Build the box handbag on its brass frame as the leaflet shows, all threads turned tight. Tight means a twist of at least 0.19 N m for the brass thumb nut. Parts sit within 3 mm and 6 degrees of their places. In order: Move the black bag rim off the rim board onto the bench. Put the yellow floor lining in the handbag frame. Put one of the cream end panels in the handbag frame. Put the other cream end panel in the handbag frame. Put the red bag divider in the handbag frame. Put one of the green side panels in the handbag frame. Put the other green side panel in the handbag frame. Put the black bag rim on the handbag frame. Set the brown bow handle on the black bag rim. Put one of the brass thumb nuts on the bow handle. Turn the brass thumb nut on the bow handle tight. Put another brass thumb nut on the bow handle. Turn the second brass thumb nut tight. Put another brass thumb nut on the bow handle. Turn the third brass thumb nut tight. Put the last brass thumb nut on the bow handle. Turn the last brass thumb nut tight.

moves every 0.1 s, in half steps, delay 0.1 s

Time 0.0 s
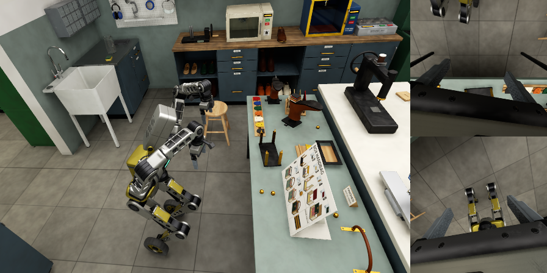C542 R475730459500600500468500405110e421692415 L487719537500600500532500595110e444698583

hold
R500496500 L500496500
R500488500e500488500 L500488500e500488500
R500478500e500476500 L500478500e500476500
R500466500e500464500 L500466500e500466500
R500458500e500460500 L500456500e501460498
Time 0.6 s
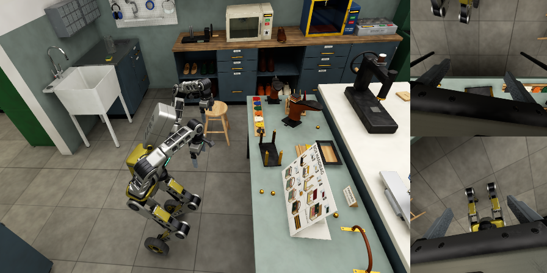C542 R475725459500600500468500405110e421688415 L487714537500600500532500595110e444694583

R500448500e501458503 L500448500e500454496
R500452500e501458503 L500454500e499456497
R500456500e500458500 L500456500e499458497
R500462500e500460500 L500460500e500460500
R500460500e500460500 L500460500e500460500
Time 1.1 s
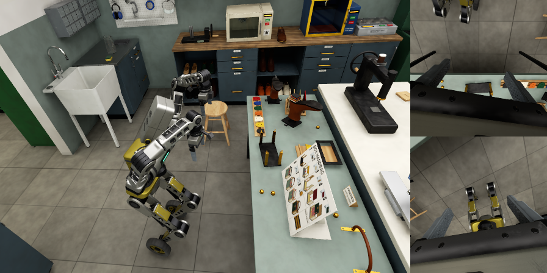C542 R475714459500600500468500405110e421679415 L487702537500600500532500595110e444684582

R500462500e501460498 L500462500e501460503
R500460500e500458500 L500460500e501458503
R500458500e500458500 L500460500e500458500
R500456500e500458500 L500458500e500458500
R500458500e500458500 L500458500e500458500
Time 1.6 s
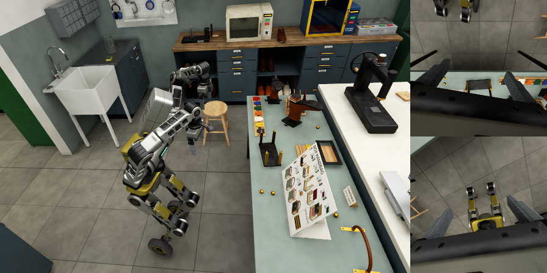C542 R475701459500600500468500405110e421665415 L487690537500600500532500595110e444671582

R500460500e500458500 L500458500e500458500
R500462500e500458500 L500460500e500460500
R500460500e500460500 L500460500e500460500
R500460500e500460500 L500460500e500460500
R500460500e500460500 L500460500e500460500
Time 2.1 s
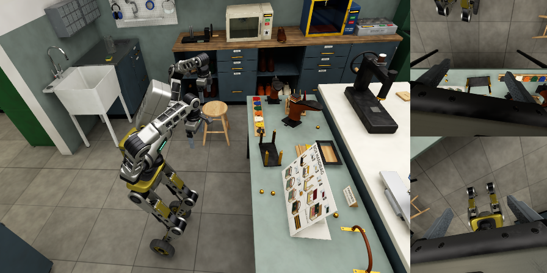C542 R475691459500600500468500405110e421656415 L487680537500600500532500595110e444662582

R500460500e500460500 L500462500e500460500
R500464500e501460498 L500466500e501462503
R500474500e500462496 L500474500e500466507
R500488500e499476497 L500486500e500480504
hold
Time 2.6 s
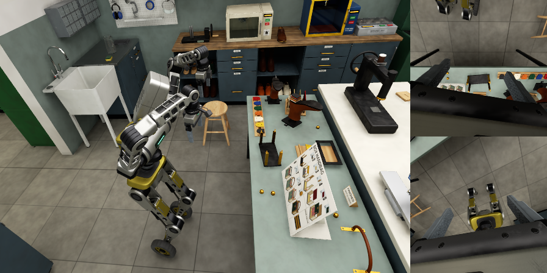C542 R475683459500600500468500405110e421644415 L487672537500600500532500595110e444651583

hold
hold
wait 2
B500500499
B500500495
B500500490
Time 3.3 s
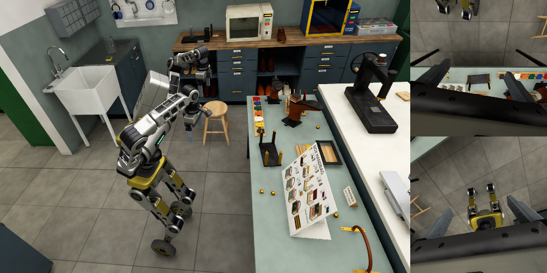C542 R475683459500600500467500405110e420645415 L487672536500600500533500595110e444651583

B500500485
B500500480
B500500474
L501500498 B500500469
B500500464
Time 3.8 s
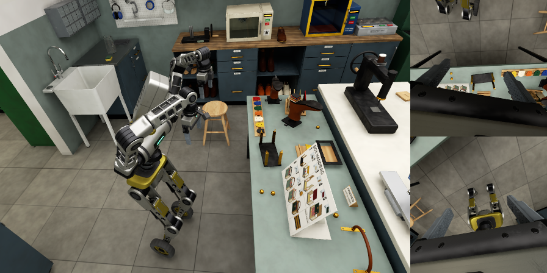C542 R473682453500600500460500408110e414645413 L490671530500600500539500592110e452651579

B500500460
B500500455
B500500450
B500500446
B500500442
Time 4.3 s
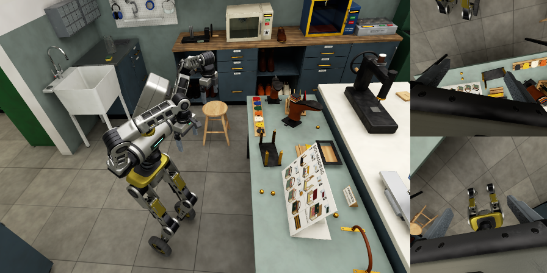C542 R465682441500600500446500416110e400645411 L495672513500600500554500584110e466651567

B500500438
R498500499 B500500435
B500500432
B500500428
B500500425
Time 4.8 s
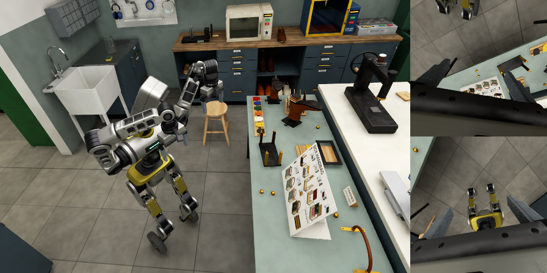C542 R451683426500600500427500432110e379645413 L497672489500600500573500569110e483651548

L499498497 B500500422
B500500420
B500500418
B500500417
B500500416
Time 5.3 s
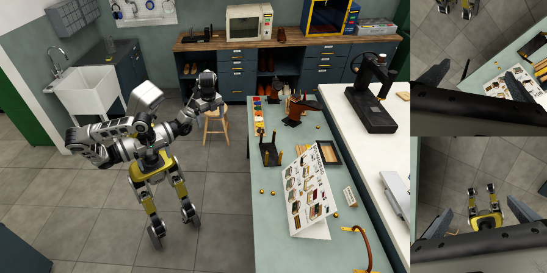C542 R428683413500600500410500456110e356645422 L492671459500600500590500544110e495651519

B500500415
B500500413
B500500413
B500500413
B500500413
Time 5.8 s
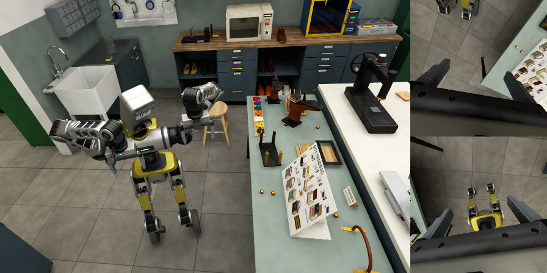C542 R401683407500600500401500487110e336645438 L476671430500600500599500513110e499651486

B500500414
B500500415
B500500416
B500500417
B500500419
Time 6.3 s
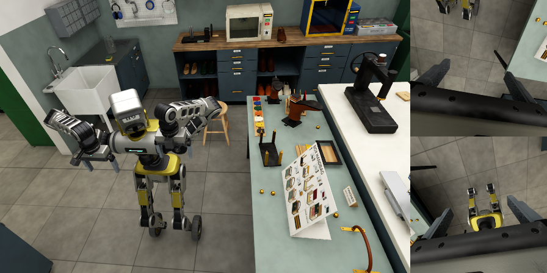C542 R374683410500600500402500519110e322645460 L452671408500600500598500481110e492651454

B500500422
B500500424
B500500427
B500500430
L502500501 B500500433
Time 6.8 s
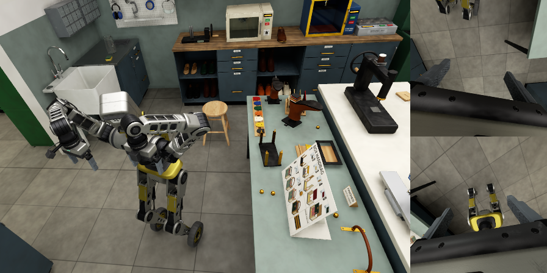C542 R352683419500600500412500547110e316645482 L426671395500600500589500454110e477651429

B500500436
B500500440
B500500444
B500500448
B500500452
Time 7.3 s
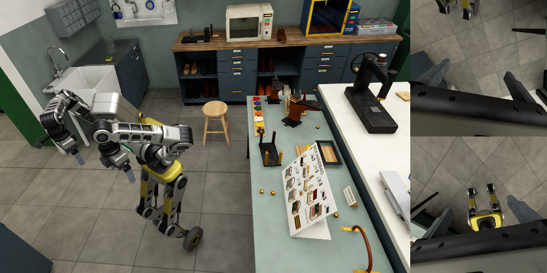C542 R336683432500600500424500566110e316645500 L404671391500600500576500435110e461651413

B500500457
B500500462
R501500498 B500500467
B500500472
B500500477
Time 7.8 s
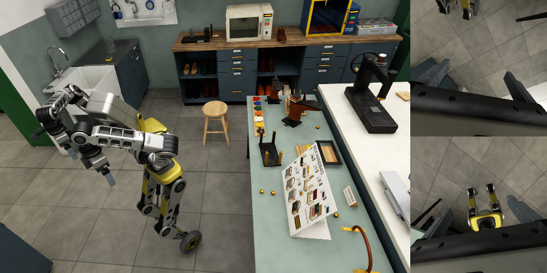C542 R328682441500600500435500576110e318645511 L389671391500600500565500424110e450651405

L503500499 B500500482
B500500487
B500500493
B499500497
B494500500
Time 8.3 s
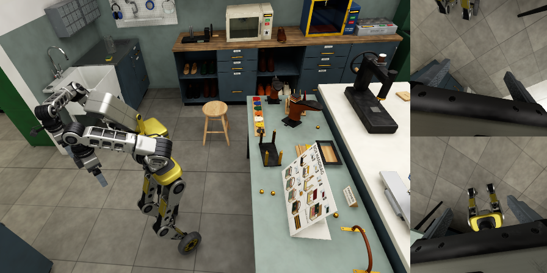C542 R326683445500600500439500579110e319645515 L384671392500600500561500421110e446651402

B485500500
B474500500
B465500500
R503498502 B457500501
L502500501 B450500500
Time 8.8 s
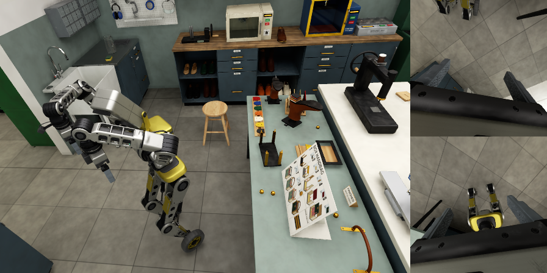C542 R335683452500600500439500579110e331645523 L393671399500600500561500421110e458651411

B443500500
B438500500
B434500501
B432500501
B431500500
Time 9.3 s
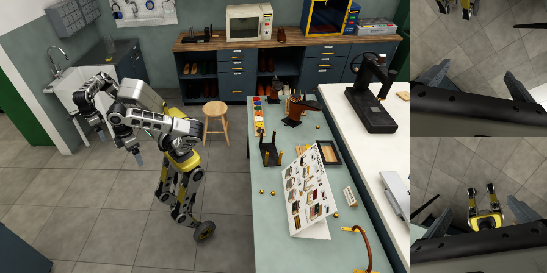C542 R358682470500600500439500579110e351645539 L417671417500600500561500421110e479651428

B431500500
B432500500
B436500500
B440500500
B446500501
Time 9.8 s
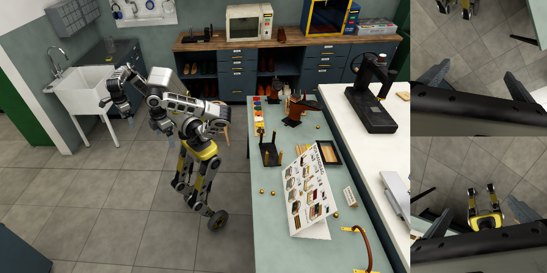C542 R390682494500600500439500579110e386645566 L449671442500600500561500421110e513651454

B452500501
B460500500
B469500500
B478500500
B487500500
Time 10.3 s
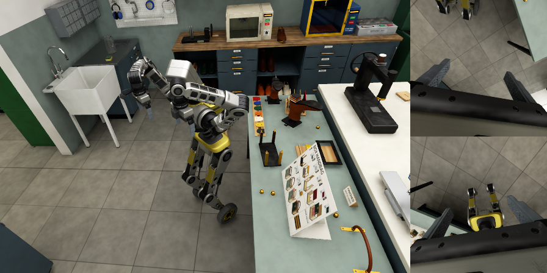C542 R408682508500600500439500579110e401645578 L466671456500600500561500421110e529651467

B496500502
B500500508
B501500519
B500500530
B499500541
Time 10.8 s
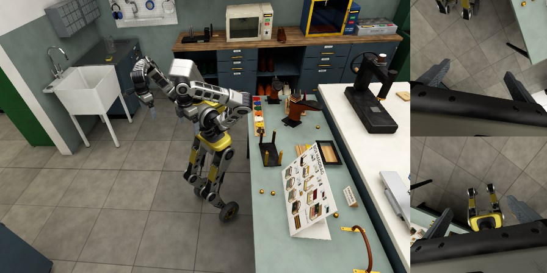C542 R411683506500600500436500577110e401645575 L471671456500600500564500424110e535651470

R501500498 L503500499 B499500551
R501500498 B500500559
B500500566
B500500572
B500500576
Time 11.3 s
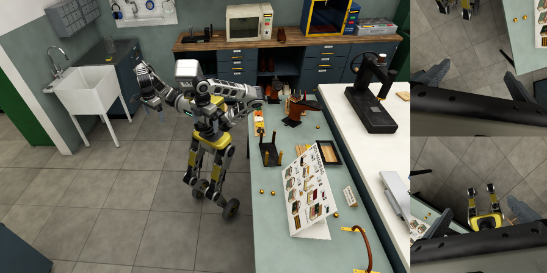C542 R423683493500600500421500561110e399645556 L493671457500600500579500439110e553651485

R503500499 L502500501 B500500578
B500500579
B500500578
B500500576
B500500571
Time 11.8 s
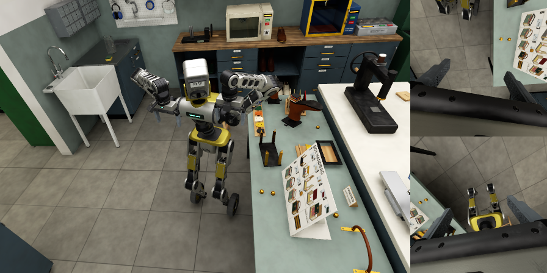C542 R445682479500600500407500536110e403645533 L522671465500600500593500465110e571651509

B500500565
B500500558
R497500501 B500500550
L498500499 B500500540
B500500529
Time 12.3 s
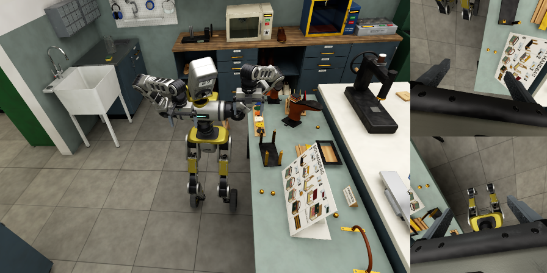C542 R462682473500600500401500516110e408645519 L540671475500600500599500485110e578651526

B500500518
B500500508
R497500501 L498500499
hold
hold
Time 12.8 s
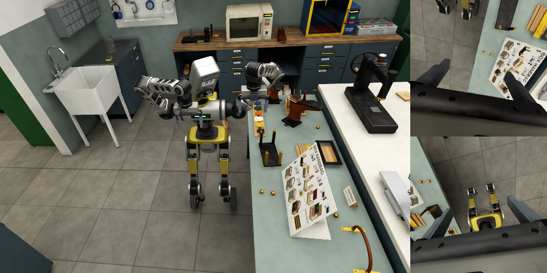C542 R466682472500600500400500509110e410645515 L545671479500600500600500491110e580651532

hold
hold
L522516510500484500466
L544530517499468497500
L555536522499462497500
L554536520501462498500
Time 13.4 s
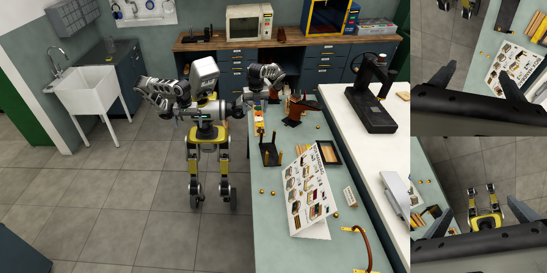C542 R466682472500600500400500509110e410645515 L551676481501600500600499506076e585655536

L554536520501462498500
L554536520502462497500e527530532
L552536522502462497500e518524538
L551534521502462497500e507514548
L552534522501462498500e498506554
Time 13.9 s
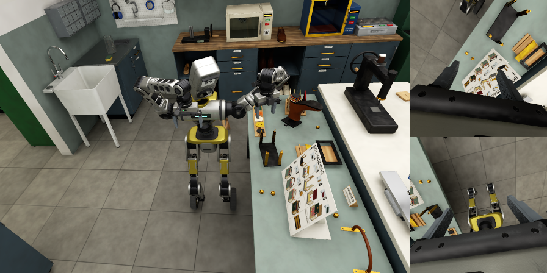C542 R466683472500600500400500509110e411645515 L565686487503600501591497540076e591663546

L552534522499462497500e498506551
L552534522502462497500e493504548
L554536520502462497500e491504544
L554536520502462497500e498512537
L552534522501462498500e504518531
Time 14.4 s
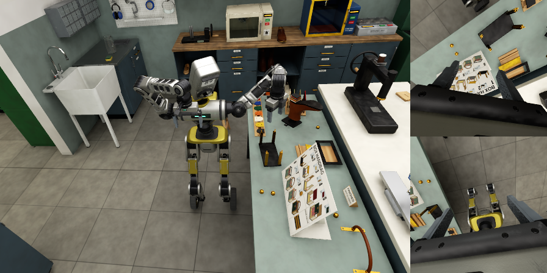C542 R466683472500600500400500509110e410645515 L579695493504600504571495570076e590665558

L552534522501462498500e503516528
L551536521502462497500e500512526
L551536521504462498500e498510522
L551534521503462499500
L552534522501462498500
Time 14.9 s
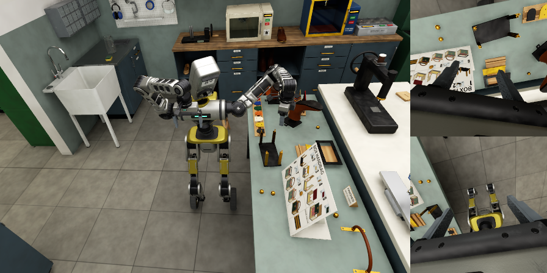C542 R466683472500600500400500510110e410645515 L593705499503600507542492591076e591669565

L552536522503462499500e504516517
L551536521503462499500e504516512
L552534519503462499500
L551534521504462498500
L551534521504462498500
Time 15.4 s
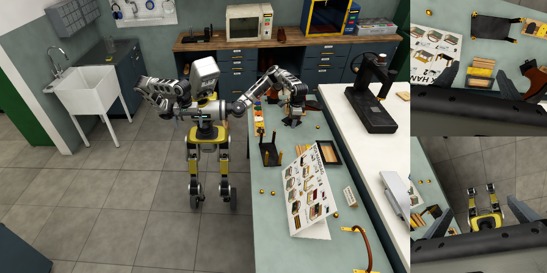C542 R466683472500600500400500509110e411645515 L606714504500600510511490599076e591672568

L551536521503462499500
L552536519501462498500
L551536521503462499500
L551534521502462501500
L551534521502464501500
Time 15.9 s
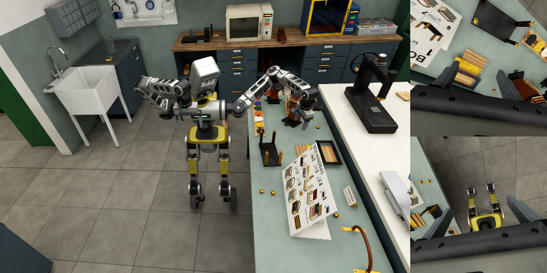C542 R466682472500600500400500509110e411645515 L620723510497599512475488596076e592673569

L551536521503464499500
L552536519503462499500
L550536518502462501500
L549538520502462501500
L547540519502462501500e512506482
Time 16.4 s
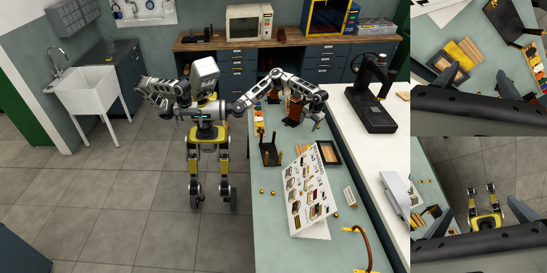C542 R466682472500600500400500509110e411645515 L635734516490599511440485579076e595676566

L546542518502462501500e513508480
L544544517502462501500
L541548514502462501500
L538552515502462501500
L533554512502462501500
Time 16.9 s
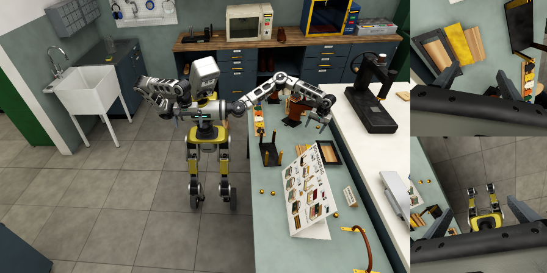C542 R466682472500600500400500509110e410645515 L647746521485599508417483552076e600681560

L530556510502462501500
L522560507502462501500
L516562505500464500500
L512562503500464500500
L506556502501468503500
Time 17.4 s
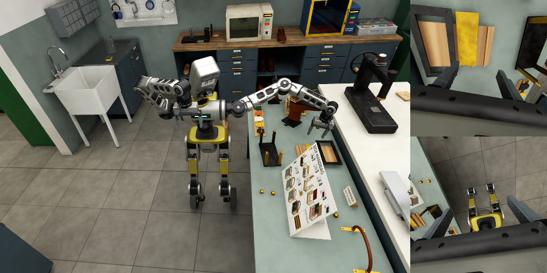C542 R466682472500600500400500509110e410645515 L653762523482598503404481520076e604689556

L503534499502480501500
hold
L499500502
hold
L501504498
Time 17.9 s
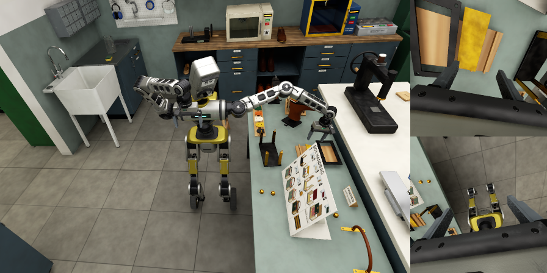C542 R466682472500600500400500509110e410645515 L654768523481598502402480508076e604691555

L504528491499502502500
L505556484500502504500
L506570483500502504500
L506570483501502503500
L506568483501502503500
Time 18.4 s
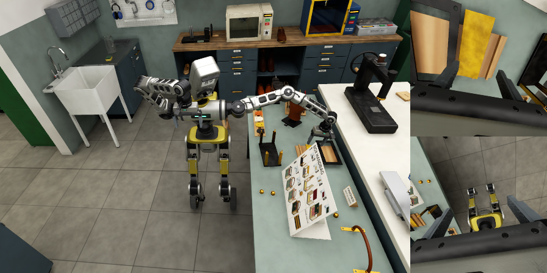C542 R466683472500600500400500509110e411645515 L655780520478598501403478509076e608699547

L504566483501502503500
L499554490
L497540498
L493530503
L492532502502500504460
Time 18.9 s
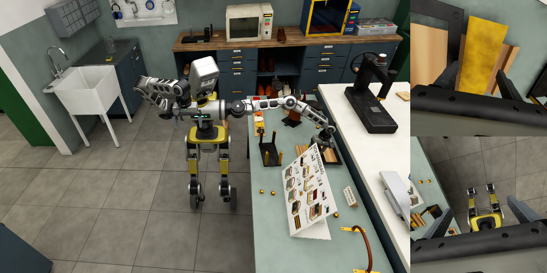C542 R465682473501600500400501509110e410644515 L655791517479598501403479510075e608705541

L492532502503502507460
L491524499502500508460
L489508498501500506466
hold
hold
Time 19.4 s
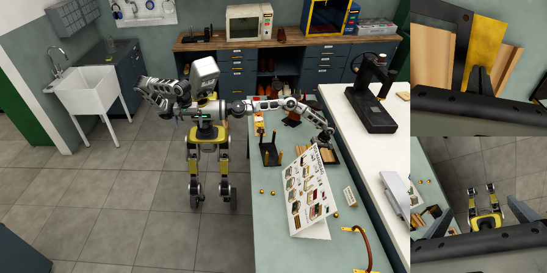C542 R466683472500600500400500509110e411645515 L655795518478597502403478510000e609707540

hold
hold
L496506500501500503540
L496506500501500503540
L497508498499500502540
L504512498498500499538
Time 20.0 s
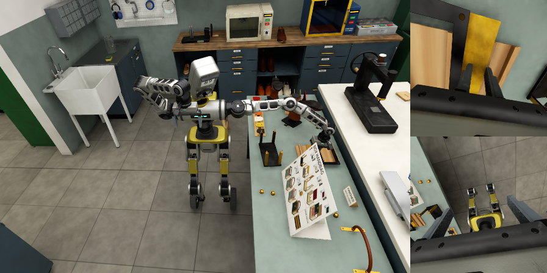C542 R465682473501600500400501509110e410645515 L654794518476597502403476510049e609707540

L506512499
hold
L507502500
L510476499
L506440499
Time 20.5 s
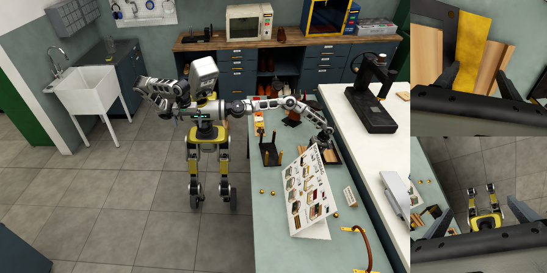C542 R465683473500600500400500509110e410645515 L654793518478597502403478510076e609706541

L496410502
L493422503
L497464501
L501494498
hold
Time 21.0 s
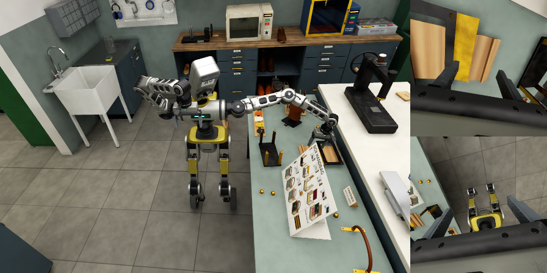C542 R466682472500600500400500509110e411645515 L655778518477597502403477510076e607698547

hold
L518524495
L535548490499500497500
L542558487499498494500
L540554490500498493500
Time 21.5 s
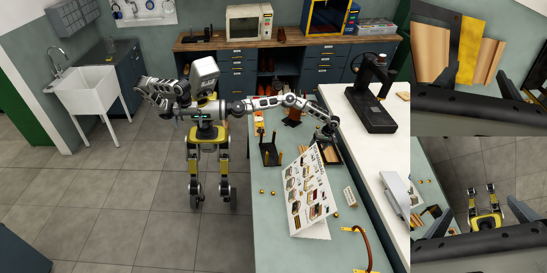C542 R466682473500600500400500509110e410645515 L658783516477597502403477510076e608704541

L526544493500500493500
L508536495
L499526502
L499514502
L499512502502500501460
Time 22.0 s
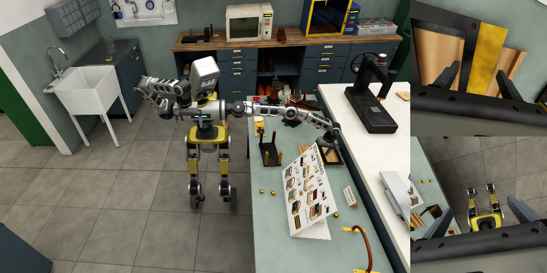C542 R466682473500600500400500509110e410645515 L663793515482598501402482510076e608714530

L497512501501500503460
L496510500501500503460
L496506500499500502466
hold
hold
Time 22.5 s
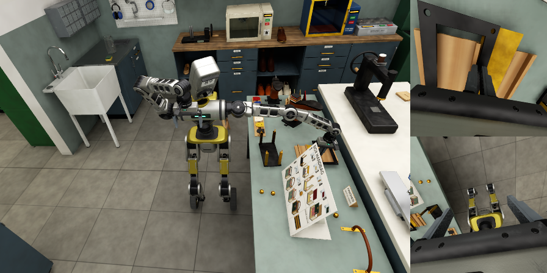C542 R466683472500600500400500509110e411645515 L663795515481598501402481510000e608715529

hold
hold
L497500501502500501540
L497500501502500501540
L501504498500500500540
L499508497499500502536
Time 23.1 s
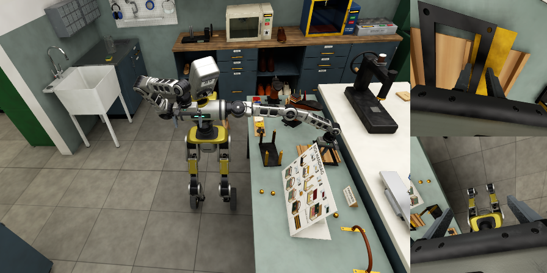C542 R466682473500600500400500509110e410645515 L663793515481598501402481509051e608715530

hold
hold
L494504498501500503500
L497478498
L497446498
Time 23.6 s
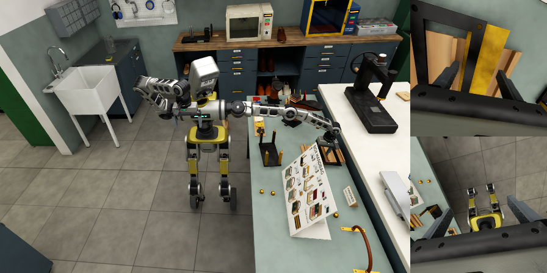C542 R466683472500600500400500509110e411645515 L664793515482598501402482509077e608713531

L494416501
L494418501
L497454501
hold
hold
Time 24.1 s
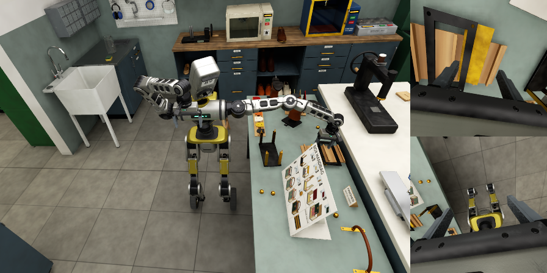C542 R466682473500600500400500509110e411645515 L663777515482598501402482509077e608705540

L500500500
L504508498500500500460
L514532493500502496460
L521552490500502493464
L524558489499502490500
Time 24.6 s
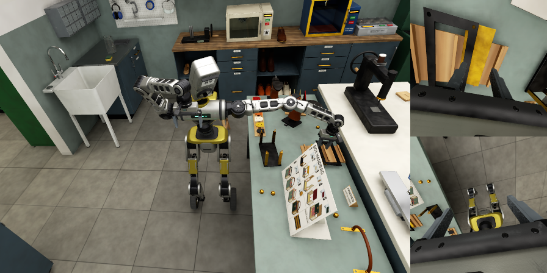C542 R466682473500600500400500509110e410645515 L665782514483599501402483510026e609709535

L522554493499502490500
L510548495
L501540498
L500524500
L500510500
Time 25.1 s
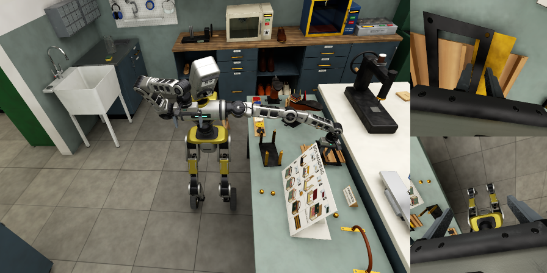C542 R466682472500600500400500509110e410645515 L668794513488599501401488511027e607719527

hold
hold
L500500500500500500473
hold
hold
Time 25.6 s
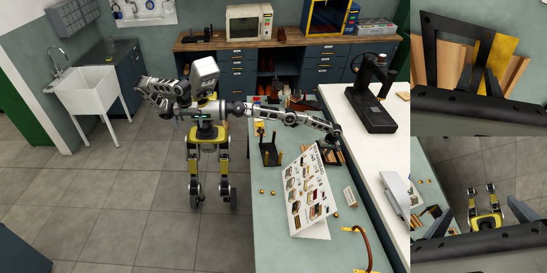C542 R466682472500600500400500509110e410645515 L668795513488599501401488511019e607720526

hold
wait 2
L500478500
L499458502
L487460506
L472474506501500498500
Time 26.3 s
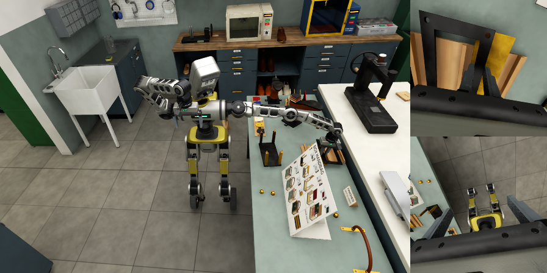C542 R466682472500600500400500509110e411645515 L668790513488599501401488511019e608711533

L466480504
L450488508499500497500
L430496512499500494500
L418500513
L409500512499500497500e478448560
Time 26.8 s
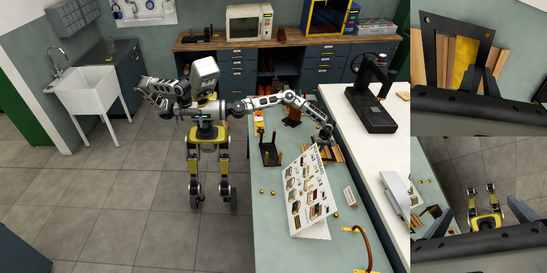C542 R466682472500600500400500509110e411645515 L654786515492600501401492511019e606695553

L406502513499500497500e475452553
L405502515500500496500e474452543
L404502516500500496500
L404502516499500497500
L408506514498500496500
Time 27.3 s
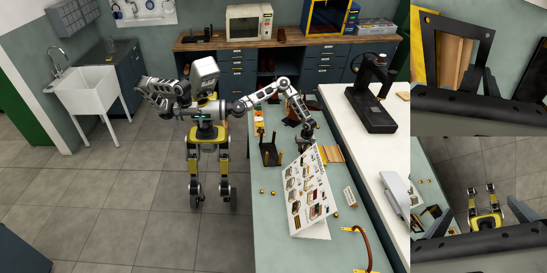C542 R466682472500600500400500509110e411645515 L629786519497600500401497510019e599682563

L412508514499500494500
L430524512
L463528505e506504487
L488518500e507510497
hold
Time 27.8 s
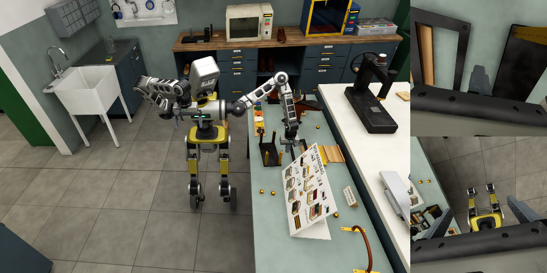C542 R466683472500600500400500509110e410645515 L613790521500600500401500510000e598678562

hold
L525488497500500500540
L557478494500500500540
L576470492500500500540
L584466492500500500540
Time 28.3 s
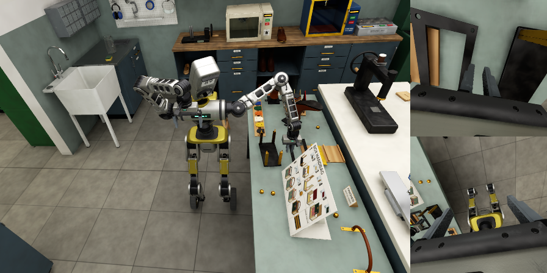C542 R466682472500600500400500509110e410645515 L620788521500600500401500510042e598680563

L589464491500500500533
L592464491
L592464491e515530491
L589464491501502498500
L586464492
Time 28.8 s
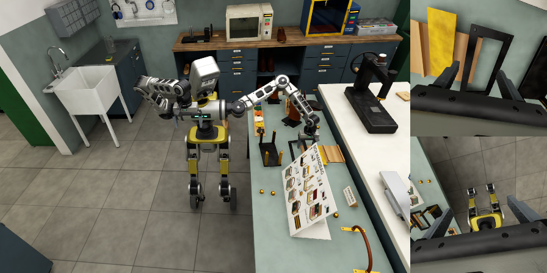C542 R466682472500600500400500509110e410644515 L644778518499600500401499510075e601686561

L584466492
L571472494
L555478495
L532488499
hold
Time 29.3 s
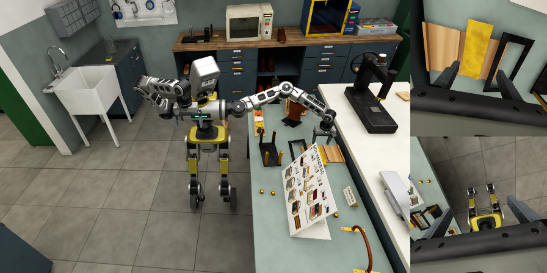C542 R466682472500600500400500509110e410644515 L663770517500600500401500511075e605692553

hold
L500500500
hold
R500510500e500512500 L500510500e501514503
R500528500e500528500 L500528500e501530503
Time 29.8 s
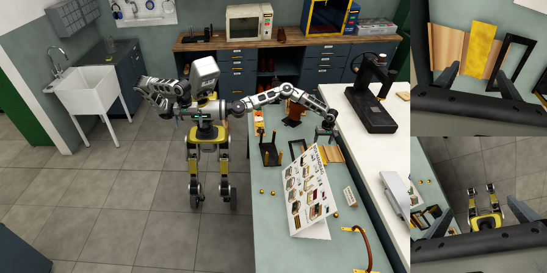C542 R466683472500600500400500509110e410644515 L663770517500600500401500511075e605692553

R500542500e500540500 L500542500e500540500
R500544500e500542500 L501546498e500542500
R500538500e500542500 L500540500e500540500
R500526500e502532501 L500526500e499530502
hold
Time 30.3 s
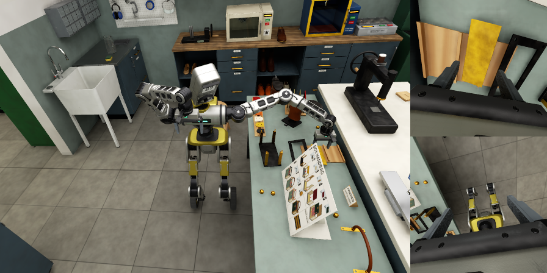C542 R466694472500600500400500509110e410656515 L663782517500600500401500511075e605704553

hold
hold
hold
hold
L500520500
L501540498
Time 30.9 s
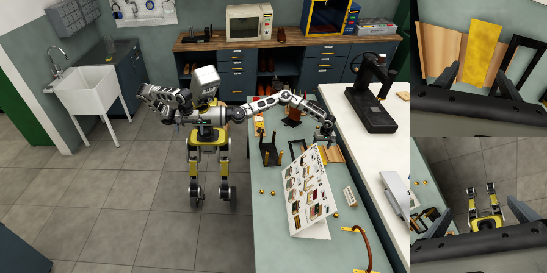C542 R466694472500600500400500509110e410656515 L663782517500600500401500511075e605704553

L503550499
L503546499
L500538500
L500530500
L502524501
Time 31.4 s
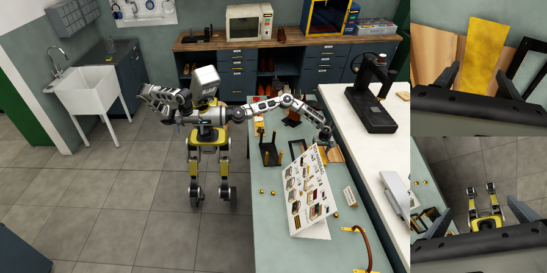C542 R466694472500600500400500509110e410656515 L663794517500600500401500511075e607709550

L500522500499500502497
L500514500501500510500
L500502500502500516500
L500496500502500518500
L500496500501500520500
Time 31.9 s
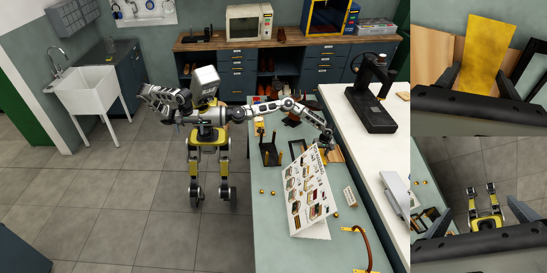C542 R466694472500600500400500509110e410656515 L664797517494600501401494511072e608713546

L500498500503500521500
L500496500502500518500
L499496497501502510500
hold
hold
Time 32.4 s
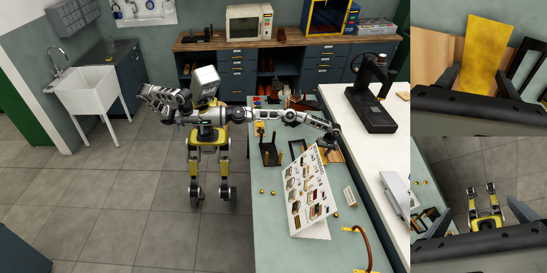C542 R466694472500600500400500509110e410656515 L664796516478598502403478511072e608723533

L502500501500500500460
L502500501500498500460
L500500500500498500490
L500500500500500500490
L500500500500500500490
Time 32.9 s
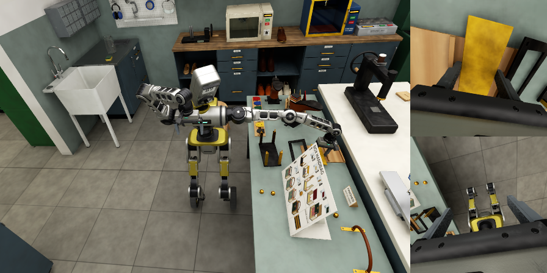C542 R466694472500600500400500509110e410656515 L664796516478598502403478511068e608723532

hold
hold
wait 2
R500496500 L500494500
R500482500e500482500 L500480500e500482500
R500464500e500464500 L500464500e499466497
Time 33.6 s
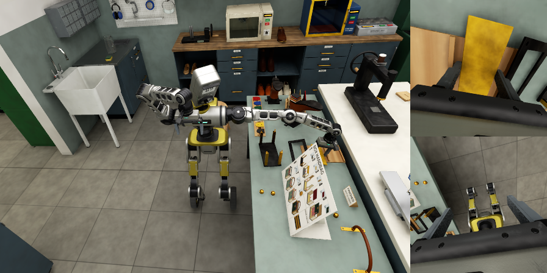C542 R466693472500600500400500509110e411654515 L664795516478597502403478511068e608722532

R500454500e500456500 L499454502e501454503
R500454500e501458498 L499454502e501454506
R500460500e500458500 L500458500e500458500
R500474500e497466501 L498472499e499470494
R500490500
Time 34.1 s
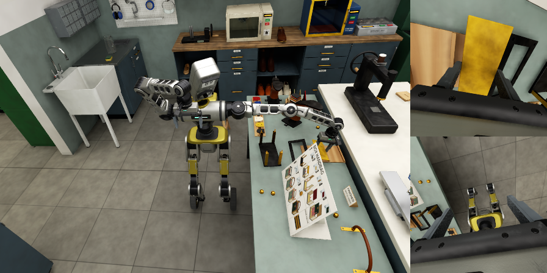C542 R466681472500600500400500509110e411643515 L664783517478598502403478511068e608710532

L500500500
hold
hold
hold
L500468500
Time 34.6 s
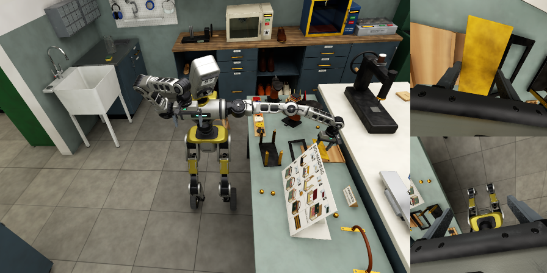C542 R466681472500600500400500509110e410643515 L664783517478598502403478511068e608710533

L500436500499500497500
L502412501499498494500
L500398500499498494500
L501392498500498496500
L499390497500498496500
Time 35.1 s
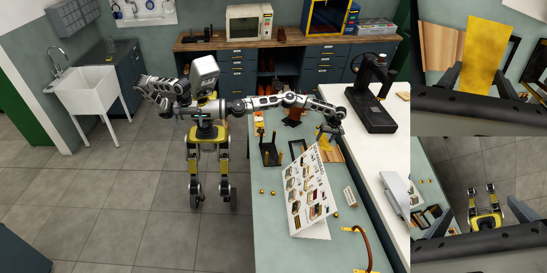C542 R466681473500600500400500509110e411643515 L664760516482598501402482510068e608699544

L490394493500496496500e492464523
L480396487498496496500e490464527
L461406475498498496500e490462530
L445420464499498494500
L430440454
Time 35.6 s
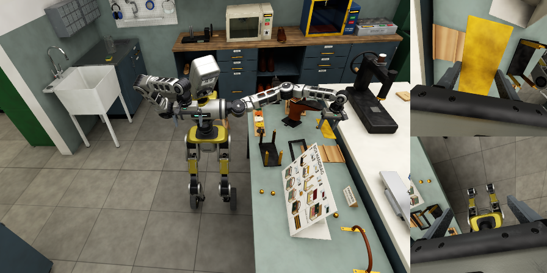C542 R466681473500600500400500509110e411643515 L658735512487599501401487507068e606690550

L419458448499498497500
L413476443499498497500
L408488443498496496500
L407494442498496496500
L408498440499498497500
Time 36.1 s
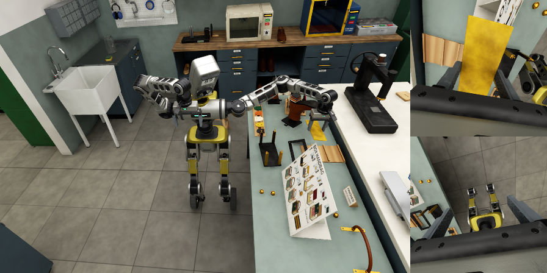C542 R466681473500600500400500509110e411643515 L633727497493600500400493505068e602683558

L408500440499498497500e504502486
L408502440499498497500
L411510442499498494500
L413524443499498494500
L421546449499498497500
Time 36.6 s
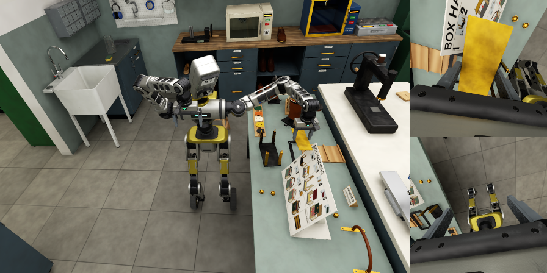C542 R466681473500600500400500509110e411643515 L609729481498600500400498503068e603683552

L433566456499496497500
L453582470499496497500
L470592480499498494500
L485586490
L495568497499498497500
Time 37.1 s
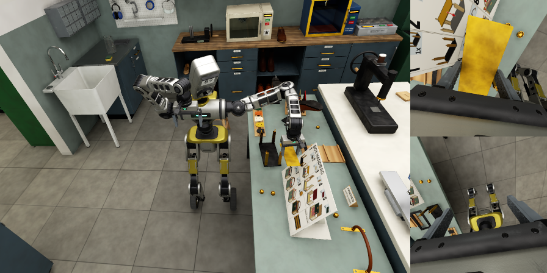C542 R466681472500600500400500509110e411643515 L598750473502600500400502501068e606687545

L500540500
L500514500
hold
hold
hold
B494500500
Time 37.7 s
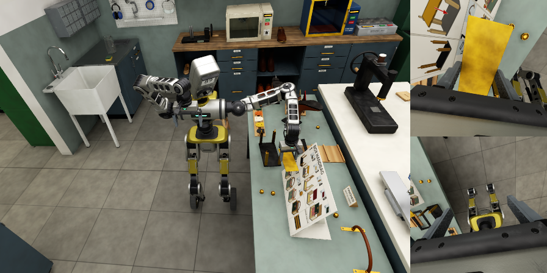C542 R466681472500600500400500509110e411643515 L597755473502600499400502500068e606688544

B482500499
B468500499
L501498506 B455500499
B446500499
B441500498
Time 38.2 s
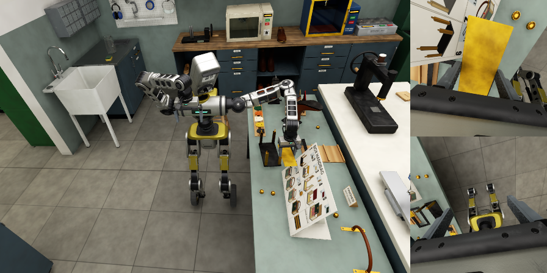C542 R467681484500600500400500510110e412643527 L598755485502600500400502500068e607688556

B440500498
B443500498
B450500498
B461500499
B475500500
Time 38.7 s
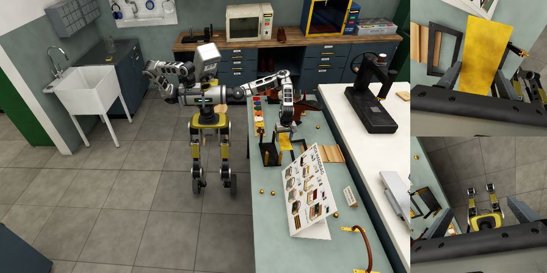C542 R470681516500600500401500510110e414643559 L601755515502600499400502501068e610688586

B490500500
hold
hold
hold
hold
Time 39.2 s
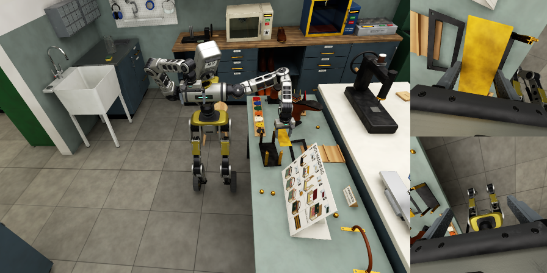C542 R470681521500600500401500511110e415643565 L601755521502600500400502501068e610688592

hold
hold
L460510514
L422522528
L422538528500502500500
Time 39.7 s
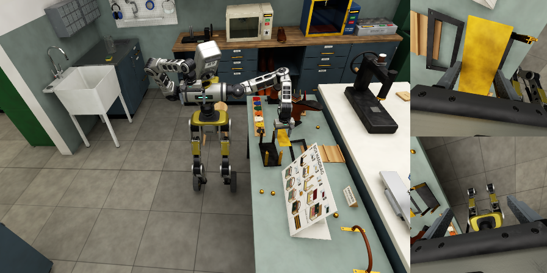C542 R470681522500600500401500510110e415643565 L598756522502600499400502501068e610688592

L445554519
L472572510
L492582502
L500588500
L500590500
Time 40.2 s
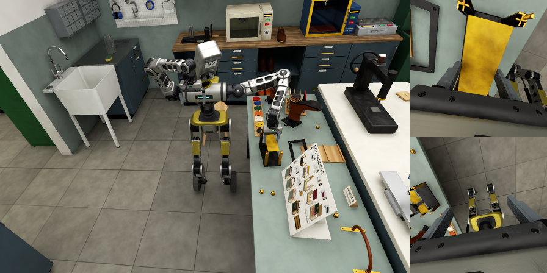C542 R470681522500600500401500510110e415643565 L586775527502600500400502501068e612692587

L500590500
L500586500
L500564500
L500536500
L500514500
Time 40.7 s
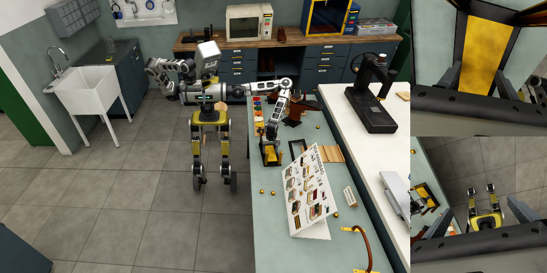C542 R470681522500600500401500510110e415643565 L586795527502600500400502502068e613701581

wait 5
L501498498
hold
hold
hold
L500500500500500500512
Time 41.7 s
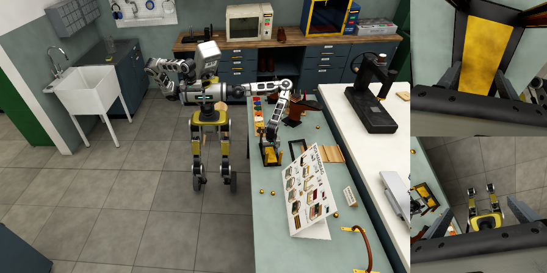C542 R470681522500600500401500510110e415643565 L586796527502600499400502501068e613702580

hold
hold
hold
L500480500
L500446500
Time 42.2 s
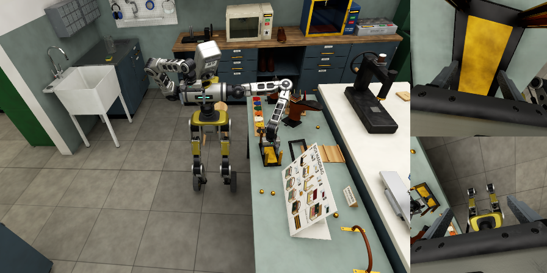C542 R470681522500600500401500510110e415643565 L586795527502600500400502501080e613701581

L500414500
L500396500
L500390500e492460538
L500390500
L500392500500492500460
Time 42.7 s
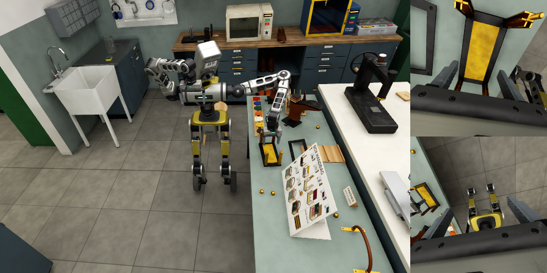C542 R470681522500600500401500511110e415643565 L586768526502600499400502501080e611689590

L501396503500478500460
L506402509502466501460
L516408515502462501481
L526416526500462500500
L537426538500462500500
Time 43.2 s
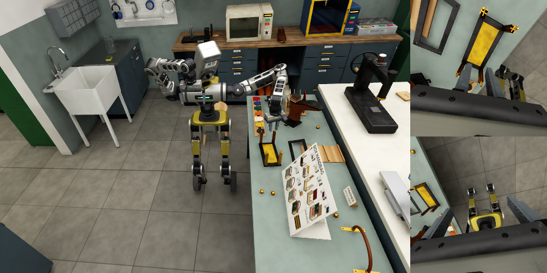C542 R470681522500600500401500510110e415643565 L588744529502600500403502477029e608683597

L547440549500460500500e473472564
L556458558502460501500
L563474565502462501500
L564488567500462500500
L565494569500462500500e473506564
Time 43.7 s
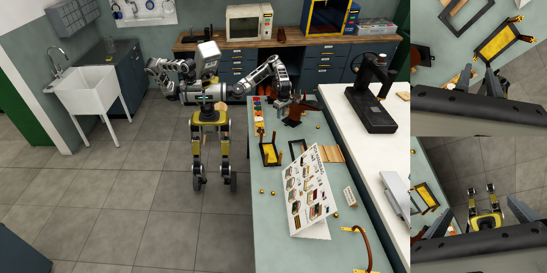C542 R470681522500600500401500510110e415643565 L603732544502600501418502443029e601676614

L565498569500462500500e480522556
L567500570500462500500e485530550
L564500570501462498500e485530545
L564500570501462498500e480518537
L561500571500462500500e477506532
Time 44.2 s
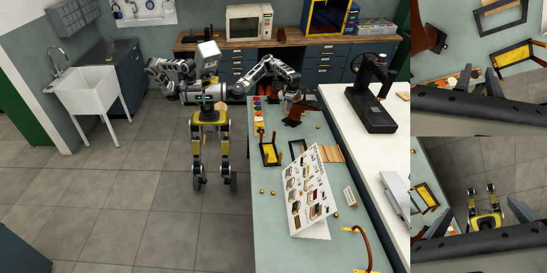C542 R470681522500600500401500511110e415643565 L622731565501600500446501416029e593682631

L560500572500462500500e477500528
L559500574500462500500e479496522
L559500574501462498500e488512518
L556498575501462498500e497532519
L554500578500462500500e500542519
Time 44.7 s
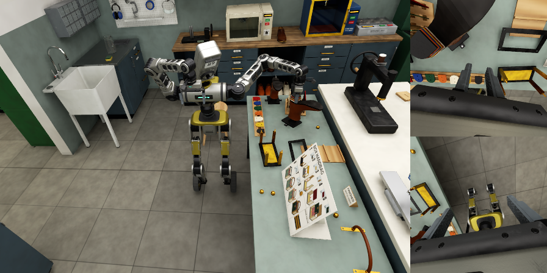C542 R470681522500600500401500510110e415643565 L638731585501600500479501402029e589685638

L553500580500462500500e503540514
L550500580500462500500e503534509
L549500579501462498500e500522507
L547500583503460499500e501514503
L545498584500460500500
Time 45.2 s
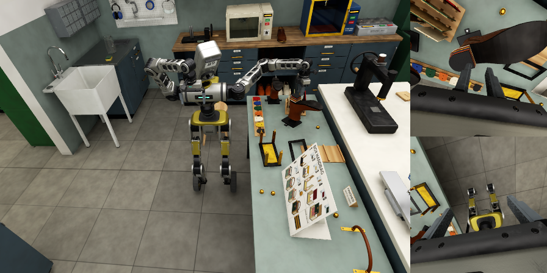C542 R470681522500600500401500510110e415643565 L651731607500600501516501401029e589693640

L544500583500462500500
L541500584501462498500
L538502584501462498500
L540508585501462498500
L539518583501462498500
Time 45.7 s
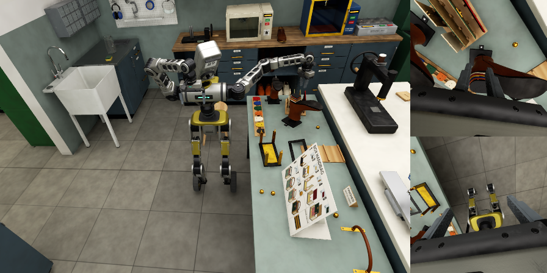C542 R470681522500600500401500510110e415643565 L661732628500600500547500412029e591692639

L537532579501462498500
L532548568500462500500
L526566555500462500500
L519572536501466498500
L511568519501472498500
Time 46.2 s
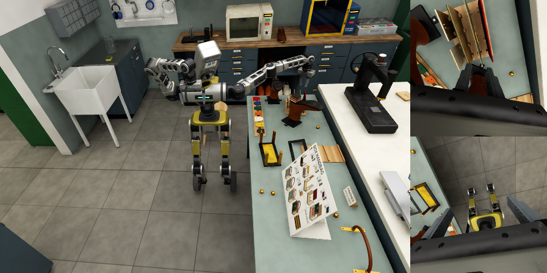C542 R470681522500600500401500510110e415643565 L669744647500600500575500434029e599697631

L506548509501480498500
L503522502
hold
hold
hold
L500500500
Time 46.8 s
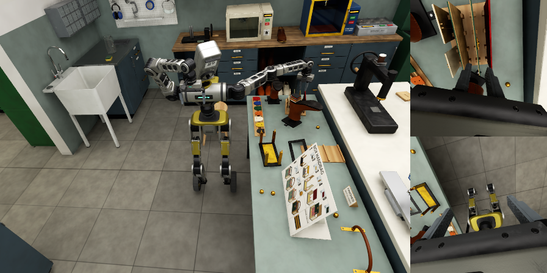C542 R470681522500600500401500510110e415643565 L670752648501600500582500443029e600702630

Le501488498
Le502480497
Le503478495
Le504478493
Le504476491
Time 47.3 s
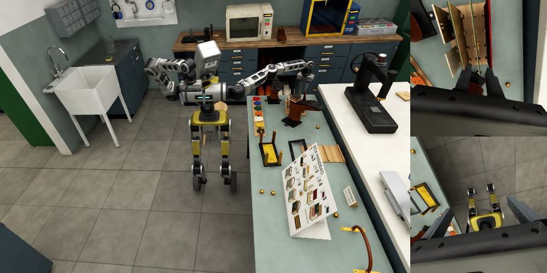C542 R470681522500600500401500510110e415643565 L670752648501600500582500443029e600698629

L500500500500500500500e505480489
Le504480486
hold
Le505484484
Le508484481
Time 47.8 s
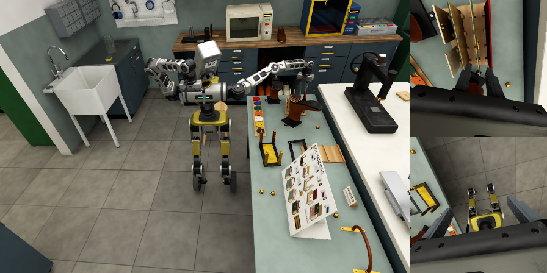C542 R470681522500600500401500510110e415643565 L670752648500600500582500443029e601693626

Le508486481
Le508490481
Le509492479
L490500501500496500500
L469500504500486500500
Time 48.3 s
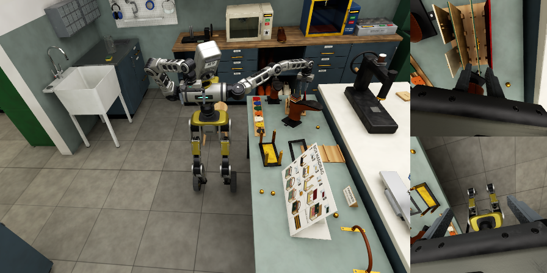C542 R470681522500600500401500511110e415643565 L669752648500600501582500443029e603689621

L448500507500476500500
L434498507500472500500
L427498505498468499500
L428500504498470499500
L437500505499474502500
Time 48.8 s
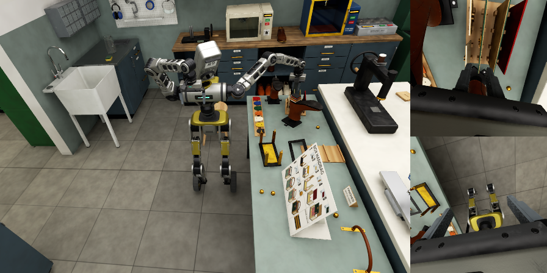C542 R470681522500600500401500510110e415643565 L652752650501600501594499466029e591669623

L463500502499484502500
L487502501
L497502501
hold
L500502500
L500522496
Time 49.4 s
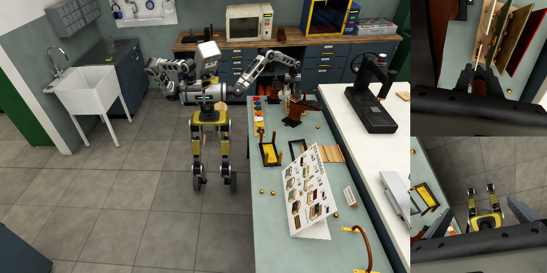C542 R470681522500600500401500510110e415643565 L647752651501600500596499473029e589665623

L500544493501500503500
L500556496
L501554498
L500552500
L498550499
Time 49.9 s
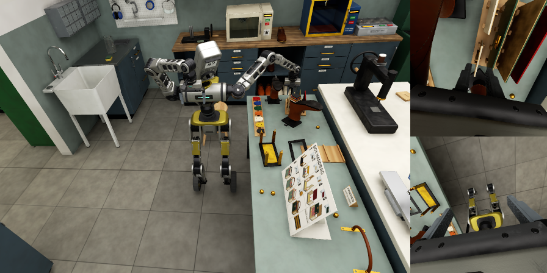C542 R470681522500600500401500510110e415643565 L648764650499600500596501473029e593672624

L498552499
L500550500
L502534501
L500516500
hold
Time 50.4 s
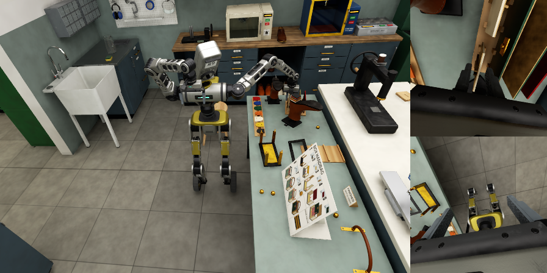C542 R470681522500600500401500510110e415643565 L647776649499600500596501473029e595677625

hold
L500500500500500500472
hold
hold
hold
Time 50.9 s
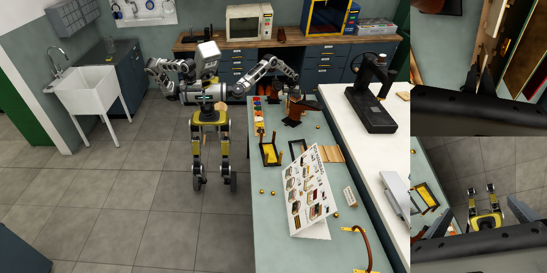C542 R470681522500600500401500510110e415643565 L647776649500600500596501473009e595678625

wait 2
L500454500
L500406500
L499384502
L500388500
L502390501
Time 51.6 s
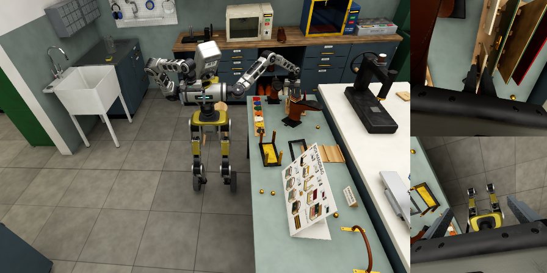C542 R470681522500600500401500510110e415643565 L647760650500600501596501473009e591669623

L500392500
L500390500e483464475
L501390498e491468466
L503392492e496476466
L508398481e498484470
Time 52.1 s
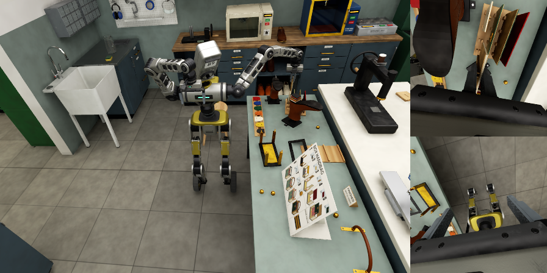C542 R470681522500600500401500510110e415643565 L648727649500600501596500473009e586657615

L518412457500506500500
L527432432500512500500
L536462411500516500500
L540484402500516500500
L542496399499516502500
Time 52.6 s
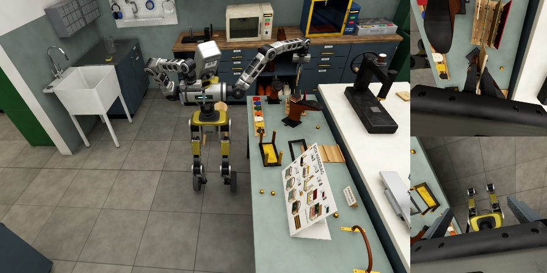C542 R470681522500600500401500510110e415643565 L654709633500600501593501464009e588655604

L542500399499518502500
L542502399498518499500
L542502399498516499500
L539500399500518500500
L536502397500518500500
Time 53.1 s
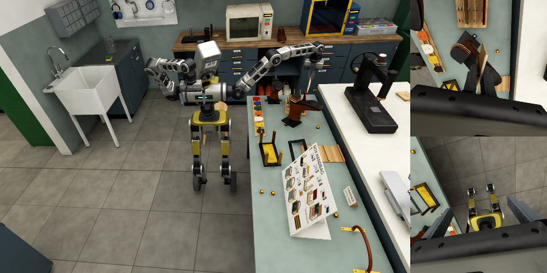C542 R470681522500600500401500510110e415643565 L664709608499600501587501452009e594659594

L528502394498520499500
L522502393498520499500
L510502392498518499500
L501504391500518500500
L489504393500520500500
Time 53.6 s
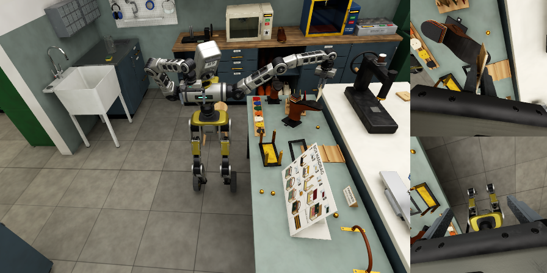C542 R470681522500600500401500510110e415643565 L671710577500600501576501435009e600667579

L476506394497520501500e480488442
L462508397497518501500
L451512404498518499500
L439516410498518499500
L431520419500520500500
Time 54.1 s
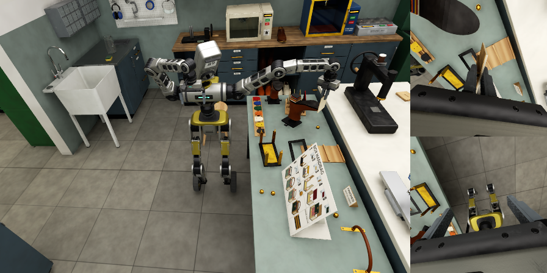C542 R470681522500600500401500510110e415643565 L664712551500600501565501424009e594662566

L426524433499522502500
L426528445499524502500e455460504
L421530449499524502500e480460556
L414530449500524500500e498468580
L409530448498524499500e504480567
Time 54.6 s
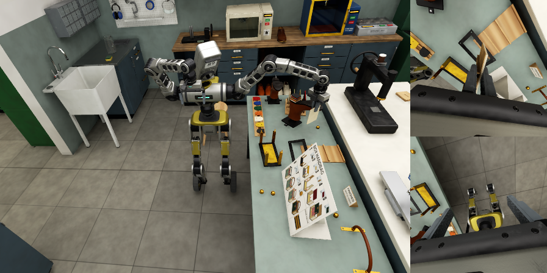C542 R470681522500600500401500510110e415643565 L644719533500600501548501412009e581651565

L408534450498524499500e502490544
L407536452500524500500e506500530
L406536453499524502500e515508521
L408536455499522502500e522514514
L408536455500522500500e527520503
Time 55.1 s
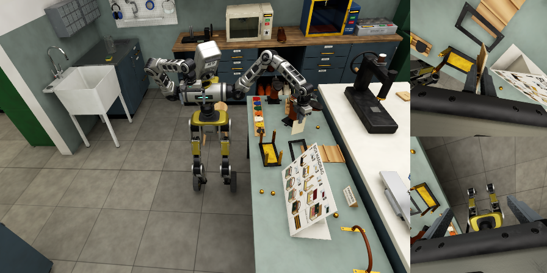C542 R470681522500600500401500510110e415643565 L617729519501600500525500403009e584650578

L407536452500522500500e532526492
L407536452499522502500e534532481
L409536453499522502500e533538471
L409534453499522502500e531544463
L435524468499516502500e521532471
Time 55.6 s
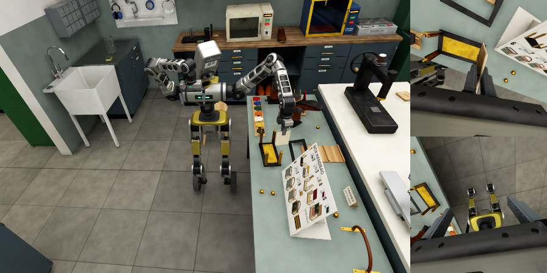C542 R470681522500600500401500510110e415643565 L592739506501600500504500400009e592659571

L473510487e509514487
Le503504499
hold
L500500500
L500516500
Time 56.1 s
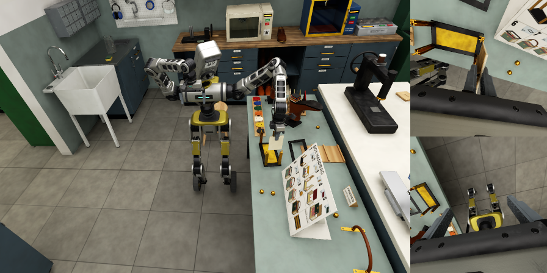C542 R470681522500600500401500510110e415643565 L586741503500600500499500400009e593661570

L501538503
L501542503
L500526500
L500512500
L500510500
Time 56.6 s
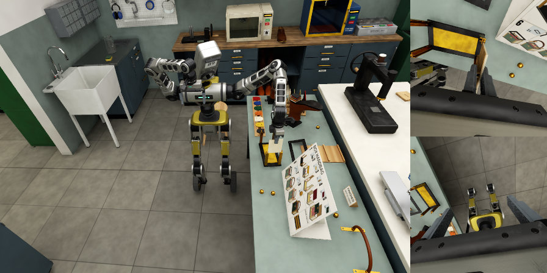C542 R470681522500600500401500510110e415643565 L586749503500600500499500400009e594663567

hold
hold
L500500500
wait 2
L500522500
L500552500
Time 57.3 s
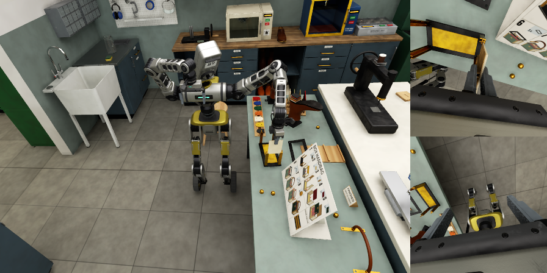C542 R470681522500600500401500510110e415643565 L586750503500600499499499400009e595663566

L500570500
L500574500
L498572499
L500572500
L501554498
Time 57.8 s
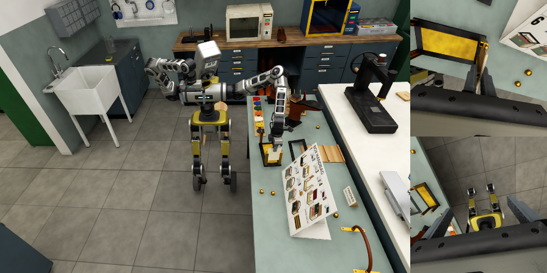C542 R470681522500600500401500510110e415643565 L586767503500600500499500400009e596669560

L500528500
L500510500
L500508500
L500506500
hold
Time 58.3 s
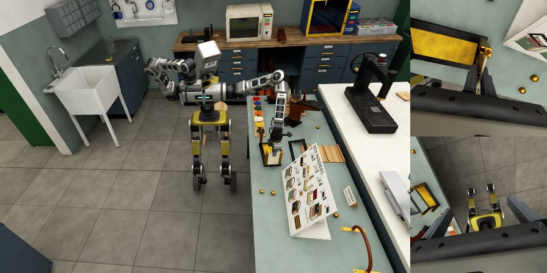C542 R470681522500600500401500510110e415643565 L586776503500600500499500400009e596673556

hold
L500502500500500500519
hold
hold
hold
L500490500
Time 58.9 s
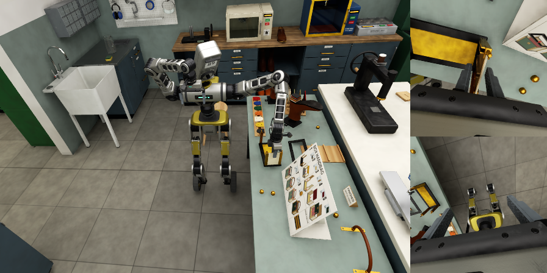C542 R470681522500600500401500510110e415643565 L586776503500600500499500400028e596673556

L500460500
L503430502
L509410508501496498500
L523410520501490498500
L546428539500482500500
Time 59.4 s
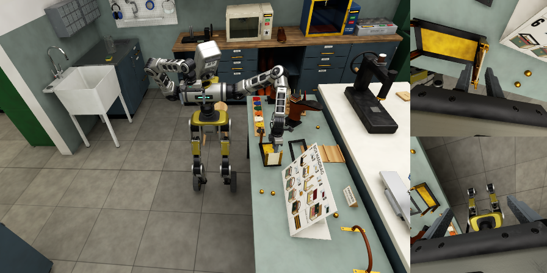C542 R470681522500600500401500510110e415643565 L587760504501600500502500400028e595665566

L566450557502478501500
L575466565502478501500
L579474566501478498500
L578476567501478498500
L578476567503478499500
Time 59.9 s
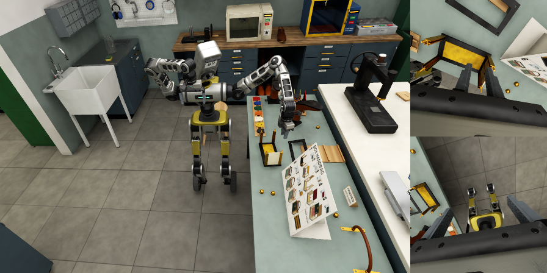C542 R470681522500600500401500510110e415643565 L603749518501600500519500402028e597661582

L579474566502476501500
L581474567500476500500
L578474567501478498500
L578474567503478499500
L579474566503478499500
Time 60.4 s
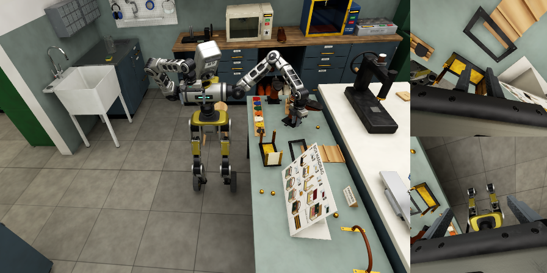C542 R470681522500600500401500510110e415643565 L625742536500600500540500408028e595660596

L579476566501478498500
L579476566500478500500
L576474566500478500500
L574476562502478501500
L569478559503480499500
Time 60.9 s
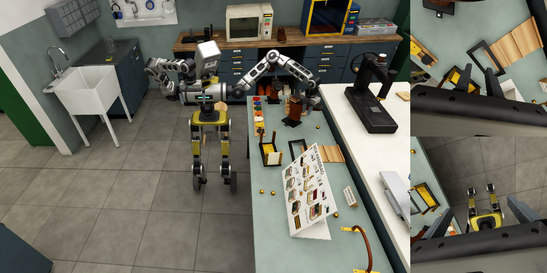C542 R470681522500600500401500510110e415643565 L646735554500600500558501419028e595662602

L558482550501484498500
L543486537501488498500
L523492520
L507498504500498500500
hold
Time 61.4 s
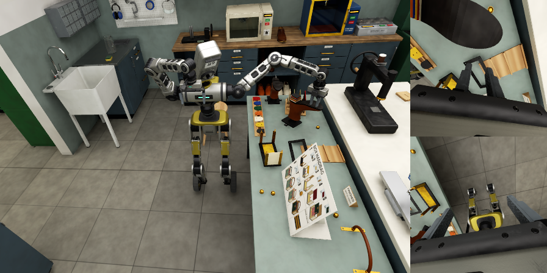C542 R470681522500600500401500510110e415643565 L659731566500600501568501427028e598665602

hold
B499500500
B489500500
B474500500
B459500500
B448500500
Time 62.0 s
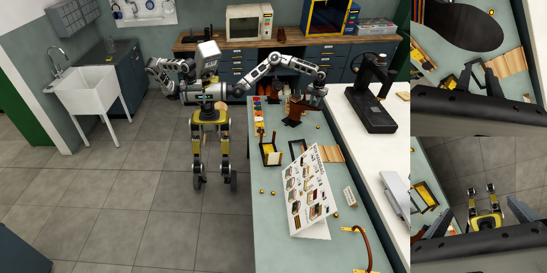C542 R471681528500600500401500511110e416643575 L660731572500600501568501427028e599665611

B444500500
B446500500
B454500501
B467500501
B483500500
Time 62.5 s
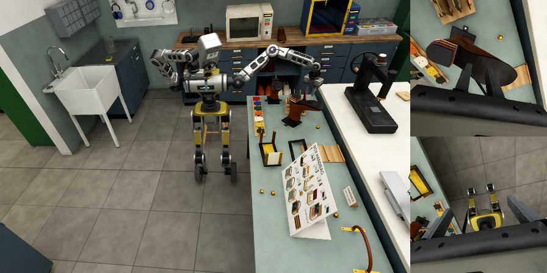C542 R474681557500600500401500510110e419643601 L663731601500600501568501427028e602665638

hold
hold
hold
hold
hold
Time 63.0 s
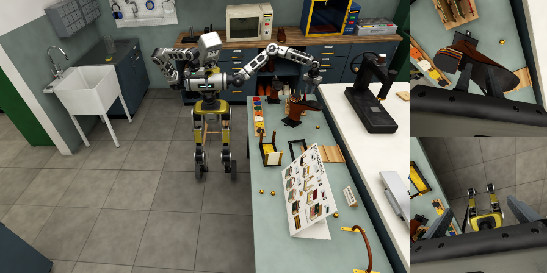C542 R474681558500600500401500510110e419643602 L663731602500600501568501427028e602665638

hold
L500502504
L497508531500494500500
L496516562500488500500
L495522585500484500500
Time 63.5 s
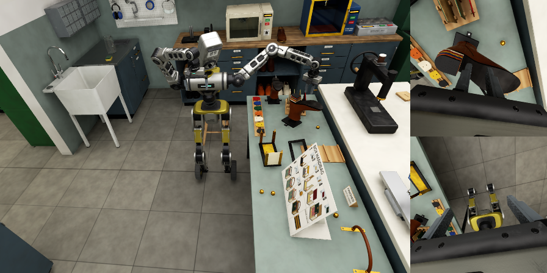C542 R474681558500600500401500510110e419643602 L663732605499600501570501428028e601665640

L493526596500480500500
L492528600500480500500
L494526601500480500500
L494526601502480501500
L492528600502480501500
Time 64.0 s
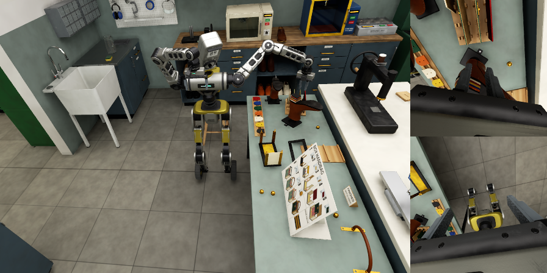C542 R474681559500600500401500510110e419643602 L661739633499600501582501443028e595665655

L492528600500480500500e487518546
L492528600500480500500
L493534598502480501500e491516528
L494542594502482501500e500514514
L496552583500482500500e508514503
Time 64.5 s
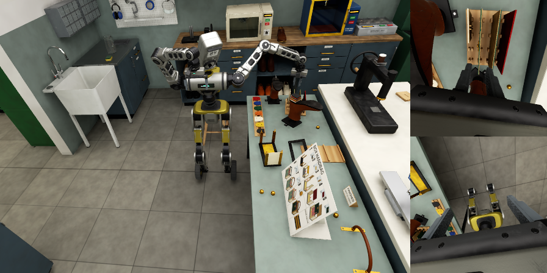C542 R474681559500600500401500510110e419643602 L659748660498600501591502459028e592669665

L495560573500482500500e516516494
L496560550502484501500
L500552526503488499500
L501532510
L501510503500498500500
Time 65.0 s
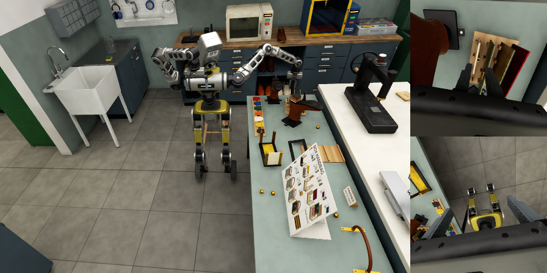C542 R474681559500600500401500510110e419643602 L658763674498600501596502472028e595674665

L500500500
hold
L498504499
L496526500
L493550500500498500500
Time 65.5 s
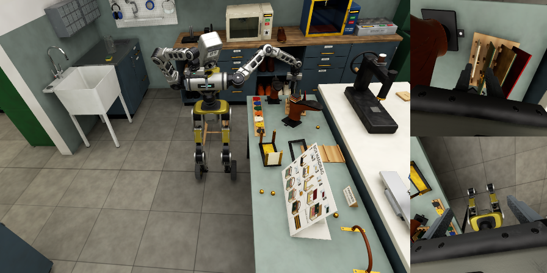C542 R474681559500600500401500510110e419643602 L658763674498600500596502472028e596675665

L494558501
L497550501
L500532500
L500516500
hold
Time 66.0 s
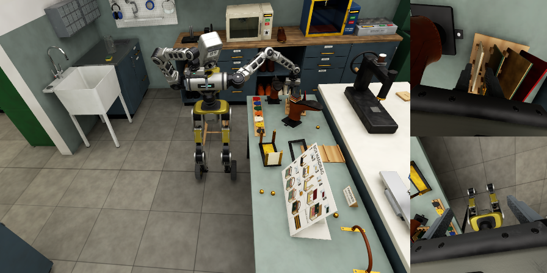C542 R474681559500600500401500510110e419643602 L657776674498600500596502473028e598681666

hold
L500498500500500500472
hold
hold
L500500500
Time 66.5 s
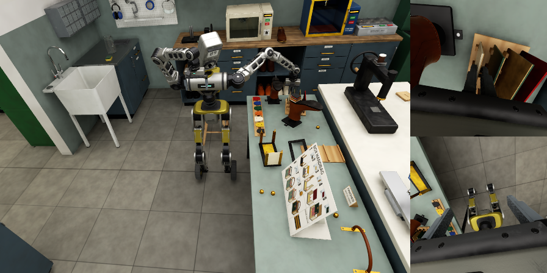C542 R474681559500600500401500510110e419643602 L656776674498600500596502473009e598681666

hold
hold
L500466500
L500428500
L499402502
L498394499
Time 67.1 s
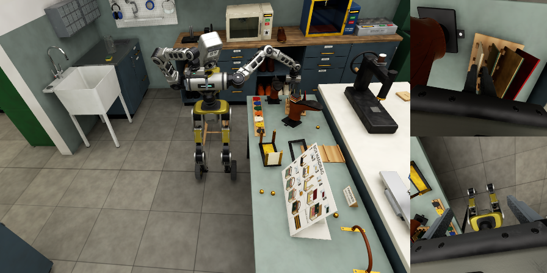C542 R474681559500600500401500510110e419643602 L656766674498600501596502473009e596676665

L500390496e479444474
L500390488e487440454
L502394475e491442437
L504400460500502500500e492450431
L504412443500508500500e494456429
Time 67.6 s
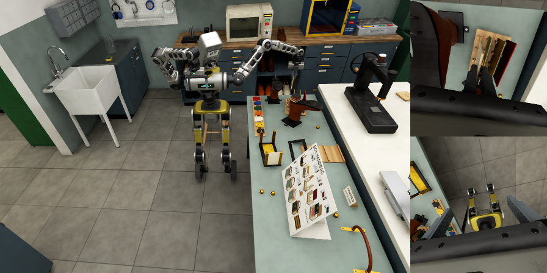C542 R474681559500600500401500510110e419643602 L657734669498600501596502473009e591658652

L505422427500516500500e491462432
L506436413500524500500e491472444
L507448404500530500500e492478447
L506460399498532499500e494482446
L506466395498534499500e495486449
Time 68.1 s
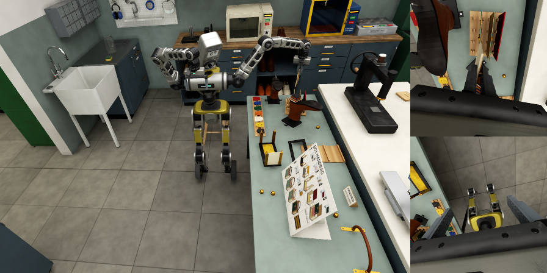C542 R474681559500600500401500510110e419643602 L658718646499600502588502452009e589650635

L506470395497534501500
L508470396497532501500
L507470397498532499500
L507472402500530500500
L506476418500526500500
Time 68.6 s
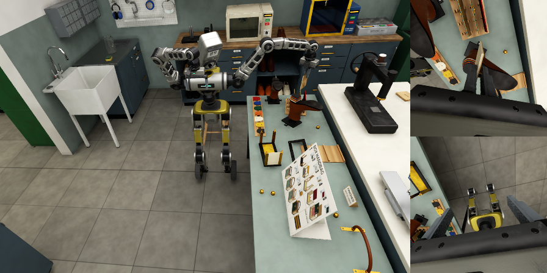C542 R474681559500600500401500510110e419643602 L660710620499600501571501429009e589649626

L505482437498520499500
L502488463498512499500
L500496488
hold
hold
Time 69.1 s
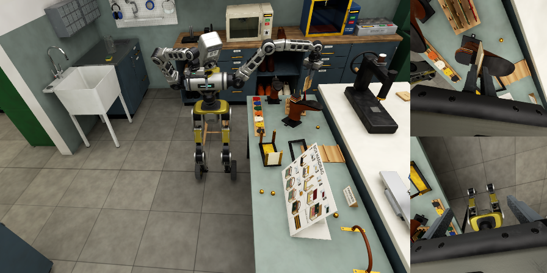C542 R474681559500600500401500510110e419643602 L661707609500600501561501421009e590651620

hold
L484494487500504500500e490490512
L466492475499508502500e487488546
L451496466499512502500e497500593
L437510454500516500500e505516606
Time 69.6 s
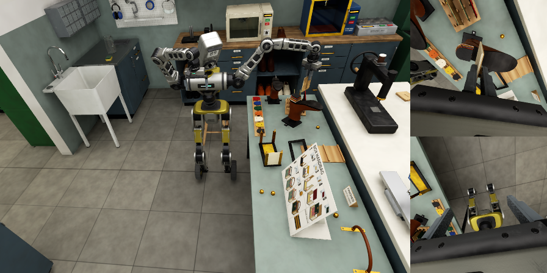C542 R474681558500600500401500510110e419643602 L655706604499600501557501418009e588650631

L429524444499518497500e505522584
L424534441500520500500e508524558
L424538441499520502500e516528541
L424540444499520502500e527534532
L424542444500520500500e535542523
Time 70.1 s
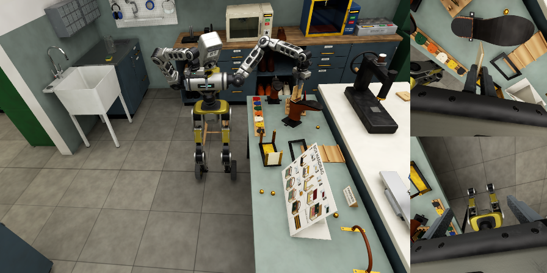C542 R474681558500600500401500510110e419643602 L637714590500600500543500410009e590655645

L424540444500520500500e543550511
L425542442499520502500e549558498
L425540442499518502500e544552483
L425540442499518502500e532532469
L423540443500520500500e523516458
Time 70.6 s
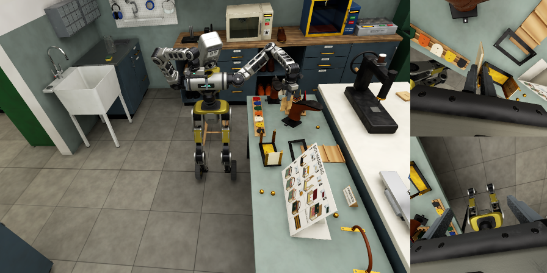C542 R474681559500600500401500510110e419643602 L614726573500600500524500403009e603669644

L423542443500520500500
L424542444499520502500
L427540443499520502500
L429538444499518502500
L434536450497516501500
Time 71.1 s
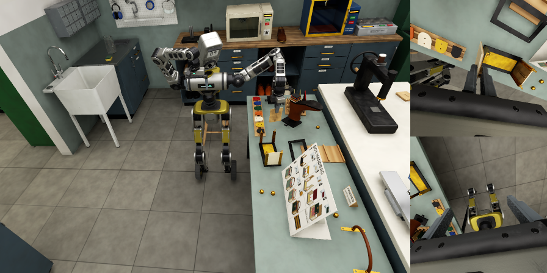C542 R474681559500600500401500510110e419643602 L594737557500600500506500400009e608673628

L447530461497514501500
L462520473500510500500
L483508486
hold
hold
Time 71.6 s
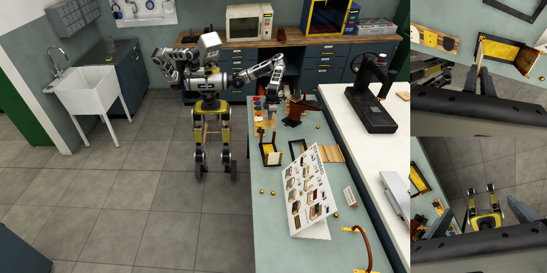C542 R474681558500600500401500510110e419643602 L586742551500600500499500400009e609676619

hold
L500522500
L501542498
L500538500
L500520500
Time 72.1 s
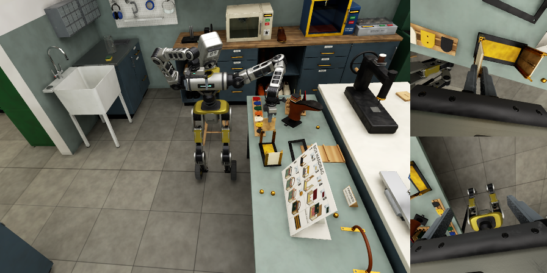C542 R474681558500600500401500510110e419643602 L586748551500600500499500400009e610678618

L500512500
L500510500
L500506500
L500502500
hold
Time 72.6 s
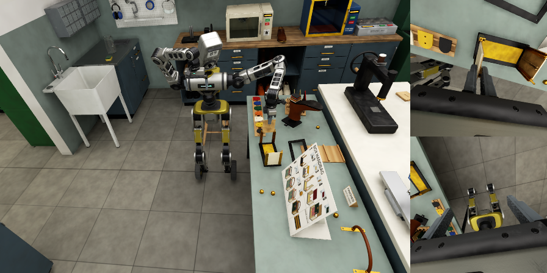C542 R474681559500600500401500510110e419643602 L586750551500600500499500400009e611679617

hold
Le497490501
Le485466497
Le472444496
Le465440492
Le462442489
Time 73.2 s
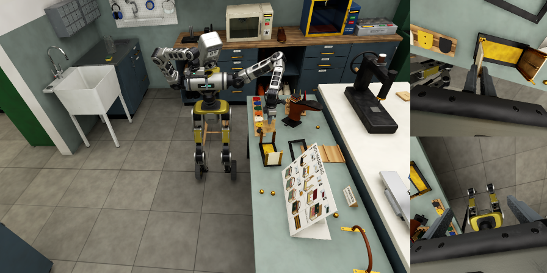C542 R474681559500600500401500510110e419643602 L586750551500600500499500400009e605669616

Le460446488
Le470462490
hold
hold
L502506501
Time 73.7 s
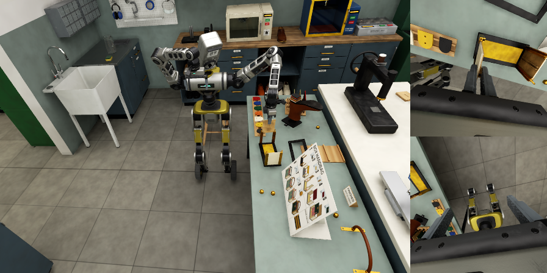C542 R474681559500600500401500510110e419643602 L586750551500600500499500400009e600661614

L500530500
L500558500
L500574500
L500574500
L500572500
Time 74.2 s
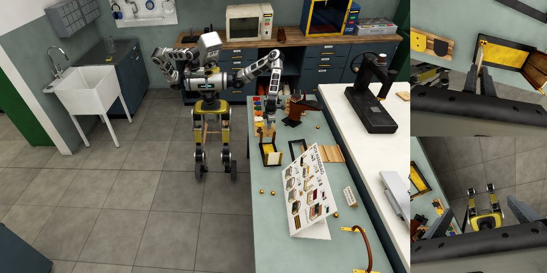C542 R474681558500600500401500510110e419643602 L586764551500600500499500400009e602666607

L500568500
L500546500
L500520500
L500508500
L500508500
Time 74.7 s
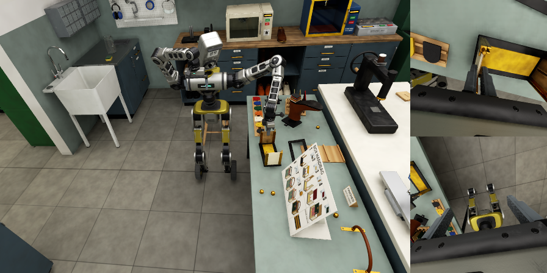C542 R474681559500600500401500510110e419643602 L586775551500600500499500400009e603670602

hold
hold
hold
L500500500500500500519
hold
hold
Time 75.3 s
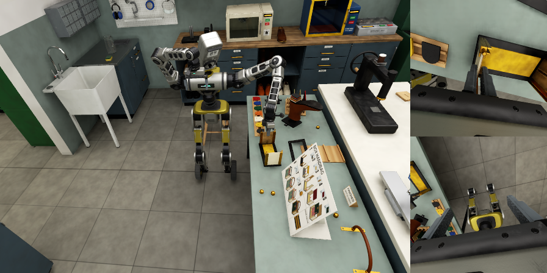C542 R474681559500600500401500510110e419643602 L586776551500600500499500400028e603671601

hold
L500482500
L500448500
L501416503500504500496
L506400506500512500500
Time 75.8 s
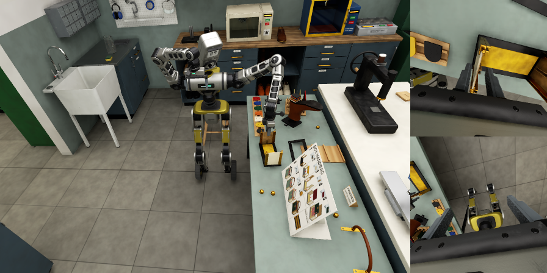C542 R474681558500600500401500510110e419643602 L586771551500600500499500400028e602669604

L515398514500520500500
L528402527500526500500
L541414543500530500500
L555430555500532500500
L565450566500534500500
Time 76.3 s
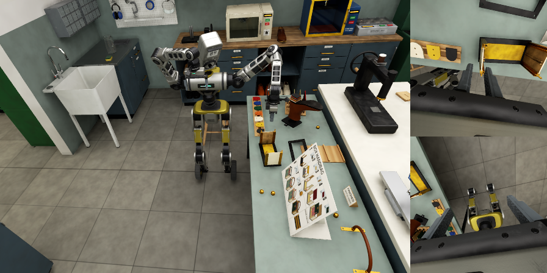C542 R474681559500600500401500510110e419643602 L593743559500600499477499403024e601661628

L572466573500534500500
L575478575500532500500e498524584
L577484576500532500500e501536579
L579488577501532498500e498536573
L579488577501532498500e500544567
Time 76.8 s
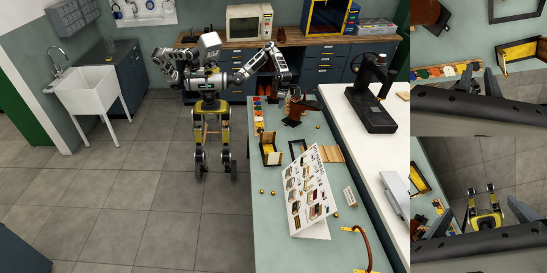C542 R474681559500600500401500510110e419643602 L613735578498600498448497414024e600668651

L578486579501532498500e496540557
L578486579500534500500
L578486579501534498500
L579486577501532498500
L577486576500532500500
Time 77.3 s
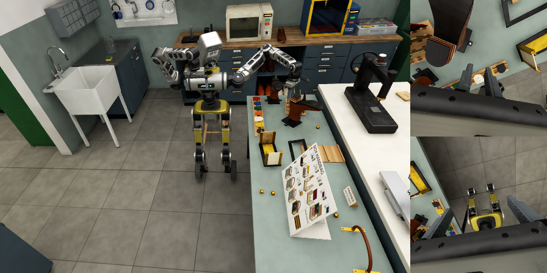C542 R474681559500600500401500510110e419643602 L631732598498600498427497432024e598675662

L577488576500532500500
L576486578501534498500
L576486578501534498500
L577488576500534500500
L577490576500532500500
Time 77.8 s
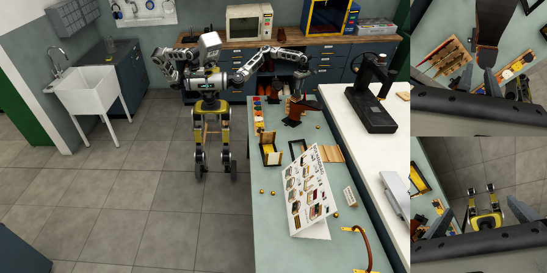C542 R474681559500600500401500510110e419643602 L654728621497600499409497459024e599681665

L577496576501532498500
L575508575501534498500
L571528570500534500500
L562554562500534500500
L549580546501534498500
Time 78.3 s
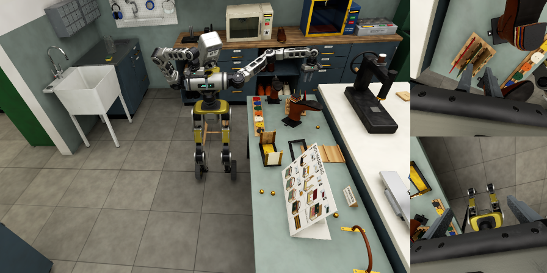C542 R474681559500600500401500510110e419643602 L673731641496600499401495488024e607688657

L532596528501532498500
L517602514501532498500
L508602505501532498500
L502592501500528500500
L501574498500522500500
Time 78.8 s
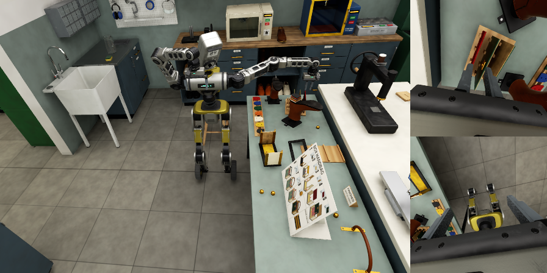C542 R474681559500600500401500510110e419643602 L679757647496600500402496518024e610701656

L501550498501514498500
L500522500
L499504502500502500500
hold
hold
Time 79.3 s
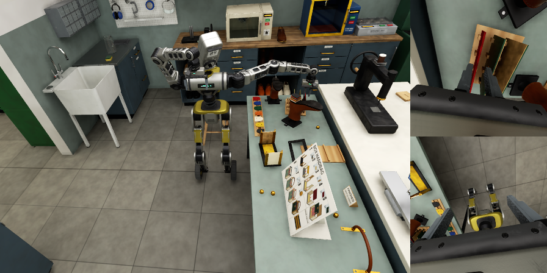C542 R474681559500600500401500510110e419643602 L679766647496600501404496527024e610704656

L501526498
L504550498
L504558498
L501548498
L497530501
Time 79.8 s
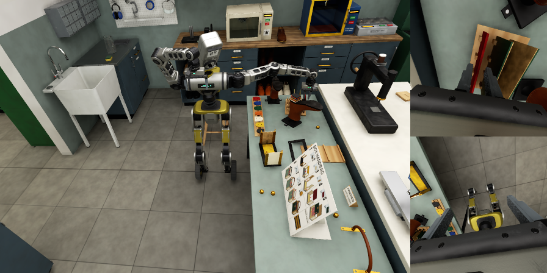C542 R474681559500600500401500510110e419643602 L679774647496600501404496527024e611708655

L499514502
hold
L500502500
L500500500500500500476
hold
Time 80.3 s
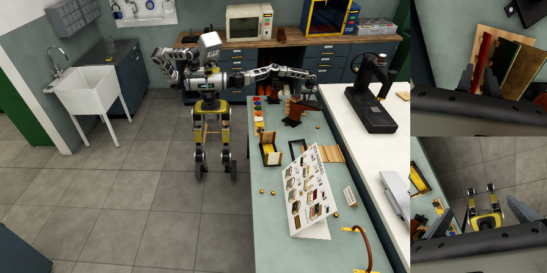C542 R474681559500600500401500510110e419643602 L679779647496600501404496527023e611710654

hold
hold
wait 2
L500462500
L500424500
L498398499e497454508
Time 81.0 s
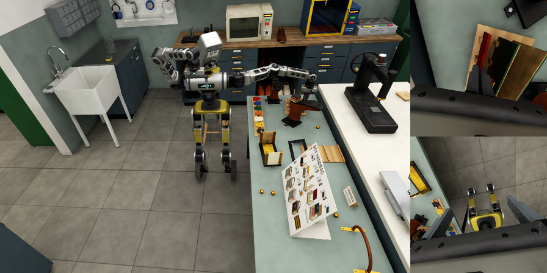C542 R474681559500600500401500510110e419643602 L679776647496600501404496527003e611709655

L498392499
L500388500500498500500
L500388500
L500388500500496500500
L498388499500496500500
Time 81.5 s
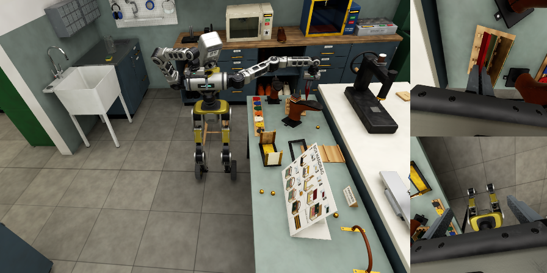C542 R474681559500600500401500510110e419643602 L679744647496600501403496525003e610692653

L498388496500496500500
L493390488500496500500
L481398471500496500500
L467410455500496500500
L455432440500496500500
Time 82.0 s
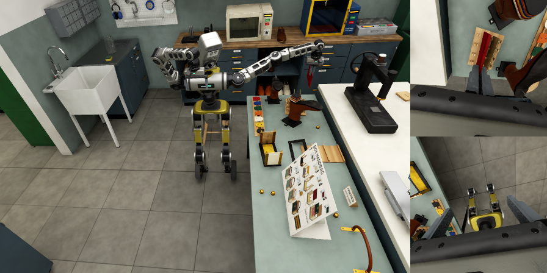C542 R474681558500600500401500510110e419643602 L677717643497600501402496522003e609682644

L446458429498496499500
L440482420498496499500
L434498414497496501500e476488537
L433508409499496502500e485494523
L433514409499496502500
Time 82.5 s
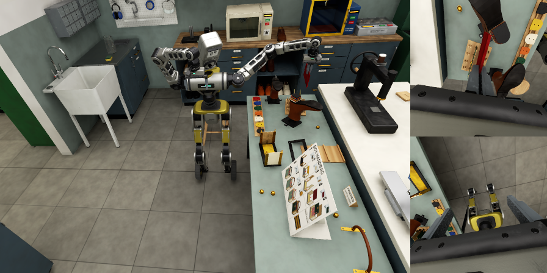C542 R474681559500600500401500510110e419643602 L661707622497600501402497518003e601672654

L433514409500496500500
L433514409498496499500
L433514409497496501500
L433516409497494501500
L433516409
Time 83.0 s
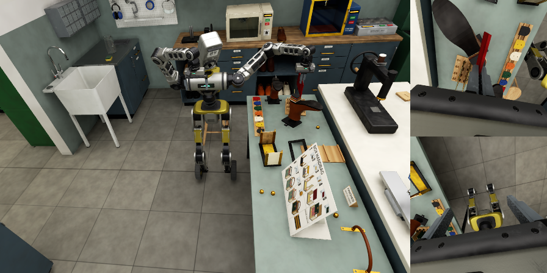C542 R474681559500600500401500510110e419643602 L644710600498600501401498515003e600669653

L435514410500496500500
L435514410500496500500
L435514410499496502500
L433512409497496501500
L433512409498496499500
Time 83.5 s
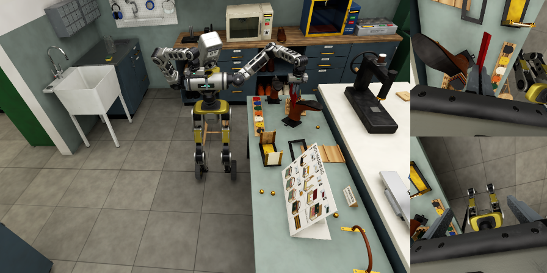C542 R474681559500600500401500510110e419643602 L625714573498600500401498511003e602666639

L435514410500496500500
L435514410500496500500
L435514410497496501500
L435512410497496501500
L436514408498496499500
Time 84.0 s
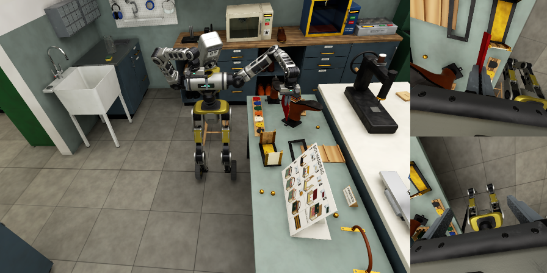C542 R474681559500600500401500510110e419643602 L607718548499600500400499507003e602663618

L437520409498496499500
L440532413498496499500
L442546420497496501500
L453564433497496501500
L464578448498496499500
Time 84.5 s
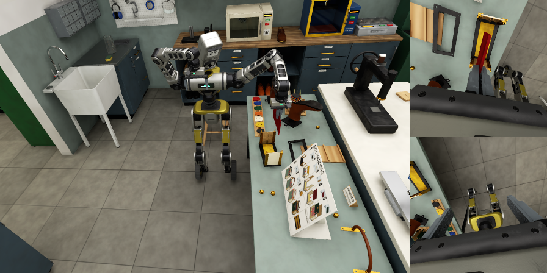C542 R474681559500600500401500510110e419643602 L590728526499600500400499503003e594662595

L479576467
L492566483
L499540494
L501514498500498500500
hold
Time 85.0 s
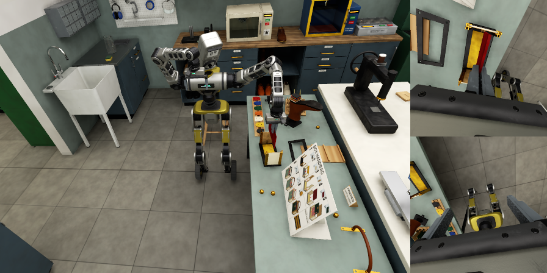C542 R474681558500600500401500510110e419643602 L586744520499600500400499502003e592666588

hold
L502526501
L502552501499500497500
L502546501
L501522498
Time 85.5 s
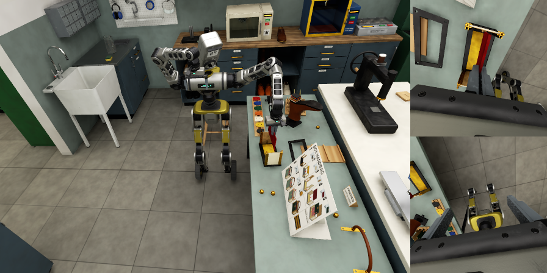C542 R474681558500600500401500510110e419643602 L586751520501600500400501501003e592668586

L500510500
L500510500
hold
hold
hold
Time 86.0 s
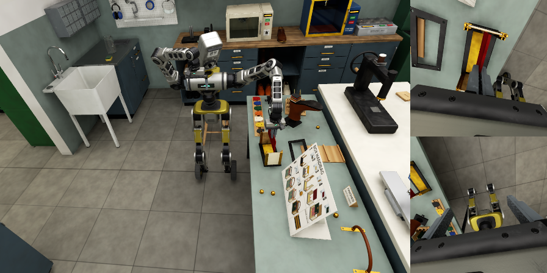C542 R474681558500600500401500510110e419643602 L586753520500600499400500501003e593669585

L500526500
L500554500
L500568500
L500564500
L500564500
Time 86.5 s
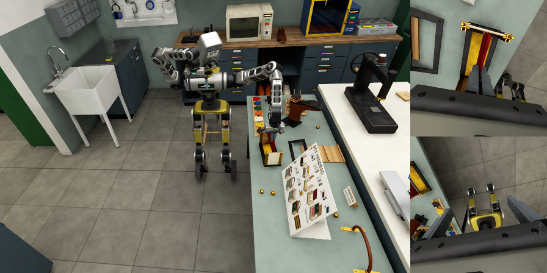C542 R474681558500600500401500510110e419643602 L586764520501600500400501501003e593674581

L500560500
L500540500
L500518500
L500508500
L500508500
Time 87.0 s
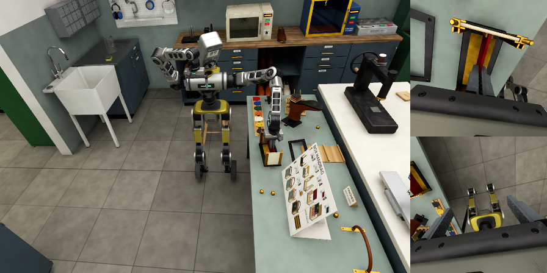C542 R474681559500600500401500510110e419643602 L586775520500600499400500501003e592678578

L500506500
hold
hold
hold
L500500500500500500521
hold
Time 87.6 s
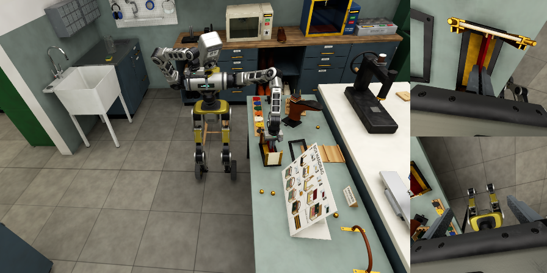C542 R474681559500600500401500510110e419643602 L586776520501600499400501501004e592678577

hold
hold
L500494500
L500466500
L500432500
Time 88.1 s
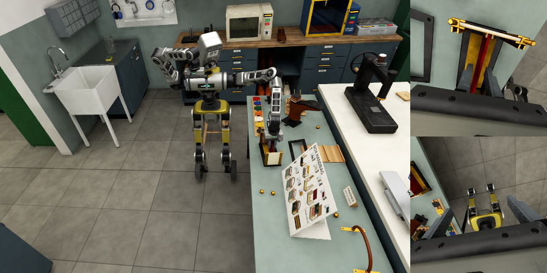C542 R474681558500600500401500510110e419643602 L586774520501600499400501501024e592677578

L504408505500502500500
L510400514
L526406529500504500500
L543418547500504500500
L556442565500504500500
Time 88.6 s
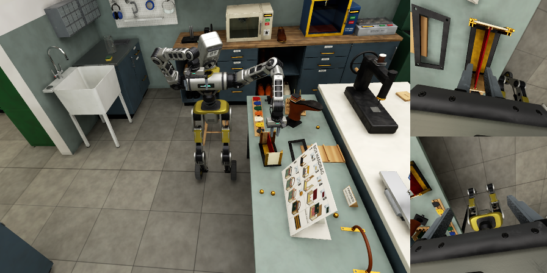C542 R474681558500600500401500510110e419643602 L590751524501600499400501503024e595668589

L565462576501504498500e533492586
L570474579503506499500e528498585
L571478582503506499500e524500585
L573480583501506498500
L573480583501504498500
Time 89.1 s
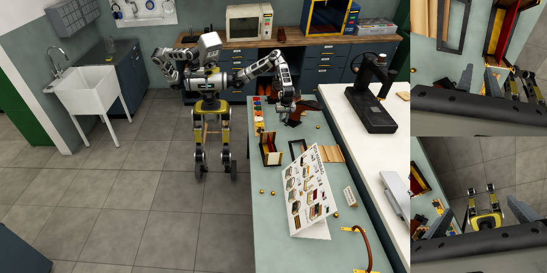C542 R474681559500600500401500510110e419643602 L610741547501600499400501508024e604667617

L574478581501504498500
L574478581501506498500
L573478583501506498500
L573478583
L570478579501504498500
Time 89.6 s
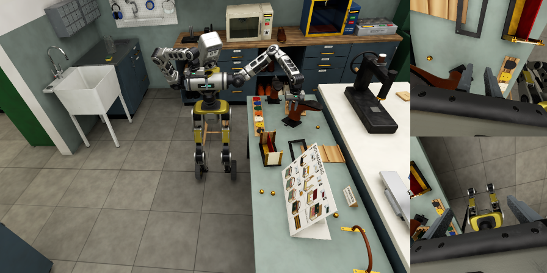C542 R474681559500600500401500510110e419643602 L629735569501600498401501512024e603666636

L568478575501504498500
L558482564501504498500
L544486550
L523492527
L509498508
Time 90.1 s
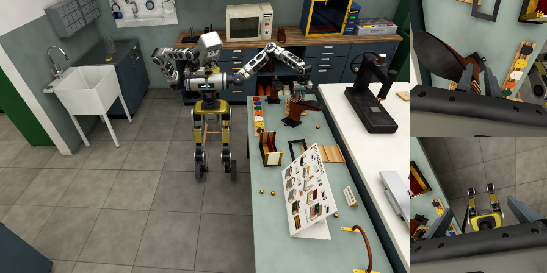C542 R474681559500600500401500510110e419643602 L642731584502600499401502515024e601667644

hold
hold
L498500499
hold
L501480503500502500500
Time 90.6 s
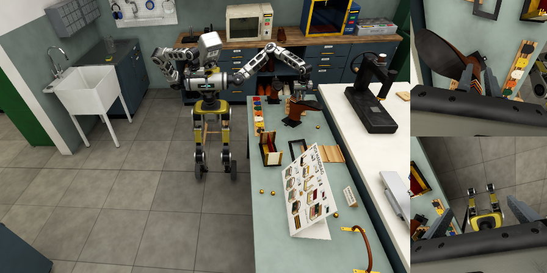C542 R474681559500600500401500510110e419643602 L642731584502600499401502515024e601667644

L505448508
L517434525501502498500
L537444550501504498500
L551476571500504500500
L556516582500504500500
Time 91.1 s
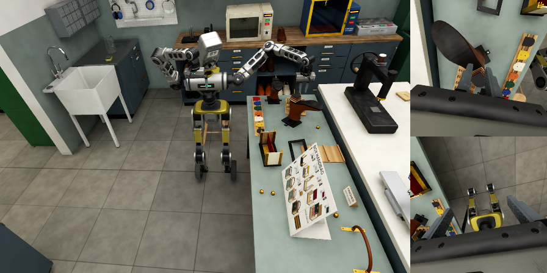C542 R474681558500600500401500510110e419643602 L649719594502600499402503518024e599665648

L554544583500504500500
L549554582500504500500
L543558585501504498500
L532560587501504498500
L521560590
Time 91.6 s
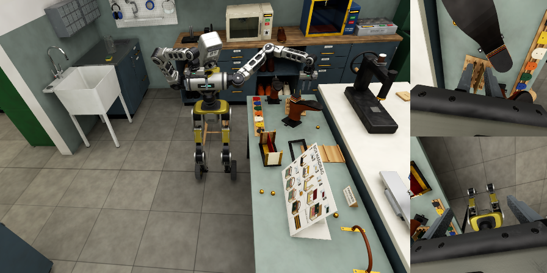C542 R474681559500600500401500510110e419643602 L661733617503600499402503522024e600673658

L511562590500502500500
L501562591501504498500
L491562592501504498500
L484564587500504500500
L484566580500504500500e479500525
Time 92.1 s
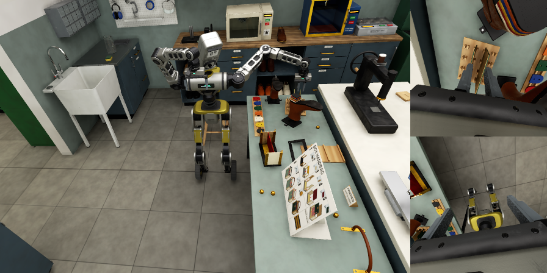C542 R474681559500600500401500510110e419643602 L660750641503600499403503525024e594680671

L488566566e487480501
L493558548501502498500e496492500
L495544526
L496522509
hold
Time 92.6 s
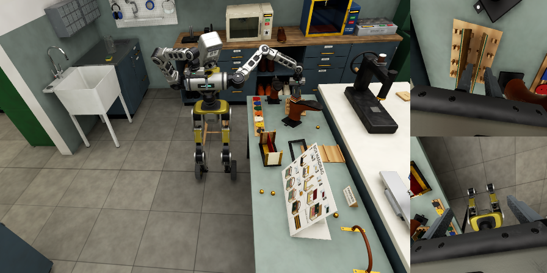C542 R474681559500600500401500510110e419643602 L658763652504600499404504527024e593680672

L500498500
hold
L500512500
L501538498501500503500
L501556498
L501556498
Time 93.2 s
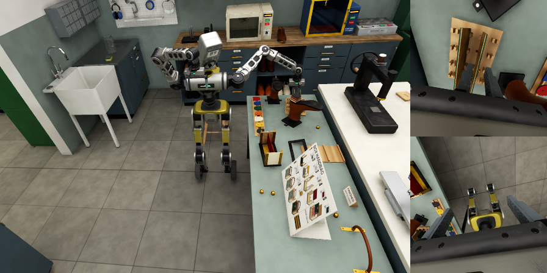C542 R474681559500600500401500510110e419643602 L658768652502600499404503527024e595683671

L500540500
L500522500
hold
L500502500
L500500500500500500476
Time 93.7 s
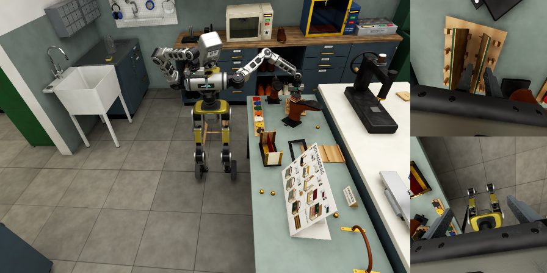C542 R474681559500600500401500510110e419643602 L659776652502600499404503526024e597686671

hold
hold
hold
hold
hold
L500464500
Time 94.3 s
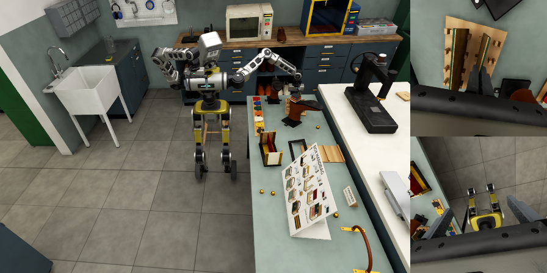C542 R474681559500600500401500510110e419643602 L659776652502600499404503526003e597686671

L500428500
L499404502
L500396500e480430475
L513396499500498500500e489432462
L529402495500496500500e504460464
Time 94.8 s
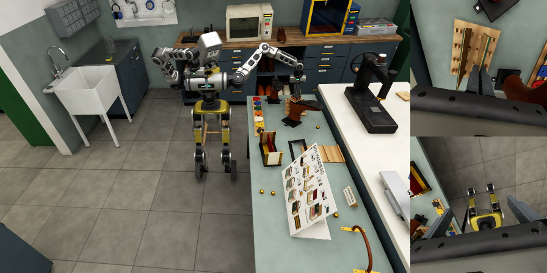C542 R474681559500600500401500510110e419643602 L659752652503600499403503526003e592672667

L561436494500496500500
L591474492502496501500
L593496489502496501500
L575500491500496500500
L543500497
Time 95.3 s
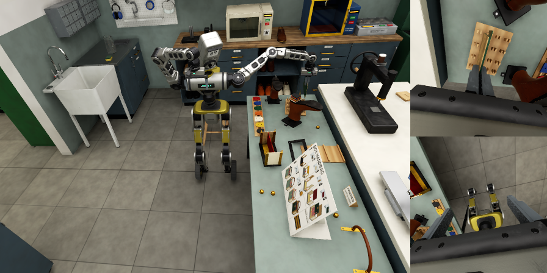C542 R474681558500600500401500510110e419643602 L679743650501600499403501522003e606682653

hold
hold
hold
hold
L500464500
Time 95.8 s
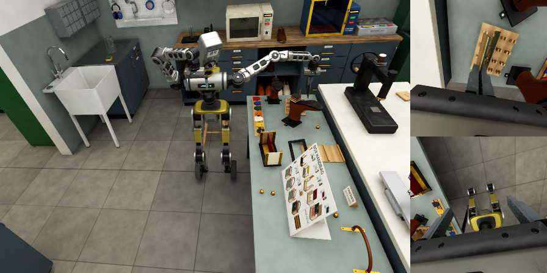C542 R474681559500600500401500510110e419643602 L681743650502600499402502522003e608684651

L500426500500498500500
L498402499500496500500
L496398495
L490398486500498500500
L480404475500496500500
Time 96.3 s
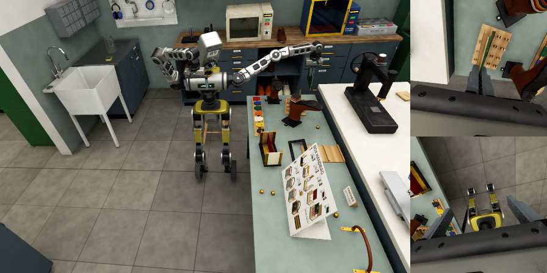C542 R474681559500600500401500510110e419643602 L680721649502600499402502520003e608680645

L468418465
L458438451500498500500
L448458437499498502500
L439476425499496502500
L434494419
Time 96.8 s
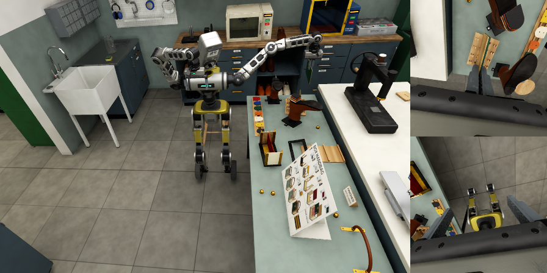C542 R474681559500600500401500510110e419643602 L670704636501600500402501517003e600665644

L430506417499496502500e450456515
L430512417e475494539
L432512418499498502500e495518549
L434512419500498500500e500520536
L432512418500496500500e507516519
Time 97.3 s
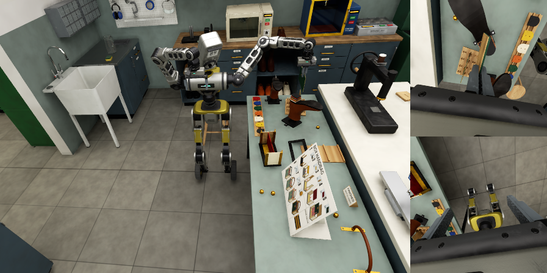C542 R474681559500600500401500510110e419643602 L651706614501600500401501515003e590657652

L430512417499496502500e517522511
L432514418499496502500e528532501
L434514419e536538492
L433512416499496502500e533526479
L433510416
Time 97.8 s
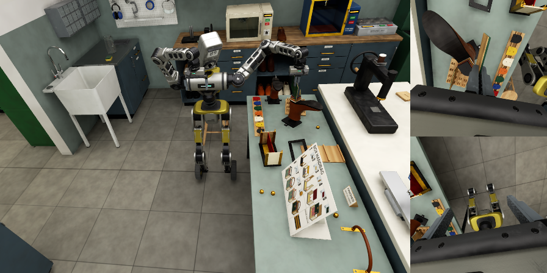C542 R474681559500600500401500510110e419643602 L631710589501600500401501511003e597665652

L432512418500496500500
L432514418
L430514417499498502500
L432512418499496502500
L432512418499496502500
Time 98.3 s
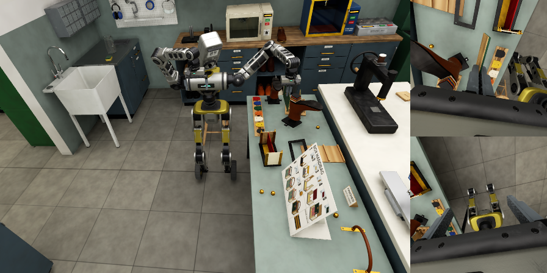C542 R474681559500600500401500510110e419643602 L613713567501600500400501508003e599661637

L432512418499496502500
L433512416
L433512416499498502500
L431512415499496502500
L433514416e482496414
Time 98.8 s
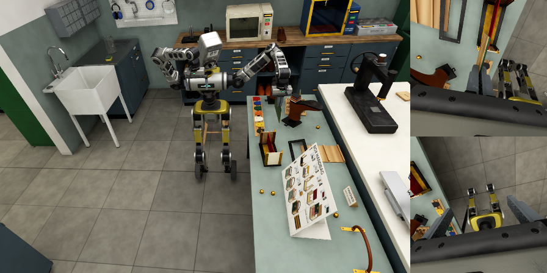C542 R474681559500600500401500510110e419643602 L594716544500600500400500505003e597658616

L433520416e480504413
L437532421499496502500e482514417
L441546426e478516419
L450562437498496499500e487526427
L463574450e491530440
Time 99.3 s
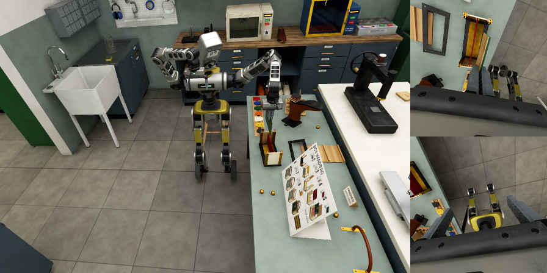C542 R474681559500600500401500510110e419643602 L578727524500600500400500502003e592661594

L479576467499498502500
L489566483499498502500
L497544493
L501518498
L500504500
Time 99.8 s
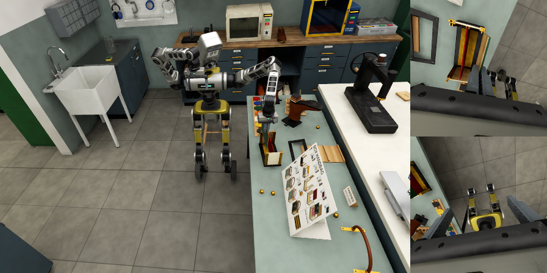C542 R474681558500600500401500510110e419643602 L574741520499600500400499501003e591666587

hold
hold
L500512500
L502534501499500497500
L502540501
L501526498
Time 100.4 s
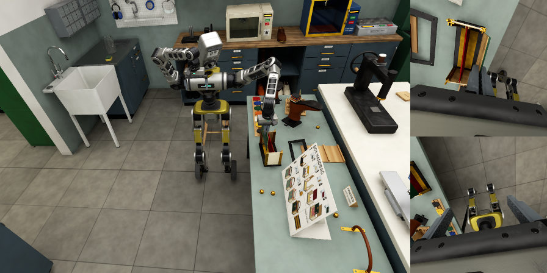C542 R474681559500600500401500510110e419643602 L574746520500600499400500501003e591667586

L500514500
L500510500
hold
L500502500
hold
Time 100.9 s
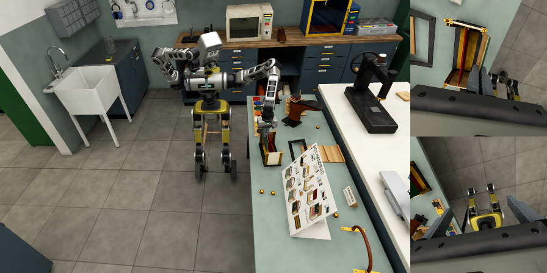C542 R474681559500600500401500510110e419643602 L574750520500600499400500501003e591668585

hold
L500530500
L500562500
L500576500
L500572500
L500572500
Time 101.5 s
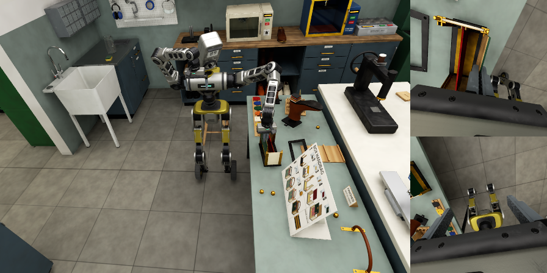C542 R474681558500600500401500510110e419643602 L574764520500600500400500501003e591673580

L500568500
L500546500
L500520500
L500508500
L500506500
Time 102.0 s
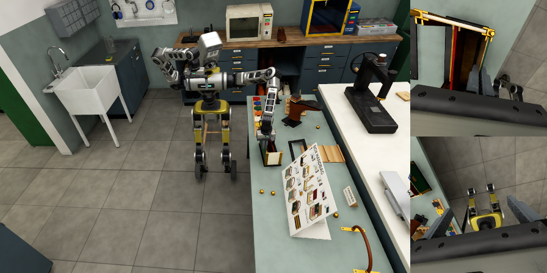C542 R474681559500600500401500510110e419643602 L574775520500600499400500501003e590677576

L500504500
hold
hold
L500500500500500500521
hold
hold
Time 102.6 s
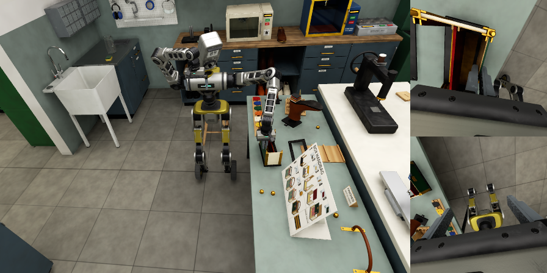C542 R474681559500600500401500510110e419643602 L574775519500600499400500501024e590678576

hold
L500480500
L500444500
L505416508
L515404521500502500500
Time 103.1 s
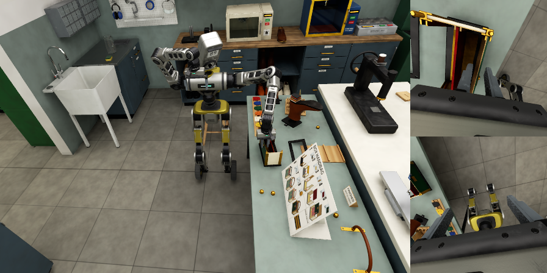C542 R474681558500600500401500510110e419643602 L574770519500600499400500501024e591675578

L532416542
L550440566500504500500
L563464584502504501500
L565474590502504501500
L565478590503504499500
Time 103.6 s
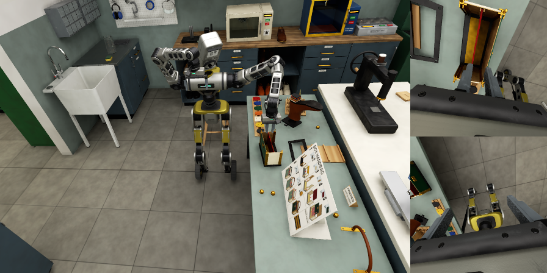C542 R474681559500600500401500510110e419643602 L586750535500600499400500504024e604670605

L563480586501506498500
L563480586
L565478590503504499500
L567476591503504499500
L567476591502504501500
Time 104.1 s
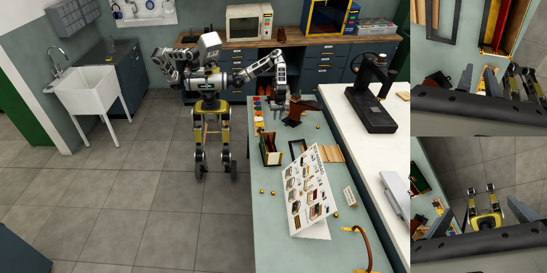C542 R474681559500600500401500510110e419643602 L603744559499600499400500508024e606669631

L570476591502504501500
L570476591503504499500
L568476590501504498500
L568476590501504498500e476506570
L567476591502504501500e488534571
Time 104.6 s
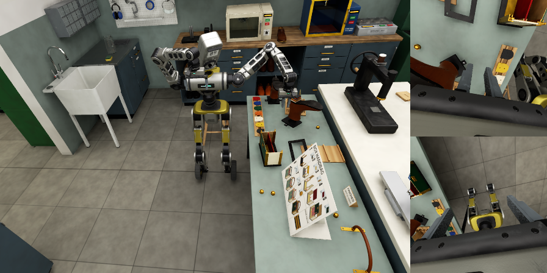C542 R474681558500600500401500510110e419643602 L621738583499600499401499512024e599668652

L568476590502504501500e494546565
L568476590500504500500e493542555
L567476588501504498500e491536547
L565476590503504499500e490526534
L567476588503504499500
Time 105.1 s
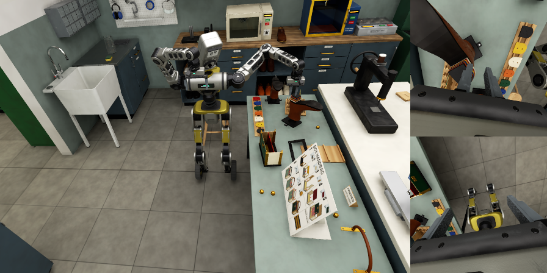C542 R474681559500600500401500510110e419643602 L637732605498600499401498515024e597677665

L567476588501504498500
L567478588500504500500
L568482590500504500500
L567492588502504501500
L564510585503506499500
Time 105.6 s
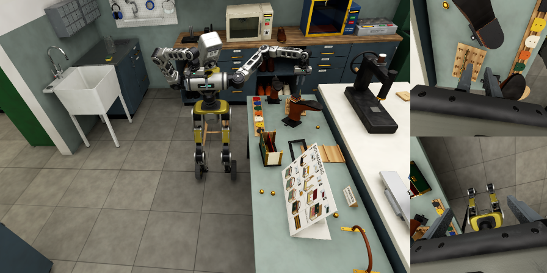C542 R474681559500600500401500510110e419643602 L655726629498600499402498519024e596680668

L560538577
L550566563501504498500
L533592541500504500500
L519606522501506498500
L507608507501506498500
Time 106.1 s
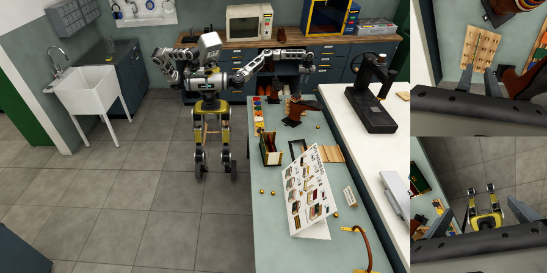C542 R474681559500600500401500510110e419643602 L669742649497600500403497523024e601691667

L502596501
L501578498500502500500
L501554498
L500526500
hold
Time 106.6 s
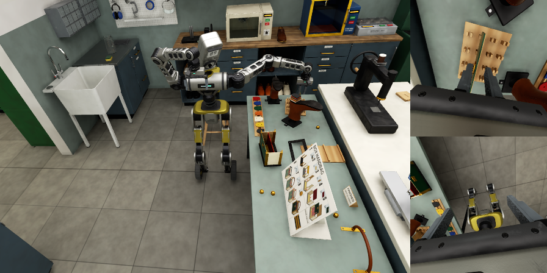C542 R474681559500600500401500510110e419643602 L670763649497600500403497526024e602698668

hold
hold
L500526500502502501500
L501552498501502503500
L501558498
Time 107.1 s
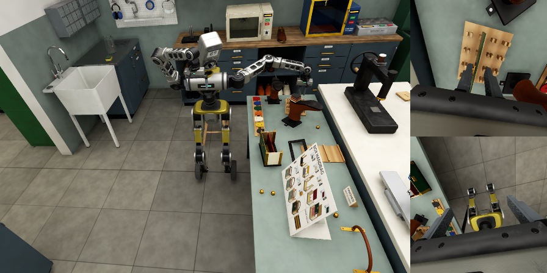C542 R474681559500600500401500510110e419643602 L669767649497600501404497527024e603701667

L500548500
L498530499
L498514499
hold
hold
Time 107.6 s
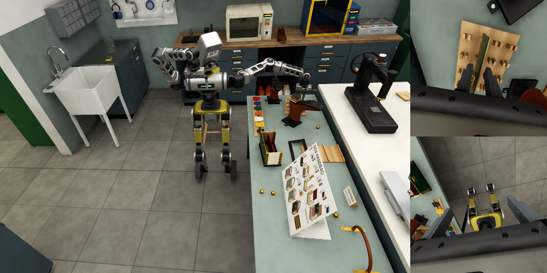C542 R474681559500600500401500510110e419643602 L669776649496600501404496527024e604704667

L502500501500500500476
hold
L500500500
hold
hold
hold
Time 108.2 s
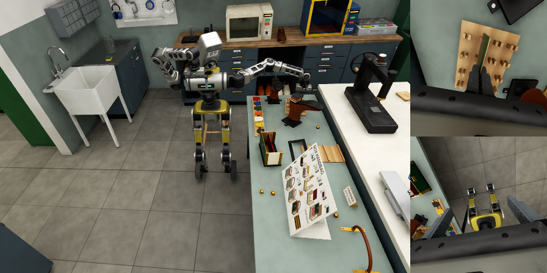C542 R474681559500600500401500510110e419643602 L670776649496600501404496527003e604704667

L500466500
L500428500
L499402502
L500394500e493456500
L500392500500498500500e492458497
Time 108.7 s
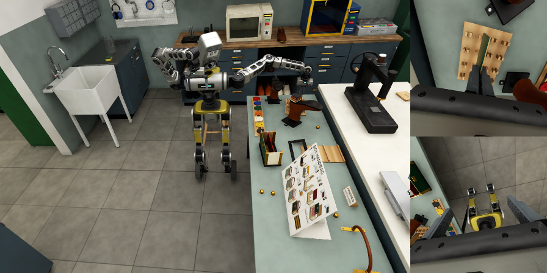C542 R474681559500600500401500510110e419643602 L670757649496600501404496527003e602695667

L500392500500496500500
L498392499500496500500
L498392499500496500500
L499392497500496500500
L497394491500496500500
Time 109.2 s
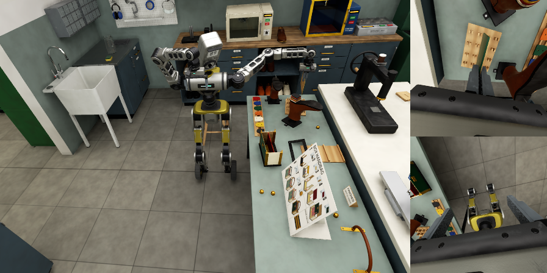C542 R474681559500600500401500510110e419643602 L669728649497600500403497523003e601683663

L488400478500496500500
L479408463500496500500
L466426442500496500500
L456448424500496500500
L451472414500496500500
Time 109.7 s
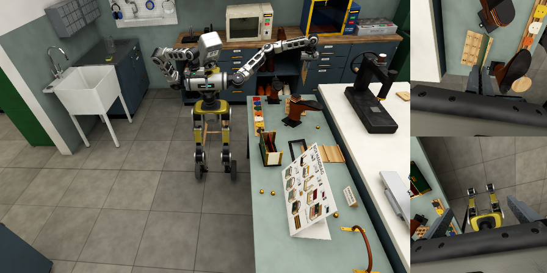C542 R474681559500600500401500510110e419643602 L664707639497600500402497520003e599673658

L448492407500496500500
L447506406500496500500
L447514406498496499500
L447516406498496499500
L447514406
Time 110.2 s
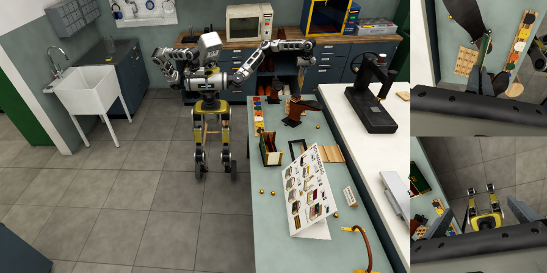C542 R474681559500600500401500510110e419643602 L650706614498600501401498516003e595667657

L447514406499496502500
L447514406
L448514407498496499500
L448514407498496499500
L447514406500496500500
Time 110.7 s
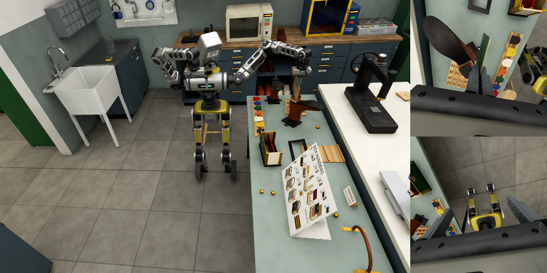C542 R474681559500600500401500510110e419643602 L636710588498600500401498513003e597663649

L448514404500496500500
L448514407498496499500
L448514407498496499500
L448512407500496500500
L448512407500496500500
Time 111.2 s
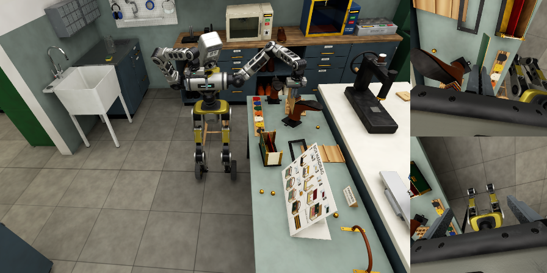C542 R474681559500600500401500510110e419643602 L621714563499600500400499509003e599660633

L448514404497496501500
L447514406497496501500
L448518407498496499500
L450524408498496499500
L454536413498496499500
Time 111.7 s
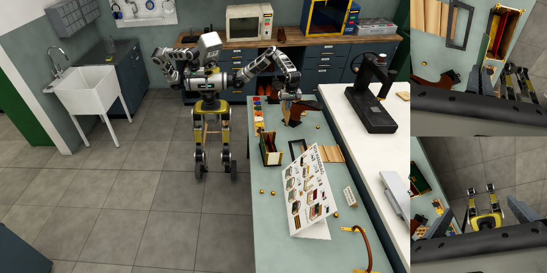C542 R474681559500600500401500510110e419643602 L606719535499600500400499505003e596659606

L457550420498496499500e482518421
L466566435498496499500e494530436
L477578454
L489572474498498499500
L496558488500498500500
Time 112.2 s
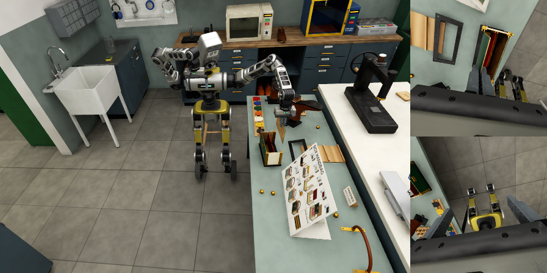C542 R474681558500600500401500510110e419643602 L597737520499600500400499502003e593666590

L499532497
L500510500
hold
L500498500
L500502500
L502522501498500499500
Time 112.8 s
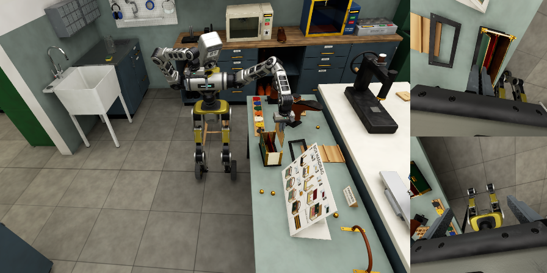C542 R474681559500600500401500510110e419643602 L597741519499600500400499501003e594667589

L502540501499500497500
L500534500
L501518498
L500510500
L500510500
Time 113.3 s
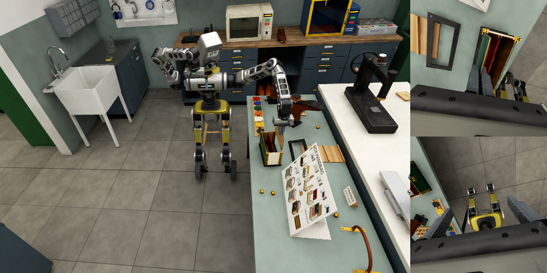C542 R474681558500600500401500510110e419643602 L597748519500600499400500501003e594669587

hold
L500502500
hold
hold
L500530500
L500562500
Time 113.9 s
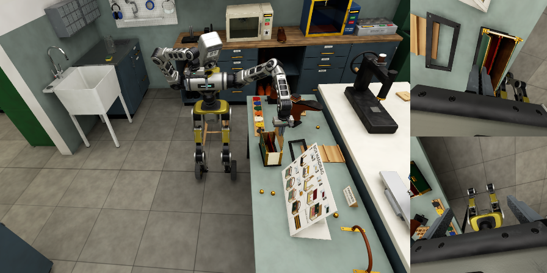C542 R474681559500600500401500510110e419643602 L597750519500600499400500501003e594670587

L500576500
L500572500
L500572500
L500568500
L500546500
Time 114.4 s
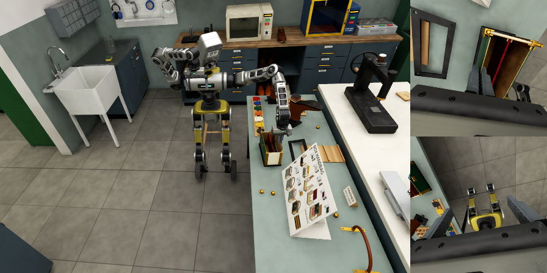C542 R474681559500600500401500510110e419643602 L597770519500600500400500501003e595678581

L500520500
L500508500
L500508500
hold
hold
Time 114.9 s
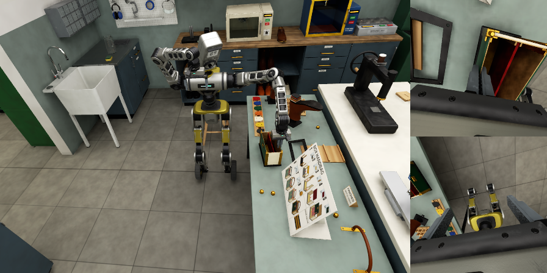C542 R474681559500600500401500510110e419643602 L597775519500600499400500501003e595680579

hold
L500500500500500500521
hold
hold
hold
L500482500
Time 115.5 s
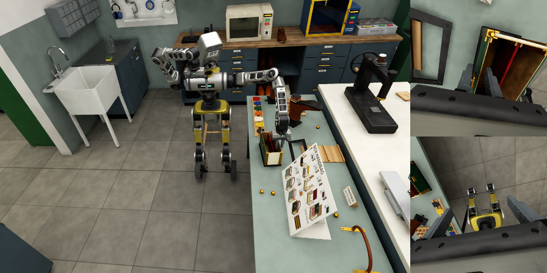C542 R474681559500600500401500510110e419643602 L597775519500600499400500501024e595680579

L500450500
L504422505
L514408511499502497500
L539432525502502494512
L566480545501504491500
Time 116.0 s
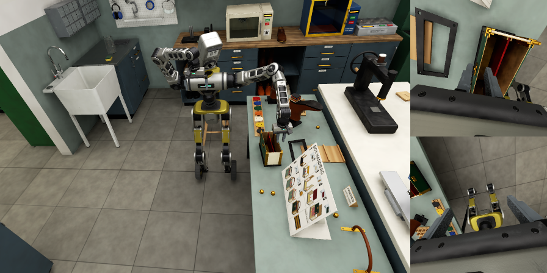C542 R474681559500600500401500510110e419643602 L600758521502600499400502502024e596672588

L584516557501504491500
L590528560501504491500
L590530560501504491500
L590530560499506490500
L590530560500506488500
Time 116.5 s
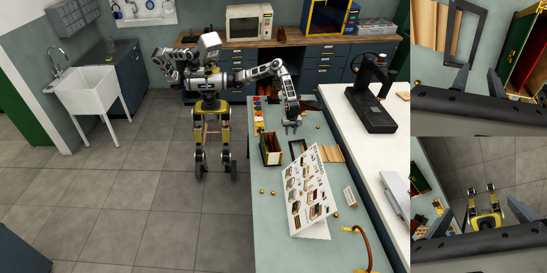C542 R474681559500600500401500510110e419643602 L620762535509600499401509505036e604674598

L587530561500504488500
L586530558499504490500
L584532557499504490500
L568538546501504491500
L544546528500504493500
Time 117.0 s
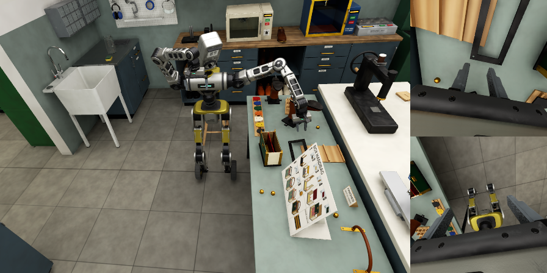C542 R474681559500600500401500510110e419643602 L645771552519598498402519510036e610680609

L520542513499502494500
L508522505
L502504501501500498500
hold
hold
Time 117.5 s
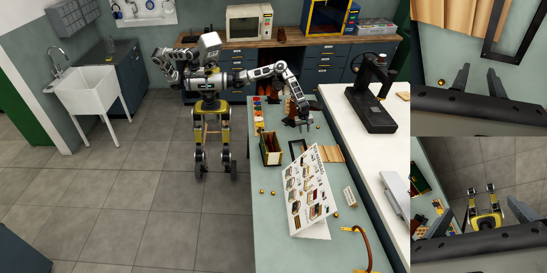C542 R474681559500600500401500510110e419643602 L649778555522598498403522512036e611683609

B504500500
B516500500
B531500500
B544500500
B553500500
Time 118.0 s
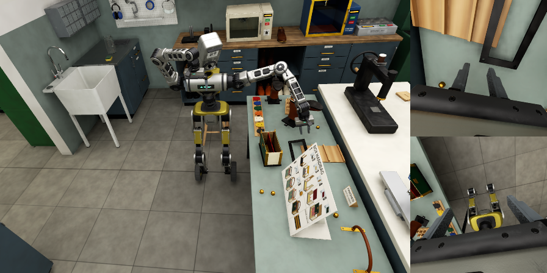C542 R473681550500600500401500510110e418643590 L649778546522598498403522512036e610683598

B556500500
B553500500
B544500500
B531500500
B515500500
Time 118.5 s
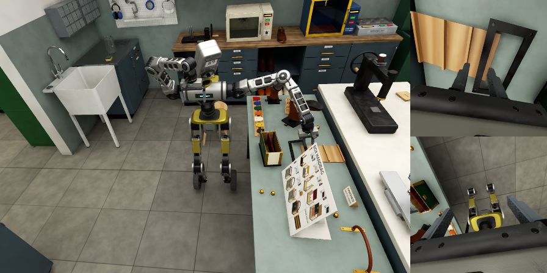C542 R470681522500600500401500510110e415643565 L646778519522598498403522512036e607683572

hold
hold
hold
hold
hold
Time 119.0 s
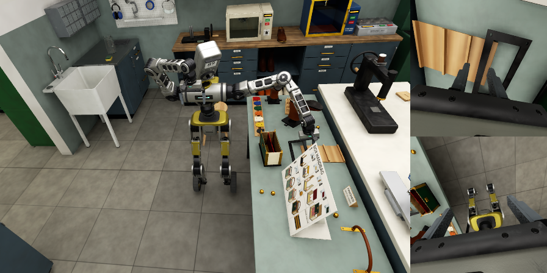C542 R470681521500600500401500510110e415643564 L646778517522598498403522512036e607683572

hold
L497540501501500503500
L496578502500500504500
L500586504500498504500
L504564500
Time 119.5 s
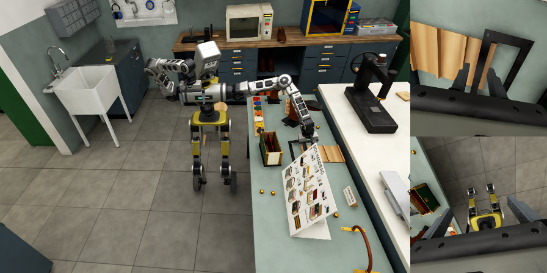C542 R470681521500600500401500510110e415643564 L645786517520598498403520512036e609689571

L503538499
L502518501
hold
hold
L500500500500502500464
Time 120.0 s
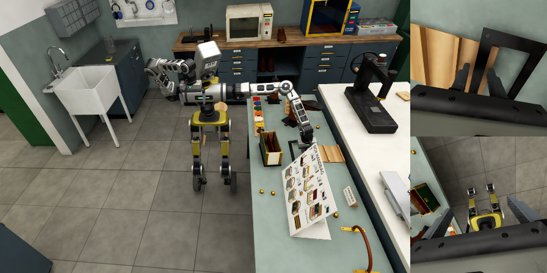C542 R470681521500600500401500510110e415643564 L646796518520598498403520511036e611698571

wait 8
L499502502
hold
hold
hold
L500470500
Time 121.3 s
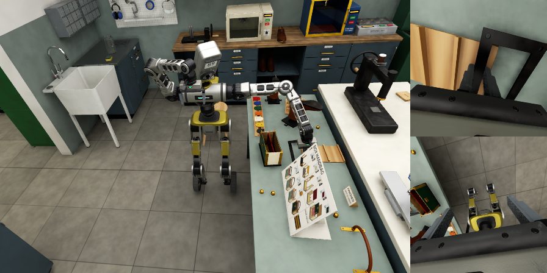C542 R470681521500600500401500510110e415643564 L646796518519598498403520512019e611698571

L500436500501498503500
L497408498500496504500
L487402499500496507500
L473400497502496508500
L460406496502496508500
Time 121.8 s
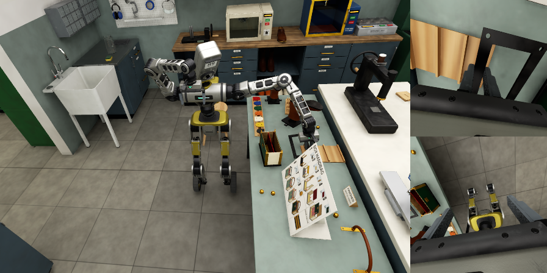C542 R470681521500600500401500510110e415643564 L644776517516599498402516509019e607681573

L441420492502496508500
L426432490502496508500
L412450488502496508500
L403466487501496510500
L397480486501496510500
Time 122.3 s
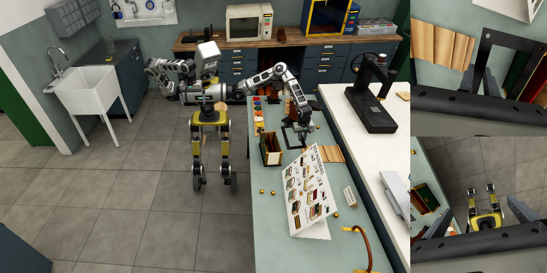C542 R470681521500600500401500510110e415643564 L625758515509600499401509505019e600667576

L396488485501496510500
L399496487500496507500
L406502487500496507500
L426514490500498507500e488492478
L448526492500498507500e495500478
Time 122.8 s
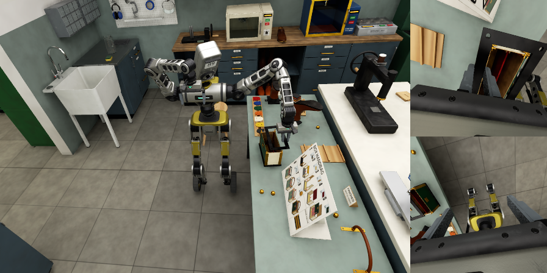C542 R470681521500600500401500510110e415643564 L598756511502600500400502502019e595662571

L473520497
hold
hold
hold
L518512528
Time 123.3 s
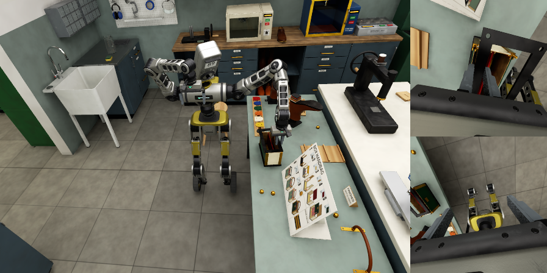C542 R470681521500600500401500510110e415643564 L593759511500600500400500501019e595663570

L530522553
L523524541
L509520515
L500516500
L498512499
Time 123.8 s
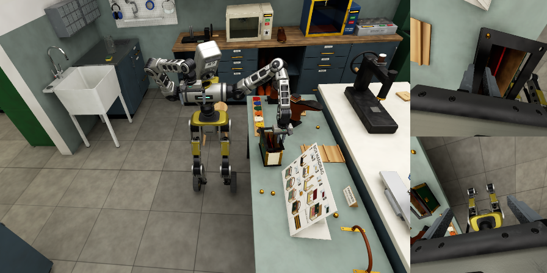C542 R470681521500600500401500510110e415643564 L598765518499600500400499501019e597664574

L500510500
L500510500
L500508500
L500502500
hold
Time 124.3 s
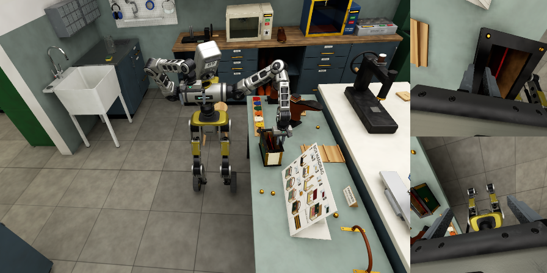C542 R470681521500600500401500510110e415643564 L598767518500600500400500501019e598665573

hold
L500506500
L500510500
L500512500
L500512500
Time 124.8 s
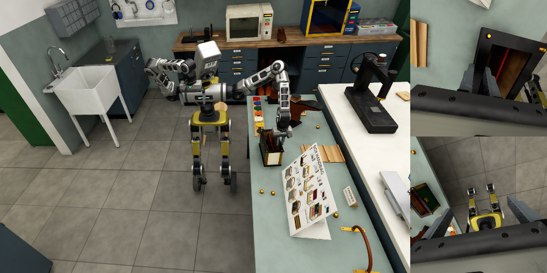C542 R470681521500600500401500510110e415643564 L598769518500600500400500501019e598665572

L500508500
hold
hold
L500500500500500500515
hold
hold
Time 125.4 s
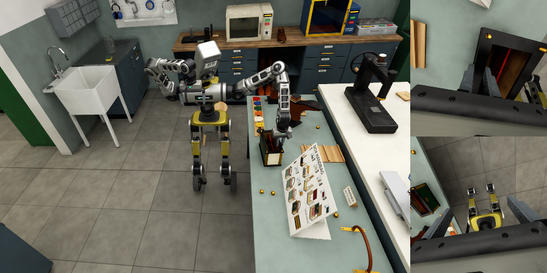C542 R470681521500600500401500510110e415643564 L598770518499600500400499501020e598666571

hold
L500494500
L500470500
L500444500
L500430500
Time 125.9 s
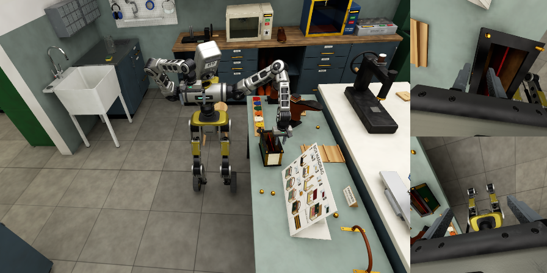C542 R470681521500600500401500510110e415643564 L598764518499600500400499501034e597663574

L500432500
L500458500
hold
hold
hold
hold
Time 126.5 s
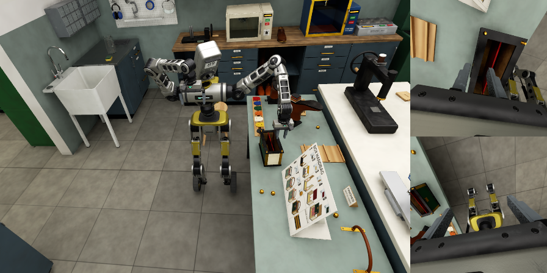C542 R470681521500600500401500510110e415643564 L598754518499600500400499501034e595660579

R500510500e500512500 L500510500e496508500
R500526500e500526500 L500526500e496522500
R500536500e500536500 L500536500e499534502
R500532500e500534500 L500532500e501534503
R500520500e502524501 L500520500e499522502
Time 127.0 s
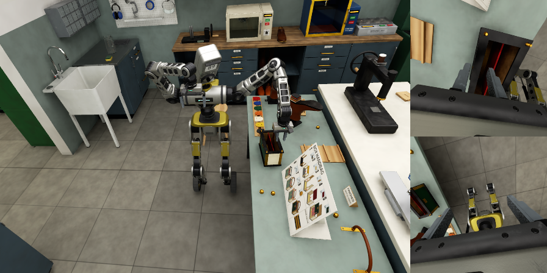C542 R470687521500600500401500510110e415648564 L598760518499600500400499501034e595664578

hold
hold
hold
hold
L527488510500502500503
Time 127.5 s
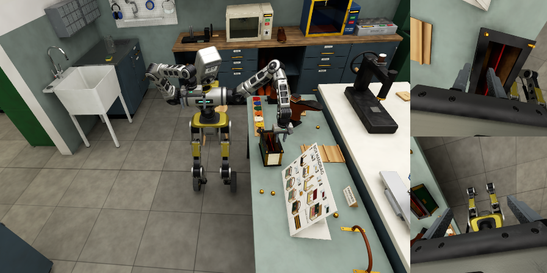C542 R470688521500600500401500510110e415651564 L598762518499600500400499501034e595667578

L555476522500504500500
L580484531499506502500
L594500535500506500500
L602512538500506500500
L602516538500506500500
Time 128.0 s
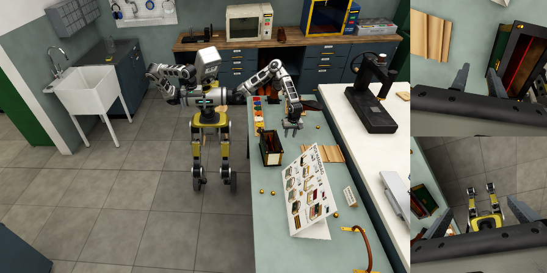C542 R470688521500600500401500510110e415651564 L619760526499600499400499506037e599672587

L602520538501506498500
L602520538501506498500
L602520538501506498500
L601520539501506498500
L599518538
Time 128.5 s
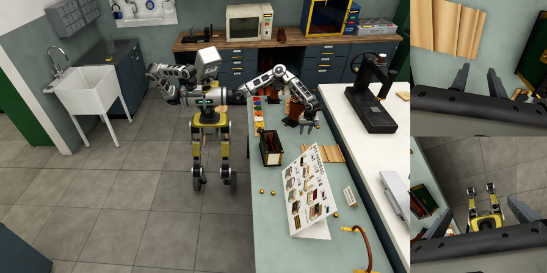C542 R470688521500600500401500510110e415651564 L644764536499600500401499511037e604680589

L594518535500504500500
L581516529500506500500
L564512522
L535506513499502497500
L511502505
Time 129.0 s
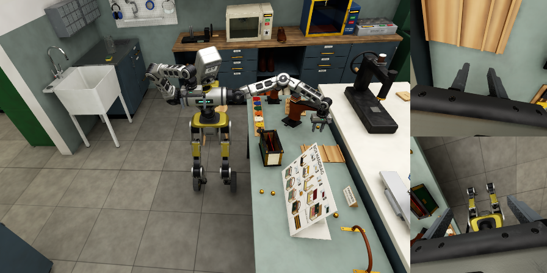C542 R470688521500600500401500510110e415651564 L665769544499600500401499515037e610694585

hold
hold
hold
B505500501
B514500503
L499500497 B525500505
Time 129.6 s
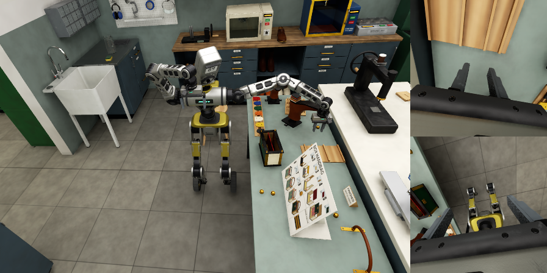C542 R470688520500600500401500510110e415651561 L665768543499600499401500515037e610694584

B535500507
B543500508
B551501510
B558501511
B563501512
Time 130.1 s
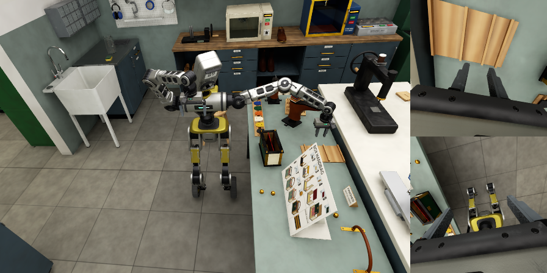C542 R471688497500600500400500507110e414651535 L665768527499600499401500512037e608694564

B566500513
B567501513
B568501513
B567501513
B564501513
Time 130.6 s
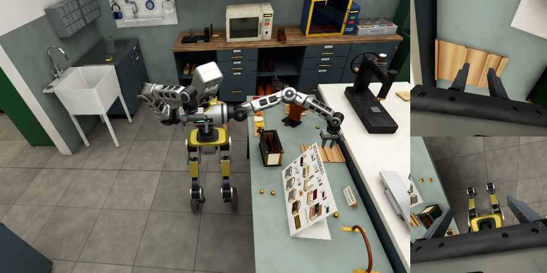C542 R473688464500600500400500503110e415651503 L666768502499600499400499507037e607694539

B559501511
B553500510
B546500509
B538500508
B528500506
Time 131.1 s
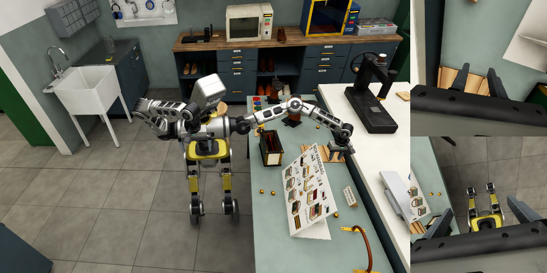C542 R476689433500600500400500499110e416651470 L667769479499600500400499503037e608694514

B518500503
B509500501
B506500500
B511500498
B522500496
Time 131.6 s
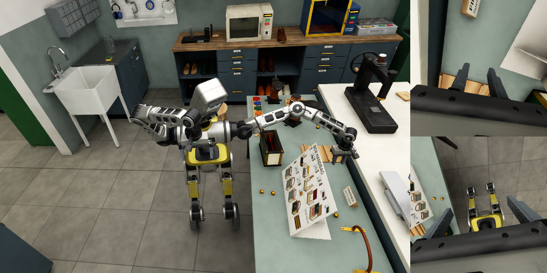C542 R477688424500600500400500498110e417651458 L668768471499600499400499502037e608694504

B534500493
B544500492
B551500491
B557499490
B562499488
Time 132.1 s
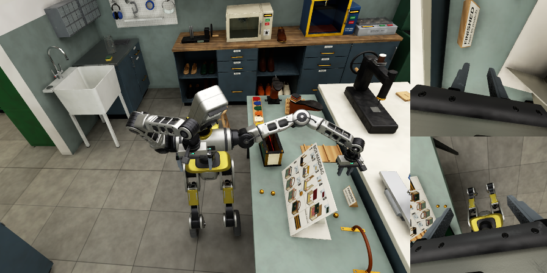C542 R476688405500600500400500500110e416651442 L667768448499600499400499504037e608694484

B566499487
B568499487
B568499487
B566499488
B563500488
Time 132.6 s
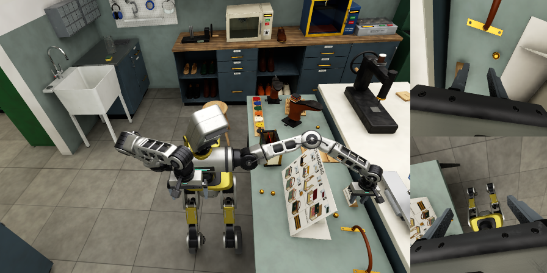C542 R470688366500600500400500505110e412651403 L664769399499600500400499510037e606694434

B558500489
B552500490
B545499492
B537499493
B527500495
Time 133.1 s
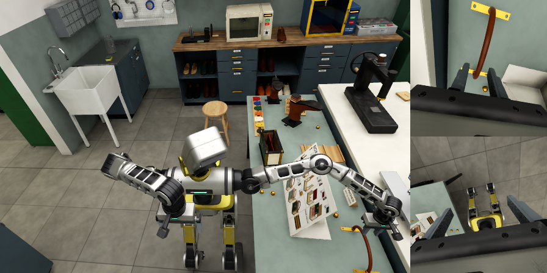C542 R465688338500600500400500509110e409651379 L660769364499600500401499513037e604694403

B517500496
hold
hold
hold
hold
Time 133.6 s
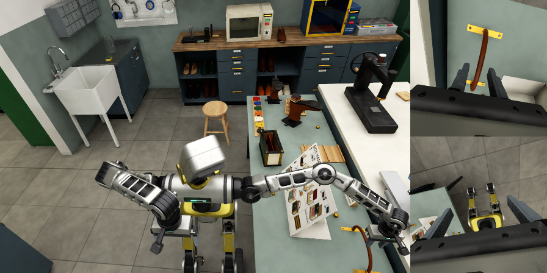C542 R464688332500600500400500510110e408651375 L659768356499600500401499514037e603694398

hold
hold
hold
L495512504
L490526505500502500500
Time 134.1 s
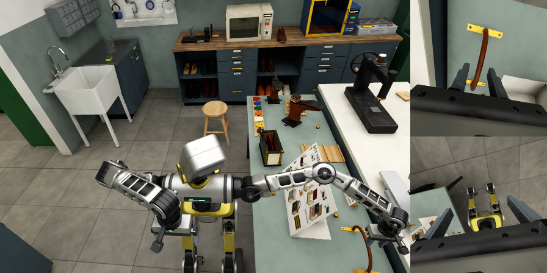C542 R464688332500600500400500510110e408651375 L659769357499600500401500514037e603694398

L492538502
L497546501
L500552500
L502548501
L500532500
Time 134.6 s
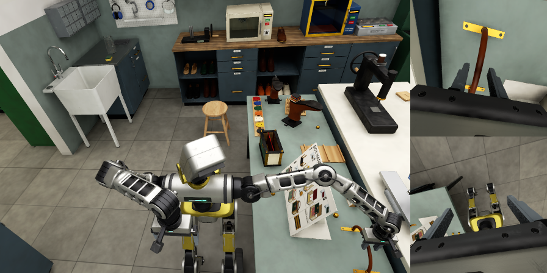C542 R464688332500600500400500510110e408651375 L657780357499600500401499515037e604698397

L500516500
L500504500
hold
L500500500500500500463
hold
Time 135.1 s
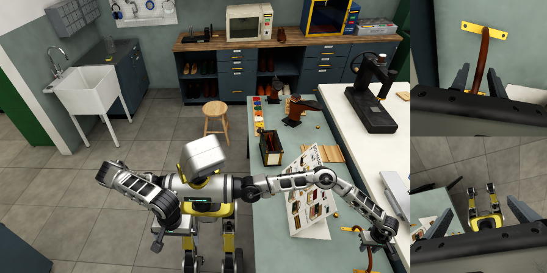C542 R464688332500600500400500510110e408651375 L657783357499600500401499515037e605699396

hold
hold
hold
hold
L500466500
L500432500
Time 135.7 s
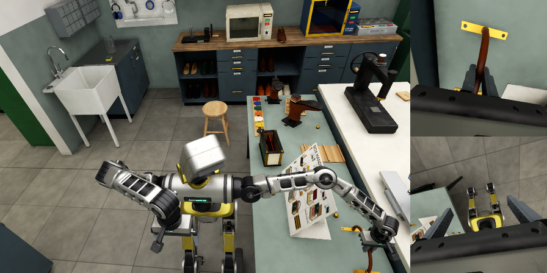C542 R464688332500600500400500510110e408651375 L657783357499600500401499515013e605699396

L501406503500498500500
L499398502
L500394500500496500500
L501394498500496500500
L500394500
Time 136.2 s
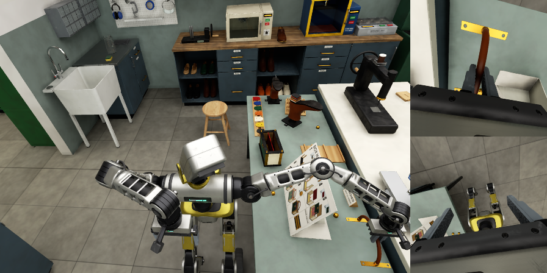C542 R464688332500600500400500510110e408651375 L657757357500600499401500513013e601689400

L500394500500498500500
L498394499499496502500
L494394501499496502500
L487398506500496500500
L473402509
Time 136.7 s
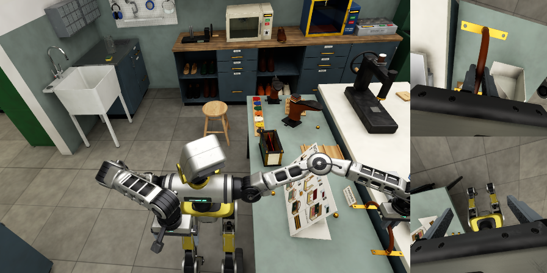C542 R464688332500600500400500510110e408651375 L657728357499600499401499510013e598680398

L454410513500498500500
L436424518500498500500
L420444524500496500500
L408464528
L404482531501496503500e459480585
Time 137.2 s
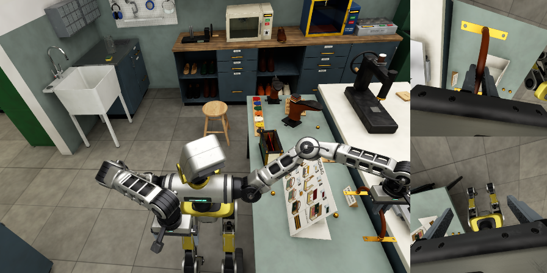C542 R464688332500600500400500510110e408651375 L638708363500600499400500507013e585665411

L408494528e478508586
L421498523e493524574
L439500517500498500500e502530556
L466500509e505520529
L489500502
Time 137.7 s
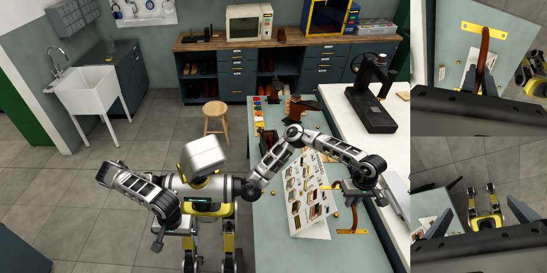C542 R464688332500600500400500510110e408651375 L619707368500600499400500505013e582669428

hold
hold
B499500501
B493500506
B483500517
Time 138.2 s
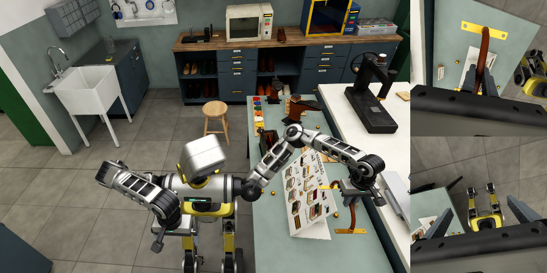C542 R464689333500600500400500509110e409650376 L620707370499600499400499504013e582669430

B471499530
R503498507 L502498508 B459498542
B449498551
B442497559
B438497564
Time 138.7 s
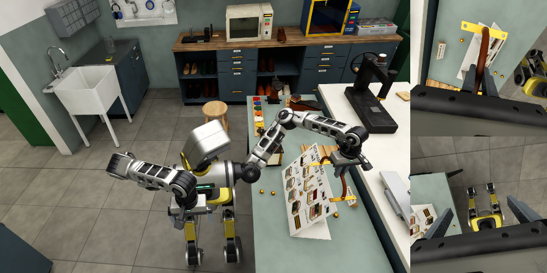C542 R479688355500600500400500493110e417651388 L626707417499600499401499488013e579669470

B436496566
R500500500 L499498502 B436496566
B438496564
R498500499 B443497559
B450497552
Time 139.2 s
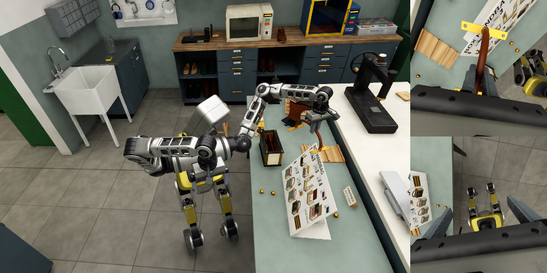C542 R493688391500600500405500469110e425651408 L621707487500600498407499465013e563669526

B459498542
L499500494 B469499531
B481500519
R500502496 L502500494 B492500507
R499502494 B493500494
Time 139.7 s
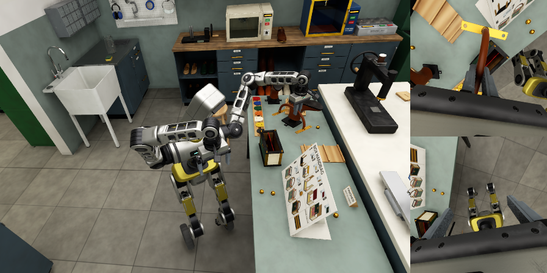C542 R496688408500600500409500460110e426650417 L613707516500600498411499455013e551669549

B484500481
B470501469
L497498505 B457502459
L499498502 B448502450
R499498502 B442503443
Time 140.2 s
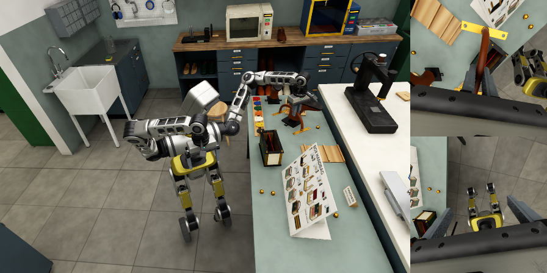C542 R479689420500600500404500471110e412651439 L610707512500600499406499467013e553669554

B437503438
R499500502 L500500500 B435504436
B435504436
B438504438
R501500498 B443503443
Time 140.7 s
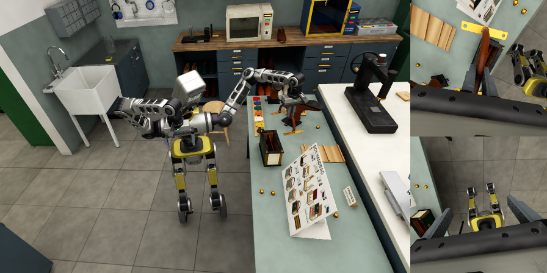C542 R453688452500600500400500495110e391651486 L601707511500600499401499490013e556669564

B450502450
B459502459
B470501469
R502500497 L503500499 B482500481
hold
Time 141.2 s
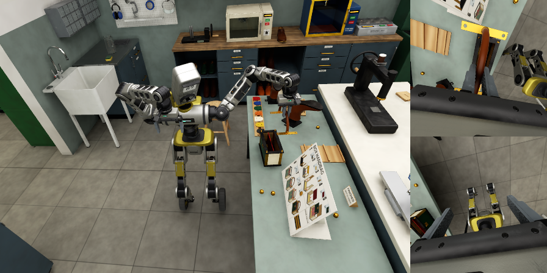C542 R442688473500600500400500508110e386651513 L597707511499600499400499503013e559669570

R502502497 L500500500
R502502497
hold
hold
hold
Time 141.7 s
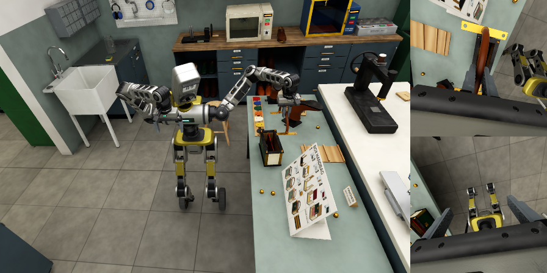C542 R442688473500600500400500509110e385651515 L597707511499600499400499504013e559669570

hold
L491532503e512526518
L480566506e519548534
L474588507500498500500e523562539
L471596508e517560537
L468600505e517564533
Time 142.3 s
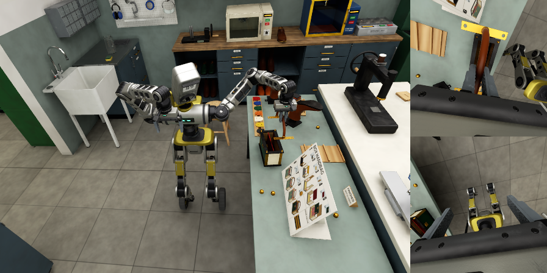C542 R442688473500600500400500509110e385651515 L593719512500600499400500503013e562678576

L470598506e510552528
L475582505500498500500e501530520
L480562506
L488534504
hold
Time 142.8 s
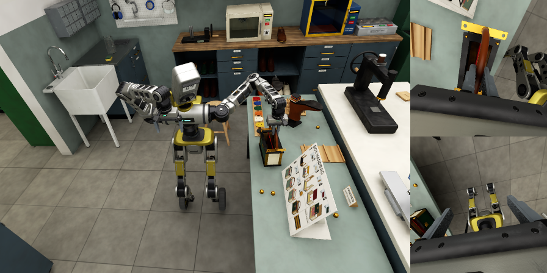C542 R441688473500600500400500509110e385651515 L585744513500600499400500502013e564689583

L500500500
hold
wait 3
L501498498
hold
hold
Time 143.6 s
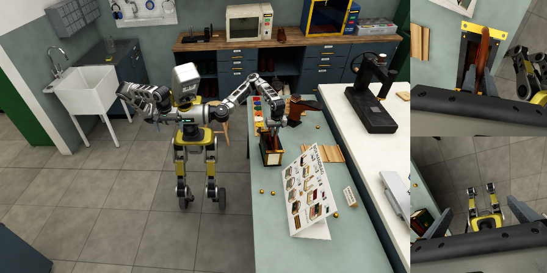C542 R442688473500600500400500509110e385651515 L586744513500600499400500502013e564689583

hold
L503504525e494524520
L504508545502498501500e485534538
L503512535e487524527
L501516513
L498516499
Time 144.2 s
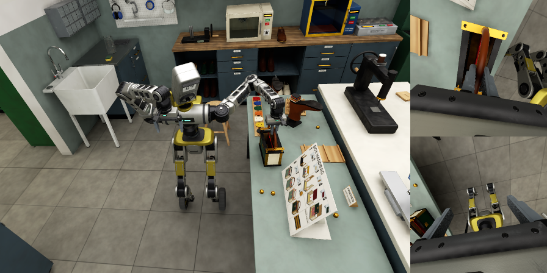C542 R442688473500600500400500509110e385651515 L586746520499600499400499501013e562694588

L498512499
L500510500
L500510500
L500506500
hold
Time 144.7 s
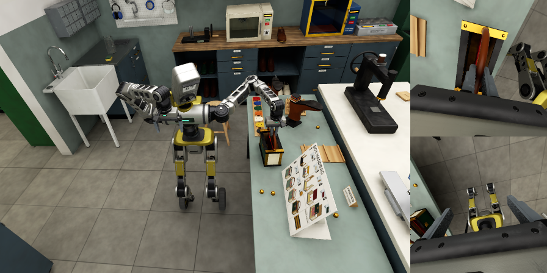C542 R442688473500600500400500509110e386651515 L586750520499600499400499501013e562695588

hold
L500506500
L500510500
L500508500
hold
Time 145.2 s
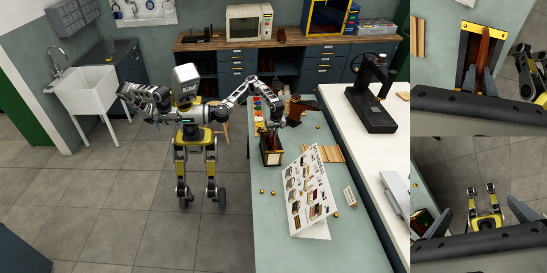C542 R442688473500600500400500509110e386651515 L586751520499600499400499501013e562695588

hold
L500500500500500500521
hold
hold
hold
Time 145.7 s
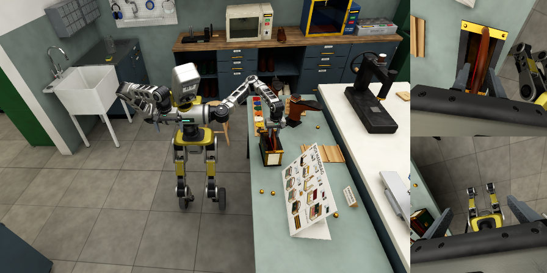C542 R442688473500600500400500509110e386651515 L586751520499600499400499501034e562695588

L500496500
L500470500
L501442498500498500506
L505428484499494502500
L513436465499486502500
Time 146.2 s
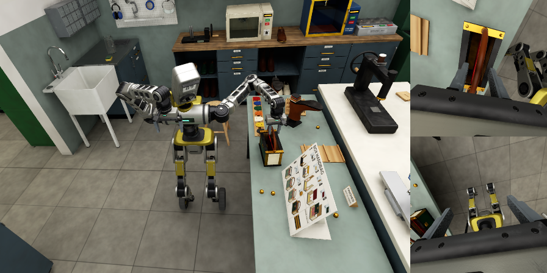C542 R441688473500600500400500509110e386651515 L587741518499600499400499499040e562692586

L523476439500480500500
L532518421500478500500
L535538413500476500500e550510423
L535540413501474498500
L535540413499474497500
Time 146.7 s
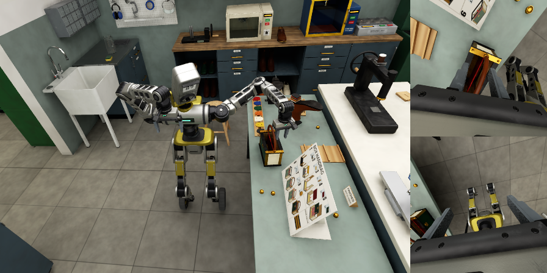C542 R442688473500600500400500509110e386651515 L595743498499600499402499478040e574691568

L534544415498476499500
L529558430498476499500
L520570451500478500500
L512568474501482498500
L505558492499486497500
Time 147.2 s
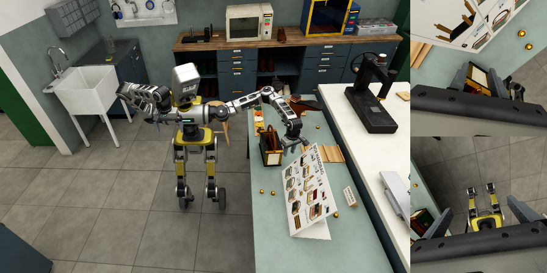C542 R442688473500600500400500509110e385651515 L601758483499600499409499458040e580697552

L500534500498492499500
hold
L500500500
hold
hold
Le497486498
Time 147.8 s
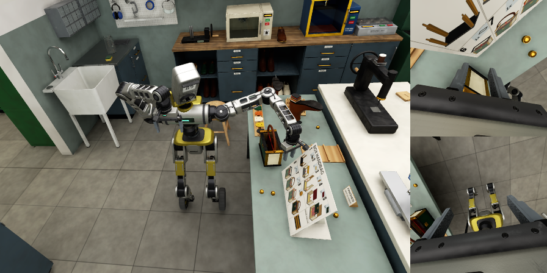C542 R442688473500600500400500509110e385651515 L601763483500600499411499455040e580697551

Le492466490
Le489456488
Le486454484
Le483452482
Le481452478
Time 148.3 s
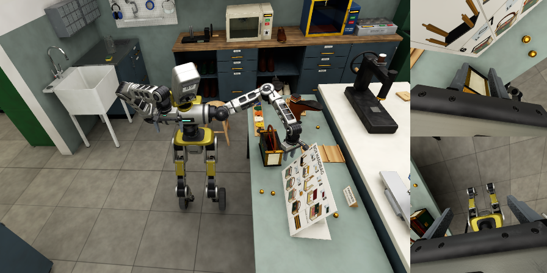C542 R442688473500600500400500509110e385650515 L601763483500600499411499455040e578689549

L500500500500498500500e480454475
Le478454471
Le476456470
Le476458468
Le475462465
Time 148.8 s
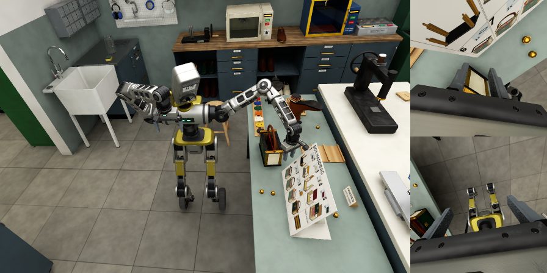C542 R442688473500600500400500509110e385651515 L601763482500600499411499454040e573677542

Le472464463
Le472468463
Le473472461
Le477478466
hold
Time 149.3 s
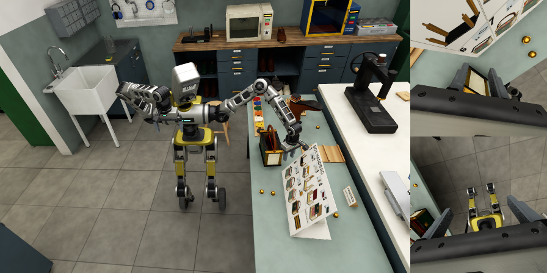C542 R442688473500600500400500509110e385650515 L601763482500600499411499454040e565668531

hold
hold
L484514477500492500500
L467528455500484500500
L454540439500478500500
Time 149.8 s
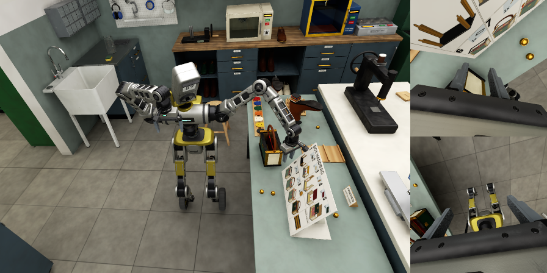C542 R442688473500600500400500509110e385650515 L599765479500600499413499451040e564667527

L449544431500476500500
L446546429500474500500
L445546426500472500500e475520422
L447544427500474500500e477526428
L449542431500476500500e492534447
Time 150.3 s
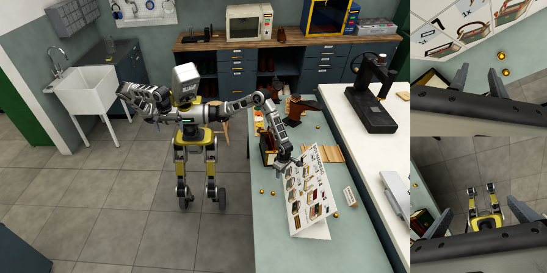C542 R442688473500600500400500509110e385650515 L585777461500600500427500432040e560671509

L458536444498480499500e498534463
L466528457498484499500e498528470
L481514474500490500500
L494504491499496502500
hold
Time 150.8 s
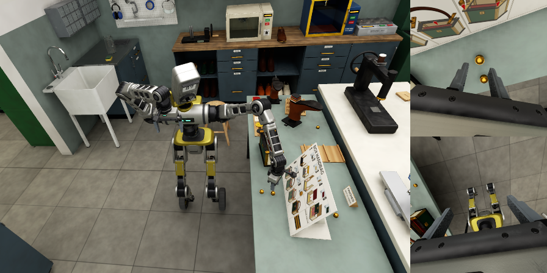C542 R441688473500600500400500509110e385650515 L576784449501600500437500422040e558679498

L502500501
L500506500
L498534499
L498562499
L498566499
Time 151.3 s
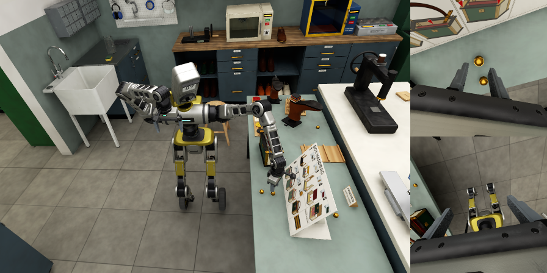C542 R441688473500600500400500509110e385650515 L576789449500600499437499422040e559681497

L500554500
L500532500
L500514500
hold
L500500500
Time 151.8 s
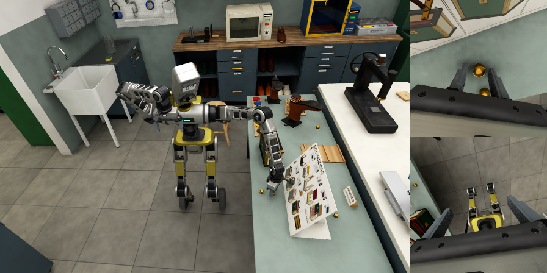C542 R442688473500600500400500509110e385650515 L576799449500600499437499422040e560689493

L500500500500500500460
hold
hold
hold
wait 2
L500466500500498500500
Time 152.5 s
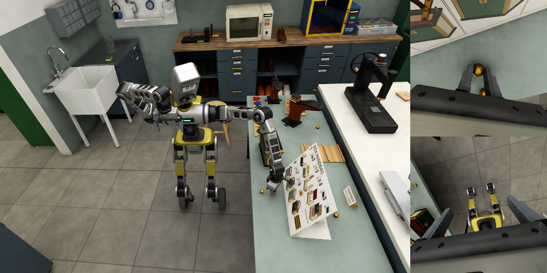C542 R442688473500600500400500509110e385650515 L576799449500600499437499422022e560689493

L502432504500494500500
L506408513500486500500
L510400525500478500500e497434556
L515400539501474498500e507440574
L522410555503474499500e512448584
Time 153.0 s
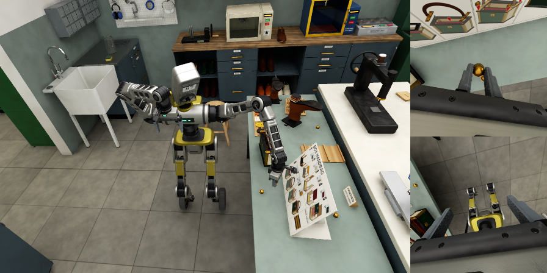C542 R441688473500600500400500509110e385651515 L578776454501600498450499414022e560673506

L527422568502474501500e515458591
L533434578502472501500e515466595
L535444585502472501500e511474598
L538450589501474498500e506482597
L538454592501474498500e503488598
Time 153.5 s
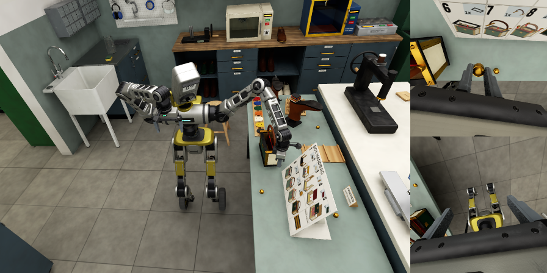C542 R442688473500600500400500509110e385650515 L586759472500600499471499404022e562665526

L537456593502474501500e502498599
L540462593502474501500e502510599
L538470589503476499500e503520595
L531488573501480498500e503520573
L525506554501484498500e499512542
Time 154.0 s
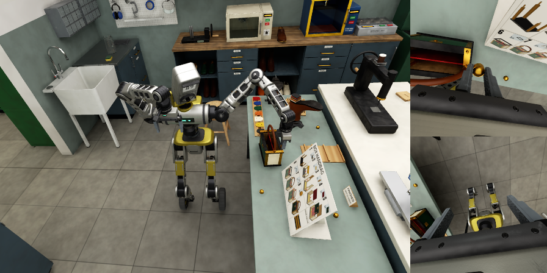C542 R442688473500600500400500509110e385651515 L595750496501600499494499400022e563666553

L514510530
hold
L500498500500500500500
hold
L501504498
L500528500
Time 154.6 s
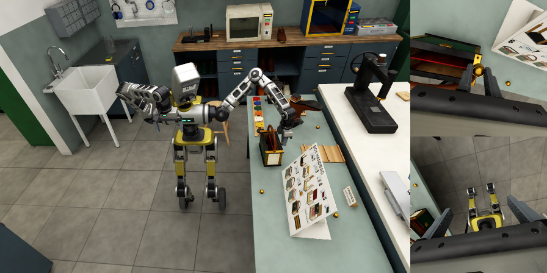C542 R442688473500600500400500509110e385651515 L597751502501600499499499400022e563668559

L500552500502500501500
L500556500
L500546500
L499530502
L499518502
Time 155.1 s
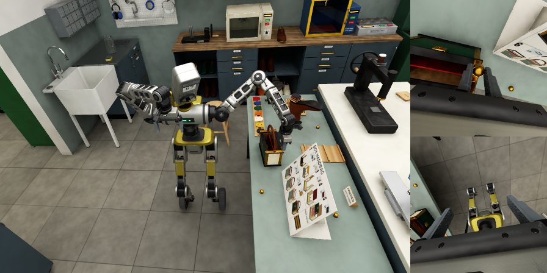C542 R442688473500600500400500509110e385651515 L598763502500600500499500400022e567671556

L500512500
L500510500
L500506500
hold
hold
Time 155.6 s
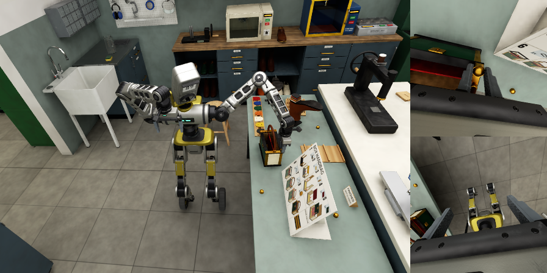C542 R441688473500600500400500509110e385651515 L598765502500600500499500400022e567672555

L500502500499542502500
L500502500499586502500
L500502500499604502500
L500502500499606502500
L500502500499606502500
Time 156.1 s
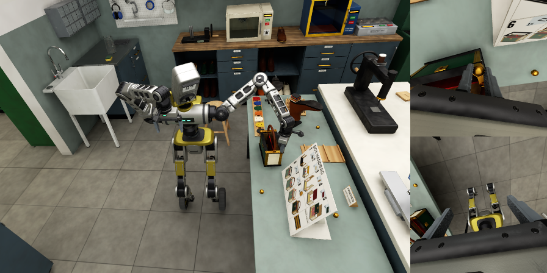C542 R441688473500600500400500509110e385651515 L597765502500600500435500424022e570677559

L500502500499606502500
L500502500499606502500e510532521
L500502500498606503500
L502502501498606503500
L502502501497606501500
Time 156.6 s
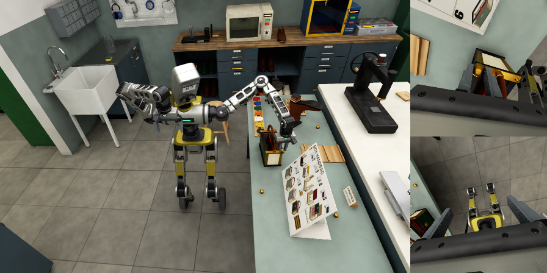C542 R441688473500600500400500509110e386651515 L597765502498600500401498511022e572684564

L502502501497604501500
L502502501499604502500
L502502501500606500500
L502502501500606500500
L502502501499606502500e506522509
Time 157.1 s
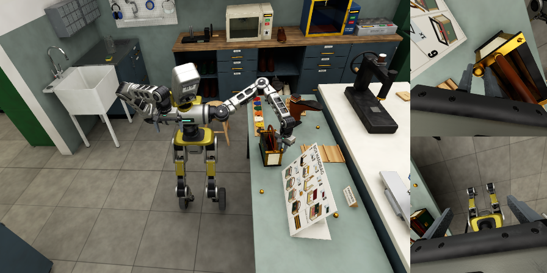C542 R441688473500600500400500509110e386651515 L597765502498600501454499589022e573689566

L502502501499604502500
L503502499497604501500
L503502499497606501500
L503502499497606501500
L503502499497598501500
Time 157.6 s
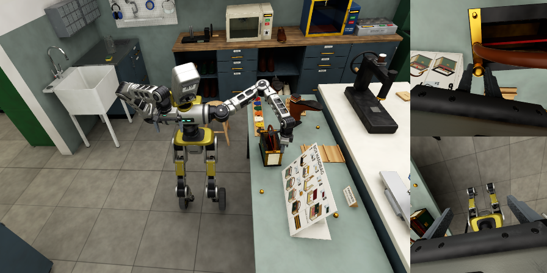C542 R441688473500600500400500509110e385651515 L597765502498600502548499588022e575693567

L503502499498562499500e503514502
L503502499498524499511
hold
hold
L500498500500498500500
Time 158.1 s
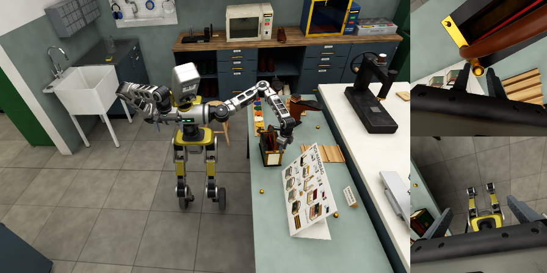C542 R442688473500600500400500509110e385651515 L598766502499600501570500571033e575695568

L500498500500492500500
L500500500500456500500
L500500500500416500500
L498500499502398501500
L498500499502394501500
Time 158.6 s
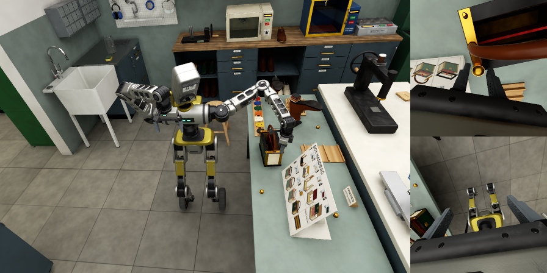C542 R441688473500600500400500509110e385651515 L597766502498600501526500596033e574692567

L500500500501394498500e497490498
L500500500501394498500
L500500500500394500500
L500500500500394500500
L500500500503396499500
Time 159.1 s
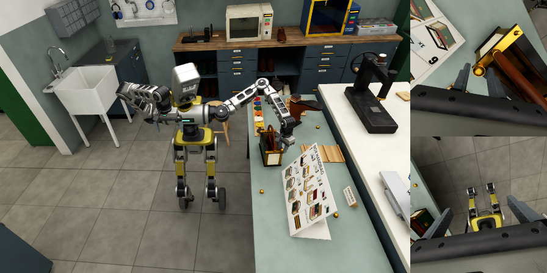C542 R442688473500600500400500509110e386651515 L597766502498600500434499575033e573688566

L500500500503396499500
L500500500500394500500e496486495
L500500500500394500500
L500500500501394498500
L501500498501394498500
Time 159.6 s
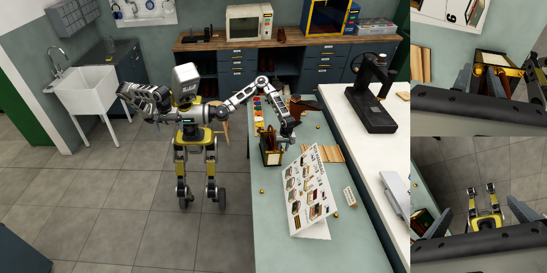C542 R442688473500600500400500509110e385650515 L598766502499600499401499487033e572683563

L500500500500394500500
L500500500502394501500
L500500500503394499500
L500500500501394498500e492478483
L500500500500396500500
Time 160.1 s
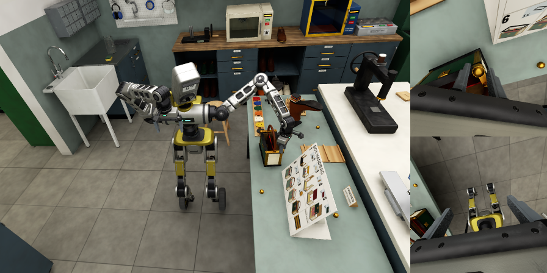C542 R442688473500600500400500509110e385651515 L598766502500600500447500415033e570677559

L500500500500396500500
L502500501503394499500
L500500500503394499500
L500500500500394500500
L500500500500394500500
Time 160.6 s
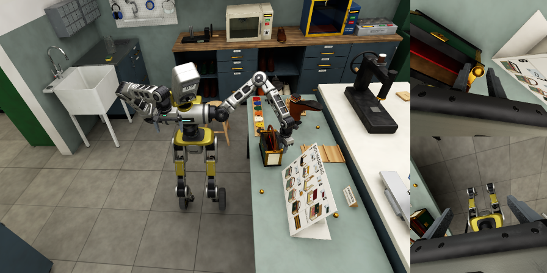C542 R442688473500600500400500509110e385650515 L598766502500600500550500413033e566669551

L499500502503394499500
L500500500503396499500e484480466
L500498500500396500500
L500500500500402500500
L502500501501438498500
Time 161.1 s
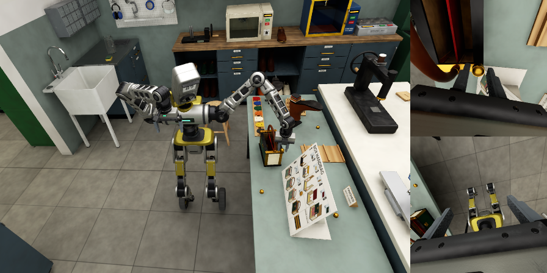C542 R442688473500600500400500509110e385651515 L598766502500600501599501483033e562664543

L500500500500478500500
hold
hold
L500500500500500500467
hold
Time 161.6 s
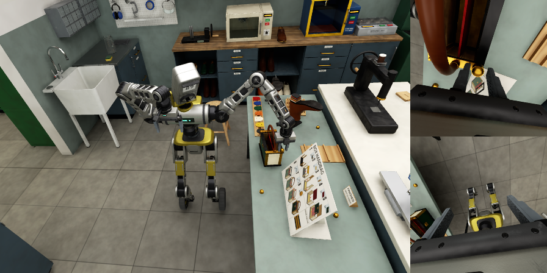C542 R442688473500600500400500509110e386651515 L598766502499600501600501501026e561662540

hold
hold
L501500498500504500500
L501502498500516500500
L503502499500534500500
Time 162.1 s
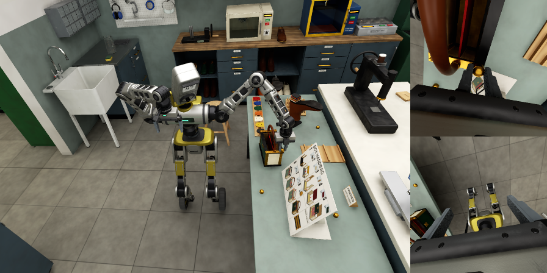C542 R441688473500600500400500509110e385651515 L597766502500600501600500499022e561662540

L503502499499566502500
L503502499499592502500
L501502498499604502500
L500502500499606502500e519528544
L500502500497606501500
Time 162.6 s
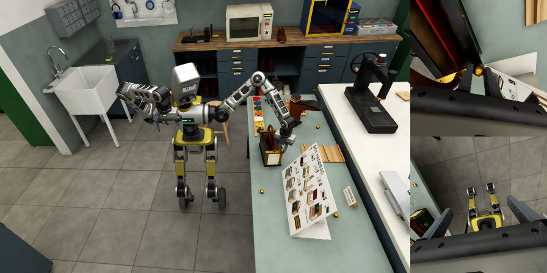C542 R441688473500600500400500509110e385651515 L597766502500600501568501426022e565667549

L501502498497606501500
L501502498497606501500
L501502498497604501500
L500502500497604501500
L500502500497606501500
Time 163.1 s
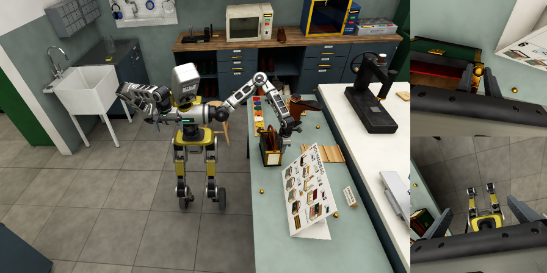C542 R441688473500600500400500509110e385651515 L597766502500600500486500401022e568673556

L500502500497606501500
L500502500497606501500
L500502500497606501500e512532522
L500502500499604502500
L500502500499604502500
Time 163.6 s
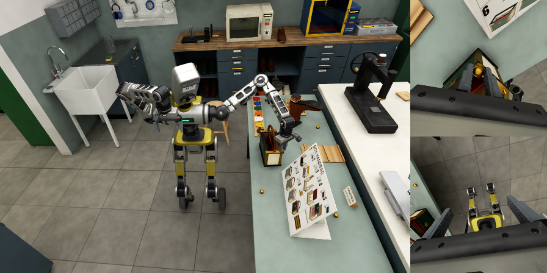C542 R441688473500600500400500509110e385651515 L597766502499600500406499465022e571682562

L500500500499606502500
L502500501498606503500
L502500501498606503500
L500500500499606502500
L500500500499604502500e508526510
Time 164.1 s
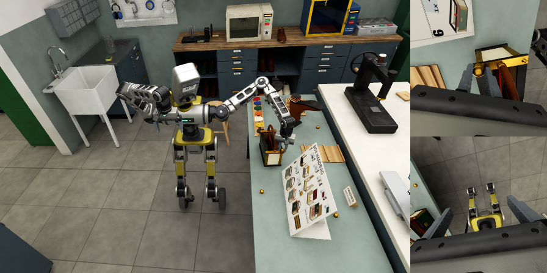C542 R441688473500600500400500509110e385651515 L597766502498600500414499551022e573686565

L502500501499604502500
L502500501499606502500
L502500501499606502500
L502500501497606501500
L502500501497606501500
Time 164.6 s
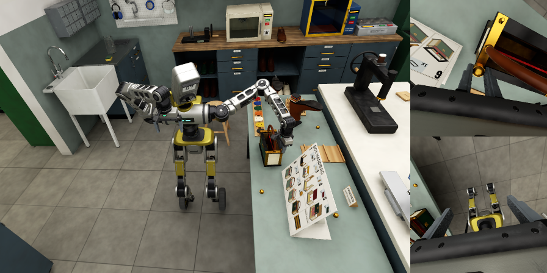C542 R441688473500600500400500509110e385651515 L597766502498600501494499600022e574691567

L502500501498598499500
L503500499500562500500
L503500499500522500511
hold
L500500500
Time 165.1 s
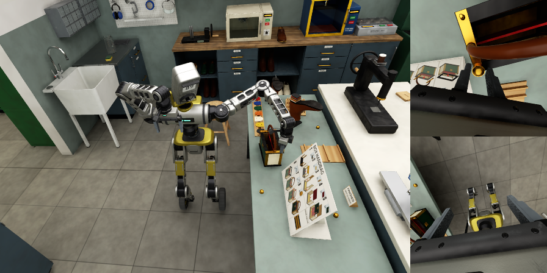C542 R442688473500600500400500509110e385651515 L598766502498600501549499587033e575693567

hold
L500500500500492500500
L500500500500456500500e499500502
L500500500500418500500
L498500499500398500500
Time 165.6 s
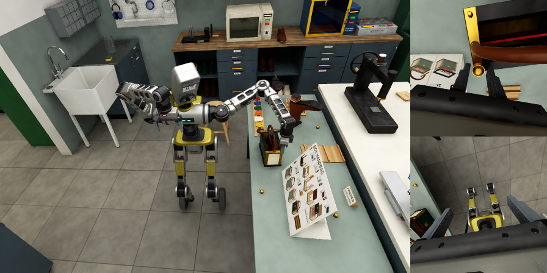C542 R442688473500600500400500509110e385651515 L598766502498600501528499596033e575693567

L498500499503394499500
L500500500503394499500e498488496
L500500500500394500500
L500500500500394500500
L500500500501396498500
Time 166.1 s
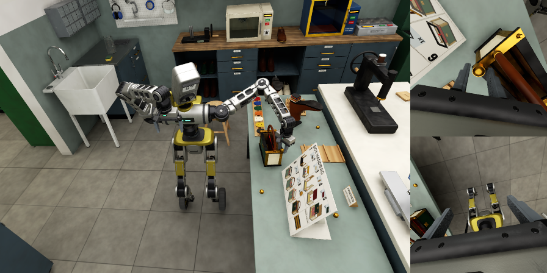C542 R442688473500600500400500509110e385650515 L597766502498600500436499577033e574690566

L501500498501396498500
L500500500500394500500e494484494
L500500500502394501500
L500500500503394499500
L500500500501394498500
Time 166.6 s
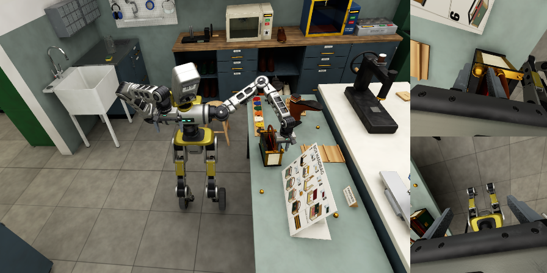C542 R442688473500600500400500509110e385651515 L598766502498600500402498480033e572683563

L500500500501394498500
L500500500500394500500e493480488
L500500500500394500500
L500500500502396501500
L500498500503396499500
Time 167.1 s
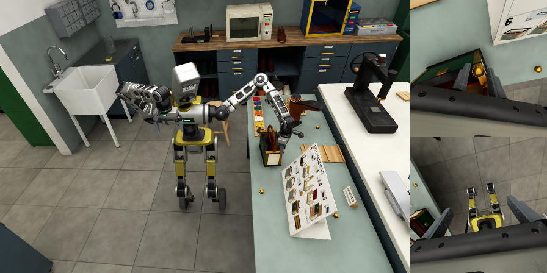C542 R442688473500600500400500509110e385650515 L598766502499600499462499408033e570676559

L500500500503394499500
L500500500501394498500
L502500501501394498500e487476475
L500500500500394500500
L500500500500394500500
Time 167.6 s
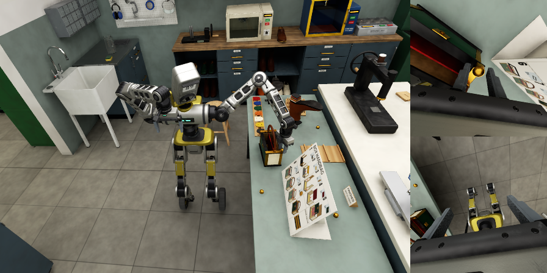C542 R441688473500600500400500509110e385651515 L598766502500600501547500412033e567670553

L500500500503394499500
L500500500503396499500
L500500500500396500500
L499500502500394500500e484482466
L499500502500402500500
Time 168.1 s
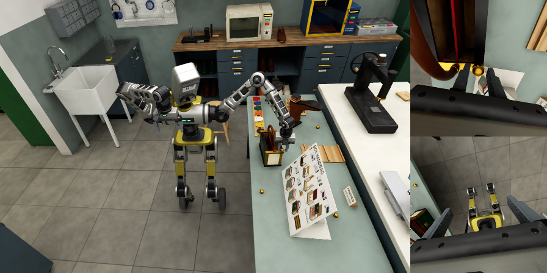C542 R442688473500600500400500509110e385651515 L598766502499600501600501501033e561663541

L500500500500438500500
hold
hold
hold
L500500500500500500467
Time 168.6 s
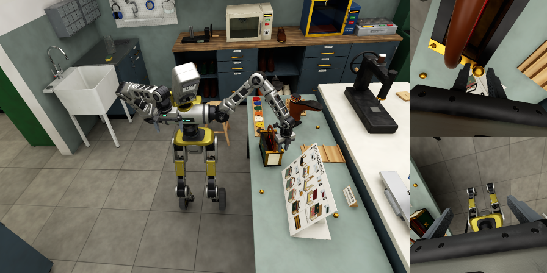C542 R442688473500600500400500509110e385651515 L598766502499600501596501528033e560661538

hold
hold
hold
L500500500500510500500
L500502500500524500500
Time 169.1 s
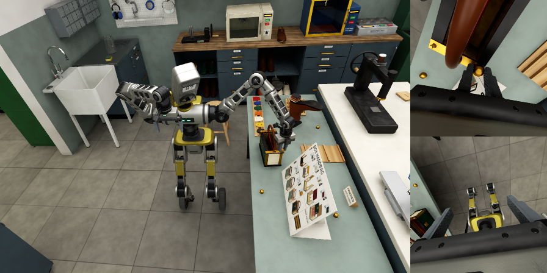C542 R441688473500600500400500509110e385651515 L597766502499600501597500525022e560661538

L500502500500550500500
L500502500500582500500
L500502500499602502500
L500502500499608502500e522528547
L500502500499610502500
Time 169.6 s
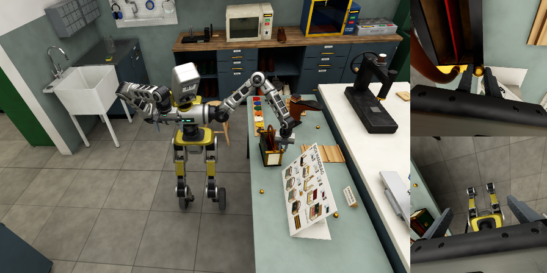C542 R441688473500600500400500509110e385651515 L597766502500600501588501453022e564666546

L500502500499610502500
L500502500497610501500
L500502500497610501500
L500502500499610502500
L500502500499610502500
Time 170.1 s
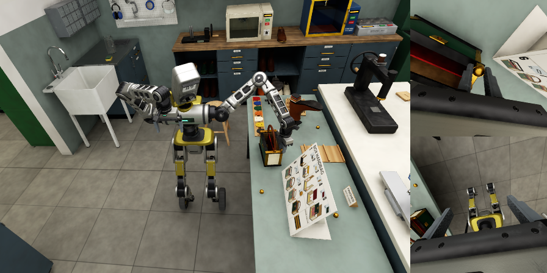C542 R441688473500600500400500509110e385651515 L598766502500600500505500400022e568673555

L500502500499610502500
L500500500499610502500e513534528
L500500500496610502500
L500500500496610502500
L500500500499610502500
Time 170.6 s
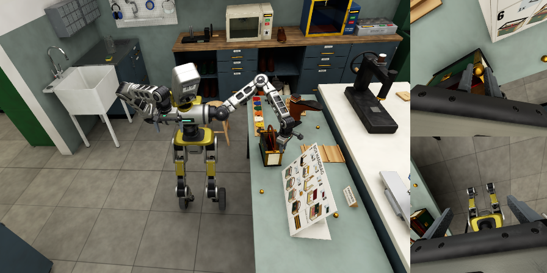C542 R442688473500600500400500509110e386651515 L598766502499600499418499443022e571681562

L500500500499610502500
L500500500499608502500
L500500500499610502500
L500500500498610503500
L500500500498610503500
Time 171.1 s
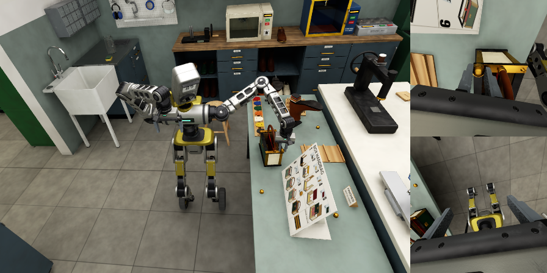C542 R441688473500600500400500509110e386651515 L597766502499600500405499531022e572685564

L500500500499610502500e507526512
L500500500499610502500
L500500500499610502500
L502500501499610502500
L502500501499610502500
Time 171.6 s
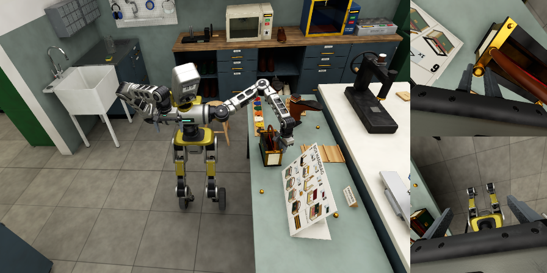C542 R441688473500600500400500509110e386651515 L597766502498600501477499597022e574691566

L502500501497610501500
L500500500497586501500
L500500500499542502500
L500500500500512500511
hold
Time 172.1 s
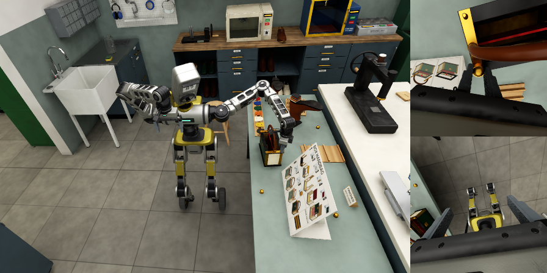C542 R442688473500600500400500509110e386651515 L597766502498600502545499589022e575694567

hold
hold
L500500500500476500500e501504503
L500500500500434500500
L500500500500406500500
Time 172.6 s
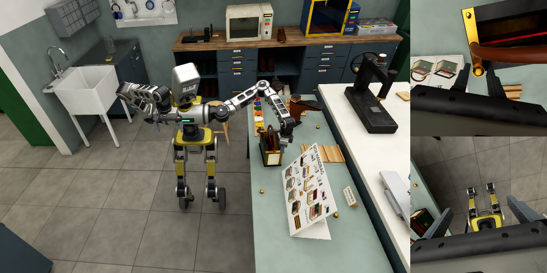C542 R442688473500600500400500509110e386651515 L597766502498600501524499597033e575694567

L500500500500396500500
L501500498500394500500
L500500500503394499500e498488496
L500500500503394499500
L498500499500394500500
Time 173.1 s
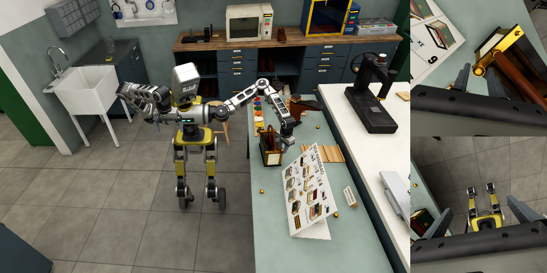C542 R442688473500600500400500509110e385651515 L597766502498600501441498581033e574690566

L500500500500394500500
L500498500501394498500
L501500498503394499500e495484492
L500500500502396501500
L500500500500396500500
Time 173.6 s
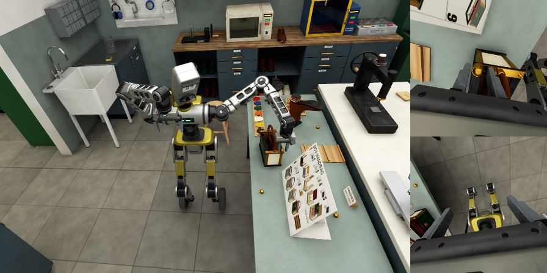C542 R441688473500600500400500509110e385651515 L598766502498600499401498486033e572684564

L500500500501394498500
L500500500501394498500
L500500500502394501500
L500500500502394501500e494480484
L500500500501394498500
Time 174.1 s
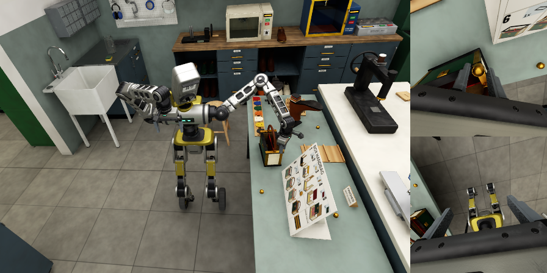C542 R442688473500600500400500509110e385651515 L598766502499600499448499414033e570678560

L500500500501394498500
L500500500503394499500
L502500501503394499500
L502500501500396500500
L500500500500396500500e487478475
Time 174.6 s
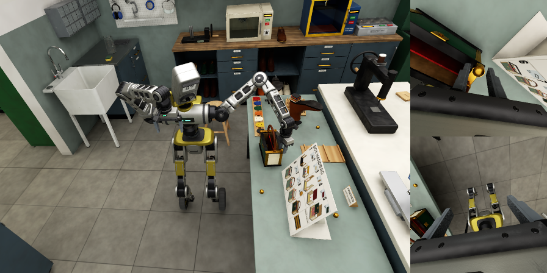C542 R442688473500600500400500509110e385650515 L598766502500600500551500414033e567670552

L500500500501394498500
L500500500503394499500
L499500502502394501500
L500498500500394500500
L500500500501396498500e482480462
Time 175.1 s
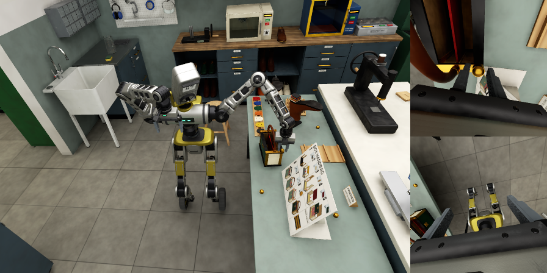C542 R442688473500600500400500509110e385651515 L598766502499600501600501495033e562663542

L500500500501420498500
L498500499500460500500
L500500500
L500500500
hold
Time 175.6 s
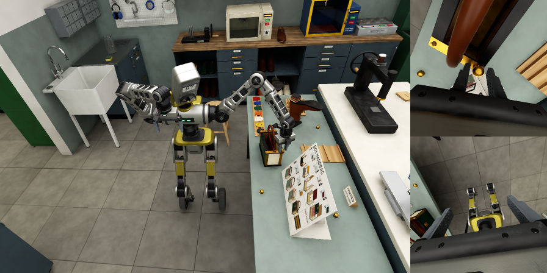C542 R442688473500600500400500509110e385651515 L598766502499600501595500532033e560662538

L500500500500500500467
hold
hold
hold
L500500500500510500500
L500502500500524500500
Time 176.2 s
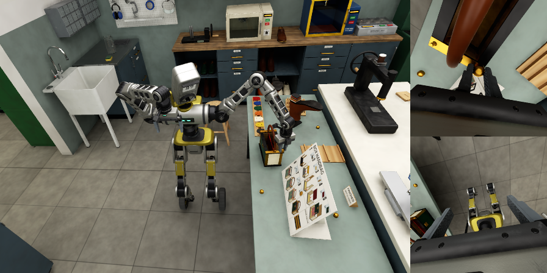C542 R441688473500600500400500509110e385651515 L597766502499600501595500531022e560662538

L500502500500550500500
L500502500499580502500
L500502500499600502500
L500502500499606502500e521526545
L500502500499606502500
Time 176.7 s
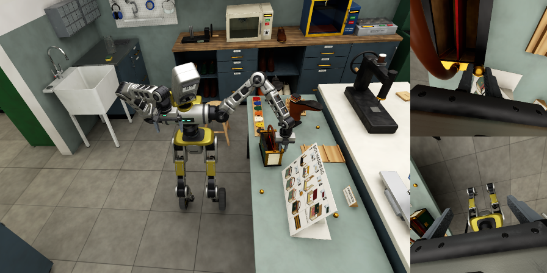C542 R441688473500600500400500509110e385651515 L598766502500600501594500467022e564666546

L500502500499606502500
L500502500499606502500
L500502500499606502500
L500502500499608502500e515532536
L500502500499608502500
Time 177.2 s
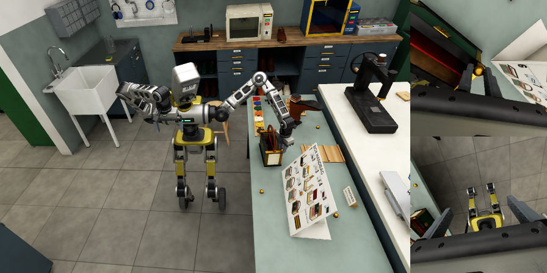C542 R441688473500600500400500509110e385651515 L598766502501600501524501403022e568673556

L500502500498606503500
L500502500498606503500
L500500500497606501500
L500500500497608501500
L500500500497608501500
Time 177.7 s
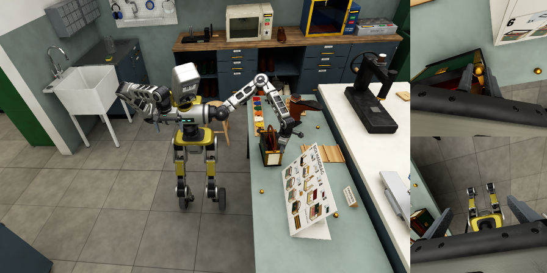C542 R442688473500600500400500509110e385651515 L598766502500600500432500427022e571680561

L500500500499606502500
L500500500498606503500e509528515
L500500500498608503500
L500500500499608502500
L500500500499606502500
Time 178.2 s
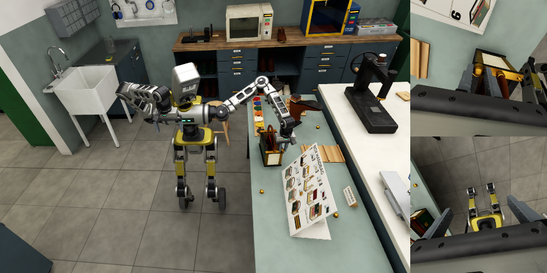C542 R442688473500600500400500509110e385651515 L597766502499600500402499518022e573686565

L500500500499606502500e507526512
L500500500499608502500
L500500500499584502500
L500500500499542502500
hold
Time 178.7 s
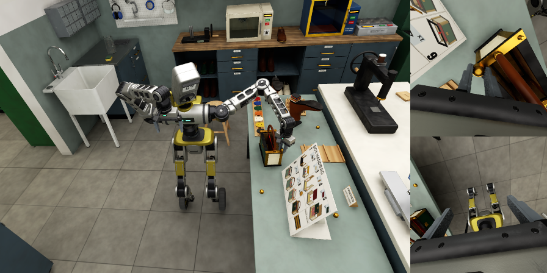C542 R442688473500600500400500509110e385651515 L598766502498600500448499585023e574691566

hold
L498500499500504500500
Le495478490
Le490456479
Le487448472
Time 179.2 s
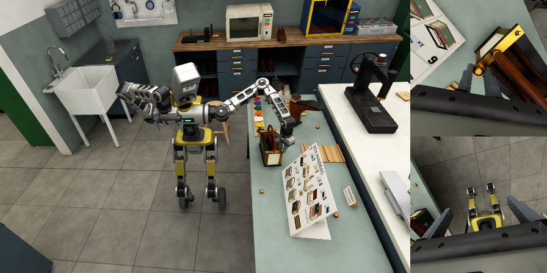C542 R442688473500600500400500509110e385651515 L598766502498600500449499586023e574689566

Le485448469
Le482450465
Le482454462
Le482458462
Le481460459
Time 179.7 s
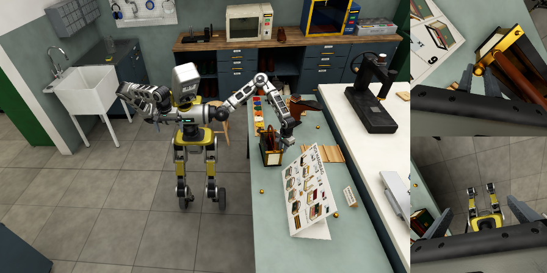C542 R442688473500600500400500509110e385651515 L598766502498600500450499586023e568673555

Le481462456
Le479466455
Le480470454
Le480474454
Le482478455
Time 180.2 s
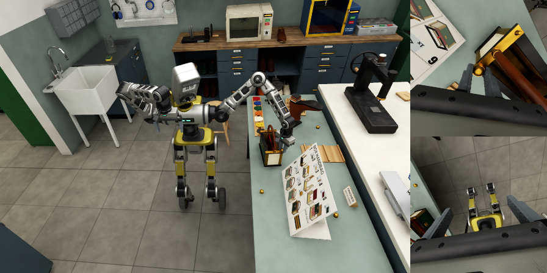C542 R442688473500600500400500509110e385651515 L598766502498600500450499587023e563664543

L500500500e487486468
Le494494487
hold
hold
L500500500500502500511
hold
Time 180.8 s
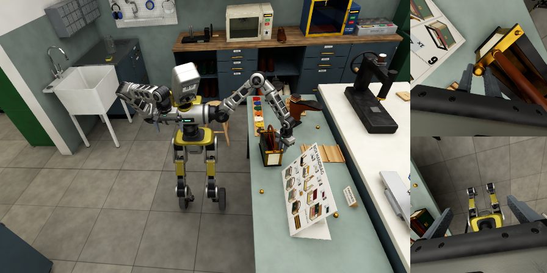C542 R442688473500600500400500509110e385651515 L598766502498600500450499587023e561662539

hold
hold
L500496500
L500472500
L500440500500500500507
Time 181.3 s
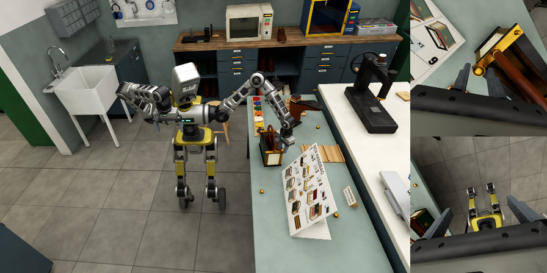C542 R442688473500600500400500509110e385651515 L597764502498600500451499587034e560661540

L500414500500506500500e479484551
L498402499500512500500e488498571
L492410490500514500500e496506562
L482432476500514500500e505512539
L469484456502514501500e527528517
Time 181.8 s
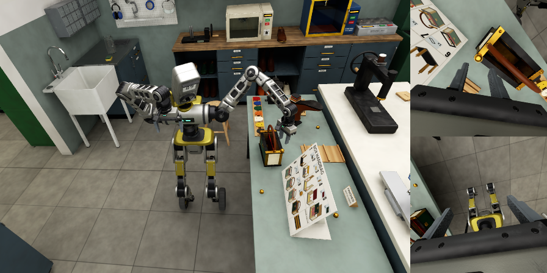C542 R442688473500600500400500509110e385651515 L595741499498600500459499591041e557660554

L457536441502516501500e549546498
L450562434500516500500e552550479
L451564432498516499500e541538460
L450564434500516500500
L450564434500516500500
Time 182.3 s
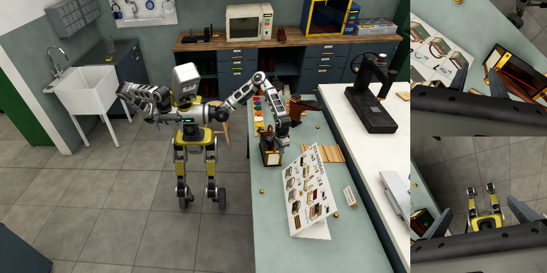C542 R442688473500600500400500509110e385651515 L584753484499600501472499596041e567669550

L450564434498516499500
L450564434497516501500
L450564434499514502500
L451564435500514500500
L453562436498516499500e509548427
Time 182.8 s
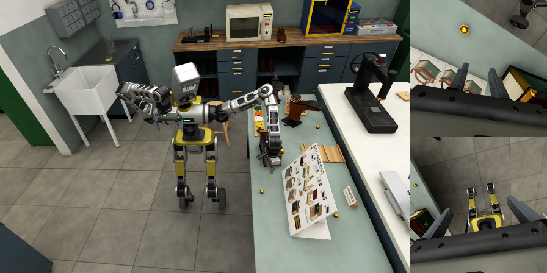C542 R442688473500600500400500509110e385650515 L571770466499600501486499599041e574680531

L455558440498516499500e497538427
L460550448498512499500
L468540458499510502500
L483522475
L494506491
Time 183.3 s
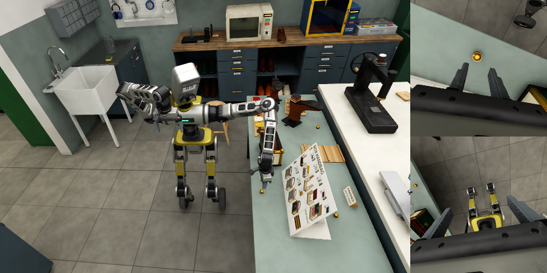C542 R442688473500600500400500509110e385651515 L561784453499600501498499600041e573690513

hold
hold
L497534501
L496566500
L497570501
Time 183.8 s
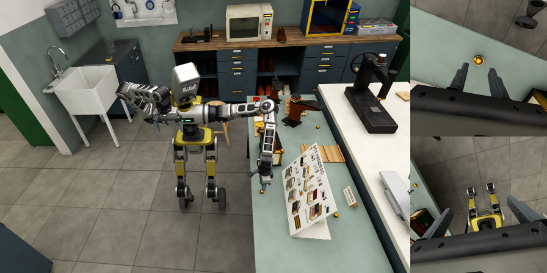C542 R441688473500600500400500509110e385651515 L560789452499600501498499600041e573691510

L500554500
L500532500
L500514500
hold
hold
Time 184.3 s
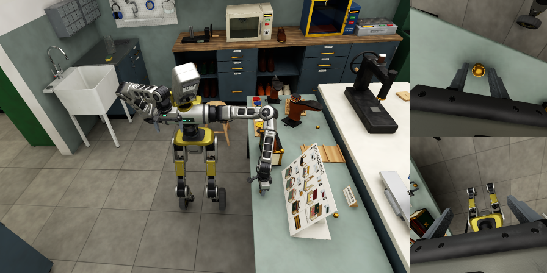C542 R442688473500600500400500509110e385651515 L560799452499600501498499600041e571696504

L500500500500500500460
hold
hold
hold
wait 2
L501472506500496500500
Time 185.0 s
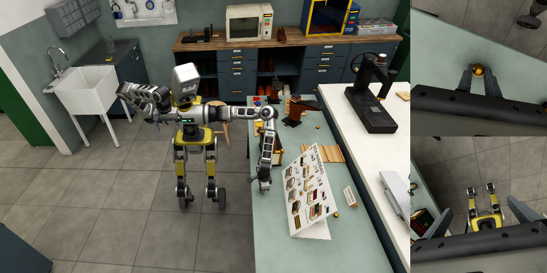C542 R442688473500600500400500509110e385651515 L560799452499600501498499600023e571696504

L503448514500490500500
L505448522500478500500
L508464529500468500500
L509470530501462498500
L511472531501460498500
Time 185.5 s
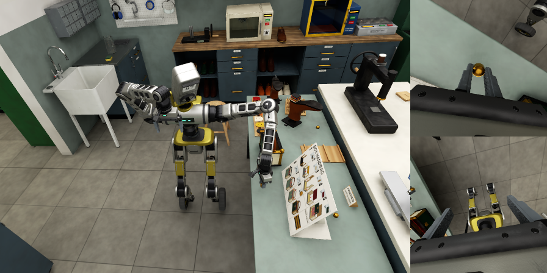C542 R442688473500600500400500509110e385651515 L561788458499600500475500597023e574690515

L510472533500462500500
L510474533500462500500e494466527
L510474533502462501500
L508474532502462501500
L508474532500462500500
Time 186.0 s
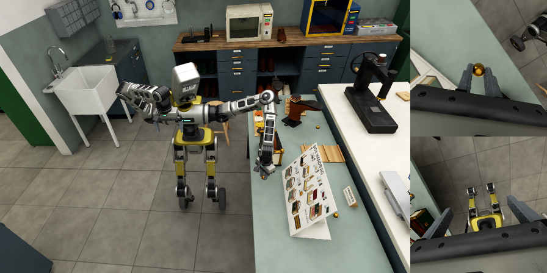C542 R441688473500600500400500509110e385650515 L564781466499600500446499584023e574683522

L511472531501462498500
L511472531500462500500
L508474532500462500500
L508474532500462500500
L510474533502462501500
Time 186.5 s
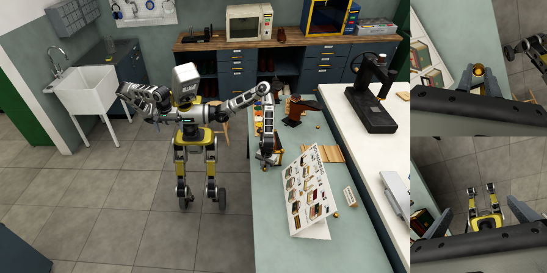C542 R442688473500600500400500509110e385650515 L566773475499600499417500556023e569672531

L510472533502462501500
L511472531501462498500
L509472530501462498500
L508474532500462500500
L510474533500462500500e492492545
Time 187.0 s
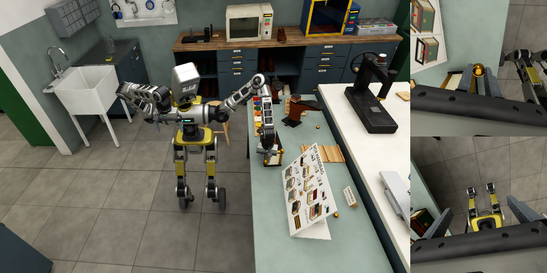C542 R441688473500600500400500509110e385650515 L569766484499600499403500523023e563664539

L510474533500462500500e502506556
L510474533502462501500e502510556
L510474533502462501500e500508555
L511472531500462500500e498510554
L511472531501462498500e498512554
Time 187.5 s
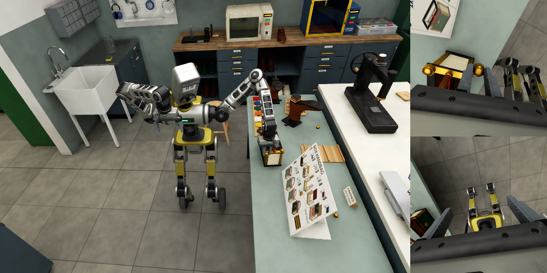C542 R442688473500600500400500509110e386651515 L571760492499600499400499491023e563665551

L508474532501462498500e497516553
L508474532500462500500e497518553
L510474533500462500500e496522550
L509474530500464500500e497522546
L505484518502478501500e497514527
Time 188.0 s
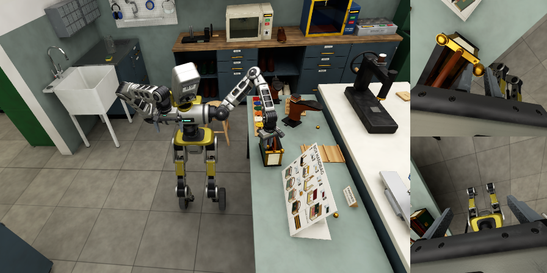C542 R442688473500600500400500509110e385650515 L574752501500600498412499453023e562671568

Le500504507
hold
hold
L502528501e517522499
L502554501501500498500e528534497
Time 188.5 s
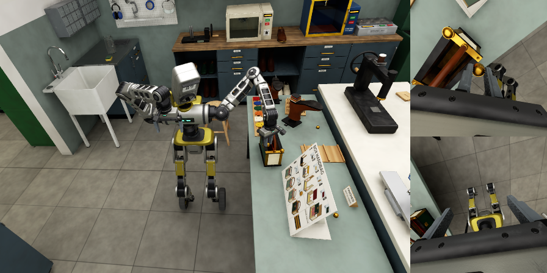C542 R441688473500600500400500509110e385651515 L574751502500600499413500451023e562672569

L501558498
L498546499
L498530499
L500518500
L502514501
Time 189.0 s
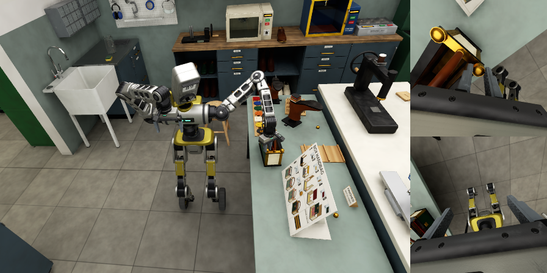C542 R441688473500600500400500509110e385650515 L574764502500600500413500451023e567677567

L500512500
L500506500
L500504500
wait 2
L500504500502546501500
L500504500502590501500
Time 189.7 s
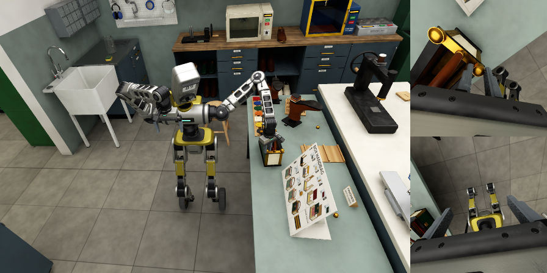C542 R441688473500600500400500509110e385650515 L575765502501600499413500451023e567677566

L500504500501610503500
L500504500499612502500
L500504500499612502500
L500504500502612501500e511528509
L500504500502612501500
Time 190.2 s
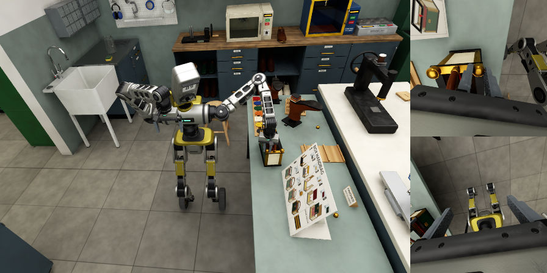C542 R441688473500600500400500509110e385650515 L574765502500600500409500541022e569683568

L500504500501612503500
L500502500501612503500
L500502500501612503500
L502502501502612501500
L502502501502612501500
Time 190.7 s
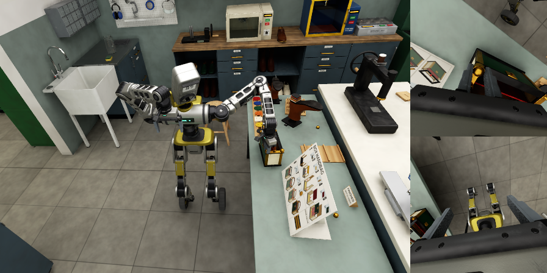C542 R441688473500600500400500509110e385651515 L574765502500600501497499600022e571689570

L502502501502612501500e508522503
L500502500502612501500
L500502500502612501500
L500502500502604501500
L500502500502566501500
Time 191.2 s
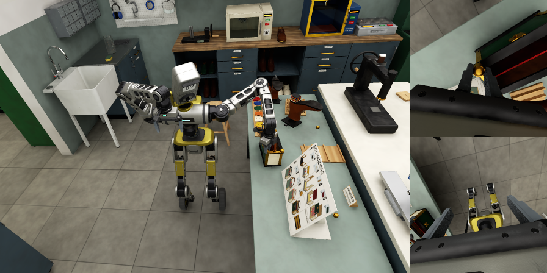C542 R442688473500600500400500509110e385650515 L574766502500600502578499562022e573692571

L500502500502524501511
hold
hold
hold
L500500500500492500500
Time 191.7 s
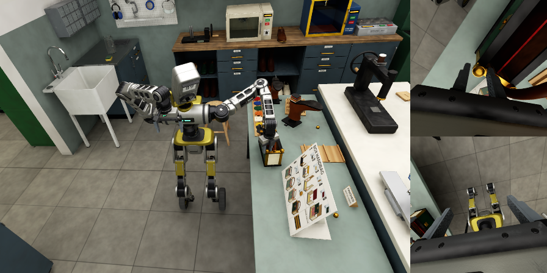C542 R442688473500600500400500509110e385650515 L574766502500600502593499537033e573693571

L500500500500456500500
L500500500498418499500e497496501
L502500501499398497500
L500500500501394498500
L501500498500394500500
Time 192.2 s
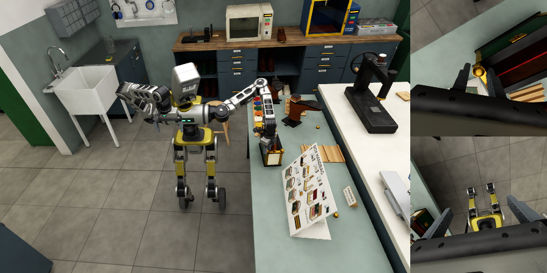C542 R442688473500600500400500509110e385651515 L574766502500600502563498578033e572692571

L500500500498394499500
L500500500498394499500e496490500
L498500499500396500500
L500500500500396500500
L500500500501394498500
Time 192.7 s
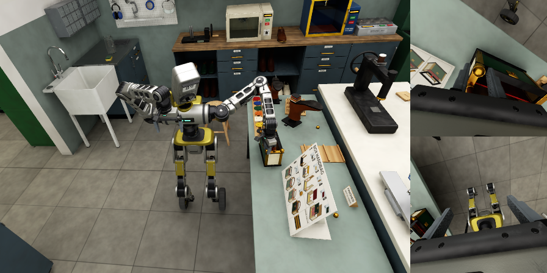C542 R442688473500600500400500509110e385650515 L574766502499600501462498592033e571687569

L500500500499394497500
L500500500499394497500e495486497
L500500500500394500500
L500500500500394500500
L500500500498394499500
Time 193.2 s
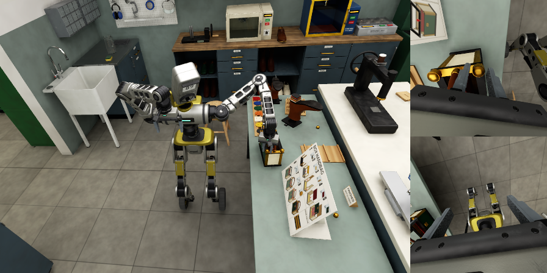C542 R442688473500600500400500509110e385650515 L574766502499600500404499529033e570683568

L500500500499394497500
L500500500501394498500
L500500500500396500500
L501500498498396499500e490480489
L500500500499394497500
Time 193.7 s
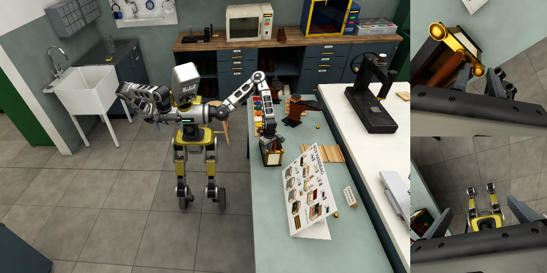C542 R442688473500600500400500509110e385650515 L574766502500600500423500436033e567676565

L500500500501394498500
L500500500500394500500
L502500501498394499500
L500500500498394499500e485474479
L500498500500394500500e493486486
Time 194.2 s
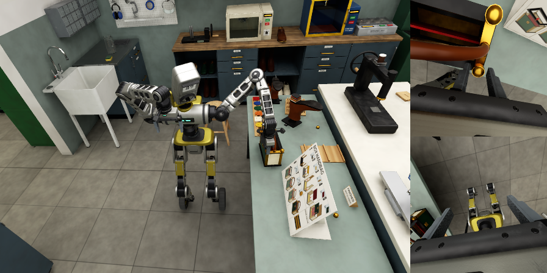C542 R442688473500600500400500509110e385651515 L575766502501600500520500402033e563668558

L500500500500394500500e497492491
L500500500501394498500
L500500500501402498500
L500500500500438500500
hold
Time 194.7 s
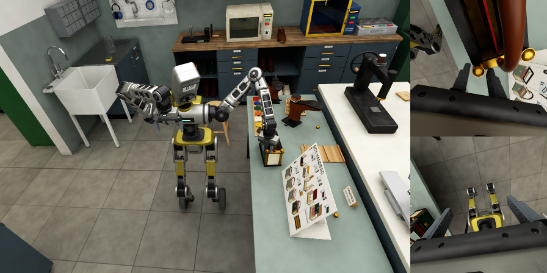C542 R441688473500600500400500509110e385650515 L575766502501600502590500457033e560663553

hold
L500500500500500500500
hold
hold
L500500500500500500467
hold
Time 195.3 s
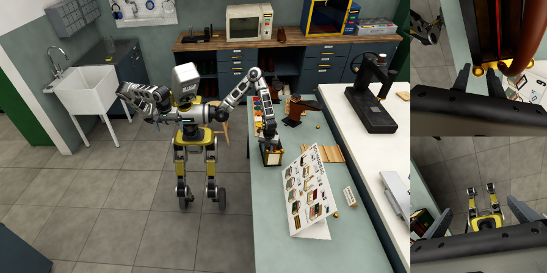C542 R442688473500600500400500509110e385650515 L575766502501600502592500461029e560663553

hold
hold
L502500501500504500500
L502500501500516500500
L500502500500534500500e509514515
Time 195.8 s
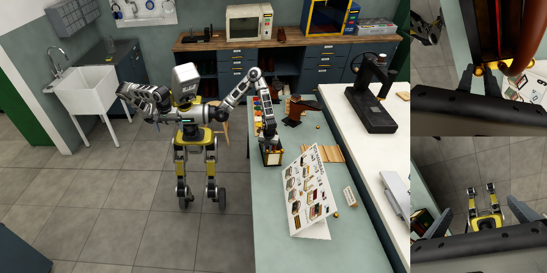C542 R441688473500600500400500509110e385650515 L574766502501600502590500456022e560663554

L500502500500566500500
L500502500500594500500
L500502500500606500500
L500502500499608502500
L500502500501608503500
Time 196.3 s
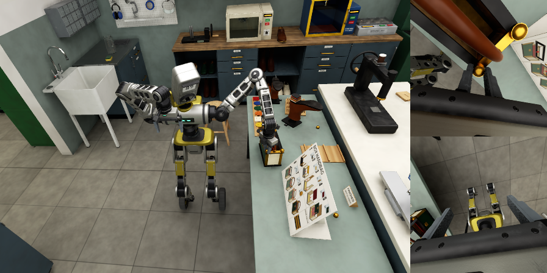C542 R441688473500600500400500509110e385651515 L574766502502600501539500408022e563668559

L500502500502608501500e516534523
L500500500502608501500
L500500500501608503500
L500500500501608503500
L500500500500608500500
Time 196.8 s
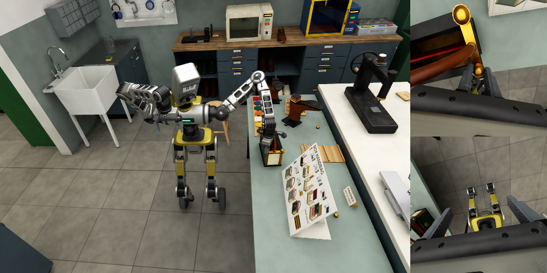C542 R442688473500600500400500509110e386651515 L574766502501600500436500423022e568678566

L500500500500608500500
L500500500502608501500
L500500500501608503500
L500500500501608503500e510526511
L500500500499608502500
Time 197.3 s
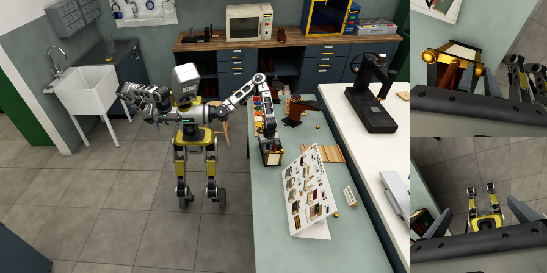C542 R441688473500600500400500509110e386651515 L574766502500600500401500513022e570683568

L500500500501608503500
L500500500501608503500
L500500500501608503500
L500500500501608503500
L500500500501608503500e508522505
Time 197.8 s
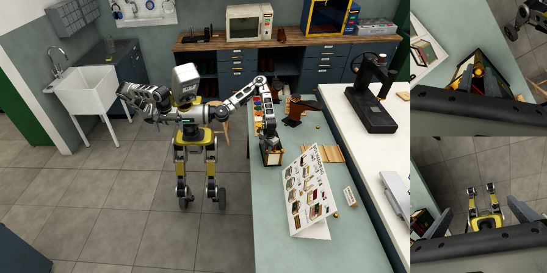C542 R442688473500600500400500509110e386651515 L574766502500600501458499591022e571688570

L500500500502608501500
L500500500502608501500
L500500500502608501500
L500500500502610501500
L500500500502610501500e505518503
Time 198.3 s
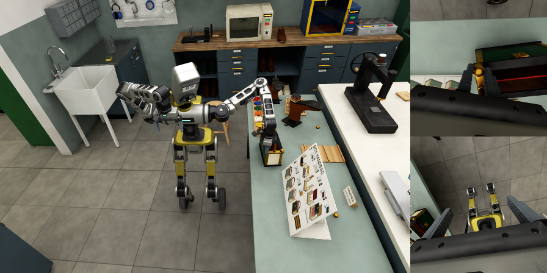C542 R442688473500600500400500509110e385650515 L574766502500600501545499589022e572691571

L500500500502600501500
L500500500502562501500
L500500500502524501511
hold
hold
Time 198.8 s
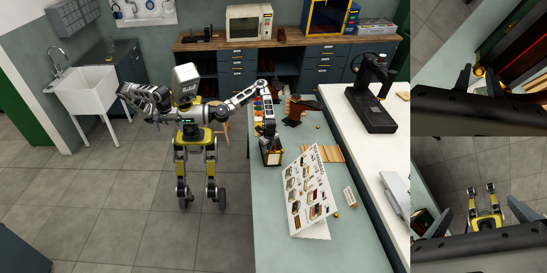C542 R442688473500600500400500509110e385651515 L574766502500600502587499549033e573694571

hold
L500500500500492500500
L500500500500456500500
L500500500500418500500
L500500500501398498500e498492499
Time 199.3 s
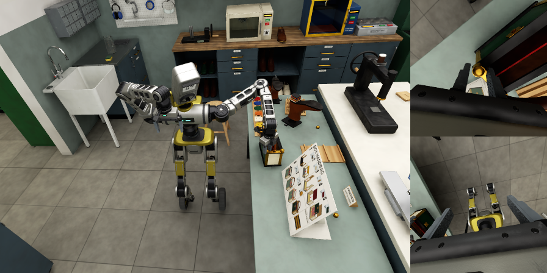C542 R442688473500600500400500509110e385651515 L574766502500600502574499567033e573693571

L500500500501394498500
L500500500499394497500
L500500500498394499500
L499500502498394499500
L500500500500394500500e497490498
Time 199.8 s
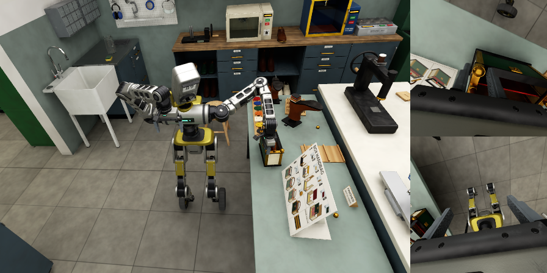C542 R442688473500600500400500509110e385651515 L574766502499600501476499597033e572689570

L500500500500394500500
L500500500501394498500
L500500500501396498500
L500500500498396499500e494486498
L501500498498394499500
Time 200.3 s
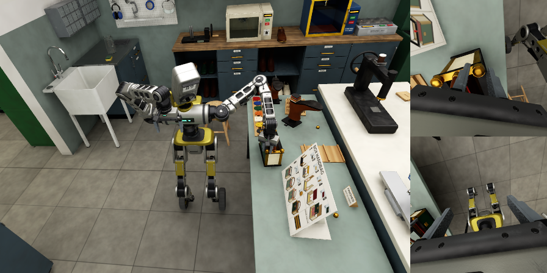C542 R441688473500600500400500509110e385651515 L574766502499600500406499534033e570685569

L500500500501394498500
L500498500501394498500
L500500500498394499500
L500500500498394499500e493482493
L500500500500394500500
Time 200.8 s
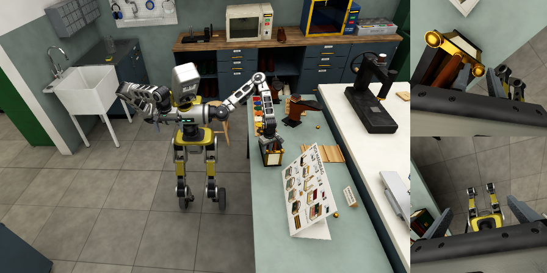C542 R441688473500600500400500509110e385650515 L574766502500600500419500441033e568679567

L500500500501394498500
L500500500501394498500
L500500500499394497500e490478486
L502500501498394499500
L500500500500396500500
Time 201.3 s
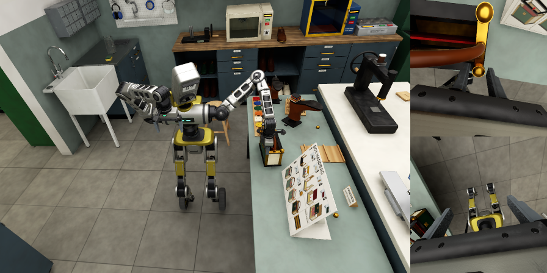C542 R441688473500600500400500509110e385651515 L575766502502600500495500400033e566674563

L500498500500394500500
L500500500501394498500
L500500500501394498500e486474474
L500500500498394499500
L500500500498402499500
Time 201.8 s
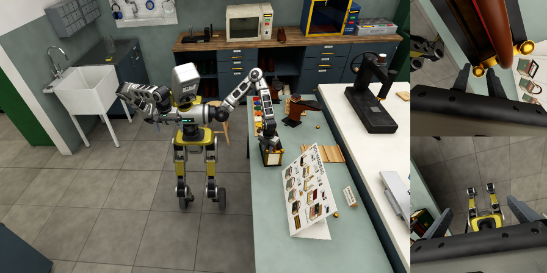C542 R442688473500600500400500509110e385651515 L575766502501600501586500449033e562665556

L500500500500438500500
hold
hold
hold
L500500500500500500467
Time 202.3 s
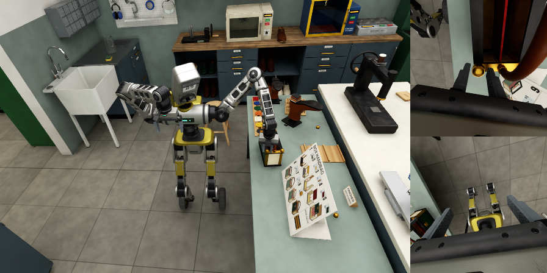C542 R442688473500600500400500509110e386651515 L575766502501600502596500474033e560663553

hold
hold
hold
L502500501500504500500
L502500501500516500500
L500502500500534500500
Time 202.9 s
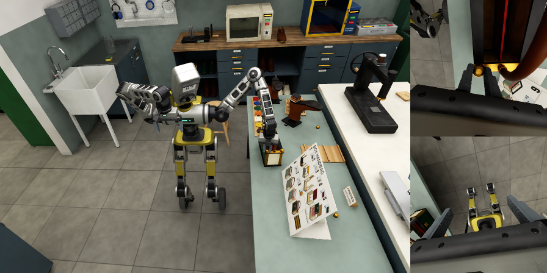C542 R441688473500600500400500509110e385651515 L574766502501600502596500472022e560663554

L500502500500566500500
L500502500500596500500e519530529
L500502500500608500500
L500502500502610501500
L500502500501612503500
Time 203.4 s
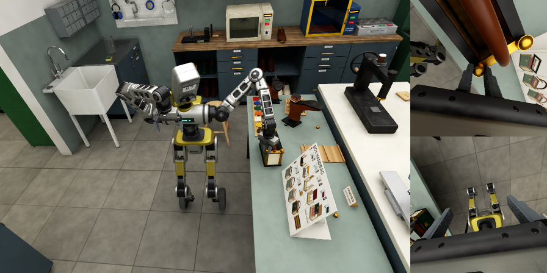C542 R441688473500600500400500509110e385651515 L574766502502600501551500414022e564670560

L500502500501612503500
L500502500501610503500
L500502500502610501500e515530521
L500502500502610501500
L500502500501612503500
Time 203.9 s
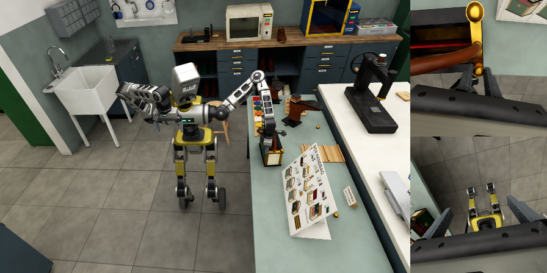C542 R441688473500600500400500509110e385651515 L574766502501600500452501412022e568678566

L500500500501612503500
L500500500499610502500
L500500500499610502500
L500500500501612503500e511526509
L500500500501612503500
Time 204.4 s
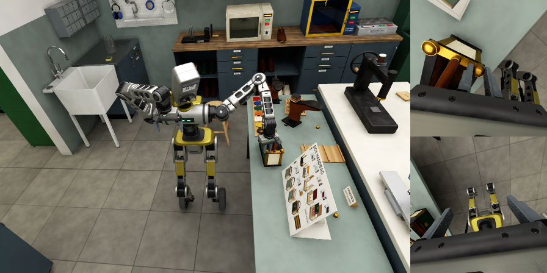C542 R441688473500600500400500509110e385650515 L574766502500600500400500496022e570684569

L500500500501610503500
L500500500501610503500
L500500500501612503500
L500500500501612503500e507522504
L500500500501610503500
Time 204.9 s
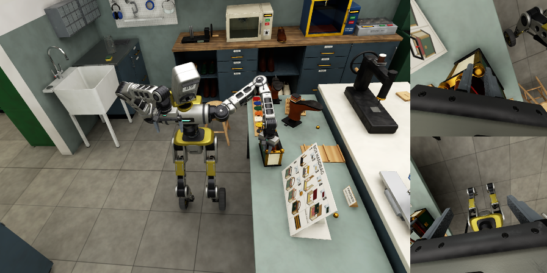C542 R441688473500600500400500509110e385650515 L574766502500600501445499584022e572688570

L500500500502610501500
L500500500502612501500
L500500500502612501500e506518502
L500500500502610501500
L500500500502610501500
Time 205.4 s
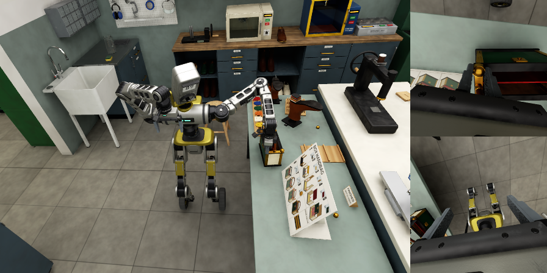C542 R442688473500600500400500509110e385651515 L574766502500600501543499590022e573693571

L500500500502604501500
L500500500502566501500
L500500500502524501511
hold
hold
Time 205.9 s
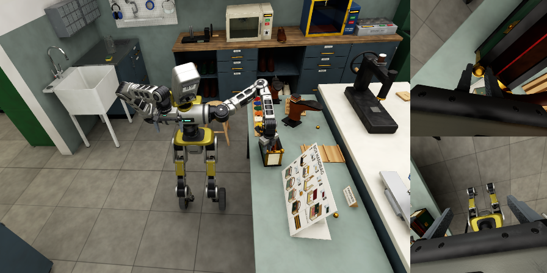C542 R442688473500600500400500509110e385651515 L574766502500600502587499550033e573694571

L500500500500500500500
L500500500500494500500
L500500500500456500500e500502500
L500500500500416500500
L500500500501398498500
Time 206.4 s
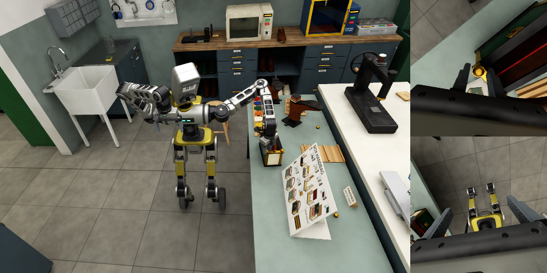C542 R441688473500600500400500509110e385651515 L574766502500600502574499568033e573694571

L500500500499396497500
L500500500498394499500e496492502
L500500500498394499500
L500500500500394500500
L500500500500394500500
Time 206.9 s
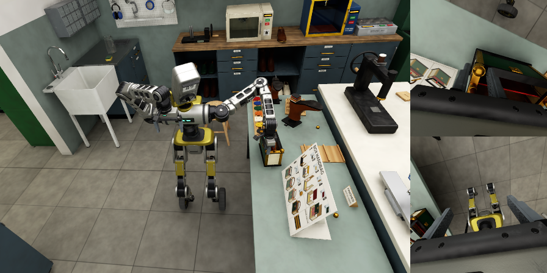C542 R442688473500600500400500509110e385651515 L574766502499600501476499597033e572690570

L500500500501394498500
L500500500501394498500e497488498
L500500500498394499500
L500500500498394499500
L500500500501396498500
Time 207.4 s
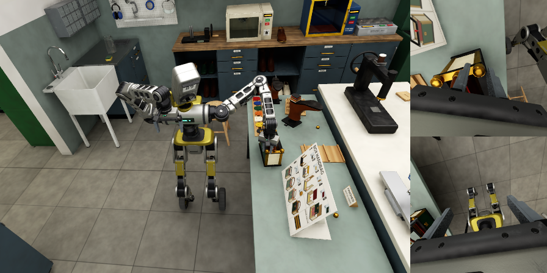C542 R442688473500600500400500509110e385651515 L575766502499600500406499533033e570685569

L500500500501396498500
L500500500498394499500e493484496
L500500500498394499500
L500500500500394500500
L501500498501394498500
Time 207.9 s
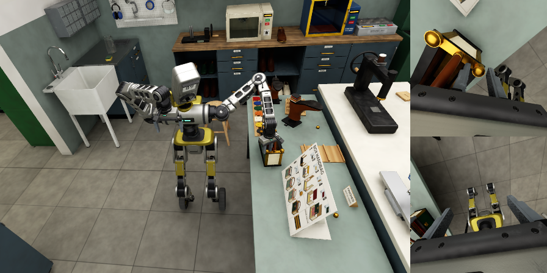C542 R442688473500600500400500509110e385651515 L574766502500600500420500440033e569680567

L500500500501394498500
L500500500498394499500e490480489
L500498500498394499500
L500500500501394498500
L500500500501394498500
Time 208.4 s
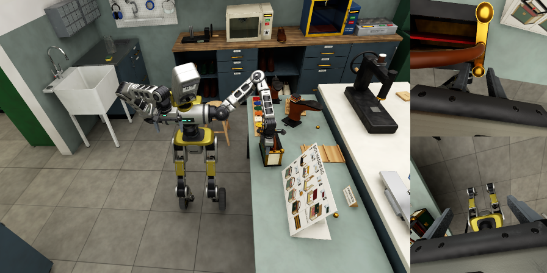C542 R442688473500600500400500509110e385651515 L575766502501600501505501400033e566673562

L500500500498394499500e489476483
L501500503498394499500
L499500502500396500500
L500500500500396500500
L501500498501402498500
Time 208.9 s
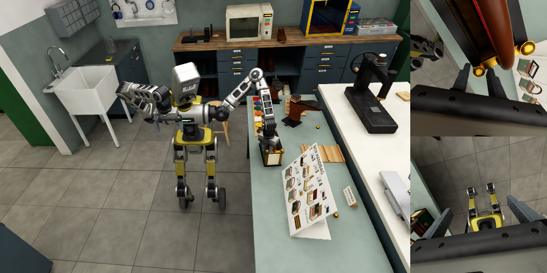C542 R442688473500600500400500509110e385650515 L574766502501600501580500440033e563667558

L500500500501438498500e491486485
L500500500500476500500
hold
hold
L500500500500502500467
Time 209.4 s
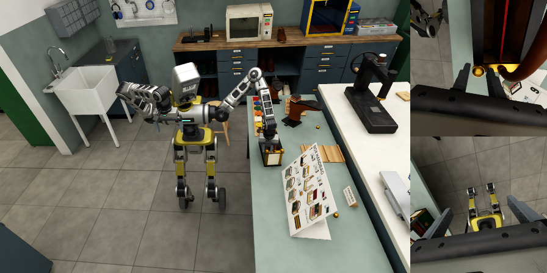C542 R442688473500600500400500509110e385650515 L575766502501600502597500475033e561664554

hold
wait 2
L500500500500502500500
L500500500500516500500
L500502500500534500500
L500502500500566500500
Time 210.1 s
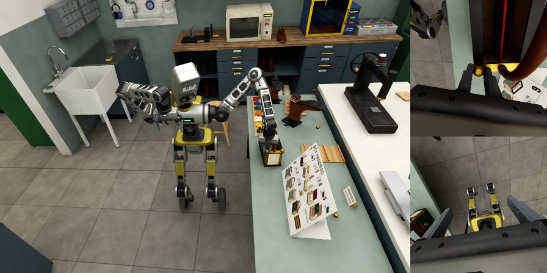C542 R442688473500600500400500509110e385650515 L574766502501600502594500466022e562665555

L500502500499594502500
L500502500499606502500
L500502500501608503500
L500502500502608501500e517534525
L500502500502608501500
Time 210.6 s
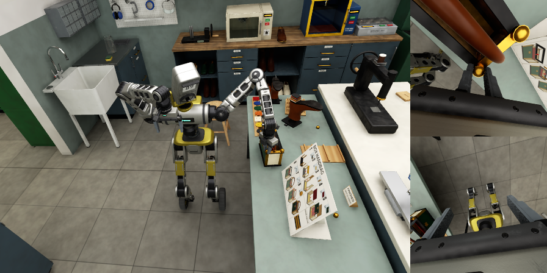C542 R441688473500600500400500509110e385650515 L574766502502600501543500410022e565670560

L500502500501608503500
L500502500501610503500
L500502500502610501500
L500500500502608501500
L500500500502608501500
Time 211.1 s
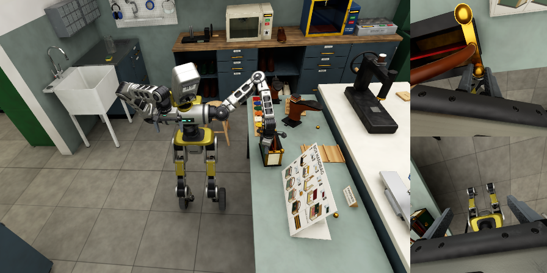C542 R441688473500600500400500509110e385651515 L574766502501600500438500421022e568679566

L500500500501608503500e510528514
L500500500501608503500
L500500500501610503500
L500500500499610502500
L500500500499608502500
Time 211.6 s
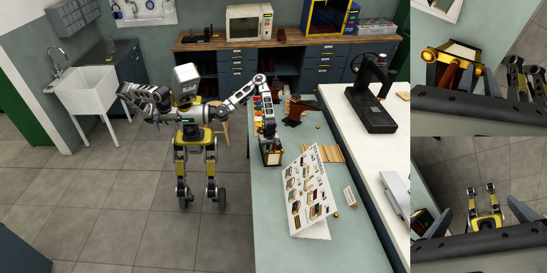C542 R441688473500600500400500509110e385651515 L574766502500600500401500510022e570685569

L500500500501608503500
L500500500501608503500e508522505
L500500500501608503500
L500500500501610503500
L500500500502610501500
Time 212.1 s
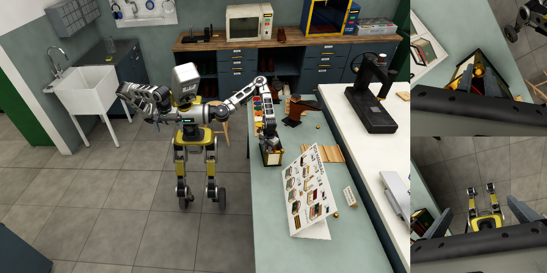C542 R442688473500600500400500509110e385650515 L574766502500600500455499589022e572689570

L500500500502608501500e506518502
L500500500502608501500
L500500500502602501500
L500500500502566501500
hold
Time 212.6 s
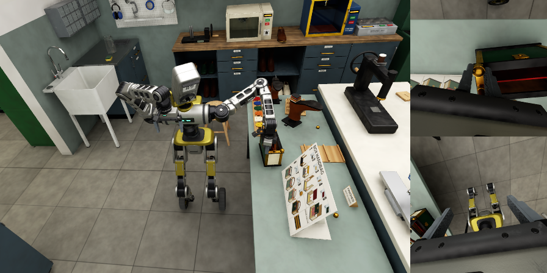C542 R442688473500600500400500509110e385651515 L574767502500600501546499589022e573692571

hold
hold
L500500500500502500512
hold
hold
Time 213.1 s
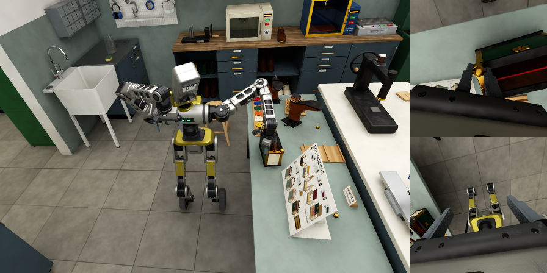C542 R442688473500600500400500509110e385651515 L574767502500600501550499587035e573692571

hold
L500482500
L500450500
L502418501502494501506
L502400501502484504500e494494506
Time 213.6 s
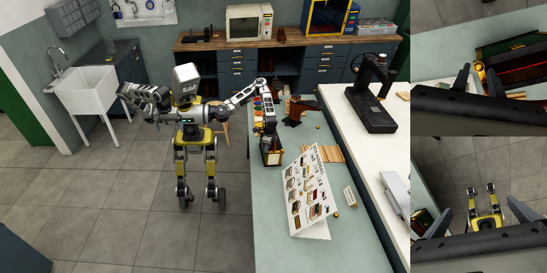C542 R442688473500600500400500509110e385651515 L575757502499600502549499587039e571691572

L514400500502474504500
L538408496504470505500
L565428495503470507500
L589456491501472506500
L604478491501472506500
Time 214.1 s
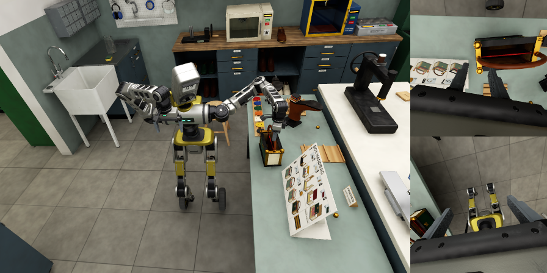C542 R441688473500600500400500509110e385651515 L587735501494600503526499597040e572689569

L608488491501472506500
L609492490501470506500
L609492490501470506500e517494433
L605492489501472503500
L596492491501476503500
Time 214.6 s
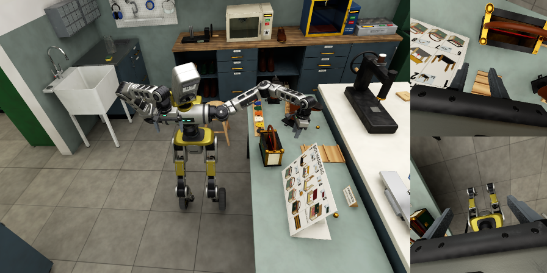C542 R442688473500600500400500509110e385651515 L616732499487599501500499600040e577689553

L584494492501478503500
L561500494501484503500
L538500496500490500500
L530498498501492498500
L528498497500492500500
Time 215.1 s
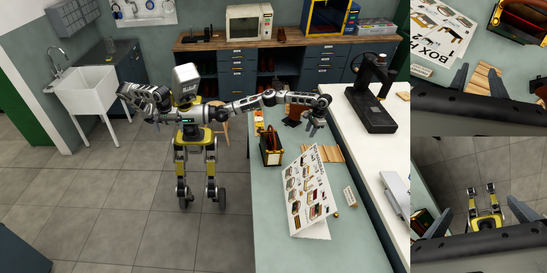C542 R441688473500600500400500509110e385651515 L631731497485599499486499599040e580693536

L523502498500494500500
hold
hold
hold
hold
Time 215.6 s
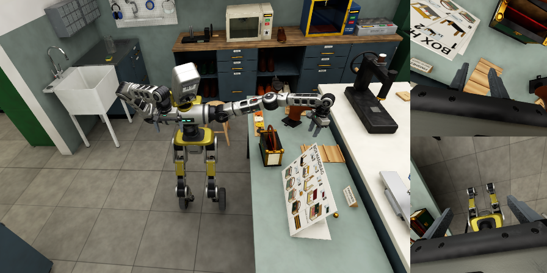C542 R441688473500600500400500509110e385651515 L633731497485599498484499599040e579693530

B501500502
B500500508
B500500517
L502500501 B500500526
L503500502 B500500535
R501500498 L502500501 B500500544
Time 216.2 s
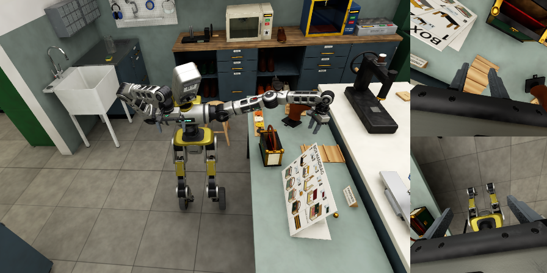C542 R447688472500600500400500503110e389651510 L637731508485599498478499598040e581693539

B500500552
R502500501 L501500503 B500500559
B500500565
B500500570
B500500575
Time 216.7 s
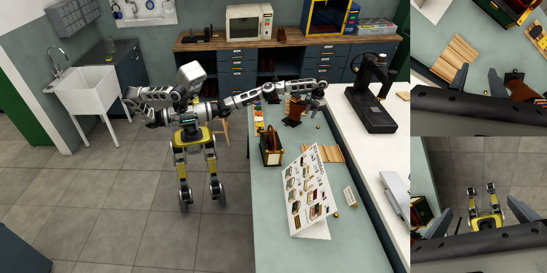C542 R465688472500600500402500481110e401651496 L643731548486599494458499591040e582693568

B500500578
R502500501 L499500502 B500500580
B500500581
B500500582
B500500581
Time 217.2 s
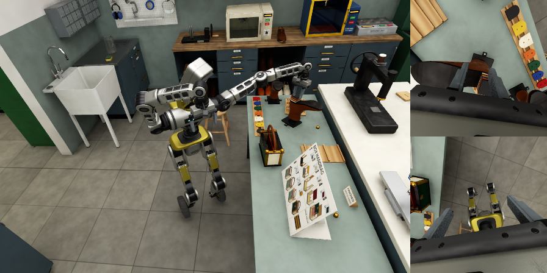C542 R487688478500600500410500456110e418651485 L639731599488599491435499576040e575693598

B500500579
B500500575
B500500571
R498500499 B500500565
L501500498 B500500559
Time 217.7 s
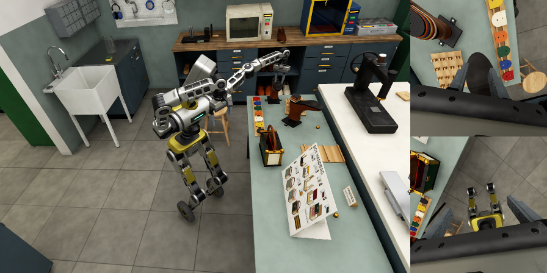C542 R510688493500600500428500430110e444651477 L616731654491599487415499552040e555693636

B500500552
B500500545
B500500537
L501500498 B500500528
B500500518
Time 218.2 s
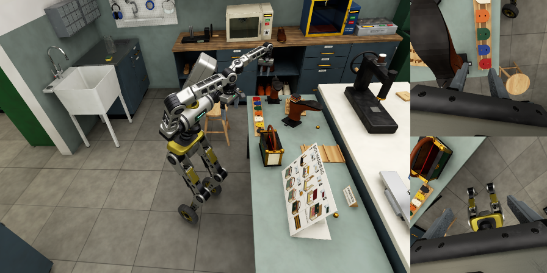C542 R520688502500600500441500419110e455651476 L599731679494599486407499538040e543693649

R499500497 L502500497 B500500508
B502500499
B506500490
B512500481
B517500472
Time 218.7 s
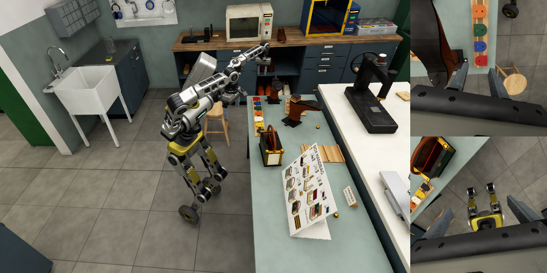C542 R522688503500600500443500418110e457651476 L597731681494599486407499535040e542693650

L502500497 B523499463
R499500497 L502500497 B528499455
L502498497 B532498448
B536498441
L501500498 B540498435
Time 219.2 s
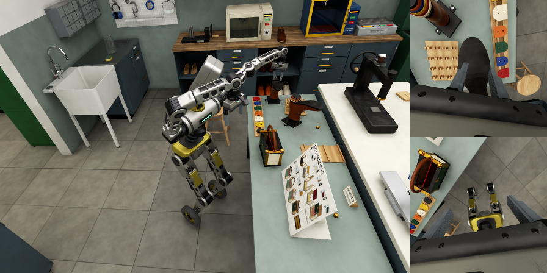C542 R523688483500600500430500429110e454651466 L628731646491599487414499551040e571693621

L502500497 B543497430
B546497425
B548496422
R498500499 B549496420
B550496418
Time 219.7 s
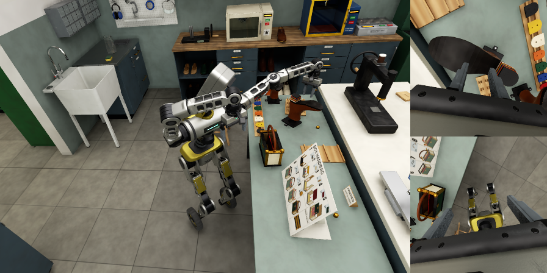C542 R519688454500600500414500448110e449651455 L661731586489599490429499570040e598693580

B550496417
B550496418
B549497421
B547497423
B545497427
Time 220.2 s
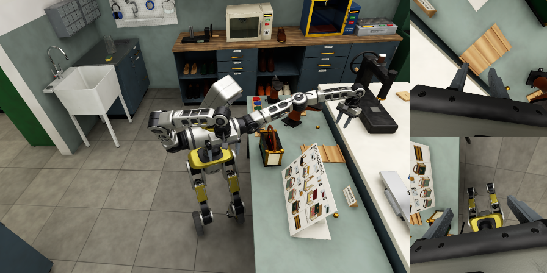C542 R505688421500600500403500477110e438651443 L679731504486599494454499589040e618693517

B542497431
B539498437
B535498443
B531498450
L501500503 B526499457
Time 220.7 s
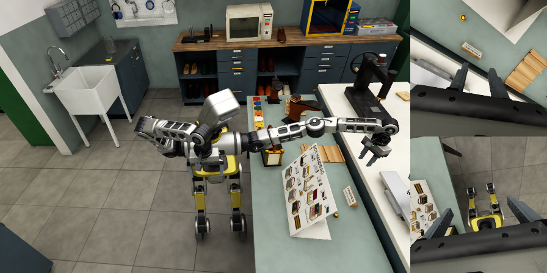C542 R486688398500600500400500502110e427651436 L676731434485599498477499597040e619693463

B521500466
R503500502 L502500504 B515500475
B510500484
L501498506 B504500492
L501500503
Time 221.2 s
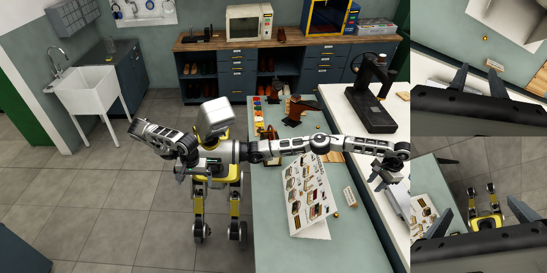C542 R475688388500600500401500514110e421651434 L668731402485599500489499599040e615693438

hold
hold
hold
L500500500
hold
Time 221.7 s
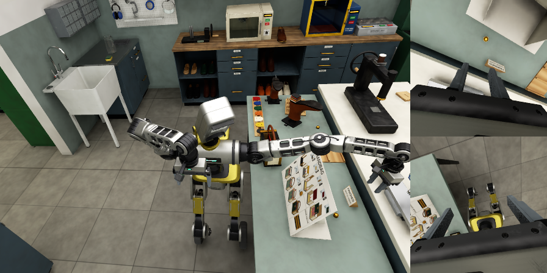C542 R475688389500600500401500514110e421651434 L668731403485599499489499599040e615693438

hold
L495516504500494500500
L490534505499490502500e512510548
L487542506498488503500e510508547
L486548507501484503500e504502545
L482560510500480504500e503506550
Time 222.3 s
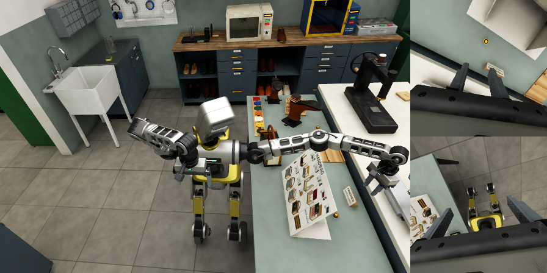C542 R475688389500600500401500514110e421651434 L665739404484599497480499598040e617695448

L480572513500478504500e501504550
L476582515500474504500
L472592518498470506500
L470596516497468505500
L472598518497470505500
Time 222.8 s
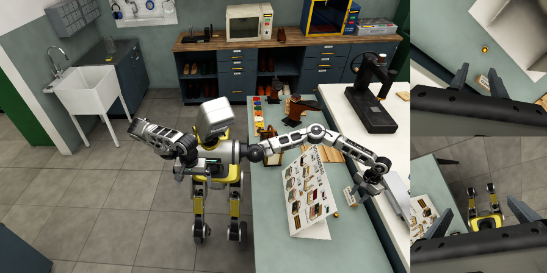C542 R475688389500600500401500514110e421651434 L659760407480598492459499591040e617695459

L472594518497470505500
L474590514497472505500
L480576513498476503500
L483560511498480503500
L491534506
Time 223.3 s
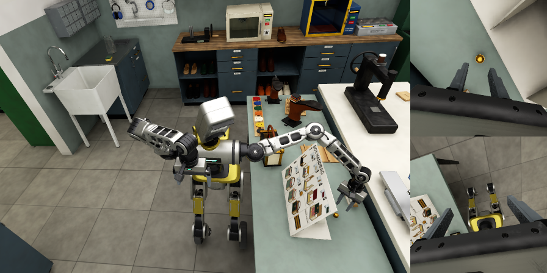C542 R475688389500600500401500514110e421651434 L652784411479596483436500577040e617698464

L496512502500496500500
hold
hold
hold
Le500494493
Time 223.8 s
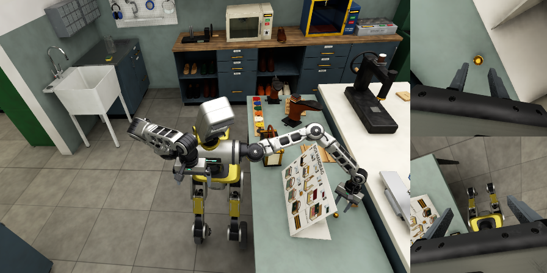C542 R475688389500600500401500514110e421651434 L651786411480596483434500575040e617698464

Le499484483
Le496476476
Le497478475
Le495480478
Le496482476
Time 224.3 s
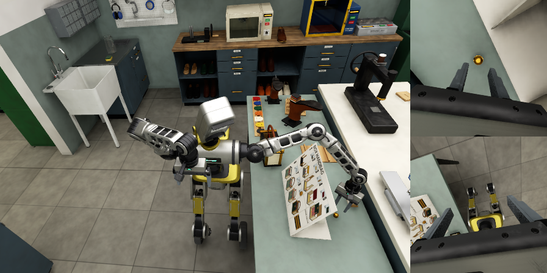C542 R475688389500600500401500514110e421651434 L651786412480596483434500575040e616694460

Le496482473
Le495482471
hold
Le499496490
hold
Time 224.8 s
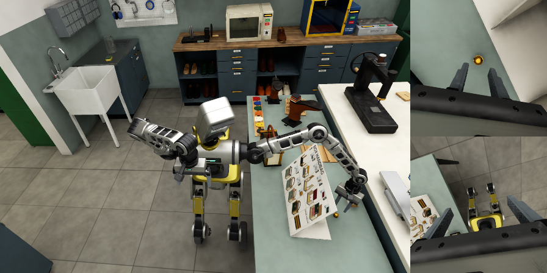C542 R475688389500600500401500514110e421651434 L651786411480596483434500575040e615689453

hold
hold
L495530497
L491558492
L488562490
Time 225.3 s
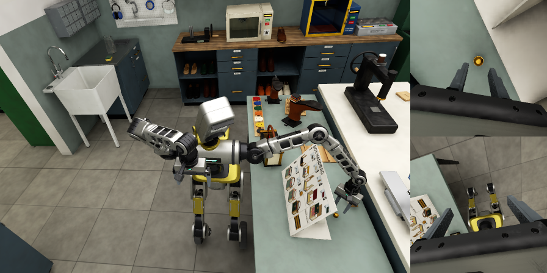C542 R475688389500600500401500514110e421651434 L651790411480596483434500575040e616690453

L491548492
L494528494
L498514496
L500504500
hold
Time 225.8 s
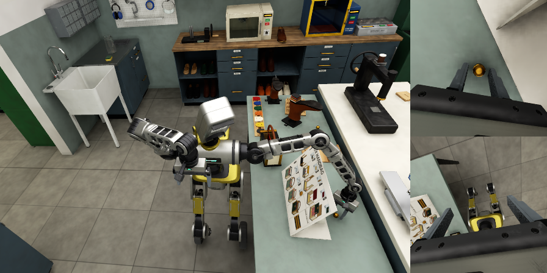C542 R475688389500600500401500514110e421651434 L649799409480596483434500575040e618697450

hold
L500500500500500500460
hold
hold
hold
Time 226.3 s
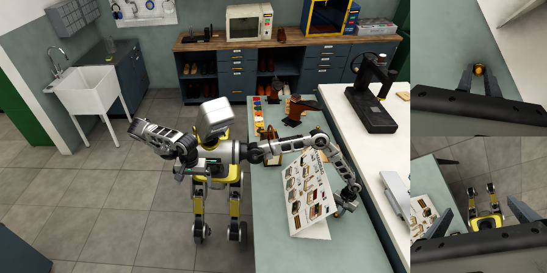C542 R475688389500600500401500514110e421651434 L649799409480596483434500575023e618697450

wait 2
L503480502
L506458506
L512440510
L513434513
L509456508
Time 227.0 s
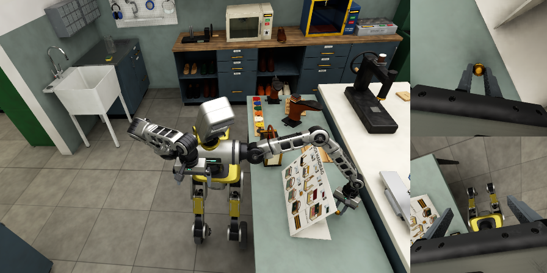C542 R475688389500600500401500514110e421651434 L651790411480597483434500575023e616690453

L503484502
hold
hold
hold
hold
hold
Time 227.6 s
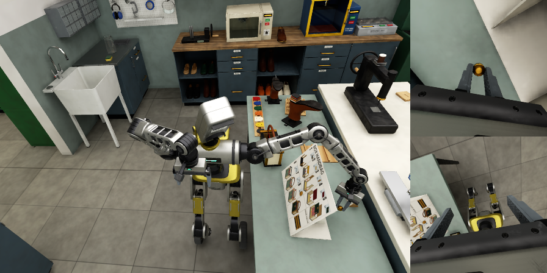C542 R475688389500600500401500514110e421651434 L652786412480596483434500575023e615689453

L499502502
hold
L500500500
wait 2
L500466500500496500500
L500430500500494500500
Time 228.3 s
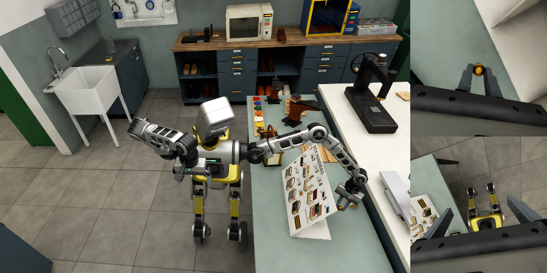C542 R475688389500600500401500514110e421651434 L652784412480596483434500575023e615688454

L500404500500492500500
L500398500499490502500
L501394498499488502500e467444510
L501392498500488500500
L500392500500490500500
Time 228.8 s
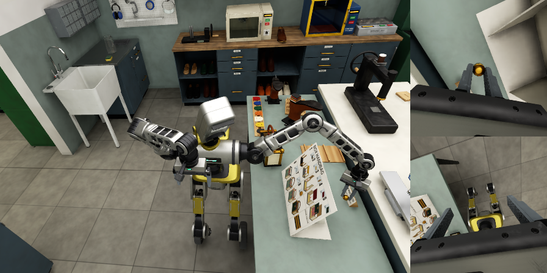C542 R475688389500600500401500514110e421651434 L652756412482596481427500568023e607673458

L498394499500490500500
L493394496499488502500
L485396490499488502500
L465408480500490500500
L444424469502490501500e459462509
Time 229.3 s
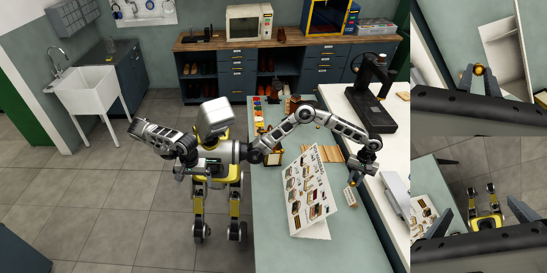C542 R475688389500600500401500514110e421651434 L650731410484596478421500561023e600665459

L425452458502488501500e466476526
L413480453499488502500e479490539
L410504451497490501500e491502539
L410518451500490500500e501508532
L408524450500488500500e509512520
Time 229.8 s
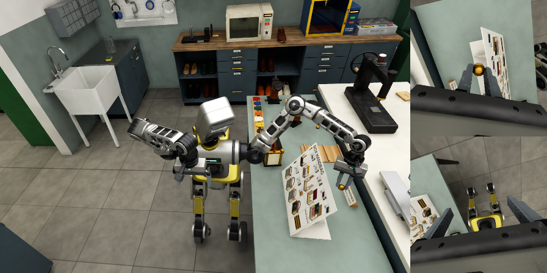C542 R475688389500600500401500514110e421651434 L626724397486596477414500552023e592660468

L409526448499488502500e514514511
L412532452499488502500e522520502
L413540453499488502500e529526492
L420550455499488502500e535530482
L428562460500490500500e542536472
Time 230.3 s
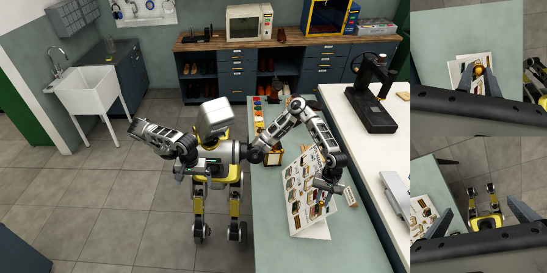C542 R475688389500600500401500514110e421651434 L602734384488596476409500542023e598665467

L444574469500490500500e537532465
L459582476499488502500
L475576486499490502500
L489562495500494500500
L497534501500496500500
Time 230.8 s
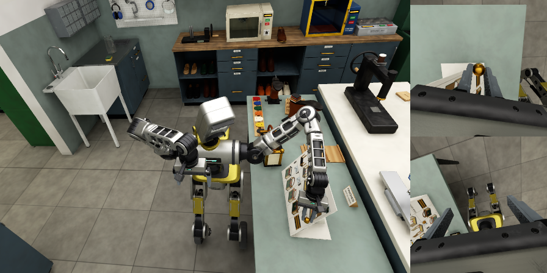C542 R475688389500600500401500514110e421651434 L592753378490596475406499535023e604670457

L500510500
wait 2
L500500500
hold
B498500500
B494500500
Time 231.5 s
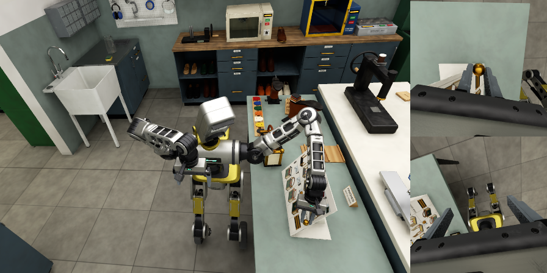C542 R475688389500600500401500514110e421651434 L592755378490596475406499534023e604670457

B488500501
B482500501
B475500501
B469500501
B463500501
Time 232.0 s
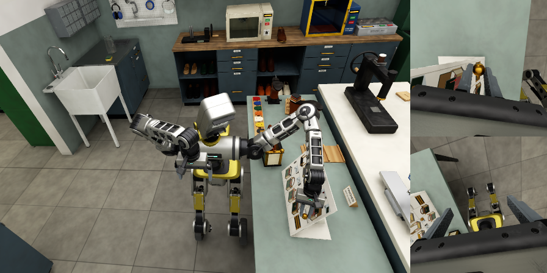C542 R476689399500600500401500514110e422651444 L594755389490596475406499534023e606670468

B458500502
B453500502
B448500502
B444500502
B440500502
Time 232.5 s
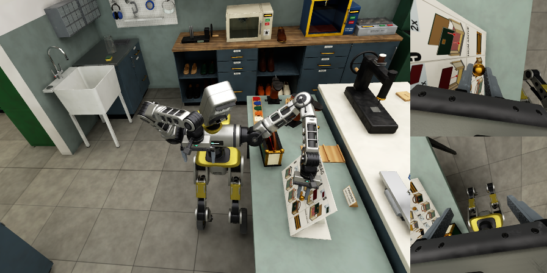C542 R481688425500600500401500513110e426651470 L598755416491596475406499533023e609670495

B436500503
B433500503
B431499503
B429499502
B427500503
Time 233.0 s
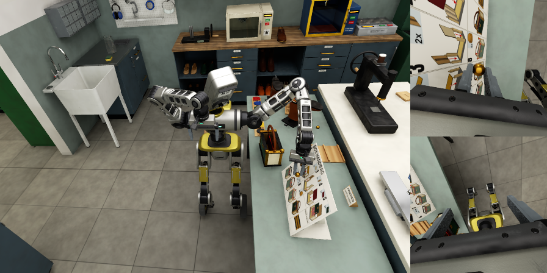C542 R486688462500600500401500512110e431651505 L603755453491596474405499532023e614670532

B426500503
B426500503
B427500503
B428500503
B429500503
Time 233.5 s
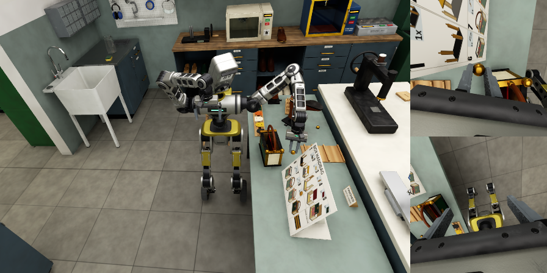C542 R491688501500600500401500511110e436651544 L609755494491596474405499531023e618670573

B430500502
B433500502
B436500503
B440500503
B443500502
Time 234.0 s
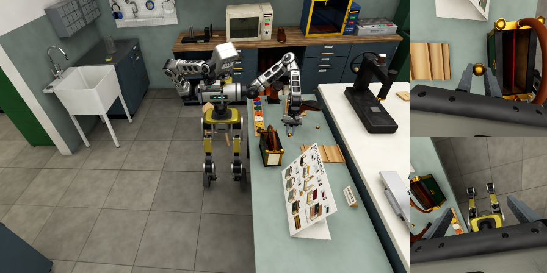C542 R495688533500600500400500510110e439651573 L613755528491596474405499530023e622670603

B448499502
B452499502
B458500502
B463501501
B469500501
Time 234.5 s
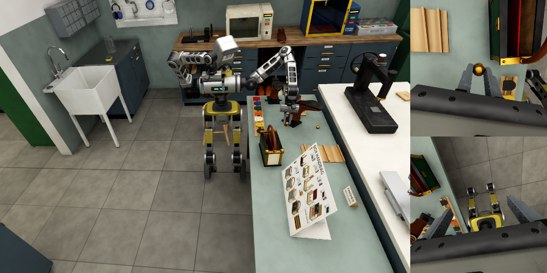C542 R498688560500600500400500509110e442651600 L616755555492596474404499529023e624670631

B475500501
B481500501
B487500500
B493500500
hold
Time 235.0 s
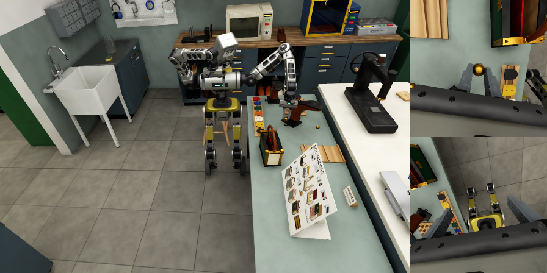C542 R500688570500600500400500509110e443651612 L617755566491596474404499529023e625670644

hold
hold
hold
L496498500
L476490494500496500500
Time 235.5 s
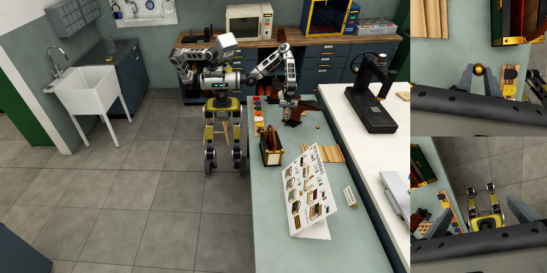C542 R500688570500600500400500509110e444651613 L617755566492596474404499529023e625670644

L450480489500492500500
L430472483500488500500e488484482
L418466480500486500500e497494479
L413466479500486500500e498496470
L413466479499486502500e495494463
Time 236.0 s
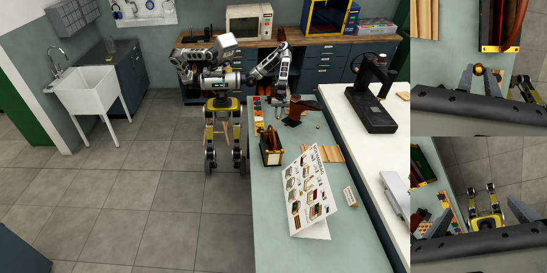C542 R500688570500600500400500509110e444651613 L601748562495596474402500520023e623666640

L413466479499486502500e492494457
L416470479500486500500e495498449
L428496482500486500500e495504442
L443524485499486502500e493506441
L467542493499488502500e493504452
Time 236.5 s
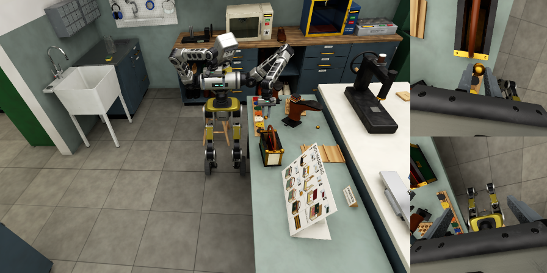C542 R500688570500600500400500509110e444651613 L578745556499596473400500506023e620665624

L489546498499492502500e492500468
L499530502499496502500e495500485
L500512500
hold
hold
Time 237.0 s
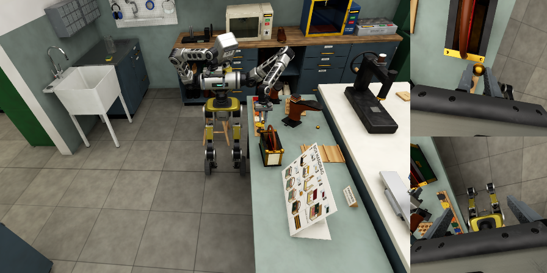C542 R500688570500600500400500509110e444650613 L577751556499596473400500502023e619665620

L500498500
hold
L501498498
hold
L501498498
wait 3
L490536486501498498500e500518460
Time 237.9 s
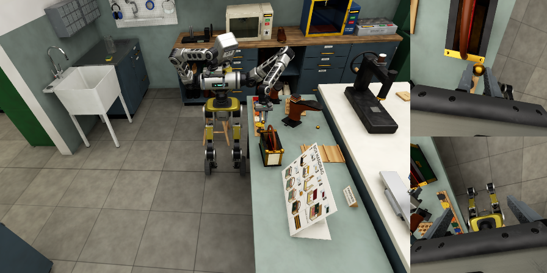C542 R500688570500600500400500509110e444650613 L577751556499596473400500502023e619665620

L482568476e497532427
L487564480502498501500e500532441
L495536492e506524473
L499518502e505514489
L501514503e500506493
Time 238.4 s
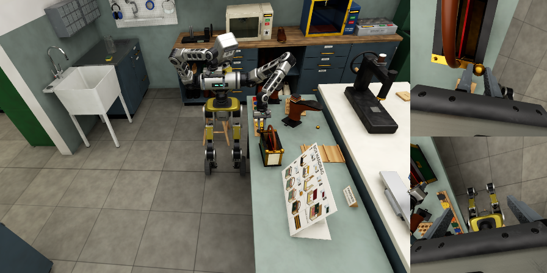C542 R500688570500600500400500509110e444651613 L575763552500596473400500500023e620672608

L500514500e498504492
L500512500
L500506500
hold
hold
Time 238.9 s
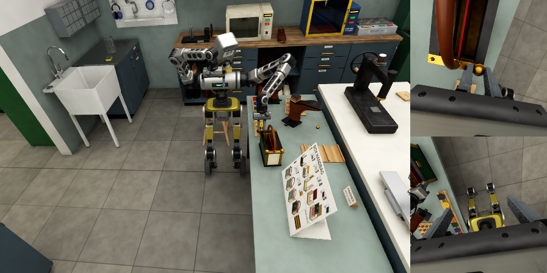C542 R500688571500600500400500509110e444650613 L575765552500596473400500500022e620672607

L500504500500500500511
hold
L500502500
hold
L500498500503500499500
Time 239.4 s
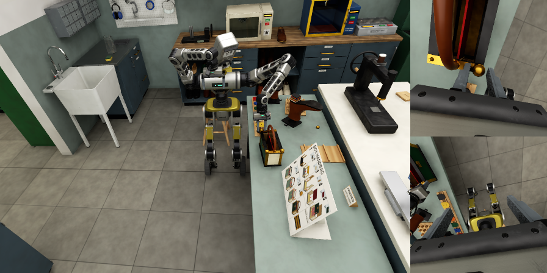C542 R500688570500600500400500509110e443650613 L575766552500596473400500500033e620672606

L501500498514500500500
L501502498527500499500
L501502498533500500500
L498500499532494502500
L498498499519456503500e494514480
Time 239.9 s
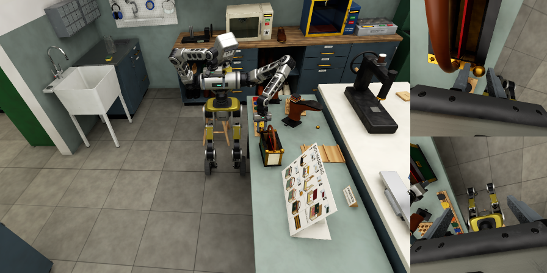C542 R500688570500600500400500509110e444650613 L575766552500599490400500500033e617673602

L500498500506418502500
L502500501502398501500e501502498
L500500500500394500500e499500497
L500502500500394500500e501504498
L500500500500396500500e496498500
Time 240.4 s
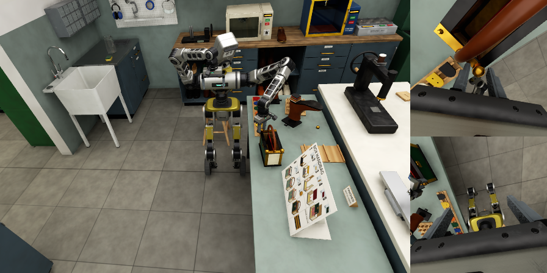C542 R500688570500600500400500509110e444651613 L575766552500600499430499428033e616675599

L500500500500394500500e501502498
L500498500500400500500e498498499
L500500500500438500500
L500500500500478500500
hold
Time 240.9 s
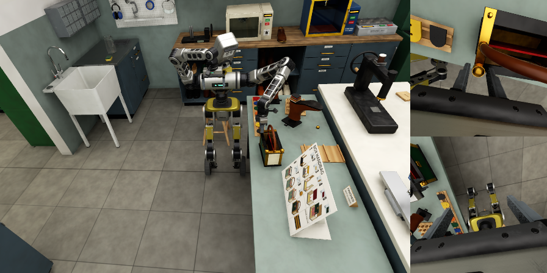C542 R500688570500600500400500509110e444651613 L575766552501600499499499400033e615674599

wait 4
L500502500
hold
hold
hold
L500500500501500498467
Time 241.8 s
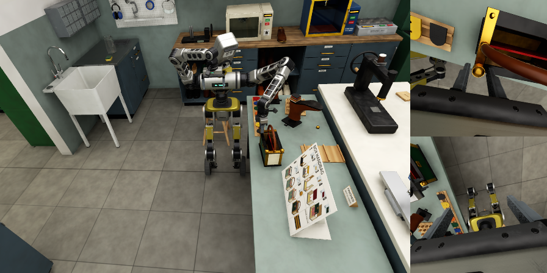C542 R500688570500600500400500509110e444651613 L575766552501600499499499400033e616674599

hold
L500500500500500500500
hold
L500500500500508500500
L500500500500522500500
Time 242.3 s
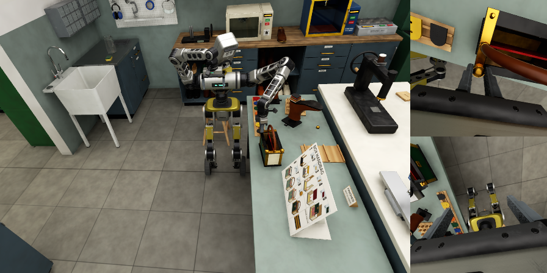C542 R500688570500600500400500509110e444651613 L575766552501600500497500400022e615674598

L500500500500548500500
L500500500500578500500
L500500500500598500500e522526502
L500500500500604500500
L500500500499604502500
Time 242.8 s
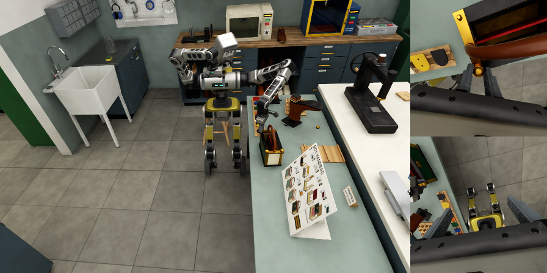C542 R500688570500600500400500509110e444651613 L575766552501600499432500426022e619679599

L500500500499604502500
L500500500500604500500
L500500500500604500500e515520503
L500500500500604500500
L500500500500604500500
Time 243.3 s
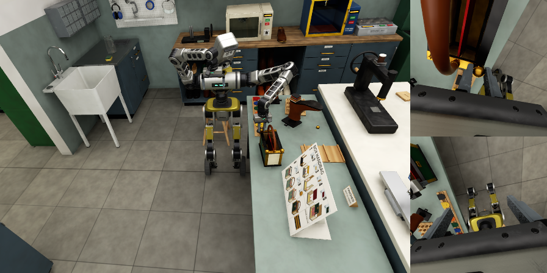C542 R500688570500600500400500509110e444651613 L575766552500600499401500514022e623684599

L500500500500604500500
L500500500500604500500e510518499
L500500500502604501500
L500500500500604500500
L500500500500604500500
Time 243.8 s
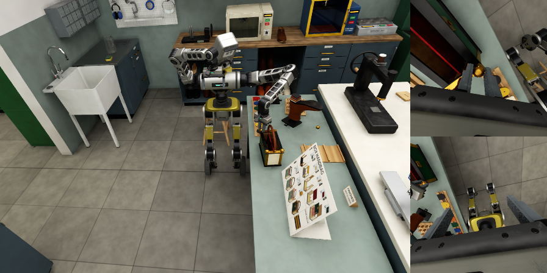C542 R500688570500600500400500509110e444650613 L575766552499600500446500584022e624687599

L500500500502604501500e506514499
L500500500500604500500
L500500500500604500500
L500500500500604500500
L500498500500604500500e504512498
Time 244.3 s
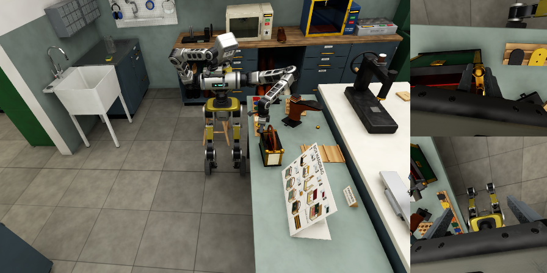C542 R500688570500600500400500509110e444651613 L575766552499600501539500592022e625690599

L500498500500604500500
L500498500500604500500
L500498500500604500500
L500498500500604500500e496494500
L500498500500604500500
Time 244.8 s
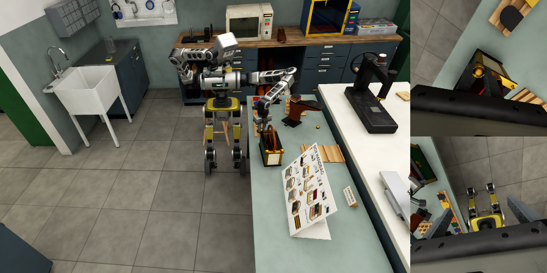C542 R500688570500600500400500509110e444651613 L575766552500600501599500511022e626691598

L500498500500604500500
L500498500500582500500
L500498500500540500500
L500498500500510500511
hold
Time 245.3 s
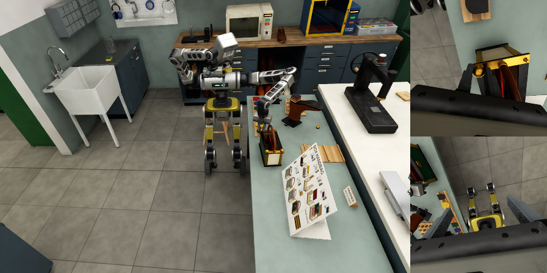C542 R500688570500600500400500509110e444651613 L575766552501600500590500456027e626691598

hold
hold
L500502500500476500500
L500500500500436500500
L500500500500406500500
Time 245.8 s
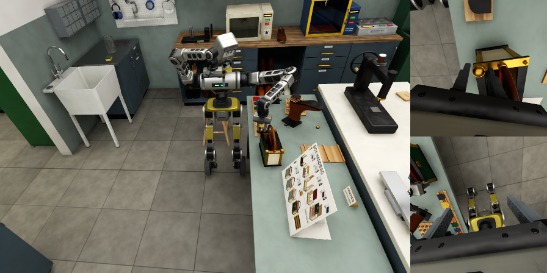C542 R500688570500600500400500509110e444651613 L575766552501600500595500469033e626691598

L500500500500396500500e497492501
L500500500500394500500
L500500500502394501500
L499500502500394500500e497494501
L499500502500394500500
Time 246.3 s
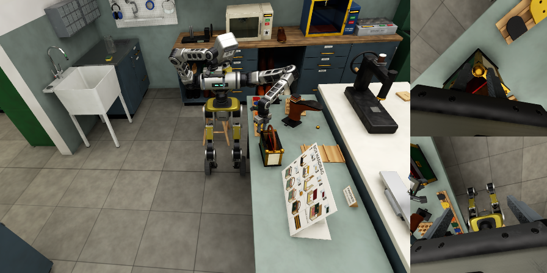C542 R500688570500600500400500509110e444651613 L575766552499600501580500560033e625688599

L500500500500394500500
L500500500500394500500
L500500500500394500500e496494500
L500500500500394500500
L500500500500394500500
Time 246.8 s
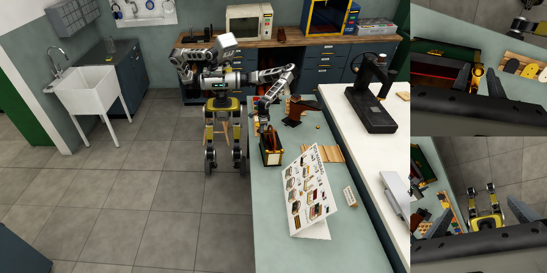C542 R500688570500600500400500509110e444651613 L575766552499600500484500599033e624685599

L498500499500396500500
L500500500500396500500
L501500498500394500500
L500500500500394500500e490484501
L500500500500394500500
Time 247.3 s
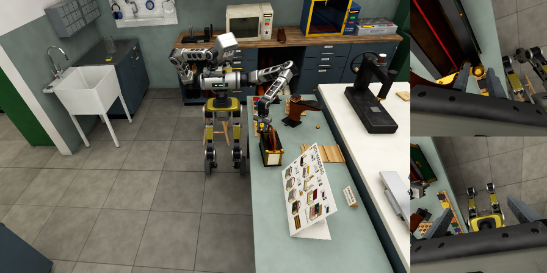C542 R500688570500600500400500509110e444651613 L574766552499600499414499551033e621681599

L500500500500394500500
L500498500500394500500
L500500500500394500500e482478498
L500500500500394500500
L500500500500396500500e494494498
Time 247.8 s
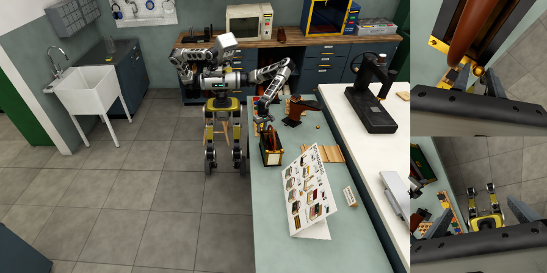C542 R500688570500600500400500509110e444650613 L575766552500600499415499448033e616674599

L500500500501396498500e504506498
L502502501500394500500e504508498
L501500498500394500500e501502498
L500500500500394500500e499502497
L500500500500394500500
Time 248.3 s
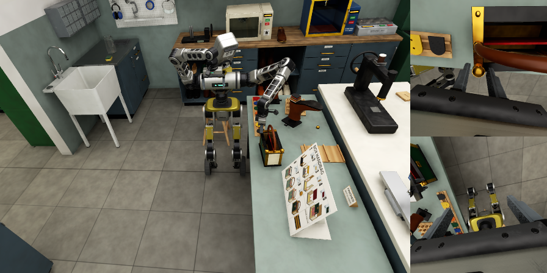C542 R500688570500600500400500509110e444650613 L575766552501600499496499400033e616675598

L500500500500418500500
L500498500500460500500
hold
L500500500500498500500
hold
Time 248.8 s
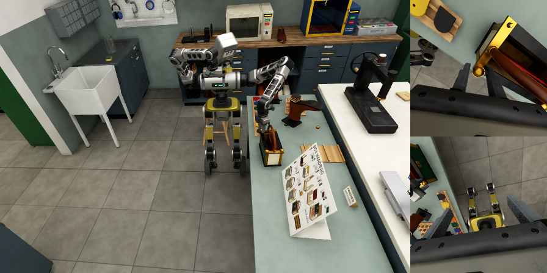C542 R500688570500600500400500509110e444651613 L575766552501600500533499406033e614673598

hold
L500500500500502500467
hold
hold
hold
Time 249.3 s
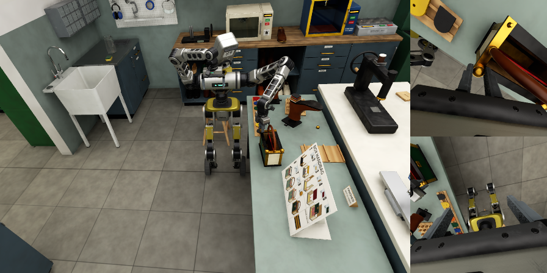C542 R500688570500600500400500509110e444651613 L575766552501600500532499405022e614673598

L500500500500508500500
L500502500500522500500
L500502500500550500500
L500502500500582500500e521526501
L500502500500604500500
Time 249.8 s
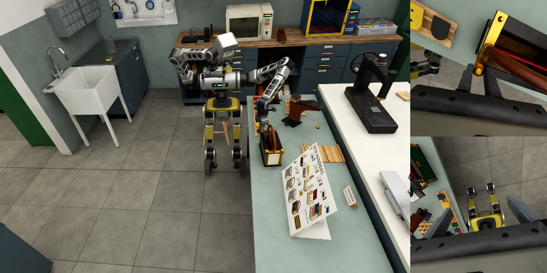C542 R500688570500600500400500509110e444651613 L575766552501600499506499400022e615674598

L500502500500610500500
L500502500500610500500
L500502500500612500500
L500502500500612500500e516522501
L500502500500612500500
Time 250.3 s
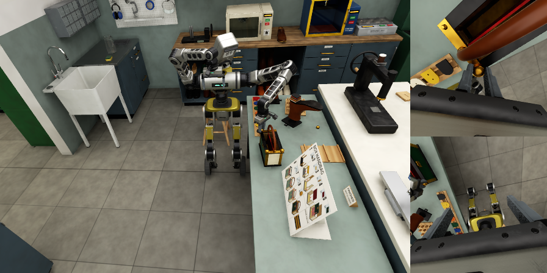C542 R500688570500600500400500509110e444651613 L575766552500600499413500451022e621682599

L500502500500610500500
L500502500500610500500e512522500
L500502500500612500500
L500502500500612500500
L500502500500610500500
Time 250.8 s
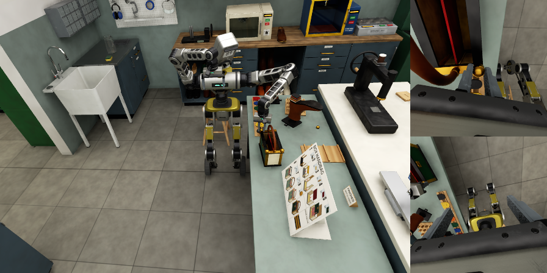C542 R500688570500600500400500509110e444651613 L575766552499600499413500550022e624686599

L500502500500610500500e507516497
L500502500500612500500
L500502500500612500500
L500500500500610500500e504514498
L500500500500610500500
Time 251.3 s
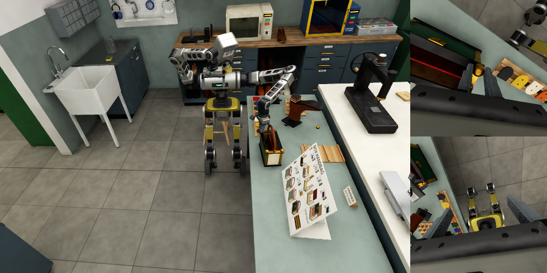C542 R500688570500600500400500509110e444650613 L575766552499600500488500599022e625689599

L500500500500612500500
L500500500500612500500
L500500500500612500500e502512497
L500500500500612500500
L500500500500610500500e497494498
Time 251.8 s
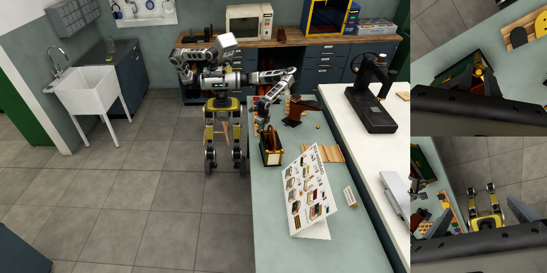C542 R500688570500600500400500509110e444651613 L575766552500600501579500562022e626692598

L500500500500610500500
L500500500500612500500
L500500500500612500500
L500500500500586500500
L500500500500542500500
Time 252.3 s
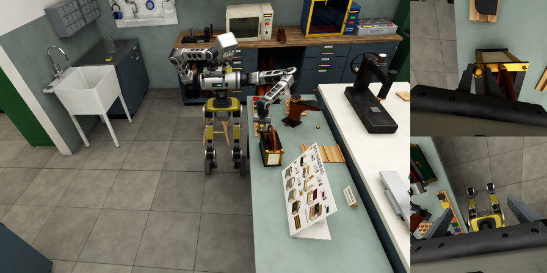C542 R500688570500600500400500509110e444650613 L575766552501600501592500461022e626691598

L500500500500512500511
hold
hold
hold
L500500500500476500500
L500500500500434500500
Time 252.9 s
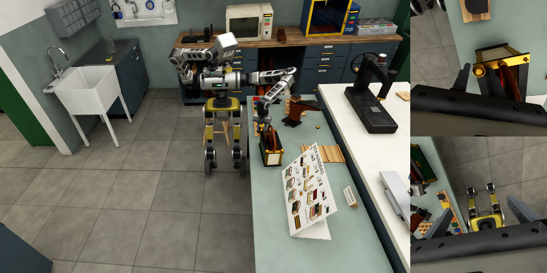C542 R500688570500600500400500509110e444650613 L575766552501600501591500458033e626691598

L500500500500404500500e499496502
L500500500500396500500
L500500500500396500500
L498500499500394500500e497492501
L500500500500394500500
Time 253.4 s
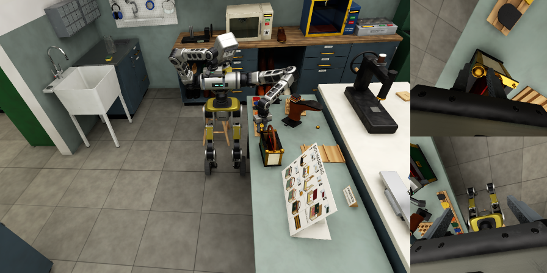C542 R500688570500600500400500509110e444651613 L575766552500600501594500534033e625690598

L500500500500394500500
L500500500500394500500e497492501
L499500502500394500500
L500500500500394500500
L500500500500394500500
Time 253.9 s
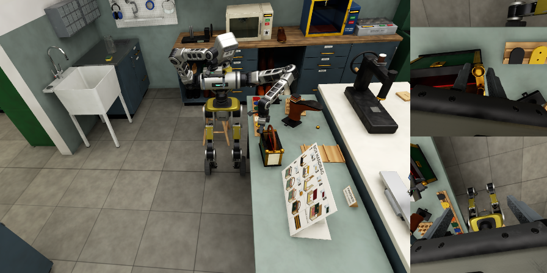C542 R500688570500600500400500509110e444650613 L575766552499600501514500599033e624686599

L500500500500394500500e494490501
L498500499500396500500
L500500500500396500500
L501498498500394500500
L500500500500394500500e490484501
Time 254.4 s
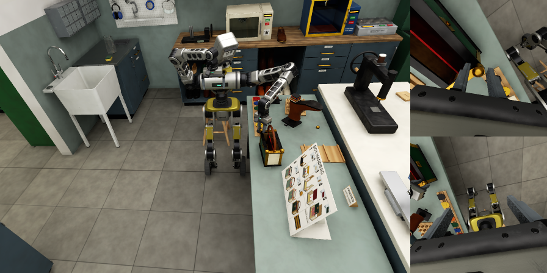C542 R500688570500600500400500509110e444650613 L574766552499600499426499567033e622682599

L500500500500394500500
L500500500500394500500
L500500500501394498500e485482497
L500500500501394498500
L501500498500394500500
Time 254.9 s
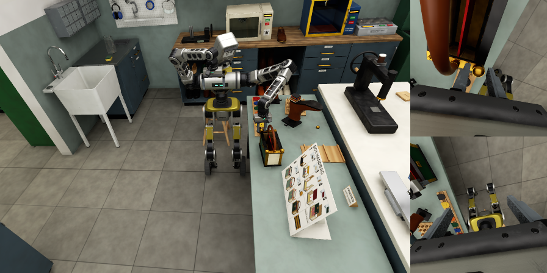C542 R500688570500600500400500509110e444651613 L574766552500600499401500485033e619678599

L501500498500394500500
L500500500500394500500e494494498
L500500500500394500500e501500498
L502500501500396500500e504504498
L500500500500396500500
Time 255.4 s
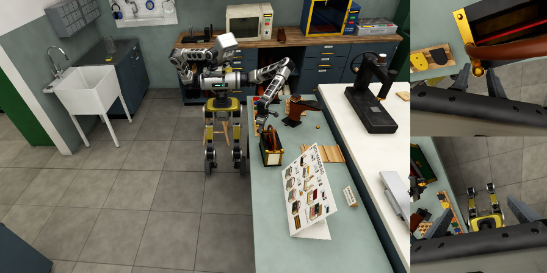C542 R500688570500600500400500509110e444650613 L575766552501600499467499406033e616675598

L499500502500394500500e485486497
L500500500500416500500
L500500500500460500500
L500500500500490500500
hold
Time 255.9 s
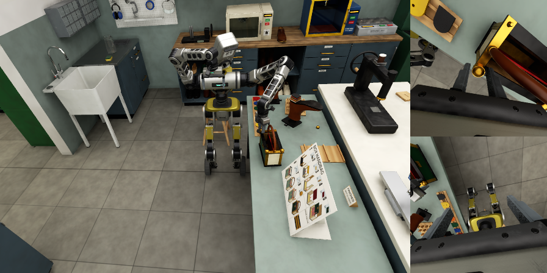C542 R500688570500600500400500509110e444650613 L575766552501600500533499406033e614672598

hold
L500500500500500500467
hold
hold
hold
L500500500500508500500
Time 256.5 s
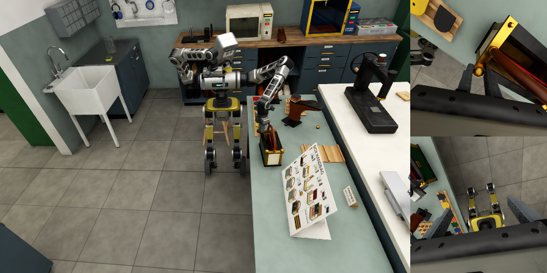C542 R500688570500600500400500509110e443650613 L575766552501600500533499406022e614672598

L500500500500524500500
L500502500500552500500
L500502500500582500500
L500502500500602500500
L500502500500610500500e523530501
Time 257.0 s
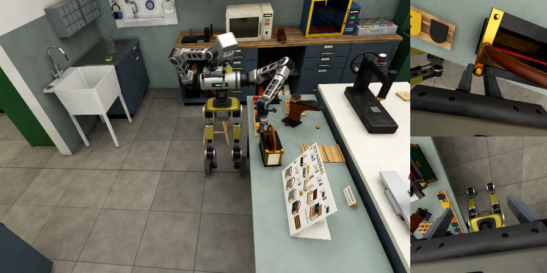C542 R500688570500600500400500509110e443650613 L575766552501600499497499400022e616674598

L500502500500612500500
L500500500500612500500
L500500500500610500500
L500500500500610500500
L500500500500610500500e514524500
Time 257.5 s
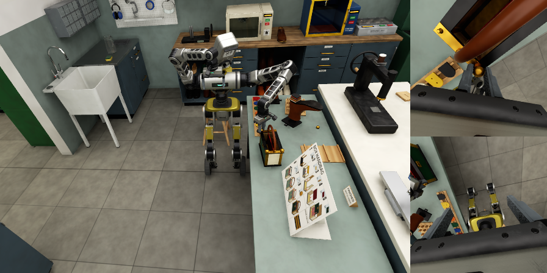C542 R500688570500600500400500509110e443650613 L575766552500600499408500460022e621681599

L500500500500612500500
L500500500500612500500
L500500500500610500500
L500500500500610500500e507518500
L500500500500612500500
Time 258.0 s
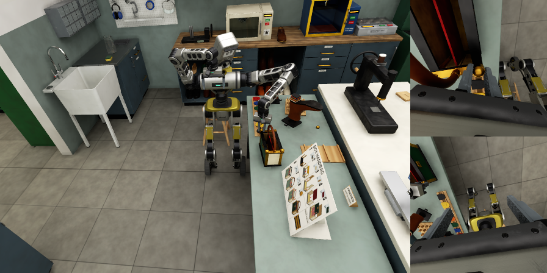C542 R500688570500600500400500509110e444651613 L575766552499600499418500558022e624686599

L500500500500612500500
L500500500500610500500
L500500500500610500500e505516496
L500500500500610500500
L500500500500612500500
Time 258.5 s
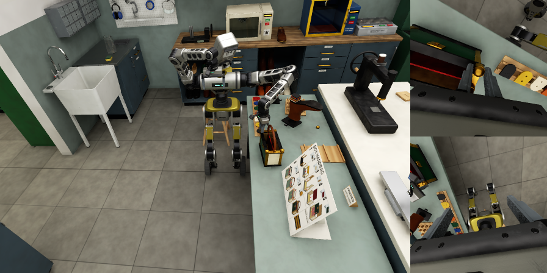C542 R500688570500600500400500509110e444651613 L575766552499600500497500600022e625689599

L500500500500612500500
L500500500500610500500
L500500500500610500500e504512498
L500500500500612500500
L500500500500612500500e495496497
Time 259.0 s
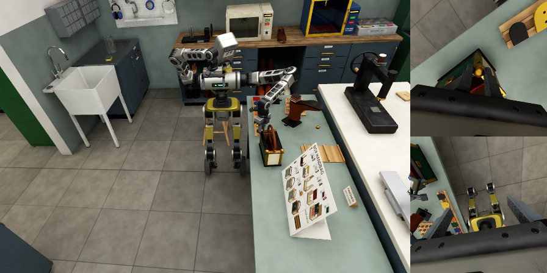C542 R500688570500600500400500509110e444650613 L575766552500600501584500554022e626691598

L500500500500610500500
L500500500500610500500
L500500500500586500500
L500500500500544500500
L500500500500512500511
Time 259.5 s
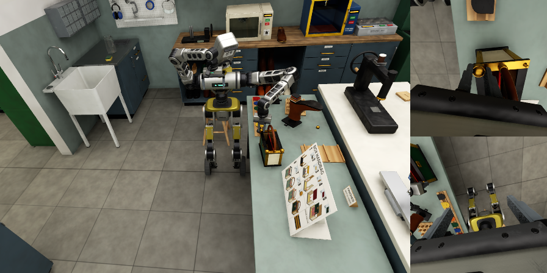C542 R500688570500600500400500509110e444651613 L575767552501600501593500462022e626691598

hold
hold
hold
L500500500500476500500
L500500500500434500500
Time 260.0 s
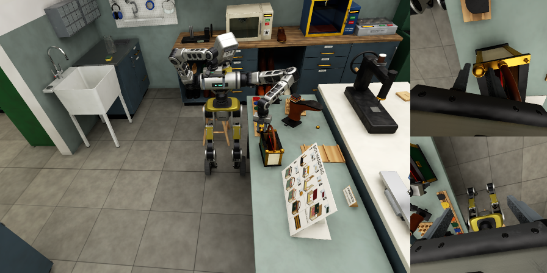C542 R500688570500600500400500509110e444651613 L575767552501600501591500459033e626691598

L500500500500406500500
L500500500500396500500e497494501
L500498500500394500500
L500500500500394500500
L500500500500394500500
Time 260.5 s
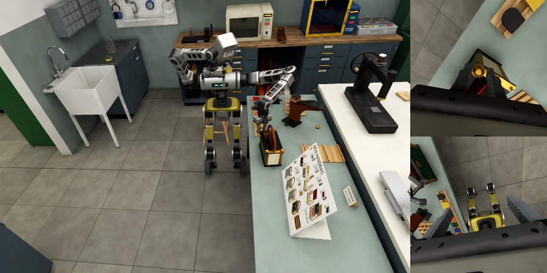C542 R500688570500600500400500509110e444651613 L575766552500600501585500553033e625689598

L499500502500394500500e499494502
L499500502500394500500
L500500500500394500500
L498500499500396500500
L500500500500396500500e496490502
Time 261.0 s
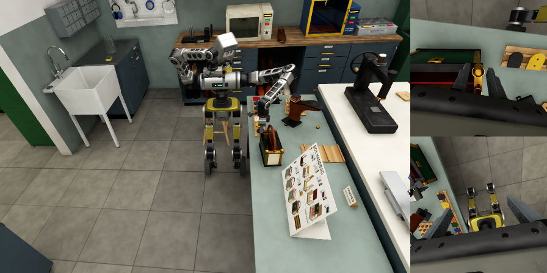C542 R500688570500600500400500509110e444651613 L574767552499600500503500600033e623686599

L500500500500394500500
L500500500500394500500
L500500500500394500500
L500500500500394500500e492486502
L501500498500394500500
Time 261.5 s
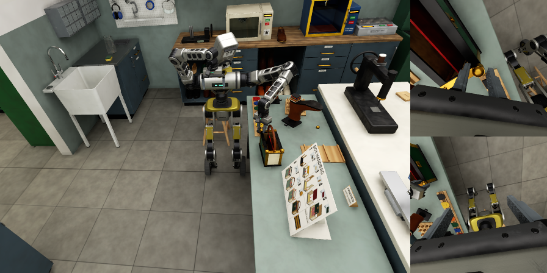C542 R500688570500600500400500509110e444651613 L574767552499600500425499566033e622682599

L501500498500394500500
L500500500500394500500
L500498500500394500500e485480497
L500500500500418500500
L500500500500460500500
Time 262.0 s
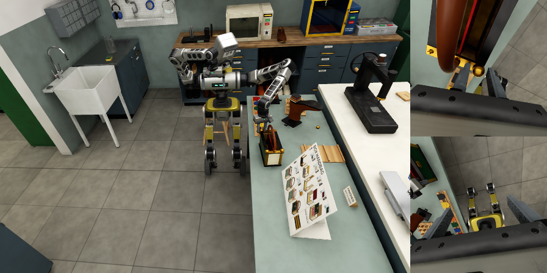C542 R500688570500600500400500509110e444651613 L575766552500600499403499475033e618677599

hold
hold
hold
L500500500500500500467
hold
hold
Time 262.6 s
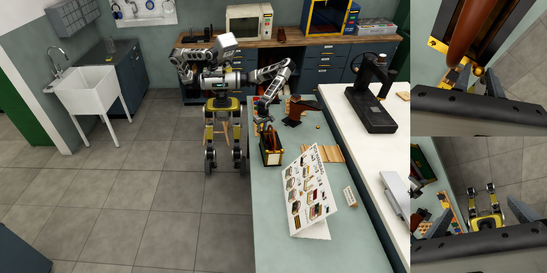C542 R500688570500600500400500509110e444650613 L575766552500600499406499466023e618676599

hold
L500500500500508500500
L500502500500524500500
L500502500500550500500
L500502500500582500500
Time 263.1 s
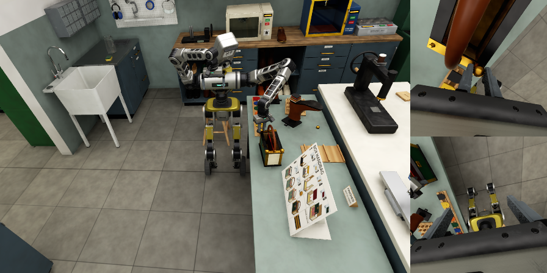C542 R500688570500600500400500509110e444650613 L575766552500600499404499473022e618677599

L500502500500602500500
L500502500500608500500
L500502500500608500500e516526501
L500502500500608500500
L500502500500610500500
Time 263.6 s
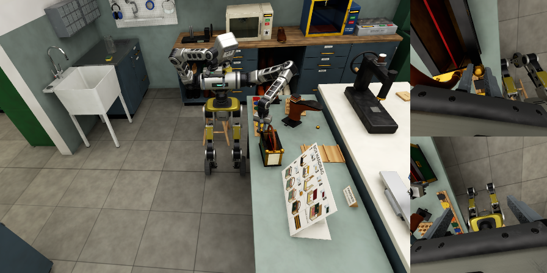C542 R500688570500600500400500509110e444651613 L575766552499600500425500566022e622683599

L500502500500610500500
L500500500500608500500
L500500500500608500500
L500500500500610500500e508518498
L500500500500610500500
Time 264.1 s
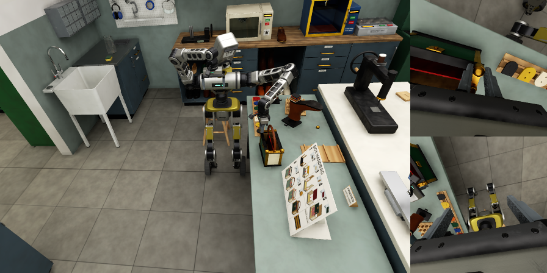C542 R500688570500600500400500509110e444651613 L575766552499600501505500600022e623686599

L500500500500608500500
L500500500500608500500
L500500500502586501500
L500500500502544501500
hold
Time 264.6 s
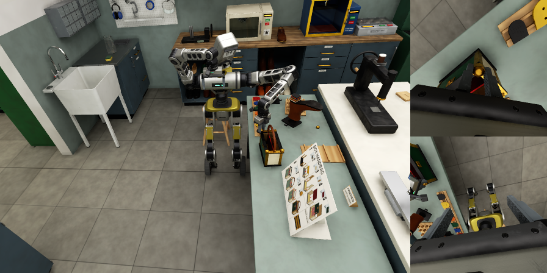C542 R500688570500600500400500509110e444651613 L575767552500600501585499552023e625689598

hold
L499500502500504500511
hold
hold
hold
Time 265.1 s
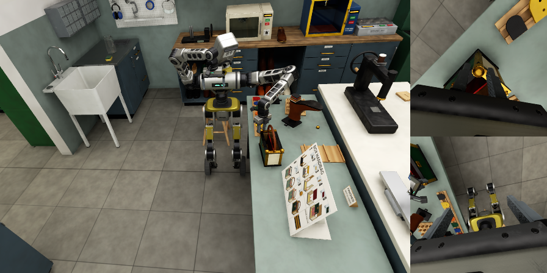C542 R500688570500600500400500509110e444651613 L575767552500600501587499550034e625689598

L500494500
L502466501
L503434499500496500507e506490516
L510420499503484502500
L519422500507470504500
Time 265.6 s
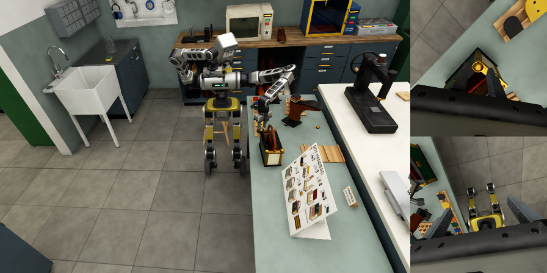C542 R500688570500600500400500509110e444651613 L575759552500600501586500550040e625687600

L530428498508464505500
L537432498507462507500
L543434497507462507500
L545436496507462507500
L545436496507462507500
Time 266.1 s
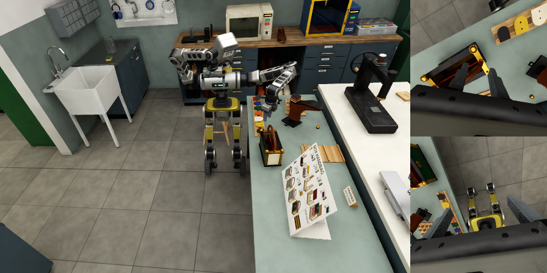C542 R500688570500600500400500509110e444651613 L583740552493600506566500575041e628685607

L545438496506464509500
L543442497505466508500
L538450496503470507500
L521470497502482504500
L508490498
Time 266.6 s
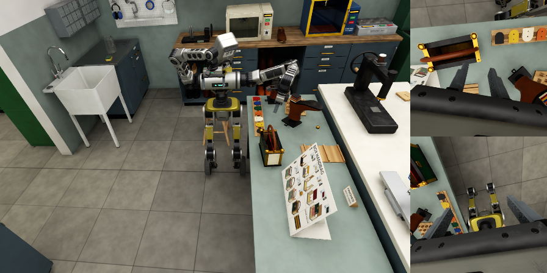C542 R500688570500600500400500509110e444651613 L595723551482598507537500593041e630685613

hold
hold
L527504517501486503500
L555508533503474507500
L573512542503466509500
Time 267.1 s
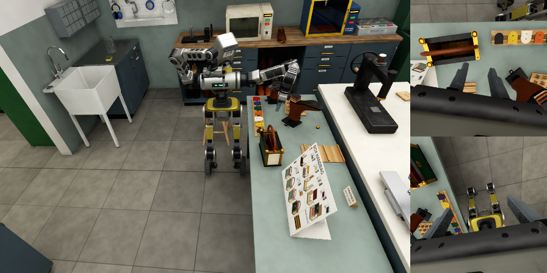C542 R499688570500600500400500509110e444651613 L599723553480598506529500596041e634689617

L571512541502466508500
L550508530501476506500
L528504516501488503500
L516502508502492501500
L515502507502492501500
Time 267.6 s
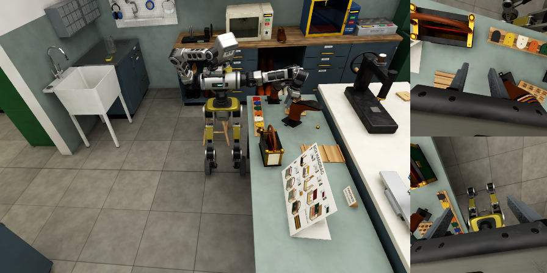C542 R500688570500600500400500509110e444651613 L613725561473596502508500600041e639702624

L515504510501494503500
L515502510499494502500
L516502508500492500500
L516502508502492501500
L516502508501492503500e502512511
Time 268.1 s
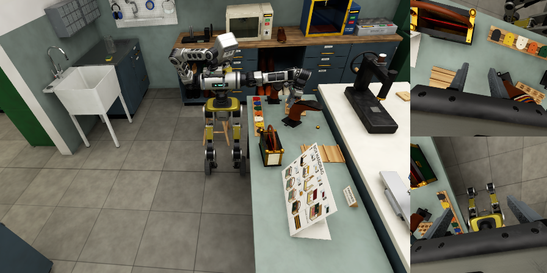C542 R500688570500600500400500509110e444651613 L617725563471596501501500600041e640708626

L515502510499494502500e503508514
L513500509499494502500e503500514
L512500508500494500500e502496511
L513502506502494501500e502494516
L512504508501494503500e501482524
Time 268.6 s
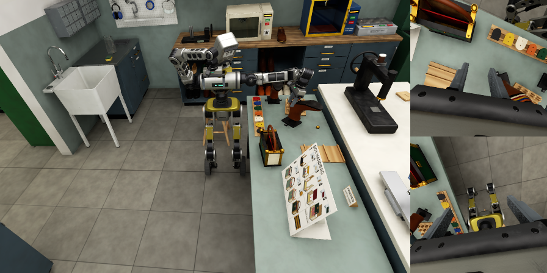C542 R500688570500600500400500509110e444651613 L621726565470595499495500600041e641708629

L513502509499494502500e499472531
L513502509499494502500e498470529
L515502507501494503500e498476522
L515502507502494501500e497478519
L515502507500494500500
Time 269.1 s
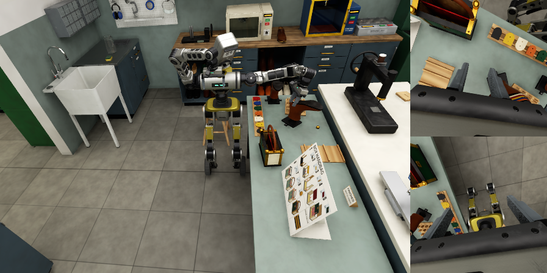C542 R500688570500600500400500509110e444651613 L625726567468595497489500599041e640701636

L512502508499494502500
L512502508499494502500
L523502512501488503500
L547506526498476506500
L570510539497468508500
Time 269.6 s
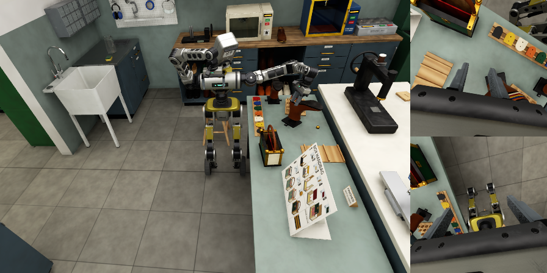C542 R500688570500600500400500509110e444650613 L630727570466594494480499598041e639697644

L579510544496464509500
L580510542496464509500
L578510541496464509500
L578512541497464508500
L580512542496464507500
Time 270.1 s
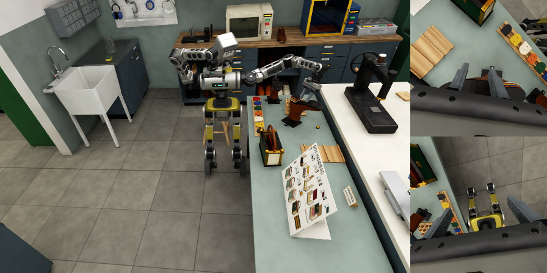C542 R500688570500600500400500509110e443651613 L649730581462590480452500588041e636694654

L581510541494464506500
L581510541493464507500
L581512541493464507500
L581512541494464506500
L574522536494464506500
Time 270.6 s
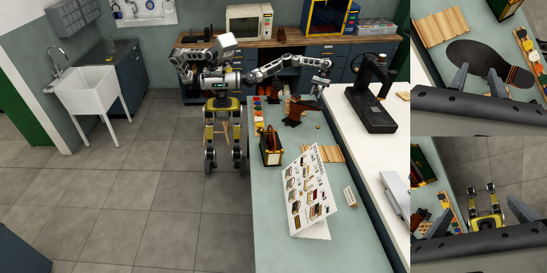C542 R500688570500600500400500509110e443650613 L673733593467586460423500564041e636696660

L555548526492464505500
L536572514492464505500
L518584505491462503500
L508588498492462502500
L504590498492464502500
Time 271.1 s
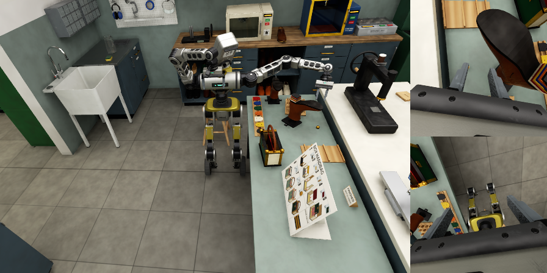C542 R500688570500600500400500509110e444650613 L684750598479580444406500534041e634703668

L505590496492464502500
L507590497490464501500
L506590499490464501500
L506590499490464501500
L507584497491466499500
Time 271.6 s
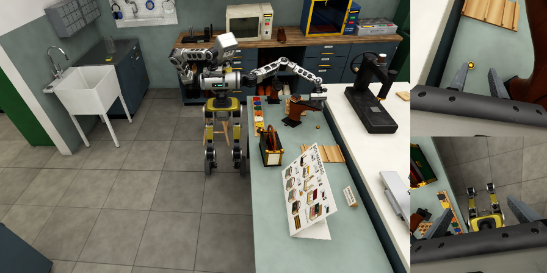C542 R500688570500600500400500509110e444650613 L685774597499575434400499501041e631711675

L507572500492470497500e494536513
Re502504501 L504554500494478498500e495530508
L502526501498488499500e499514502
hold
hold
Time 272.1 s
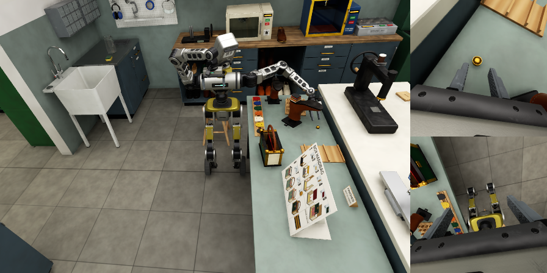C542 R500688570500600500400500509110e444650613 L686788597513571431402500481041e630716677

hold
hold
Re502500501 L500500500e507482490
Le508466484
Le511466479
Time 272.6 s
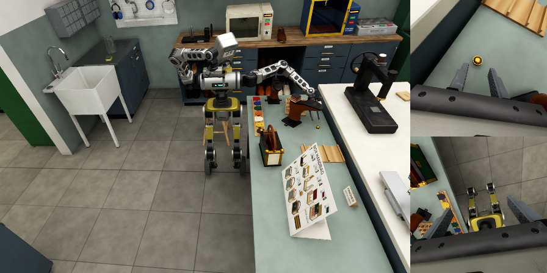C542 R500688570500600500400500509110e444651613 L686788597513571431402500481041e631713675

Le508468481
Le510470478
Le511474476
Le508472477
Le508478477
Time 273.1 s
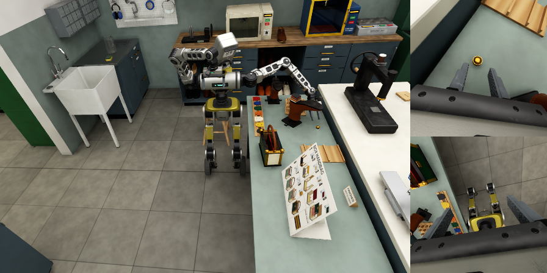C542 R500688570500600500400500509110e444650613 L686788597513571431402500481041e634705669

Le506486483
hold
hold
hold
L506518480
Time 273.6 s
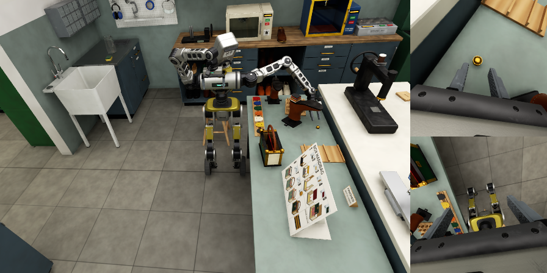C542 R500688570500600500400500509110e444650613 L686788597513571431402500481041e634703667

L510534463
L508536462
L506526476
L504522479
L503522481
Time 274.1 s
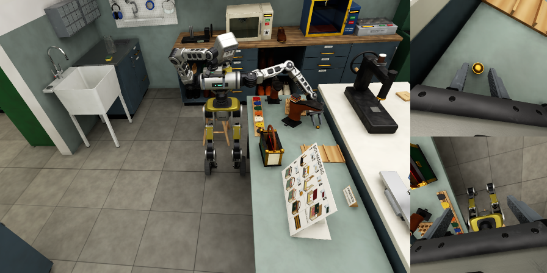C542 R500688570500600500400500509110e444650613 L688795590513571431402500481041e637709661

L503516485
L503508492
hold
hold
L500500500500500500460
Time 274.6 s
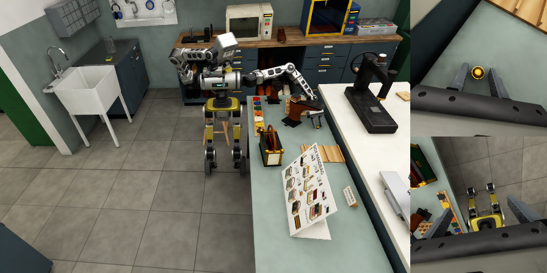C542 R500688570500600500400500509110e444650613 L688798587513571431402500481041e639712658

hold
hold
hold
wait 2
L499484513
L494466527
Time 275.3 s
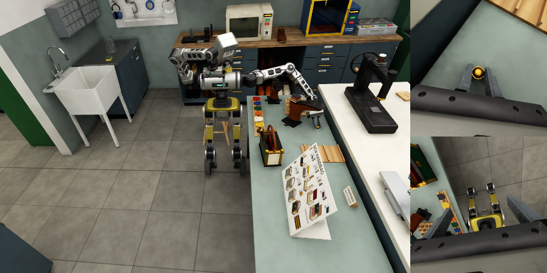C542 R500688570500600500400500509110e444650613 L688798587513571431402500481024e639712658

L492454542
L490452548
L494468532
L498488511
hold
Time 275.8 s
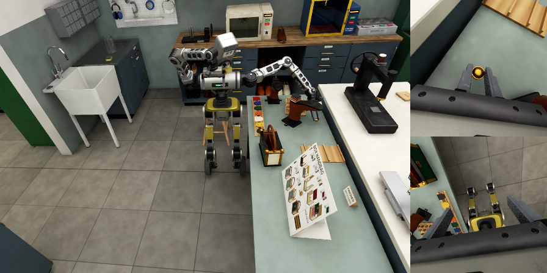C542 R500688570500600500400500509110e444650613 L687788596513571431402500481024e635703667

hold
L497464501500508500500
L497426501500518500500
L494402501500524500500
L496394500499526502500
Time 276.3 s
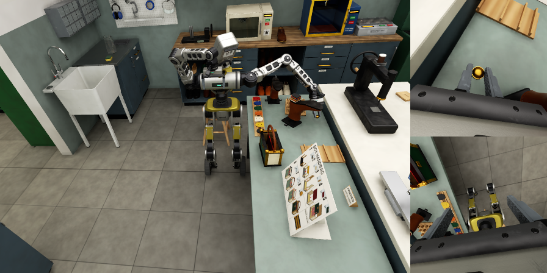C542 R500688570500600500400500509110e444650613 L686778596507572431401500490024e633699667

L496390500499526502500e485452493
L496388500498528499500e488456490
L494388498498528499500
L494388498499526502500
L484390495499526502500
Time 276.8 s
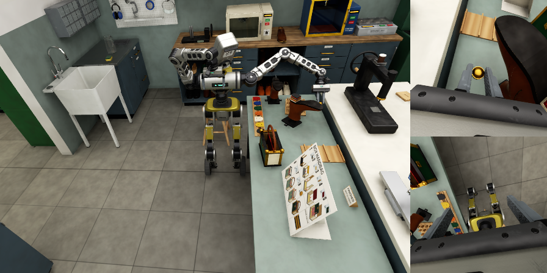C542 R500688570500600500400500509110e444650613 L685748596490571431401500515024e630686665

L472396489500528500500
L447414475500528500500
L425436461499528502500
L411470454497528501500
L403498451497526501500e484478502
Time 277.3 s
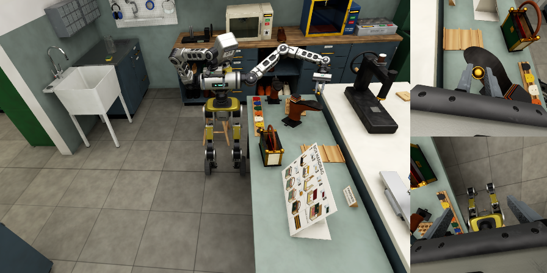C542 R500688570500600500400500509110e444650613 L672725590472571436408500539024e626678663

L400518449499526502500
L401528450500528500500
L403532451500528500500
L403532451499526502500
L403532451499526502500
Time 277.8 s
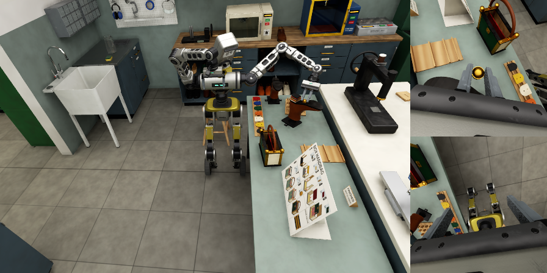C542 R500688570500600500400500509110e444650613 L642732575455571445422500563024e625675661

L403532451500528500500
L403532451500528500500e516506460
L405536452500526500500e521510454
L410540456499526502500e523518450
L419542459499524502500
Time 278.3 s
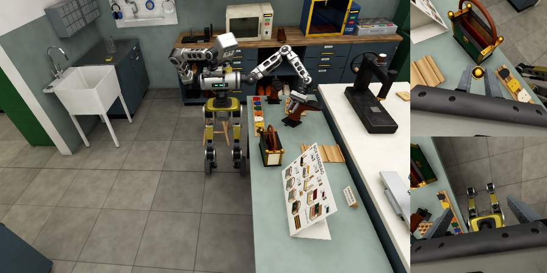C542 R500688570500600500400500509110e444650613 L616742562443571458441500581024e630678650

L437546469500520500500
L458542480500516500500
L479526491
hold
L500500500
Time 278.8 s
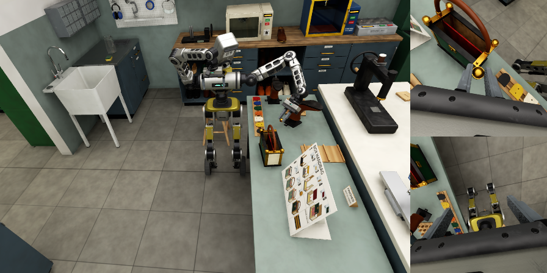C542 R500688570500600500400500509110e444651613 L606750557438571465451500587024e634684642

hold
L498504499
L480518490
L463534480
L454542475498500499500
L457542474
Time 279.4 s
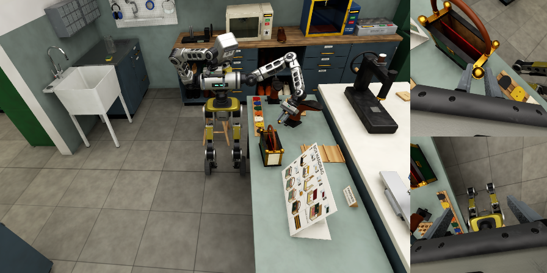C542 R500688570500600500400500509110e444651613 L601755554438571465451500587024e636687638

L472534484
L491526496
L500520500
L502516501
L500512500
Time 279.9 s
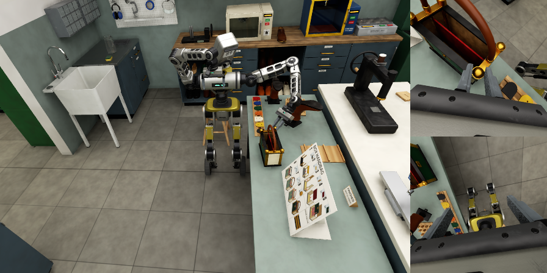C542 R500688570500600500400500509110e444651613 L596763551439571465451500587024e638692634

L500510500
L500506500
L500504500
hold
hold
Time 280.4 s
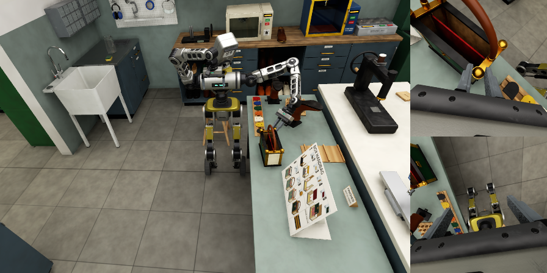C542 R500688571500600500400500509110e444651613 L596765551439571465450500587024e638692634

L500504500501502498510
L500504500501502498509
L500502500500500500500
hold
L500500500503500495500
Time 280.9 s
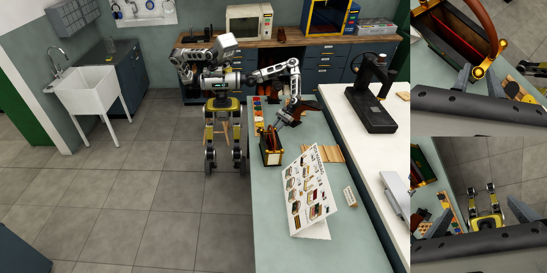C542 R500688570500600500400500509110e444651613 L596765551439571465451500587033e638692633

L502502501509500482500
L502504501516500472500
L502502501518500469500
L502502501517500470500e464438456
L502502501517500470500
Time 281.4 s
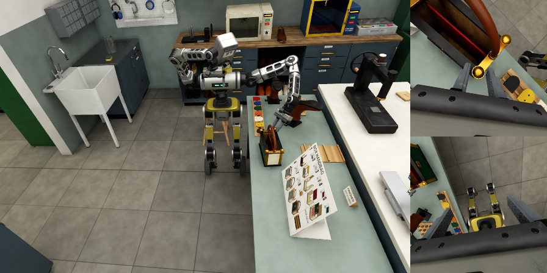C542 R500688570500600500400500509110e444650613 L597766551455585474451500587033e632681625

L502502501517500470500
L502500501517500470500
L503500502517500470500
L503500502517500470500e452466457
L504498500517500470500e460478459
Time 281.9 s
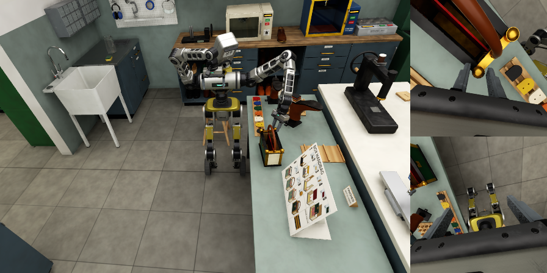C542 R500688570500600500400500509110e444650613 L597766552480597489451500587033e618667612

L504498500517500470500e461484461
L502498501514478478500e475494472
L502500501507436490500e504510493
L503500499501406498500e526522507
L502500501500394500500e536528511
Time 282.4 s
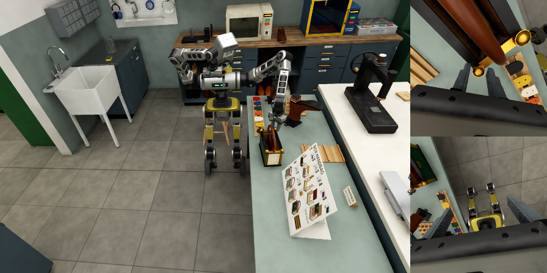C542 R499688570500600500400500509110e444650613 L598766552499600499427500569033e616668607

L500500500500392500500e530524510
L498500499500394500500e511510505
L500500500500394500500e502502501
L500500500500394500500e498500499
L500500500500394500500e498498499
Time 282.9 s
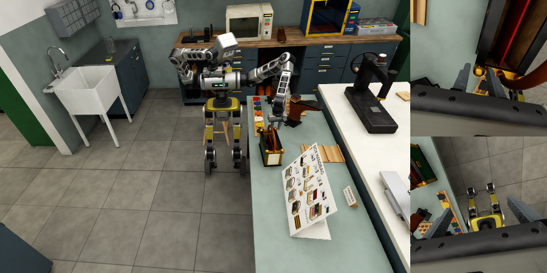C542 R500688570500600500400500509110e444650613 L598766552500600499403500477033e619671608

L500500500500394500500e500500500
L500500500500394500500e504504500
L500502500500394500500e503504499
L500502500500394500500e498500496
L500500500500394500500e498500499
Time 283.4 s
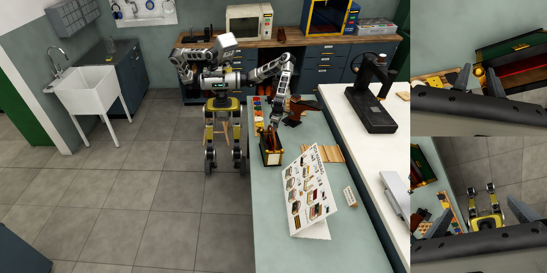C542 R500688570500600500400500509110e444650613 L598766552501600499465499406033e619671608

L500498500500394500500e501502498
L500500500500394500500e498500499
L502500501500418500500
L502500501500460500500
hold
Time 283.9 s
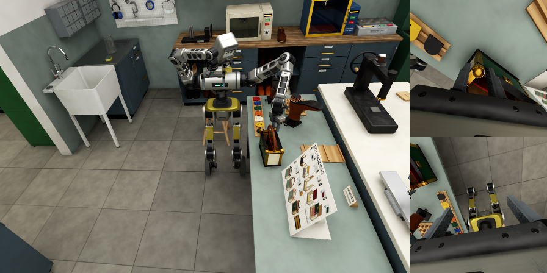C542 R500688570500600500400500509110e444651613 L598766552501600500547499412033e618670608

hold
L500500500500500500467
hold
hold
hold
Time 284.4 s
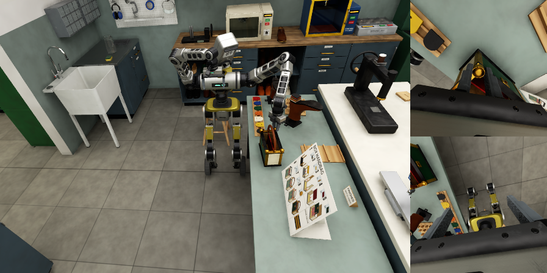C542 R500688570500600500400500509110e444651613 L598766552501600500549499413024e618670608

L498500499500502500500
L498500499500516500500
L498502499500534500500
L498502499500566500500
L498502499500592500500
L498502499500606500500
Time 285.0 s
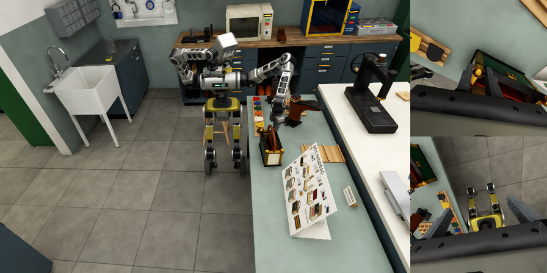C542 R500688570500600500400500509110e444651613 L598766552501600500515499401024e620672608

L498500499500608500500
L499500502500608500500
L499500502500608500500
L499500502502608501500
L499500502502606501500
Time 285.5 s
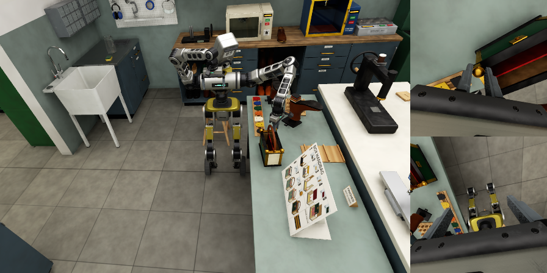C542 R500688570500600500400500509110e444651613 L598766551500600499419500441024e627681611

L499500502500606500500
L501500503500608500500
L501500503500608500500
L501500503500606500500
L501500503500606500500
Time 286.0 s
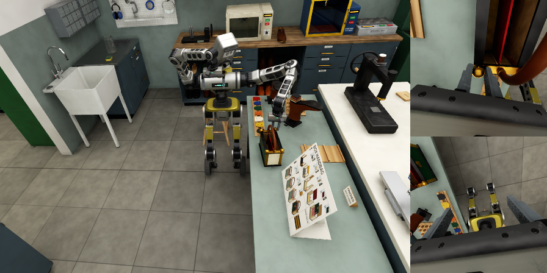C542 R499688570500600500400500509110e444651613 L598766551499600499403500526024e630686612

L502500504500606500500
L502500504501608498500e509520501
L503500502501608498500
L503500502501606498500
L503500502500606500500
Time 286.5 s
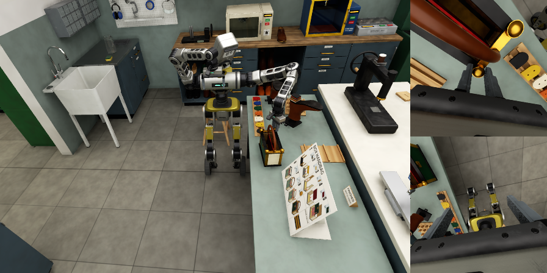C542 R500688570500600500400500509110e444651613 L597766552499600500478500598024e633691612

L503500502500608500500
L504500500501608498500
L504500500501606498500
L503500499500606500500
L503500499500606500500
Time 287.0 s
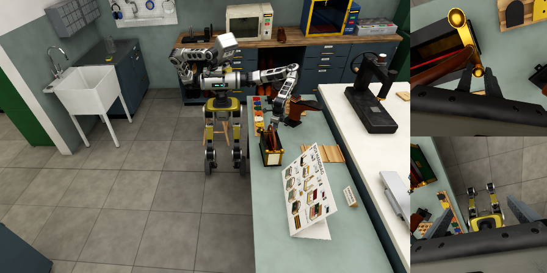C542 R500688570500600500400500509110e444651613 L598766552499600501570500571024e633693612

L503500499500608500500e504512500
L503500499500608500500
L501500498500600500500
L501500498500562500500
L501500498500522500510
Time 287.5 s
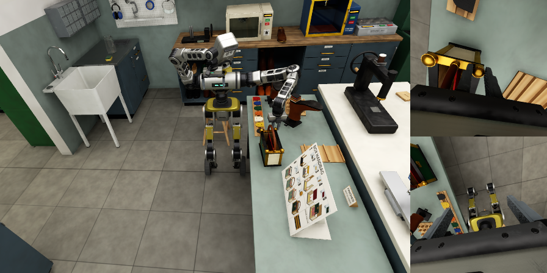C542 R500688571500600500400500509110e444651613 L598766552501600501600499494024e634695612

L501500498500504500509
hold
hold
L498500499500492500500
L498500499500456500500
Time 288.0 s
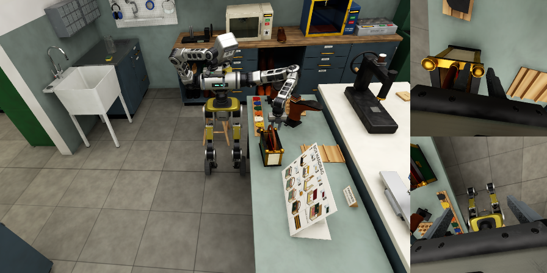C542 R500688570500600500400500509110e444651613 L598766552501600501600500494033e634695611

L500500500500418500500
L500498500500398500500e502500504
L499500502500394500500
L499502502500394500500
L500500500500394500500
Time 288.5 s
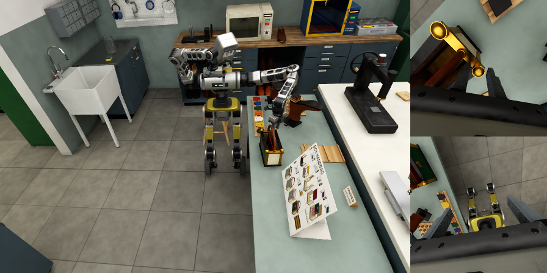C542 R500688570500600500400500509110e444650613 L598766552499600501568500573033e634693612

L500500500500394500500
L500500500500394500500
L500500500500394500500
L500498500500394500500e497494501
L500500500500394500500
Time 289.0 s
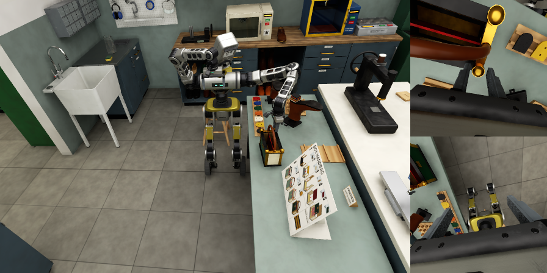C542 R500688570500600500400500509110e444650613 L598766552499600500477500597033e633691612

L500500500500394500500
L500500500501396498500
L498500499500396500500e494486498
L501500498500394500500
L501500498500394500500
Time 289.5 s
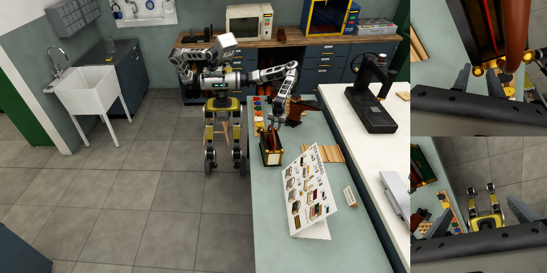C542 R500688570500600500400500509110e444650613 L598766552499600499406499535033e631687612

L500500500500394500500e492484497
L500500500500394500500
L500500500500394500500
L500500500501394498500
L500500500500394500500
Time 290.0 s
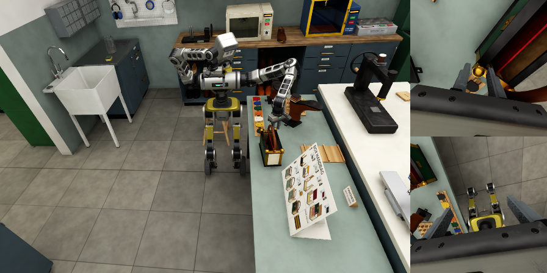C542 R500688570500600500400500509110e444650613 L598766552500600499419500442033e628681611

L500500500500394500500
L501500503500394500500e484480495
L500498500500394500500
L500500500500396500500
L500500500500396500500
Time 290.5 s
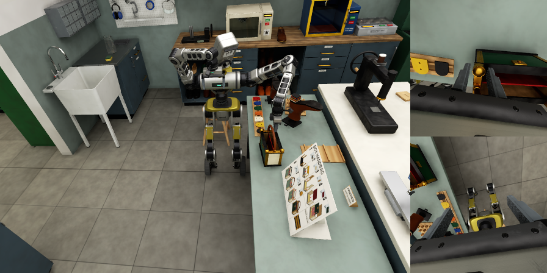C542 R500688570500600500400500509110e444650613 L598766552501600499494499400033e624676610

L500500500500394500500
L500500500500400500500
L500500500500438500500
L500500500500478500500
hold
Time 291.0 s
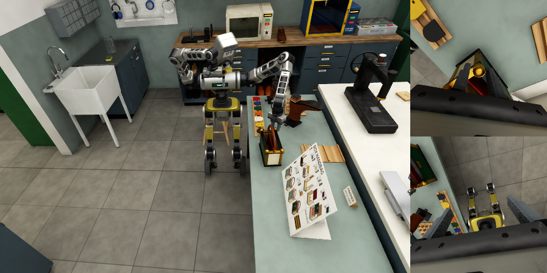C542 R500688570500600500400500509110e444650613 L598766552501600500565499424033e617669607

hold
L500500500500500500467
hold
hold
hold
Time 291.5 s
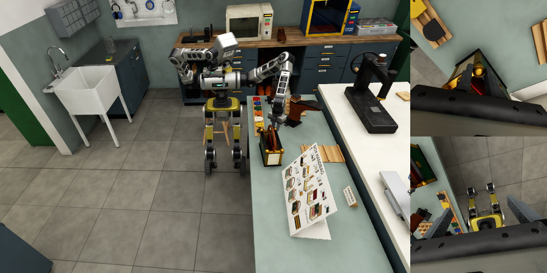C542 R500688570500600500400500509110e444650613 L598766552501600500565499424024e617669607

L500500500502504501500
L500500500502516501500
L500502500500534500500
L500502500500566500500
L500502500500596500500
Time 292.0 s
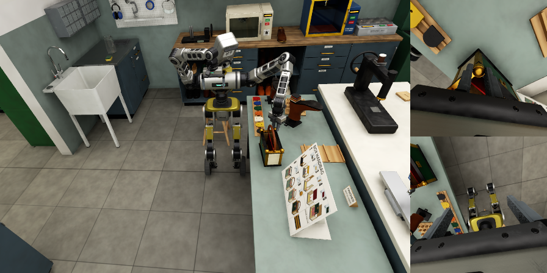C542 R500688570500600500400500509110e444650613 L598766552501600500550500413024e618670607

L500502500500610500500
L500502500500612500500
L500502500500610500500
L500502500500610500500
L500502500500612500500e525536509
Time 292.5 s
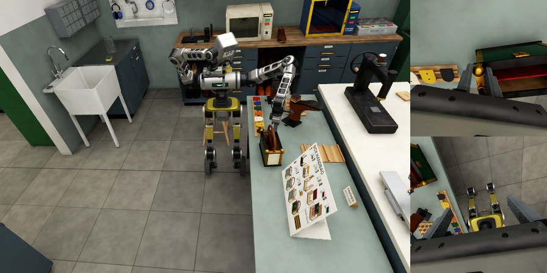C542 R500688570500600500400500509110e444650613 L598766552501600499445500417024e626679610

L500500500502612501500
L500500500502610501500
L500500500500610500500
L500500500499612502500
L499500502499612502500
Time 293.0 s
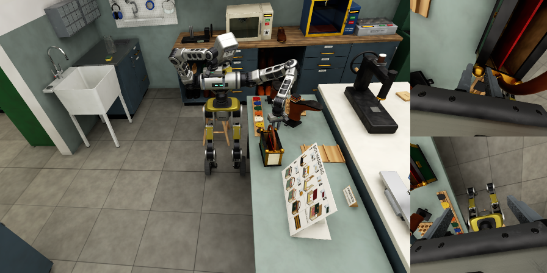C542 R500688570500600500400500509110e444650613 L598766552500600499400500505024e631686612

L499500502499610502500
L499500502500610500500
L499500502500612500500
L499500502500612500500
L499500502500612500500
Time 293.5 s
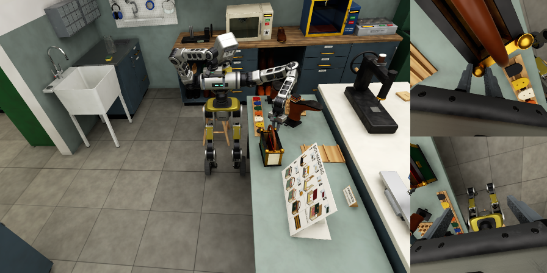C542 R500688570500600500400500509110e444650613 L598766552499600499444500583024e632689612

L500500500500610500500e506516499
L500500500500610500500
L500500500500612500500
L500500500500612500500
L500500500500610500500
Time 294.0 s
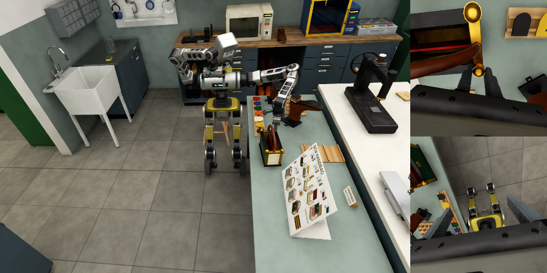C542 R500688570500600500400500509110e444650613 L598766552499600501551500586024e633693612

L500500500500610500500
L500500500500612500500
L500500500500612500500e503510499
L500500500500604500500
L500500500500566500500
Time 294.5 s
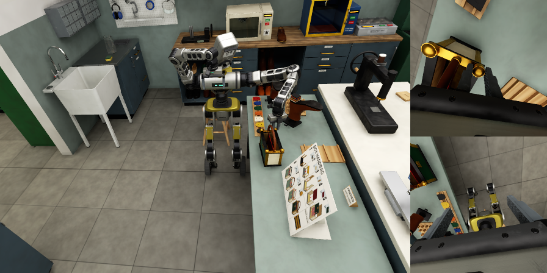C542 R500688570500600500400500509110e444650613 L598766552500600501600500503024e634695612

L500500500500524500510
L500500500500504500509
hold
hold
hold
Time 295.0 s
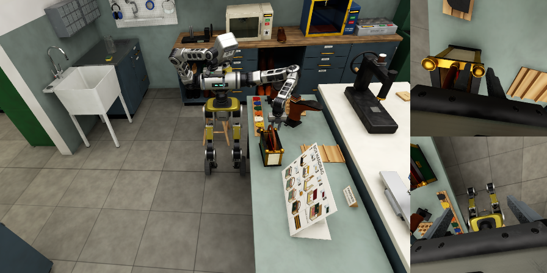C542 R500688570500600500400500509110e444650613 L598766552500600501600500492033e634695612

hold
L500500500500492500500
L500500500500456500500
L500500500500418500500
L500500500500398500500e500500500
L500500500500394500500
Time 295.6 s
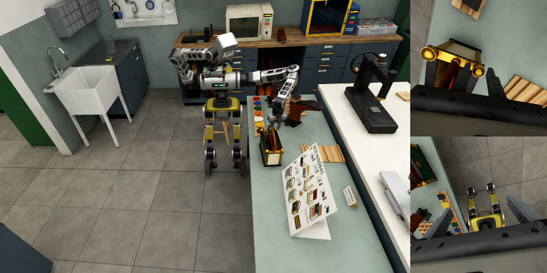C542 R500688570500600500400500509110e444650613 L598766552500600501595500532033e634694612

L500500500500394500500
L500500500500394500500
L500500500500394500500
L500500500500394500500
L499500502500394500500e499494502
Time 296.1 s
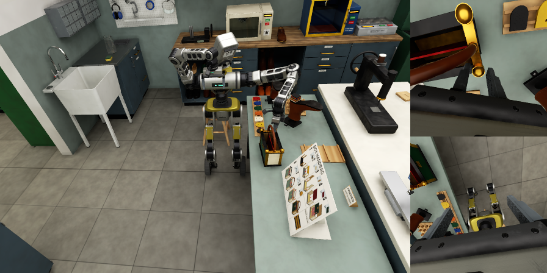C542 R500688570500600500400500509110e444650613 L598766552499600500535500594033e633693612

L500498500500394500500
L500500500500394500500
L501500498500394500500
L500500500500396500500
L498500499500396500500e496492500
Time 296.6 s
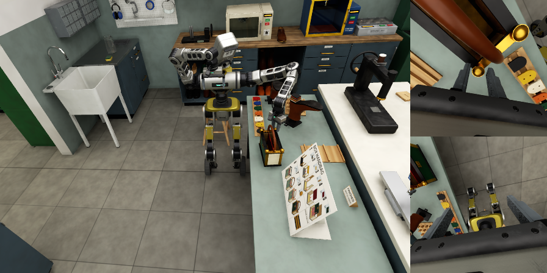C542 R500688570500600500400500509110e444650613 L598766552499600500434500575033e632689612

L500500500500394500500
L500500500500394500500
L500500500500394500500
L500500500500394500500
L500500500500394500500
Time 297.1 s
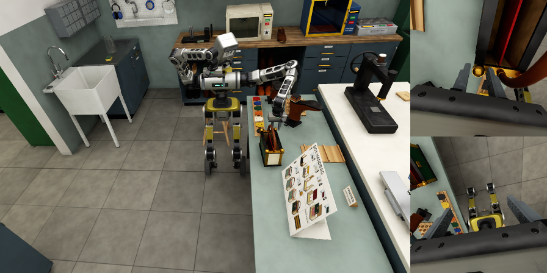C542 R500688570500600500400500509110e444651613 L598766552500600499401500487033e630685612

L500500500500394500500
L500500500500394500500
L500500500500394500500e487480494
L500500500500394500500
L502500501500396500500
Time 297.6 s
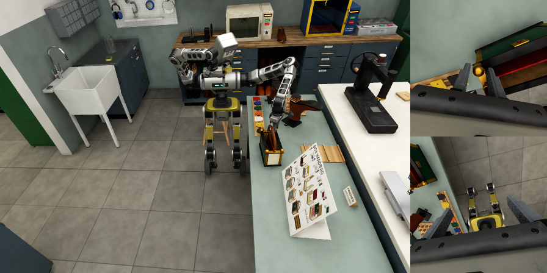C542 R500688570500600500400500509110e444650613 L598766552501600499448499415033e627680610

L500500500500396500500
L500500500500394500500
L500500500500394500500
L500498500500402500500
L500498500500438500500
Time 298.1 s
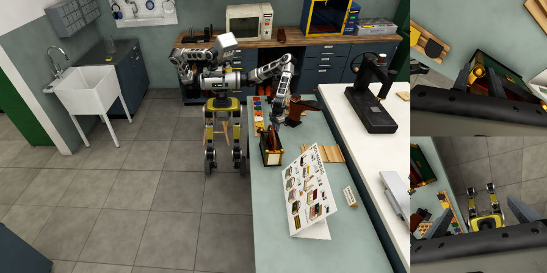C542 R500688570500600500400500509110e444650613 L598766552501600500550499413033e619671608

hold
L500500500500496500500
hold
hold
L500500500500502500467
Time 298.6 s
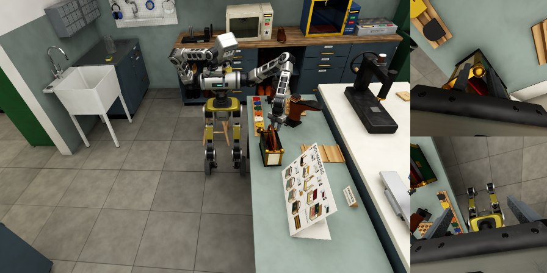C542 R500688570500600500400500509110e444650613 L598766552501600500565499424033e618670607

hold
hold
hold
L500500500502502501500
L500502500502516501500
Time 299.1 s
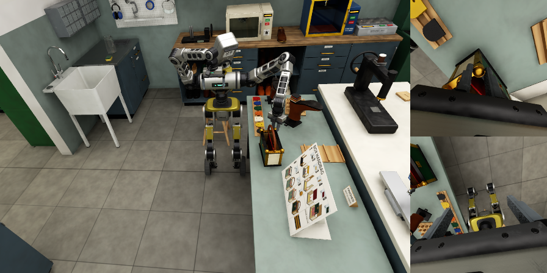C542 R500688570500600500400500509110e444650613 L598766552501600500564499424024e618670607

L500502500500534500500
L500502500500566500500
L500502500500596500500
L500502500500610500500
L500502500500612500500e531538511
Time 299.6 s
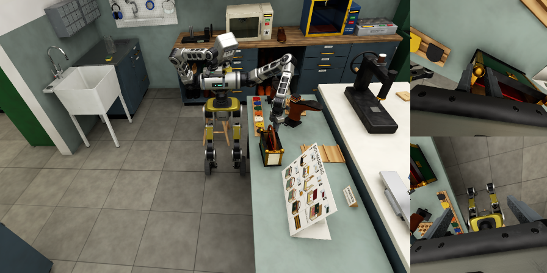C542 R500688570500600500400500509110e444650613 L598766552501600500503500400024e623675609

L500502500500610500500
L500502500500610500500
L500502500500612500500
L500502500502612501500
L500502500502612501500
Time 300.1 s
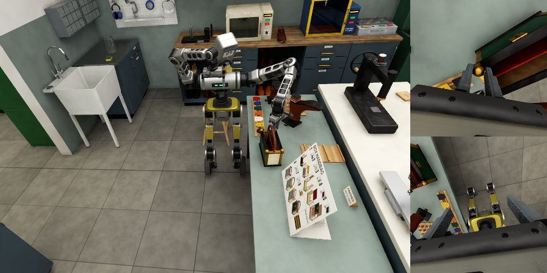C542 R500688570500600500400500509110e444650613 L598766552500600499416500446024e629683611

L500502500500612500500
L500502500500612500500
L500502500500610500500
L500502500500610500500
L500502500500612500500
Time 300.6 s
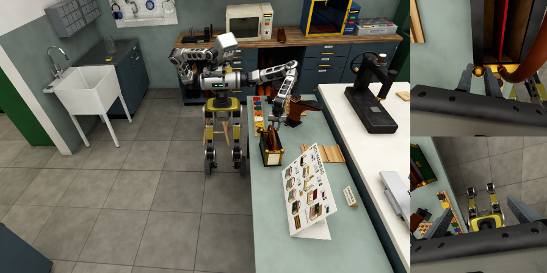C542 R500688570500600500400500509110e444650613 L598766552500600499406500535024e631687612

L500502500500612500500
L500502500500612500500
L500502500502612501500e507518500
L500502500502610501500
L500502500500610500500
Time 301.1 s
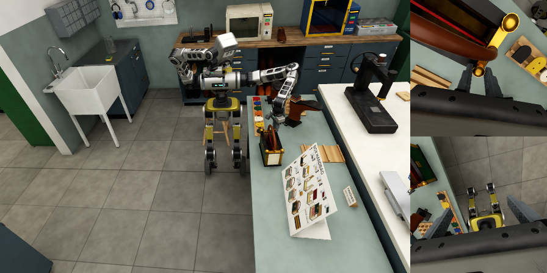C542 R500688570500600500400500509110e444650613 L598766552499600500492500600024e633692612

L500502500500612500500
L500502500502612501500
L500502500502612501500
L500502500500612500500
L500500500500612500500
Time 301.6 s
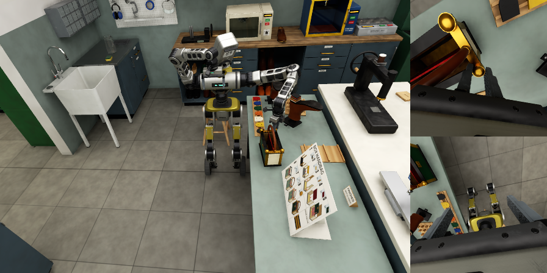C542 R500688570500600500400500509110e444650613 L598766552500600501575500566024e634693612

L500500500500612500500e504512500
L500500500500604500500
L500500500500564500500
L500500500500524500510
L500500500500504500509
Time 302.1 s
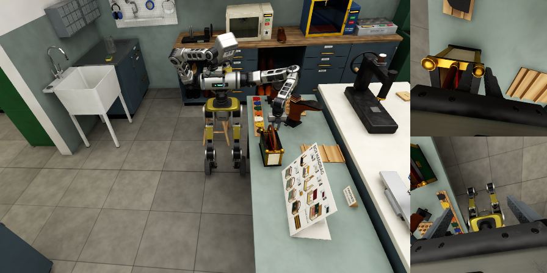C542 R500688570500600500400500509110e444650613 L598766552501600501600499491034e634695612

hold
hold
L500500500500492500500
L500500500500456500500
L500500500500418500500
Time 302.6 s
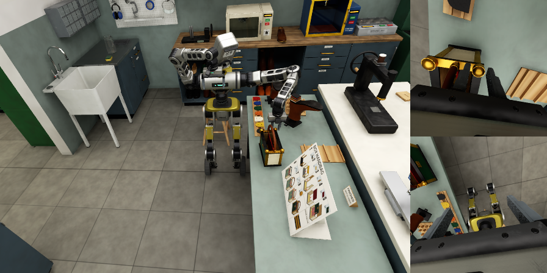C542 R500688570500600500400500509110e444650613 L598766552501600501600499497033e634695612

L500500500500398500500
L500500500500394500500
L500500500500394500500e501498503
L500500500500394500500
L500500500500394500500
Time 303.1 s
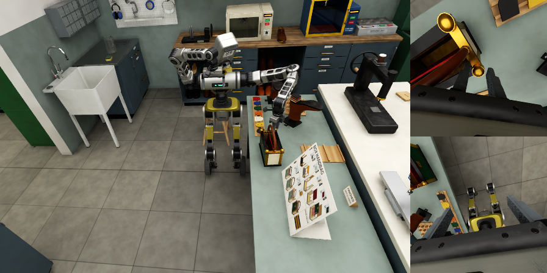C542 R500688570500600500400500509110e444650613 L598766552499600501553499585033e634693612

L498500499500396500500
L498500499500396500500e499496502
L500500500500394500500
L500500500500394500500
L500500500500394500500
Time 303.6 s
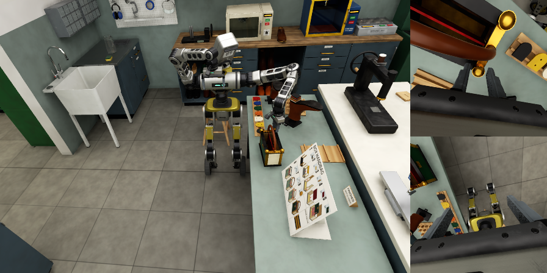C542 R500688570500600500400500509110e444651613 L598766552499600500460499592033e633691612

L500500500500394500500
L500500500500394500500
L500500500500394500500e496488500
L500500500500394500500
L501500498500394500500
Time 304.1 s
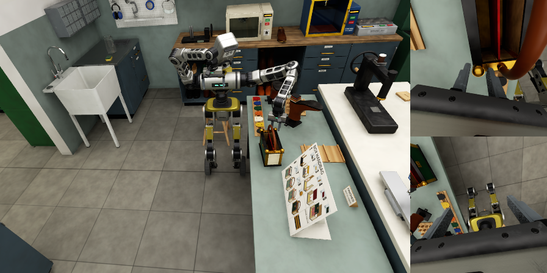C542 R500688570500600500400500509110e444650613 L598766552499600499401499517033e631688612

L500500500501394498500
L500500500501394498500e491482496
L500500500500402500500
L500500500500438500500
L500500500500478500500
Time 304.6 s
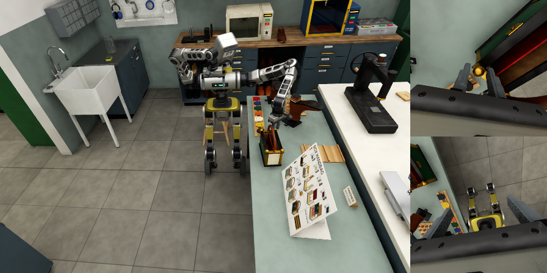C542 R500688570500600500400500509110e444650613 L598766552500600499422500437033e629683611

hold
hold
L500500500500500500467
hold
hold
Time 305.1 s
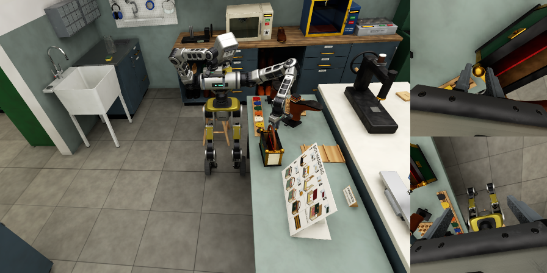C542 R500688570500600500400500509110e444650613 L598767552500600499423500436024e629683611

hold
L500500500500504500500
L500500500500516500500
L500500500500534500500
L500500500500566500500
L500500500500596500500
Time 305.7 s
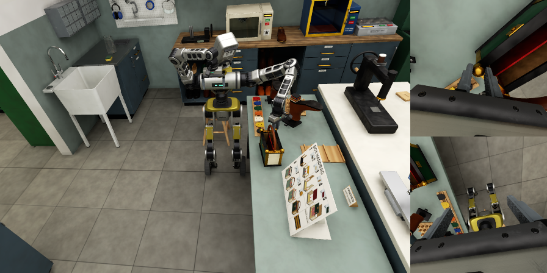C542 R500688570500600500400500509110e444650613 L598767552500600499413500451024e630685611

L500500500500608500500
L500500500500610500500
L500500500500612500500
L500500500500612500500
L500500500500612500500
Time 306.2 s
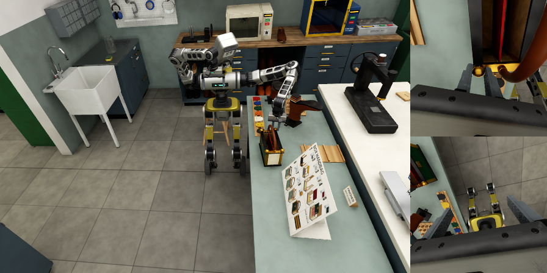C542 R500688570500600500400500509110e444650613 L598767552499600499408500538024e632688612

L500500500500612500500
L500500500500612500500e507518500
L500500500500610500500
L500500500500610500500
L500500500500612500500
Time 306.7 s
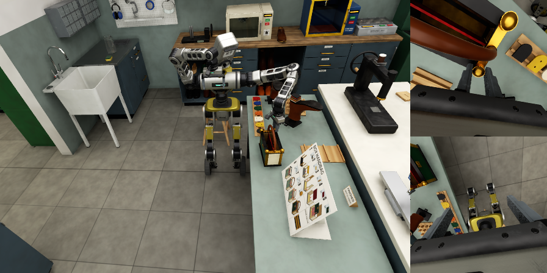C542 R500688570500600500400500509110e444650613 L598767552499600500486500599024e633692612

L500500500500612500500
L500500500500604500500
L500500500502566501500
L500500500500526500500
L500500500500506500500
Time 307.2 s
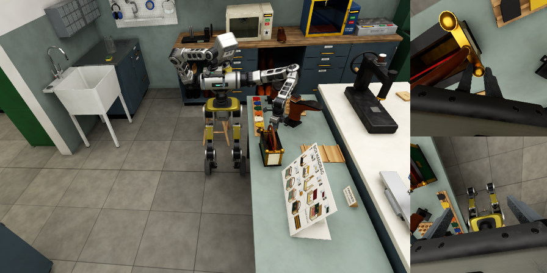C542 R500688570500600500400500509110e444650613 L598767552499600501569500573023e634693612

hold
L499500502500502500512
hold
hold
hold
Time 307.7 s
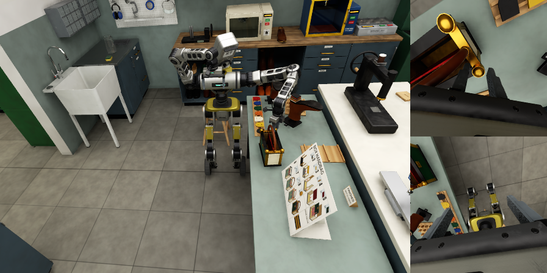C542 R500688570500600500400500509110e444650613 L598767552500600501570500572034e634693612

L501494498
L501468498
L500436500500500500516e501492513
L498412503e500486514
L493402507e497478515
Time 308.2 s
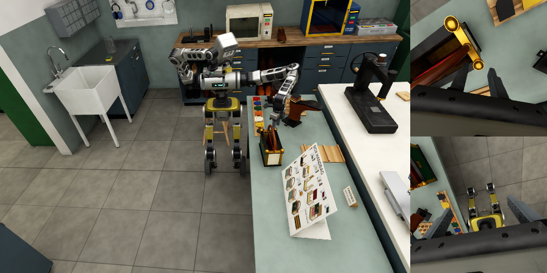C542 R500688570500600500400500509110e444650613 L598755552499600501570500572050e634692614

L480406523
L468420539
L466436542
L472454536
L484476521
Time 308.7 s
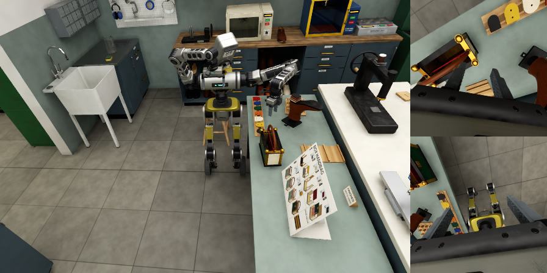C542 R500688570500600500400500509110e444650613 L591736560500600500570500572050e633687618

L495494508
hold
hold
hold
hold
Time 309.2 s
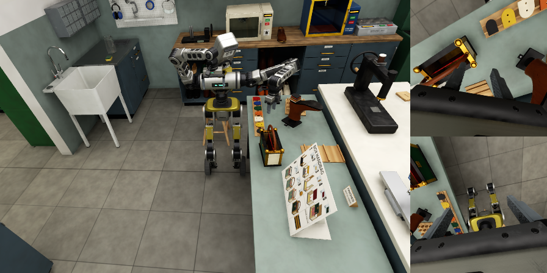C542 R500688570500600500400500509110e444650613 L590734562500600501570500572050e633686619

hold
hold
hold
hold
hold
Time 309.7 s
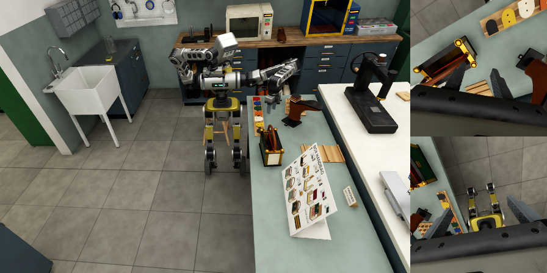C542 R500688570500600500400500509110e444650613 L590734562499600501570500572050e633686619

done
